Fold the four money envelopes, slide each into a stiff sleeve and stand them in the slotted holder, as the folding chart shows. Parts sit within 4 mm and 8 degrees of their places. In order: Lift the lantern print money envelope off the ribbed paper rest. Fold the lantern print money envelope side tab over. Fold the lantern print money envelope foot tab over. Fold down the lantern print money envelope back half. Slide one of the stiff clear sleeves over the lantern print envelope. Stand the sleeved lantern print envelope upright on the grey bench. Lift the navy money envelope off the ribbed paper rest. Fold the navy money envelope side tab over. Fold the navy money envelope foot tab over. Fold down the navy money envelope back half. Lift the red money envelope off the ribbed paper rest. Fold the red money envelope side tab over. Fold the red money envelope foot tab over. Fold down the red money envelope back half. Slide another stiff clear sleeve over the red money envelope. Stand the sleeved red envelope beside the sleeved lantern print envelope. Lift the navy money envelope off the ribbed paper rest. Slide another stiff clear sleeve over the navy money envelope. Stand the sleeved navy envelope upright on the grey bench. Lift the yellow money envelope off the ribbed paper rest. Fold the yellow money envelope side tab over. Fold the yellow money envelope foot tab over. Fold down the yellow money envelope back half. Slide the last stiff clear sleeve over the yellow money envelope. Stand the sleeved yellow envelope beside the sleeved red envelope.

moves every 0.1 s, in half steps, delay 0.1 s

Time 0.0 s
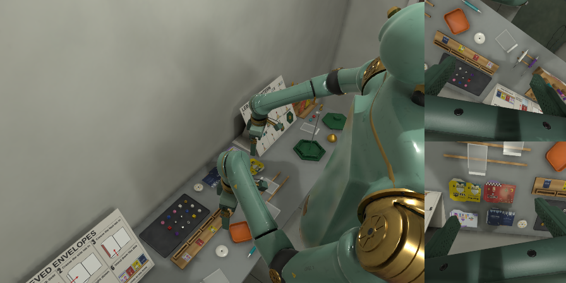C544 R546737491501600500466500406110e611651481 L514712391499600500466500406110e544677327

hold
E510495
E534484
E567468
E599452
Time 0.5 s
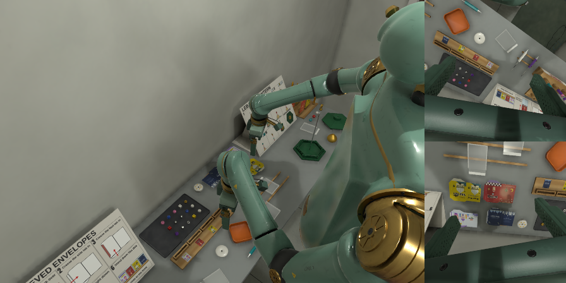C544 R546737491501600500466500406110e611651481 L514712391499600500466500406110e544677327

E621442
E629438
E621442
E598453
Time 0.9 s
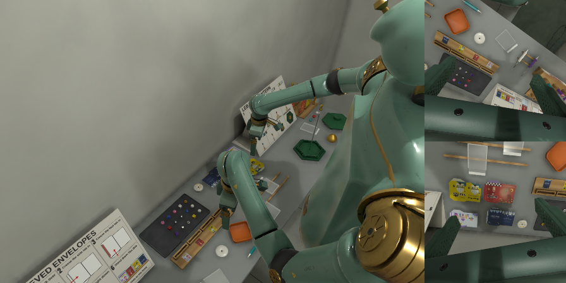C544 R546737491501600500466500406110e611651481 L514712391499600500466500406110e544677327

E563469
hold
hold
hold
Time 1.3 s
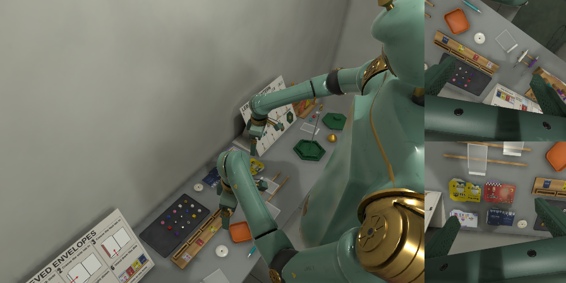C544 R546737491501600500466500406110e611651481 L514712391499600500466500406110e544677327

hold
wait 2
R492508518507510508500 L505540483501492504500
R483516534517520517500 L508580469502486510500
R478516538518524521500 L503594461505486513500
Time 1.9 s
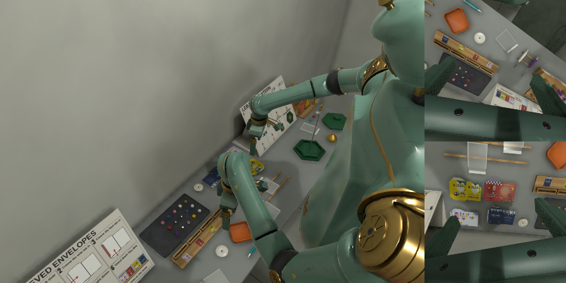C544 R545739494495600506460503409110e611652480 L515720388496600501471499404110e544679321

R474510539519522523500 L493592458511488517500
R470504539519520527500 L478586457518492519500
R464500537517518530500 L465574457525496521500
R459494532516514532500 L456556461527500522500
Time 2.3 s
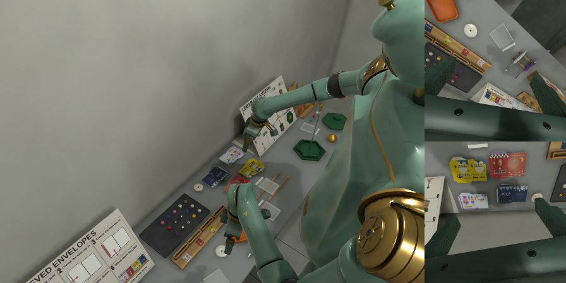C544 R539740502481596519447506416110e613654479 L511737381484598509477506403110e543682304

R453486528514510533500 L451536465529504521500e482490417
R447478524511506536500 L447518472531508521500e478484423
R440472518509504537500 L445502478532510518500
R437466508507500538500 L446488481533510514500
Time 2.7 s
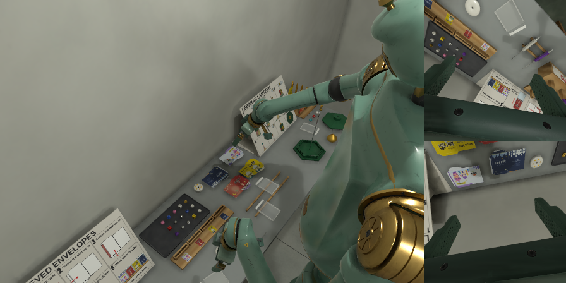C544 R528737507459587529440499420110e613657477 L501744374471591531472523407110e539679288

R436458500505496537500 L448474485533512514500
R433450493503492537500 L446460488532514512500
R432446484500488536500 L450450491531516510500
R432442476500486534500 L453440494531516510500
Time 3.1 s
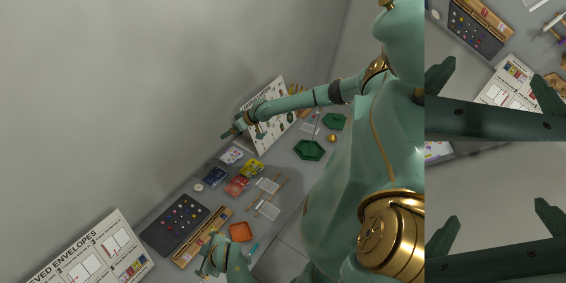C544 R514728507437572529446486417110e612658476 L489738371468578554461541418110e533672276

R432438472498482535500 L453430494531516510500
R436434464497480533500 L457422494531518508500
R441434462496480529500 L463416497528518507500
R457446465496482523500 L471428498523514504500
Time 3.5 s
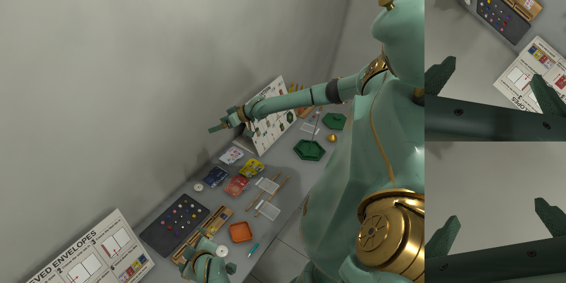C544 R499714500418554518462473411110e609656477 L480722370472561574448555434110e522660267

R471460474497486514500 L482446498515510501500
R479466478498488511500 L489454500513510501500
R479468478498488511500 L492454503513510501500
R477464472496486512500 L489448498513510501500
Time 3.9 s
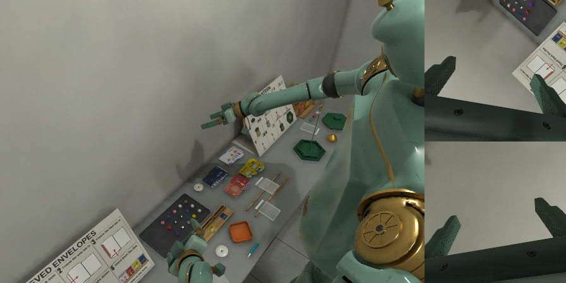C544 R492706494411545508475467409110e607652480 L476710370477551583442561446110e511646265

R472454465495484515500 L485438495514510503500
R471448462495482517500 L485428493516512503500
R472440453495478517500 L492420496518516502500
R475428443496472518500 L494406496520520503500
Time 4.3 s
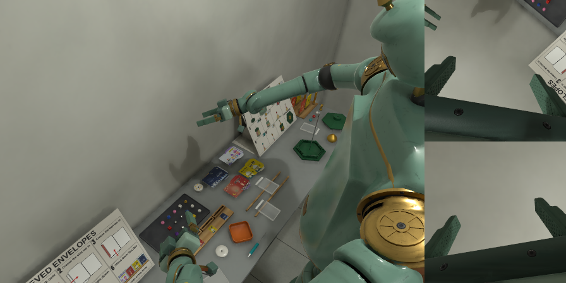C544 R486696487406534495491462408110e602643485 L473696369483541590437565458110e501624268

R477420438496470518500 L498396494520522503500e494436489
R480420433494468517500 L502392493520522501500e506456476
R486420433495466517500 L503394490520520503500e511466472
R492416431495464517500 L507392489518520504500e515470471
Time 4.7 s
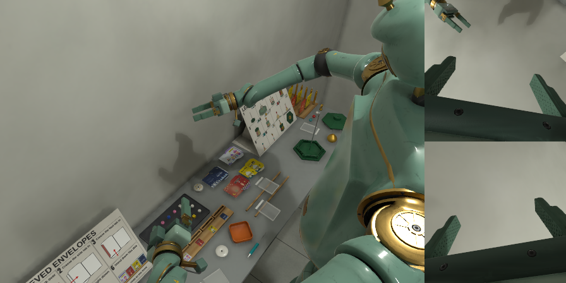C544 R481679473406521473517459410110e596632489 L472674367496526596431569478110e501613263

R500416432497464514500 L513392489518522504500e517470470
R507416433497466514500 L514394486517522505500
R514420435498464511500 L518396485517522505500e515474477
R521418435500464511500 L522396484515522505500e516478479
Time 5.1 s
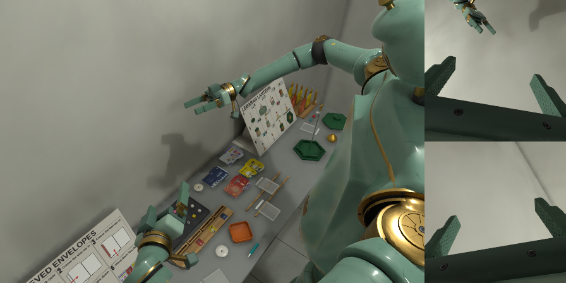C544 R481661459414510449543460419110e594623490 L474650364510514599427568498110e505606257

R528416437500464511500 L527398480515522505500
R537416438499462509500 L530398478513522506500
R544416441499462509500 L532400478514522508500
R554418444501462508500 L539402477512522509500
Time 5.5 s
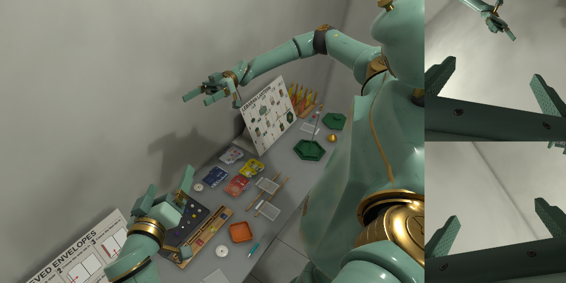C544 R489641444433503426568464437110e594615492 L480626358527503596425564519110e509600252

R562420449500462506500 L532424482508518505500
R567420452500464506500 L516464492
R571422457500464506500 L504490499
R575424462500466506500
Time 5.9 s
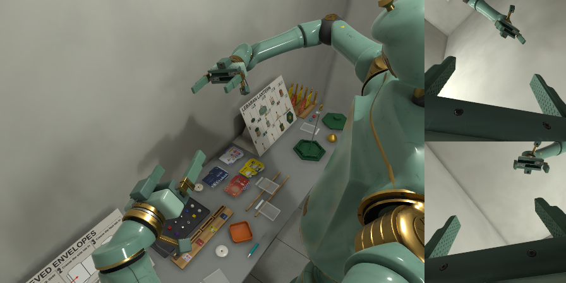C544 R502625435452501412583467454110e598608493 L485616356534500594426561527110e511598250

R561442473500474504500
R531472486
hold
hold
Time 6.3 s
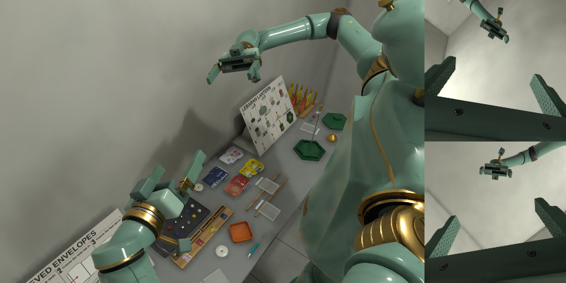C544 R512616430465500406589469467110e602606493 L485616356534500594426561527110e511598250

hold
hold
R502498499
R502496499
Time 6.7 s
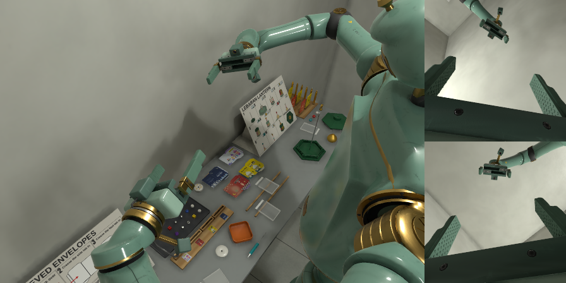C544 R511616430465500406589469467110e601606493 L484616356534500594426561527110e511598250

R502496499
hold
hold
L500502500
R502506499 L500506500
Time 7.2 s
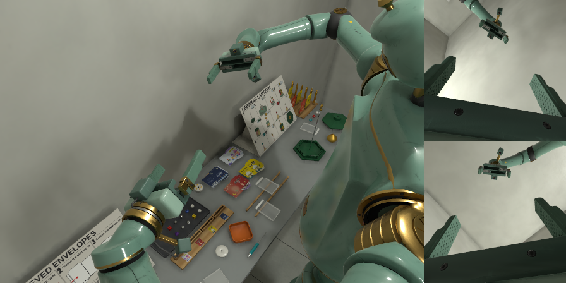C544 R512616430465500406589469467110e601605493 L484616356534500594426561527110e511598250

R502514499e498518501 L502512499e501518497
R500520500e498530501 L502518499e501532497
R500526500e500538500 L499526498e501540497
R500530500e500542500 L500530500e499544498
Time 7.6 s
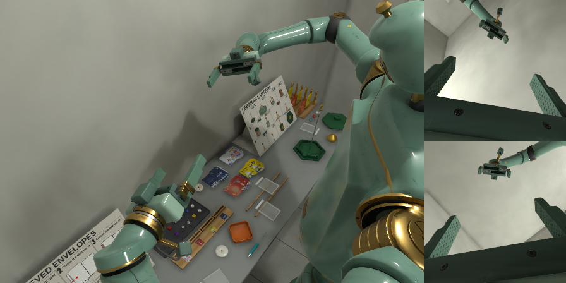C544 R512620430465500406589469467110e602611493 L484620356534500594426561527110e511604250

R502536499e500544500 L500536500e499548498
R502544499e500548500 L502544499e499550498
R502548499e498550501 L502548499e499550498
R500542500e498546501 L502542499e500546500
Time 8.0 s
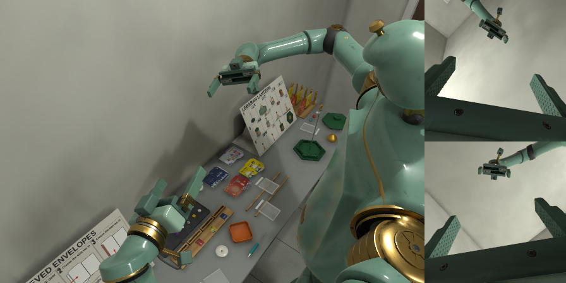C544 R512630430465500406589469467110e602621493 L484630356534500594426561527110e511615250

R500542500e498546501 L500542500e500548500
R500542500e498548501 L500542500e499550498
R500540500e500548500 L500540500e499548498
R502534499e500540500 L502534499e500542500
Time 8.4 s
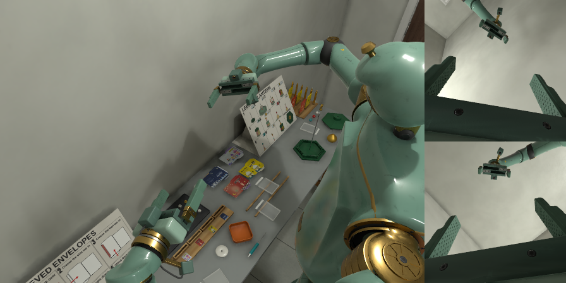C544 R511639430465500406589469467110e602632494 L484639356534500594426561527110e511625249

R502534499e500538500 L502534499e500538500
R502536499e498540501 L502536499e500540500
R500540500e498544501 L500540500e500546500
R500542500e498548501 L500542500e499550498
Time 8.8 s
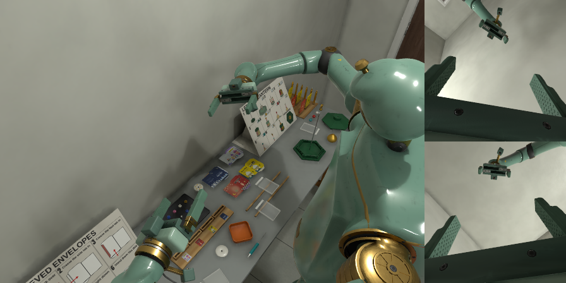C544 R512647430465500406589469467110e602641494 L484647356534500594426561527110e511635249

R500544500e498548501 L500544500e499550498
R502544499e498548501 L500544500e499550498
R502542499e498548501 L502542499e499548498
R500542500e498546501 L502542499e499548498
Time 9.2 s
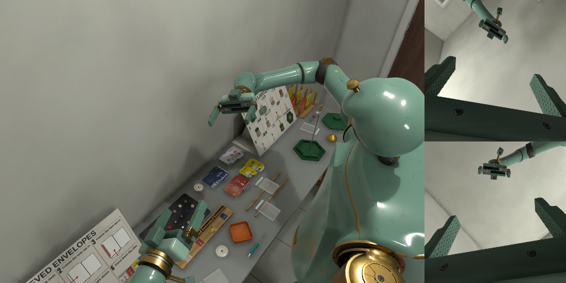C544 R511657430465500406589469467110e602651494 L484657356534500594426561527110e511646249

R500536500e498542501 L500536500e499544498
R500536500e498540501 L500536500e497540499
R502538499e499540503 L500538500e497540499
R502542499e499546503 L499542498e499546498
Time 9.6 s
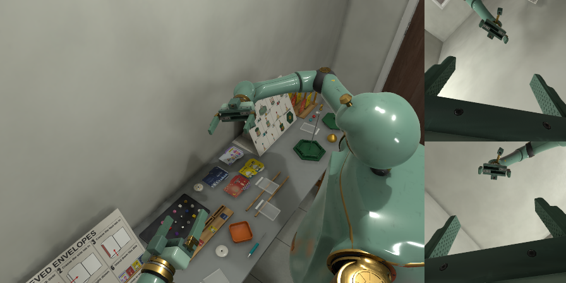C544 R511666430465500406589469467110e602660494 L484666356534500594426561527110e511655248

R500542500e499548503 L501542497e499550498
R500542500e499548503 L502542499e499550498
R502544499e499548503 L501544502e497550499
R502546499e499550503 L500546500e497552499
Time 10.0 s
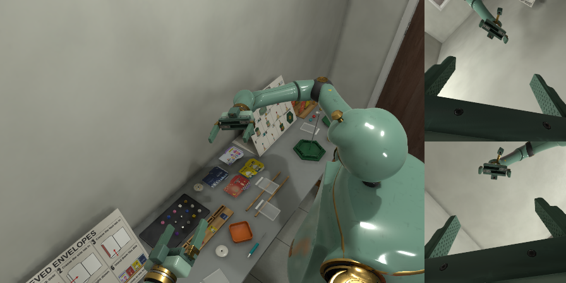C544 R511677430465500406589469467110e602671495 L484677356534500594426561527110e510666248

R500544500e499550503 L500544500e497550499
R500542500e499548503 L500542500e497548499
R500542500e499546503 L502542499e497548499
R500542500e499546503 L502542499e497548499
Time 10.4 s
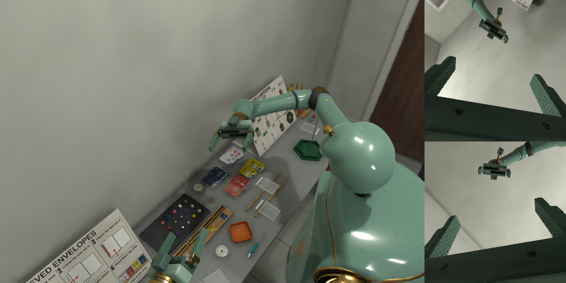C544 R511685430465500406589469467110e601682495 L484685356534500594426561527110e510677247

R502540499e499544503 L500540500e497546499
R502540499e499542503 L500540500e497544499
R500538500e499540503 L502536499e497542499
R500536500e497540503 L502536499e497542499
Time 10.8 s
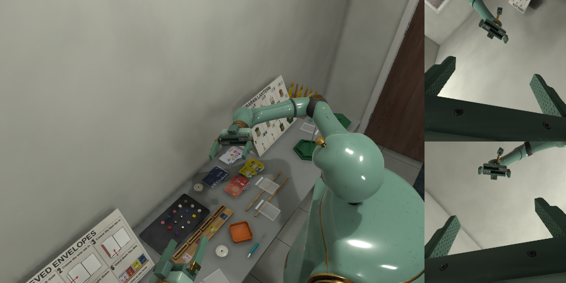C544 R511694430465500406589469467110e601691496 L484694356534500594426561527110e510687247

R502538499e499544503 L502540499e497544499
R502536499e499542503 L500536500e497542499
R501534502e499538503 L500532500e497540499
R501532502e497536503 L502532499e497538499
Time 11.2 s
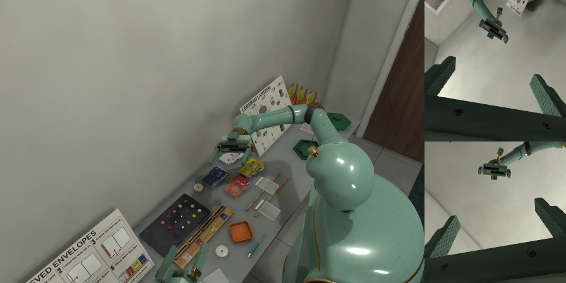C544 R511702430465500406589469467110e601700497 L484702356534500594426561527110e509696247

R502534499e499538503 L502536499e497540497
R501534497e499542503 L502536499e497544497
R502530499e500540504 L500530500e497544497
R502524499e500536504 L502522499e497538497
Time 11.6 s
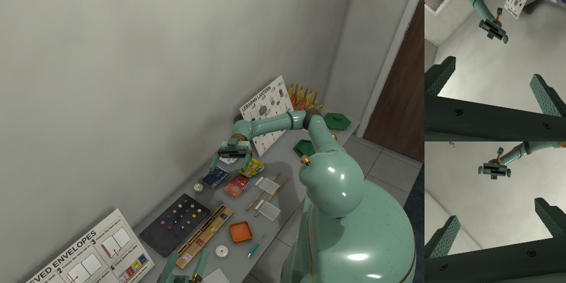C544 R511709430465500406589469467110e601709497 L484710356534500594426561527110e509705246

R502516499e499528503 L502514499e499528498
R502508499e500516500 L502508499e500518500
R504504499e497506499 L504504499
hold
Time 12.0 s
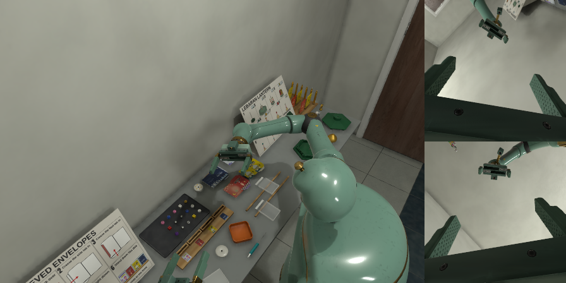C544 R512711430465500406589469467110e601713498 L485712356534500594426561527110e509709245

hold
hold
B501496504
B504484517
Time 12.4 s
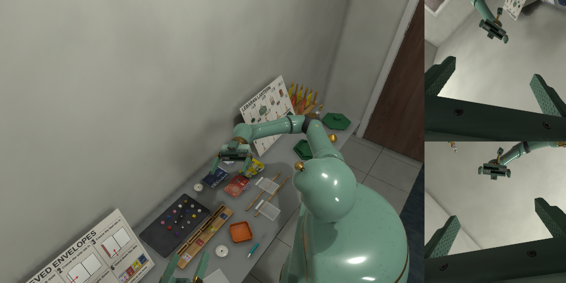C544 R511712430466500406589469468110e601713498 L485712356534500594426561527110e509709246

B509470532
B512459543
B513455547
B513459544
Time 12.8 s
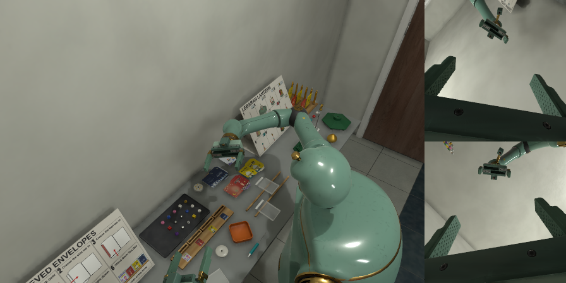C544 R504712437477500403593469479110e585713515 L486712360522500597423561518110e524709253

B510468534
B505482519
hold
hold
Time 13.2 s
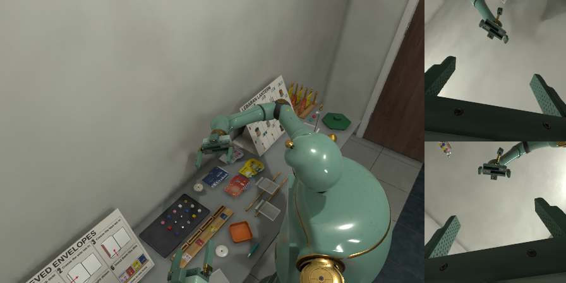C544 R499712440484500401594469485110e575713523 L487712362516500599422561513110e531709258

hold
R500500502500500500500
hold
hold
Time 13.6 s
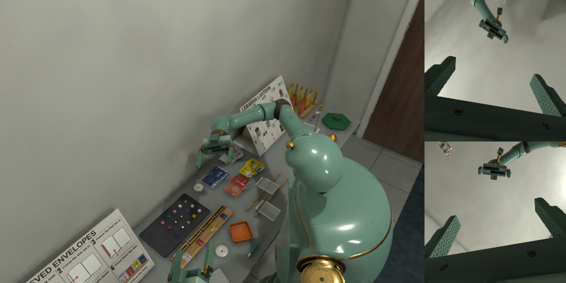C544 R500712440484500401594469485110e575713523 L487712362516500599422561513110e531709258

hold
R500500500
hold
L502500500500500498500
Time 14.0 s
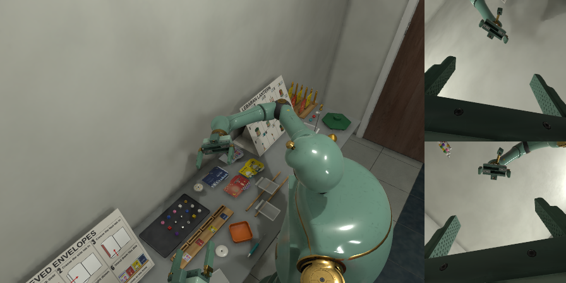C544 R500712440484500401594469485110e575713523 L487712362516500599422561513110e531709258

R505520515508500497500 L502500500495500468500
R508548537519500495500 L500498500488500425500
R511570555529500491500 L500498500486500401500
R513582565535502488477 L502498500485500395500
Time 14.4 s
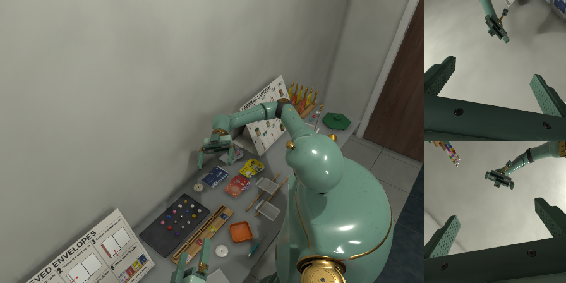C544 R501723449484516403592467479110e579711524 L487712362516500599468595505110e531708258

R511586569537502488500 L504500501487500419500
R514588571537500490500 L509502503492502453500
R512586575537502490500 L509502503496502478500
R513584577537502488500
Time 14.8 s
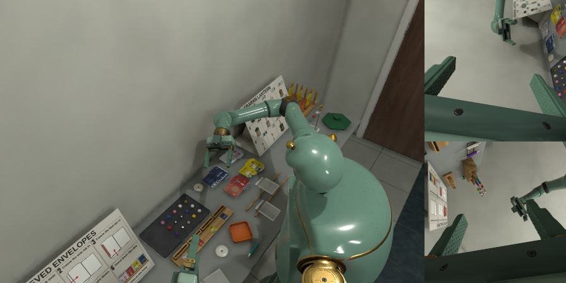C544 R504740462485539409589466470087e583710524 L488712362517500599500600500110e531708258

R515580581538502488500
R516578585539502490500
R514574587537504490500
R515570591537504490500
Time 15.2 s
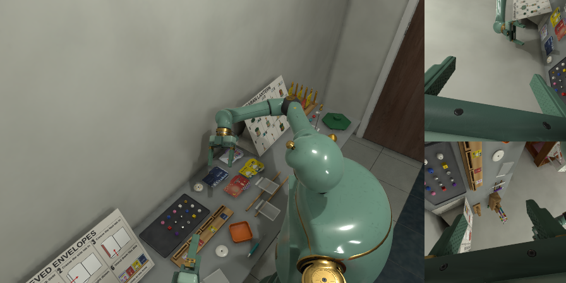C544 R507757481487563424586469460087e586709524 L488712362517500599500600500110e531708258

R516564595539504490500
R518560596539504490500
R518558598539504490500
R516558599539504492500
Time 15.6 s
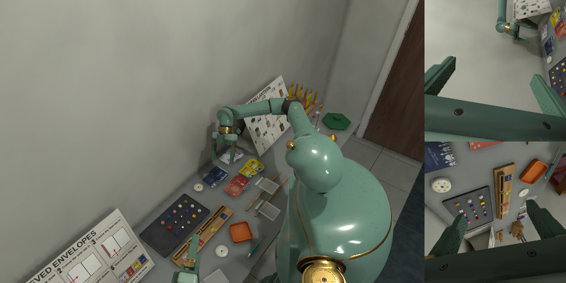C544 R511771502491583444582475449087e586709524 L488712362517500599500600500110e531708258

R516556599537504492500
R516556599537506492500
R516556599539506492500
R517556601539506492500
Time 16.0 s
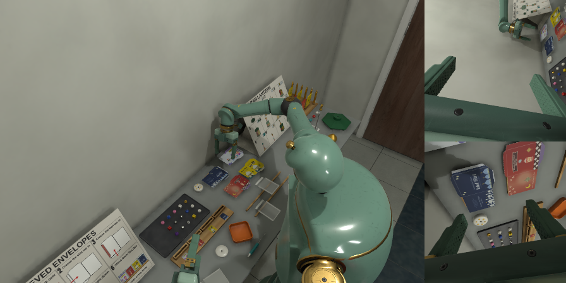C544 R515785526496596473578486440087e585711524 L488712362517500599500600500110e531708258

R516558597537504494500
R515560593537504494500
R512562573532504495500e481512497
R506562546522504498500e479512497
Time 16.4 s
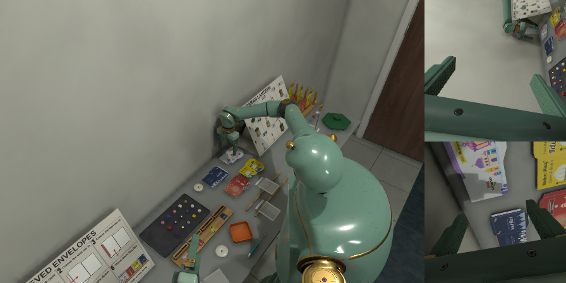C544 R518796543500600494576496436087e582714524 L488712362517500599500600500110e531708258

R502542524514502500500
hold
R500502500 L502498500
hold
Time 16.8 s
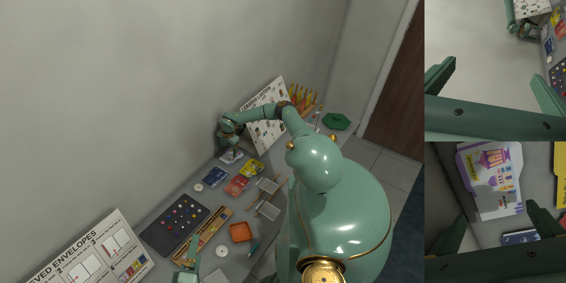C544 R519802546500600500576500435087e580715523 L488712362517500599500600500110e531708258

hold
hold
R509512505500500498507
R517526507500498498500
R515534506
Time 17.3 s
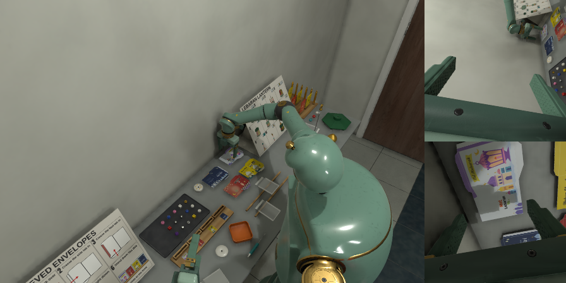C544 R520804546501600500576499435094e580716523 L488712362517500599500600500110e531708258

R506534501
R500534498
R500532500
R500520500
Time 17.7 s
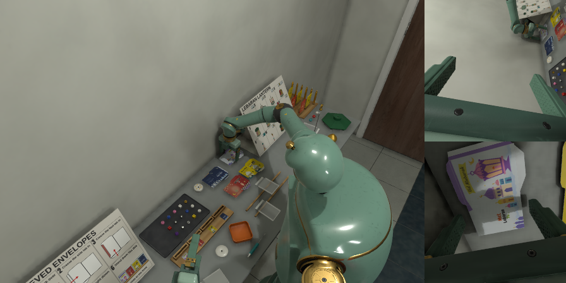C544 R521812547501600500577499436094e577719522 L488712362517500599500600500110e531708258

hold
hold
R502498500500500500483
hold
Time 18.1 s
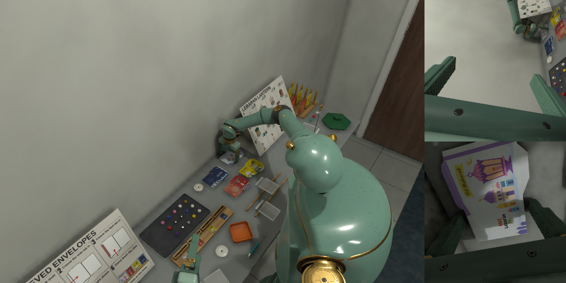C544 R521813547501600500577499436094e577720522 L488712362517500599500600500110e531708258

hold
R500500500
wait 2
R500498500
R500484500
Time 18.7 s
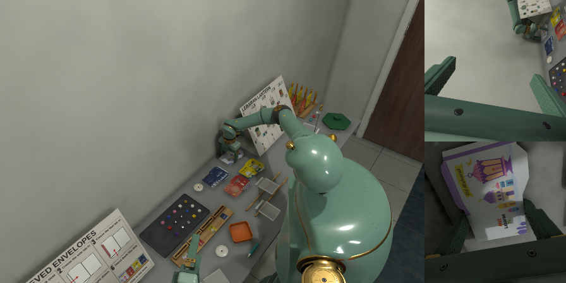C544 R521813547501600500577499436079e577720522 L488712362517500599500600500110e531708258

R502466500
R502450500
R500442500
R500460500
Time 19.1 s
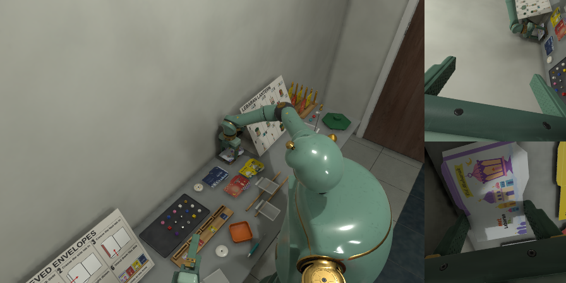C544 R521802547501600500576500436079e581715524 L488712362517500599500600500110e531708258

hold
hold
hold
R499472484500492500500 L506498525
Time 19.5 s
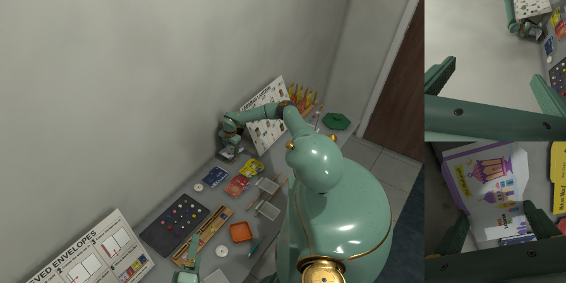C544 R521802547501600500577499436079e581715524 L488712362517500599500600500110e531708258

R498442466500484500500 L511498555
R497434446500474500500 L514500575
R494440426500466498500 L513500581500500500460e451500532
R492442414500462498500 L513498577502500500460e453494532
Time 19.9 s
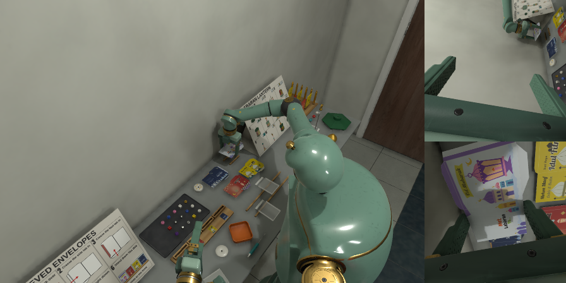C544 R520788533501600500589499454079e587710524 L491712379517500598500600500084e523709263

R492444412500462500500 L512498563502498500460e460492531
R493446410498462500500 L508500535500498500460
R493448410498462498500 L504500510500498500462
R493448410498462498500 L502500500500500500500
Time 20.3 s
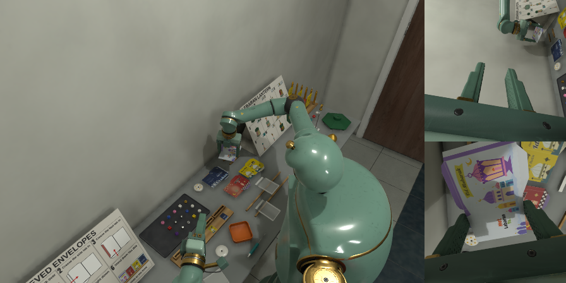C544 R518776514501600501598499481079e588708524 L492712386516499599500600501022e517708267

R491448410498462500500
R493448410500462500500
R493446408500462498500
R491448410498462498500
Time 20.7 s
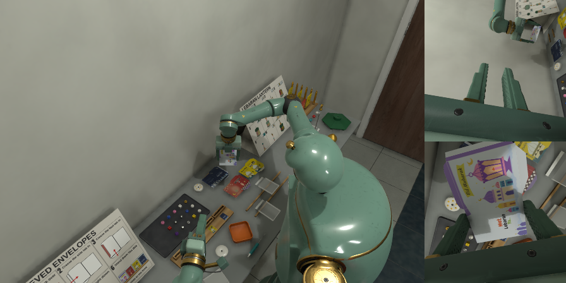C544 R516764494501600501600499509079e583708524 L492712386517500599500600500022e517708267

R491448410498462500500
R493448410498462500500e440490490
R493446410498462498500
R493446410500462498500
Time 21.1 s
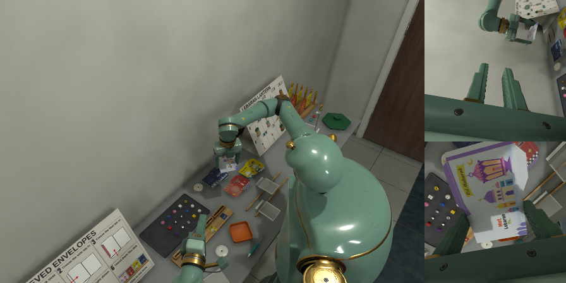C544 R514753475501600500593499537079e570706522 L492712386517500599500600500022e517708267

R491448410500462500500
R491448410498464500500
R494448412498464500500
R494448412498462500500
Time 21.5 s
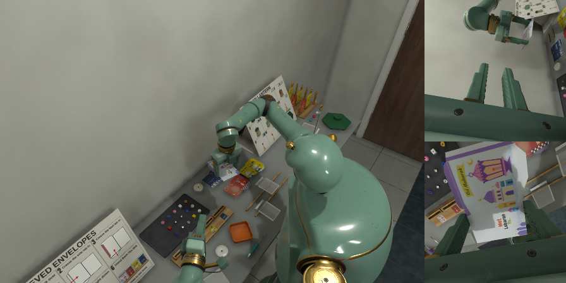C544 R512741456500600501579499562079e552702516 L492712386517500599500600500022e517708267

R494448412498462498500
R494448412500464498500
R492448412500464500500
R492448412498462500500
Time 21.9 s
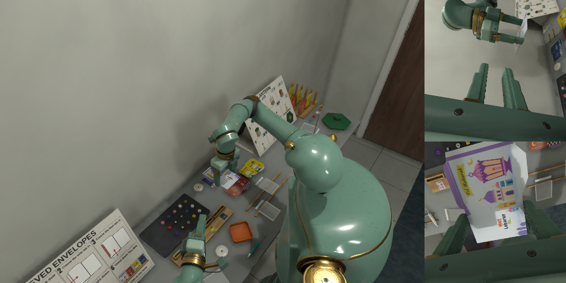C544 R510730436501600501558499581079e535694503 L492712386517500599500600500022e517708267

R494448412498462500500
R493448410498464500500
R491450410498464500500
R491454410498462500500
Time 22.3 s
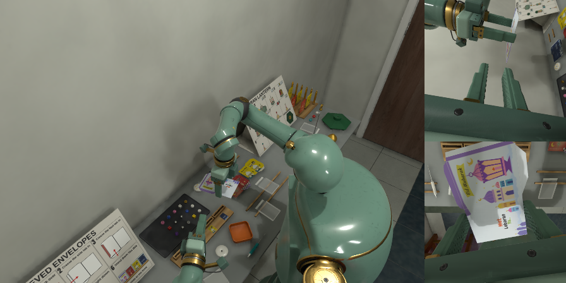C544 R509720419501600501536499593079e524684486 L492712386517500599500600500022e517708267

R492458412498464500500
R491472418498474500500
R491486433498486500500
R494494463
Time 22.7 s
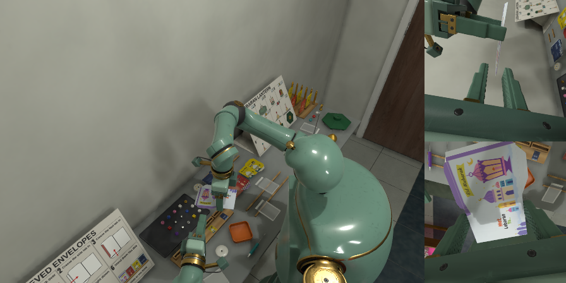C544 R507714401501600501517499599079e518677470 L492712385517499599500600501022e517708267

R498498488
R500500502498500502500
hold
hold
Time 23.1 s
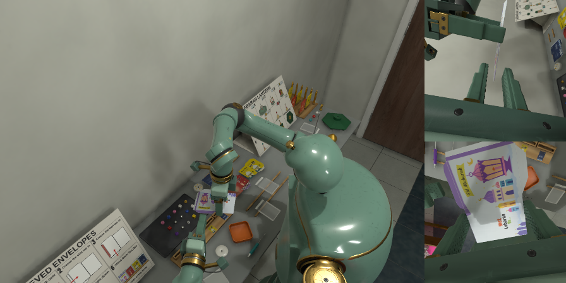C544 R506714400500600500516500599079e518677469 L492712386517500599500600500022e517708267

L502500512496500490489
L502500526491502483500e480476515
L505500532494502489500e477472520
L505500530e481480517
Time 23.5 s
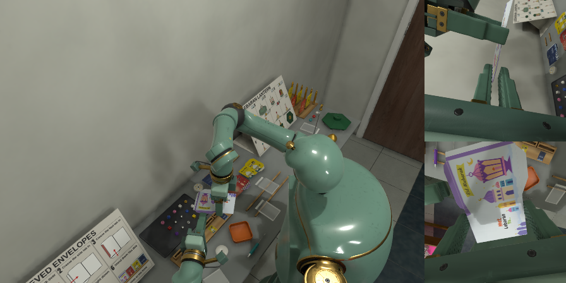C544 R506714400500600500516500599079e518677469 L493712390518502598508600497011e514704270

L505500515
L503500504
hold
hold
L500498500500500500489
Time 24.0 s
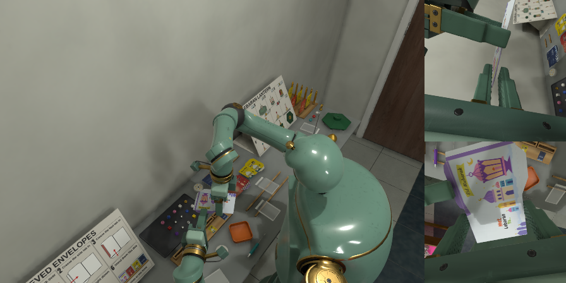C544 R506714400500600500516500599079e518677469 L493713392518502598508600497011e512703272

hold
hold
R502500500
hold
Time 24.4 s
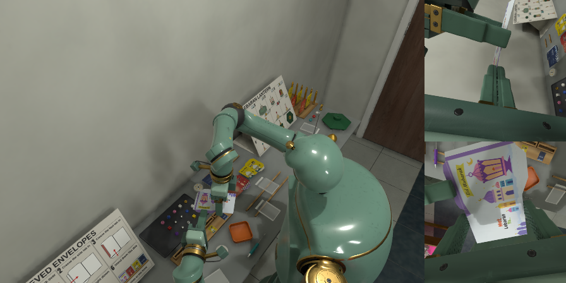C544 R506714400500600500517500599079e518677469 L493712392518502598508600497000e512703272

hold
R502500500500500500515
hold
hold
hold
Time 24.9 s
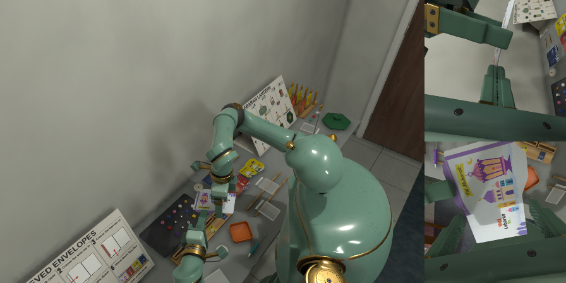C544 R506714400500600500517500599094e518677469 L493712392518502598508600497000e512703272

R500496500
R501484506492500501500
R504476510484500503500
R504486513474502504500
R502498514466502506500 L502500502
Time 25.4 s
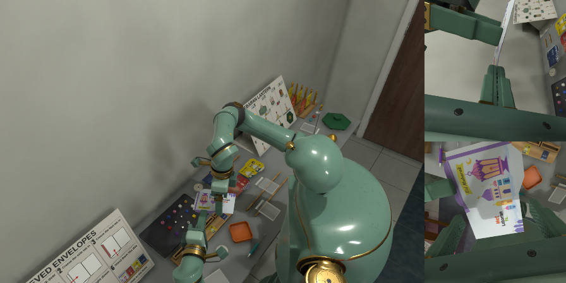C544 R506710401499600492517508598094e519681475 L493712392518502598508600497000e512703272

R500504514464502506500
R502506514464502504500
R504508512464502504500
R504508512464502506500 L502498500501500508500
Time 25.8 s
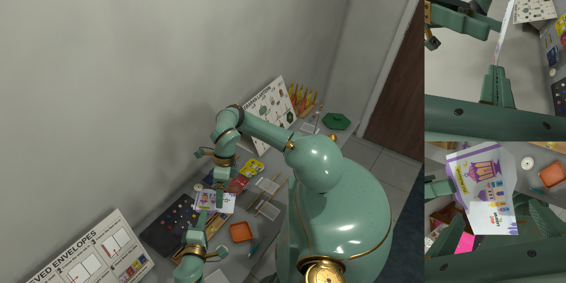C544 R507712404495594465517535592094e522696488 L493713392518502598508600497000e512703272

R502506514464502506500 L500498500507502543500e500500500
R502506514464502504500 L500500500513502581500
R502506512464500504500 L502500502516502599500
R502508512464500504500e540584532 L502500500519502600500
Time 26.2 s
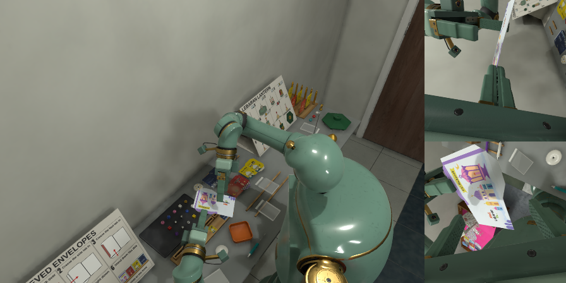C544 R507713407490578438516562576094e529712497 L493713392518502598458590505000e513706272

R504506512464502506500 L500500500519502600500
R504506513464502506460 L500500500517502601500
R502504514464500504460 L502498500517502601500
R502504514464500504460 L502500500519502600500
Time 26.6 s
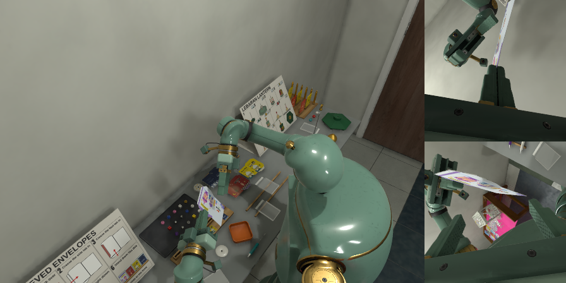C544 R508714410487561422514579559072e540729503 L493713392518502598411543515000e513712272

R502506514462502504460 L502500500519502602500
R503506516462502504460 L502500500517502601500
R505506515464500504490 L502500500517502601500
R505504515464500504500 L500498500519502600500
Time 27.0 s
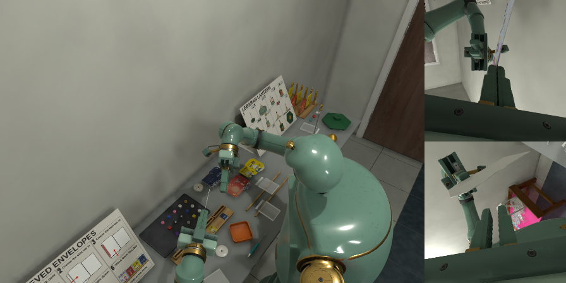C544 R508716413484536408512593534009e555744505 L493713392518503598407467518000e514718272

R503504516464500504500 L500498500519502600500
R502506514464500506500 L500500500517502601500
R501508506468500505500 L502500500517502601500
R500508500474500502500 L500500500518502594500
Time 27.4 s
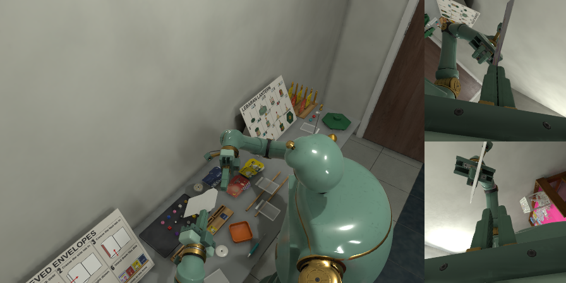C544 R509717416483510402509599508009e567757500 L493712392518503598458410510000e514724273

R500504498484500501500 L500500500512502559500
hold
L502498500500500502500
hold
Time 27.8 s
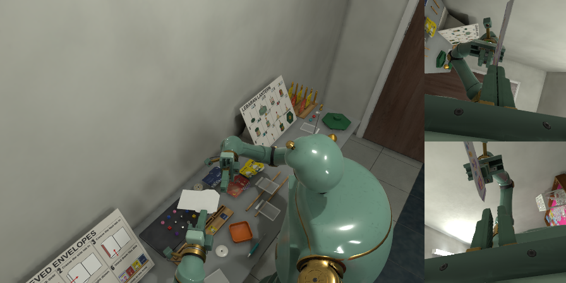C544 R508718416483500401508600499009e569761498 L493712392518502598492400503000e515727274

hold
hold
R501506480498500502500
R499510458497502505500
R494504440e474520464
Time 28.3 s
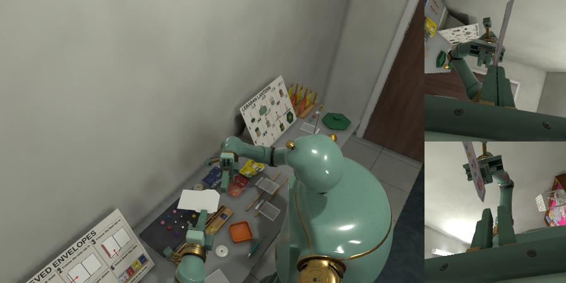C544 R508719413483499401507600498009e568762495 L493712392518502598492400504000e515727274

R490494437
R491478459
R496464487
R498470500
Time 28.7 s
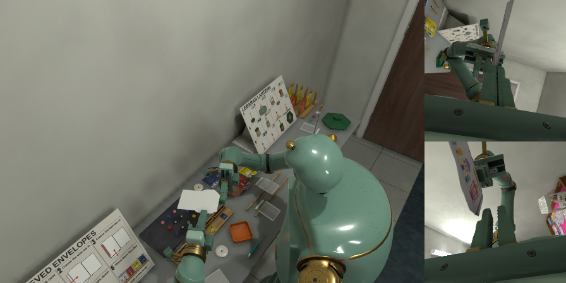C544 R506715403483498402506600497009e560763490 L493712392518502598492400503000e515727274

R494484503
R481494505
R471500507
R480500503
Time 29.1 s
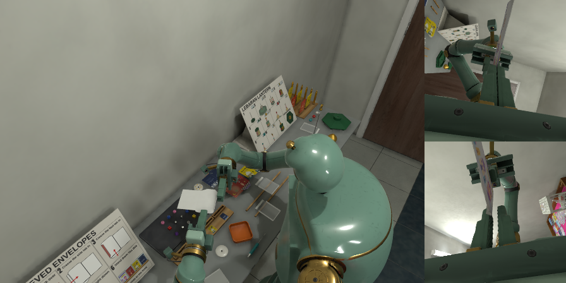C544 R504713403483499402506600497009e556761490 L493712392518502598492400503000e515727274

R494500501
hold
hold
R500500500500500502491
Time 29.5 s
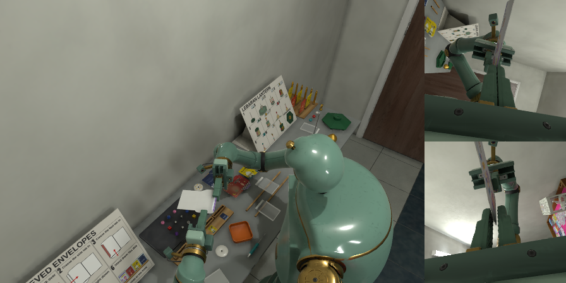C544 R502713404483498402506600497009e556761490 L493712392518502598492400504000e515727274

hold
R502500500500500500500
hold
hold
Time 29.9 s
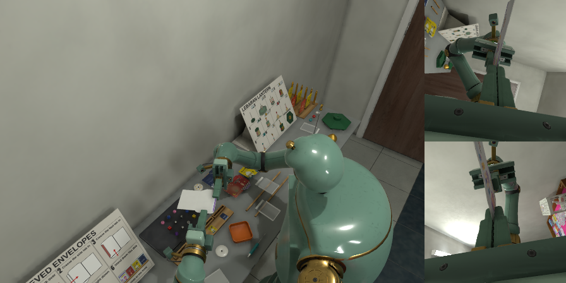C544 R502713404483498402506600497001e556761490 L493712392518502598492400504000e515727274

hold
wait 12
R502500500500500500514
R502500500500500500509
hold
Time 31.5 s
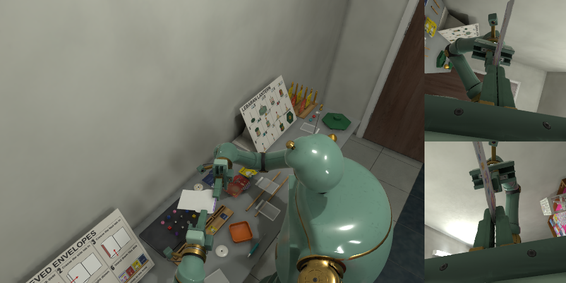C544 R502713404482498402506600497009e556761490 L493712392518502598492400504000e515727274

R500498500
R496498523
R488502563
R486502575
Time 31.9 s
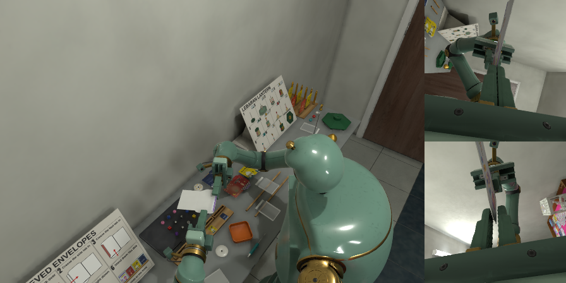C544 R500713410482498402506600497009e558760493 L493712392518502598492400503000e515727274

R488500551
R493512517
R498534500
R500536490
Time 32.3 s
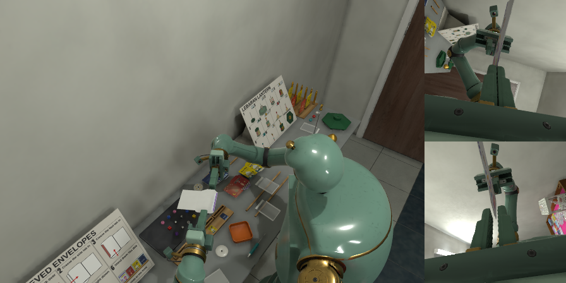C544 R499717416483498402506600497009e562760495 L493712392518502598492400503000e515727274

R499518480
R498502476
R499496484
R499488494
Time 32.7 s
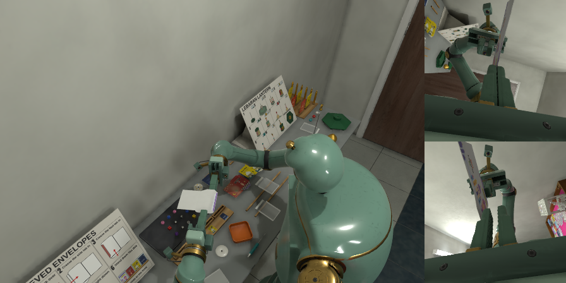C544 R498719412483498402506600497009e561761493 L493712392518502598492400503000e515727274

R500472500e481492497
R500468500e477492498
R499476496e482492499
R499486492e487496496
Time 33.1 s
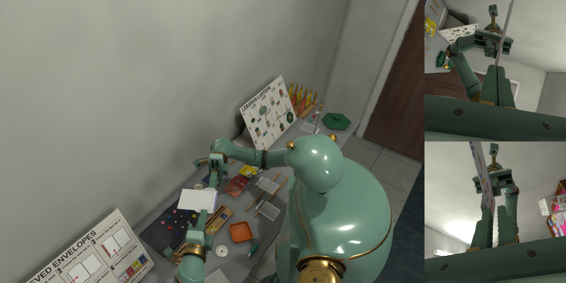C544 R498714412482498402506600497009e557760493 L493712392518502598492400503000e515727274

R500494488
R499500484
R496500478
R497500480
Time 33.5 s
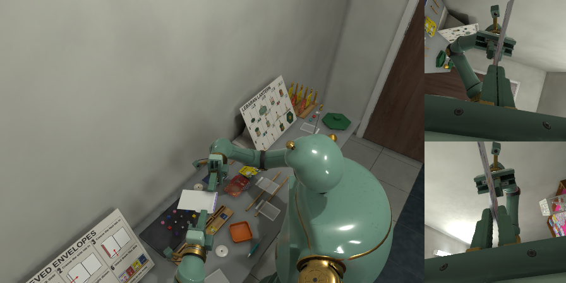C544 R497713408483498402506600497009e555760491 L493712392518502598492400503000e515727274

R498500490
hold
R502500500
R502500500500500500491
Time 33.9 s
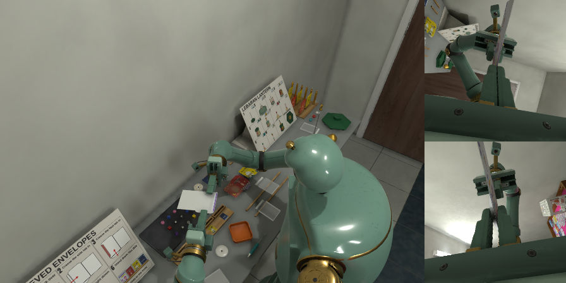C544 R497713407482498402506600497009e555760490 L493712392518502598492400504000e515727274

hold
hold
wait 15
R502498500500500502529
hold
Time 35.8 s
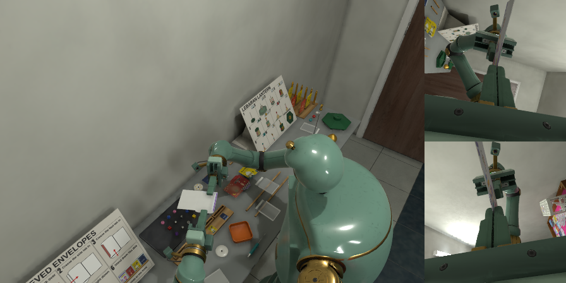C544 R497714407482498402506600497001e555760490 L493712392518502598492400503000e515727274

hold
hold
R495500517
R487502547
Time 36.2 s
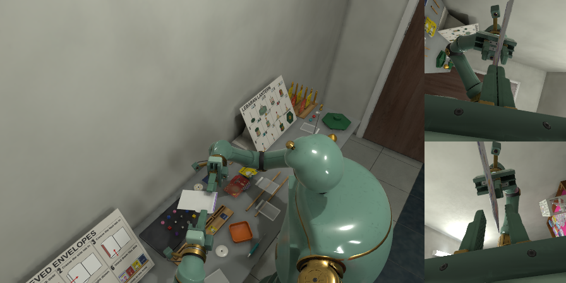C544 R497713407483498402505600497029e555760491 L493712392518502598492400504000e515727274

R471518556
R449544535
R441550510
R450532492
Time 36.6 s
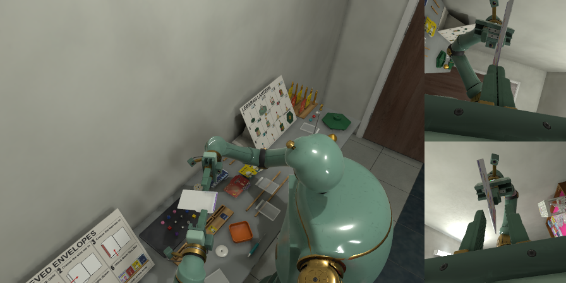C544 R488720416483498402505600497029e555759491 L493712392518502598492400504000e515727274

R466514475
R478502453
R488484453
R498456474
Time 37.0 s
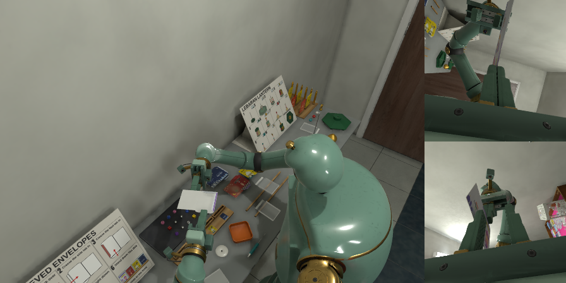C544 R481722409483498401505600497029e548759486 L493712392518502598492400504000e515727274

R511450494e482486499
R524466498
R536482494
R543492493
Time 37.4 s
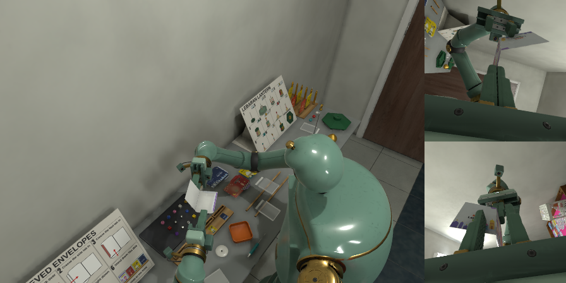C544 R486714407482498402505600497029e547758487 L493712392518502598492400503000e515727274

R537496494
R520498497
R506500499
hold
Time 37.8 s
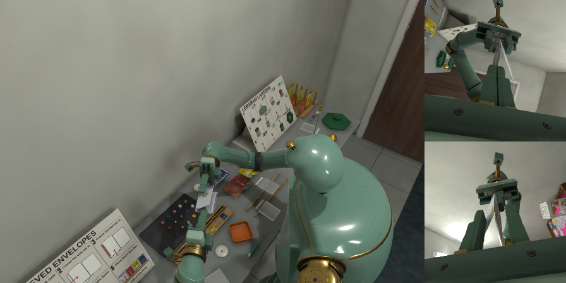C544 R490714406482498402505600497029e550759488 L493712392518502598492400504000e515727274

R502500500500500500470
hold
hold
hold
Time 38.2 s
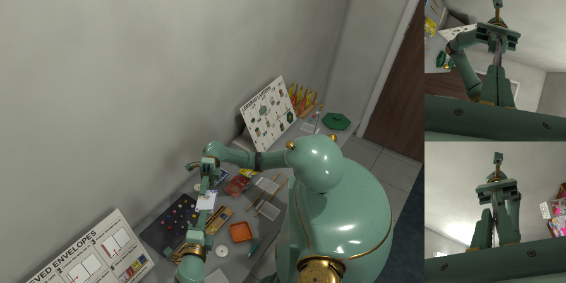C544 R491714406482498402505600497002e550759488 L493712392518502598492400504000e515727274

hold
hold
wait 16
R500498500500498500522
hold
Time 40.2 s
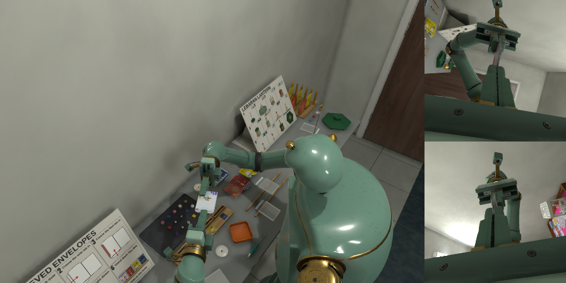C544 R490714406483498402506600497021e550759488 L493712392518502598492400503000e515727274

hold
hold
hold
hold
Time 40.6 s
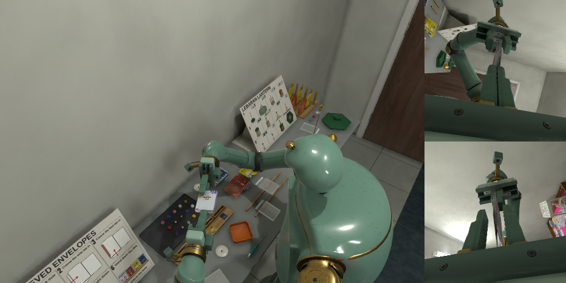C544 R490714406483498401506600497023e550759488 L493712392518502598492400504000e515727274

R505500515
R509502545
R518514560510500498500
R528536558524500496500
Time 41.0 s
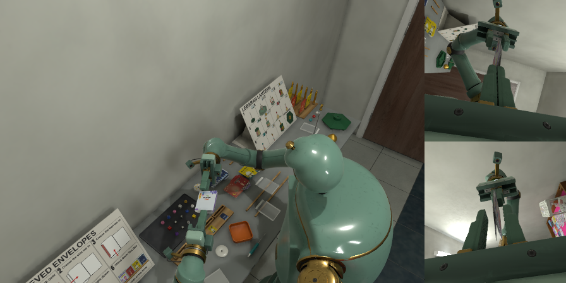C544 R492715414483501401506600500023e554757493 L493712392518502598492400504000e515727274

R533558541532500495540
R529576517534500494540e534480537
R519588503536500494540e522484525
R510590500536498494528
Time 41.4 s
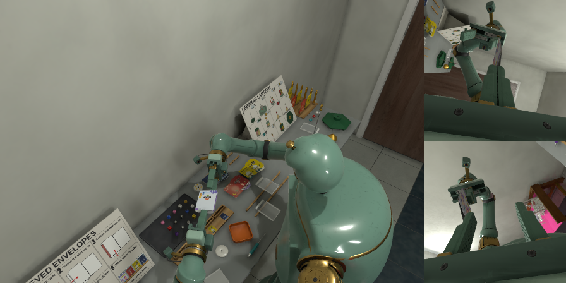C544 R498731419483526405510597524067e562753502 L493712392518502598492400504000e515727274

R509590503536498494500
R505590503536500494500
R503590504536500494500
R503590504536500494500
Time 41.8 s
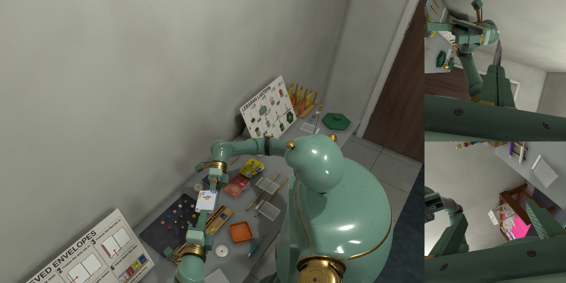C544 R499751420486550415514586548086e563749505 L493712392518502598492400504000e515727274

R502588498534500494500
R501586492534500494500
R500564490531484513500
R501530494522454547500
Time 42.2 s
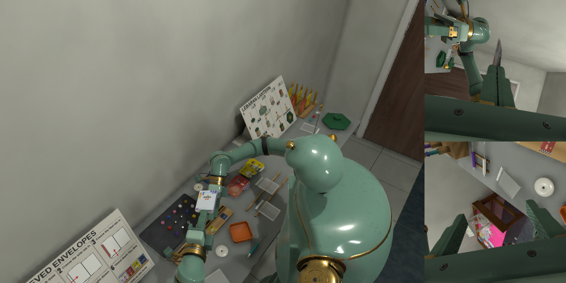C544 R499769419488569429510572569086e558748504 L493712392518502598492400504000e515727274

R502506500515434568500
R502498502514426575500
R501514492517440556500
R500544476524470522500
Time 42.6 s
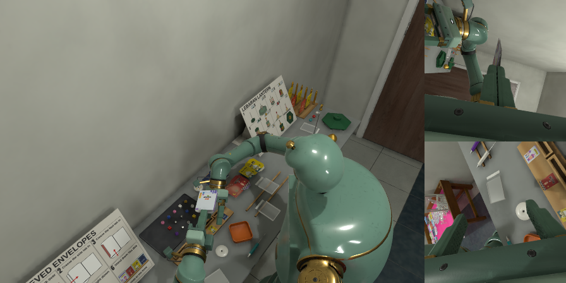C544 R499771418489572432444552564086e556744506 L493712392518502598492400504000e515727274

R499560460531494501500
R498556450534502494500
R499546443534502494500
R500538437534500494500
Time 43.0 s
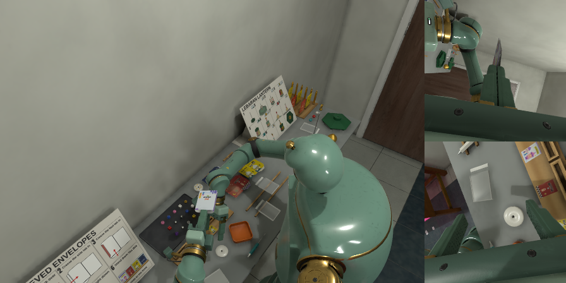C544 R499784408492586450442536573086e543746495 L493712392518502598492400504000e515727274

R501530433532500495500
R501522431532500495500
R501518431534500494500
R500520429534500494500e430460394
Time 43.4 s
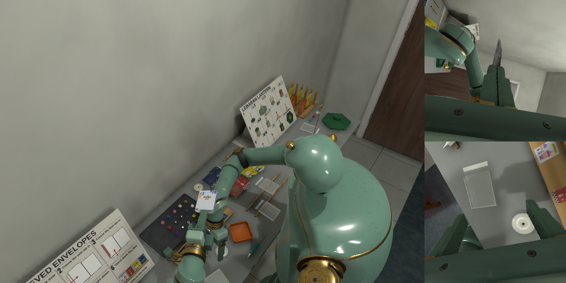C544 R499790391497597477444517581086e526743475 L493712392518502598492400504000e515727274

R501524431532500495500e437450391
R501526435532500495500e453458386
R501532447528500495500e473476397
R500542465518500497500e490490427
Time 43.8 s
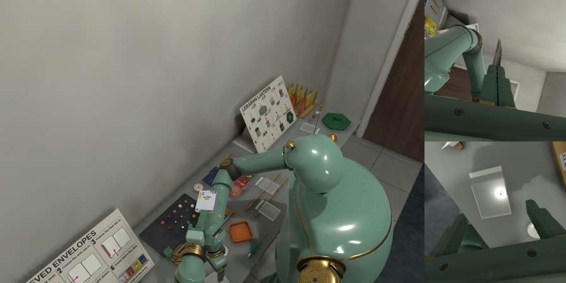C544 R498798378500600499444501583086e516735451 L493712392518502598492400503000e515727274

R499536482508500499500e497496460
R501516494502500500500
hold
hold
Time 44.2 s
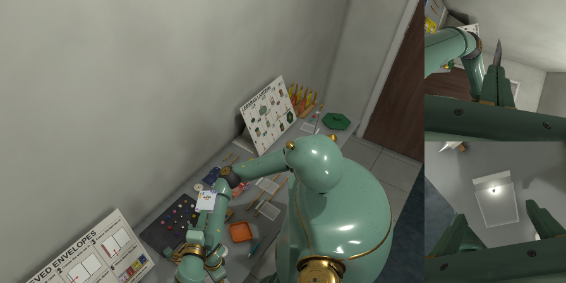C544 R498801377501600501444499583086e515734445 L493712392518502598492400504000e515727274

R498536500498500502500
R494570501496500503500
R496562503
R498536502
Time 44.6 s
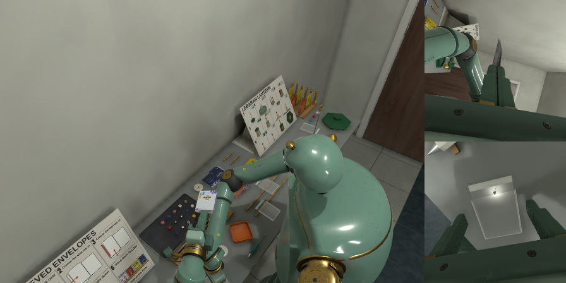C544 R497813377500600500444500583086e518740444 L493712392518502598492400504000e515727274

R502516500
R502506500
hold
hold
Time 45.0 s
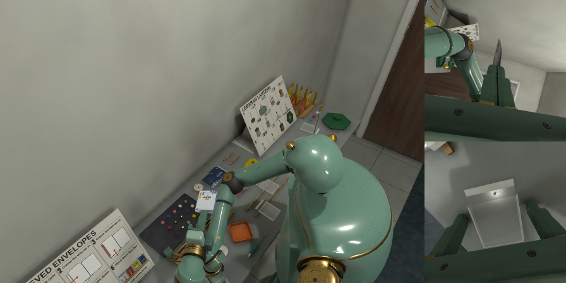C544 R497814377500600500444500583086e519741444 L493712392518502598492400504000e515727274

R500498500500498500476
hold
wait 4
R502498500
R502488500
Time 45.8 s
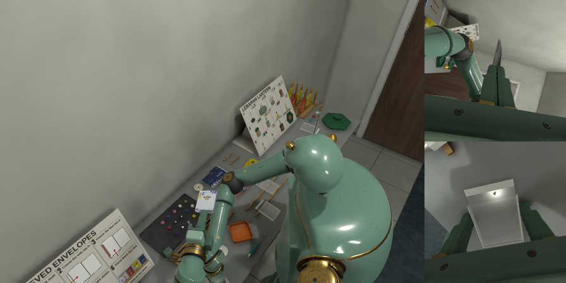C544 R497814377500600500443500582067e518741444 L493712392518502598492400503000e515727274

R500474502
R500454502
R500442500
R502460500
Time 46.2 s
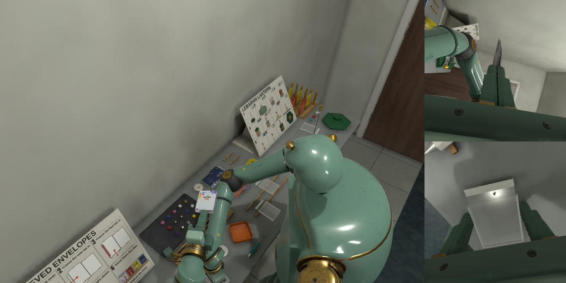C544 R497807377499600499443500582067e516736446 L493712392518502598492400503000e515727274

hold
hold
hold
hold
L502500500493500457500
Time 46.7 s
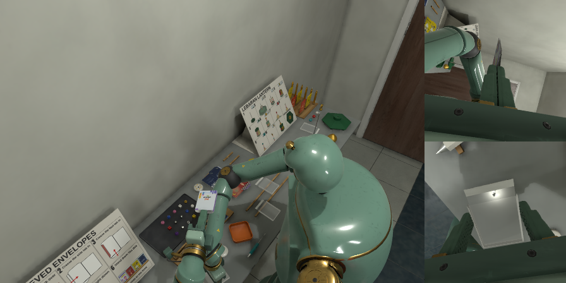C544 R498803377500600500443500582067e516735446 L493712392518502598492400504000e515727274

L502500500486498415500
L500498500481498400500
L502498500481498400500
L500498500481498400500
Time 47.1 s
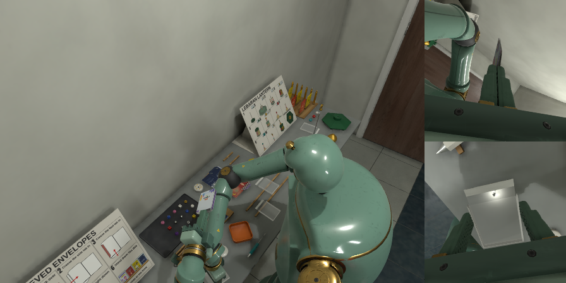C544 R498803377500600500443500582067e516735446 L493712392518502598437424513000e514721273

R500496502 L502498500481498398500
R503476520500498500500 L502500500483498397500
R505458542500494500500 L502500502483498399500
R509460569500490500500 L500498502481498400500
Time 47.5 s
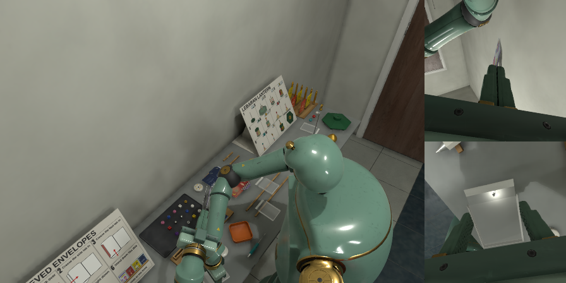C544 R498800380499600499442500581067e515732451 L493713392518502598402492518000e513716272

R513470593500486498500 L500498502481498400500
R513478605502484498500e517482601 L502498502481498400500
R514482607502482498500 L502498500481498400500
R514484607502482498500 L502498500483498399500
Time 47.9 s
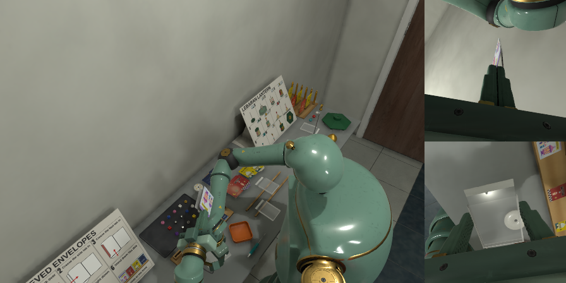C544 R500794400500600499433501575067e518728473 L493712392518502598425565512000e513709271

R516486607502484498500 L502500500483498399500
R516486607501484496500 L500500502483498399500
R514484607500482498500 L500498502485498407500e496460503
R514480607500482498500 L502498500491500443500
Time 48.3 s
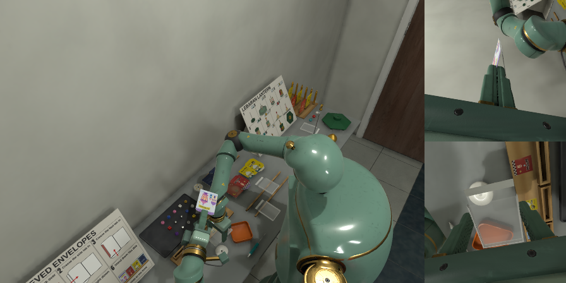C544 R503791423502600499424502565067e528722493 L493713392517502598491600500000e512702272

R513472605502484498500 L502498500
R514456595502484498500
R514438583502484498500
R511420565500484498500
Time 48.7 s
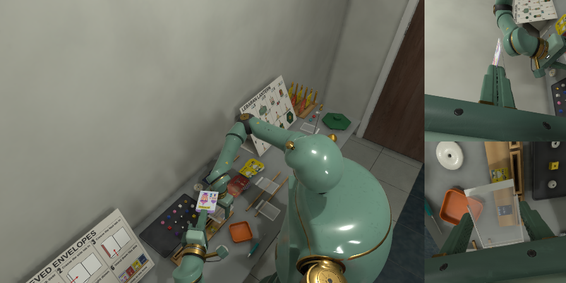C544 R506783445502600499417503555067e541712509 L493713392518502598508600497000e512701272

R508406547499482496500
R504398526501482496500
R501394508502484498500
R499392494500484498500
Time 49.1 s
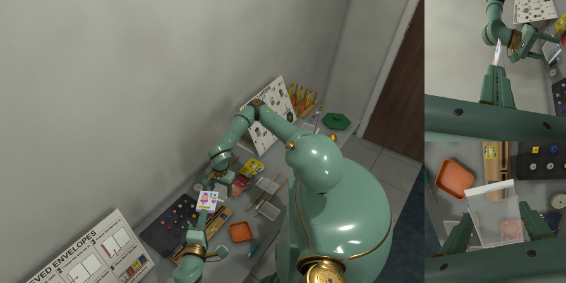C544 R508762453504600499410504544067e547700513 L493712392518502598508600497000e512701272

R497392484499484496500
R493398469499482496500
R486406450500482498500
R480424428500484498500
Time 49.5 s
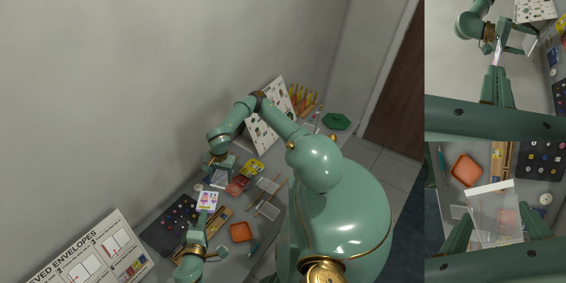C544 R506740448505600499406505532067e542689508 L493712392518502598508600497000e512701272

R476442415498484498500
R475452409498484498500
R477456411498484500500
R481460422498488500500
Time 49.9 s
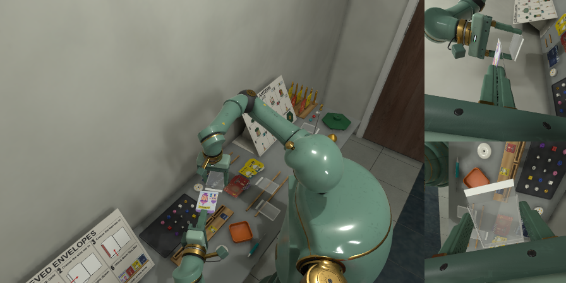C544 R501727430507600499402507521067e529680492 L493713392518502598508600497000e512701272

R486466438498494500500
R492480467
R498492490
hold
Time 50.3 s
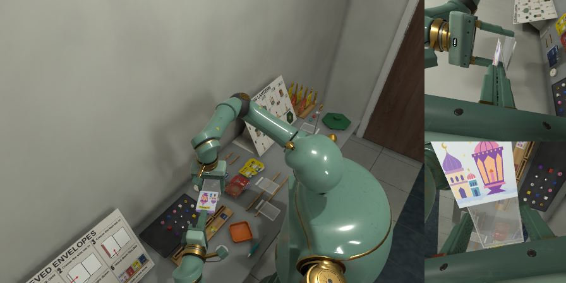C544 R498721419507600499402507516067e525677484 L493713392518502598508600497000e512701272

hold
hold
hold
L502520500
L504540499
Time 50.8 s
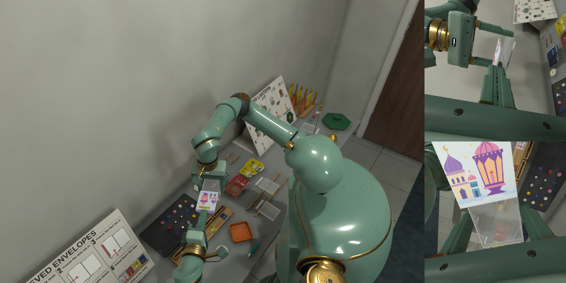C544 R498721419507600499402507516067e525677485 L493713392518502598507600497000e512702272

L504536499
L502522502
L502510502
L502502502
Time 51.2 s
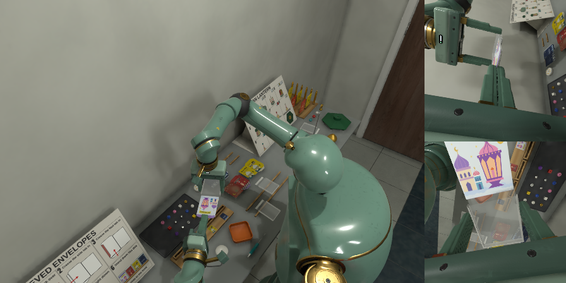C544 R498721419507600499402507516067e525677485 L493720392518501598508600497000e512705272

L504498512
L506498523
L508500533
L507500539
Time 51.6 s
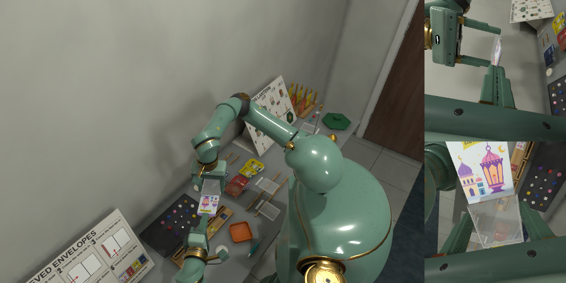C544 R498721419507600499402507516067e525677485 L494720397518502598508600497000e509706275

L507498541
L509498541
L509498541e477498532
L507498539e479498532
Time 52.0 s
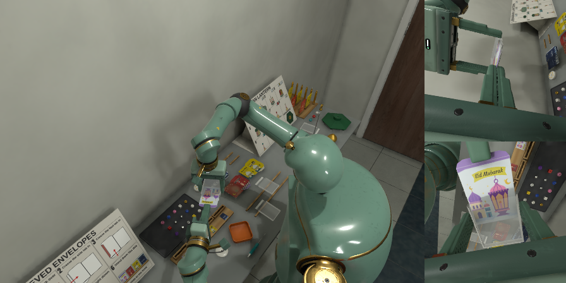C544 R498721419507600499402507516067e525677485 L496720405518502598508600497000e504707282

L504500524e488502516
Le497502505
hold
hold
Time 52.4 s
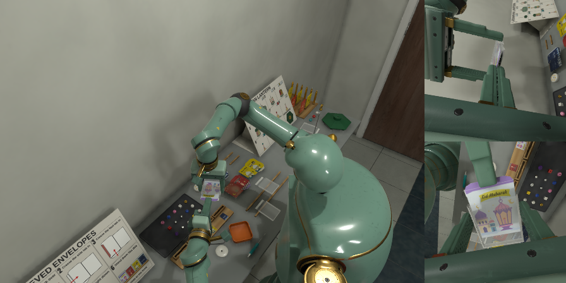C544 R498721419507600499402507516067e525677485 L496720409518502598508600497000e502707285

hold
hold
L502498500500500498514
L502498500500500498510
hold
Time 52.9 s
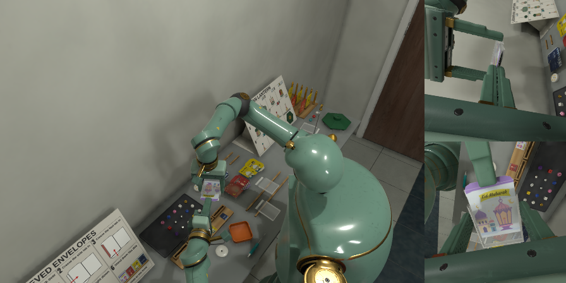C544 R498721419507600499402507516067e525677485 L496720409518502598508600497014e502707285

hold
L502504500
L502512502
R502500500 L502512502502498502500
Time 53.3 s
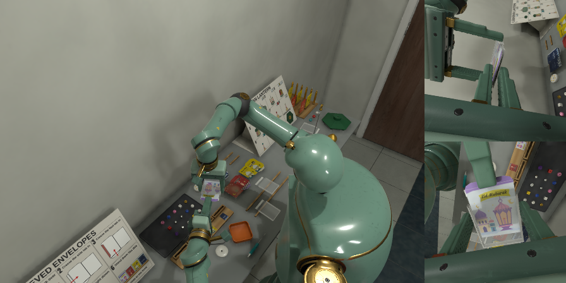C544 R498721419507600499402507516067e525677485 L497721409518502598508600497010e502708285

hold
L503500504500500500500
L504500512
L505500517
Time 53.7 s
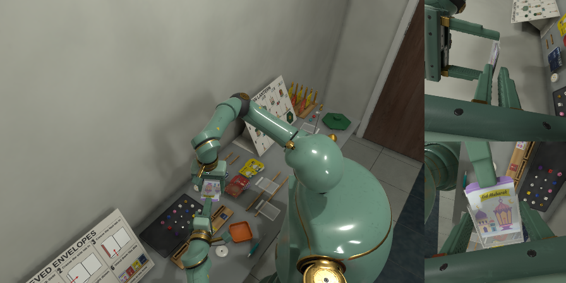C544 R498721419507600499402507516067e525677485 L497722410517501598508600498010e502709286

L503500520
L503500516
L503500508
L502496502500500500504
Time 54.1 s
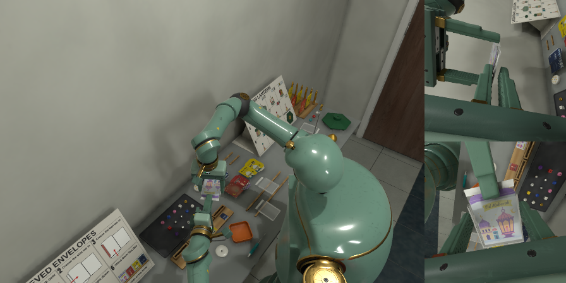C544 R498722419507600499402507516067e525677485 L497722413517501598508600498010e500710289

L502488500
L501486508
L504494522
L504498526
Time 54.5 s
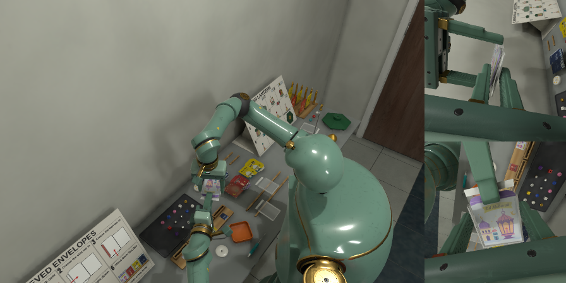C544 R498721419507600499402507516067e525677485 L497720415517501598508600498014e499709291

hold
hold
hold
L502500500500500500486
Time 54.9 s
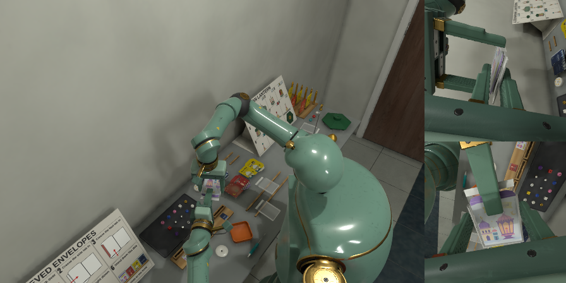C544 R498721419507600499402507516067e525677485 L498720417517501598508600498014e498710292

hold
hold
L502498500
hold
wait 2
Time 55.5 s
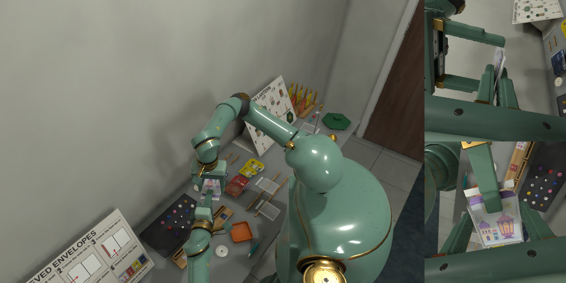C544 R498721419507600498402507516067e525677485 L498720417517501598508600498006e498710292

hold
hold
L502498500
hold
hold
R500500500500500500519
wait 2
L502498500
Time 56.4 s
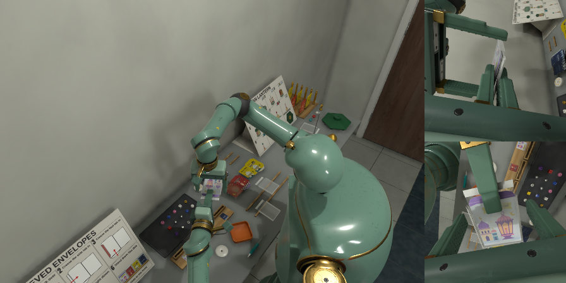C544 R498721419507600498402508516086e525677485 L498720417518501598508600498006e498710292

hold
hold
R501484508500502500500
R502460522502506502500
R506454548502516502500 L502500502504500524500
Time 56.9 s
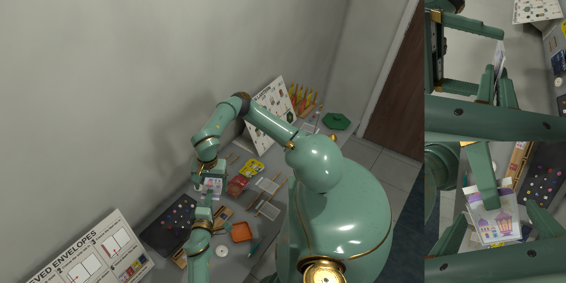C544 R498717422507600499402507519086e527675486 L498720417518501598508600498006e498710292

R512468575502528500500 L502500502511500567500
R516484595502534500508 L502500502516500597500
R517492603502536502500 L500500500517500605500
R519496602504536501500 L502498500517502605500
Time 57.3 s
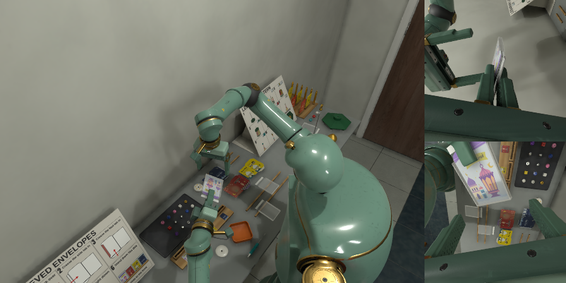C544 R501713441506600498409506541094e539674499 L498720417517501599447585508006e499714291

R517496603504536499500 L502498500518502607500
R517498603504536499500 L500500500519502604500
R517500603504538501500 L500500500519500604500
R517500603504538501500 L502500500517500605500
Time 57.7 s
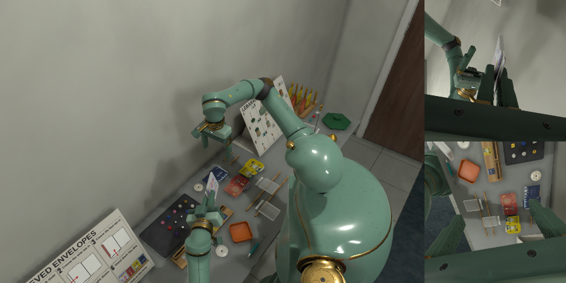C544 R504712463505600499424504565094e553677511 L498720417518501598403518517006e500719291

R519500602504536499500 L502500500517500605500
R517500601504536499500 L494512499505504582500
R515504601502536500500 L482534499485504543500e490468504
R513514601502536502500 L473548496468502515500e485442509
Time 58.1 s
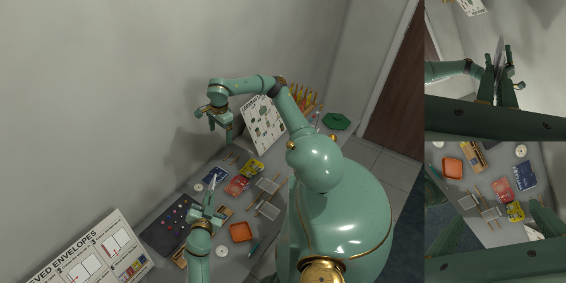C544 R508713485504600498445504583094e567681518 L496723417518509598410461520006e499718292

R510528598504536501500 L471552495463502506500e484430515
R508528574504554499500 L469554495463502506500e484426523
R504516534504582499500 L468554493463502508500
R499504508506600499500 L468554493463504508500
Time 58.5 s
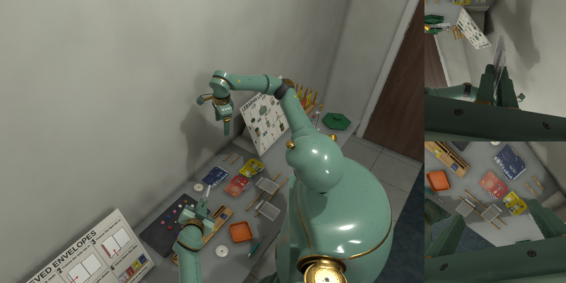C544 R510718500503600498486502599094e573686521 L490736416518536592413463532006e496704296

R500498500506606499500 L468552491463504508500
R502500500504608499500 L468552491463502508500
R502500500502608500500 L468550493463502508500
R500500500504606499500 L470550493463502508500
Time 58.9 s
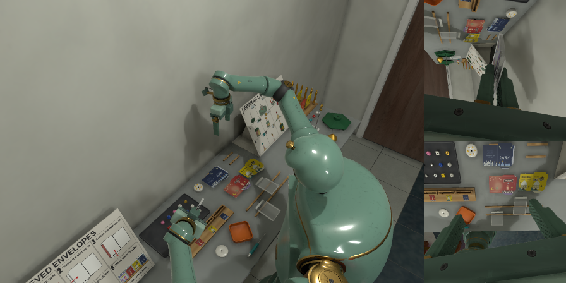C544 R510718500503600499562499578094e573688521 L482747415518560578416469544006e494694306

R500500500504608499500 L470550491463502508500
R500518512502592500500 L470550491463504508500
R498554535502562500500 L470550491463504508500
R493582542500542500500 L470550491463504508500
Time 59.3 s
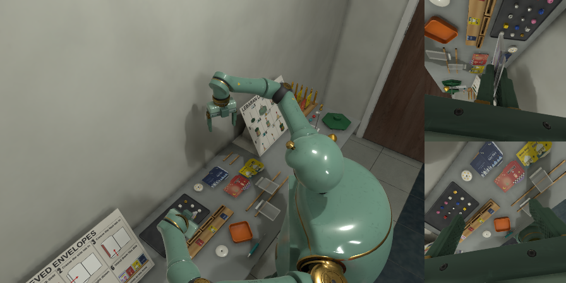C544 R509723504503600500597497523094e573693522 L475759412515580557419477554006e492687319

R489594530500536502500 L470550491463502508500
R484596515502536502500 L472550490465502508500
R483598505502536502500 L474550488465504508500
R482602501501536504500 L476552488464504506500
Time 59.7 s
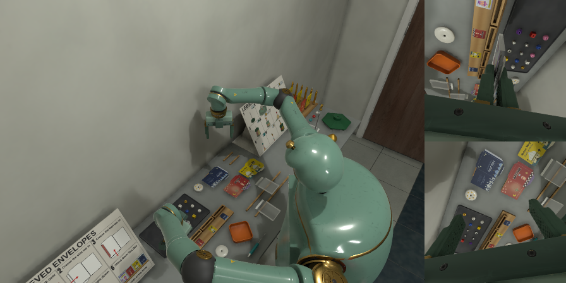C544 R505748508503600500600497492094e574701523 L468771410511595530421490561006e492686335

R482600501501534504500 L476552490463504506500e506528574
R482600503500534502500 L483554493469504507500e503544556
R482600501500536502500 L491558493479502506500e500554535
R482600501500536502500 L497548496
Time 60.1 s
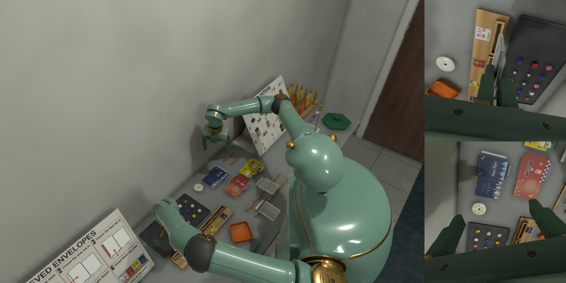C544 R502767509502600500595498468094e572707523 L464782408508599511423500564006e493695347

R482602501501536504500 L500524498496500501500
R484600501501536504500
R484600501500536502500e474532490
R486592500500530502500
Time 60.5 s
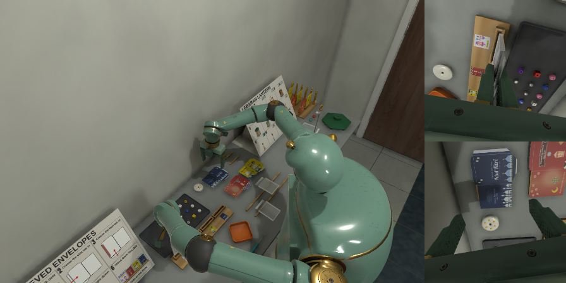C544 R499790510501600500582499443094e567715521 L464785408508599509423501564006e493697348

R490578500500520502500
R496552501500510502500
R500522500
hold
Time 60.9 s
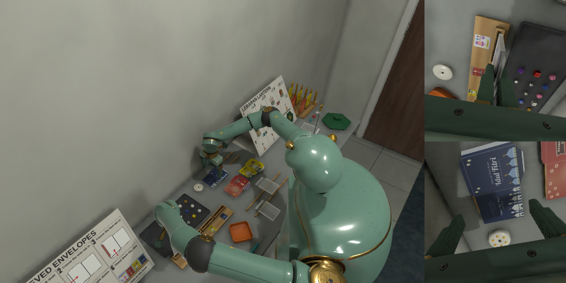C544 R497802510501600500576500435094e564720519 L464785408508599509423501564006e493697348

hold
hold
L502502500505498495500
L502506498511498490500
L500508498509498492500
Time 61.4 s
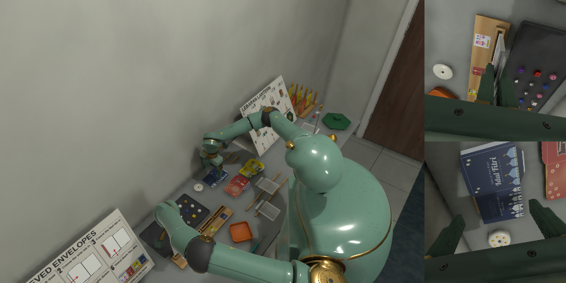C544 R497802510500600500576500435094e564720519 L464786408511599512422501563006e492699346

L500508498
L502512500
L500514498
L499510496498500502500
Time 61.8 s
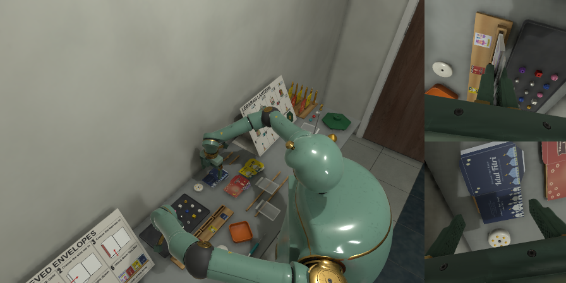C544 R497802510500600500576500435094e564720519 L464788408513598514422501563006e492702346

L499506496494500503500
L505506503489500508500
L508512509484500515500e509500529
L507518507487500510500e508510523
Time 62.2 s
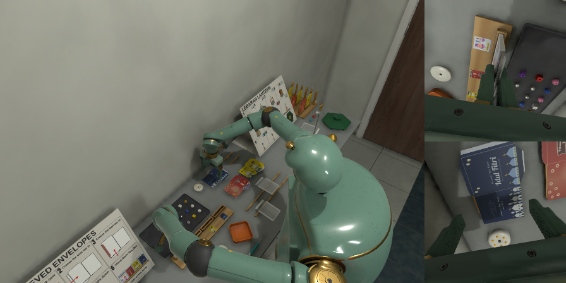C544 R497802510500600500576500435094e564720519 L465790408508599509422501563006e493702350

L503522504e506514511
L502516500e501512504
Le500502500
hold
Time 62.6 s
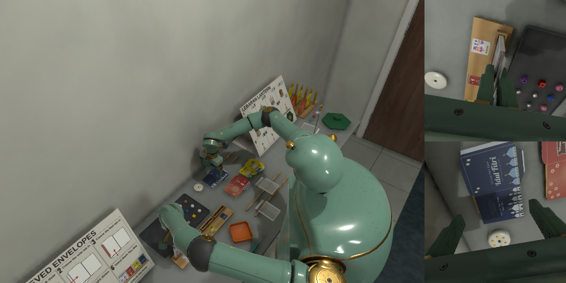C544 R497802510500600500576500435094e564720519 L465794409505600505422501562006e494704351

hold
R493506485 L500500500500500500514
R485514472 L500500500500500500512
R483518468
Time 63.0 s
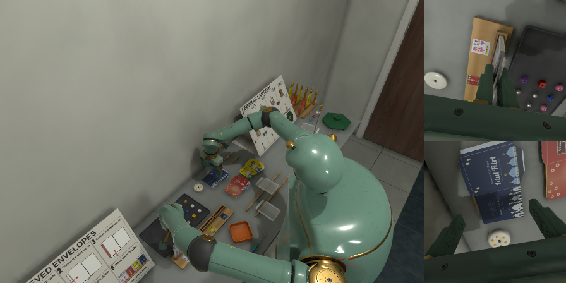C544 R496803507500600500576500435094e562721518 L465794409505600505422501562018e494704352

R485518470 L502496500
R493524481 L500476498
R499530494 L497452496
R502534498 L499440494504500499500
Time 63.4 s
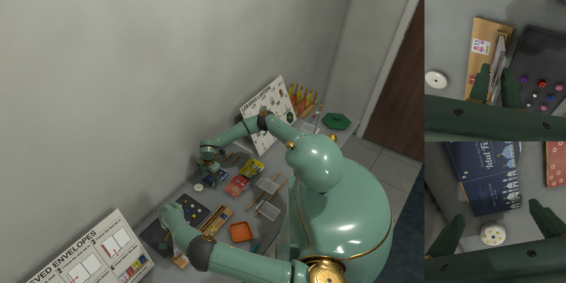C544 R494809503500600500576500435094e558724516 L465789409505600505422501562018e493700350

R502534500 L502436488510500498500
R500520500 L504438475520500497500
R500504498502500500483 L508444464530500495504
L511448458536498494500
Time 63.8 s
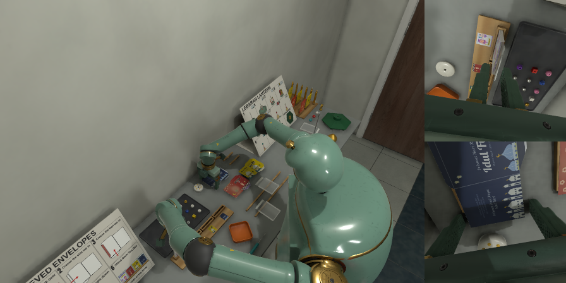C544 R494814503501600501576500435087e557727515 L466776404507598519422494562022e491691335

R502498500500500500500 L513450453535498492500
L512452451535498492500
R500496502 L512454451535498492500
R500482500 L514456449536500494500
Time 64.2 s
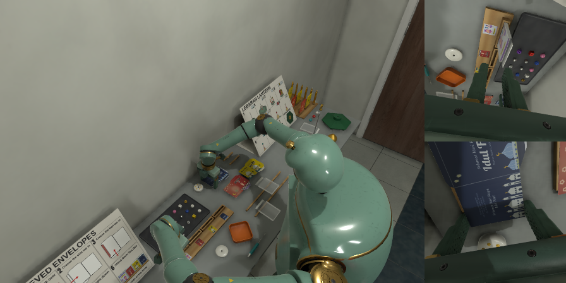C544 R494814503501600500576500435079e557726515 L468766395510591541420483558022e493690309

R502466498 L514456447536500494500
R502450498 L516454449535498492500
R502442500 L515456453533498492500
R502462502 L509472470522500496500
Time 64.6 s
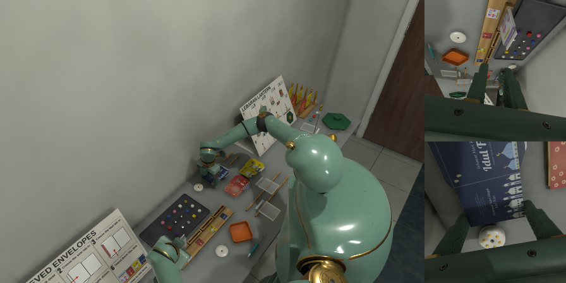C544 R494805503500600501576500435079e559722517 L471756384514576563419472551022e501696287

hold
hold
R500500500
hold
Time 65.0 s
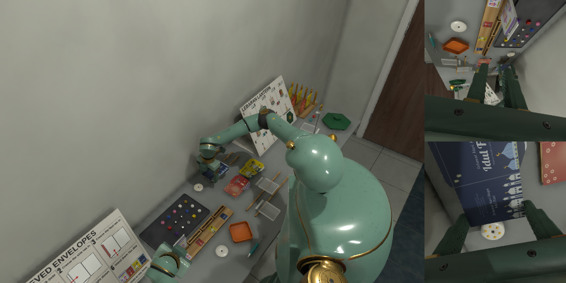C544 R494802503501600500576500435079e560721517 L471754382515572568419469550022e502697285

hold
R502472489500492500500 L518474499514500498500
R506444477500482500500 L535450500528498495500
R512434460500474500500 L542438495534498494500
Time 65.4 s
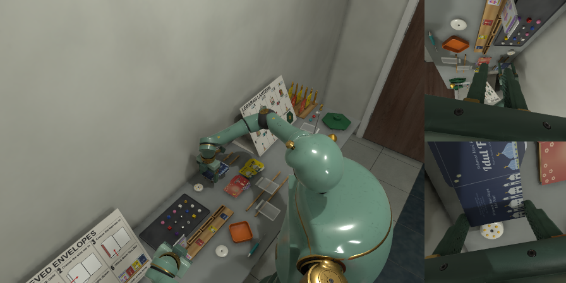C544 R494798501501600500579500439079e561719518 L474751382515567573418467547022e505699280

R514438447500466500500 L544434495536498494500
R513444443500462500500 L544434499536498494500
R513446441500462500500 L542434499536500494500
R515446441500464498500 L544434497536500494500
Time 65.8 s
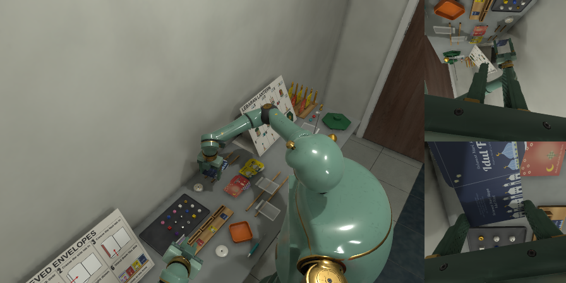C544 R497785490500600501592500461079e561714519 L483737381516545588416460536022e514704271

R516446439500464498500e488476498 L544434497537498492500
R516448437498462500500e485476496 L544434497537498492500
R514448439498462498500e479476493 L542432499537500494500
R514448439500464498500 L543434505536500494500
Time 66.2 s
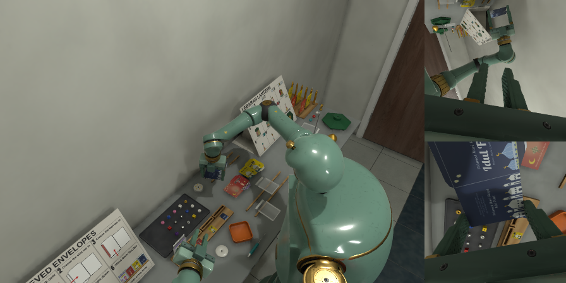C544 R500773477500600500599500488079e558709518 L493722381517520597413456524022e521709264

R514448439500464500500 L540440510532498487500
R514448439500464500500 L525462506515496453500
R514448439500464500500 L511486502496498415500
R514448439500462498500 L502498502487500397500
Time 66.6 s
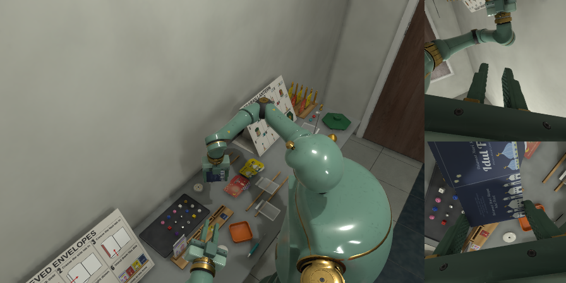C544 R503762463500600501599500516079e551704516 L499712382516501599404477516022e524711263

R514448439500462498500 L500500500484500393500
R516448439498464500500 L500498500483500395500
R516446439498464500500 L502498500482502393500e496470501
R514446439500464500500 L502498500484502393500
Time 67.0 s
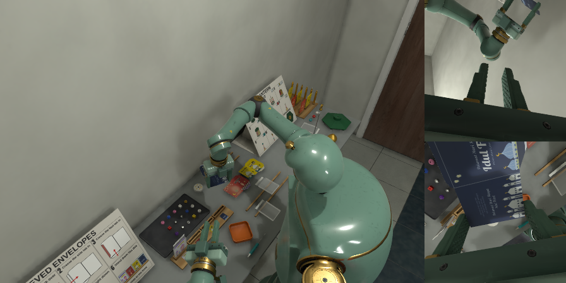C544 R506750450500600500590500543079e543698510 L499712382516500599417555513022e523706263

R514448439500464498500 L500498500483500395500
R514448439500464498500 L502500500483500395500
R515448441498462500500 L502500502484500401500
R517448441498462500500 L504498510490500439500
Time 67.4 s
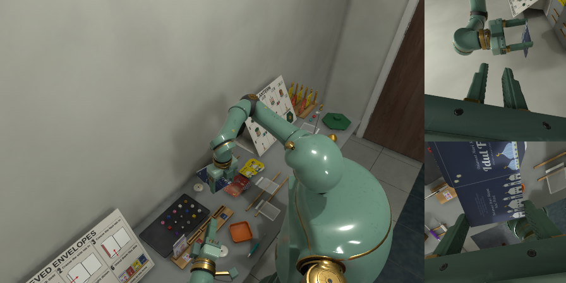C544 R509739436500600501575500566079e535690502 L499712382516500599483598503022e522701263

R516448439500464500500 L505496515497500480500
R514448439500464500500 L504498512
R514448439498464500500
R514448437498464500500
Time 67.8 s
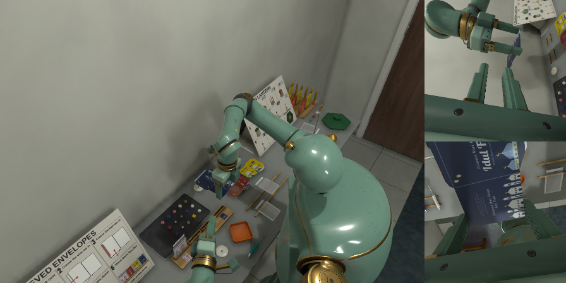C544 R512727423500600500553500585079e528682491 L500712384516500599501600500022e521701265

R514450435500464500500
R511454433500462500500
R509460434500464500500
R505470434498474500500
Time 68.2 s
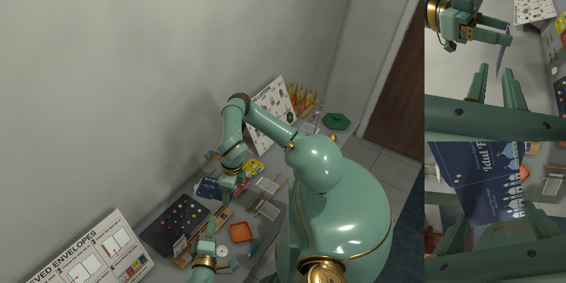C544 R514717409500600500527500596079e523673477 L500712384516500599500600500022e521701265

R500482439498484500500
R498492462
hold
R500500500498500500500
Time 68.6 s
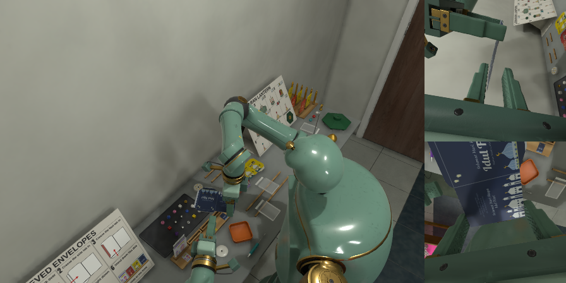C544 R514713398500600500517500599079e521671469 L500712384516500599500600500022e521701265

hold
L500498502500500500489
L487498508500502500500
L474496516
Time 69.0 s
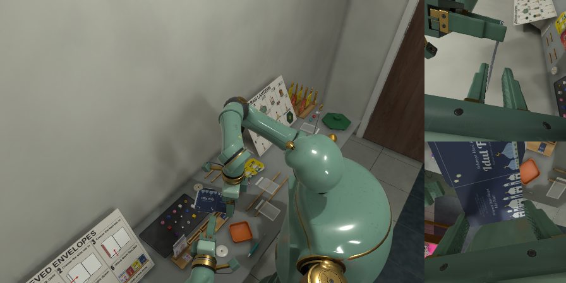C544 R514713398500600499517501599079e521671470 L499712384517500599500600500011e519700266

L471496521498502498500
L473496523498502498500
L486496525
L500498524
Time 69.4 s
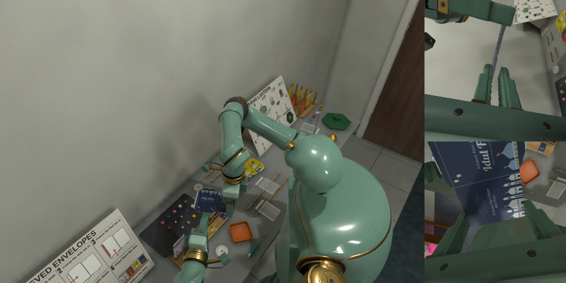C544 R514713398500600499517501599079e521671470 L493711389519501598501600499011e514699271

L505500515
hold
hold
hold
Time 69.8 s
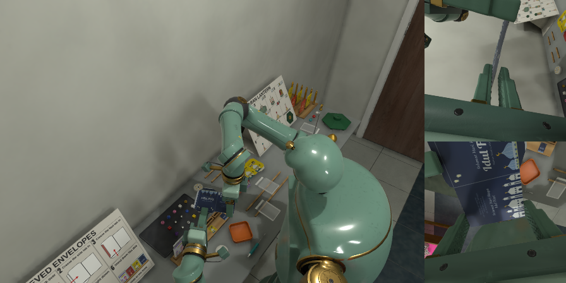C544 R514713398500600499517501599079e521671470 L494711392518501598501600499011e512699272

L500498500500500500489
hold
hold
L502500500
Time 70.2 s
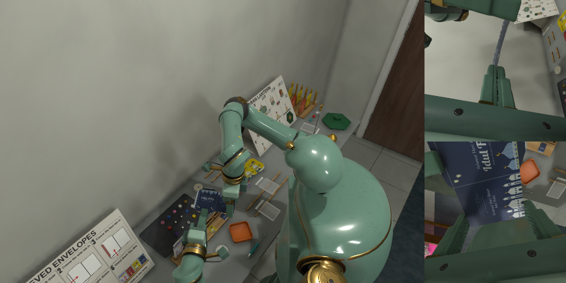C544 R514713398500600499517501599079e521671470 L494711392518501598501600499000e512699272

hold
hold
R502500502500500500515
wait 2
R500498500
hold
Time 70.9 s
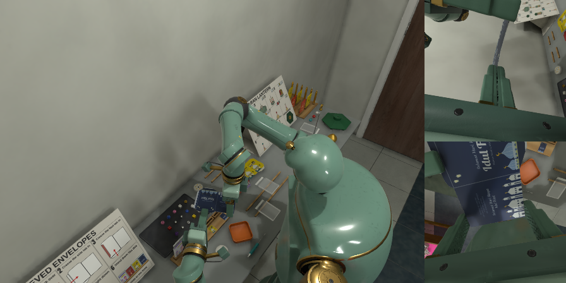C544 R514713398500600499517501599095e521671470 L494711392518501598501600499000e512699272

hold
R501492504496500501500
R499480508488500502500
R498478512480500503500
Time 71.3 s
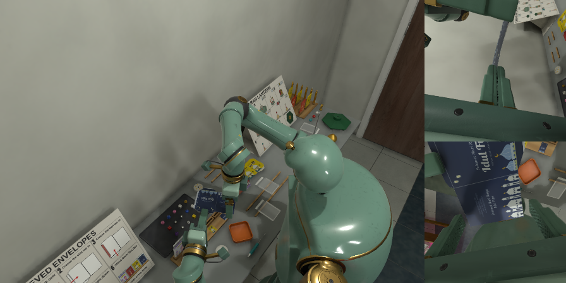C544 R514711399499600495517505598094e522672472 L494711392518501598501600499000e512699272

R496490515470500505500
R496502515464500506500
R496506515464500506500
R496506513464500506500
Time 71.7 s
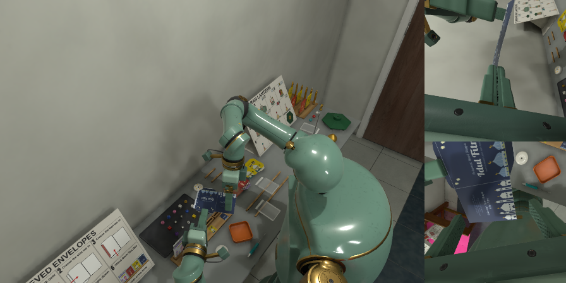C544 R513711402495596471516529594094e524683486 L494711392518501598501600499000e512699272

R496506513464500506500
R496506513464500506500 L500498500506500523500
R498506514464500506500 L500500500513502565500
R498506514464500506500 L502500500517502590500
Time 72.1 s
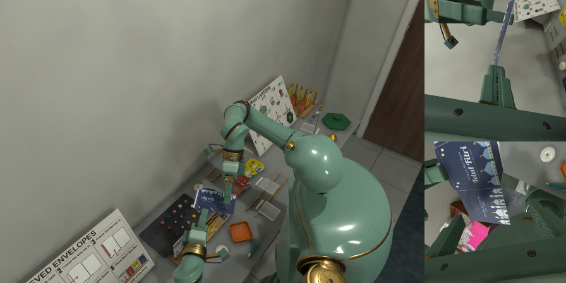C544 R512713406490582443514557581094e530698498 L494711392519501598469595505000e512701272

R496506513464500506500 L502500500519500600500
R496506513464500506500 L502500500519500600500
R496506513464500506500 L500500500519500600500
R496504515464500506460 L500498500519500602500
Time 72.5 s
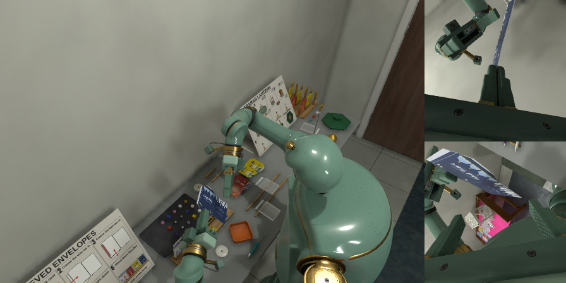C544 R511714408487563424511577562094e540713508 L494711392519501598413546516000e513708271

R498504514464500506460 L500498500519500602500
R498504514464500506460 L502500500517500601500
R497506517464498506460 L502500500517500601500
R497504517464498506469 L502500500519502600500
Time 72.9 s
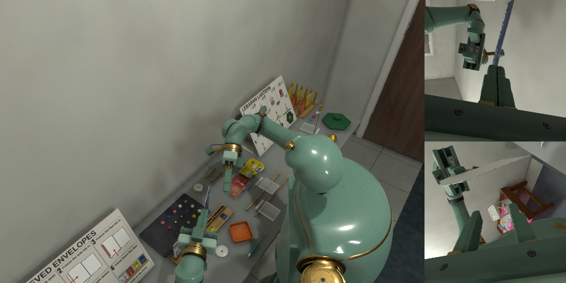C544 R511715412485543411507590542014e554726514 L494711392518501598404478518000e513714271

R497504517464500506500 L500500500519502600500
R497504517464500506500 L500500500519500600500
R497504517464500506500 L502500500519500600500
R496506513466500506500 L502500500519502600500
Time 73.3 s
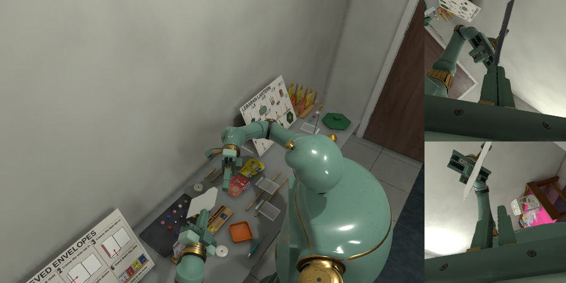C544 R510716415484517403503599517009e566736515 L494711392518501598447416511000e514720272

R494508503470500505500 L500500500519502600500
R494506499478500504500 L500498500515500577500
L500498500508500535500
hold
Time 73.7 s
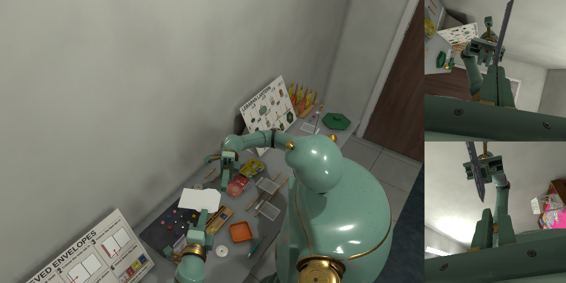C544 R508717416483501401500600501009e570745511 L494711392519501598499400501000e514725274

L502500500500500500500
hold
hold
R502506477498502502500
R501512455496504503500
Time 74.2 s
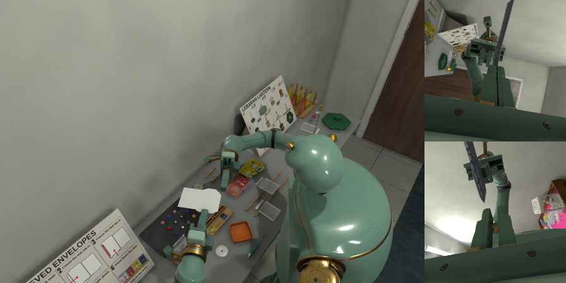C544 R509718413482500402499600500009e570745511 L494711392519501598499400501000e514725273

R494506440
R492494437
R495478458
R500464486
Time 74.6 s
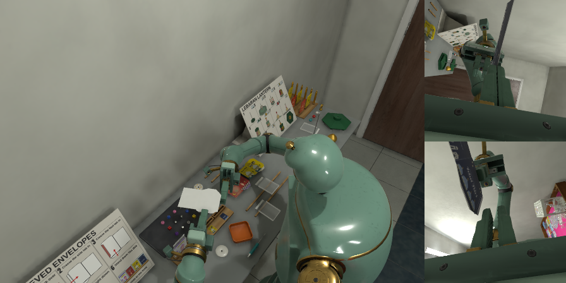C544 R507715402482499402499600499009e560747506 L494711392519501598499400501000e514725273

R498470500500502502500
R492482503
R481492505
R473498507
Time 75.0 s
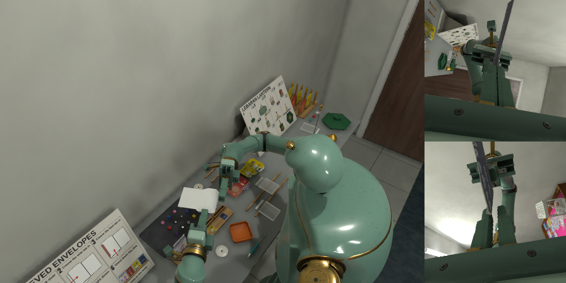C544 R505712403481499402498600499009e557745506 L494711392518501598499400501000e514725273

R480500503
hold
hold
R502500500500500498491
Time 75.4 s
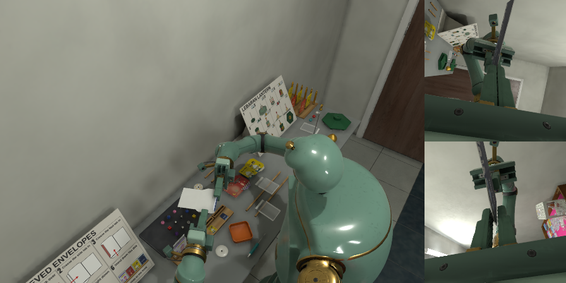C544 R503712403481499402498600499007e556745505 L494711392519501598499400501000e514725273

hold
R500500500500500500500
hold
hold
hold
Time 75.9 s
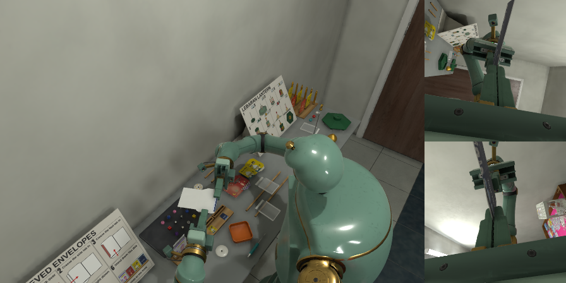C544 R502712403481499402499600499001e556745505 L494711392519501598499400501000e514725273

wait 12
R502498500500500502514
R502498500500500502509
hold
R500500500
R496500523
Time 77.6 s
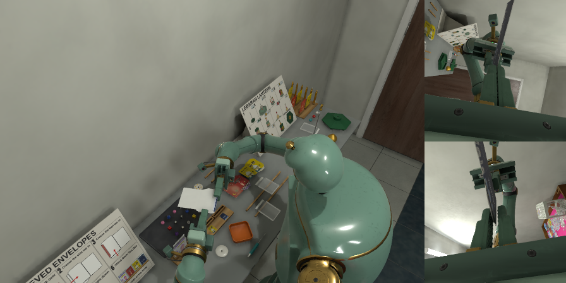C544 R503712403481499402498600499009e556745505 L494711392519501598499400501000e514725273

R488500565
R488500575
R490500548
R493510519
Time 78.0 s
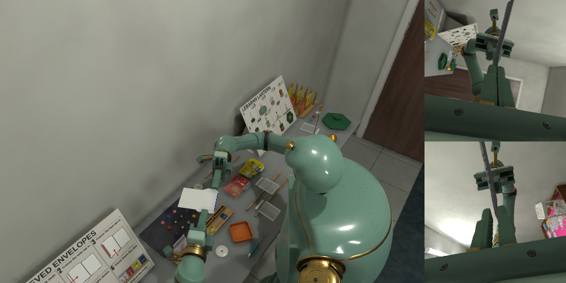C544 R500712415481499402498600499009e562744509 L494711392519501598499400501000e514725273

R496532503
R496536490
R496518478
R496502476
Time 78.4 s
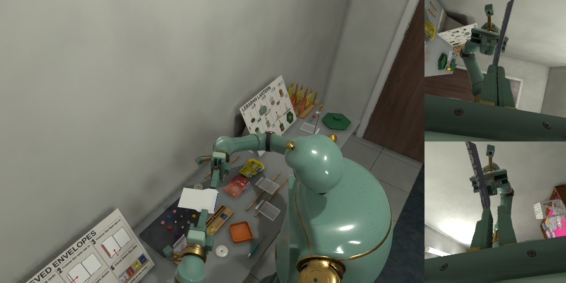C544 R499718415481499402498600499009e563747507 L494711392519501598499400501000e514725273

R497496484
R501488494
R502472500
R502468500
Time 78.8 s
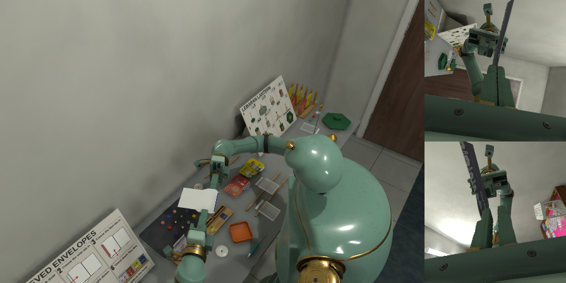C544 R499716412481499402498600499009e560746507 L494711392519501598499400501000e514725273

R501476496
R501488492
R498494488
R497498484
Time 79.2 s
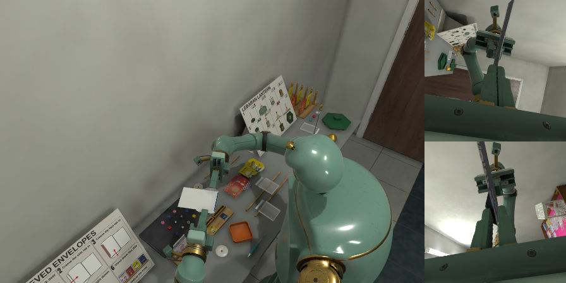C544 R498712411481499402498600499009e558745507 L494711392519501598499400501000e515725273

R496500478
R499500480
R498500490
hold
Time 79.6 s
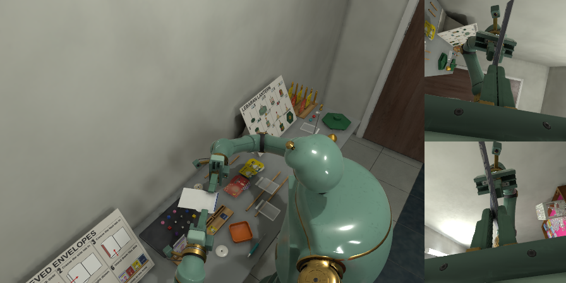C544 R498712407481499402498600499009e555745505 L494711392519501598499400501000e514725273

hold
R502500500500500500491
hold
hold
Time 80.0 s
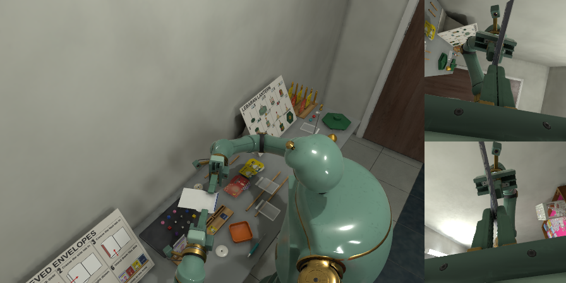C544 R498712407481499402499600499001e555745505 L494711392519501598499400501000e514725273

R502498500500500500500
hold
hold
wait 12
R500498500500500500529
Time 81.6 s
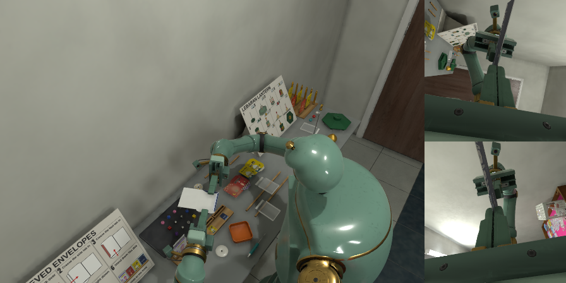C544 R498712407481499402499600499001e555745505 L494711392519501598499400501000e514725274

hold
hold
R502500500
R497500517
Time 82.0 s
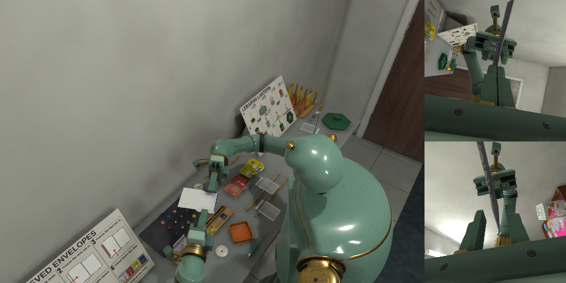C544 R498712407481499402499600499029e555745505 L494711392519501598499400501000e514725273

R488500549
R471514556
R449540535
R439546510
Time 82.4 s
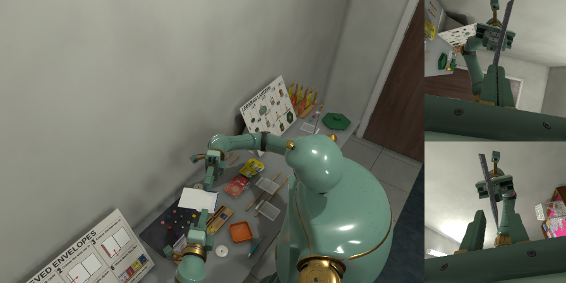C544 R491716416481499402499600499029e557746505 L494711392519501598499400501000e514725273

R448530494
R464510476
R476502453
R488484451
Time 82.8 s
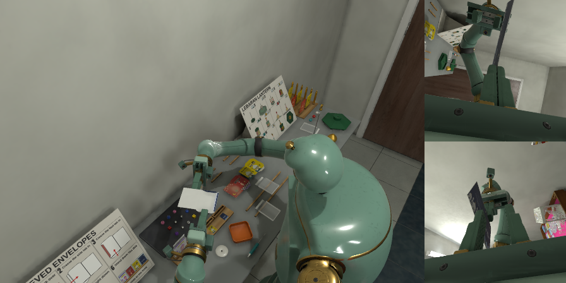C544 R482720411482499402499600499029e550748499 L494711392519501598499400501000e514725273

R500458476
R513450494
R526468498
R537486494
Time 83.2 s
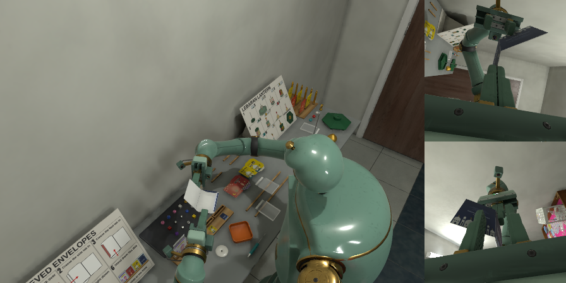C544 R484712407481499402499600500029e547744500 L494711392519501598499400501000e514725273

R545496491
R537498494
R520498497
hold
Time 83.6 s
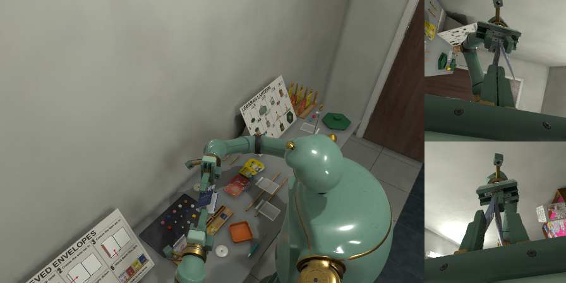C544 R491712406481499402499600499029e550744503 L494711392519501598499400501000e514725273

hold
R502500500500500500470
hold
hold
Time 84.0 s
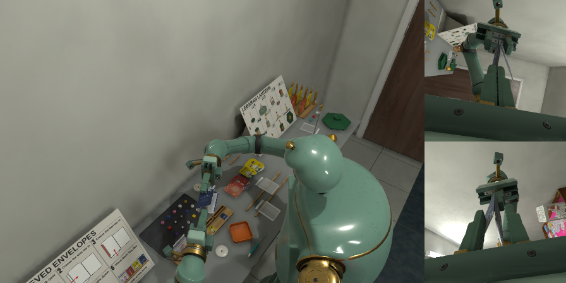C544 R491712406481499402499600499002e551745503 L494711392519501598499400501000e514725273

hold
R500498500
hold
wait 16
B499499497
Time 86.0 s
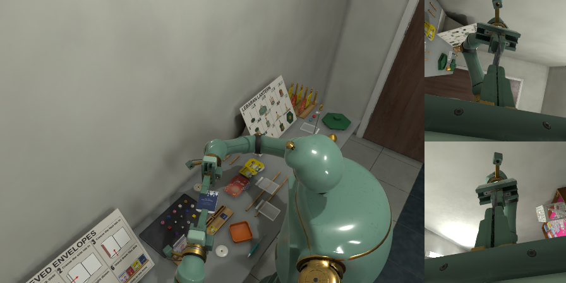C544 R491712406481500402499600500001e550744503 L494711392518501598499400501000e514725273

B498498486
R502498502498500502500 B495497472
B492495459
B490493447
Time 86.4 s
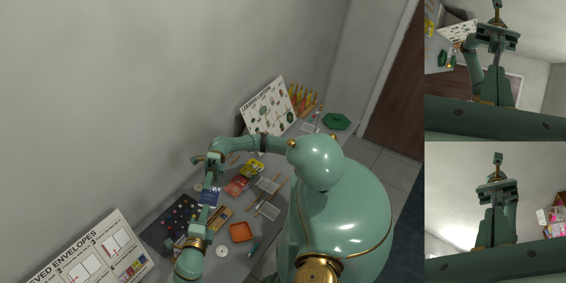C544 R495712415473499404499600500001e562745507 L497711401526501597499400501000e508725281

B488492437
B487491431
B487491429
B487491429
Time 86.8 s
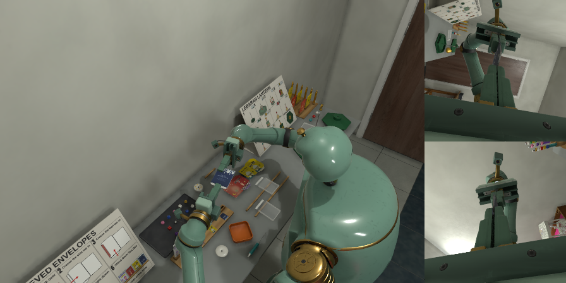C544 R510712437454499411499600500001e594745513 L509711423545501589499400501000e496725303

B487491432
B488492439
B490494449
B493495461
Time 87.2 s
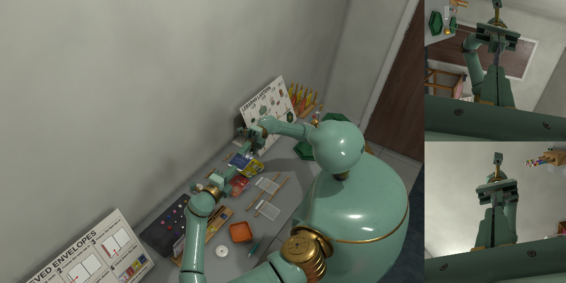C544 R527712454439499421499600500001e624745514 L523711441561501579500400501000e488725325

B496497475
B498499489
hold
hold
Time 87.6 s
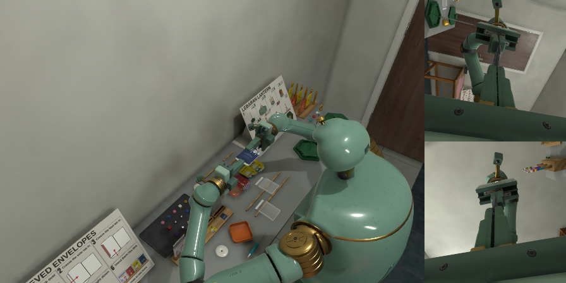C544 R532712458435499424499600500001e631745513 L527711444565501576500400501000e487725331

hold
hold
hold
hold
R502500499500500500522 L502500499500500500500
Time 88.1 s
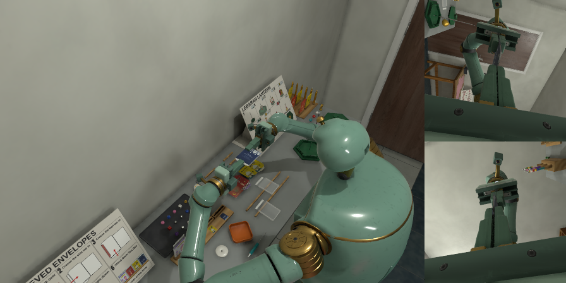C544 R532712458435499424499600500001e631745513 L527711444564501576500400501000e487725331

hold
L500498500
hold
R500498500
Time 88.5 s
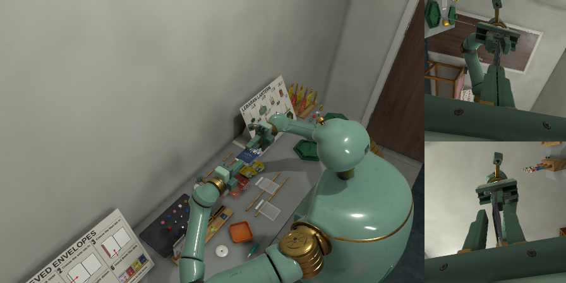C544 R532712458435499424499600500023e631745513 L527711444564501577500400501000e487725331

hold
R512500511
R532502533502500499500
R544516542508500494500
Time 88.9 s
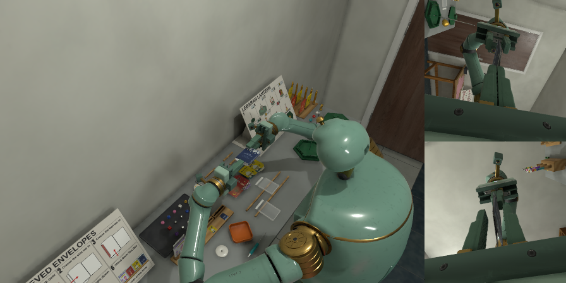C544 R534712461435500424499600500023e635744513 L527711444564501576500400501000e487725331

R545534533519500485500
R539552517525500480540
R532562505527498476540
R527568496528498475540
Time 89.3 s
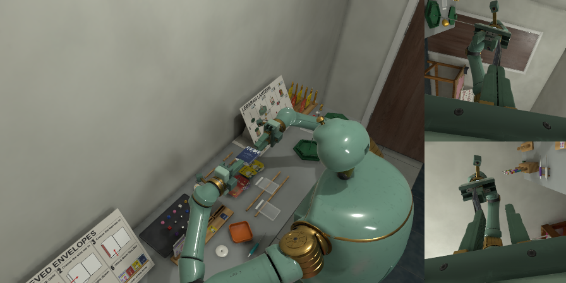C544 R544725466437525426515597519071e645737516 L527711444564501577500400501000e487725331

R524570491530500476525
R521570491528500477500
R519570492527500476500
R518568493528500475500
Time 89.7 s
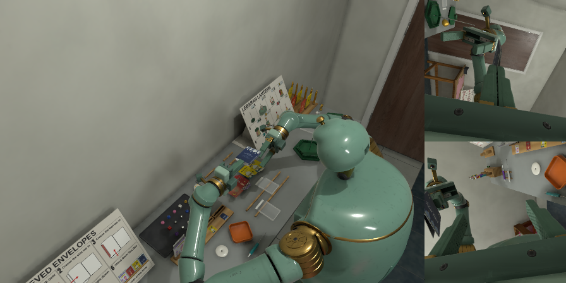C544 R548738464443547433530588536086e647731518 L527711444564501576500400501000e487725331

R517570496530500476500
R517570496528500477500
R517568496527500476500
R516568495527498476500
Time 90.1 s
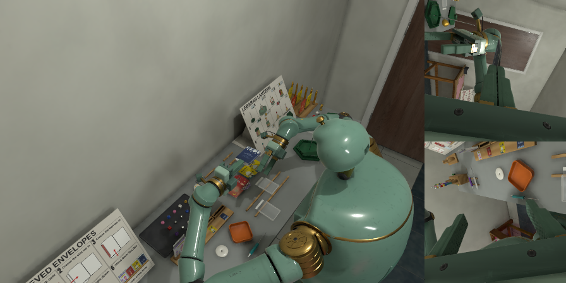C544 R552754463453569445544572553086e644730519 L527711444564501576500400501000e487725331

R515568496528498477500
R516568497530500476500
R517568499530500476500
R517568499528500477500
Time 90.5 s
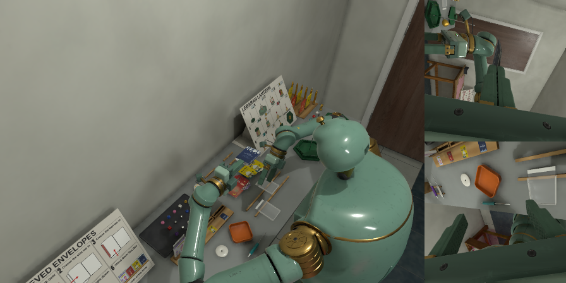C544 R555771463470588463555548568086e636730519 L527711444564501577500400501000e487725331

R517566499527500476500
R516566500528500475500
R516566500530500476500
R514564499528500477500
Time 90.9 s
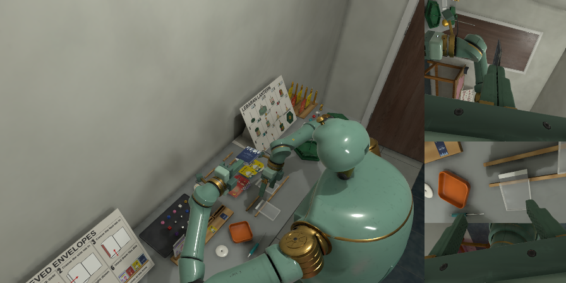C544 R559786463487598483562522576086e624732518 L527711444564501577500400501000e487725331

R516564500528500477500
R513564500525500480500
R508562501519500485500
R506546501511500491500
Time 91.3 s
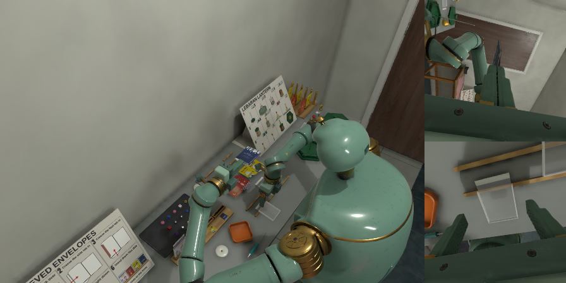C544 R561800463500600499563501578086e613735514 L527711444564501577500400501000e487725331

hold
R502502499
hold
hold
R502508496504498505500
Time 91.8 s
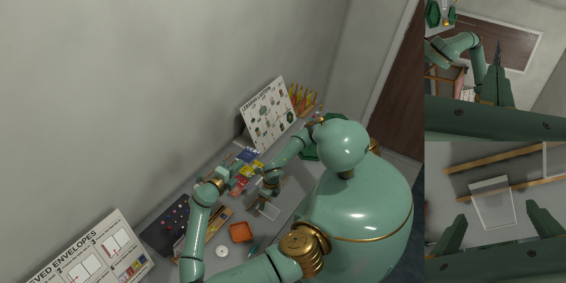C544 R561801463501600500563500578086e612736513 L527711444564501576500400501000e487725331

R502514496508498509500
R501516494509498511500
R502518493508498509500e493500498
R501524494505498506500e490494500
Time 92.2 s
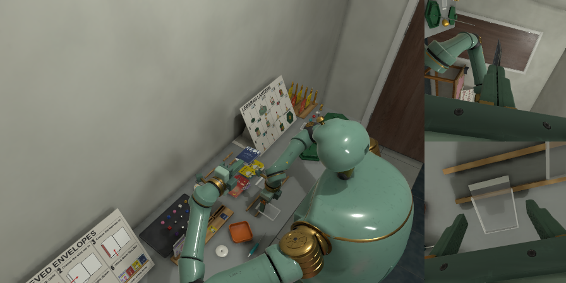C544 R562805462495600505562499578086e612737513 L527711444564501576500400501000e487725331

R497528500e489494499
R497530503e492496499
R500526503e496502498
R500516500e499504498
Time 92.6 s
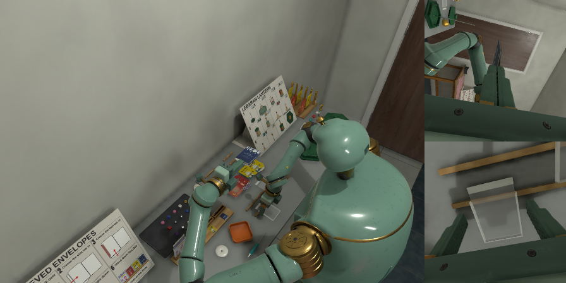C544 R561811462493599507562499579086e610737512 L527711444564501577500400501000e487725331

hold
hold
R500498500500500500476
hold
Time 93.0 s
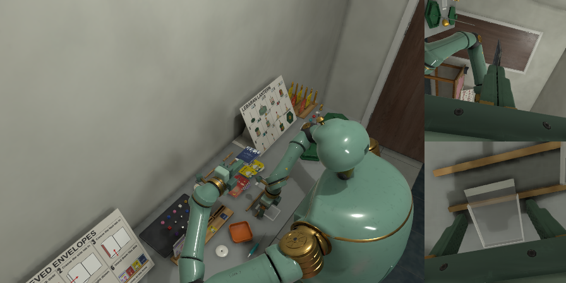C544 R561812462493600507562499579086e610737512 L527711444564501576500400501000e487725331

hold
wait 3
R502498499
R502488499
R503474500
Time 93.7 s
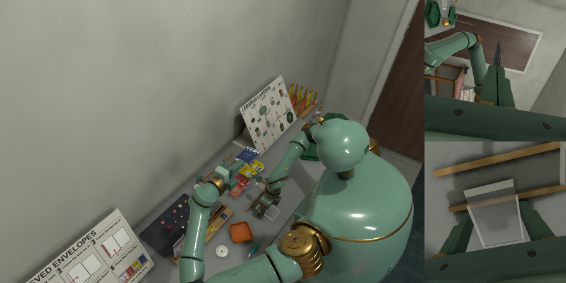C544 R561812462493600507562499579067e610737512 L527711444564501577500400501000e487725331

R501454502
R500444500
R502462499500500500500
R500486500
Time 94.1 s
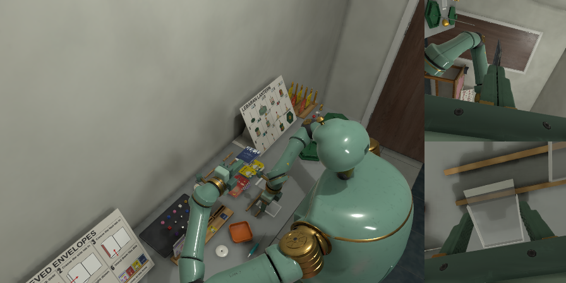C544 R561802462492599507562500579067e609732514 L527711444564501576500400501000e487725331

hold
hold
R505470506502492499500 L502498499472500466500
R510440515502482496500 L502498499445500434500
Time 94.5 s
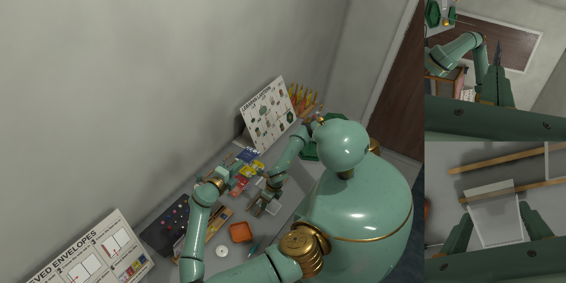C544 R561801463493599507561499579067e609730515 L527711444564501576496400504000e486724331

R515426529502474496500 L502500499434500422500
R520426538502468493500 L500500500433498420500
R524428542502464493500 L500498500434498422500
R524428545504462492500 L502498499434500422500
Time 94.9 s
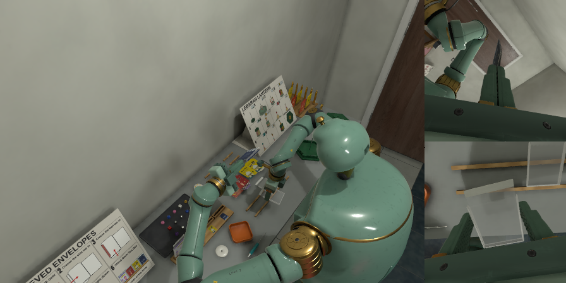C544 R565785469494600507543496590067e616716520 L527711444564501577444432548000e485718330

R524428545504462492500 L502498499434500422500
R525428547501464492500 L502498499434500422500
R525430547501464492500 L502500499434500422500
R525430547502464493500 L503500500434500422500
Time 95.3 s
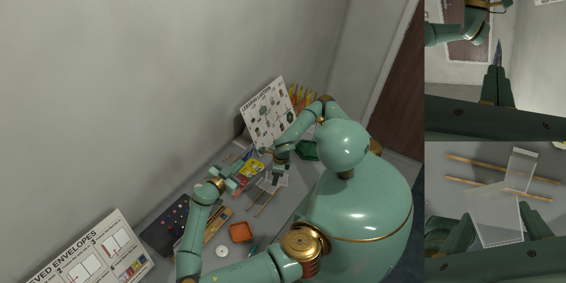C544 R570770479498600507516494599067e626703523 L527711444564501576424504564000e485712330

R522426544502464493500 L500498500434500422500
R517424540501462492500 L500498500434500422500
R505422532501462492500 L502498499434498422500
R495418519501464492500 L502498499433498420500
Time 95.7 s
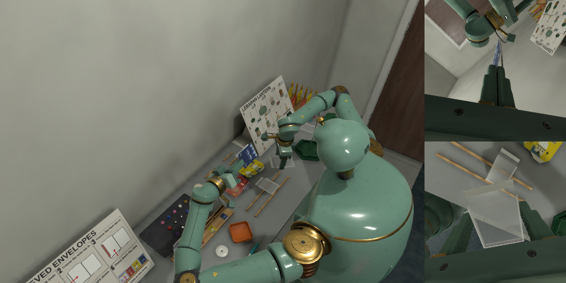C544 R574754489501600507487493599067e635693523 L527711444564501576448573543000e484706330

R477422500501464492500 L502500499436500421500
R461430483501464492500 L500500500441500427500
R448444467499464493500 L500498500462500456500
R444454456498464494500 L502498499487500484500
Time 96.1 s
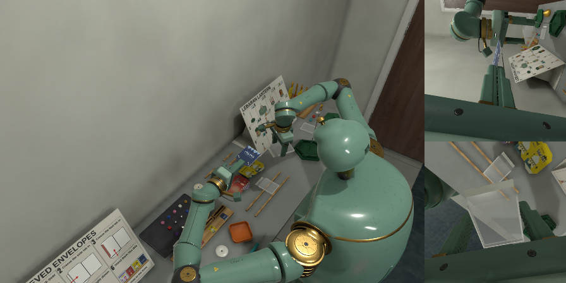C544 R567738488505600508460494592067e625682520 L527711444564501577498600501000e484701331

R443460451498464494500 L502500499
R441462450498464494500
R443462448498464494500
R446462449498466494500
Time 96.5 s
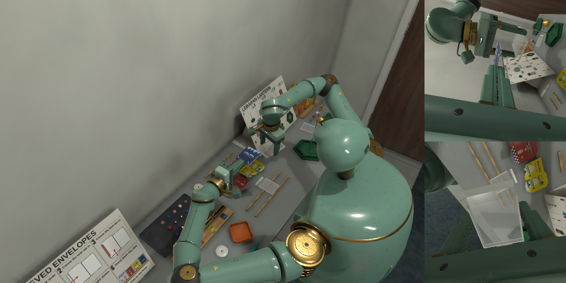C544 R553728476508599508434500575067e608675512 L527711444564500577501600499000e484701331

R451462452499474496500 L502498499
R461466457499484498500
R479480474
R495494491500498500500
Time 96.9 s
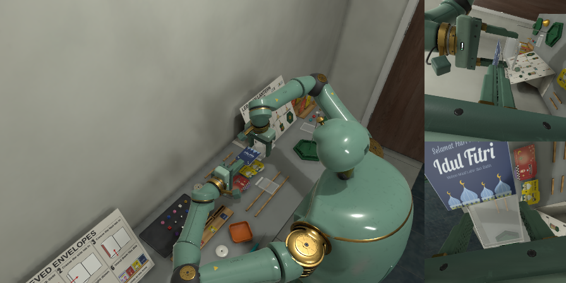C544 R544721467510599509424502565067e598669504 L527711444564500577501600499000e484701330

hold
hold
hold
hold
hold
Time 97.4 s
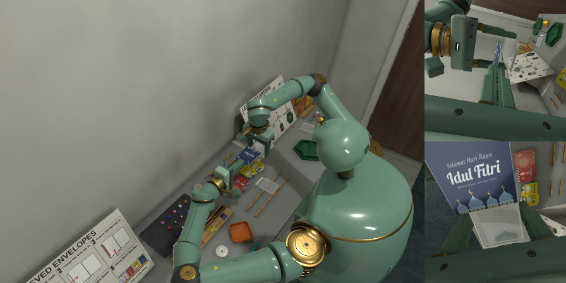C544 R544721467510599509424502565067e598669504 L527711444564500577500600499000e484701330

R501500502
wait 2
L501522502
L503542503499500498500
L503538503
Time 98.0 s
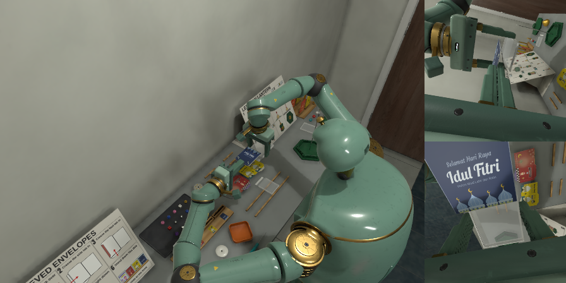C544 R544721467510599509424502565067e598669504 L527714445564500577501600499000e484704331

L501522502
L500508500
L503502500
L509500508
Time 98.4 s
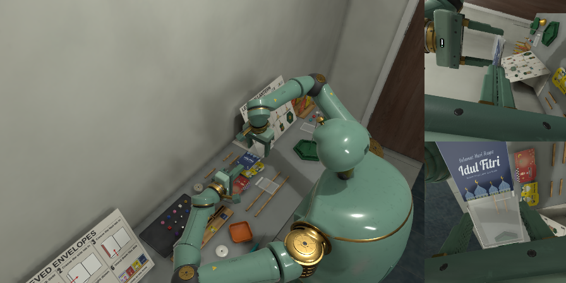C544 R544721467510599509424502565067e598669504 L527719445564500577501600499000e484706332

L517498517
L523498525
L527498530
R500498497498500501500 L530498535
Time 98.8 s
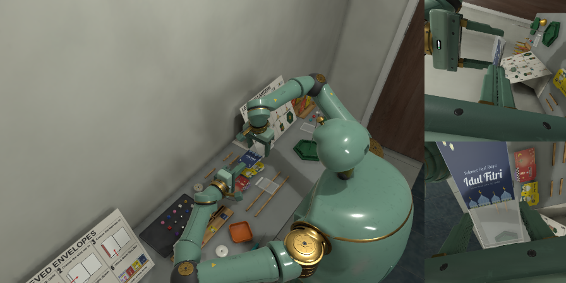C544 R545721467510599509424502565068e598669504 L530719449564500577501600499000e483706337

L532498536
L532498536
R499498498498500501504 L529498533
L517500517500500500500
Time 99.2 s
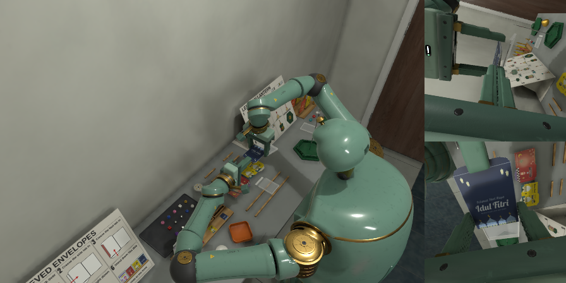C544 R545721467510599508424502565062e598669505 L537719457564500576501600499000e481708346

L507500505
hold
hold
R502500499
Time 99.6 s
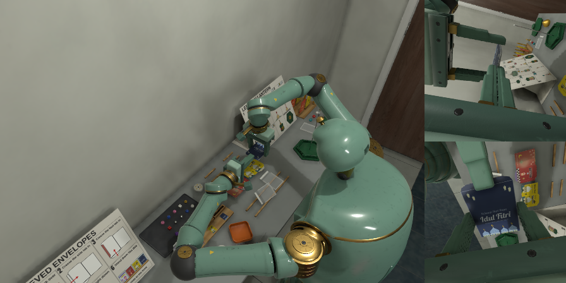C544 R544721467510599508424502565062e598669505 L538719458564500577501600499000e481708347

hold
hold
hold
L500498500
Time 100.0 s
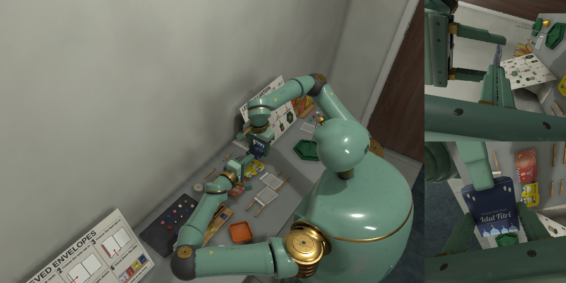C544 R545721467510599508424502565062e598670505 L538719458564500576501600499000e481708347

hold
hold
hold
L502500499500500500514
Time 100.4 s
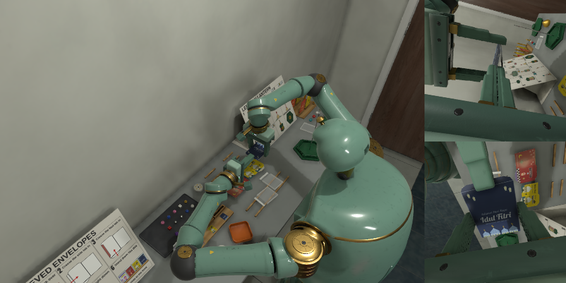C544 R545721467510599508424502565061e598670505 L538719458564500576501600499000e481708347

L502500499500500500510
hold
hold
hold
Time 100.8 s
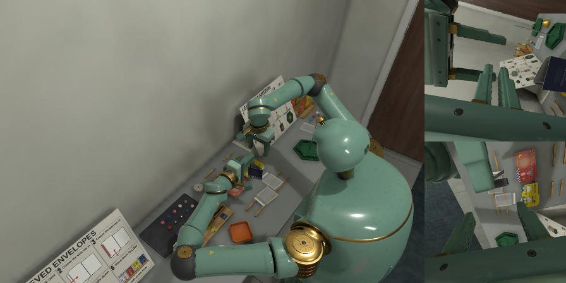C544 R545721467510599508424502565061e598670505 L538719458564500576501600499010e481708347

L500506500
L499512498
L499510498
L500502500
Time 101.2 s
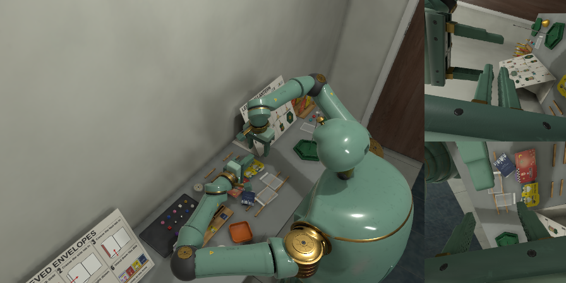C544 R545721467510599508424502565061e598670505 L538720458565500576501600499010e482710347

L506500508
L513498513
L514498514
L513500513
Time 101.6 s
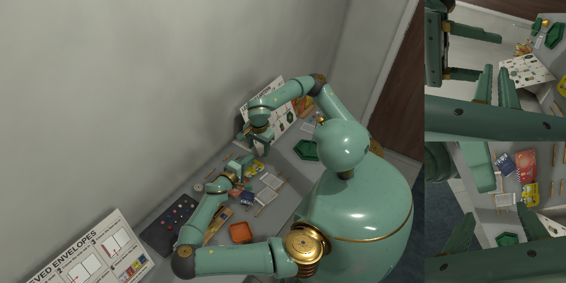C544 R545721467510599508424502565061e598670505 L539720460565500576501600499010e481710350

L509500508
L503498503500500500504
L500492500
L502486499
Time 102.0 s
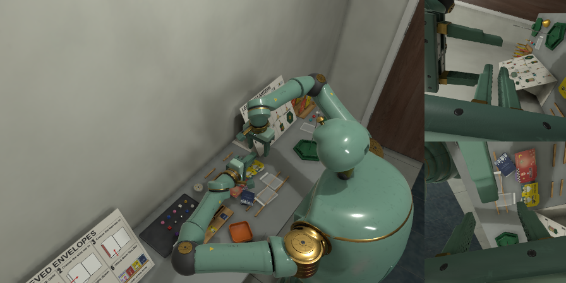C544 R545721467510599508424502565061e598670505 L540720462565500576501600499014e481710352

L510490510
L519496521
L514498517
hold
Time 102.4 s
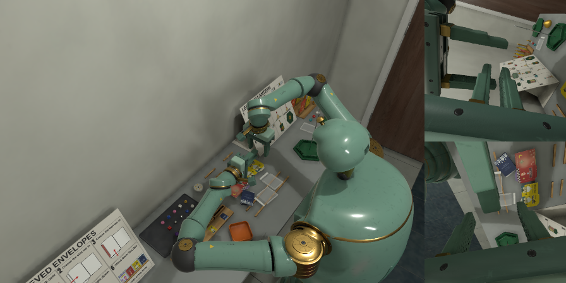C544 R545721467510599508424502565061e598670505 L543719464565500576501600498014e482710355

hold
L502500499500500500486
hold
hold
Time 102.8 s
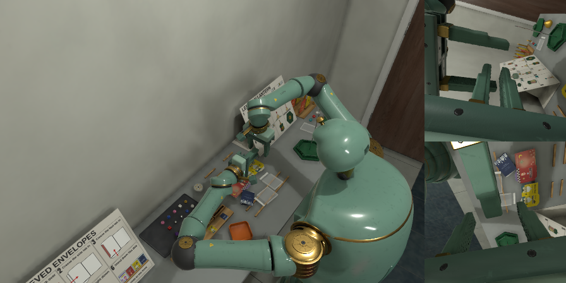C544 R545721467510599508424502565061e598670505 L543719465565500576501600498001e482710355

hold
L500498497
hold
hold
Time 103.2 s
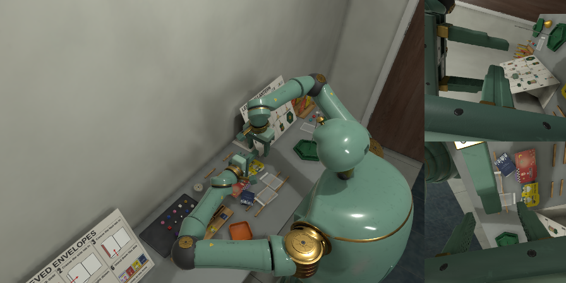C544 R545721467510599508424502565061e598670505 L543719465565500576501600498000e482710355

hold
R509512527501508502500 L482496478
R515526554501518504500 L464492455
R521534573501524504500 L451490439501498502500
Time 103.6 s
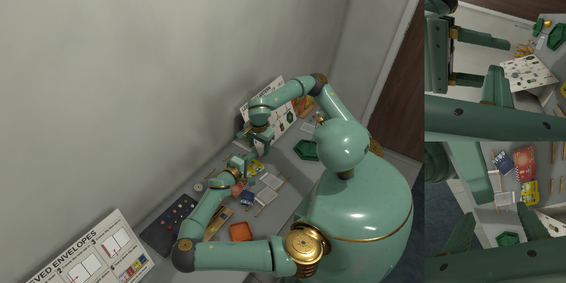C544 R546724473509599508428501570061e602672508 L539718460564500576501600498000e481708349

R524538584501528504532 L444490430501498502522
R523544586501530504500 L439488424
R518550583501530504500 L439486424
R508562573501530504500 L439488424501500502500
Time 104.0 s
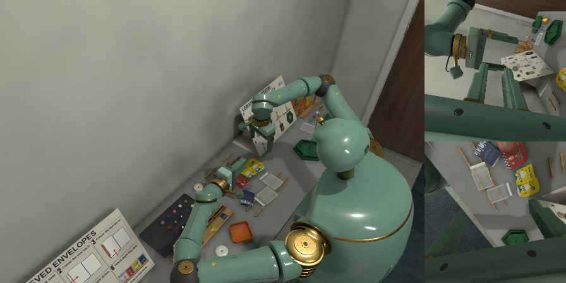C544 R551734491507600506445499584093e614679516 L525716444563500577501600499022e484703330

R495574561500530503500 L439488424
R480584539500530503500 L439488424
R469582519501536504500 L441490427500500500500
R477552506502562506500 L447490435
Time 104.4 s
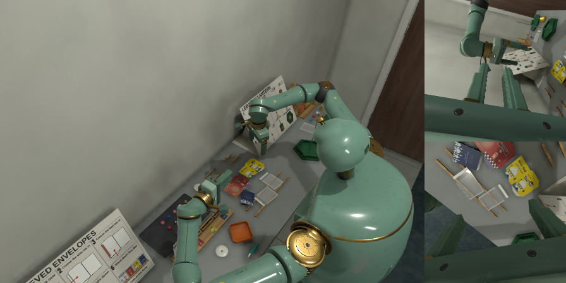C544 R547752501506600504468498595093e613691519 L512713428562500578500600500022e491702314

R492516499505590506500 L459492449
R500500497505604506500 L477494472501500502500
R502498499505608506500 L494498489
R500500500507608505500
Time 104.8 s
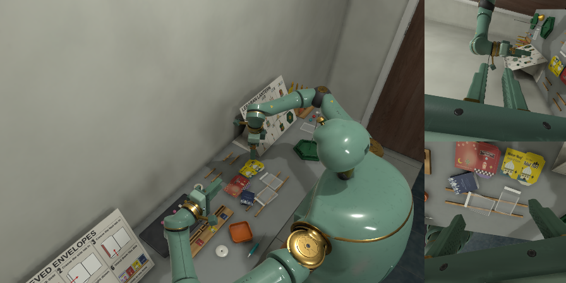C544 R546754501505600504540494591093e613695520 L506712421562500578499600500022e494702309

R499498498505608503500
R500498497504608505500 L500498500
R502500499504606505500
R501500502504606505500
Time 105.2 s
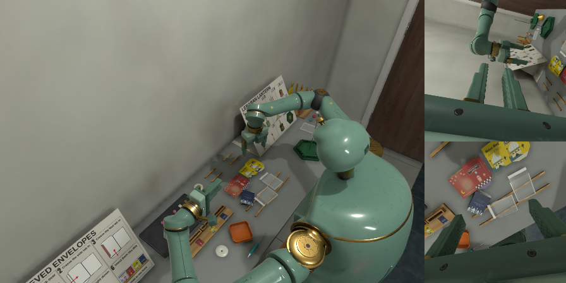C544 R546754501505600504594494532093e613699520 L506712421562500578500600500022e494702309

R497504500504602505500
R480532491503574503500
R461562480500542503500
R453574476500528503500
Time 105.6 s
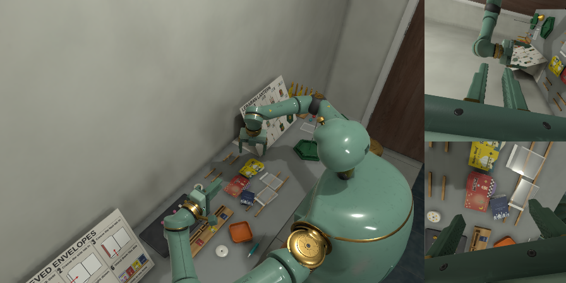C544 R540763498504600503596497474093e608707519 L506712421562500578500600500022e494702309

R452572475501526504500
R450572473499526506500
R450574473498526504500
R452574472498526504500
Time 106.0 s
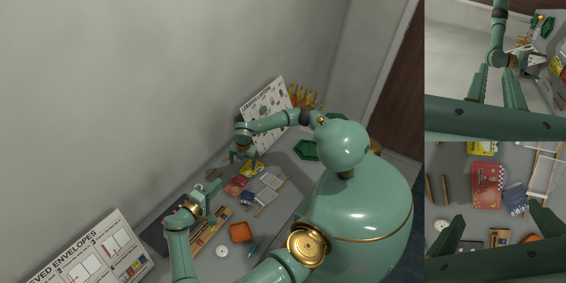C544 R531777493503600502590498457093e598718513 L506712421562500578500600500022e494702309

R453574474498526504500
R456576477499526506500
R462574479499524506500
R476566486500516503500
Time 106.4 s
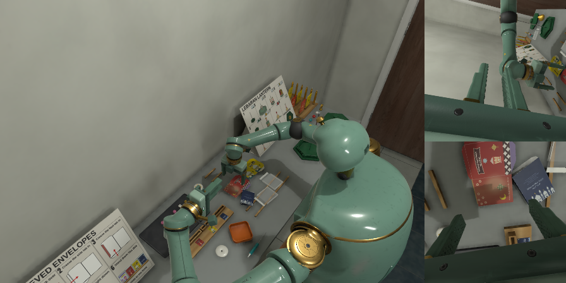C544 R521794488501600500580500440093e591729505 L506712421562500578500600500022e494702309

R487556493500510503500
R495532497
hold
R500498500
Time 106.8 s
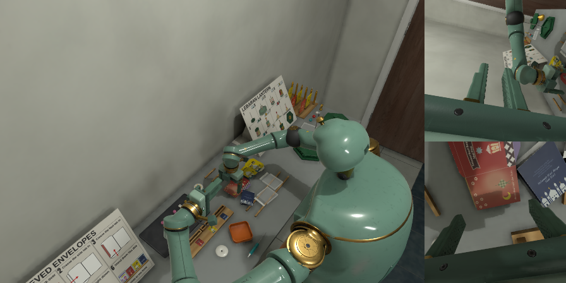C544 R520802487500600500577500436093e589734502 L506712421562500578500600500022e494702309

hold
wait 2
R501528502
R501556502502500499500
R503556500
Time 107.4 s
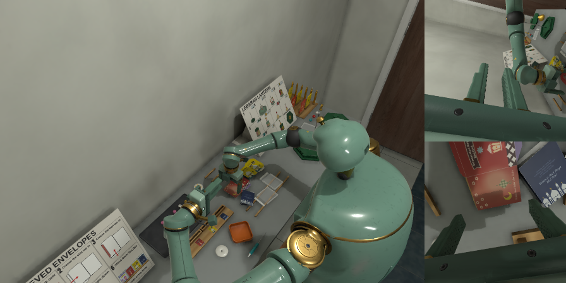C544 R520806488500600500577500436093e589737500 L506712421562500578500600500022e494702309

R501540502
R503522500
hold
hold
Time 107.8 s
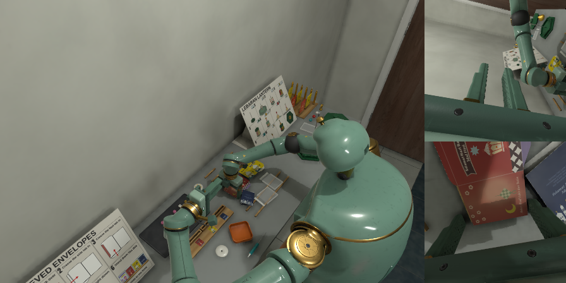C544 R520813488500600501577500436093e589740498 L506712421562500578500600500022e494702309

hold
R500498500500500500484
hold
hold
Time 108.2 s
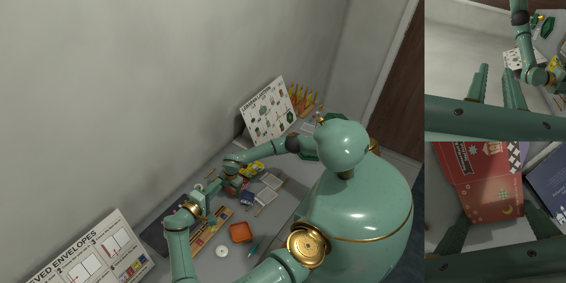C544 R520813488500600501577500436080e589740498 L506712421562500578500600500022e494702309

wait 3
R502498499
R500484500
R500468500
R500450500
R502442499
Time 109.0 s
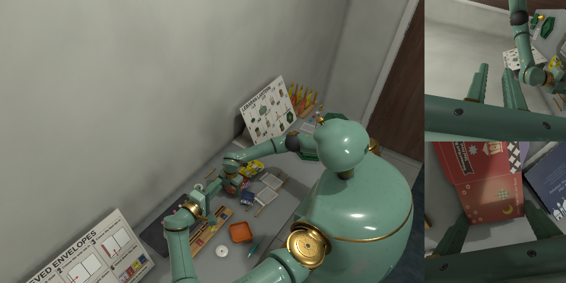C544 R520809488500600501577501436080e589736500 L506712421562500578500600500022e494702309

R502460499
R502486499
R500498500
hold
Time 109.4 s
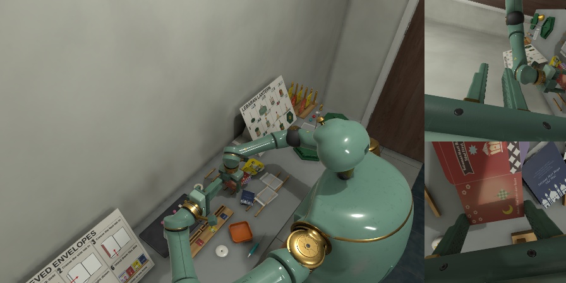C544 R520802488500600501577501436080e589734502 L506712421562500578500600500022e494702309

R502494499500498500500 L507500502
R505470493500492500500 L528498513
R510444490500484500500 L551498525
R516432482500476500500 L570498536500502500500
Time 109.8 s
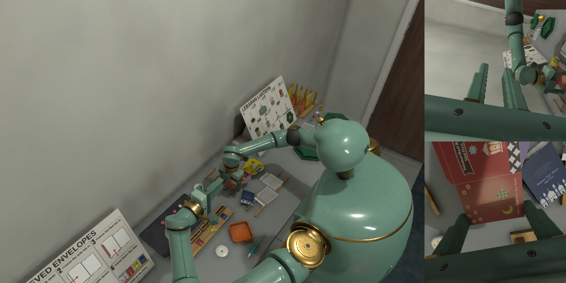C544 R521796486500600501581501441080e590730504 L512712424562500578500600500022e493702311

R523432474500468500500 L581498543
R525432470499464498500 L571500543
R526432469499464498500 L554500539
R526434469500464500500 L529498523
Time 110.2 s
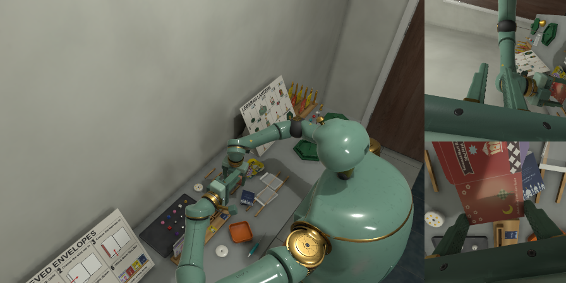C544 R525783481500600501592501460080e592721509 L525712432563500577500600500022e488702318

R526434466499464498500
R526434466499464498500 Le500492500
R526434466500464500500 L500500500
R528434467499464498500 L501498502500500500500
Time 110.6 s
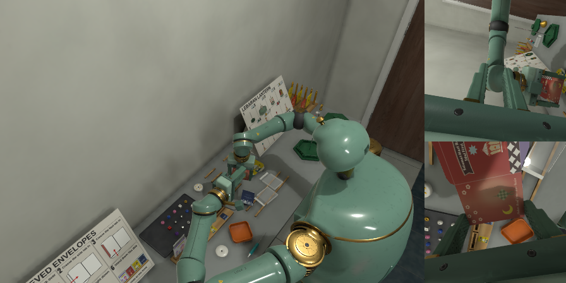C544 R531768474499600501599501487080e593712511 L527712434563500578500600500022e488701320

R528432467499464498500
R526432466500464500500
R526434466500464500500
R526434466499464498500 L502500499
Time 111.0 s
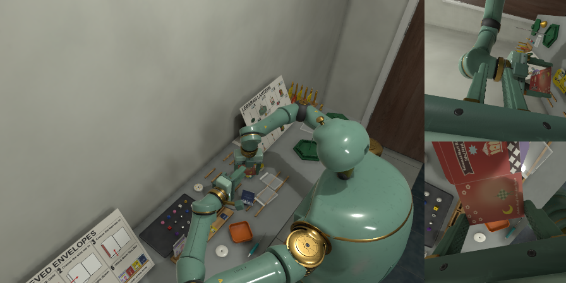C544 R536754467499600501599501514080e593702511 L528712434563500578500600500022e488701320

R526434466500464497500
R526434466500464500500
R526434466500464500500
R528434467499464498500
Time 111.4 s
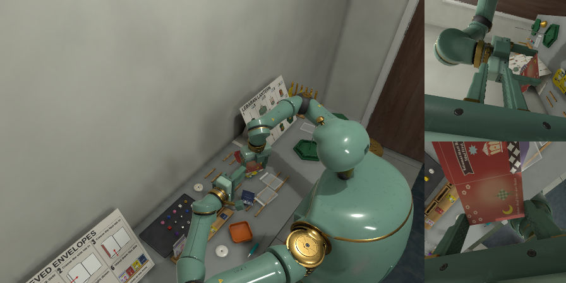C544 R542739460499600501591501541080e593692510 L528712434563500578500600500022e488701320

R526434466499464498500
R524434466500464500500
R522436464500466500500
R520438458499466498500
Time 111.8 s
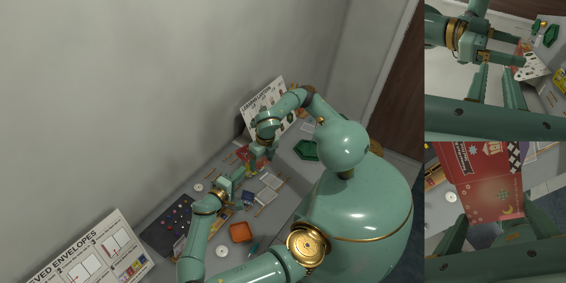C544 R547725452499600500577500564080e593682507 L528712434563500578500600500022e488701320

R513442456499466498500
R497456451500474500500
R482474453500484500500
R486488470
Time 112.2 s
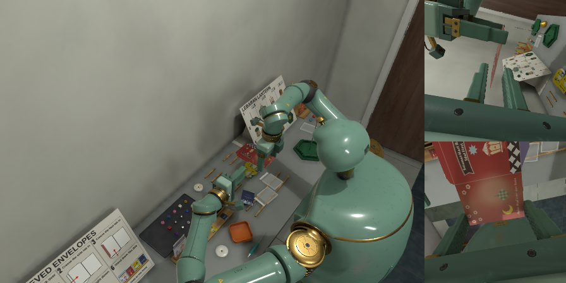C544 R548714442500600500561500579080e588674499 L528712434563500578500600500022e488701320

R495496491
hold
hold
L495498509500500500489
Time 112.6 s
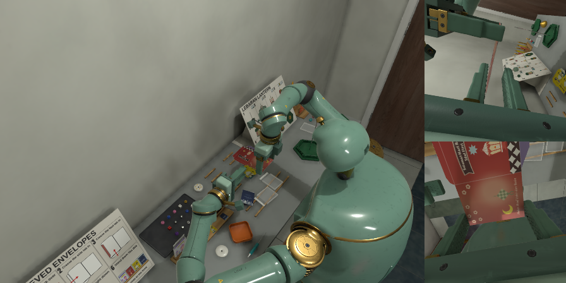C544 R547713440500600500560500580080e587674498 L528712434563500578500600500022e488701320

L489496519499500498500
L489496524
L487496526
R502500499 L488496523
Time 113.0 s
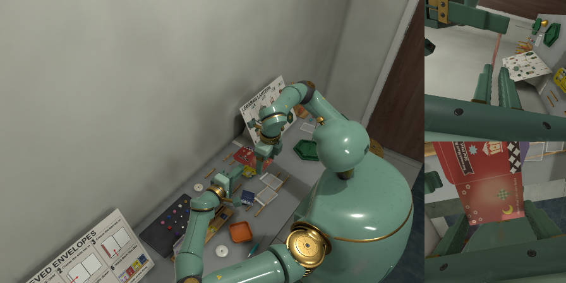C544 R547713440500600500560500580080e587674498 L525712438563500578501600499011e486701325

L489496522498500501500
L500498523
L512498521500500500500
L513498513
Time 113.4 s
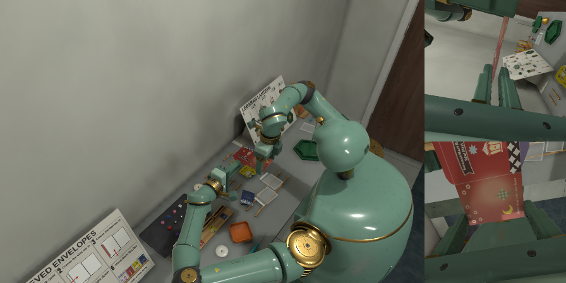C544 R547713440500600500560500580080e587674498 L524711444563501577500600499011e484700330

hold
hold
hold
L500500500500500500489
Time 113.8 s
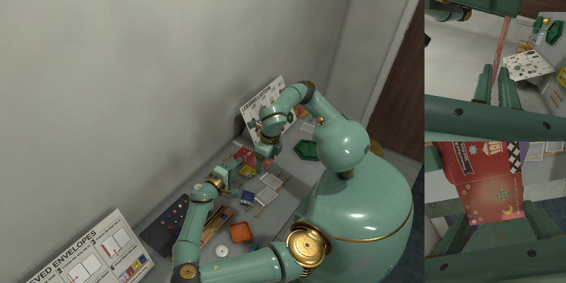C544 R547713440500600500560500580080e587674498 L525711444563501577500600499011e484700330

hold
hold
hold
hold
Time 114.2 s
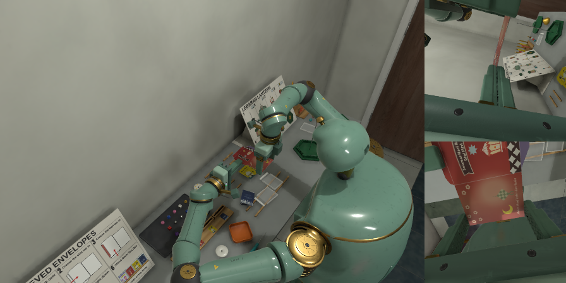C544 R547713440500600500560500580080e587674498 L525711445563501577500600499000e484700330

hold
R502500499500500500514
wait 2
R500498500
R501492504497500503500
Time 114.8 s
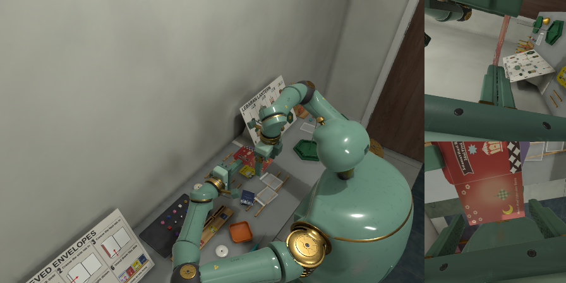C544 R547713440500600500560500580094e587674498 L525711445563501577500600499000e484700330

R503478507491500508500
R504478512483500514500
R504490515477500519500
R504502515474502521500
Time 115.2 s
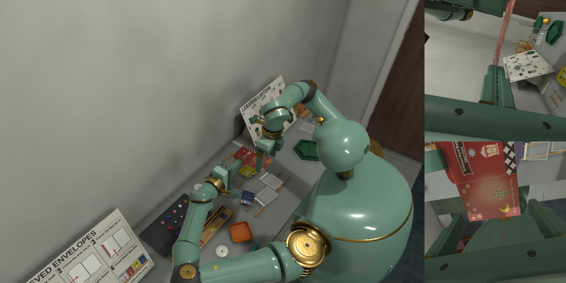C544 R547710442492599491559512580094e592678505 L525711444563501577500600499000e484700330

R504506515472502523500e537572550
R503506513472500523500 L502498499515500519500
R503506513471500521500 L502500499540500550500
R503506513471500521500 L502500499559500573500
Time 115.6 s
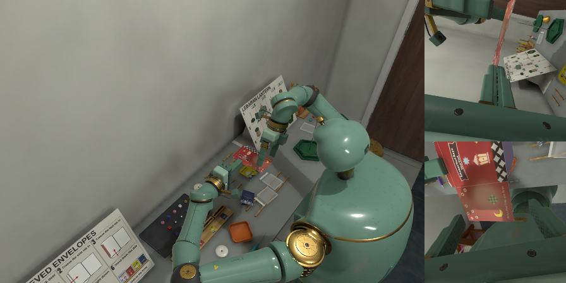C544 R548711445475592470555539574094e601694515 L525711445563501577489599508000e484702330

R503508513471500521500 L502500499564500579500
R504508515472502523500 L500498500564500579500
R504506515472502523500 L500498500564502579500
R504504515471500521500 L500500500564502579500
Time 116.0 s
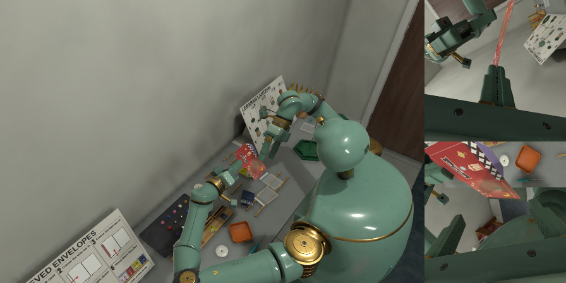C544 R548713448460578452547563562094e613710520 L525711445563501577439562549000e484708330

R503506513471498521500 L502500499564500579500
R503506513471500521460 L502500499565500581500
R506504513471500521460 L502500499564500579500
R505504516472500523460 L500500500564502579500
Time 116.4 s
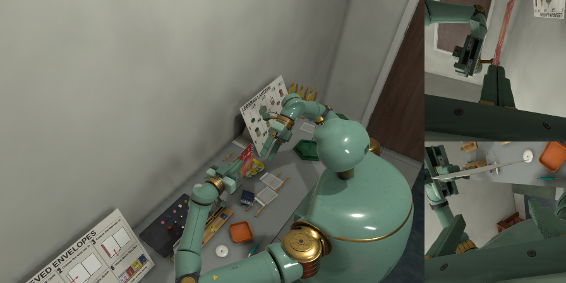C544 R549714451449558436536581546065e627725520 L525711445563501577423488563000e485714329

R505506516472500523460 L500500500564502579500
R504506515471500521470 L500498500566500578500
R504504515471500521500 L502498499566500578500
R505504516471500521500 L502500499564502579500
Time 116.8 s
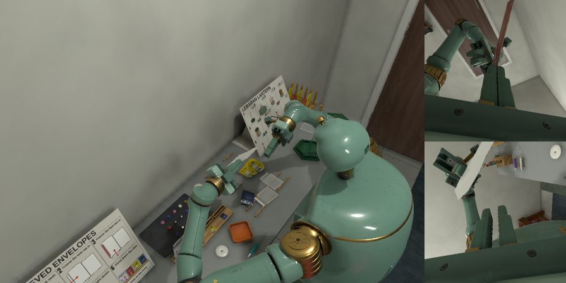C544 R550715455442534426521594526010e639739516 L525711445563501577452422540000e486721330

R507504518471500521500 L502500499564502579500
R503506513472500520500 L500500500550500562500
R495506507477502519500 L502500499524500530500
R493506501484502513500 L502498499
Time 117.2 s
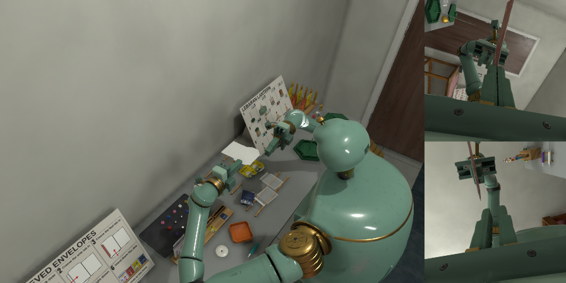C544 R550716458438505422504600504010e646751508 L525711444563501577500400501000e487725331

R497504500492500506500
hold
hold
hold
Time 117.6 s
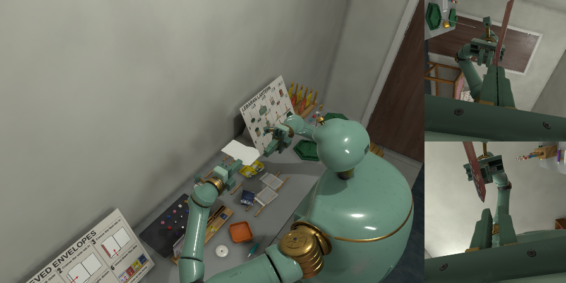C544 R550717458438501422501600500010e647753506 L525711444564501577500400502000e487725331

hold
R502498499
R500498497
R500498497
hold
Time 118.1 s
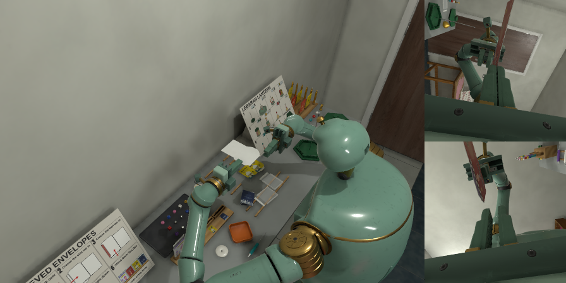C544 R550717458438501422501600500010e646753506 L525711444564501577500400502000e487725331

hold
R490506485500500503500
R479512468500502503500
R467506452500502503500
R461496449e445514493
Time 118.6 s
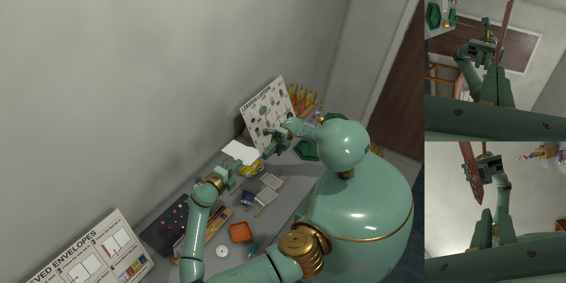C544 R547718453437500422500600500010e641755505 L525711445564501577500400502000e487725331

R474478467
R491464489
R500470500
R498482504
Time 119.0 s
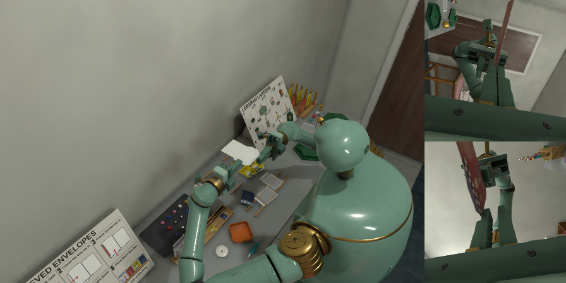C544 R542714448437500422499600500010e634754506 L525711444564501577500400502000e487725331

R487492513
R477498519
R483500514
hold
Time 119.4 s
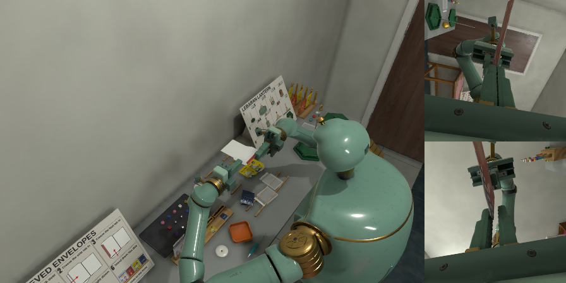C544 R538712450437500422499600500010e631754506 L525711445563501577499400502000e487725331

hold
R502498499500500500489
hold
R500500500
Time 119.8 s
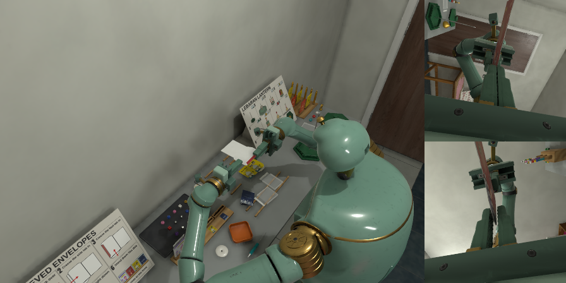C544 R538712451437499422499600500001e631754506 L525711444563501577500400502000e487725331

hold
hold
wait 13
R502500499500502500514
R502500499500502500509
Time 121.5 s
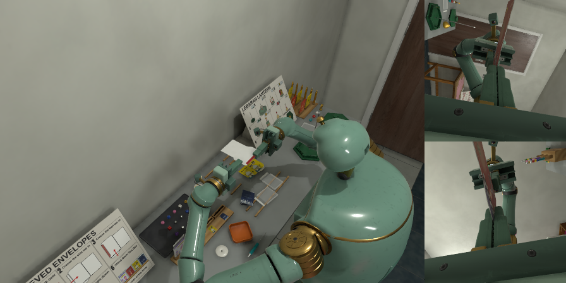C544 R538712451437499422499600499001e631754506 L525711444563501577500400502000e487725331

hold
hold
R508500522
R520500563
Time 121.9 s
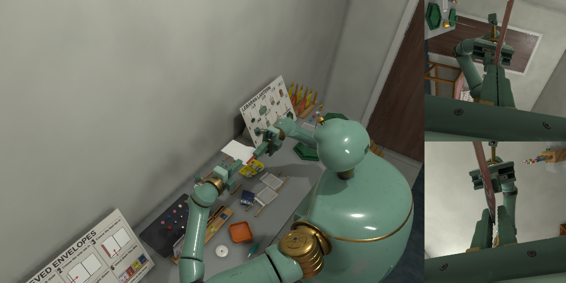C544 R539712451437499423499600500009e633754507 L525711444564501577500400502000e487725331

R524500571
R515498547
R503510520
R498534504
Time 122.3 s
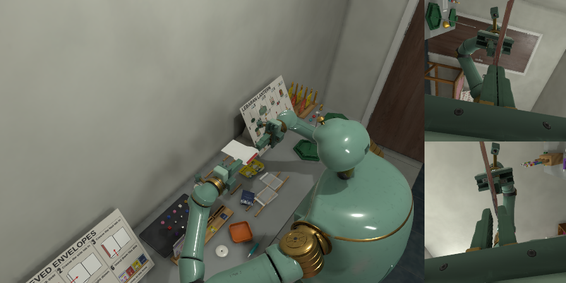C544 R542713463436499423499600500009e638752508 L525711445563501577500400502000e487725331

R492536493
R486518483
R485502481
R493498488
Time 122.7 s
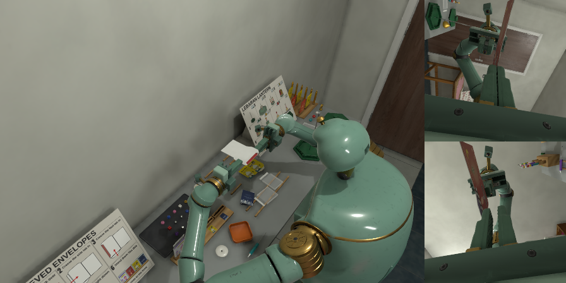C544 R539718461437499423499600499009e637755506 L525711445563501577500400502000e487725331

R498488494
R500472497
R500468497
R499476496
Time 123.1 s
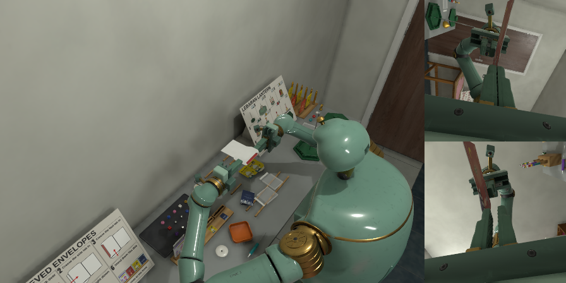C544 R539714460436499423499600500009e635753507 L525711445564501577500400502000e487725331

R495486494
R494494492
R490498488
R487500480
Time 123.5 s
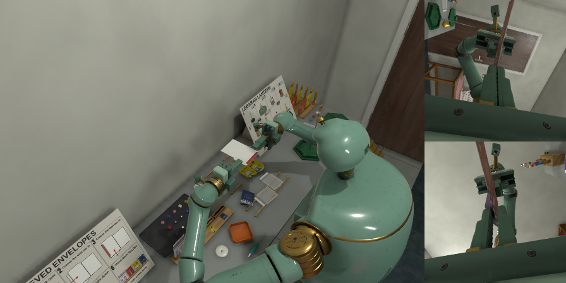C544 R538712459436499423499600500009e632752508 L525711444564501577499400502000e487725331

R488502482
hold
hold
hold
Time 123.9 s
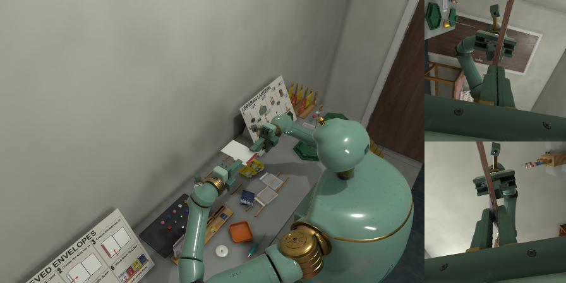C544 R536712456436499423499600500009e631753507 L525711444564501577500400502000e487725331

R500498500502500499491
hold
hold
R502500499
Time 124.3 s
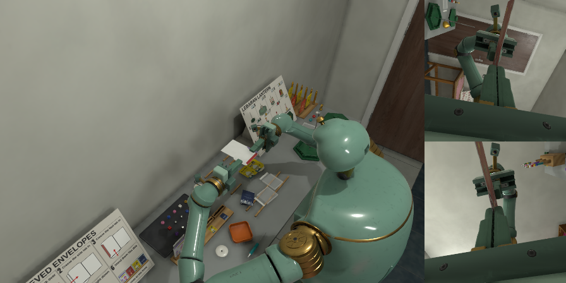C544 R536712456436500423500600500001e630752508 L525711444563501577500400502000e487725331

hold
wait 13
R500500500501500502529
hold
R502498499
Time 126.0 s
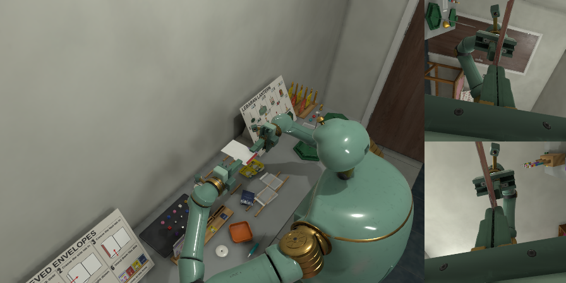C544 R536712456436500423499600500028e630752508 L525711444564501577500400502000e487725331

R502498499
R505498516
R513500548
R500514564
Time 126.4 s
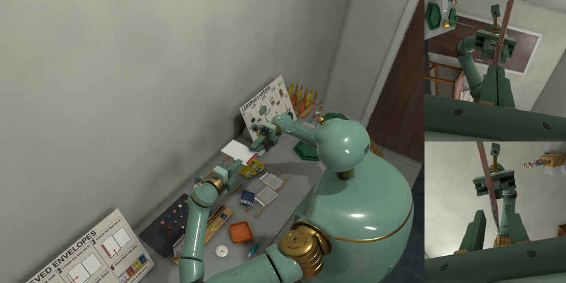C544 R537712461436500423499600501029e633751508 L525711444564501577500400502000e487725331

R471540557e487512490
R452546539
R451530519
R458512495500500500500
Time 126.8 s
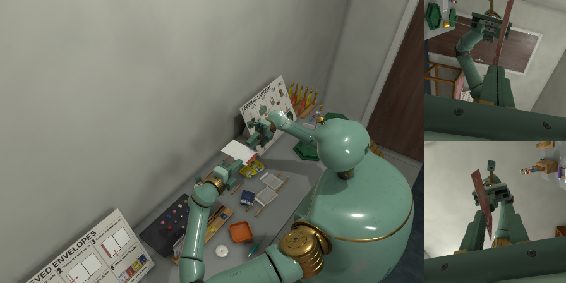C544 R530720470437500423499600500029e628753506 L525711445563501577500400502000e487725331

R458502470
R466486464
R487456477
R508450488
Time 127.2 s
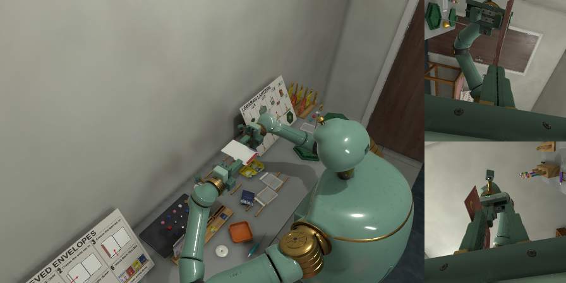C544 R522718464437500422499600500029e620752506 L525711444563501577500400502000e487725331

R522468485
R531486478
R536496471
R530498476
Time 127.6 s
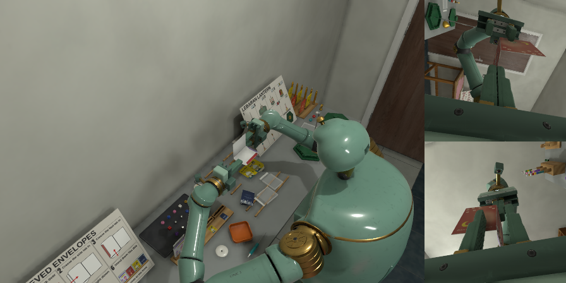C544 R527712461436500423499600500029e624751507 L525711444564501577500400502000e487725331

R516500487
hold
hold
hold
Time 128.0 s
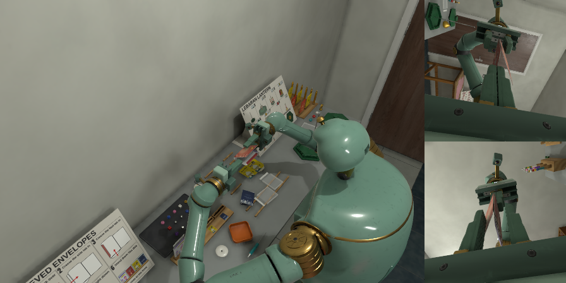C544 R530712458436500423499600500029e625752507 L525711445564501577500400502000e487725331

R502498499
R502498499500500500470
hold
hold
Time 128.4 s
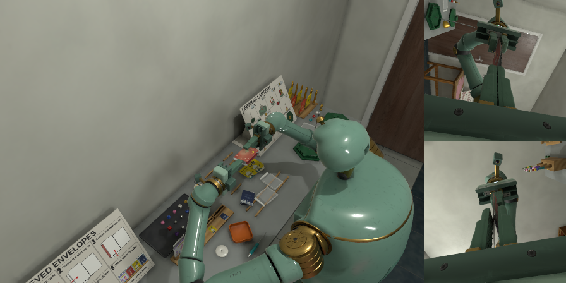C544 R530712458437500423499600500002e625752507 L525711444564501577500400502000e487725331

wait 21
R500500500
hold
hold
R501500502500500500522
hold
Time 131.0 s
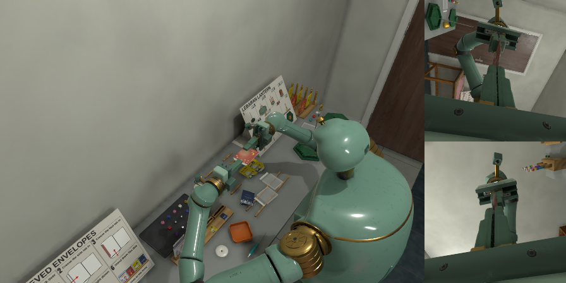C544 R530712458437499423499600500003e625752507 L525711445563501577500400502000e487725331

hold
hold
hold
hold
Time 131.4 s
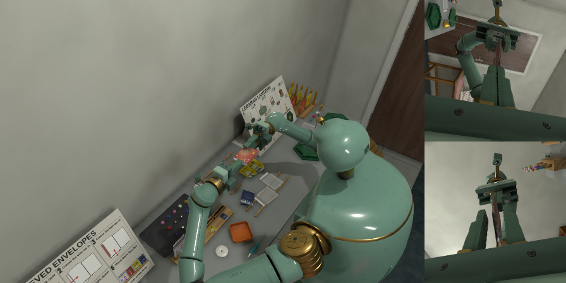C544 R530712459437499423499600500023e625752507 L525711444563501577500400502000e487725331

R504498502
R519502521
R535508541503500497500
R541524541514500492500
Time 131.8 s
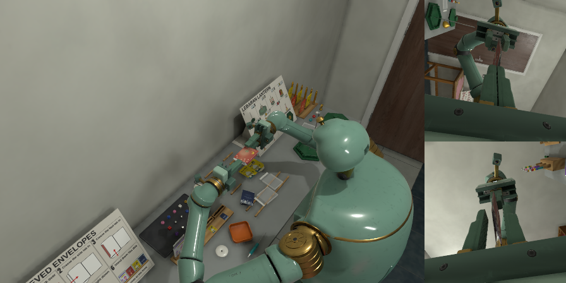C544 R534713463436501423500600501023e630751508 L525711444564501577500400502000e487725331

R536542532523500484540
R529554523526498481540
R525560518529498482540
R523564512531498481534
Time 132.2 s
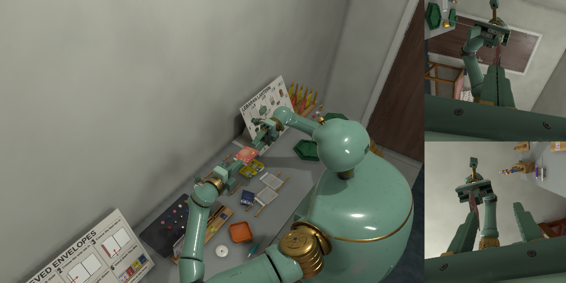C544 R540724469438523425512597520063e639744513 L525711444563501577500400502000e487725331

R522564511531500481500
R520566509529500482500
R521566506528498480500
R519566508529498479500
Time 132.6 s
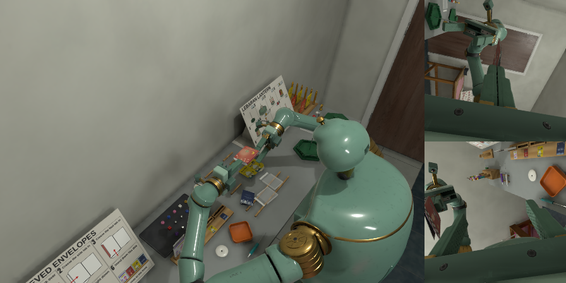C544 R545739471444547432525588540086e643738516 L525711444564501577500400502000e487725331

R519564508529498479500
R521564506528498480500
R519560508530494486500
R512536506540468514500
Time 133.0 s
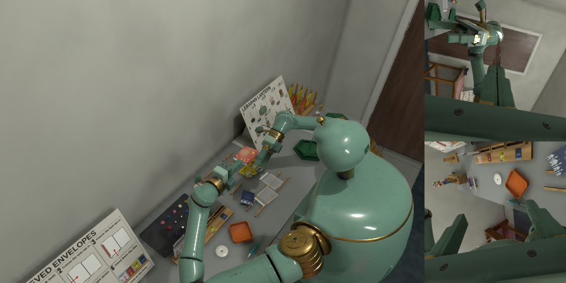C544 R549753473453568443535573559086e643735517 L525711444564501577500400502000e487725331

R504512502547440542500
R502500499548426556500
R500498497548424559500
R499498498548424559500
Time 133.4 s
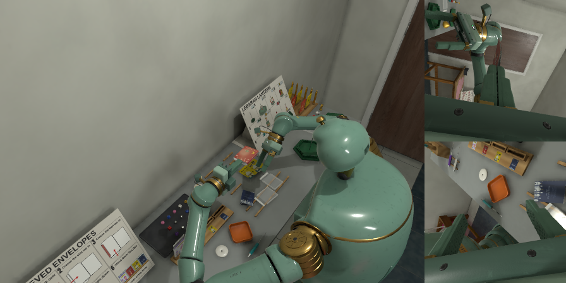C544 R550755473455571445473548584086e643732518 L525711445564501577500400502000e487725331

R501502502547430552500
R510526502538454525500
R515548506530482496500
R519560508526496481500
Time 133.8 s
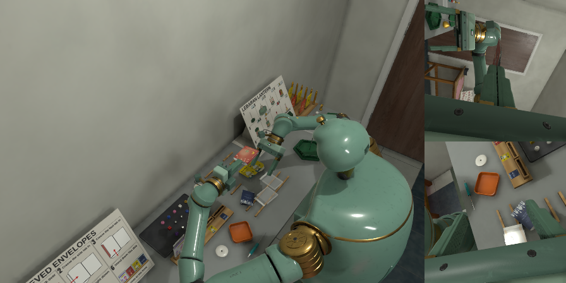C544 R551761474460577451436515576086e642731519 L525711445564501577500400502000e487725331

R519560508526498481500
R519558508526498481500
R520558509525498480500
R520558509526498479500
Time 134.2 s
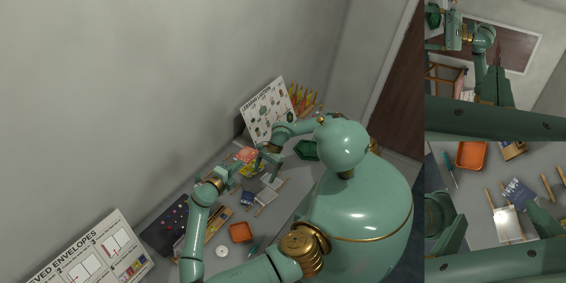C544 R555774476473590467437510577086e638731519 L525711444563501577500400502000e487725331

R519558508528498480500
R519558508528498480500
R518556509525498480500
R518556509525498480500
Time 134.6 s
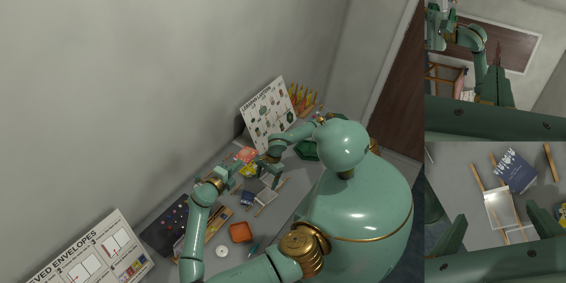C544 R560787478488598485436504577086e631731519 L525711444563501577500400502000e487725331

R518556509525496480500
R512556506519498485500
R507550502512498490500
R506530501
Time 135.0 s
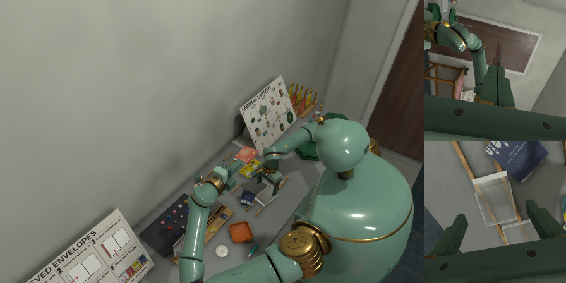C544 R562800479501600500435501576086e624734517 L525711445563501577500400502000e487725331

hold
R500500500501500502500
hold
hold
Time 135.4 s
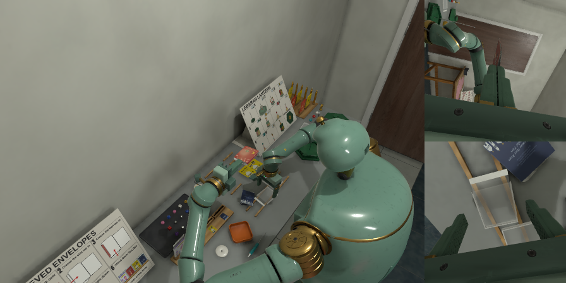C544 R562801480500600500435500576086e623735517 L525711444564501577500400502000e487725331

R498530494498498501500
R494558489
R495554494499498498500
R499534498
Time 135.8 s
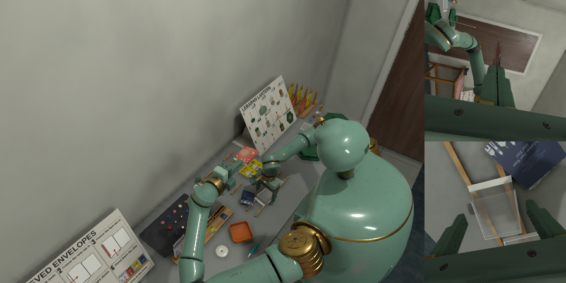C544 R561810478500600499434501575086e622739514 L525711445563501577500400502000e487725331

R502516499
R502504499500500503500
hold
hold
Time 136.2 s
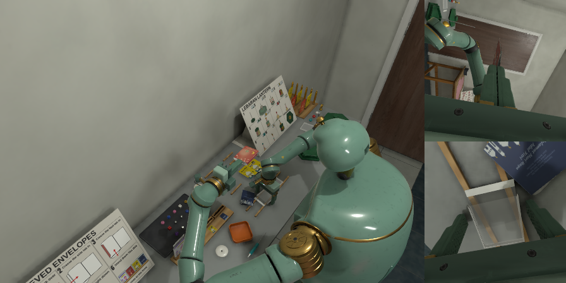C544 R561812478499600499434500575086e623740514 L525711444564501577500400502000e487725331

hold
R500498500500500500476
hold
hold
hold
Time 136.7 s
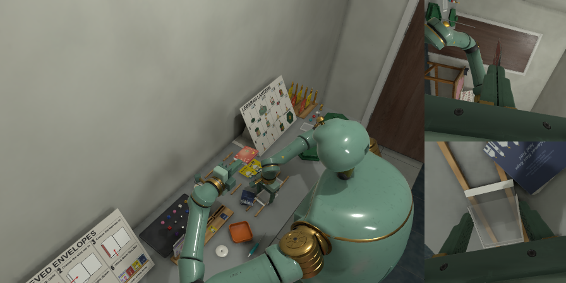C544 R561812478500600499434500575067e623740514 L525711444564501577500400502000e487725331

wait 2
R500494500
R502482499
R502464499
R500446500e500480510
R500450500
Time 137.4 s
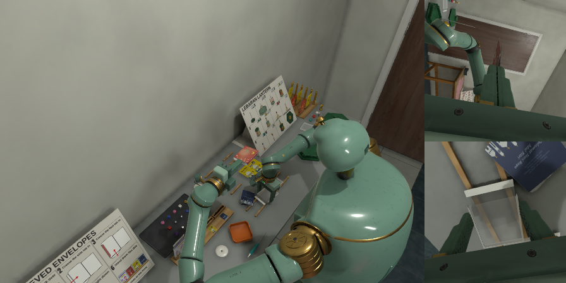C544 R561806478499600499434500575068e623737516 L525711445564501577500400502000e487725331

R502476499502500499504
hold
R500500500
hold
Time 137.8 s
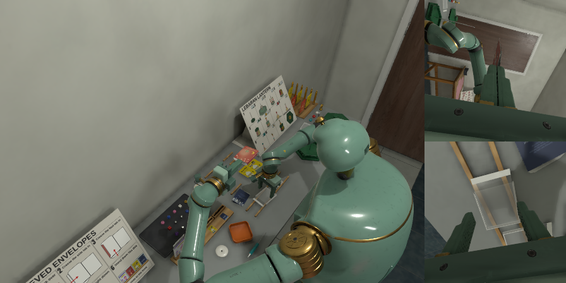C544 R561801478500600500434500575062e622736516 L525711444564501577500400502000e487725331

hold
hold
R488512492499498498524
R479526484499496498500
R484534487
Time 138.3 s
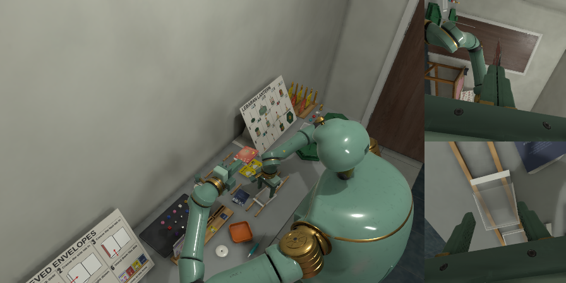C544 R560803477500600499433501574081e619738515 L525711445563501577500400502000e487725331

R493534495
R500530500
R502526499
R502516499
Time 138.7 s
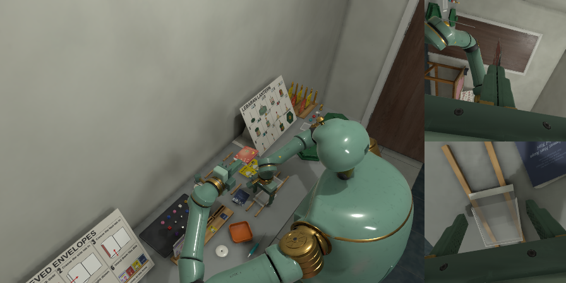C544 R558810476501600499432501574086e619741513 L525711445564501577500400502000e487725331

hold
hold
R500500500500500500476
R500500500
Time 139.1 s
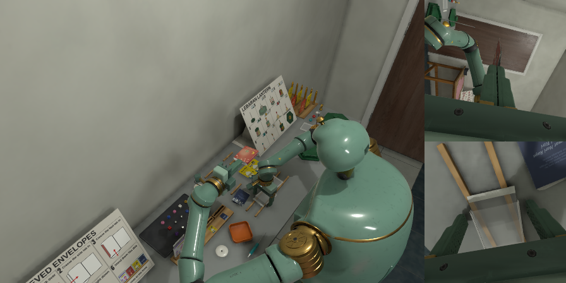C544 R558812476500600499432501574076e619741513 L525711444563501577500400502000e487725331

hold
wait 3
R502496499
R502486499
R500474500
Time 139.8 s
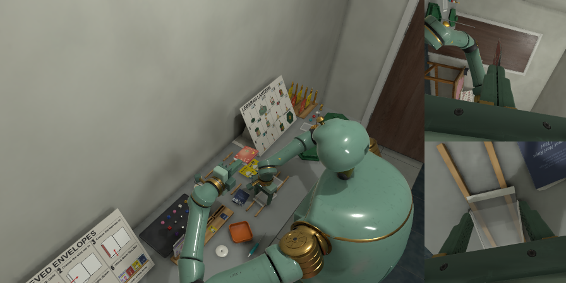C544 R558811476500600499432501574067e619741513 L525711445564501577500400502000e487725331

R500456500
R500444500
R501460502
hold
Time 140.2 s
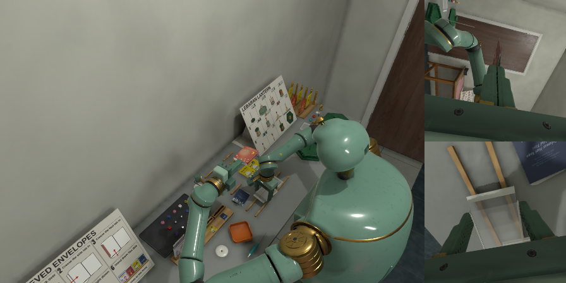C544 R558802476500600499432501574067e618736515 L525711444564501577500400502000e487725331

hold
hold
R505468493500498500500 L500500500474500467500
R510434487 L502498499446498433500
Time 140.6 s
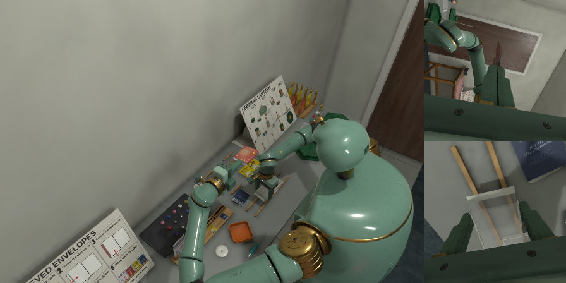C544 R559797475500600499432501573067e618735516 L525711445563501577482403516000e487724331

R515414477500496500500 L502498499436498421500
R520406471 L502498499436500421500
R525402467499496498500 L500498500436500421500
R526402466500494497500e482458507 L500498500435500419500e495466497
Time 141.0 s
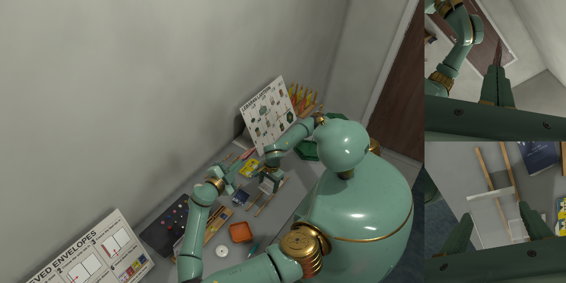C544 R563776469500600499430501571067e617725519 L525711445564500577434448554000e485719330

R528402465500494497500 L502500499436500421500
R525400464499494498500 L502500499434498422500
R515400470497494497500 L502498499434500422500
R502398478499494496500 L502498499436500421500
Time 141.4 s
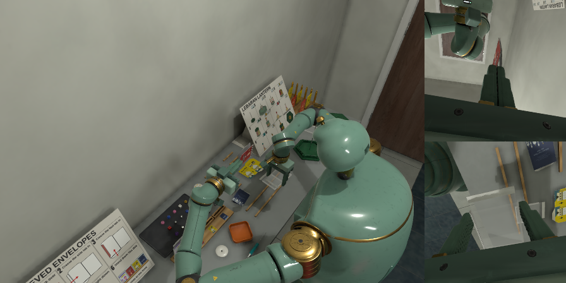C544 R567754463501600499427502568067e611715519 L525711445564501577425524562000e485712330

R486400488500494497500 L500500500436500421500
R467402501499494498500 L500498500436500421500
R449414516499496498500 L502498499436500421500
R433426528499496498500e472446484 L502498499436500421500
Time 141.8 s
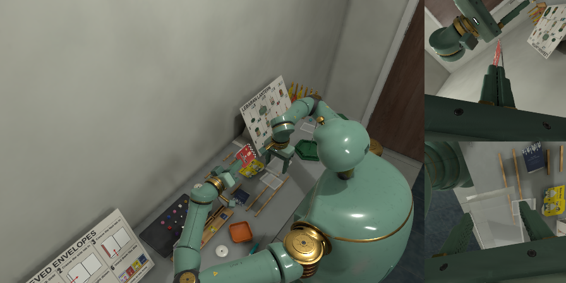C544 R560737463502600498424503565067e605700517 L525711445564500577453580538000e484706330

R424432527500494500500 L500498500434500422500
R424436517501494502500 L500500500438500426500
R438444496 L502500499464500455500
R454456478501498502500 L503498497489500486500
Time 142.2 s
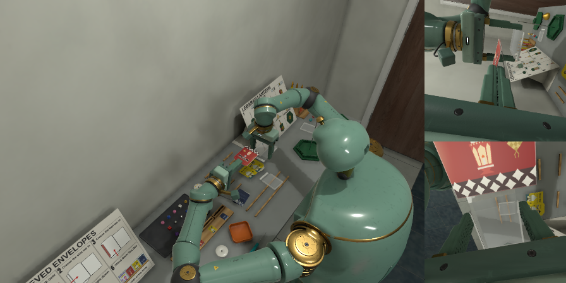C544 R545723467503600498422504563067e597688512 L525711445564501577500600499000e484701330

R475474482 L502498499
R492492493
hold
hold
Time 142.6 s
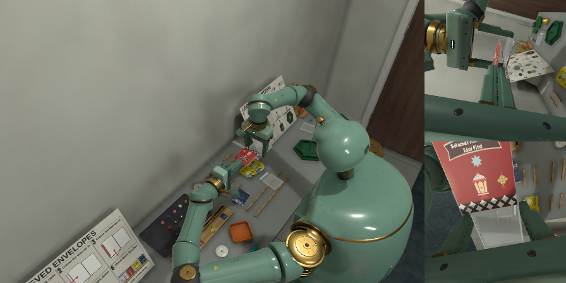C544 R541720465503600499422503562067e594686509 L525711445564501577500600499000e484700330

R502500499500500500490
hold
hold
hold
hold
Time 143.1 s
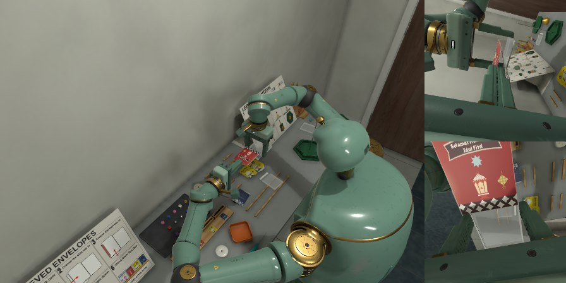C544 R541720465503600499422503562067e594686509 L525711444564501577500600499000e484700330

hold
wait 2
L504516502494498502500
L506530501491496505500
L506528501
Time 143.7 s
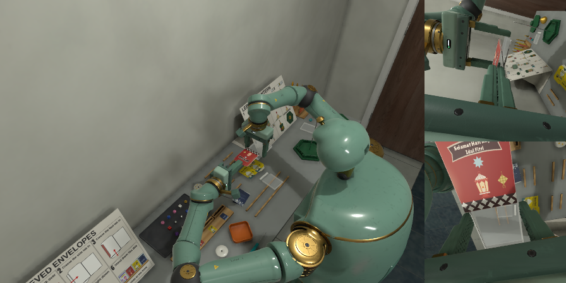C544 R541720465503600499422503562067e594686509 L526715445562505578498600495000e484700331

L503518500
L500510500498500501500
L501502502
L509500508
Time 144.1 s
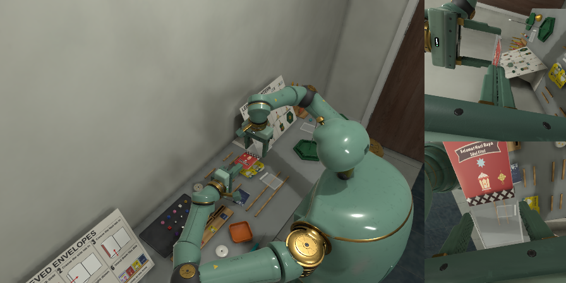C544 R541720465503600499422503562067e594686509 L526717445562506578498600494000e484701331

L517500517
L521502526
L525502531
L526500533
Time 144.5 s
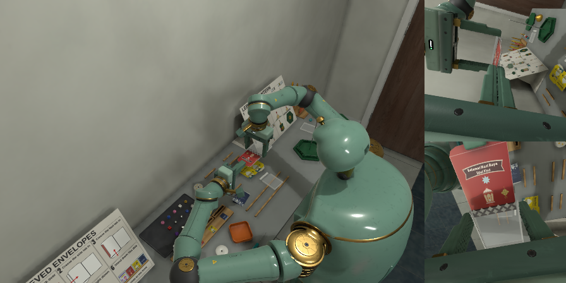C544 R541720465503600499422503562067e594686509 L530718450562506578498600494000e483702337

L526500533e494500541
L526500533e494498538
L524500530e496502537
L517500517e499504524
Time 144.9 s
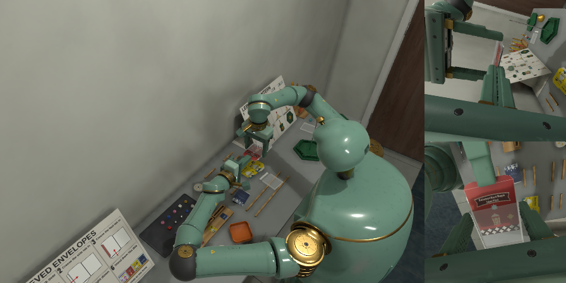C544 R541720465503600499422503562067e594686509 L536718458562506578497600494000e481702346

Le499502506
hold
hold
L500500500500500500514
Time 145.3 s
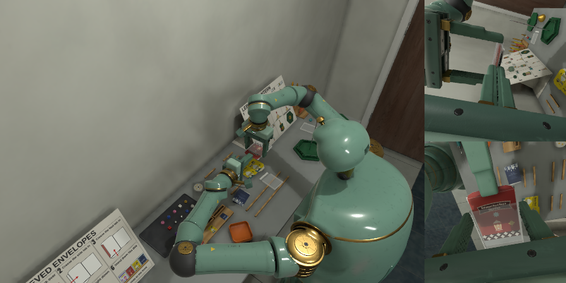C544 R541720464503600499422503562067e594686509 L536718458562506578497600494000e481702347

L500500500500500500510
L502498499
hold
L502500499
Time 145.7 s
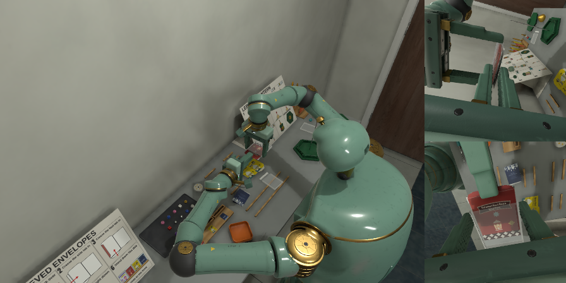C544 R541720465503600499422503562067e594686509 L536718458562506578497600494010e481702347

L499508498
L499514498
L500510497
L503504500
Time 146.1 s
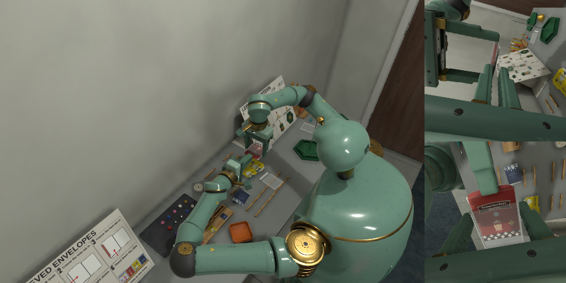C544 R541720465503600499422503562067e594686509 L536720458562506578498600494010e481704347

L507502505
L510500512500500500500
L513502516
L513502516
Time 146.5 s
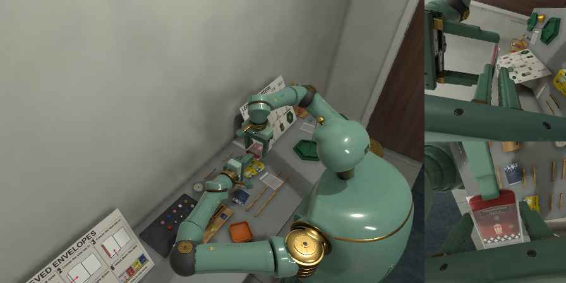C544 R541720465503600499422503562067e594686509 L538720460562506578498600494011e481705349

L509500508
L504498502500500500503
L500494500
R500498500 L503488503
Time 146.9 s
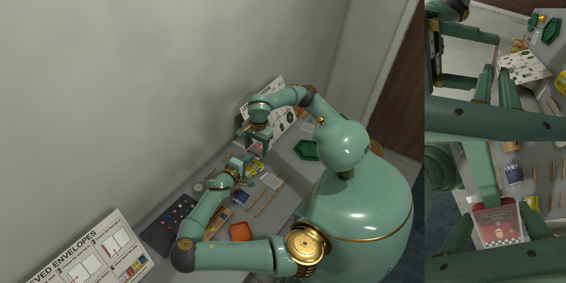C544 R541720465503600499422503562067e594686509 L539720461562506578498600494014e481705351

L510490512
L518496519
L514500514
hold
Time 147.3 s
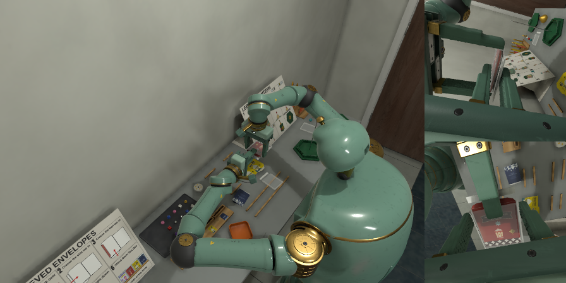C544 R541720465503600499422503562067e594686509 L541719465562506578498600494014e481705355

hold
L502498499500500500486
hold
hold
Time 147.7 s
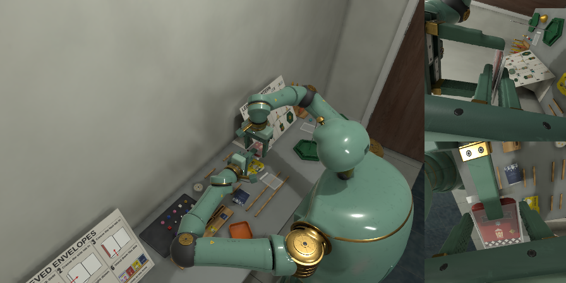C544 R541720465503600499422503562067e594686509 L541719465562506578498600494006e481705355

hold
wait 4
R502500499500500500519
hold
hold
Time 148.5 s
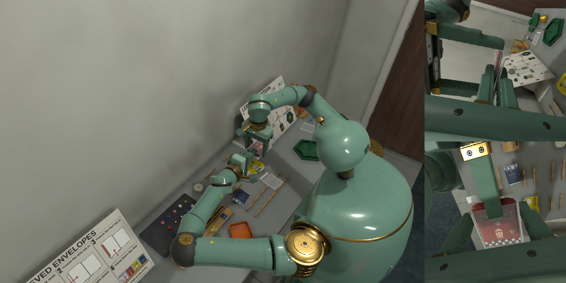C544 R541720465503600499422503562085e594686509 L541719465562506578498600494006e481704355

hold
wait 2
R505486506500502500500 L502500499515500519500
R512462521500508500500 L502500499541502551500
R527458543500518500500 L500500500559506576500
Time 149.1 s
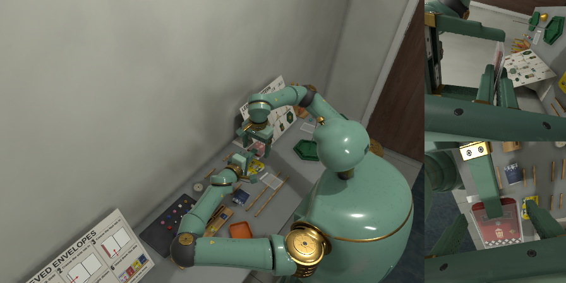C544 R542718466503600499423503563086e596683509 L542719465562506578487599503006e481706354

R545478569502528499500 L500500500564506582500
R555498587502534499489 L503500500564506582500
R556510591502536499500e583518539 L503500500562506581500
R556522589502536499500e580530536 L500498500565506581500
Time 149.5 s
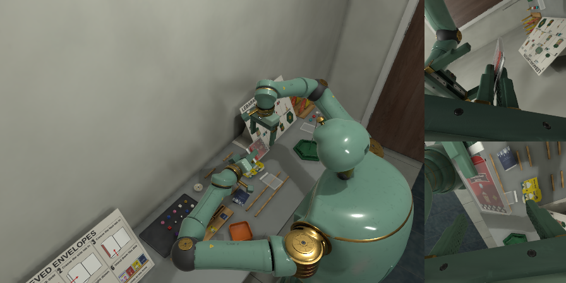C544 R551714482502600498438503579075e612683517 L542719465562506578436561547006e481710354

R553536585503538500500 L499500498565506581500
R547552578503538500500 L489514496543506566500
R540572568502536499500 L470538491505504542500
R530586556502536499500 L453556486480500526500
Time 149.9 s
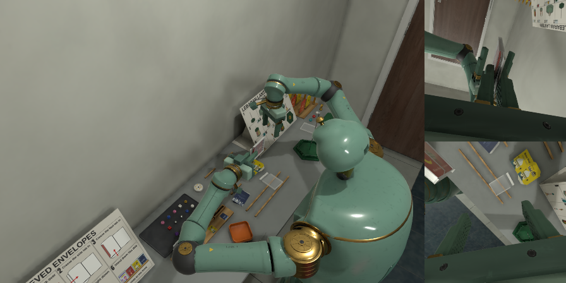C544 R562724500502600499463502593075e628693522 L540721464562510578422500563006e481711352

R520594541502538499500 L444564481472500523500
R514598530503536500500 L443562477470500524500
R510602525501536502500 L439558472469500525500
R507580515501552502500 L438556468468500524500
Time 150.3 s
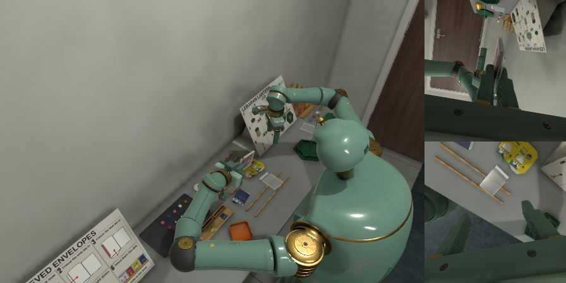C544 R566745508502600499490501599075e635706524 L527735460558536573422498563006e482698350

R502538506502582499500 L439552462468500524500
R501506502502600499500 L438546458470500524500
R502498499503606500500 L435544455470498524500
R502498499503608500500 L438542452469498525500e509462498
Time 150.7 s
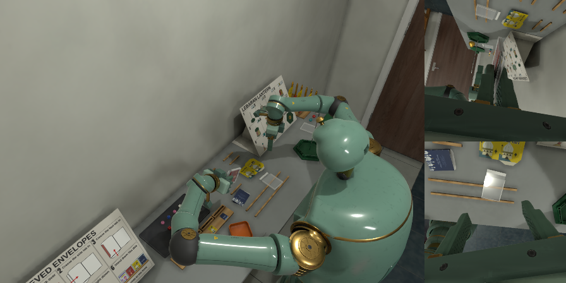C544 R567753510502600499551500586075e636712523 L513746451549561562422499563006e483687349

R500498500502608499500e495526497 L439538449468500524500e508466501
R501524504500592500500 L437538448469500522500e507474502
R504568512500562500500 L437538448470500524500e504486502
R504598515502542499500 L437538448469500525500e501496502
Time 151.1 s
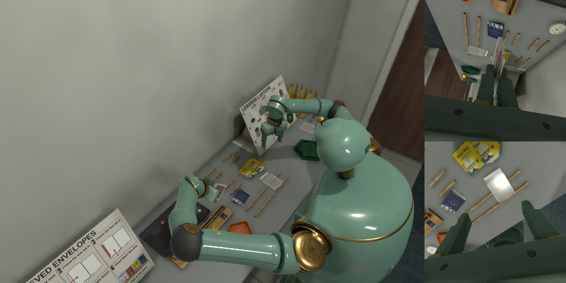C544 R567757511501600499595499530075e637720522 L499755440537580547422499563006e485682348

R500606513500536500500 L437540448468500524500e498506504
R486602501501536502500 L441544450468500524500e496512508
R469596484501536502500e477546485 L446552451469500525500e496514514
R451580462501536502500e454528488 L452562459472500523500e494522521
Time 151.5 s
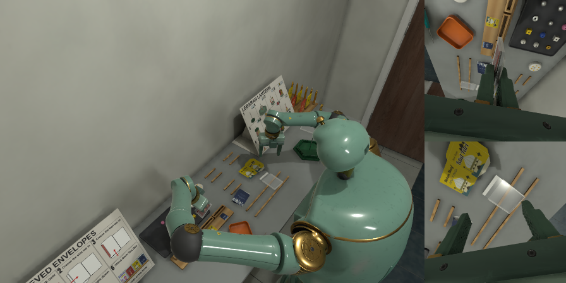C544 R565780512502600499600498502075e635732519 L485764429521594526422500563006e484685349

R436560446501536502500e434518489 L464572468474500521500e492538525
R426540434501536502500e421516484 L477578478480500516500e490548526
R421524427501536502500e412508481 L491574492
R421520425501536502500e410498477 L500556497
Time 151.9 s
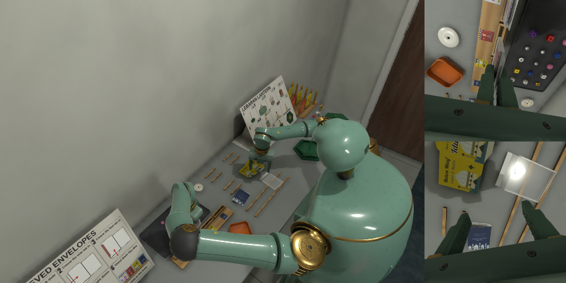C544 R549793498501600499595499470075e619735515 L478782423508599510422500563006e482694354

R424522425501536502500e412502471 L503526500
R438530439501530502500e429506470 L503504500
R459544461500520503500e455516472
R479538481500510503500 L503498500498500501500
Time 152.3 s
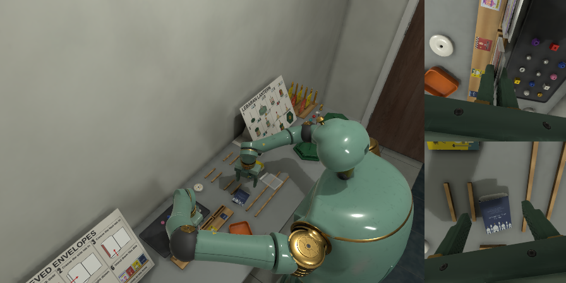C544 R537799486501600500587499451075e603737509 L478785423508599510422499563006e482695354

R494518492
L502500499500500500500
R500498500500500500500
hold
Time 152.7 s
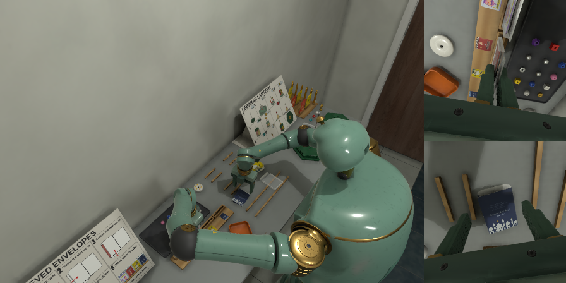C544 R535803485500600500586500448075e602738508 L478785423507599510422500563006e482695355

hold
L499500506500500497500
L498502510501502494500
L498504507
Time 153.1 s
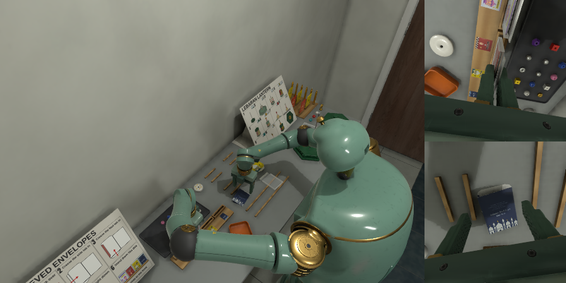C544 R535803485501600500586500448075e602738508 L478786424509599510422501563006e482696356

L500506503
L502512499
L500516497
L499510496498500501500
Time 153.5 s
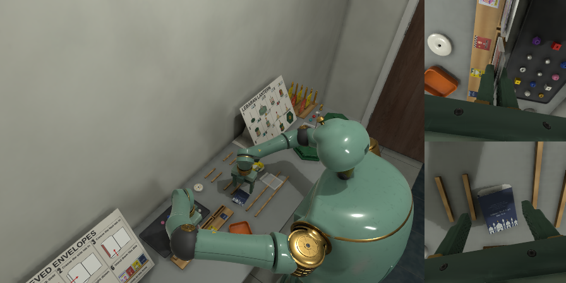C544 R535803485501600500586500448075e602738508 L477788424510599510423501564006e482698356

L499504498495500504500
L504506505489500509500e502502524
R502500499 L508512509484500515500e503508536
L508518507489500512500
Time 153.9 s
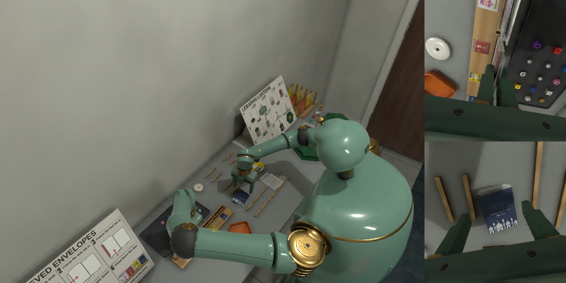C544 R535803485501600500586500448075e602738508 L478791425504600502423501563006e482699361

L504520502495500504500
L502514499
hold
hold
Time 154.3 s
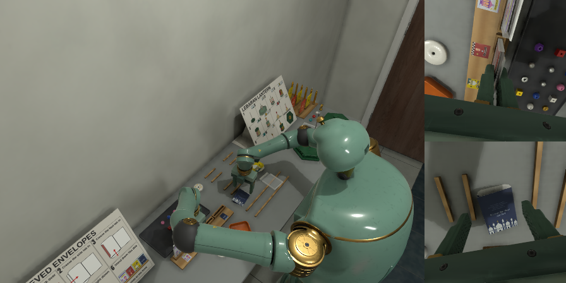C544 R535803484501600500586500448075e602738508 L478793425502600500423502563006e482701363

R492506483e488498494 L501500502500500500514
R484516467e474498487 L500500500502500499512
R479518461498500501500e472504481
R481520464 L502496499
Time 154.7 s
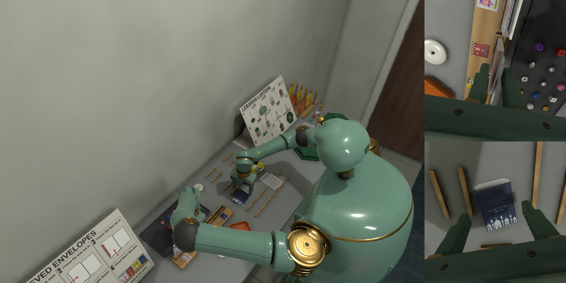C544 R532805480500600500586500448075e598739505 L478794425502600501423501563018e482701363

R491526476 L503476500
R498532491 L500454500
R502528499 L500440500503500497500
R502524499 L504438499508500494500
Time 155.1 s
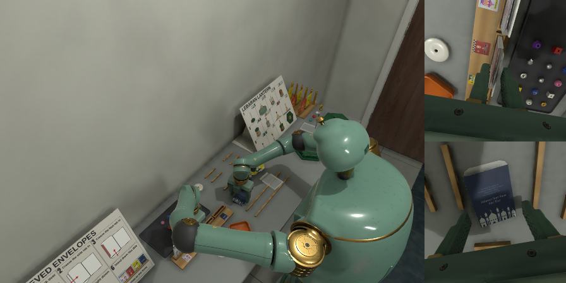C544 R530811476500600499586499448075e596742502 L478787425503600501423501563018e482696360

R500516500 L512440498516500487500
R500510500 L516446500522498482500
L511468501516500487500
R502502499
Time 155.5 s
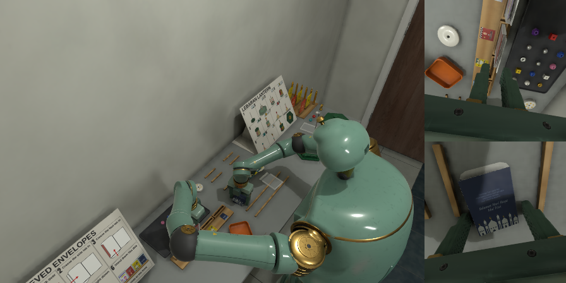C544 R530814476500600500586500449075e597743501 L481775425512598513422501563018e482694351

hold
hold
R500506500 L512476498512498490500
L522454498525498480500
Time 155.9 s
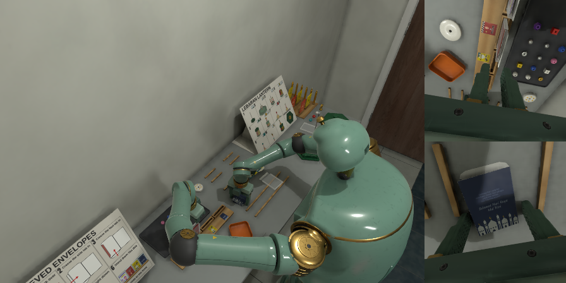C544 R530814476500600499586500449075e596743501 L481774425514598515423501563018e482694348

Re498496501 L523446497528500477500
R500508500500500500482 L524446498528500477504
L524446498528500477500
R502508499 L524446498530500476500
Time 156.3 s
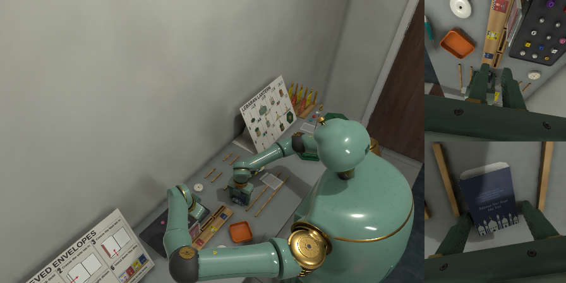C544 R530814476500600500586500449060e596742501 L487761425531587537422500563022e483697335

L524444498530500476500
L522442498528500477500
L523444497528500477500
R502504499 L523444497530500476500
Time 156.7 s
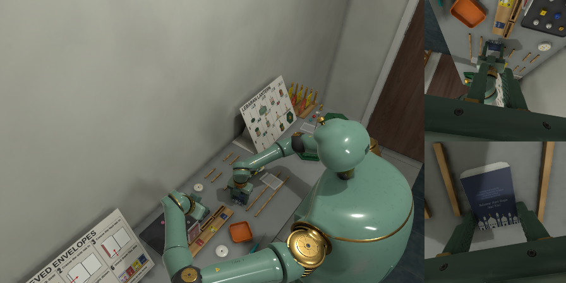C544 R530814476500600500586500449060e596742501 L492750424543573553422500563022e486700324

R502490499 L523442497530500476500
R502472499 L523440497530500476500
R502448499 L523440497528500477500
R502442499 L522446495526500479500
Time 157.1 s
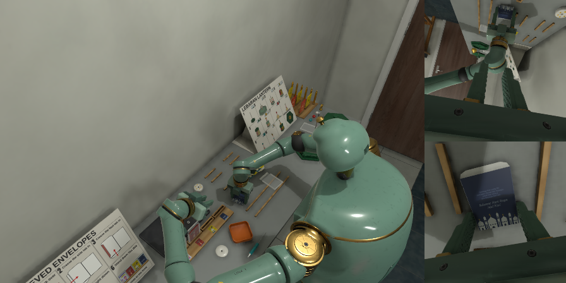C544 R530810476500600500586500449060e596740503 L497737424554552567422500563022e489704317

R501460502 L513466497517500486500
hold
hold
hold
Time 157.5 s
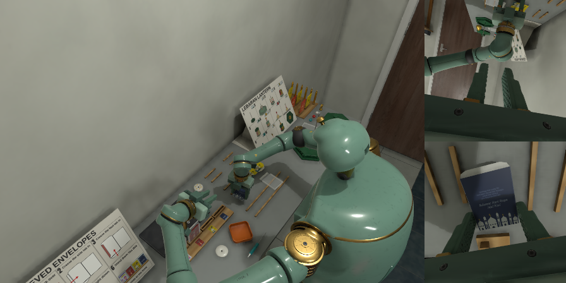C544 R530804476500600499586500448060e596737505 L499731423557540571422500563022e490705315

hold
hold
R503470497501494502500 L518482509507500492500
R503440495500488500500 L535466521516500487500
R508418491500480500500 L547456529520500484500
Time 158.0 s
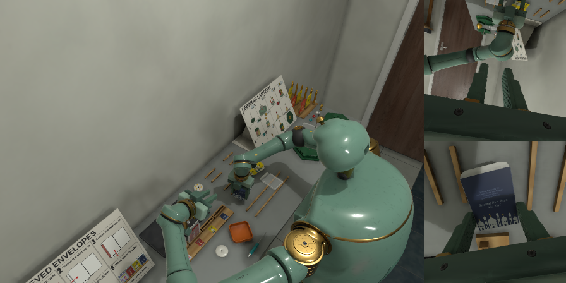C544 R531799476499600500587501451060e596733507 L501729425559535573422501563022e490705315

R510408487500474500500 L549452532522500482500e495504509
R512402486499472498500 L549450532523500481500e495504509
R512402486500470497500 L550450534523498481500
R510402484500468497500 L549454535523498481500
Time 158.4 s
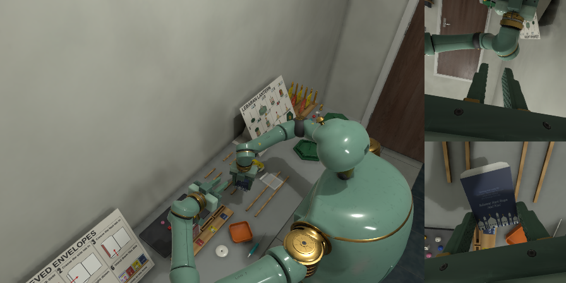C544 R533779473500600500595500469060e595720510 L512719432562515577422501563022e489707318

R512402483499470498500 L544462532525500490500
R512402483499470498500 L526478520540502524500
R513402484499470498500 L509494505557500562500
R512402483500470500500 L502500499563500578500
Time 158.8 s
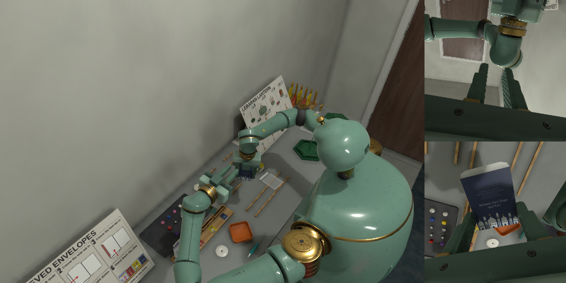C544 R535758470500600499600500492060e594706512 L519712438563500578424478561022e487712322

R512400483500470500500 L502500499564500579500
R512400483499470498500 L500500500565500581500
R512404483499470498500 L500500500564500579500
R509404480500470500500 L502500499564500579500
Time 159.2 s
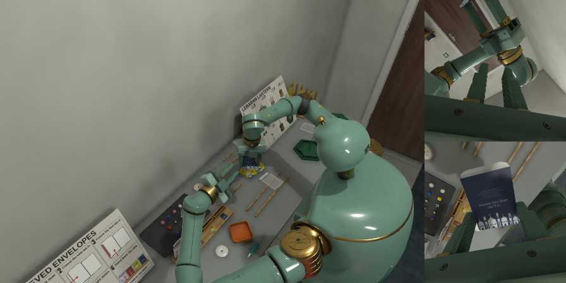C544 R537736466501600499599499515060e593691510 L519712437563500578458415533022e488718322

R507404477500470500500 L503498500560500575500
R500410472499472498500 L508498507538498547500
R494426467499468498500 L510498512513498516500
R492456478500440500500 L508498509
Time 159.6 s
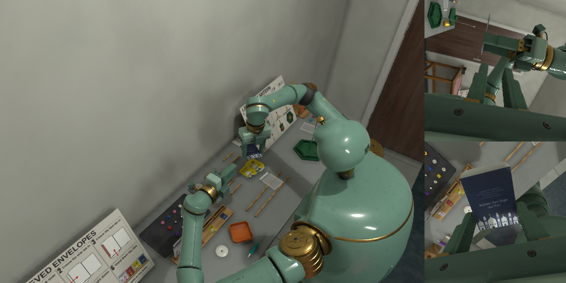C544 R538716461501600499593499537060e591677504 L520712438562500578499400500022e488721324

R498486494500408503500
R503500500498394501500 L503500500
R503500500498394501500e506494501
R500500500500394503500
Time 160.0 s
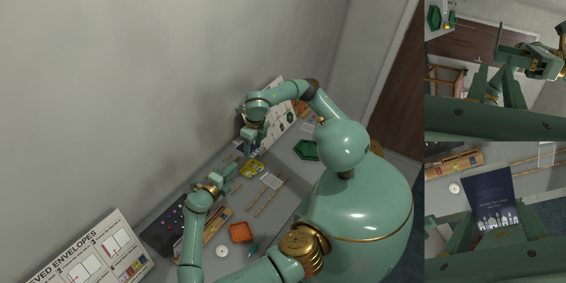C544 R537713459502600499549500587060e592673503 L521712439562500578500400500022e488721324

R499500498500392503500
R502498499498392501500
R502498499498394501500
R500498500498392501500
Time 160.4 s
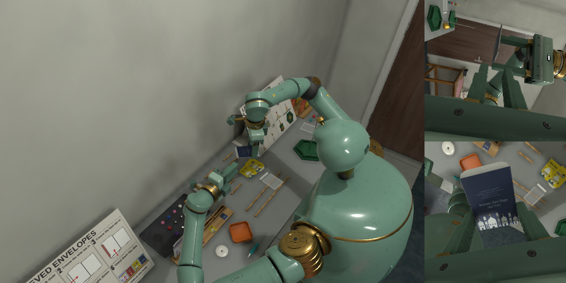C544 R537713459501600499461502592060e594670502 L521712439562500578499400500022e488721324

R499500498498400501500
R492498486498438501500
R484496477501478502500
R488498482
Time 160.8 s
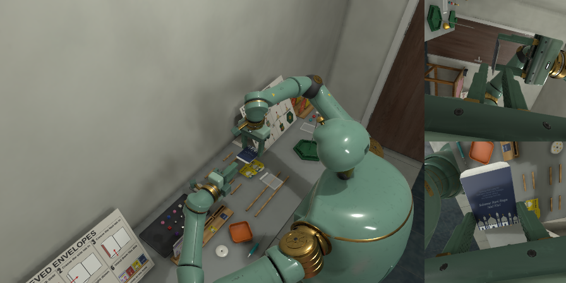C544 R535713456501600499422502563060e592668499 L521712439562500578499400500022e488721324

hold
hold
R501498502
L503498500500500500489
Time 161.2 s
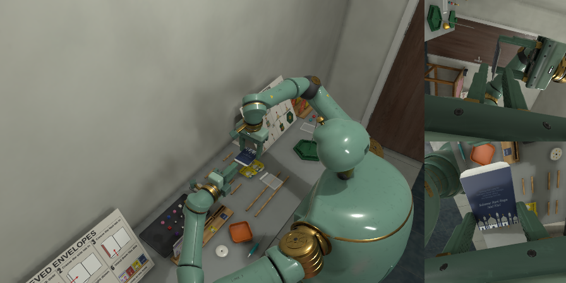C544 R535713455501600499422501563060e591668499 L521712439562500578499400500022e488721324

L511498507501502502500
L521498516504504502500e492500519
L525498521
L522498521501500502500
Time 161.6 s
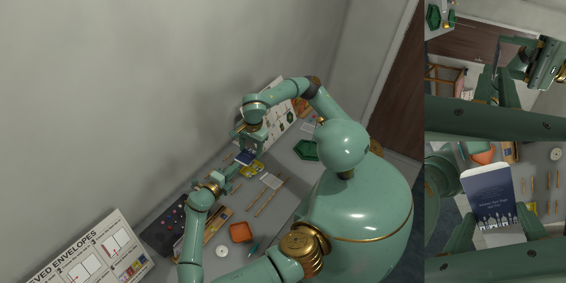C544 R534713455501600499422501563060e591668499 L524712442564499577500400498011e487721328

L512498511
hold
hold
L500500500500500500489
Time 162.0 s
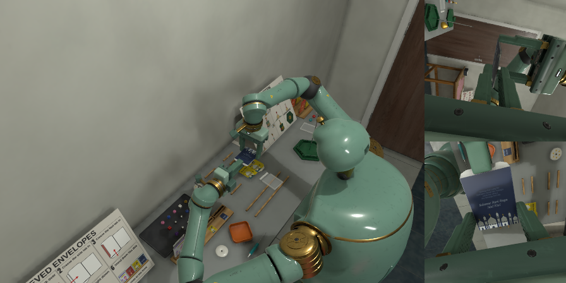C544 R534713455501600499422501563060e591668499 L526712444564499577501400498011e486721329

hold
hold
L502498499
hold
hold
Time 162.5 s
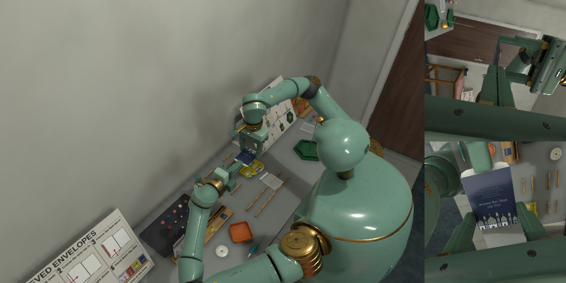C544 R534713455501600499422501563060e591668499 L526712444564499577501400498000e486721329

hold
hold
R502500499500498500526
hold
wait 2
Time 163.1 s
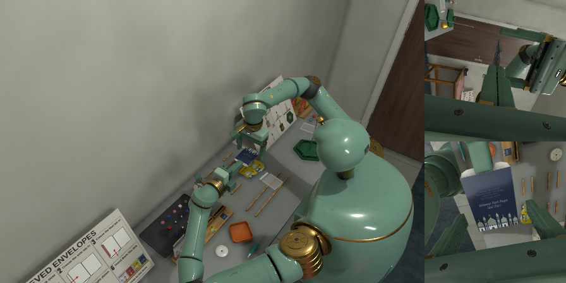C544 R535713455501600499422501562086e591668499 L526712444564499577501400498000e486721329

hold
hold
R506486508500504500500
R515466522500508500500
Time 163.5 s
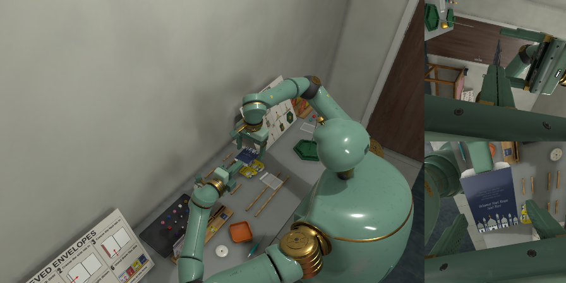C544 R535712456501600499422501563086e592668499 L526712444564499577501400498000e486721329

R529460543500516500500
R547470565500528500500
R558486582500534500500
R562494586502534499500
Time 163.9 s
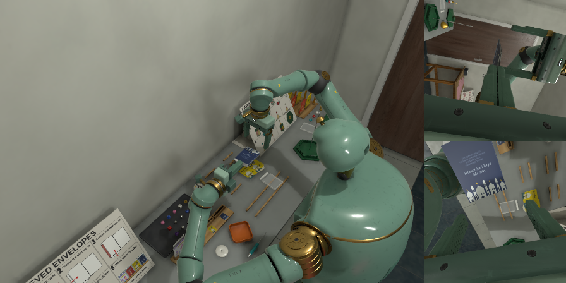C544 R544705469500600499436501576086e605666506 L526712444564499577501400498000e486721329

R562496586502534499500
R561498585502536499500
R561504585502536499500
R560510588500536497500
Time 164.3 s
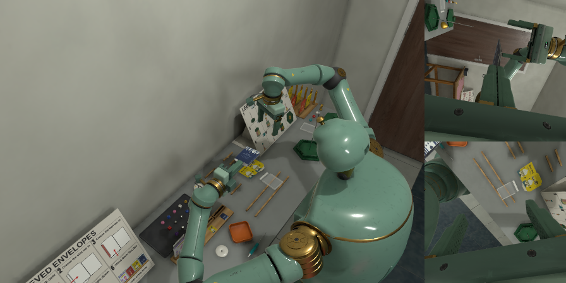C544 R557705488500600499458501591086e622668514 L526712444564499577501400498000e486721329

R556526583502534499500
R552546574502534499500
R543566560502536499500
R531584542502536499500
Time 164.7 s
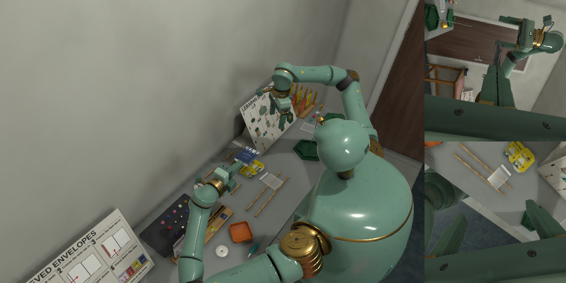C544 R568715504501600499484501599086e637677518 L526712444564499577501400498000e486721329

R517596525502534499500
R507600512502534499500
R504604505500536500500
R503602500501536502500
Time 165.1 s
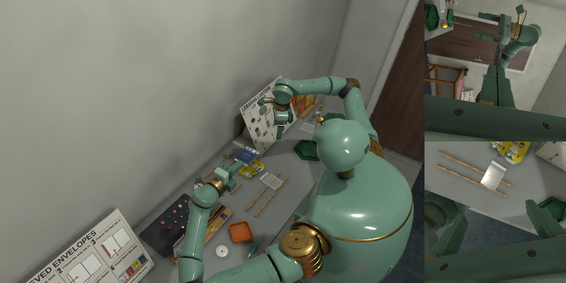C544 R571737508501600499510501599086e641689522 L526712444564499577501400498000e486721329

R502602499501534502500
R499604498500534500500
R500604500500534500500
R502604499501536502500
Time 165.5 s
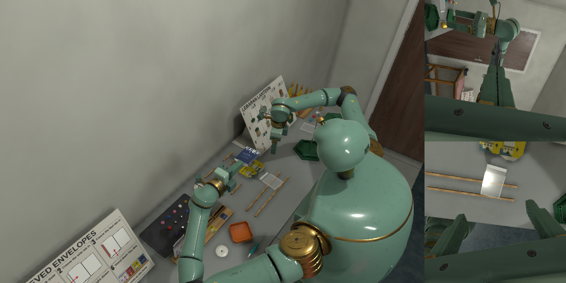C544 R571760508501600499536500593086e641700523 L526712444564499577501400498000e486721329

R502602499501536502500
R500602500500534503500
R500602500500534503500
R500602500501534502500
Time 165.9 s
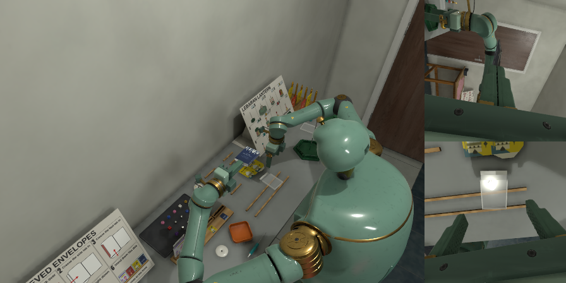C544 R571783507501600499560500580086e639711523 L526712444564499577501400498000e486721329

R500594500500528500500
R500578500500520500500
R500552500501510502500
R500522500
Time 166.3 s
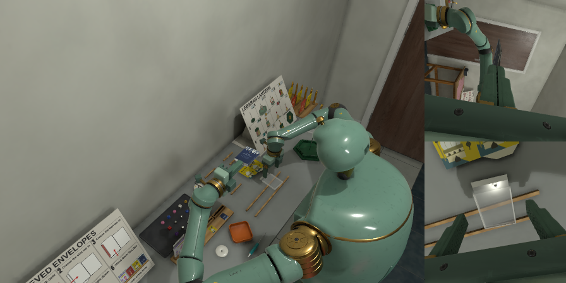C544 R571801507501600499572500570086e637720522 L526712444564499577501400498000e486721329

hold
hold
hold
R502528496
R502556490
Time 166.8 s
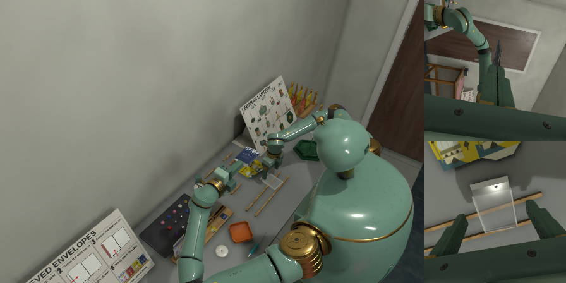C544 R571804507500600500572500570086e636722522 L526712444564499577501400498000e486721329

R501552494
R502532499
R502516499
hold
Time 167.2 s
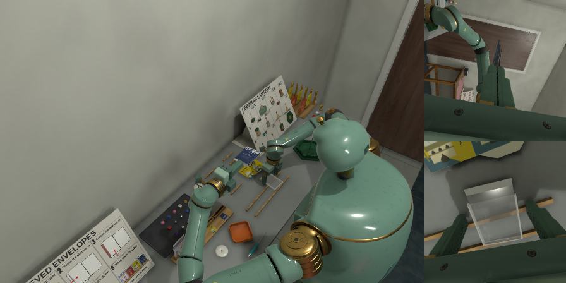C544 R571812506500600500571500570086e635726521 L526712444564499577501400498000e486721329

R500498500502500499500
R500498500502500499473
hold
hold
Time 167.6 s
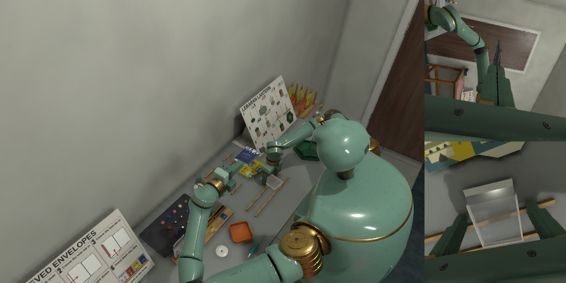C544 R571812506501600500571499570068e635726521 L526712444564499577501400498000e486721329

hold
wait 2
R500496500
R500486500
R500474500
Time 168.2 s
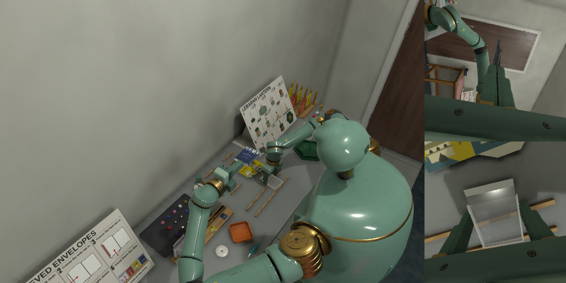C544 R571811506501600500571499570067e635725521 L526712444564499577501400498000e486721329

R502456499
R500444497
R502460499
hold
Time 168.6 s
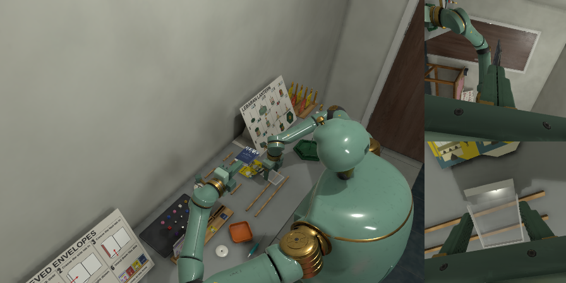C544 R571801506501600500571499570067e637721522 L526712444564499577501400498000e486721329

hold
hold
R500468500500492500500 L502498499472500466500
R500434500500482500500 L502498499446502433500
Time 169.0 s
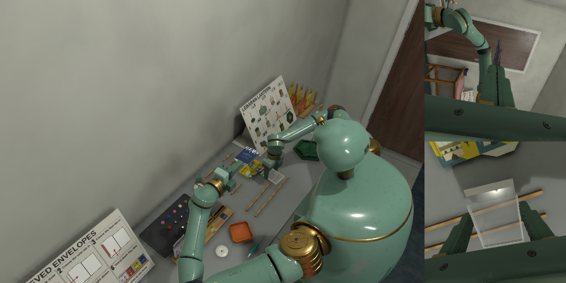C544 R571799506501600500570499572067e637720522 L526712444564499577490401507000e486721329

R502420499500472500500e511452507 L502498499436502421500
R502418499500466500500 L500500500434500422500
R500416500500464500500 L500500500434500422500
R500416500500464500500 L502500499436502421500
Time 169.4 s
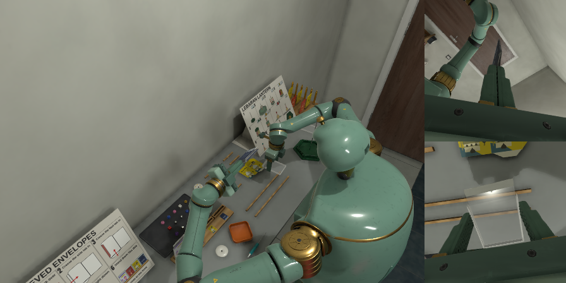C544 R571779506500600501548500588067e640710523 L526712444564499577435445553000e485715329

R502416499500462500500 L502498499436502421500
R502416499500462500500 L500498500435502419500
R502416499499464498500 L502498499434502422500
R500416500500464500500 L502498499434502422500
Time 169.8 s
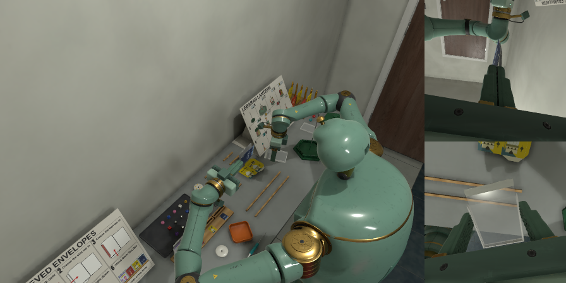C544 R571762506499600500524500597067e642701523 L526712444564499577424511564000e485709329

R500418500500464500500 L500498500436502421500
R500418497500464500500 L502500499436502421500
R497416493502462499500 L502500499434502422500e498464501
R493418488502462499500 L502498499434502422500
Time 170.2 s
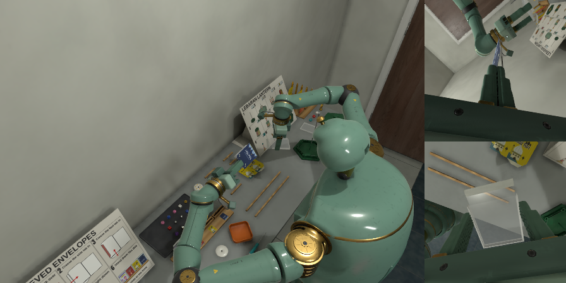C544 R571744506499600500496499600067e642693523 L526712444564499577453578541000e484703330

R485422478500464500500e481454492 L500498500436502421500
R478430466500464500500 L501498502441502427500
R470444453500464500500 L502498499462500456500
R461458442500464500500 L502500499487500484500
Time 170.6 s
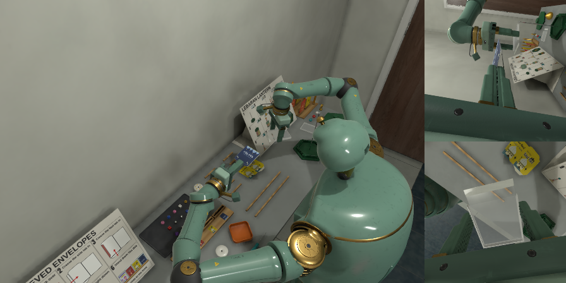C544 R565728497499600500465499594067e635683521 L526712444564499577499600502000e484697331

R457476434501464502500
R455488431501462502500 L500500500500500500500
R455494431500462500500
R455496431498464501500
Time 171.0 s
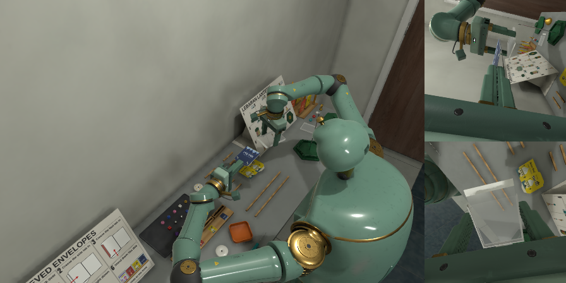C544 R556725484499600501443499582067e620679518 L526712444564499577500600502000e484697331

R452492431500464503500
R455488431500464503500
R458480439498474501500
R465474451500484500500
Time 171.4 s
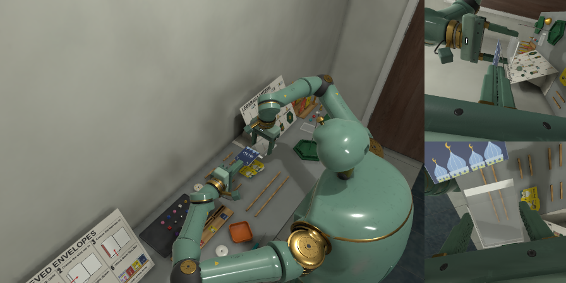C544 R545722468498600500424498565067e606675512 L526712444564499577500600502000e484697331

R480482472
hold
R500500500
hold
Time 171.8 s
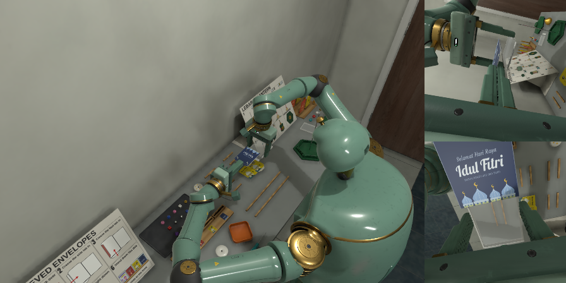C544 R543721466498600500423498563067e602674509 L526712444564499577500600502000e484697331

L499502498
R502498499 L500520497
L502540499500500497500
L503536500
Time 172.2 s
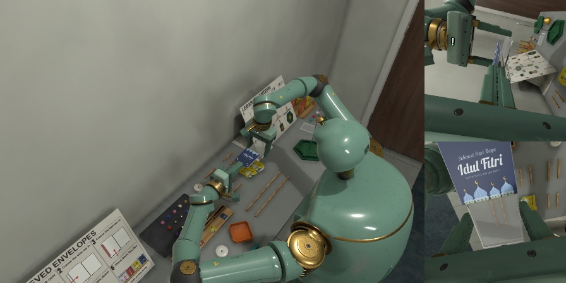C544 R543721466498600500423498563067e602674509 L526716444564498577501600502000e484700332

L501522502
L503510500
L504502502
L509498508
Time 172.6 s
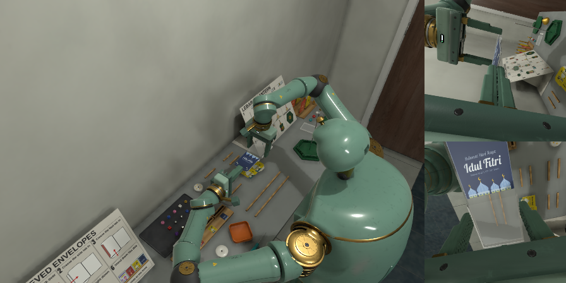C544 R543721466498600500423498563067e602674509 L526719444564498577501600502000e484701332

L517498517
L523500525
L525500531
L533498538
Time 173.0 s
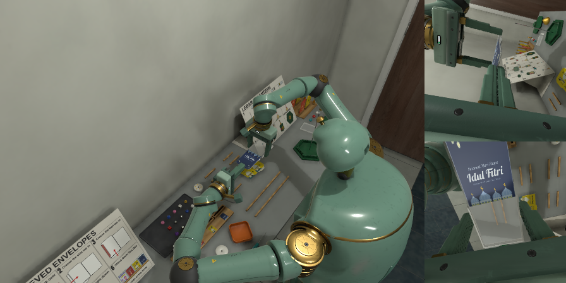C544 R544721467499600501423498564068e602673509 L529719449564498577501600502000e483702337

L534498539
L534498539
R497498493498498504500 L534498536
L522498524
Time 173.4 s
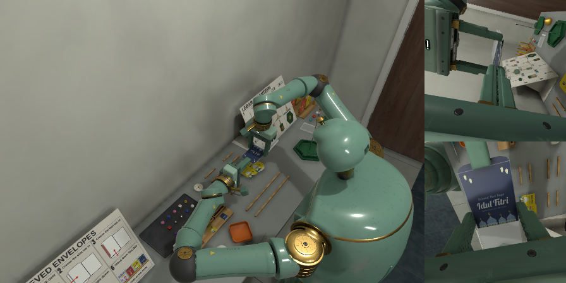C544 R544721467498600502423497564061e602673509 L536719456564498577501600502000e481705345

hold
hold
hold
R500500497498500501518
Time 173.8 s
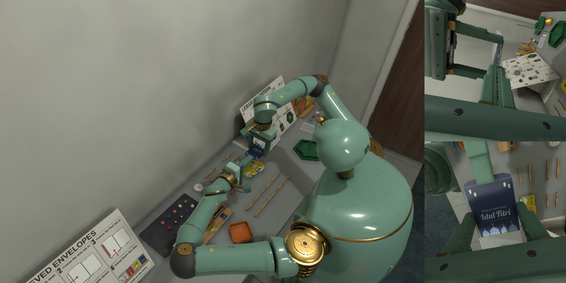C544 R543721466497600501423497563061e602673509 L537719457564498577501600502000e481705347

hold
hold
hold
R503498503
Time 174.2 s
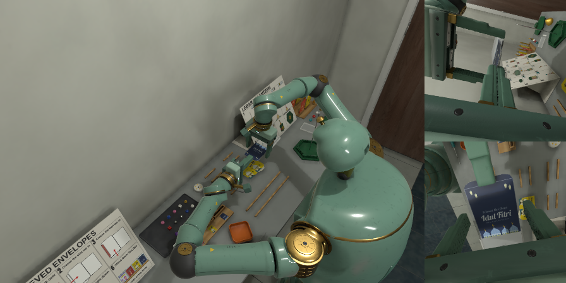C544 R543721466497600500423497563079e602674509 L537719457564498577501600502000e481705347

R519498521
R535500541
R543500550
R541500544
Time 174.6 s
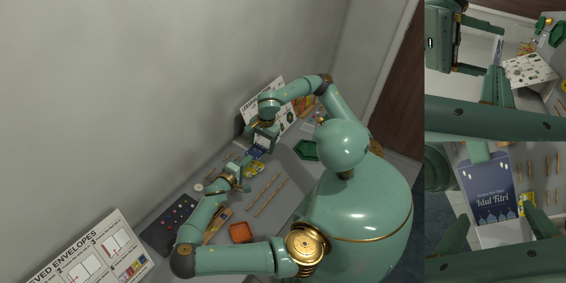C544 R549721473497600500423497563079e611675513 L537719457564498577501600502000e481705347

R524500527
hold
R502498499500500497500
hold
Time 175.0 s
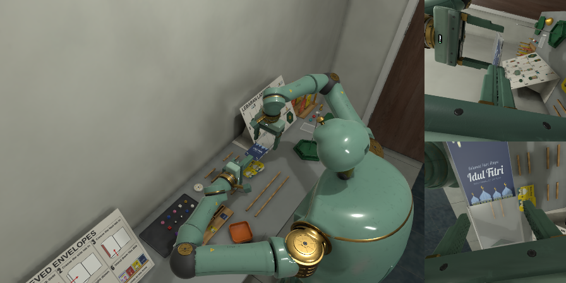C544 R552721477497600500422498563079e615675515 L537719457564498577501600502000e481705347

hold
R500500500500500500479
hold
hold
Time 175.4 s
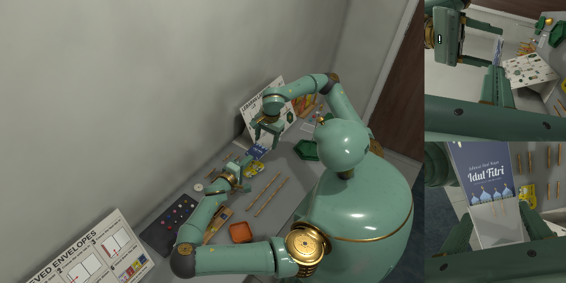C544 R552721477498600500422498563067e615675515 L537719457564498577501600502000e481705347

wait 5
L498500494
L494500489
L494502489502500499500
L496504495502500496500
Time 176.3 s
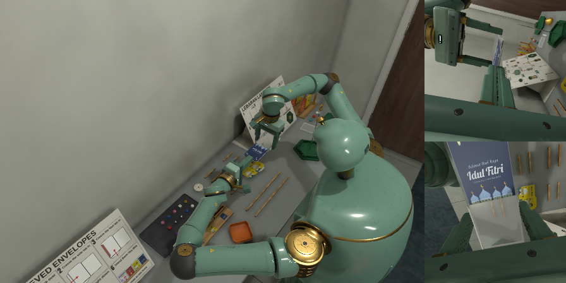C544 R552721477498600500422498563067e615675515 L536719456564498577501600502000e481705345

L499506498
L500506497502500499500
hold
hold
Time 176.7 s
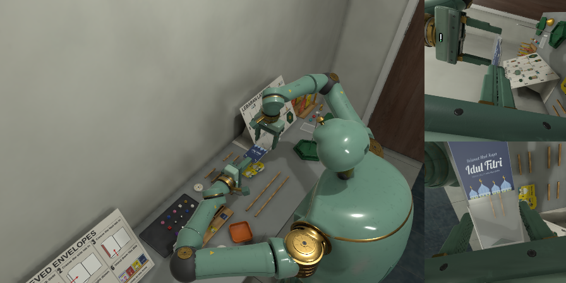C544 R552721477498600500422498563067e615675515 L536721456564496577503600503000e482707345

hold
hold
L508498509500502500500
L515496519
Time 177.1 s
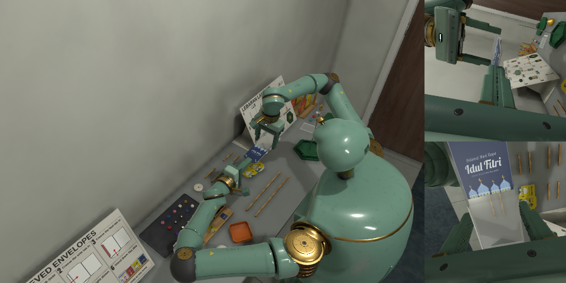C544 R552721477498600500422498563067e615675515 L536721456564496577503600503000e481707346

L521496526
L525496528
L527496530
L527496530
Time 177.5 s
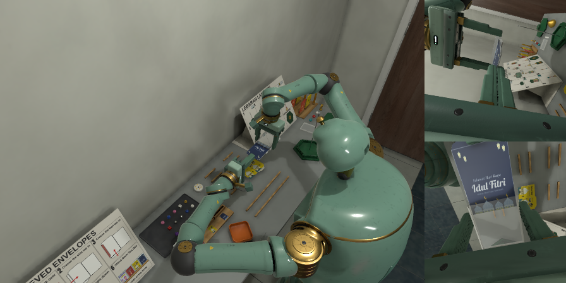C544 R552721477498600500422498563067e615675515 L540720462565496576503600503000e481709354

L527496530
L525494528
L517496517
hold
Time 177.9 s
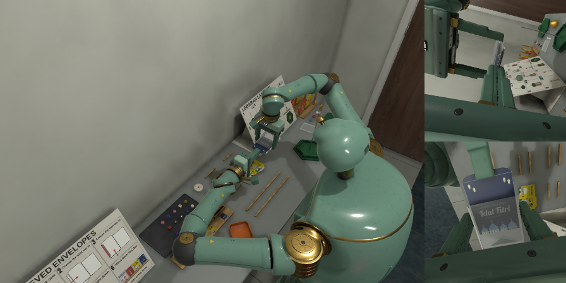C544 R552721477498600500422498563067e615675515 L546719468565496576503600503000e482711360

hold
hold
L500498500500500500514
L500498500500500500510
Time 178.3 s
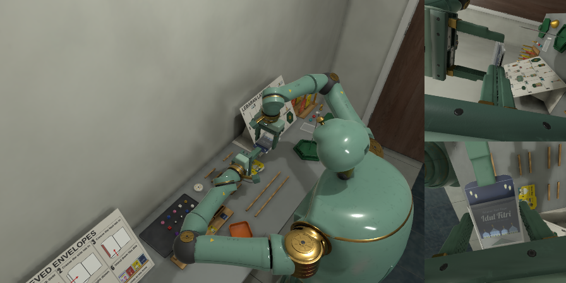C544 R552721477498600500422498563067e615675515 L546719468564496576503600503000e482711360

hold
hold
L502500499
L502510499502498499500
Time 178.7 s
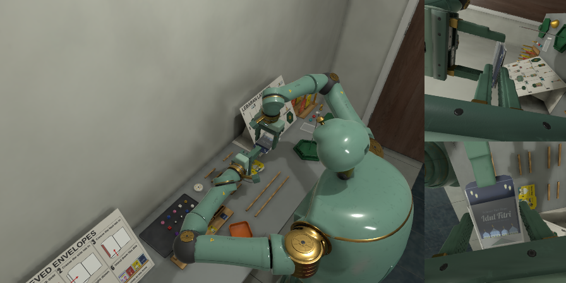C544 R552721477498600500422498563067e615675515 L546719468564496576503600503010e482711360

L502518499504498499500
L502514499
L501504502502500499500
L508500507
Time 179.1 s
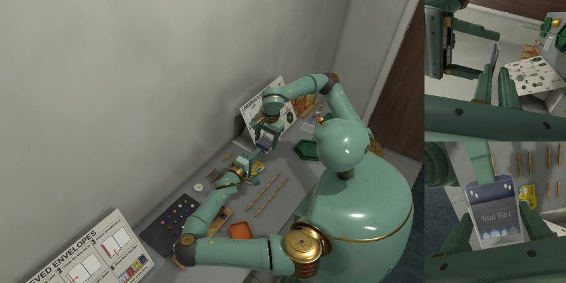C544 R552721477498600500422498563067e614675515 L546722468564494577503600505010e483716360

L513498513
L515498516
L514498514
L508498509
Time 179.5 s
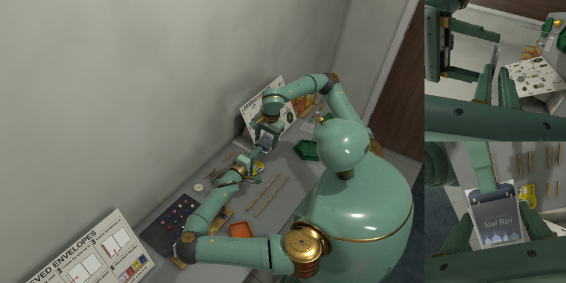C544 R552721477498600500422498563067e614675515 L549721472564493577504600505010e483717364

L503498503500500500504
L502492499
L502486499
L510488510
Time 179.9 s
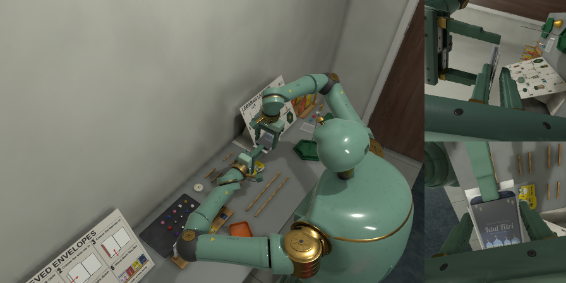C544 R552721477498600500422498563067e615675515 L549720472564493577504600505014e483716365

L518494519
L513498516
hold
hold
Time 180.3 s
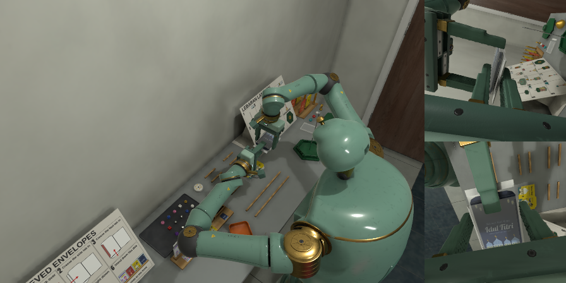C544 R552721477498600500422498563067e615675515 L552719475564494577504600505014e484717368

L502498499500500500486
hold
hold
hold
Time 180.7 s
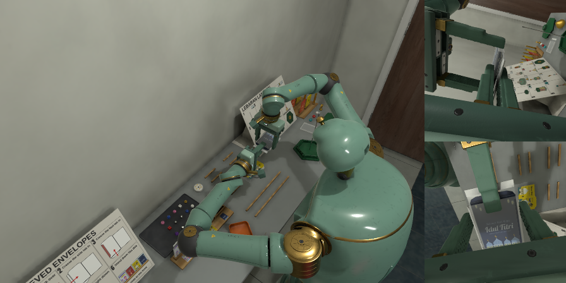C544 R552721477498600500422498563067e615675515 L552719475564494577504600505006e484717368

hold
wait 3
R502500499500500500519
hold
hold
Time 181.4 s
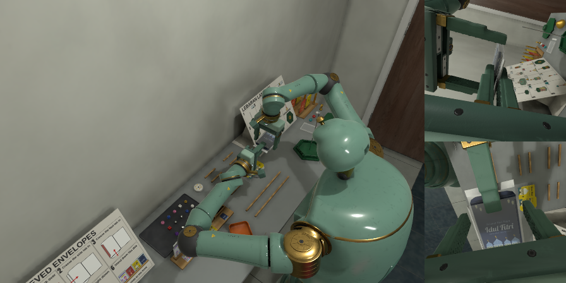C544 R553721477498600500422498563086e615675515 L552719475564494577504600505006e484717368

hold
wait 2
R502482499501502502500 L491508495494500505500
R502452499500506500500 L473520489484500513500
R502426499500514500500 L461528483478500520500
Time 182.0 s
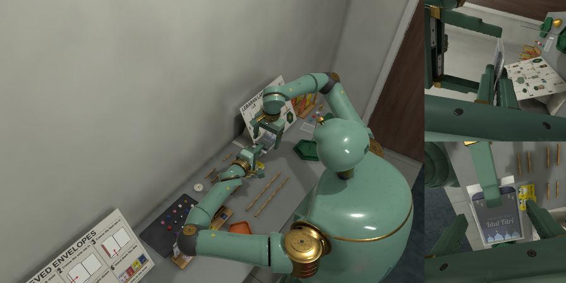C544 R553714477497600500425498566086e615672514 L548722474564503577498600498006e483711367

R502412499500526500500 L457532481475500523500
R500414516500534500508 L456534484474500521500
R495428548499534498500 L456536484474500521500
R489452573499534498500 L457538485472500523500
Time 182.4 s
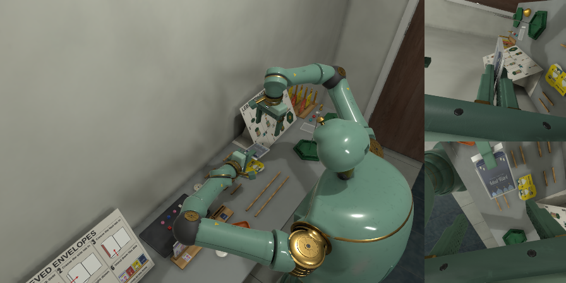C544 R552697484498600500443499582094e617663509 L537730470561528574482596479006e484689365

R486474588500536500500 L460540486472500523500
R486488594500534500500 L460542486474500521500
R487498595502534499500 L462544485475502523500
R486514594502536499500 L463546483475502523500
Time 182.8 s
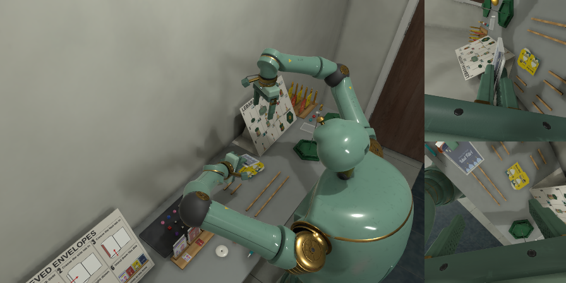C544 R549695504499600500467500594094e618662509 L528740466555551566466586461006e491673369

R486530591501536502500 L465546485474500521500
R488550581501534502500 L473536489491512530500
R492572563502534499500 L489518493523538548500
R493586542502536499500 L497504497543558560500
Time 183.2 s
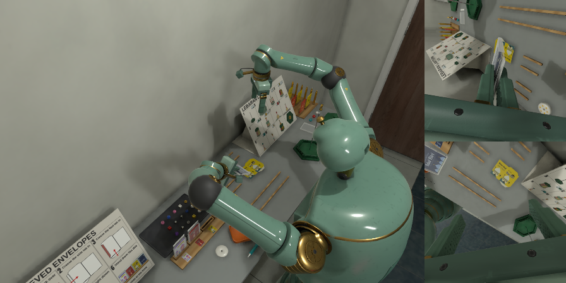C544 R546705519499600500490500599094e617668512 L524746464549564560443575467006e495667374

R495592522501534502500 L499498498549564561500
R500572513501550502500 L500498500550564560500
R501534504498580501500 L503498500550564560500
R500506500498600501500 L502500499549564561500
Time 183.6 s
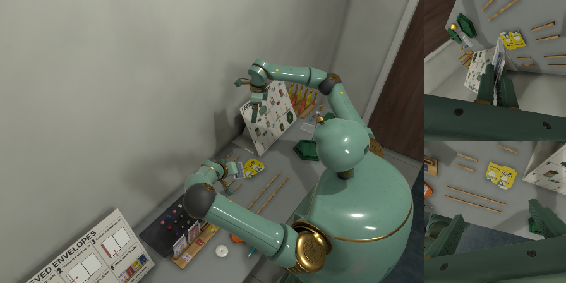C544 R546719522498600500532500595094e618678517 L523746465549564559413541528006e491672370

R500500497497608500500 L500500497549564561500
R502500499497608500500 L492512493531552552500
R502500499498608501500 L477536488500526536500
R503520500500592500500 L467552485477506526500
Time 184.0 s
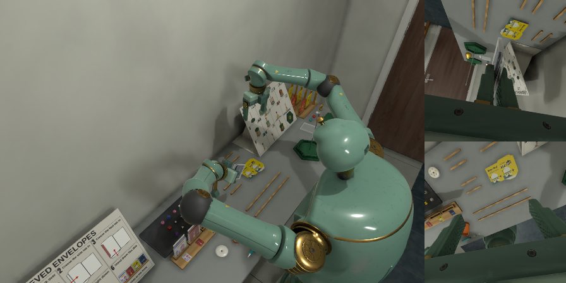C544 R546720522498600500591501542094e617680518 L521750463546570555423500564006e490674371

R501560502499562498500 L465556485470500524500
R500590500497542500500 L465556485469498525500
R500598500500534500500 L465558482469498525500e533484553
R500596500500534500500 L465556482472498525500e529496551
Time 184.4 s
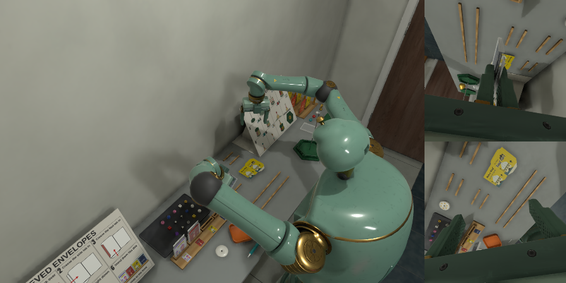C544 R546737522499600500600501504094e618691521 L513762460531587538423500564006e497669382

R500596500500536500500 L468558482472500525500e526506551
R502596499500534500500 L471558483470500524500e519520549
R500596500500534500500 L472558484470498524500e515530547
R500596500500534500500 L477560488476498522500e511536542
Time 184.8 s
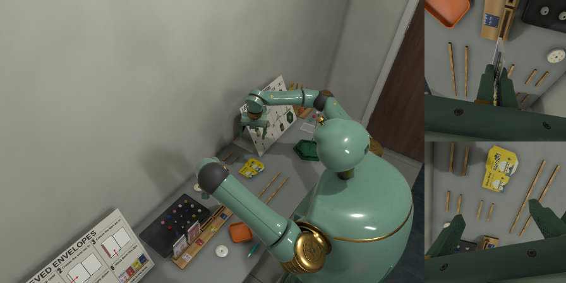C544 R546758522500600500597500477094e618704522 L506775456515597517423500563006e501673393

R500594500501534502500 L488562492484500515500e505542535
R502594499500534503500 L495548494491500508500e500536523
R500596500498536501500 L500522497e498518507
R500596500500536500500 L502504499
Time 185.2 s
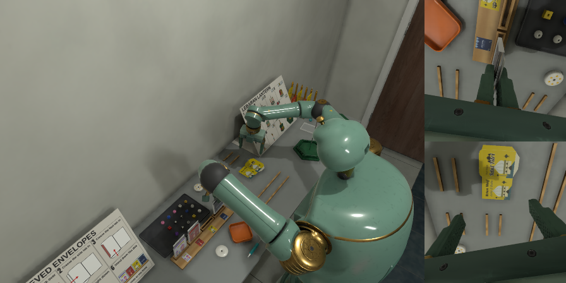C544 R546780522500600500588500452094e618717521 L504785455508599509423500563006e502680398

R500594500500534500500
R502586499500528500500
R502574499500518500500
R500548500501510502500
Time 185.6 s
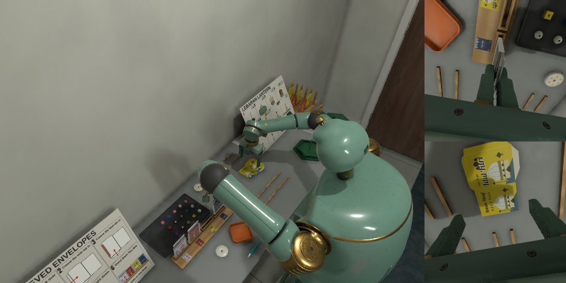C544 R546799522500600500576500435094e616727518 L504785455508599510423500563006e502680398

R500520500
hold
hold
hold
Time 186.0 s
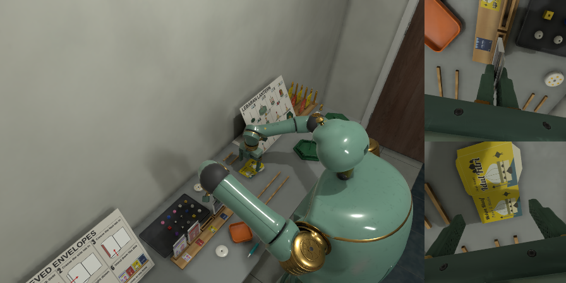C544 R546802522500600501575501434094e616729518 L504785455508599510423500563006e502680398

L500508503500498497500
Re499500498 L497516505502498496500e487526497
L498520504e486528496
L500518500e490522498
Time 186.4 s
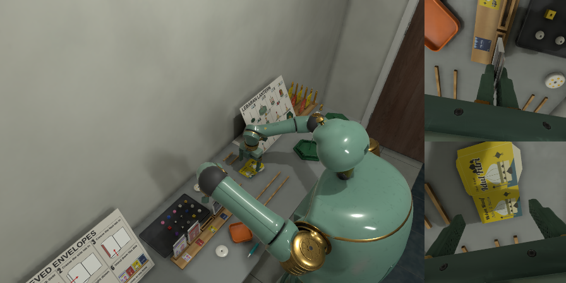C544 R546802522500600501575501434094e616729517 L504788456510599510422501563006e500684397

R502500499 L499510498498500501500e494516499
L497504497495500504500e500508503
L503506503489500509500e515508522
L508512509484500513500e524516537
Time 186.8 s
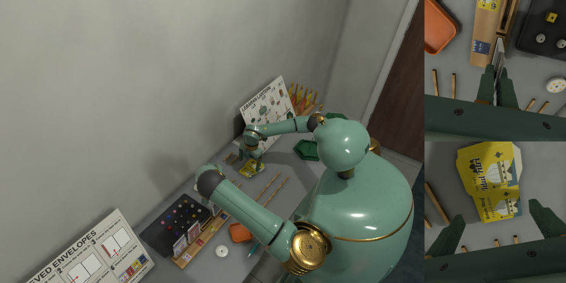C544 R546802522500600501575501434094e616729517 L504790456507600506422502563006e500687399

L506518508488500510500e519520531
L504522502e504522512
L502514499e498512501
Le497506500
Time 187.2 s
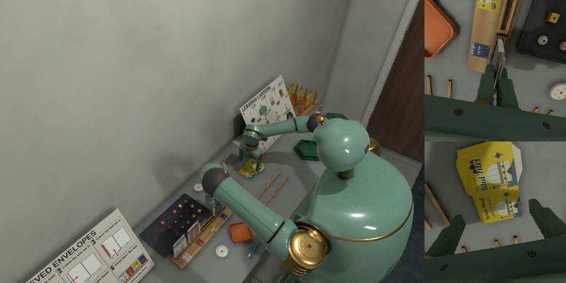C544 R546802522500600501575501434094e616729517 L505794457502600500422502562006e502691403

hold
hold
R504528502500498497500 L499504498500500500514
R507554502 L499504498500500500512
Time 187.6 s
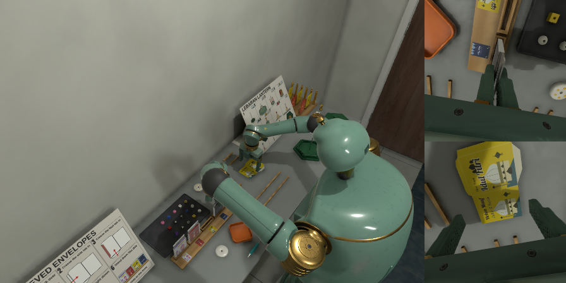C544 R546804522500600501576500434094e615730517 L504794457502600500422502562019e502691403

R506556501500498497500
R503540500 L502496499
R502520499 L502474499e493488488
R502504499501500502482 L502452499502500499500e486478476
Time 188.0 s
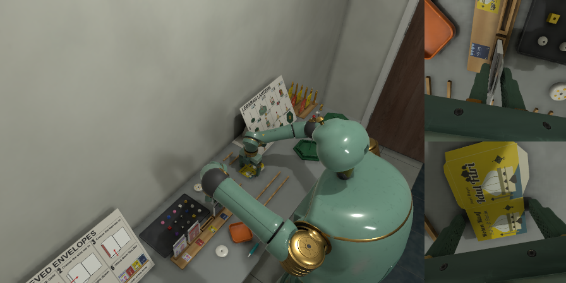C544 R547814523502600500576499435094e614735515 L504792457502600500422502563018e502690402

R500498500 L500440497505500496500e477474462
L501436494508500494500e467482450
L501438489516500487500e456488430
R500496500 L502442483523500481504
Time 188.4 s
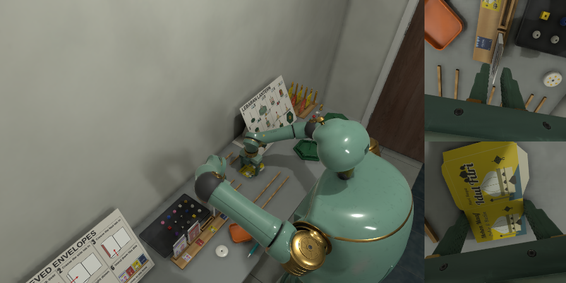C544 R547813523501600501576500435079e614734515 L505779456507599507422501563018e495686391

R502484499 L502444478528500477500
R502468499 L503444475530500476500
R500448500 L503444475530498476500
R499442498 L503450475526498479500
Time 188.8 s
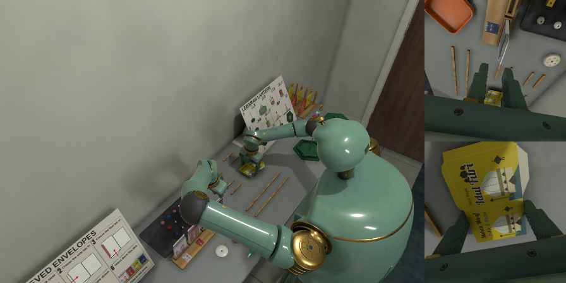C544 R547807523501600501576500435079e615731516 L505767451524593528422501562022e486685370

R502460499 L502468483516500487500
hold
L501500502500500497500
hold
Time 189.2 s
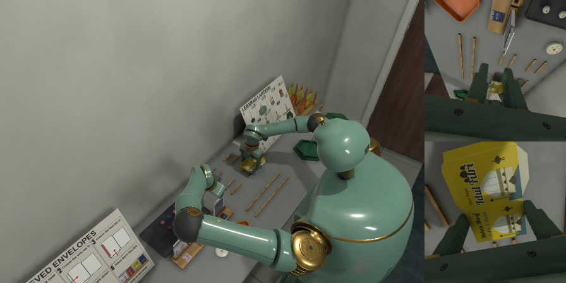C544 R547802523501600501576500435079e616729517 L505763449529589535422501563022e484686363

hold
L502498499
hold
hold
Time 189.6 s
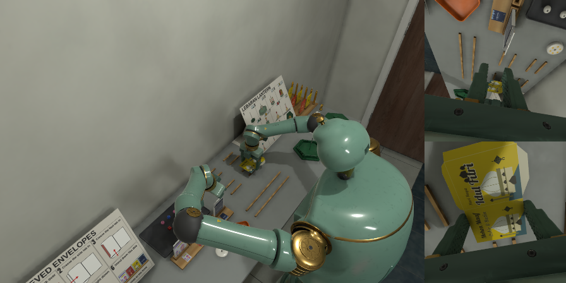C544 R547802523501600501576500435079e616729517 L505763449529589535422501562022e484687363

L503500500
hold
hold
hold
R500470490500494500500 L508476494511500491500
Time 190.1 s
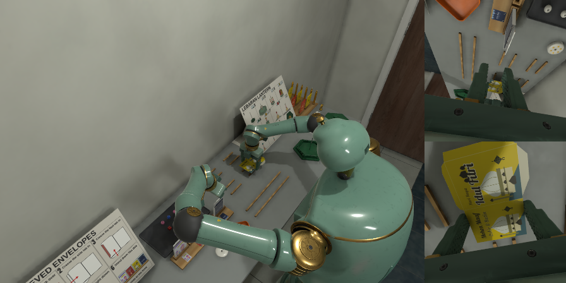C544 R547802523501600501576500435079e616729517 L506763449529589535422501562022e484687363

R500440477500484500500 L514452489523500481500
R501426463500474500500 L516442485528500477500
R501428453499468498500 L516444485530500476500
R501432448499466498500 L516444487530500476500
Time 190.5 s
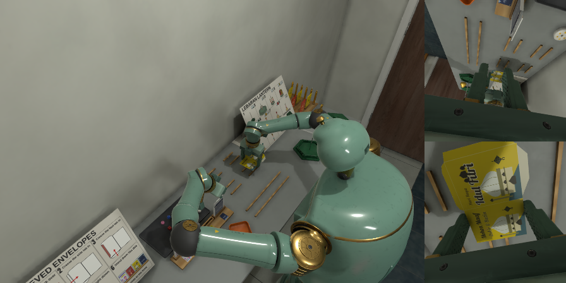C544 R547790517501600501585500447079e618721520 L508753447540578548422501563022e482692349

R500432443499466498500 L514444486528500477500
R500432443499464498500 L516442485528500477500
R500432443499464498500 L516442485530500476500
R499434442499464498500 L516442485528500475500
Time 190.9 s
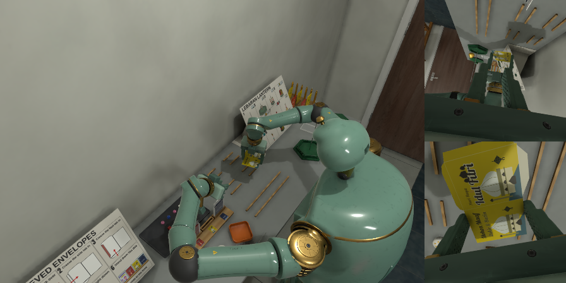C544 R546775505501600501596500471079e616713521 L512741444552558563422501563022e483699336

R499434442499464498500 L516442485528500475500
R501434440500464500500 L513440484530500476500
R501432440500464500500 L515440483528500477500
R499432442499464498500 L516440485528500477500
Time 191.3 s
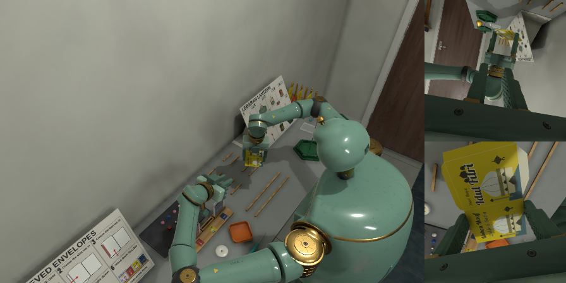C544 R546760492500600502600500498079e612705520 L514728440560533573422502563022e485706327

R500434443499464498500 L518440488530500476500
R500434443497466500500 L518440491530500476500
R500434443498466501500 L519446492523498471500
R499432442500464500500 L513466497490498452500
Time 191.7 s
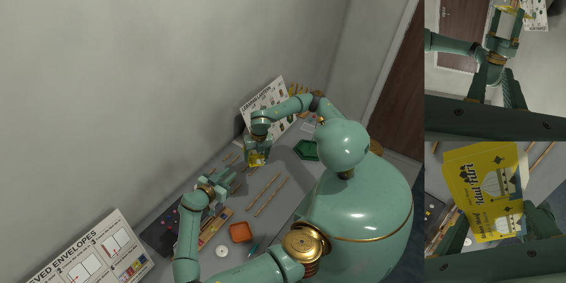C544 R546746480500600501597500525079e606696517 L518715438563507578422502563022e487712322

R499434442500464500500 L504488499455500431500
R499434442500464500500 L503498500442500421500
R500436443499466498500 L503500500438500419500
R499434442499466498500 L502498499436500421500
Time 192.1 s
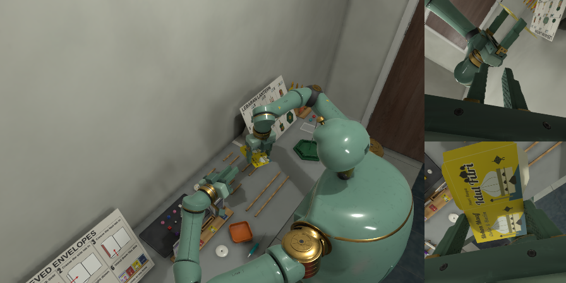C544 R546731467500600501586499551079e599685512 L519713438563500578437559551022e487709322

R498436440500466500500 L502498499437500422500
R494438438498464501500 L502498499436500421500
R488446438498466501500 L501498502441500427500e498472504
R480462439500474500500 L506498508464500455500
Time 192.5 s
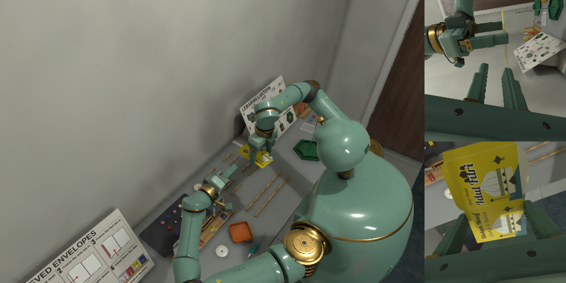C544 R544717454500600501570500572079e592675504 L519712438563500578487599510022e487704323

R473478447500486500500 L512498511487500484500
R481492469 L509498508
R494498489498498501500
hold
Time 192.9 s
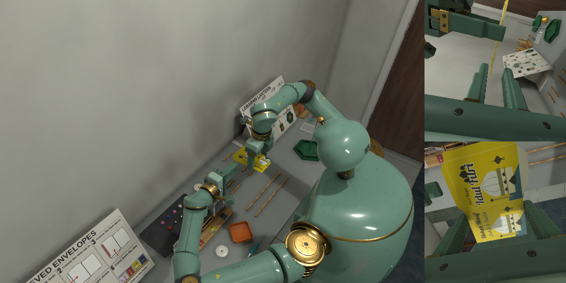C544 R540713445500600501563499578079e587673498 L520712439563500578500600499022e486703325

hold
hold
hold
L500500500
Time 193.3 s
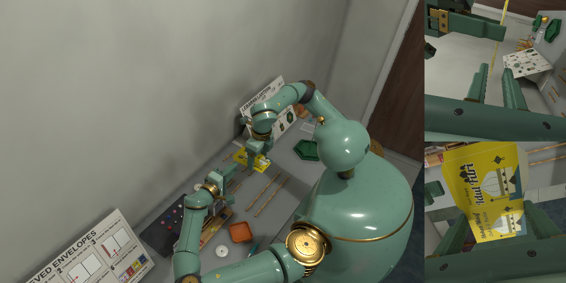C544 R540713445500600501562500578079e587673498 L521712439563500578500600500022e486703325

L499500498
hold
hold
hold
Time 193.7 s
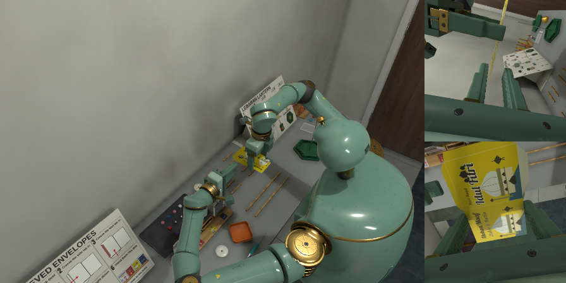C544 R540713445500600501562500578079e587673498 L520712439563500578500600500022e486703324

L512496508498500501489
L522492518495500504500
L523494522
L520498522
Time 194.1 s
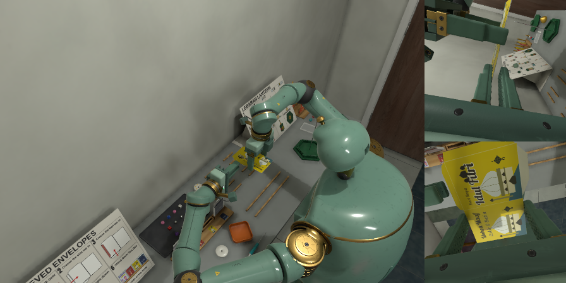C544 R540713445500600501562500578079e587673498 L524711443563503578498600497011e485701328

L513500513
Le499492508
hold
hold
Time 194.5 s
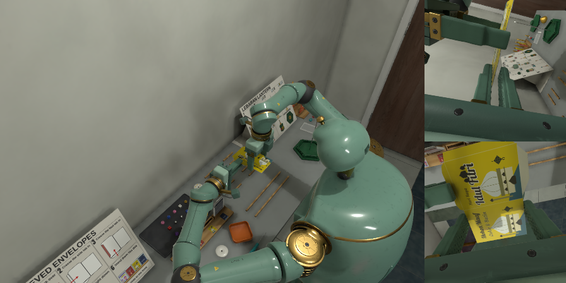C544 R540713445500600501562500578079e587673498 L525711444563503578498600498011e484700330

hold
L500498500500500500489
hold
hold
L502500499
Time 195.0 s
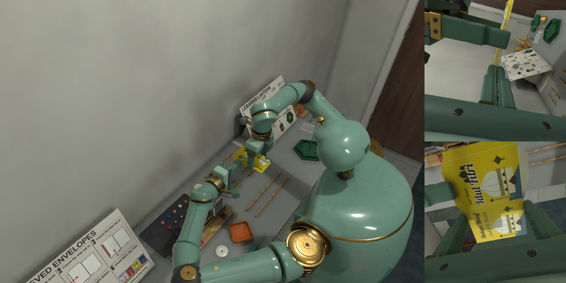C544 R540713445500600501562500578079e587673498 L525711444563503578498600497000e484700330

hold
hold
R500498500500500500515
hold
hold
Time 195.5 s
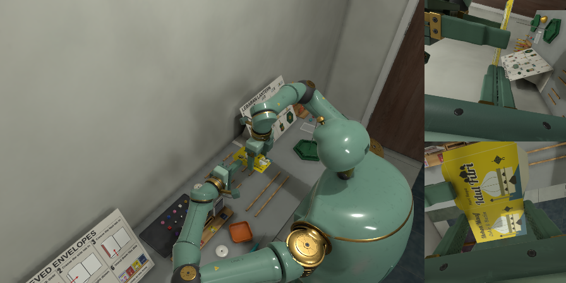C544 R540713445500600500562500578095e587673498 L525711444563503578498600498000e484700330

R503500500
R504492502497500503500
R507480505491500508500
R508480509483500514500
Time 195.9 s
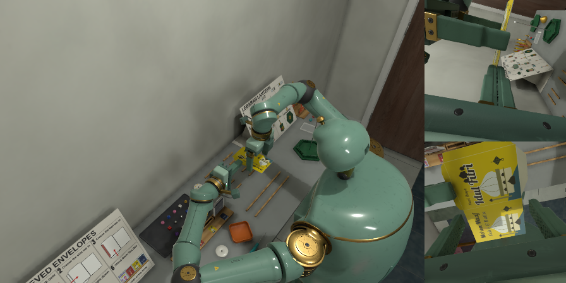C544 R540712445498600498562502578094e589673500 L525711444563503578498600498000e484700330

R509492511477500519500
R509500511474500521500
R508506509472500523500
R509506508470500524500
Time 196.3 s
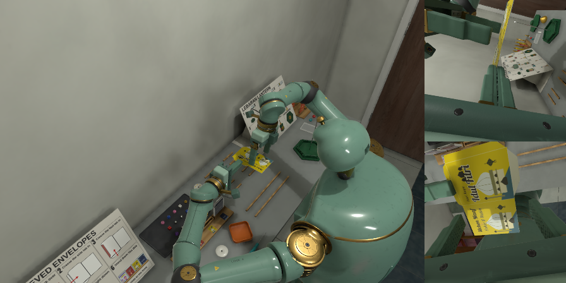C544 R542711448484597481560525576094e597684510 L525711444563503578498600497000e484700330

R509506511470502524500e543578540
R509506511471502521500 L500498500515502519500
R508508509471500521500 L500500500541502551500
R508506509472500523500 L502500499559502573500
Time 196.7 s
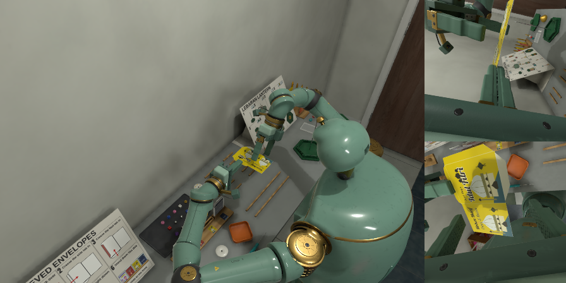C544 R544712450468586460554551567094e607701518 L525711444563503577487599506000e484702330

R509506508472500523500 L502500499564504579500
R510506510470500524500 L500500500565504581500
R509506511470500524500 L500500500565502581500
R509506511472500523460 L502500499564502579500
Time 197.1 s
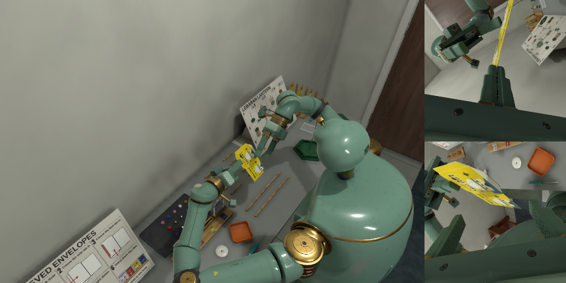C544 R545714452453568444543573553094e620717521 L525711444563503577438561549000e484708329

R510506510472498523460 L502500499564504579500
R509504511471498521460 L502498499564504579500
R509504511471500521460 L500498500564504579500
R510504512470500524460 L500500500564504579500
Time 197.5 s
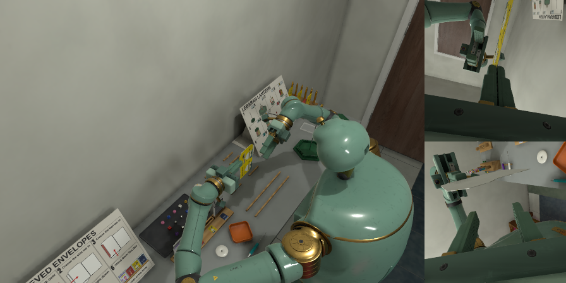C544 R547715454444546431529589535037e634731519 L525711444563503577424487563000e485714329

R510506512470500524488 L502500499566502578500
R510506512472500523500 L502500499566502578500
R512504511472500523500 L502500499564504579500
R508506509474500521500 L500500500564504579500
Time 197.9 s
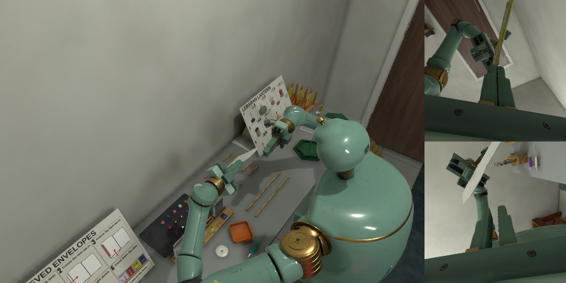C544 R550716458438516423510599512010e645744513 L525711444563503577461415536000e486720330

R503508503475500520500 L500500500564502579500
R499506498482500512500 L500500500550502562500
R497502497491500505500 L502498499524502530500
hold
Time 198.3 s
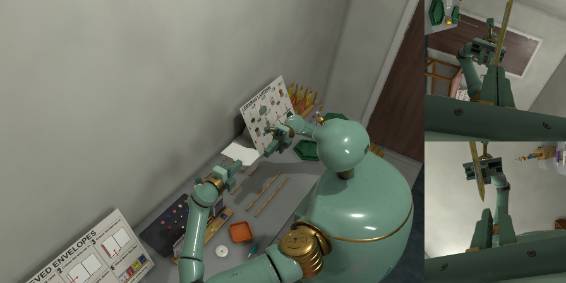C544 R550717458437499422501600498010e648752506 L525711444563503577502400503000e487725331

R502498499
hold
R494504489503500503500
R483512473503500507500 L500500500
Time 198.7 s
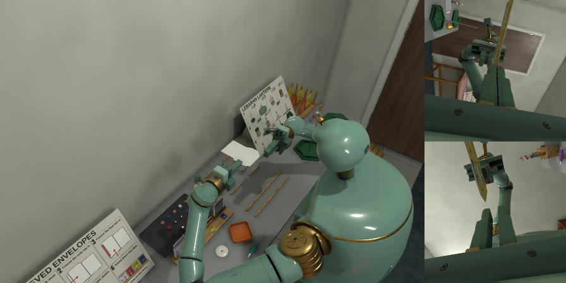C544 R550717458437499423500600499010e647753506 L525711444563503577502400503000e487725331

R472512459501500507500
R461502449
R468486457
R487468477
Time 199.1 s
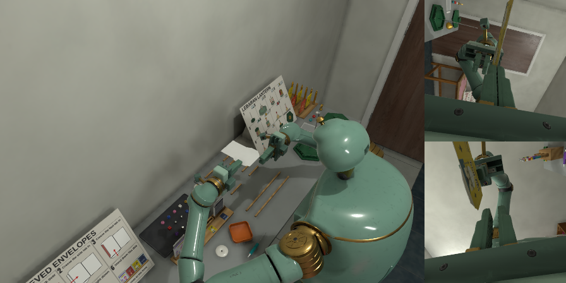C544 R542718448437497422496600499010e638755505 L525711444563503577502400503000e487725331

R499466496
R500476503
R492488509
R480496516
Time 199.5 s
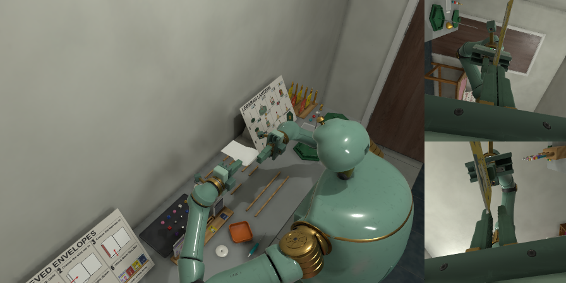C544 R542713447437497422497600499010e634753507 L525711444563503577502400503000e487725331

R480498516
hold
hold
R502500499
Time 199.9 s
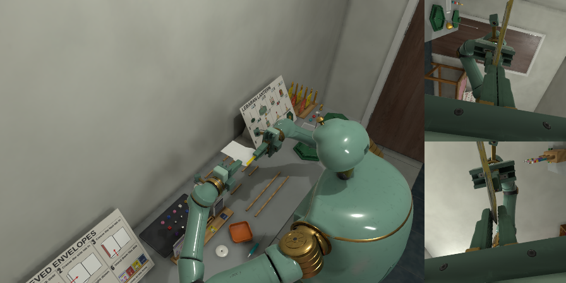C544 R538713450437497422497600499010e632753507 L525712444563503577502400503000e487725331

R500500500501500502490
hold
hold
hold
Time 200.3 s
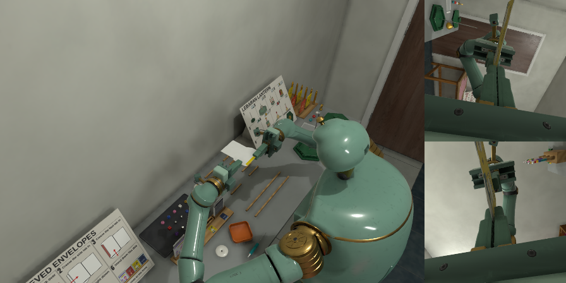C544 R538713450437497422496600500001e632753507 L525711444563503577502400503000e487725331

hold
R502500499500500500500
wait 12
R502498499500500500514
R502498499500500500509
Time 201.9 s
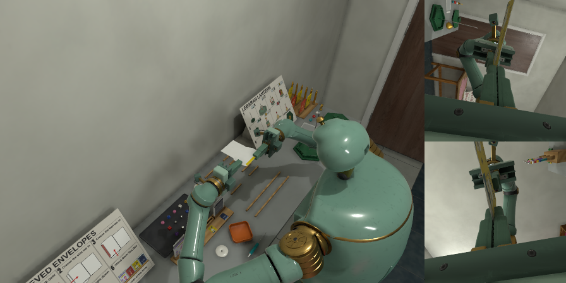C544 R538713450437497422496600499004e633753507 L525711444564503577502400503000e487725331

hold
R500500500
R508500522
R519500562
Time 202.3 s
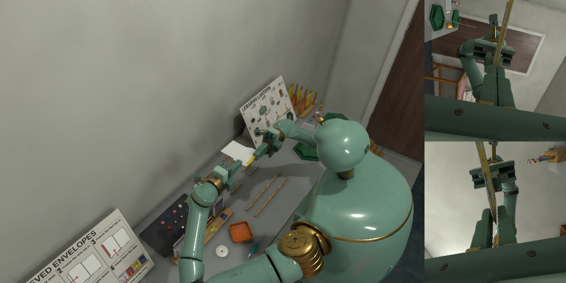C544 R539713450437497422496600499009e634753507 L525711444563503577502400503000e487725331

R524500571
R513500548
R502512522
R498534504
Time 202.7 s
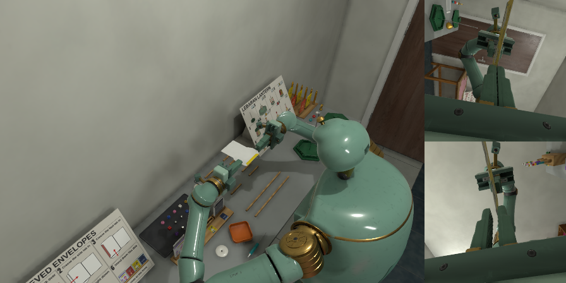C544 R542714463437497423496600499009e639752508 L525711444563503577502400503000e487725331

R494536492
R486518483
R485502481
R490498488
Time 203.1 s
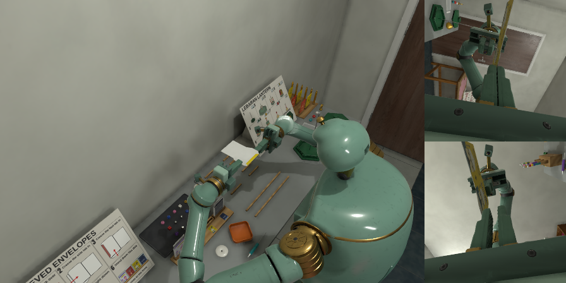C544 R540719461437497422496600499009e638754506 L525711444563503577502400503000e487725331

R498488494e489500499
R503470497
R503468497
R499478496
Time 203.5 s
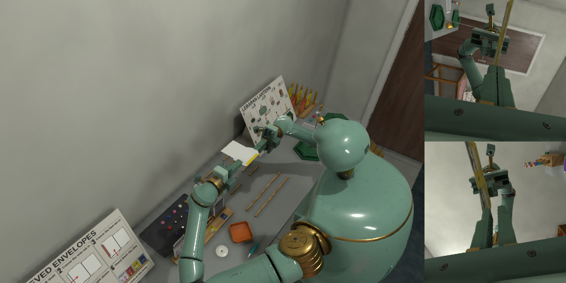C544 R539715459437497422496600499009e636753507 L525711444564503577502400503000e487725331

R495488494
R492494491
R492498486
R488498482
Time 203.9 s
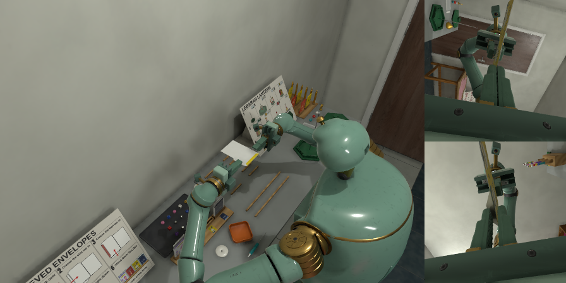C544 R538713458437497422496600499009e633752508 L525711444563503577502400503000e487725331

R487500484
R494500492
hold
hold
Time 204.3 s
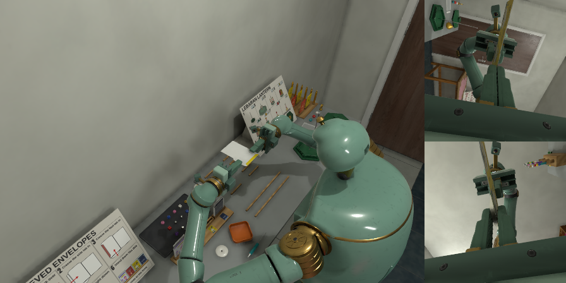C544 R536713455437497422496600499009e631752507 L525711444563503577502400503000e487725331

R502500499500500500491
hold
hold
hold
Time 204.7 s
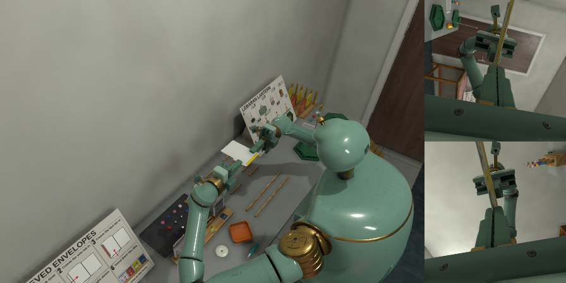C544 R536713455437497422497600499001e631753507 L525711444563503577502400503000e487725331

hold
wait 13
R500498500501500502529
hold
hold
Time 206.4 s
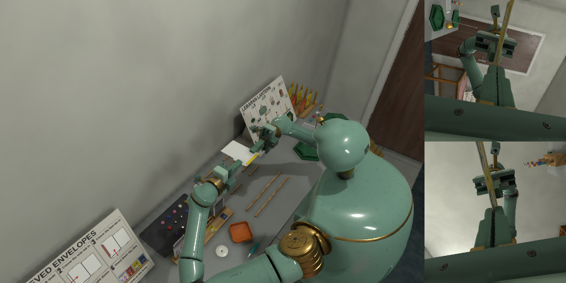C544 R536713455437497422496600500029e631752507 L525711444563503577502400503000e487725331

R502500499
R505500516
R512500547
R500514564
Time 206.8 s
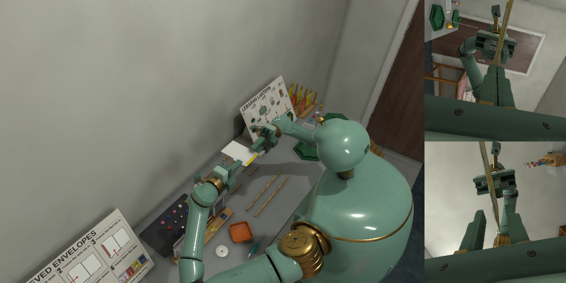C544 R536713458437497422496600500029e633752508 L525711444563503577502400503000e487725331

R471540557
R450544537
R450526517
R455510495
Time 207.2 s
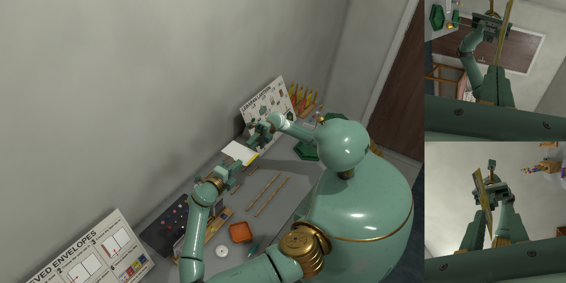C544 R530720469437497422496600499029e628753507 L525712444563503577502400503000e487725331

R458502470
R468484464
R490456478
R510450487500500500500
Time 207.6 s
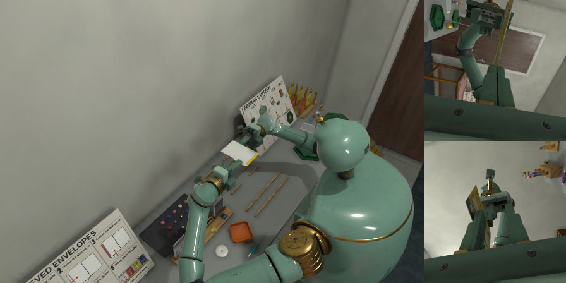C544 R522718464437497422496600500029e621751507 L525711444563503577502400503000e487725331

R522468485
R529486479
R536496471e525512496
R531500475
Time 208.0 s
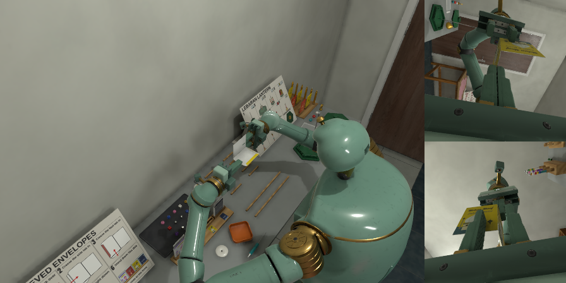C544 R527712460437497422496600500029e624751507 L525711444563503577502400503000e487725331

R516500487
hold
hold
R500500500500500500470
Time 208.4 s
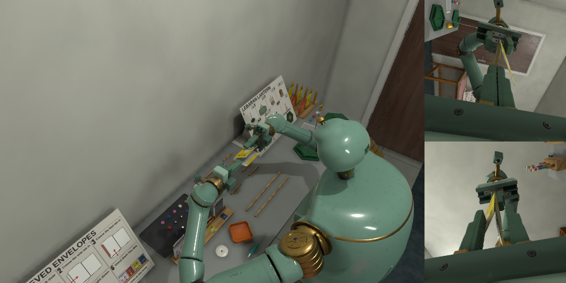C544 R530712458437497422496600499029e625752507 L525711444563503577502400503000e487725331

hold
hold
R502498499
hold
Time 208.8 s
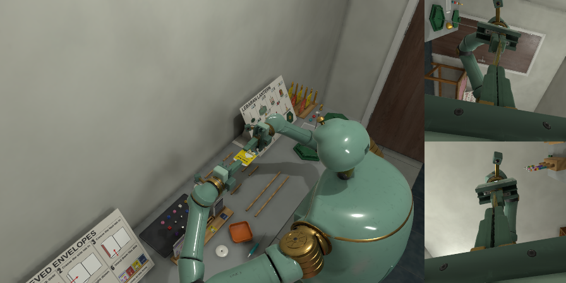C544 R530712458437497422497600499001e625752507 L525711444563503577502400502000e487725331

hold
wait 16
R502498499501500502522
hold
hold
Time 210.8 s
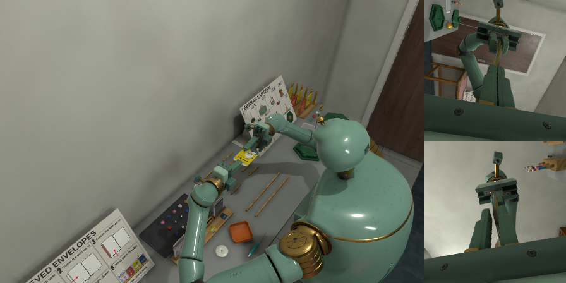C544 R530712458437498422496600500023e625752507 L525711444563503577502400503000e487725331

R500500500
hold
hold
R513498510
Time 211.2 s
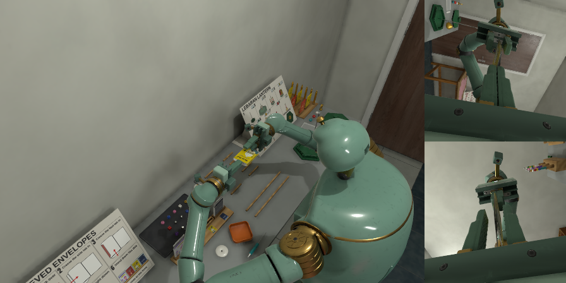C544 R530712458437497422496600500023e625752507 L525711444563503577502400503000e487725331

R535496534
R556484532509500495500
R572462506521498488500
R574446477529498485500
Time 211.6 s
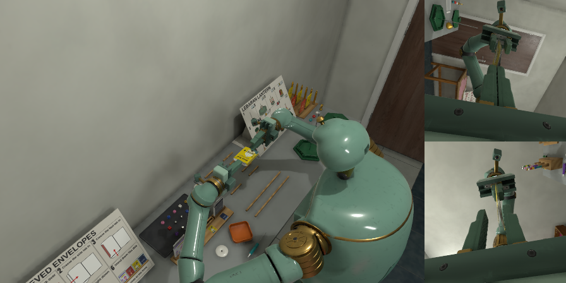C544 R541708463437506422500600507023e635745512 L525711444563503577502400503000e487725331

R570440459531498485500
R565440450533498484500
R561440445532498482500
R563438444530498483500
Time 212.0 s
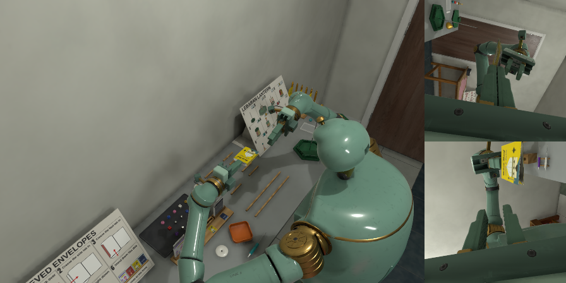C544 R555695453440532427513594531023e635725521 L525711444563503577502400503000e487725331

R563438444532496485500
R568442448530494483500
R575448450530494483500
R560480470530494483500
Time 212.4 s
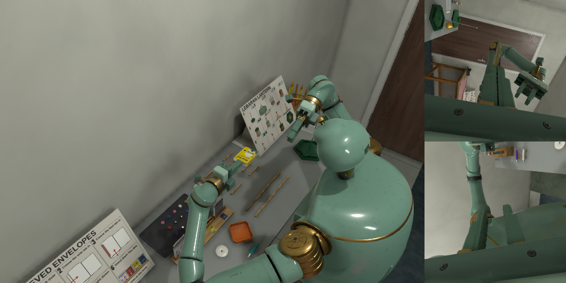C544 R569683442447555436522582552023e626701523 L525711444563503577502400503000e487725331

R528528500532494482500
R489558527531494481500
R452566539529494482500
R445568550529494482500
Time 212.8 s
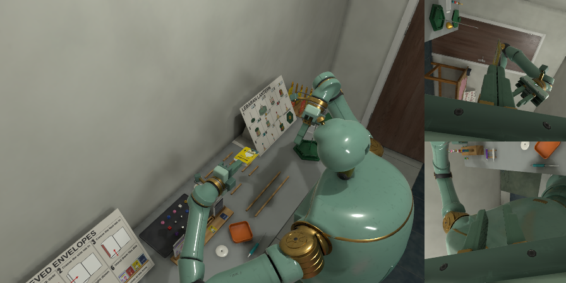C544 R568693446458575449530565570023e623695522 L525711444563503577502400503000e487725331

R459568567532494482500
R480566583532494482500
R496562593532494482500
R505558596529494482500
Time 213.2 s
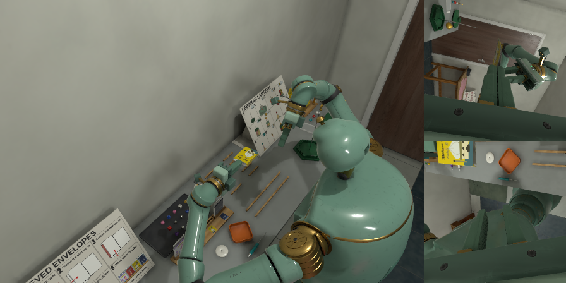C544 R563708463473590466534542584023e626694522 L525711444563503577502400503000e487725331

R514556597531496481500
R519554597531494481500
R521554599531494481500
R521552599529494479500
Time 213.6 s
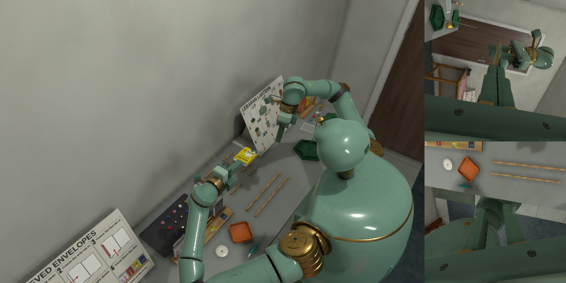C544 R566720484488598485534519592023e634692523 L525711444563503577502400503000e487725331

R521550599529492479500
R516538577524470486500
R508518535513430494500
R501504507507402499500
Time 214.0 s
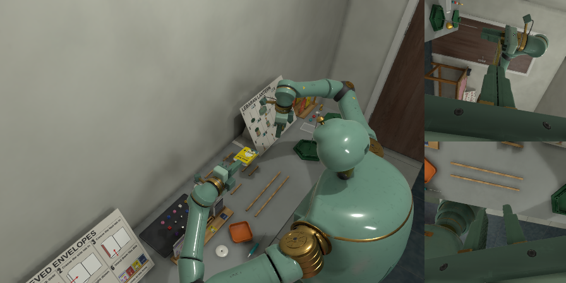C544 R570728499500600499508501600023e637690522 L525711444563503577502400503000e487725331

R500498500504392502500
R502498499503392500500
R502500499502394499500
R500500500502392499500
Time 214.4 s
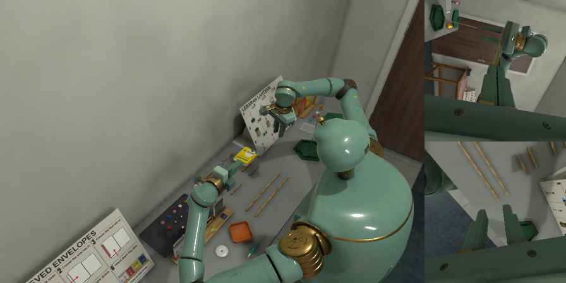C544 R570728499500600500426500567023e637687522 L525711444563503577502400503000e487725331

R500498500500392500500
R502498499500394500500
R500500500501394502500
R500500500503392500500
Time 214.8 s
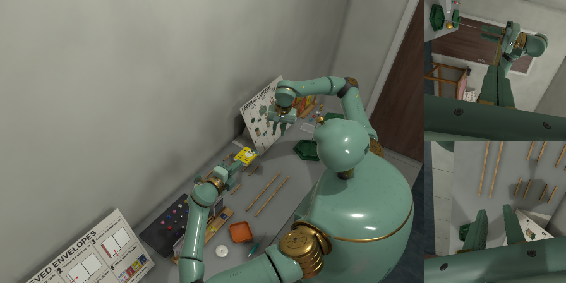C544 R570728499499600500400499491023e638684521 L525711444563503577502400503000e487725331

R502498499502392499500
R502498499502392499500
R500498500500392500500
R503508513500416500500
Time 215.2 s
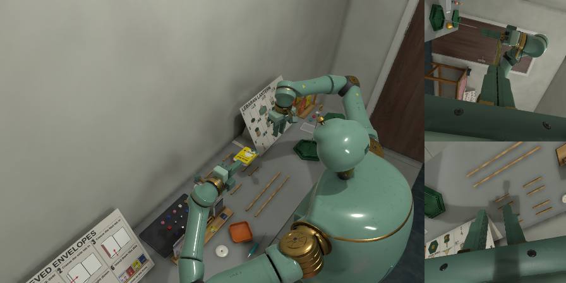C544 R570728499499600500431499428023e639682520 L525711444563503577502400503000e487725331

R507522538502462499500
R508524542
R505512522500500500500
hold
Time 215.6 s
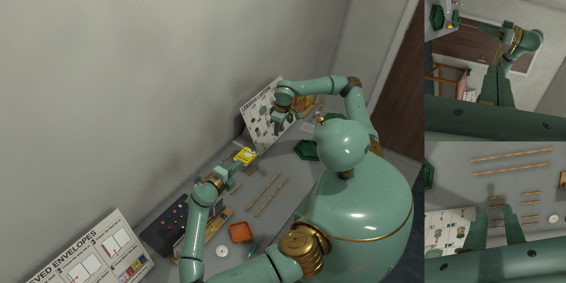C544 R571732506500600500444500417023e642684521 L525711444563504577502400503000e487725331

hold
R500498500
B500498500
B501492500
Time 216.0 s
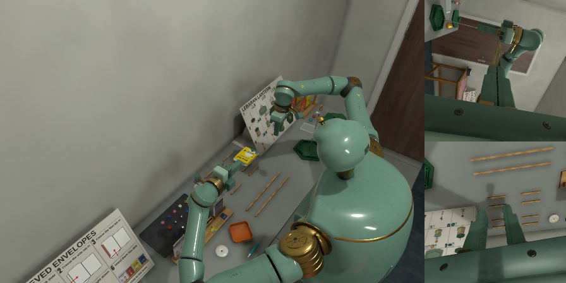C544 R571732506500600500444500417023e642684521 L525711444563503577502400503000e487725331

B503483500
B505474500
B507465499
B508457499
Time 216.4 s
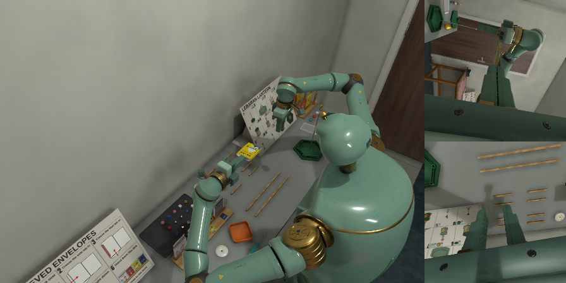C544 R576732516500600500444500417023e647684531 L530711454564503577502400503000e492725341

B509451500
B510446500
B511441500
B512437500
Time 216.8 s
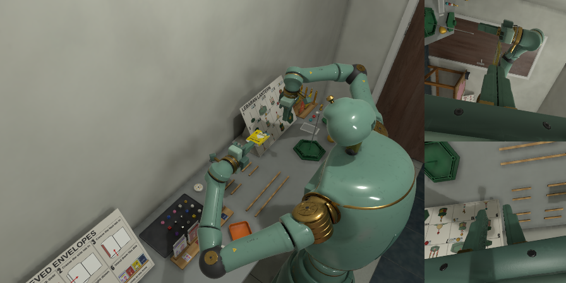C544 R588732537500600500444500417023e658684552 L542711475564503577502400503000e503725362

B513435500
R503500500 B513434500
B512434500
B511437500
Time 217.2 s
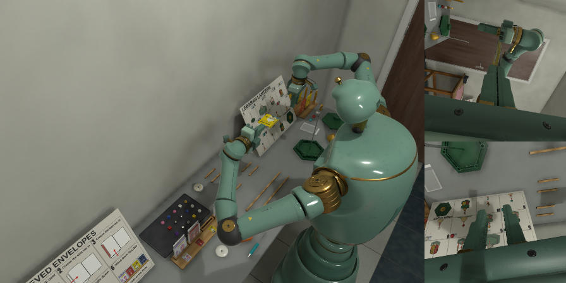C544 R602732563500600500444500417023e672684577 L556712501564503577502400503000e517725388

B511440499
B511444499
B510451500
B508457500
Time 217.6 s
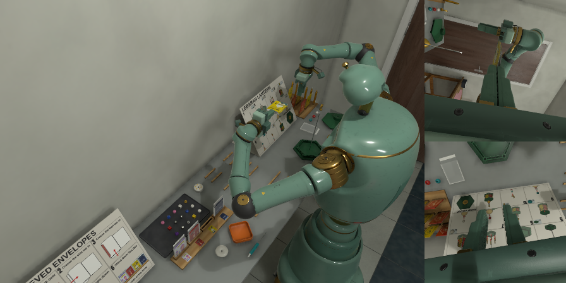C544 R614732585500600500444500417023e684684599 L568711524564504577502400503000e529725410

B506465500
B505474500
B503482500
B502491500
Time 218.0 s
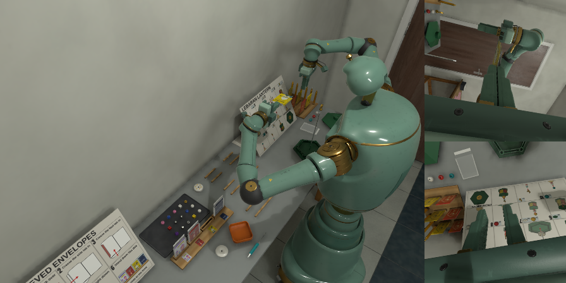C544 R620732596500600500444500417023e690684610 L574711535564504577502400503000e535725421

hold
hold
hold
hold
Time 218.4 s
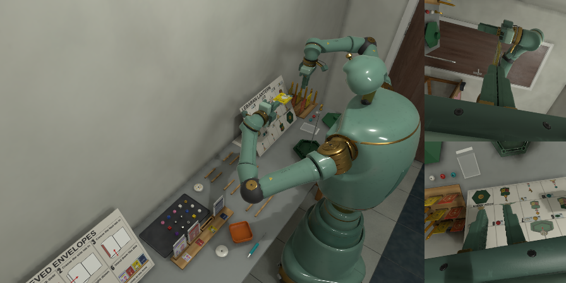C544 R620732596500600500444500417023e691684611 L574711535564503577502400503000e535725421

hold
hold
R511528504
R524560511
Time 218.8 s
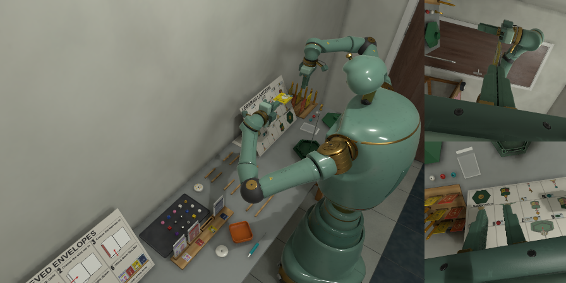C544 R621735597500600500444500417023e692685611 L574711534564503577502400503000e535725421

R532582518
R535592518502500499540
R537596517502500499540
R538594518500500500540
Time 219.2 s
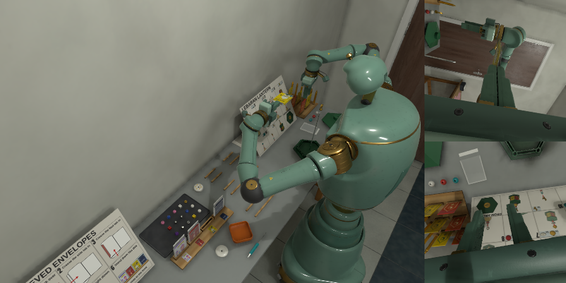C544 R628754600501600501444501417063e699695612 L574711535564503577502400503000e535725421

R538596521500500500523
R536596519
R537596517502500499500
R535596518
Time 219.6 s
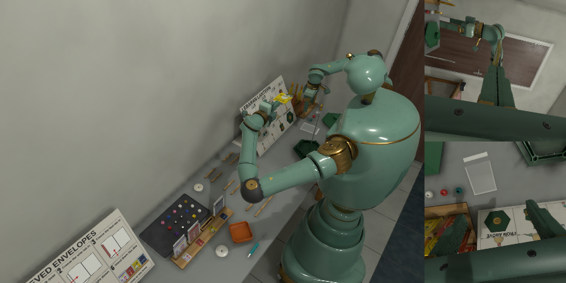C544 R636776605501600500444501417086e705703611 L574711535564503577502400503000e535725421

R535596518
R531596516
R522584511
R512568506503500500500
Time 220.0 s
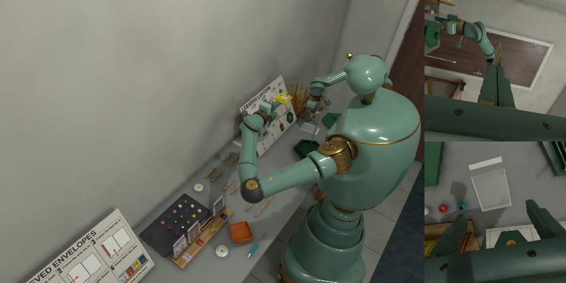C544 R643797608502600501444501417086e707710610 L574711535564504577502400503000e535725421

R504536502
R502510499
hold
hold
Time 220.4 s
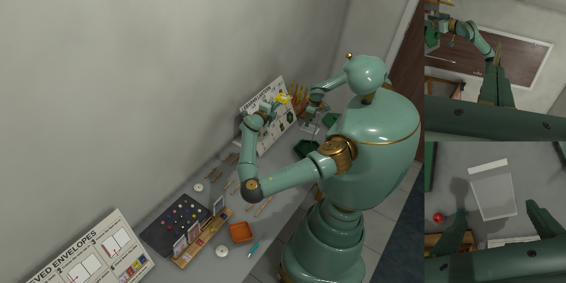C544 R643802608502600502444502417086e706712610 L574711535564503577502400503000e535725421

R508520494497500500500e496500501
R517540489
R514542491497498500500
R505536496
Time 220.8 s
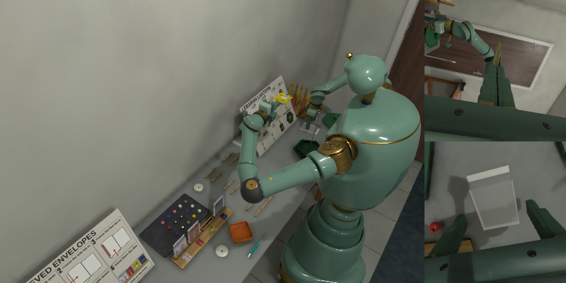C544 R645808607502600500445501417086e705713611 L574711535564503577502400503000e535724421

R502532499
R502526499
R502514499
R500504500
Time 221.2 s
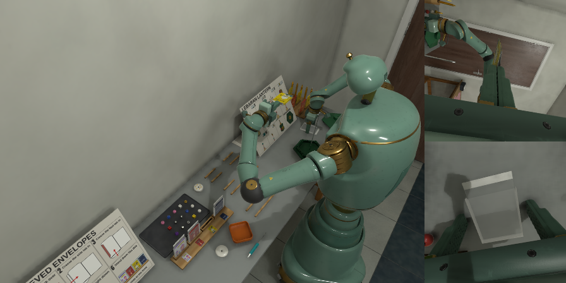C544 R646814606502600500445501416086e702715611 L574711535564503577502400503000e535724421

hold
hold
R500498500500500500472
hold
hold
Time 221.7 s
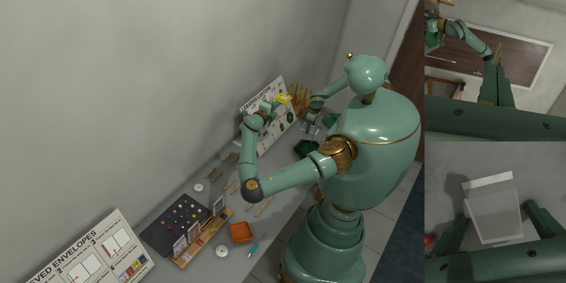C544 R646814607502600500445501417067e702715611 L574711535564503577502400503000e535724421

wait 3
R502498499
R502488499
R500474500
R500454500
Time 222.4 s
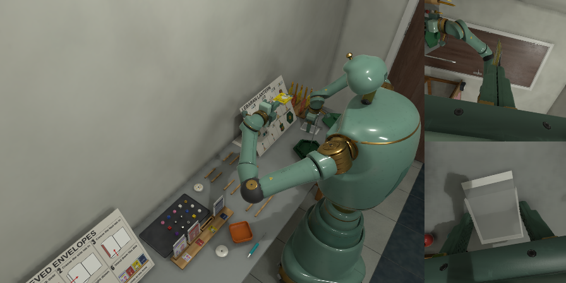C544 R646812606502600500445501416067e704714611 L574711535564503577502400503000e535724421

R500444500
R500462500
R502486499
hold
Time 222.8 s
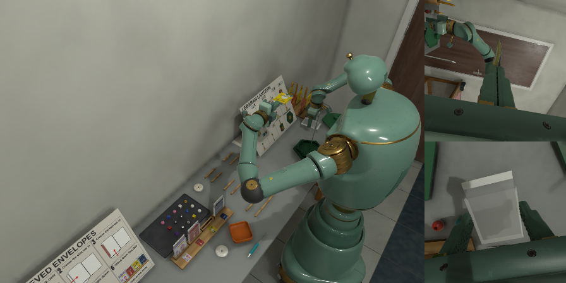C544 R646803607502600500445501417067e707711610 L574711535564503577502400503000e535724421

hold
R493470495500508500500 L502498499472498466500
R488440489500518500500 L502498499446496433500
R481428482500528500500 L500498497436496421500
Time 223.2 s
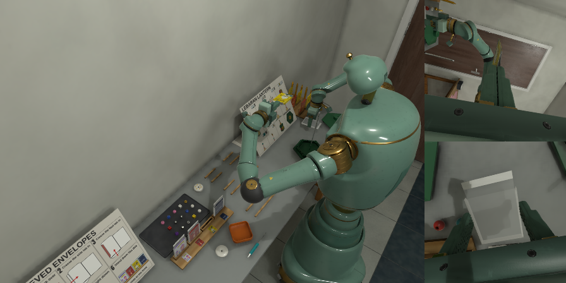C544 R644799606502600500441501419067e708710610 L574711535564503577484403517000e535722421

R474430475500534500500 L500500500436498421500
R470432473500536500500 L500500500436498421500
R469434471500536500500 L500498500435496419500
R469434471500536500500 L502498499434496422500
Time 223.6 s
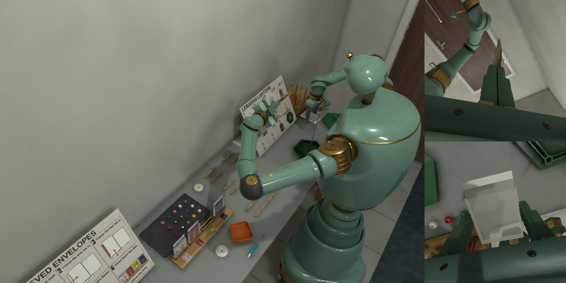C544 R639784601501600500423501437067e706706611 L574712535564503577436447555000e534717420

R468432470498536501500 L502498499434498422500
R468434470497536500500e468472508 L500498500436496421500
R468436470499536498500e459472507 L500500500436496421500
R465436469500536500500 L500498497436498421500
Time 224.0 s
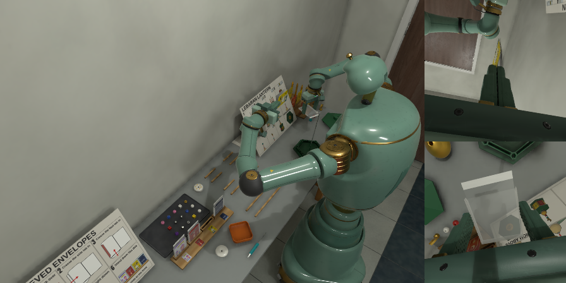C544 R632769594501600499408501460067e699701612 L574712535563503577424523561000e533711420

R465436466498536501500 L500498497436498421500
R465438466498536501500 L502500499436496421500
R462438466500536500500 L501498502434496422500
R461442465499536498500 L500498500434498422500
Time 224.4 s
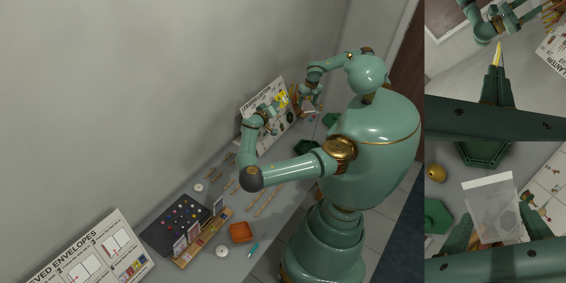C544 R624755587501600499401501488067e689696613 L574711535563503577458585531000e533705420

R458442464500536500500 L502500499440498425500
R459444462498536501500 L502500499463498455500
R457446460498536501500 L502498499
R454450460500536500500 L502498499499500498500
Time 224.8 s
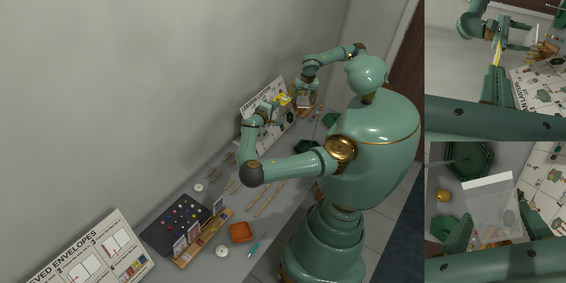C544 R614743579501600498401501516067e677691612 L574712535564504577498600497000e533701420

R453452458500536500500
R453454458498536501500
R455454457498536501500
R455454454500536500500
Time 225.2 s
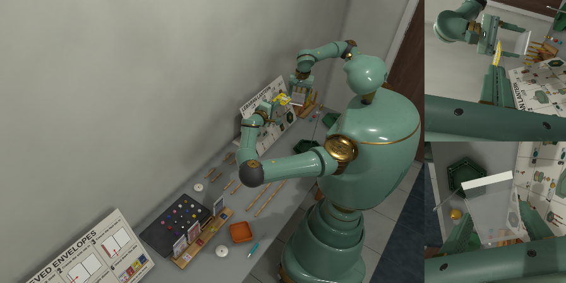C544 R604732570500600498409501543067e663685608 L574711535564503577498600497000e533701420

R455454454500534500500
R458456457498526501500
R466462461498516501500
R480478475500508500500
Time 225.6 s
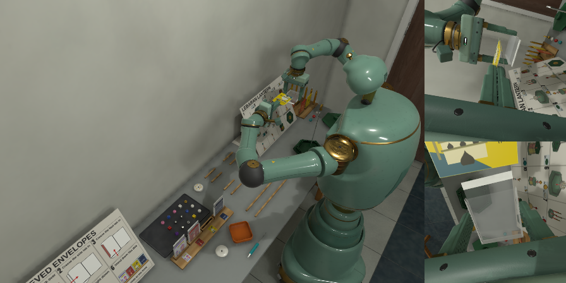C544 R593722560500600498422502563067e651680602 L574711535564503577498600497000e533701420

hold
hold
hold
R502498499
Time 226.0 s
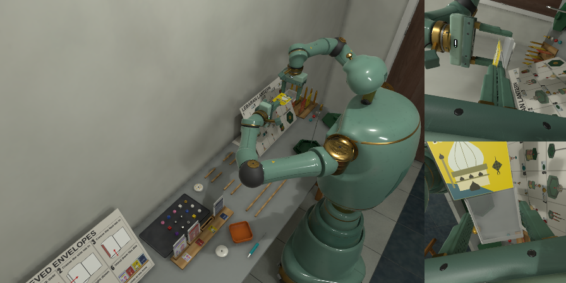C544 R592721559500600498423502564067e650679601 L574711535564504577498600497000e533701420

hold
hold
hold
L501522502502500499500
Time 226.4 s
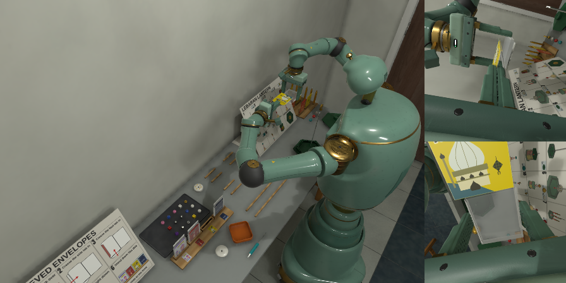C544 R592721558500600498423502563067e650679601 L574711535564504577498600497000e533701420

R502498499 L500542503500498497500
L498538501
L501522502500500500500
L503510500
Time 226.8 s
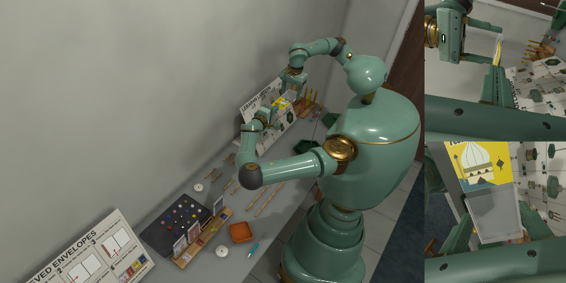C544 R592721558500600498423502563067e650679601 L574719535563502577499600498000e532706421

hold
hold
L508500509
L518500519500502500500
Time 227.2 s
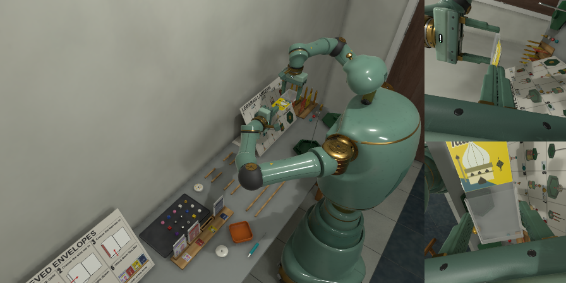C544 R592721558500600498423501563067e650679601 L575719537564502577499600498000e532706422

L523500528
L525498531
L526498533
L528500531
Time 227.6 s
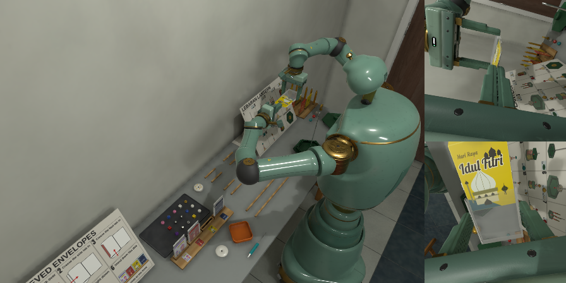C544 R592721558500600498423502563067e650679601 L580719543564502577499600498000e531707430

L528500531
L525498528e496500537
L517498517e498496523
R500498500 Le499500506
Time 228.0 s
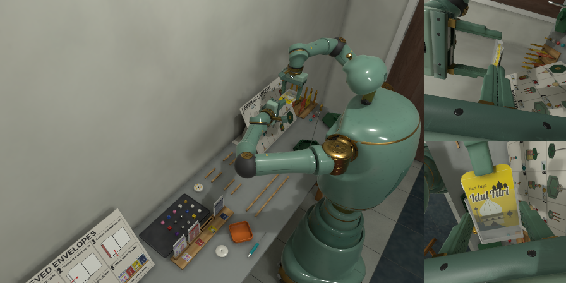C544 R592721559500600498423502563067e650679601 L585719549564503577499600497000e530707437

hold
hold
L500500500499500498514
L500500500499500498510
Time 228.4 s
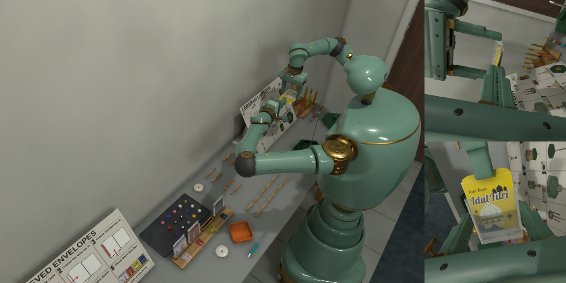C544 R592721559500600498423502563067e650679601 L584719549564502577500600497014e530708437

hold
hold
hold
L502506499502498499500
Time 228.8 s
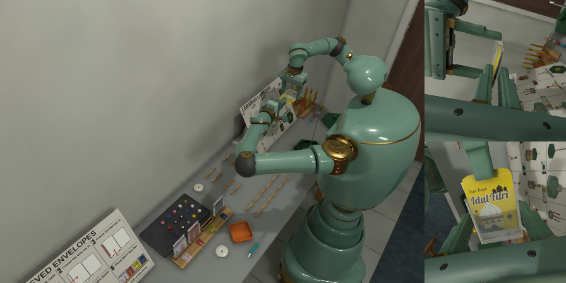C544 R592721558500600498423502563067e650679601 L584719548564502577500600497010e530708437

L502512499
L500510497
L500504500
L505502506
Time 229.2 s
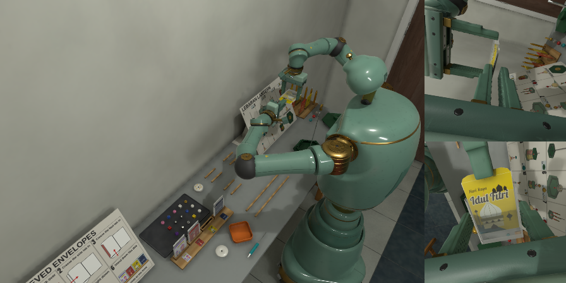C544 R592721559501600498423502563067e650679601 L584721548563501577501600498011e530710437

L512500511
L515500516
L514500514
L508500509
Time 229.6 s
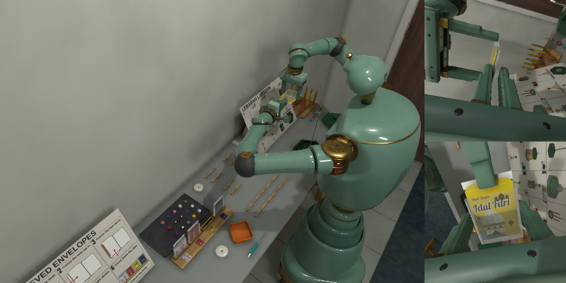C544 R592721559501600498423502563067e650679601 L587721551563501577501600498011e530711440

L503500503500500500503
L500494500
L503488500
L512488511
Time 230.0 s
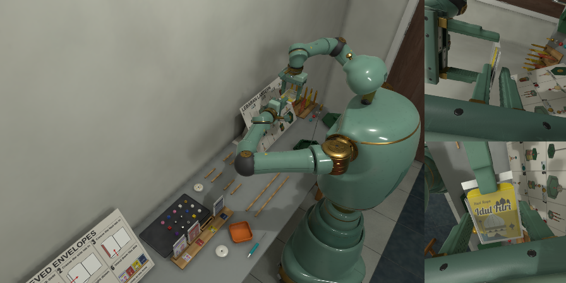C544 R592720558500600498423501563067e650679601 L588720552563501577501600498014e530710441

L518494522
L513500516
hold
hold
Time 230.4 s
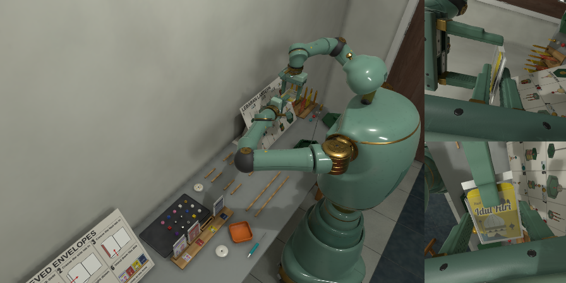C544 R592721559500600498423502563067e650679601 L590720555564501577501600498014e530710445

L502498499500500500486
hold
hold
hold
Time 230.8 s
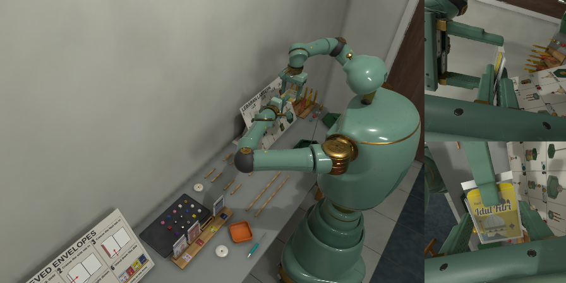C544 R592721559500600498423502563067e650679601 L590719555564501577501600498006e530711445

hold
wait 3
R502500499500500500519
hold
hold
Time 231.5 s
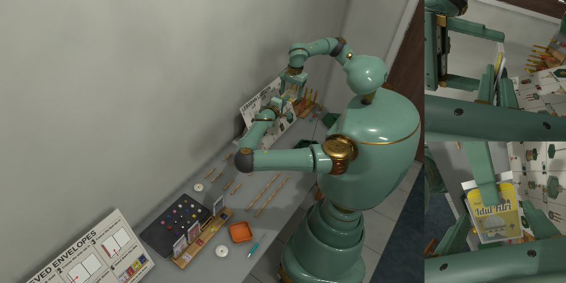C544 R592721558500600497423502563086e650679601 L590719555564501577501600498006e530710445

hold
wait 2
R504486505 L487500484499500506500
R510464512 L466502461499500518500
R524458530 L445504439500502528500
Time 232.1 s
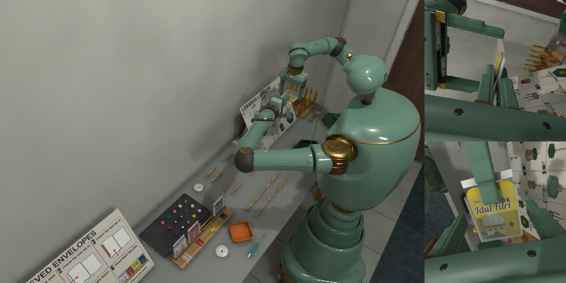C544 R593719560500600498423502563086e651677601 L587720553563504577497600497006e530706440

R543470553 L434506425498504535500
R557486570500500500524 L430508420496506537500
R559498576 L429508421496506537500
R559502576 L426508418495508538500
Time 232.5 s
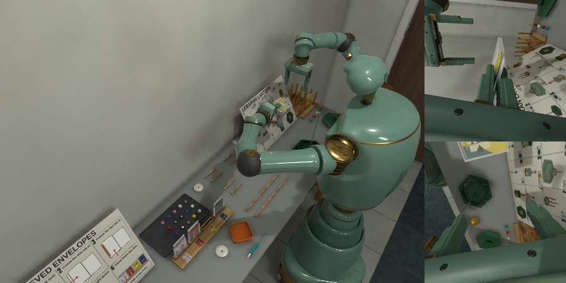C544 R602713572500600497423501563102e667676606 L573721537562520576472596497006e533693422

R559504576 L425508417495510538500
R553506568502500499500 L426508418496510537500e528478439
R546506560 L425508417496510537500
R531502542 L425508417495512538500
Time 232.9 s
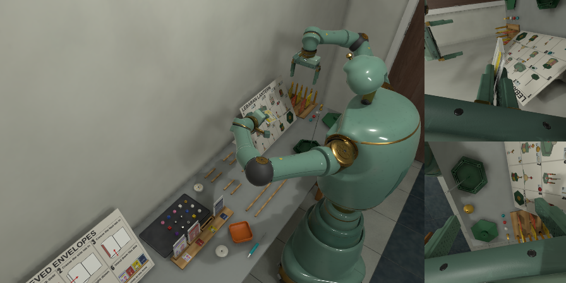C544 R614714587500600497423501563110e683678609 L556723519558539572447585498006e539689408

R514500517 L425510417493514536500e520512458
R503500503 L424510415492516535500e515524465
L424508415494516533500
L425506414494518533500
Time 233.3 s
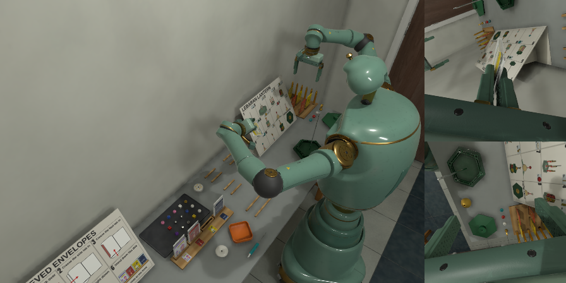C544 R617715591500600497423502563110e685679609 L539725500552556564426567502006e543693399

L428506411492518535500
L430506410491518533500
L433506408491520533500
L436506405490522532500
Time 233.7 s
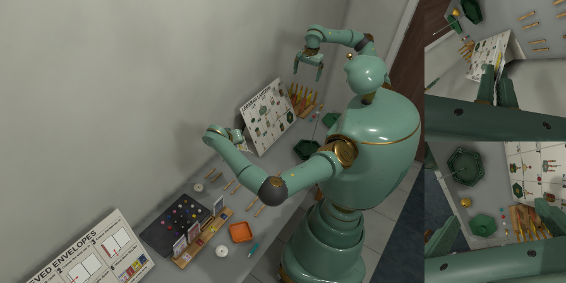C544 R617715591500600498423502563110e685679609 L524726481544571555412547510006e546694395

L440504404490522529500
L442504403490524529500
L444506399488524530500
L445514400487524529500
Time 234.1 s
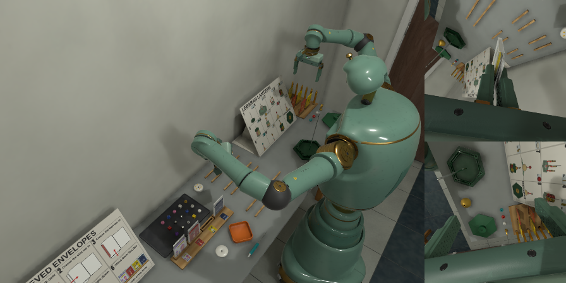C544 R617715591500600498423502563110e685679609 L509728457534584542406525525006e548695392

L445524403486524527500
L448542416487526526500
L451568434486526524500
L460590457485526525500
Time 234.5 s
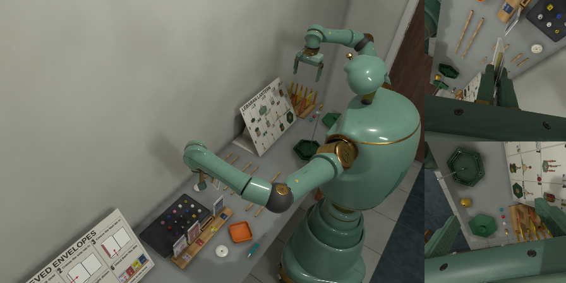C544 R617715591500600498423502563110e685679609 L498735441525592531408512538006e548697391

L471602483485526525500
L479606499483526524500
L484608505483528524500
Re500500500 L487608506487524519500e490522510
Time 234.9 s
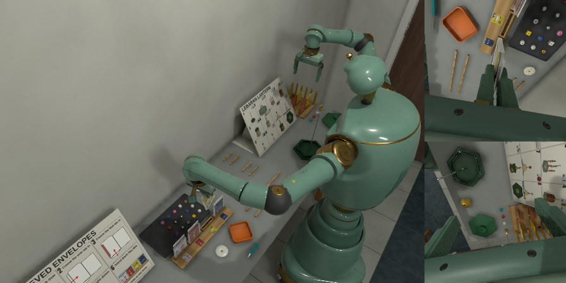C544 R617715591500600498423502563110e685679609 L492757438513598515417503555006e547700393

L491606505493514511500
L497598503497506505500
L498582501
L500556500
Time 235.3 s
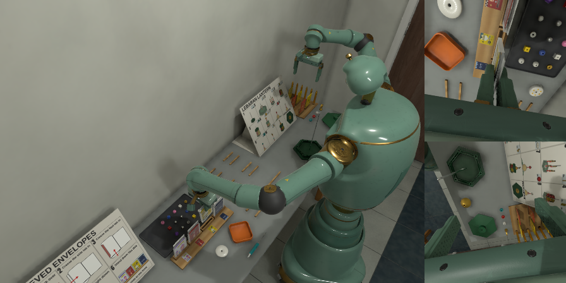C544 R617715591500600498423502563110e685679609 L491780439508599509422501563006e544704396

L500524500
hold
hold
hold
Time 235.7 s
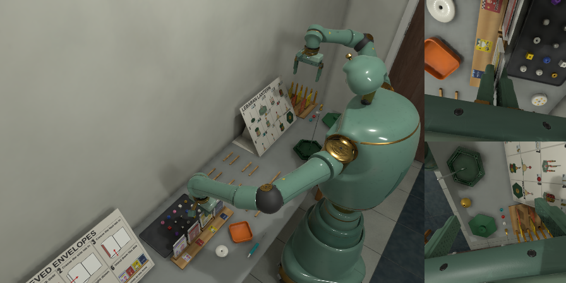C544 R617715591500600498423502563110e685679609 L491785439507599509422500563006e544705397

hold
R500500500
R501500502
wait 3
L501504507502500499500
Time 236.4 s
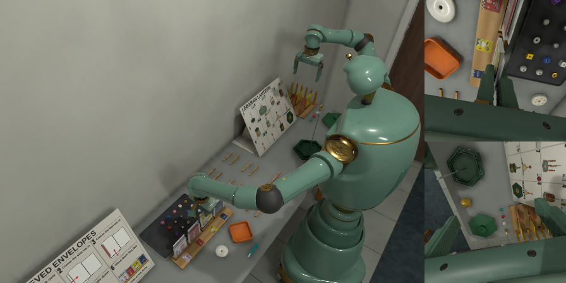C544 R617715591500600498423502563110e685679609 L491785439508599509422500563006e544705397

L500508513502500496500
R500500500 L499510508
L500510500
L502512499
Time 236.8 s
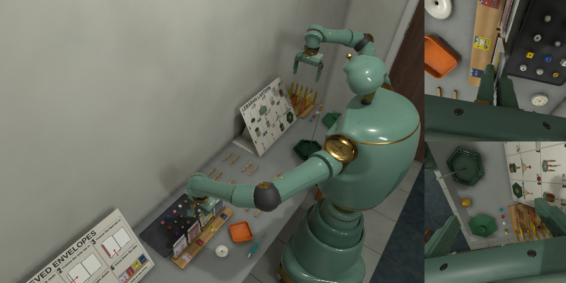C544 R617715591500600498423502563110e685679609 L490787441509599510422501563006e542705399

L502514499
L499510498498500501500
L497504497495500504500
L504506502489500509500
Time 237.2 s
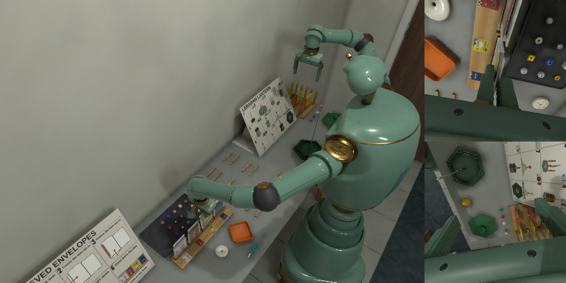C544 R617715591500600498423502563110e685679609 L490789440508599508422501563006e542706400

L509512508483500514500
L506518508488500510500
L503522503
hold
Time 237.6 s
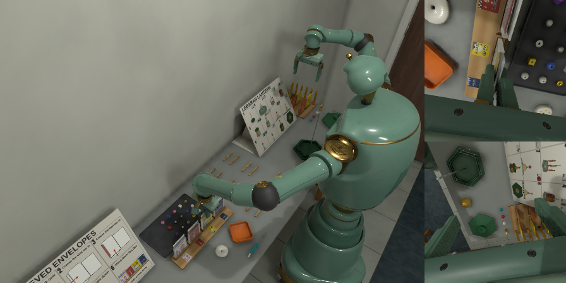C544 R617715591500600498423502563110e685679609 L491793442502600500422501563006e541706401

L502504499
hold
hold
hold
L500500500500500500514
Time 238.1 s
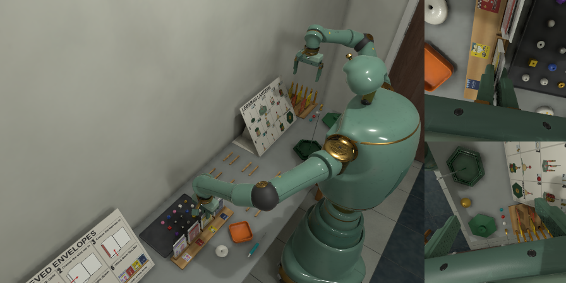C544 R617715591500600498423502563110e685679609 L491794442502600500422501563006e541706401

L500500500500500500512
hold
hold
hold
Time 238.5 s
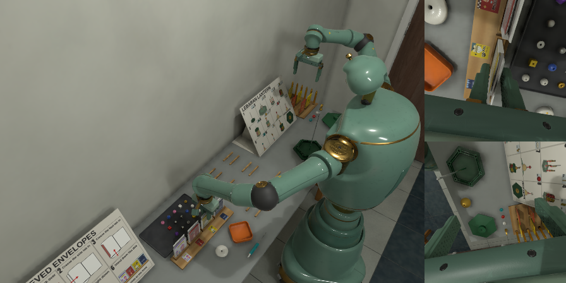C544 R617715591500600498423502563110e685679609 L491794442502600500422501563018e541706401

hold
L502494499
L500474500
L500454500
L503438497
L508428494
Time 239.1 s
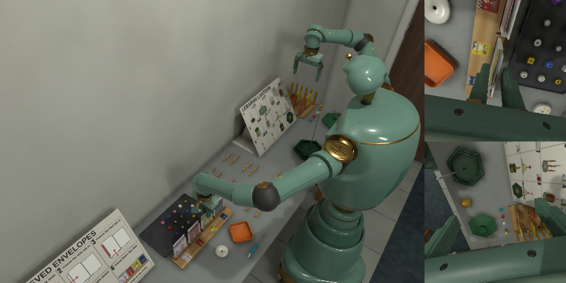C544 R617715591500600498423502563110e685679609 L491787441501600500422501563018e543704398

L525418483
L539416471500500500540
L542426466500500500540
L539444469500500497540
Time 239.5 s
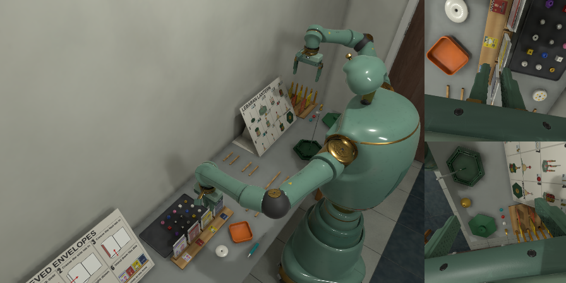C544 R617715591500600498423502563110e685679609 L497769437500600501422500563037e552705387

L525468483500500497540
L509490495499500498540
L502500499499500498520
hold
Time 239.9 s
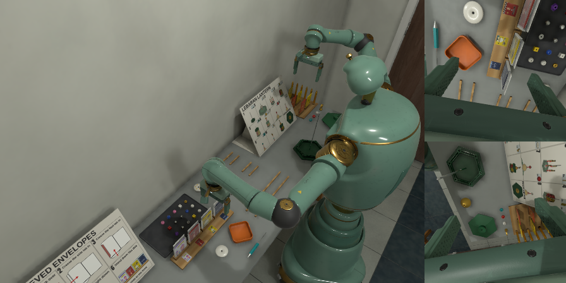C544 R617715591500600498423502563110e685679609 L501764434501600501422500563110e554706385

hold
hold
hold
hold
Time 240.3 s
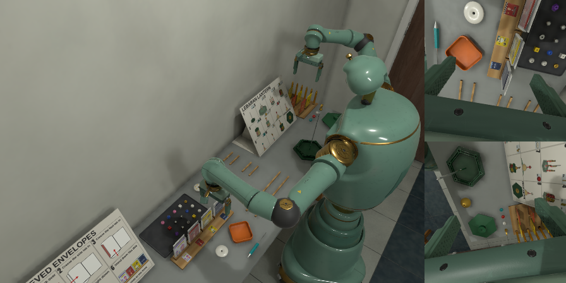C544 R617715591500600498423502563110e685679609 L501764434502600501422501563110e554706385

hold
hold
hold
hold
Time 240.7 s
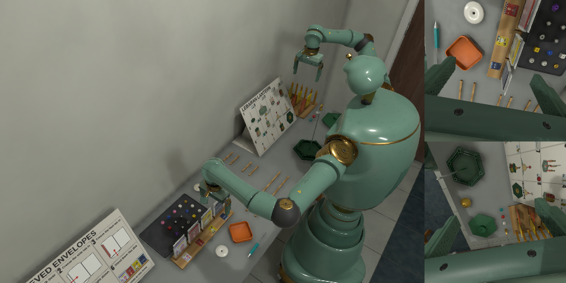C544 R617715591500600498423502563110e685679609 L501764434502600501422501563110e554706385

done
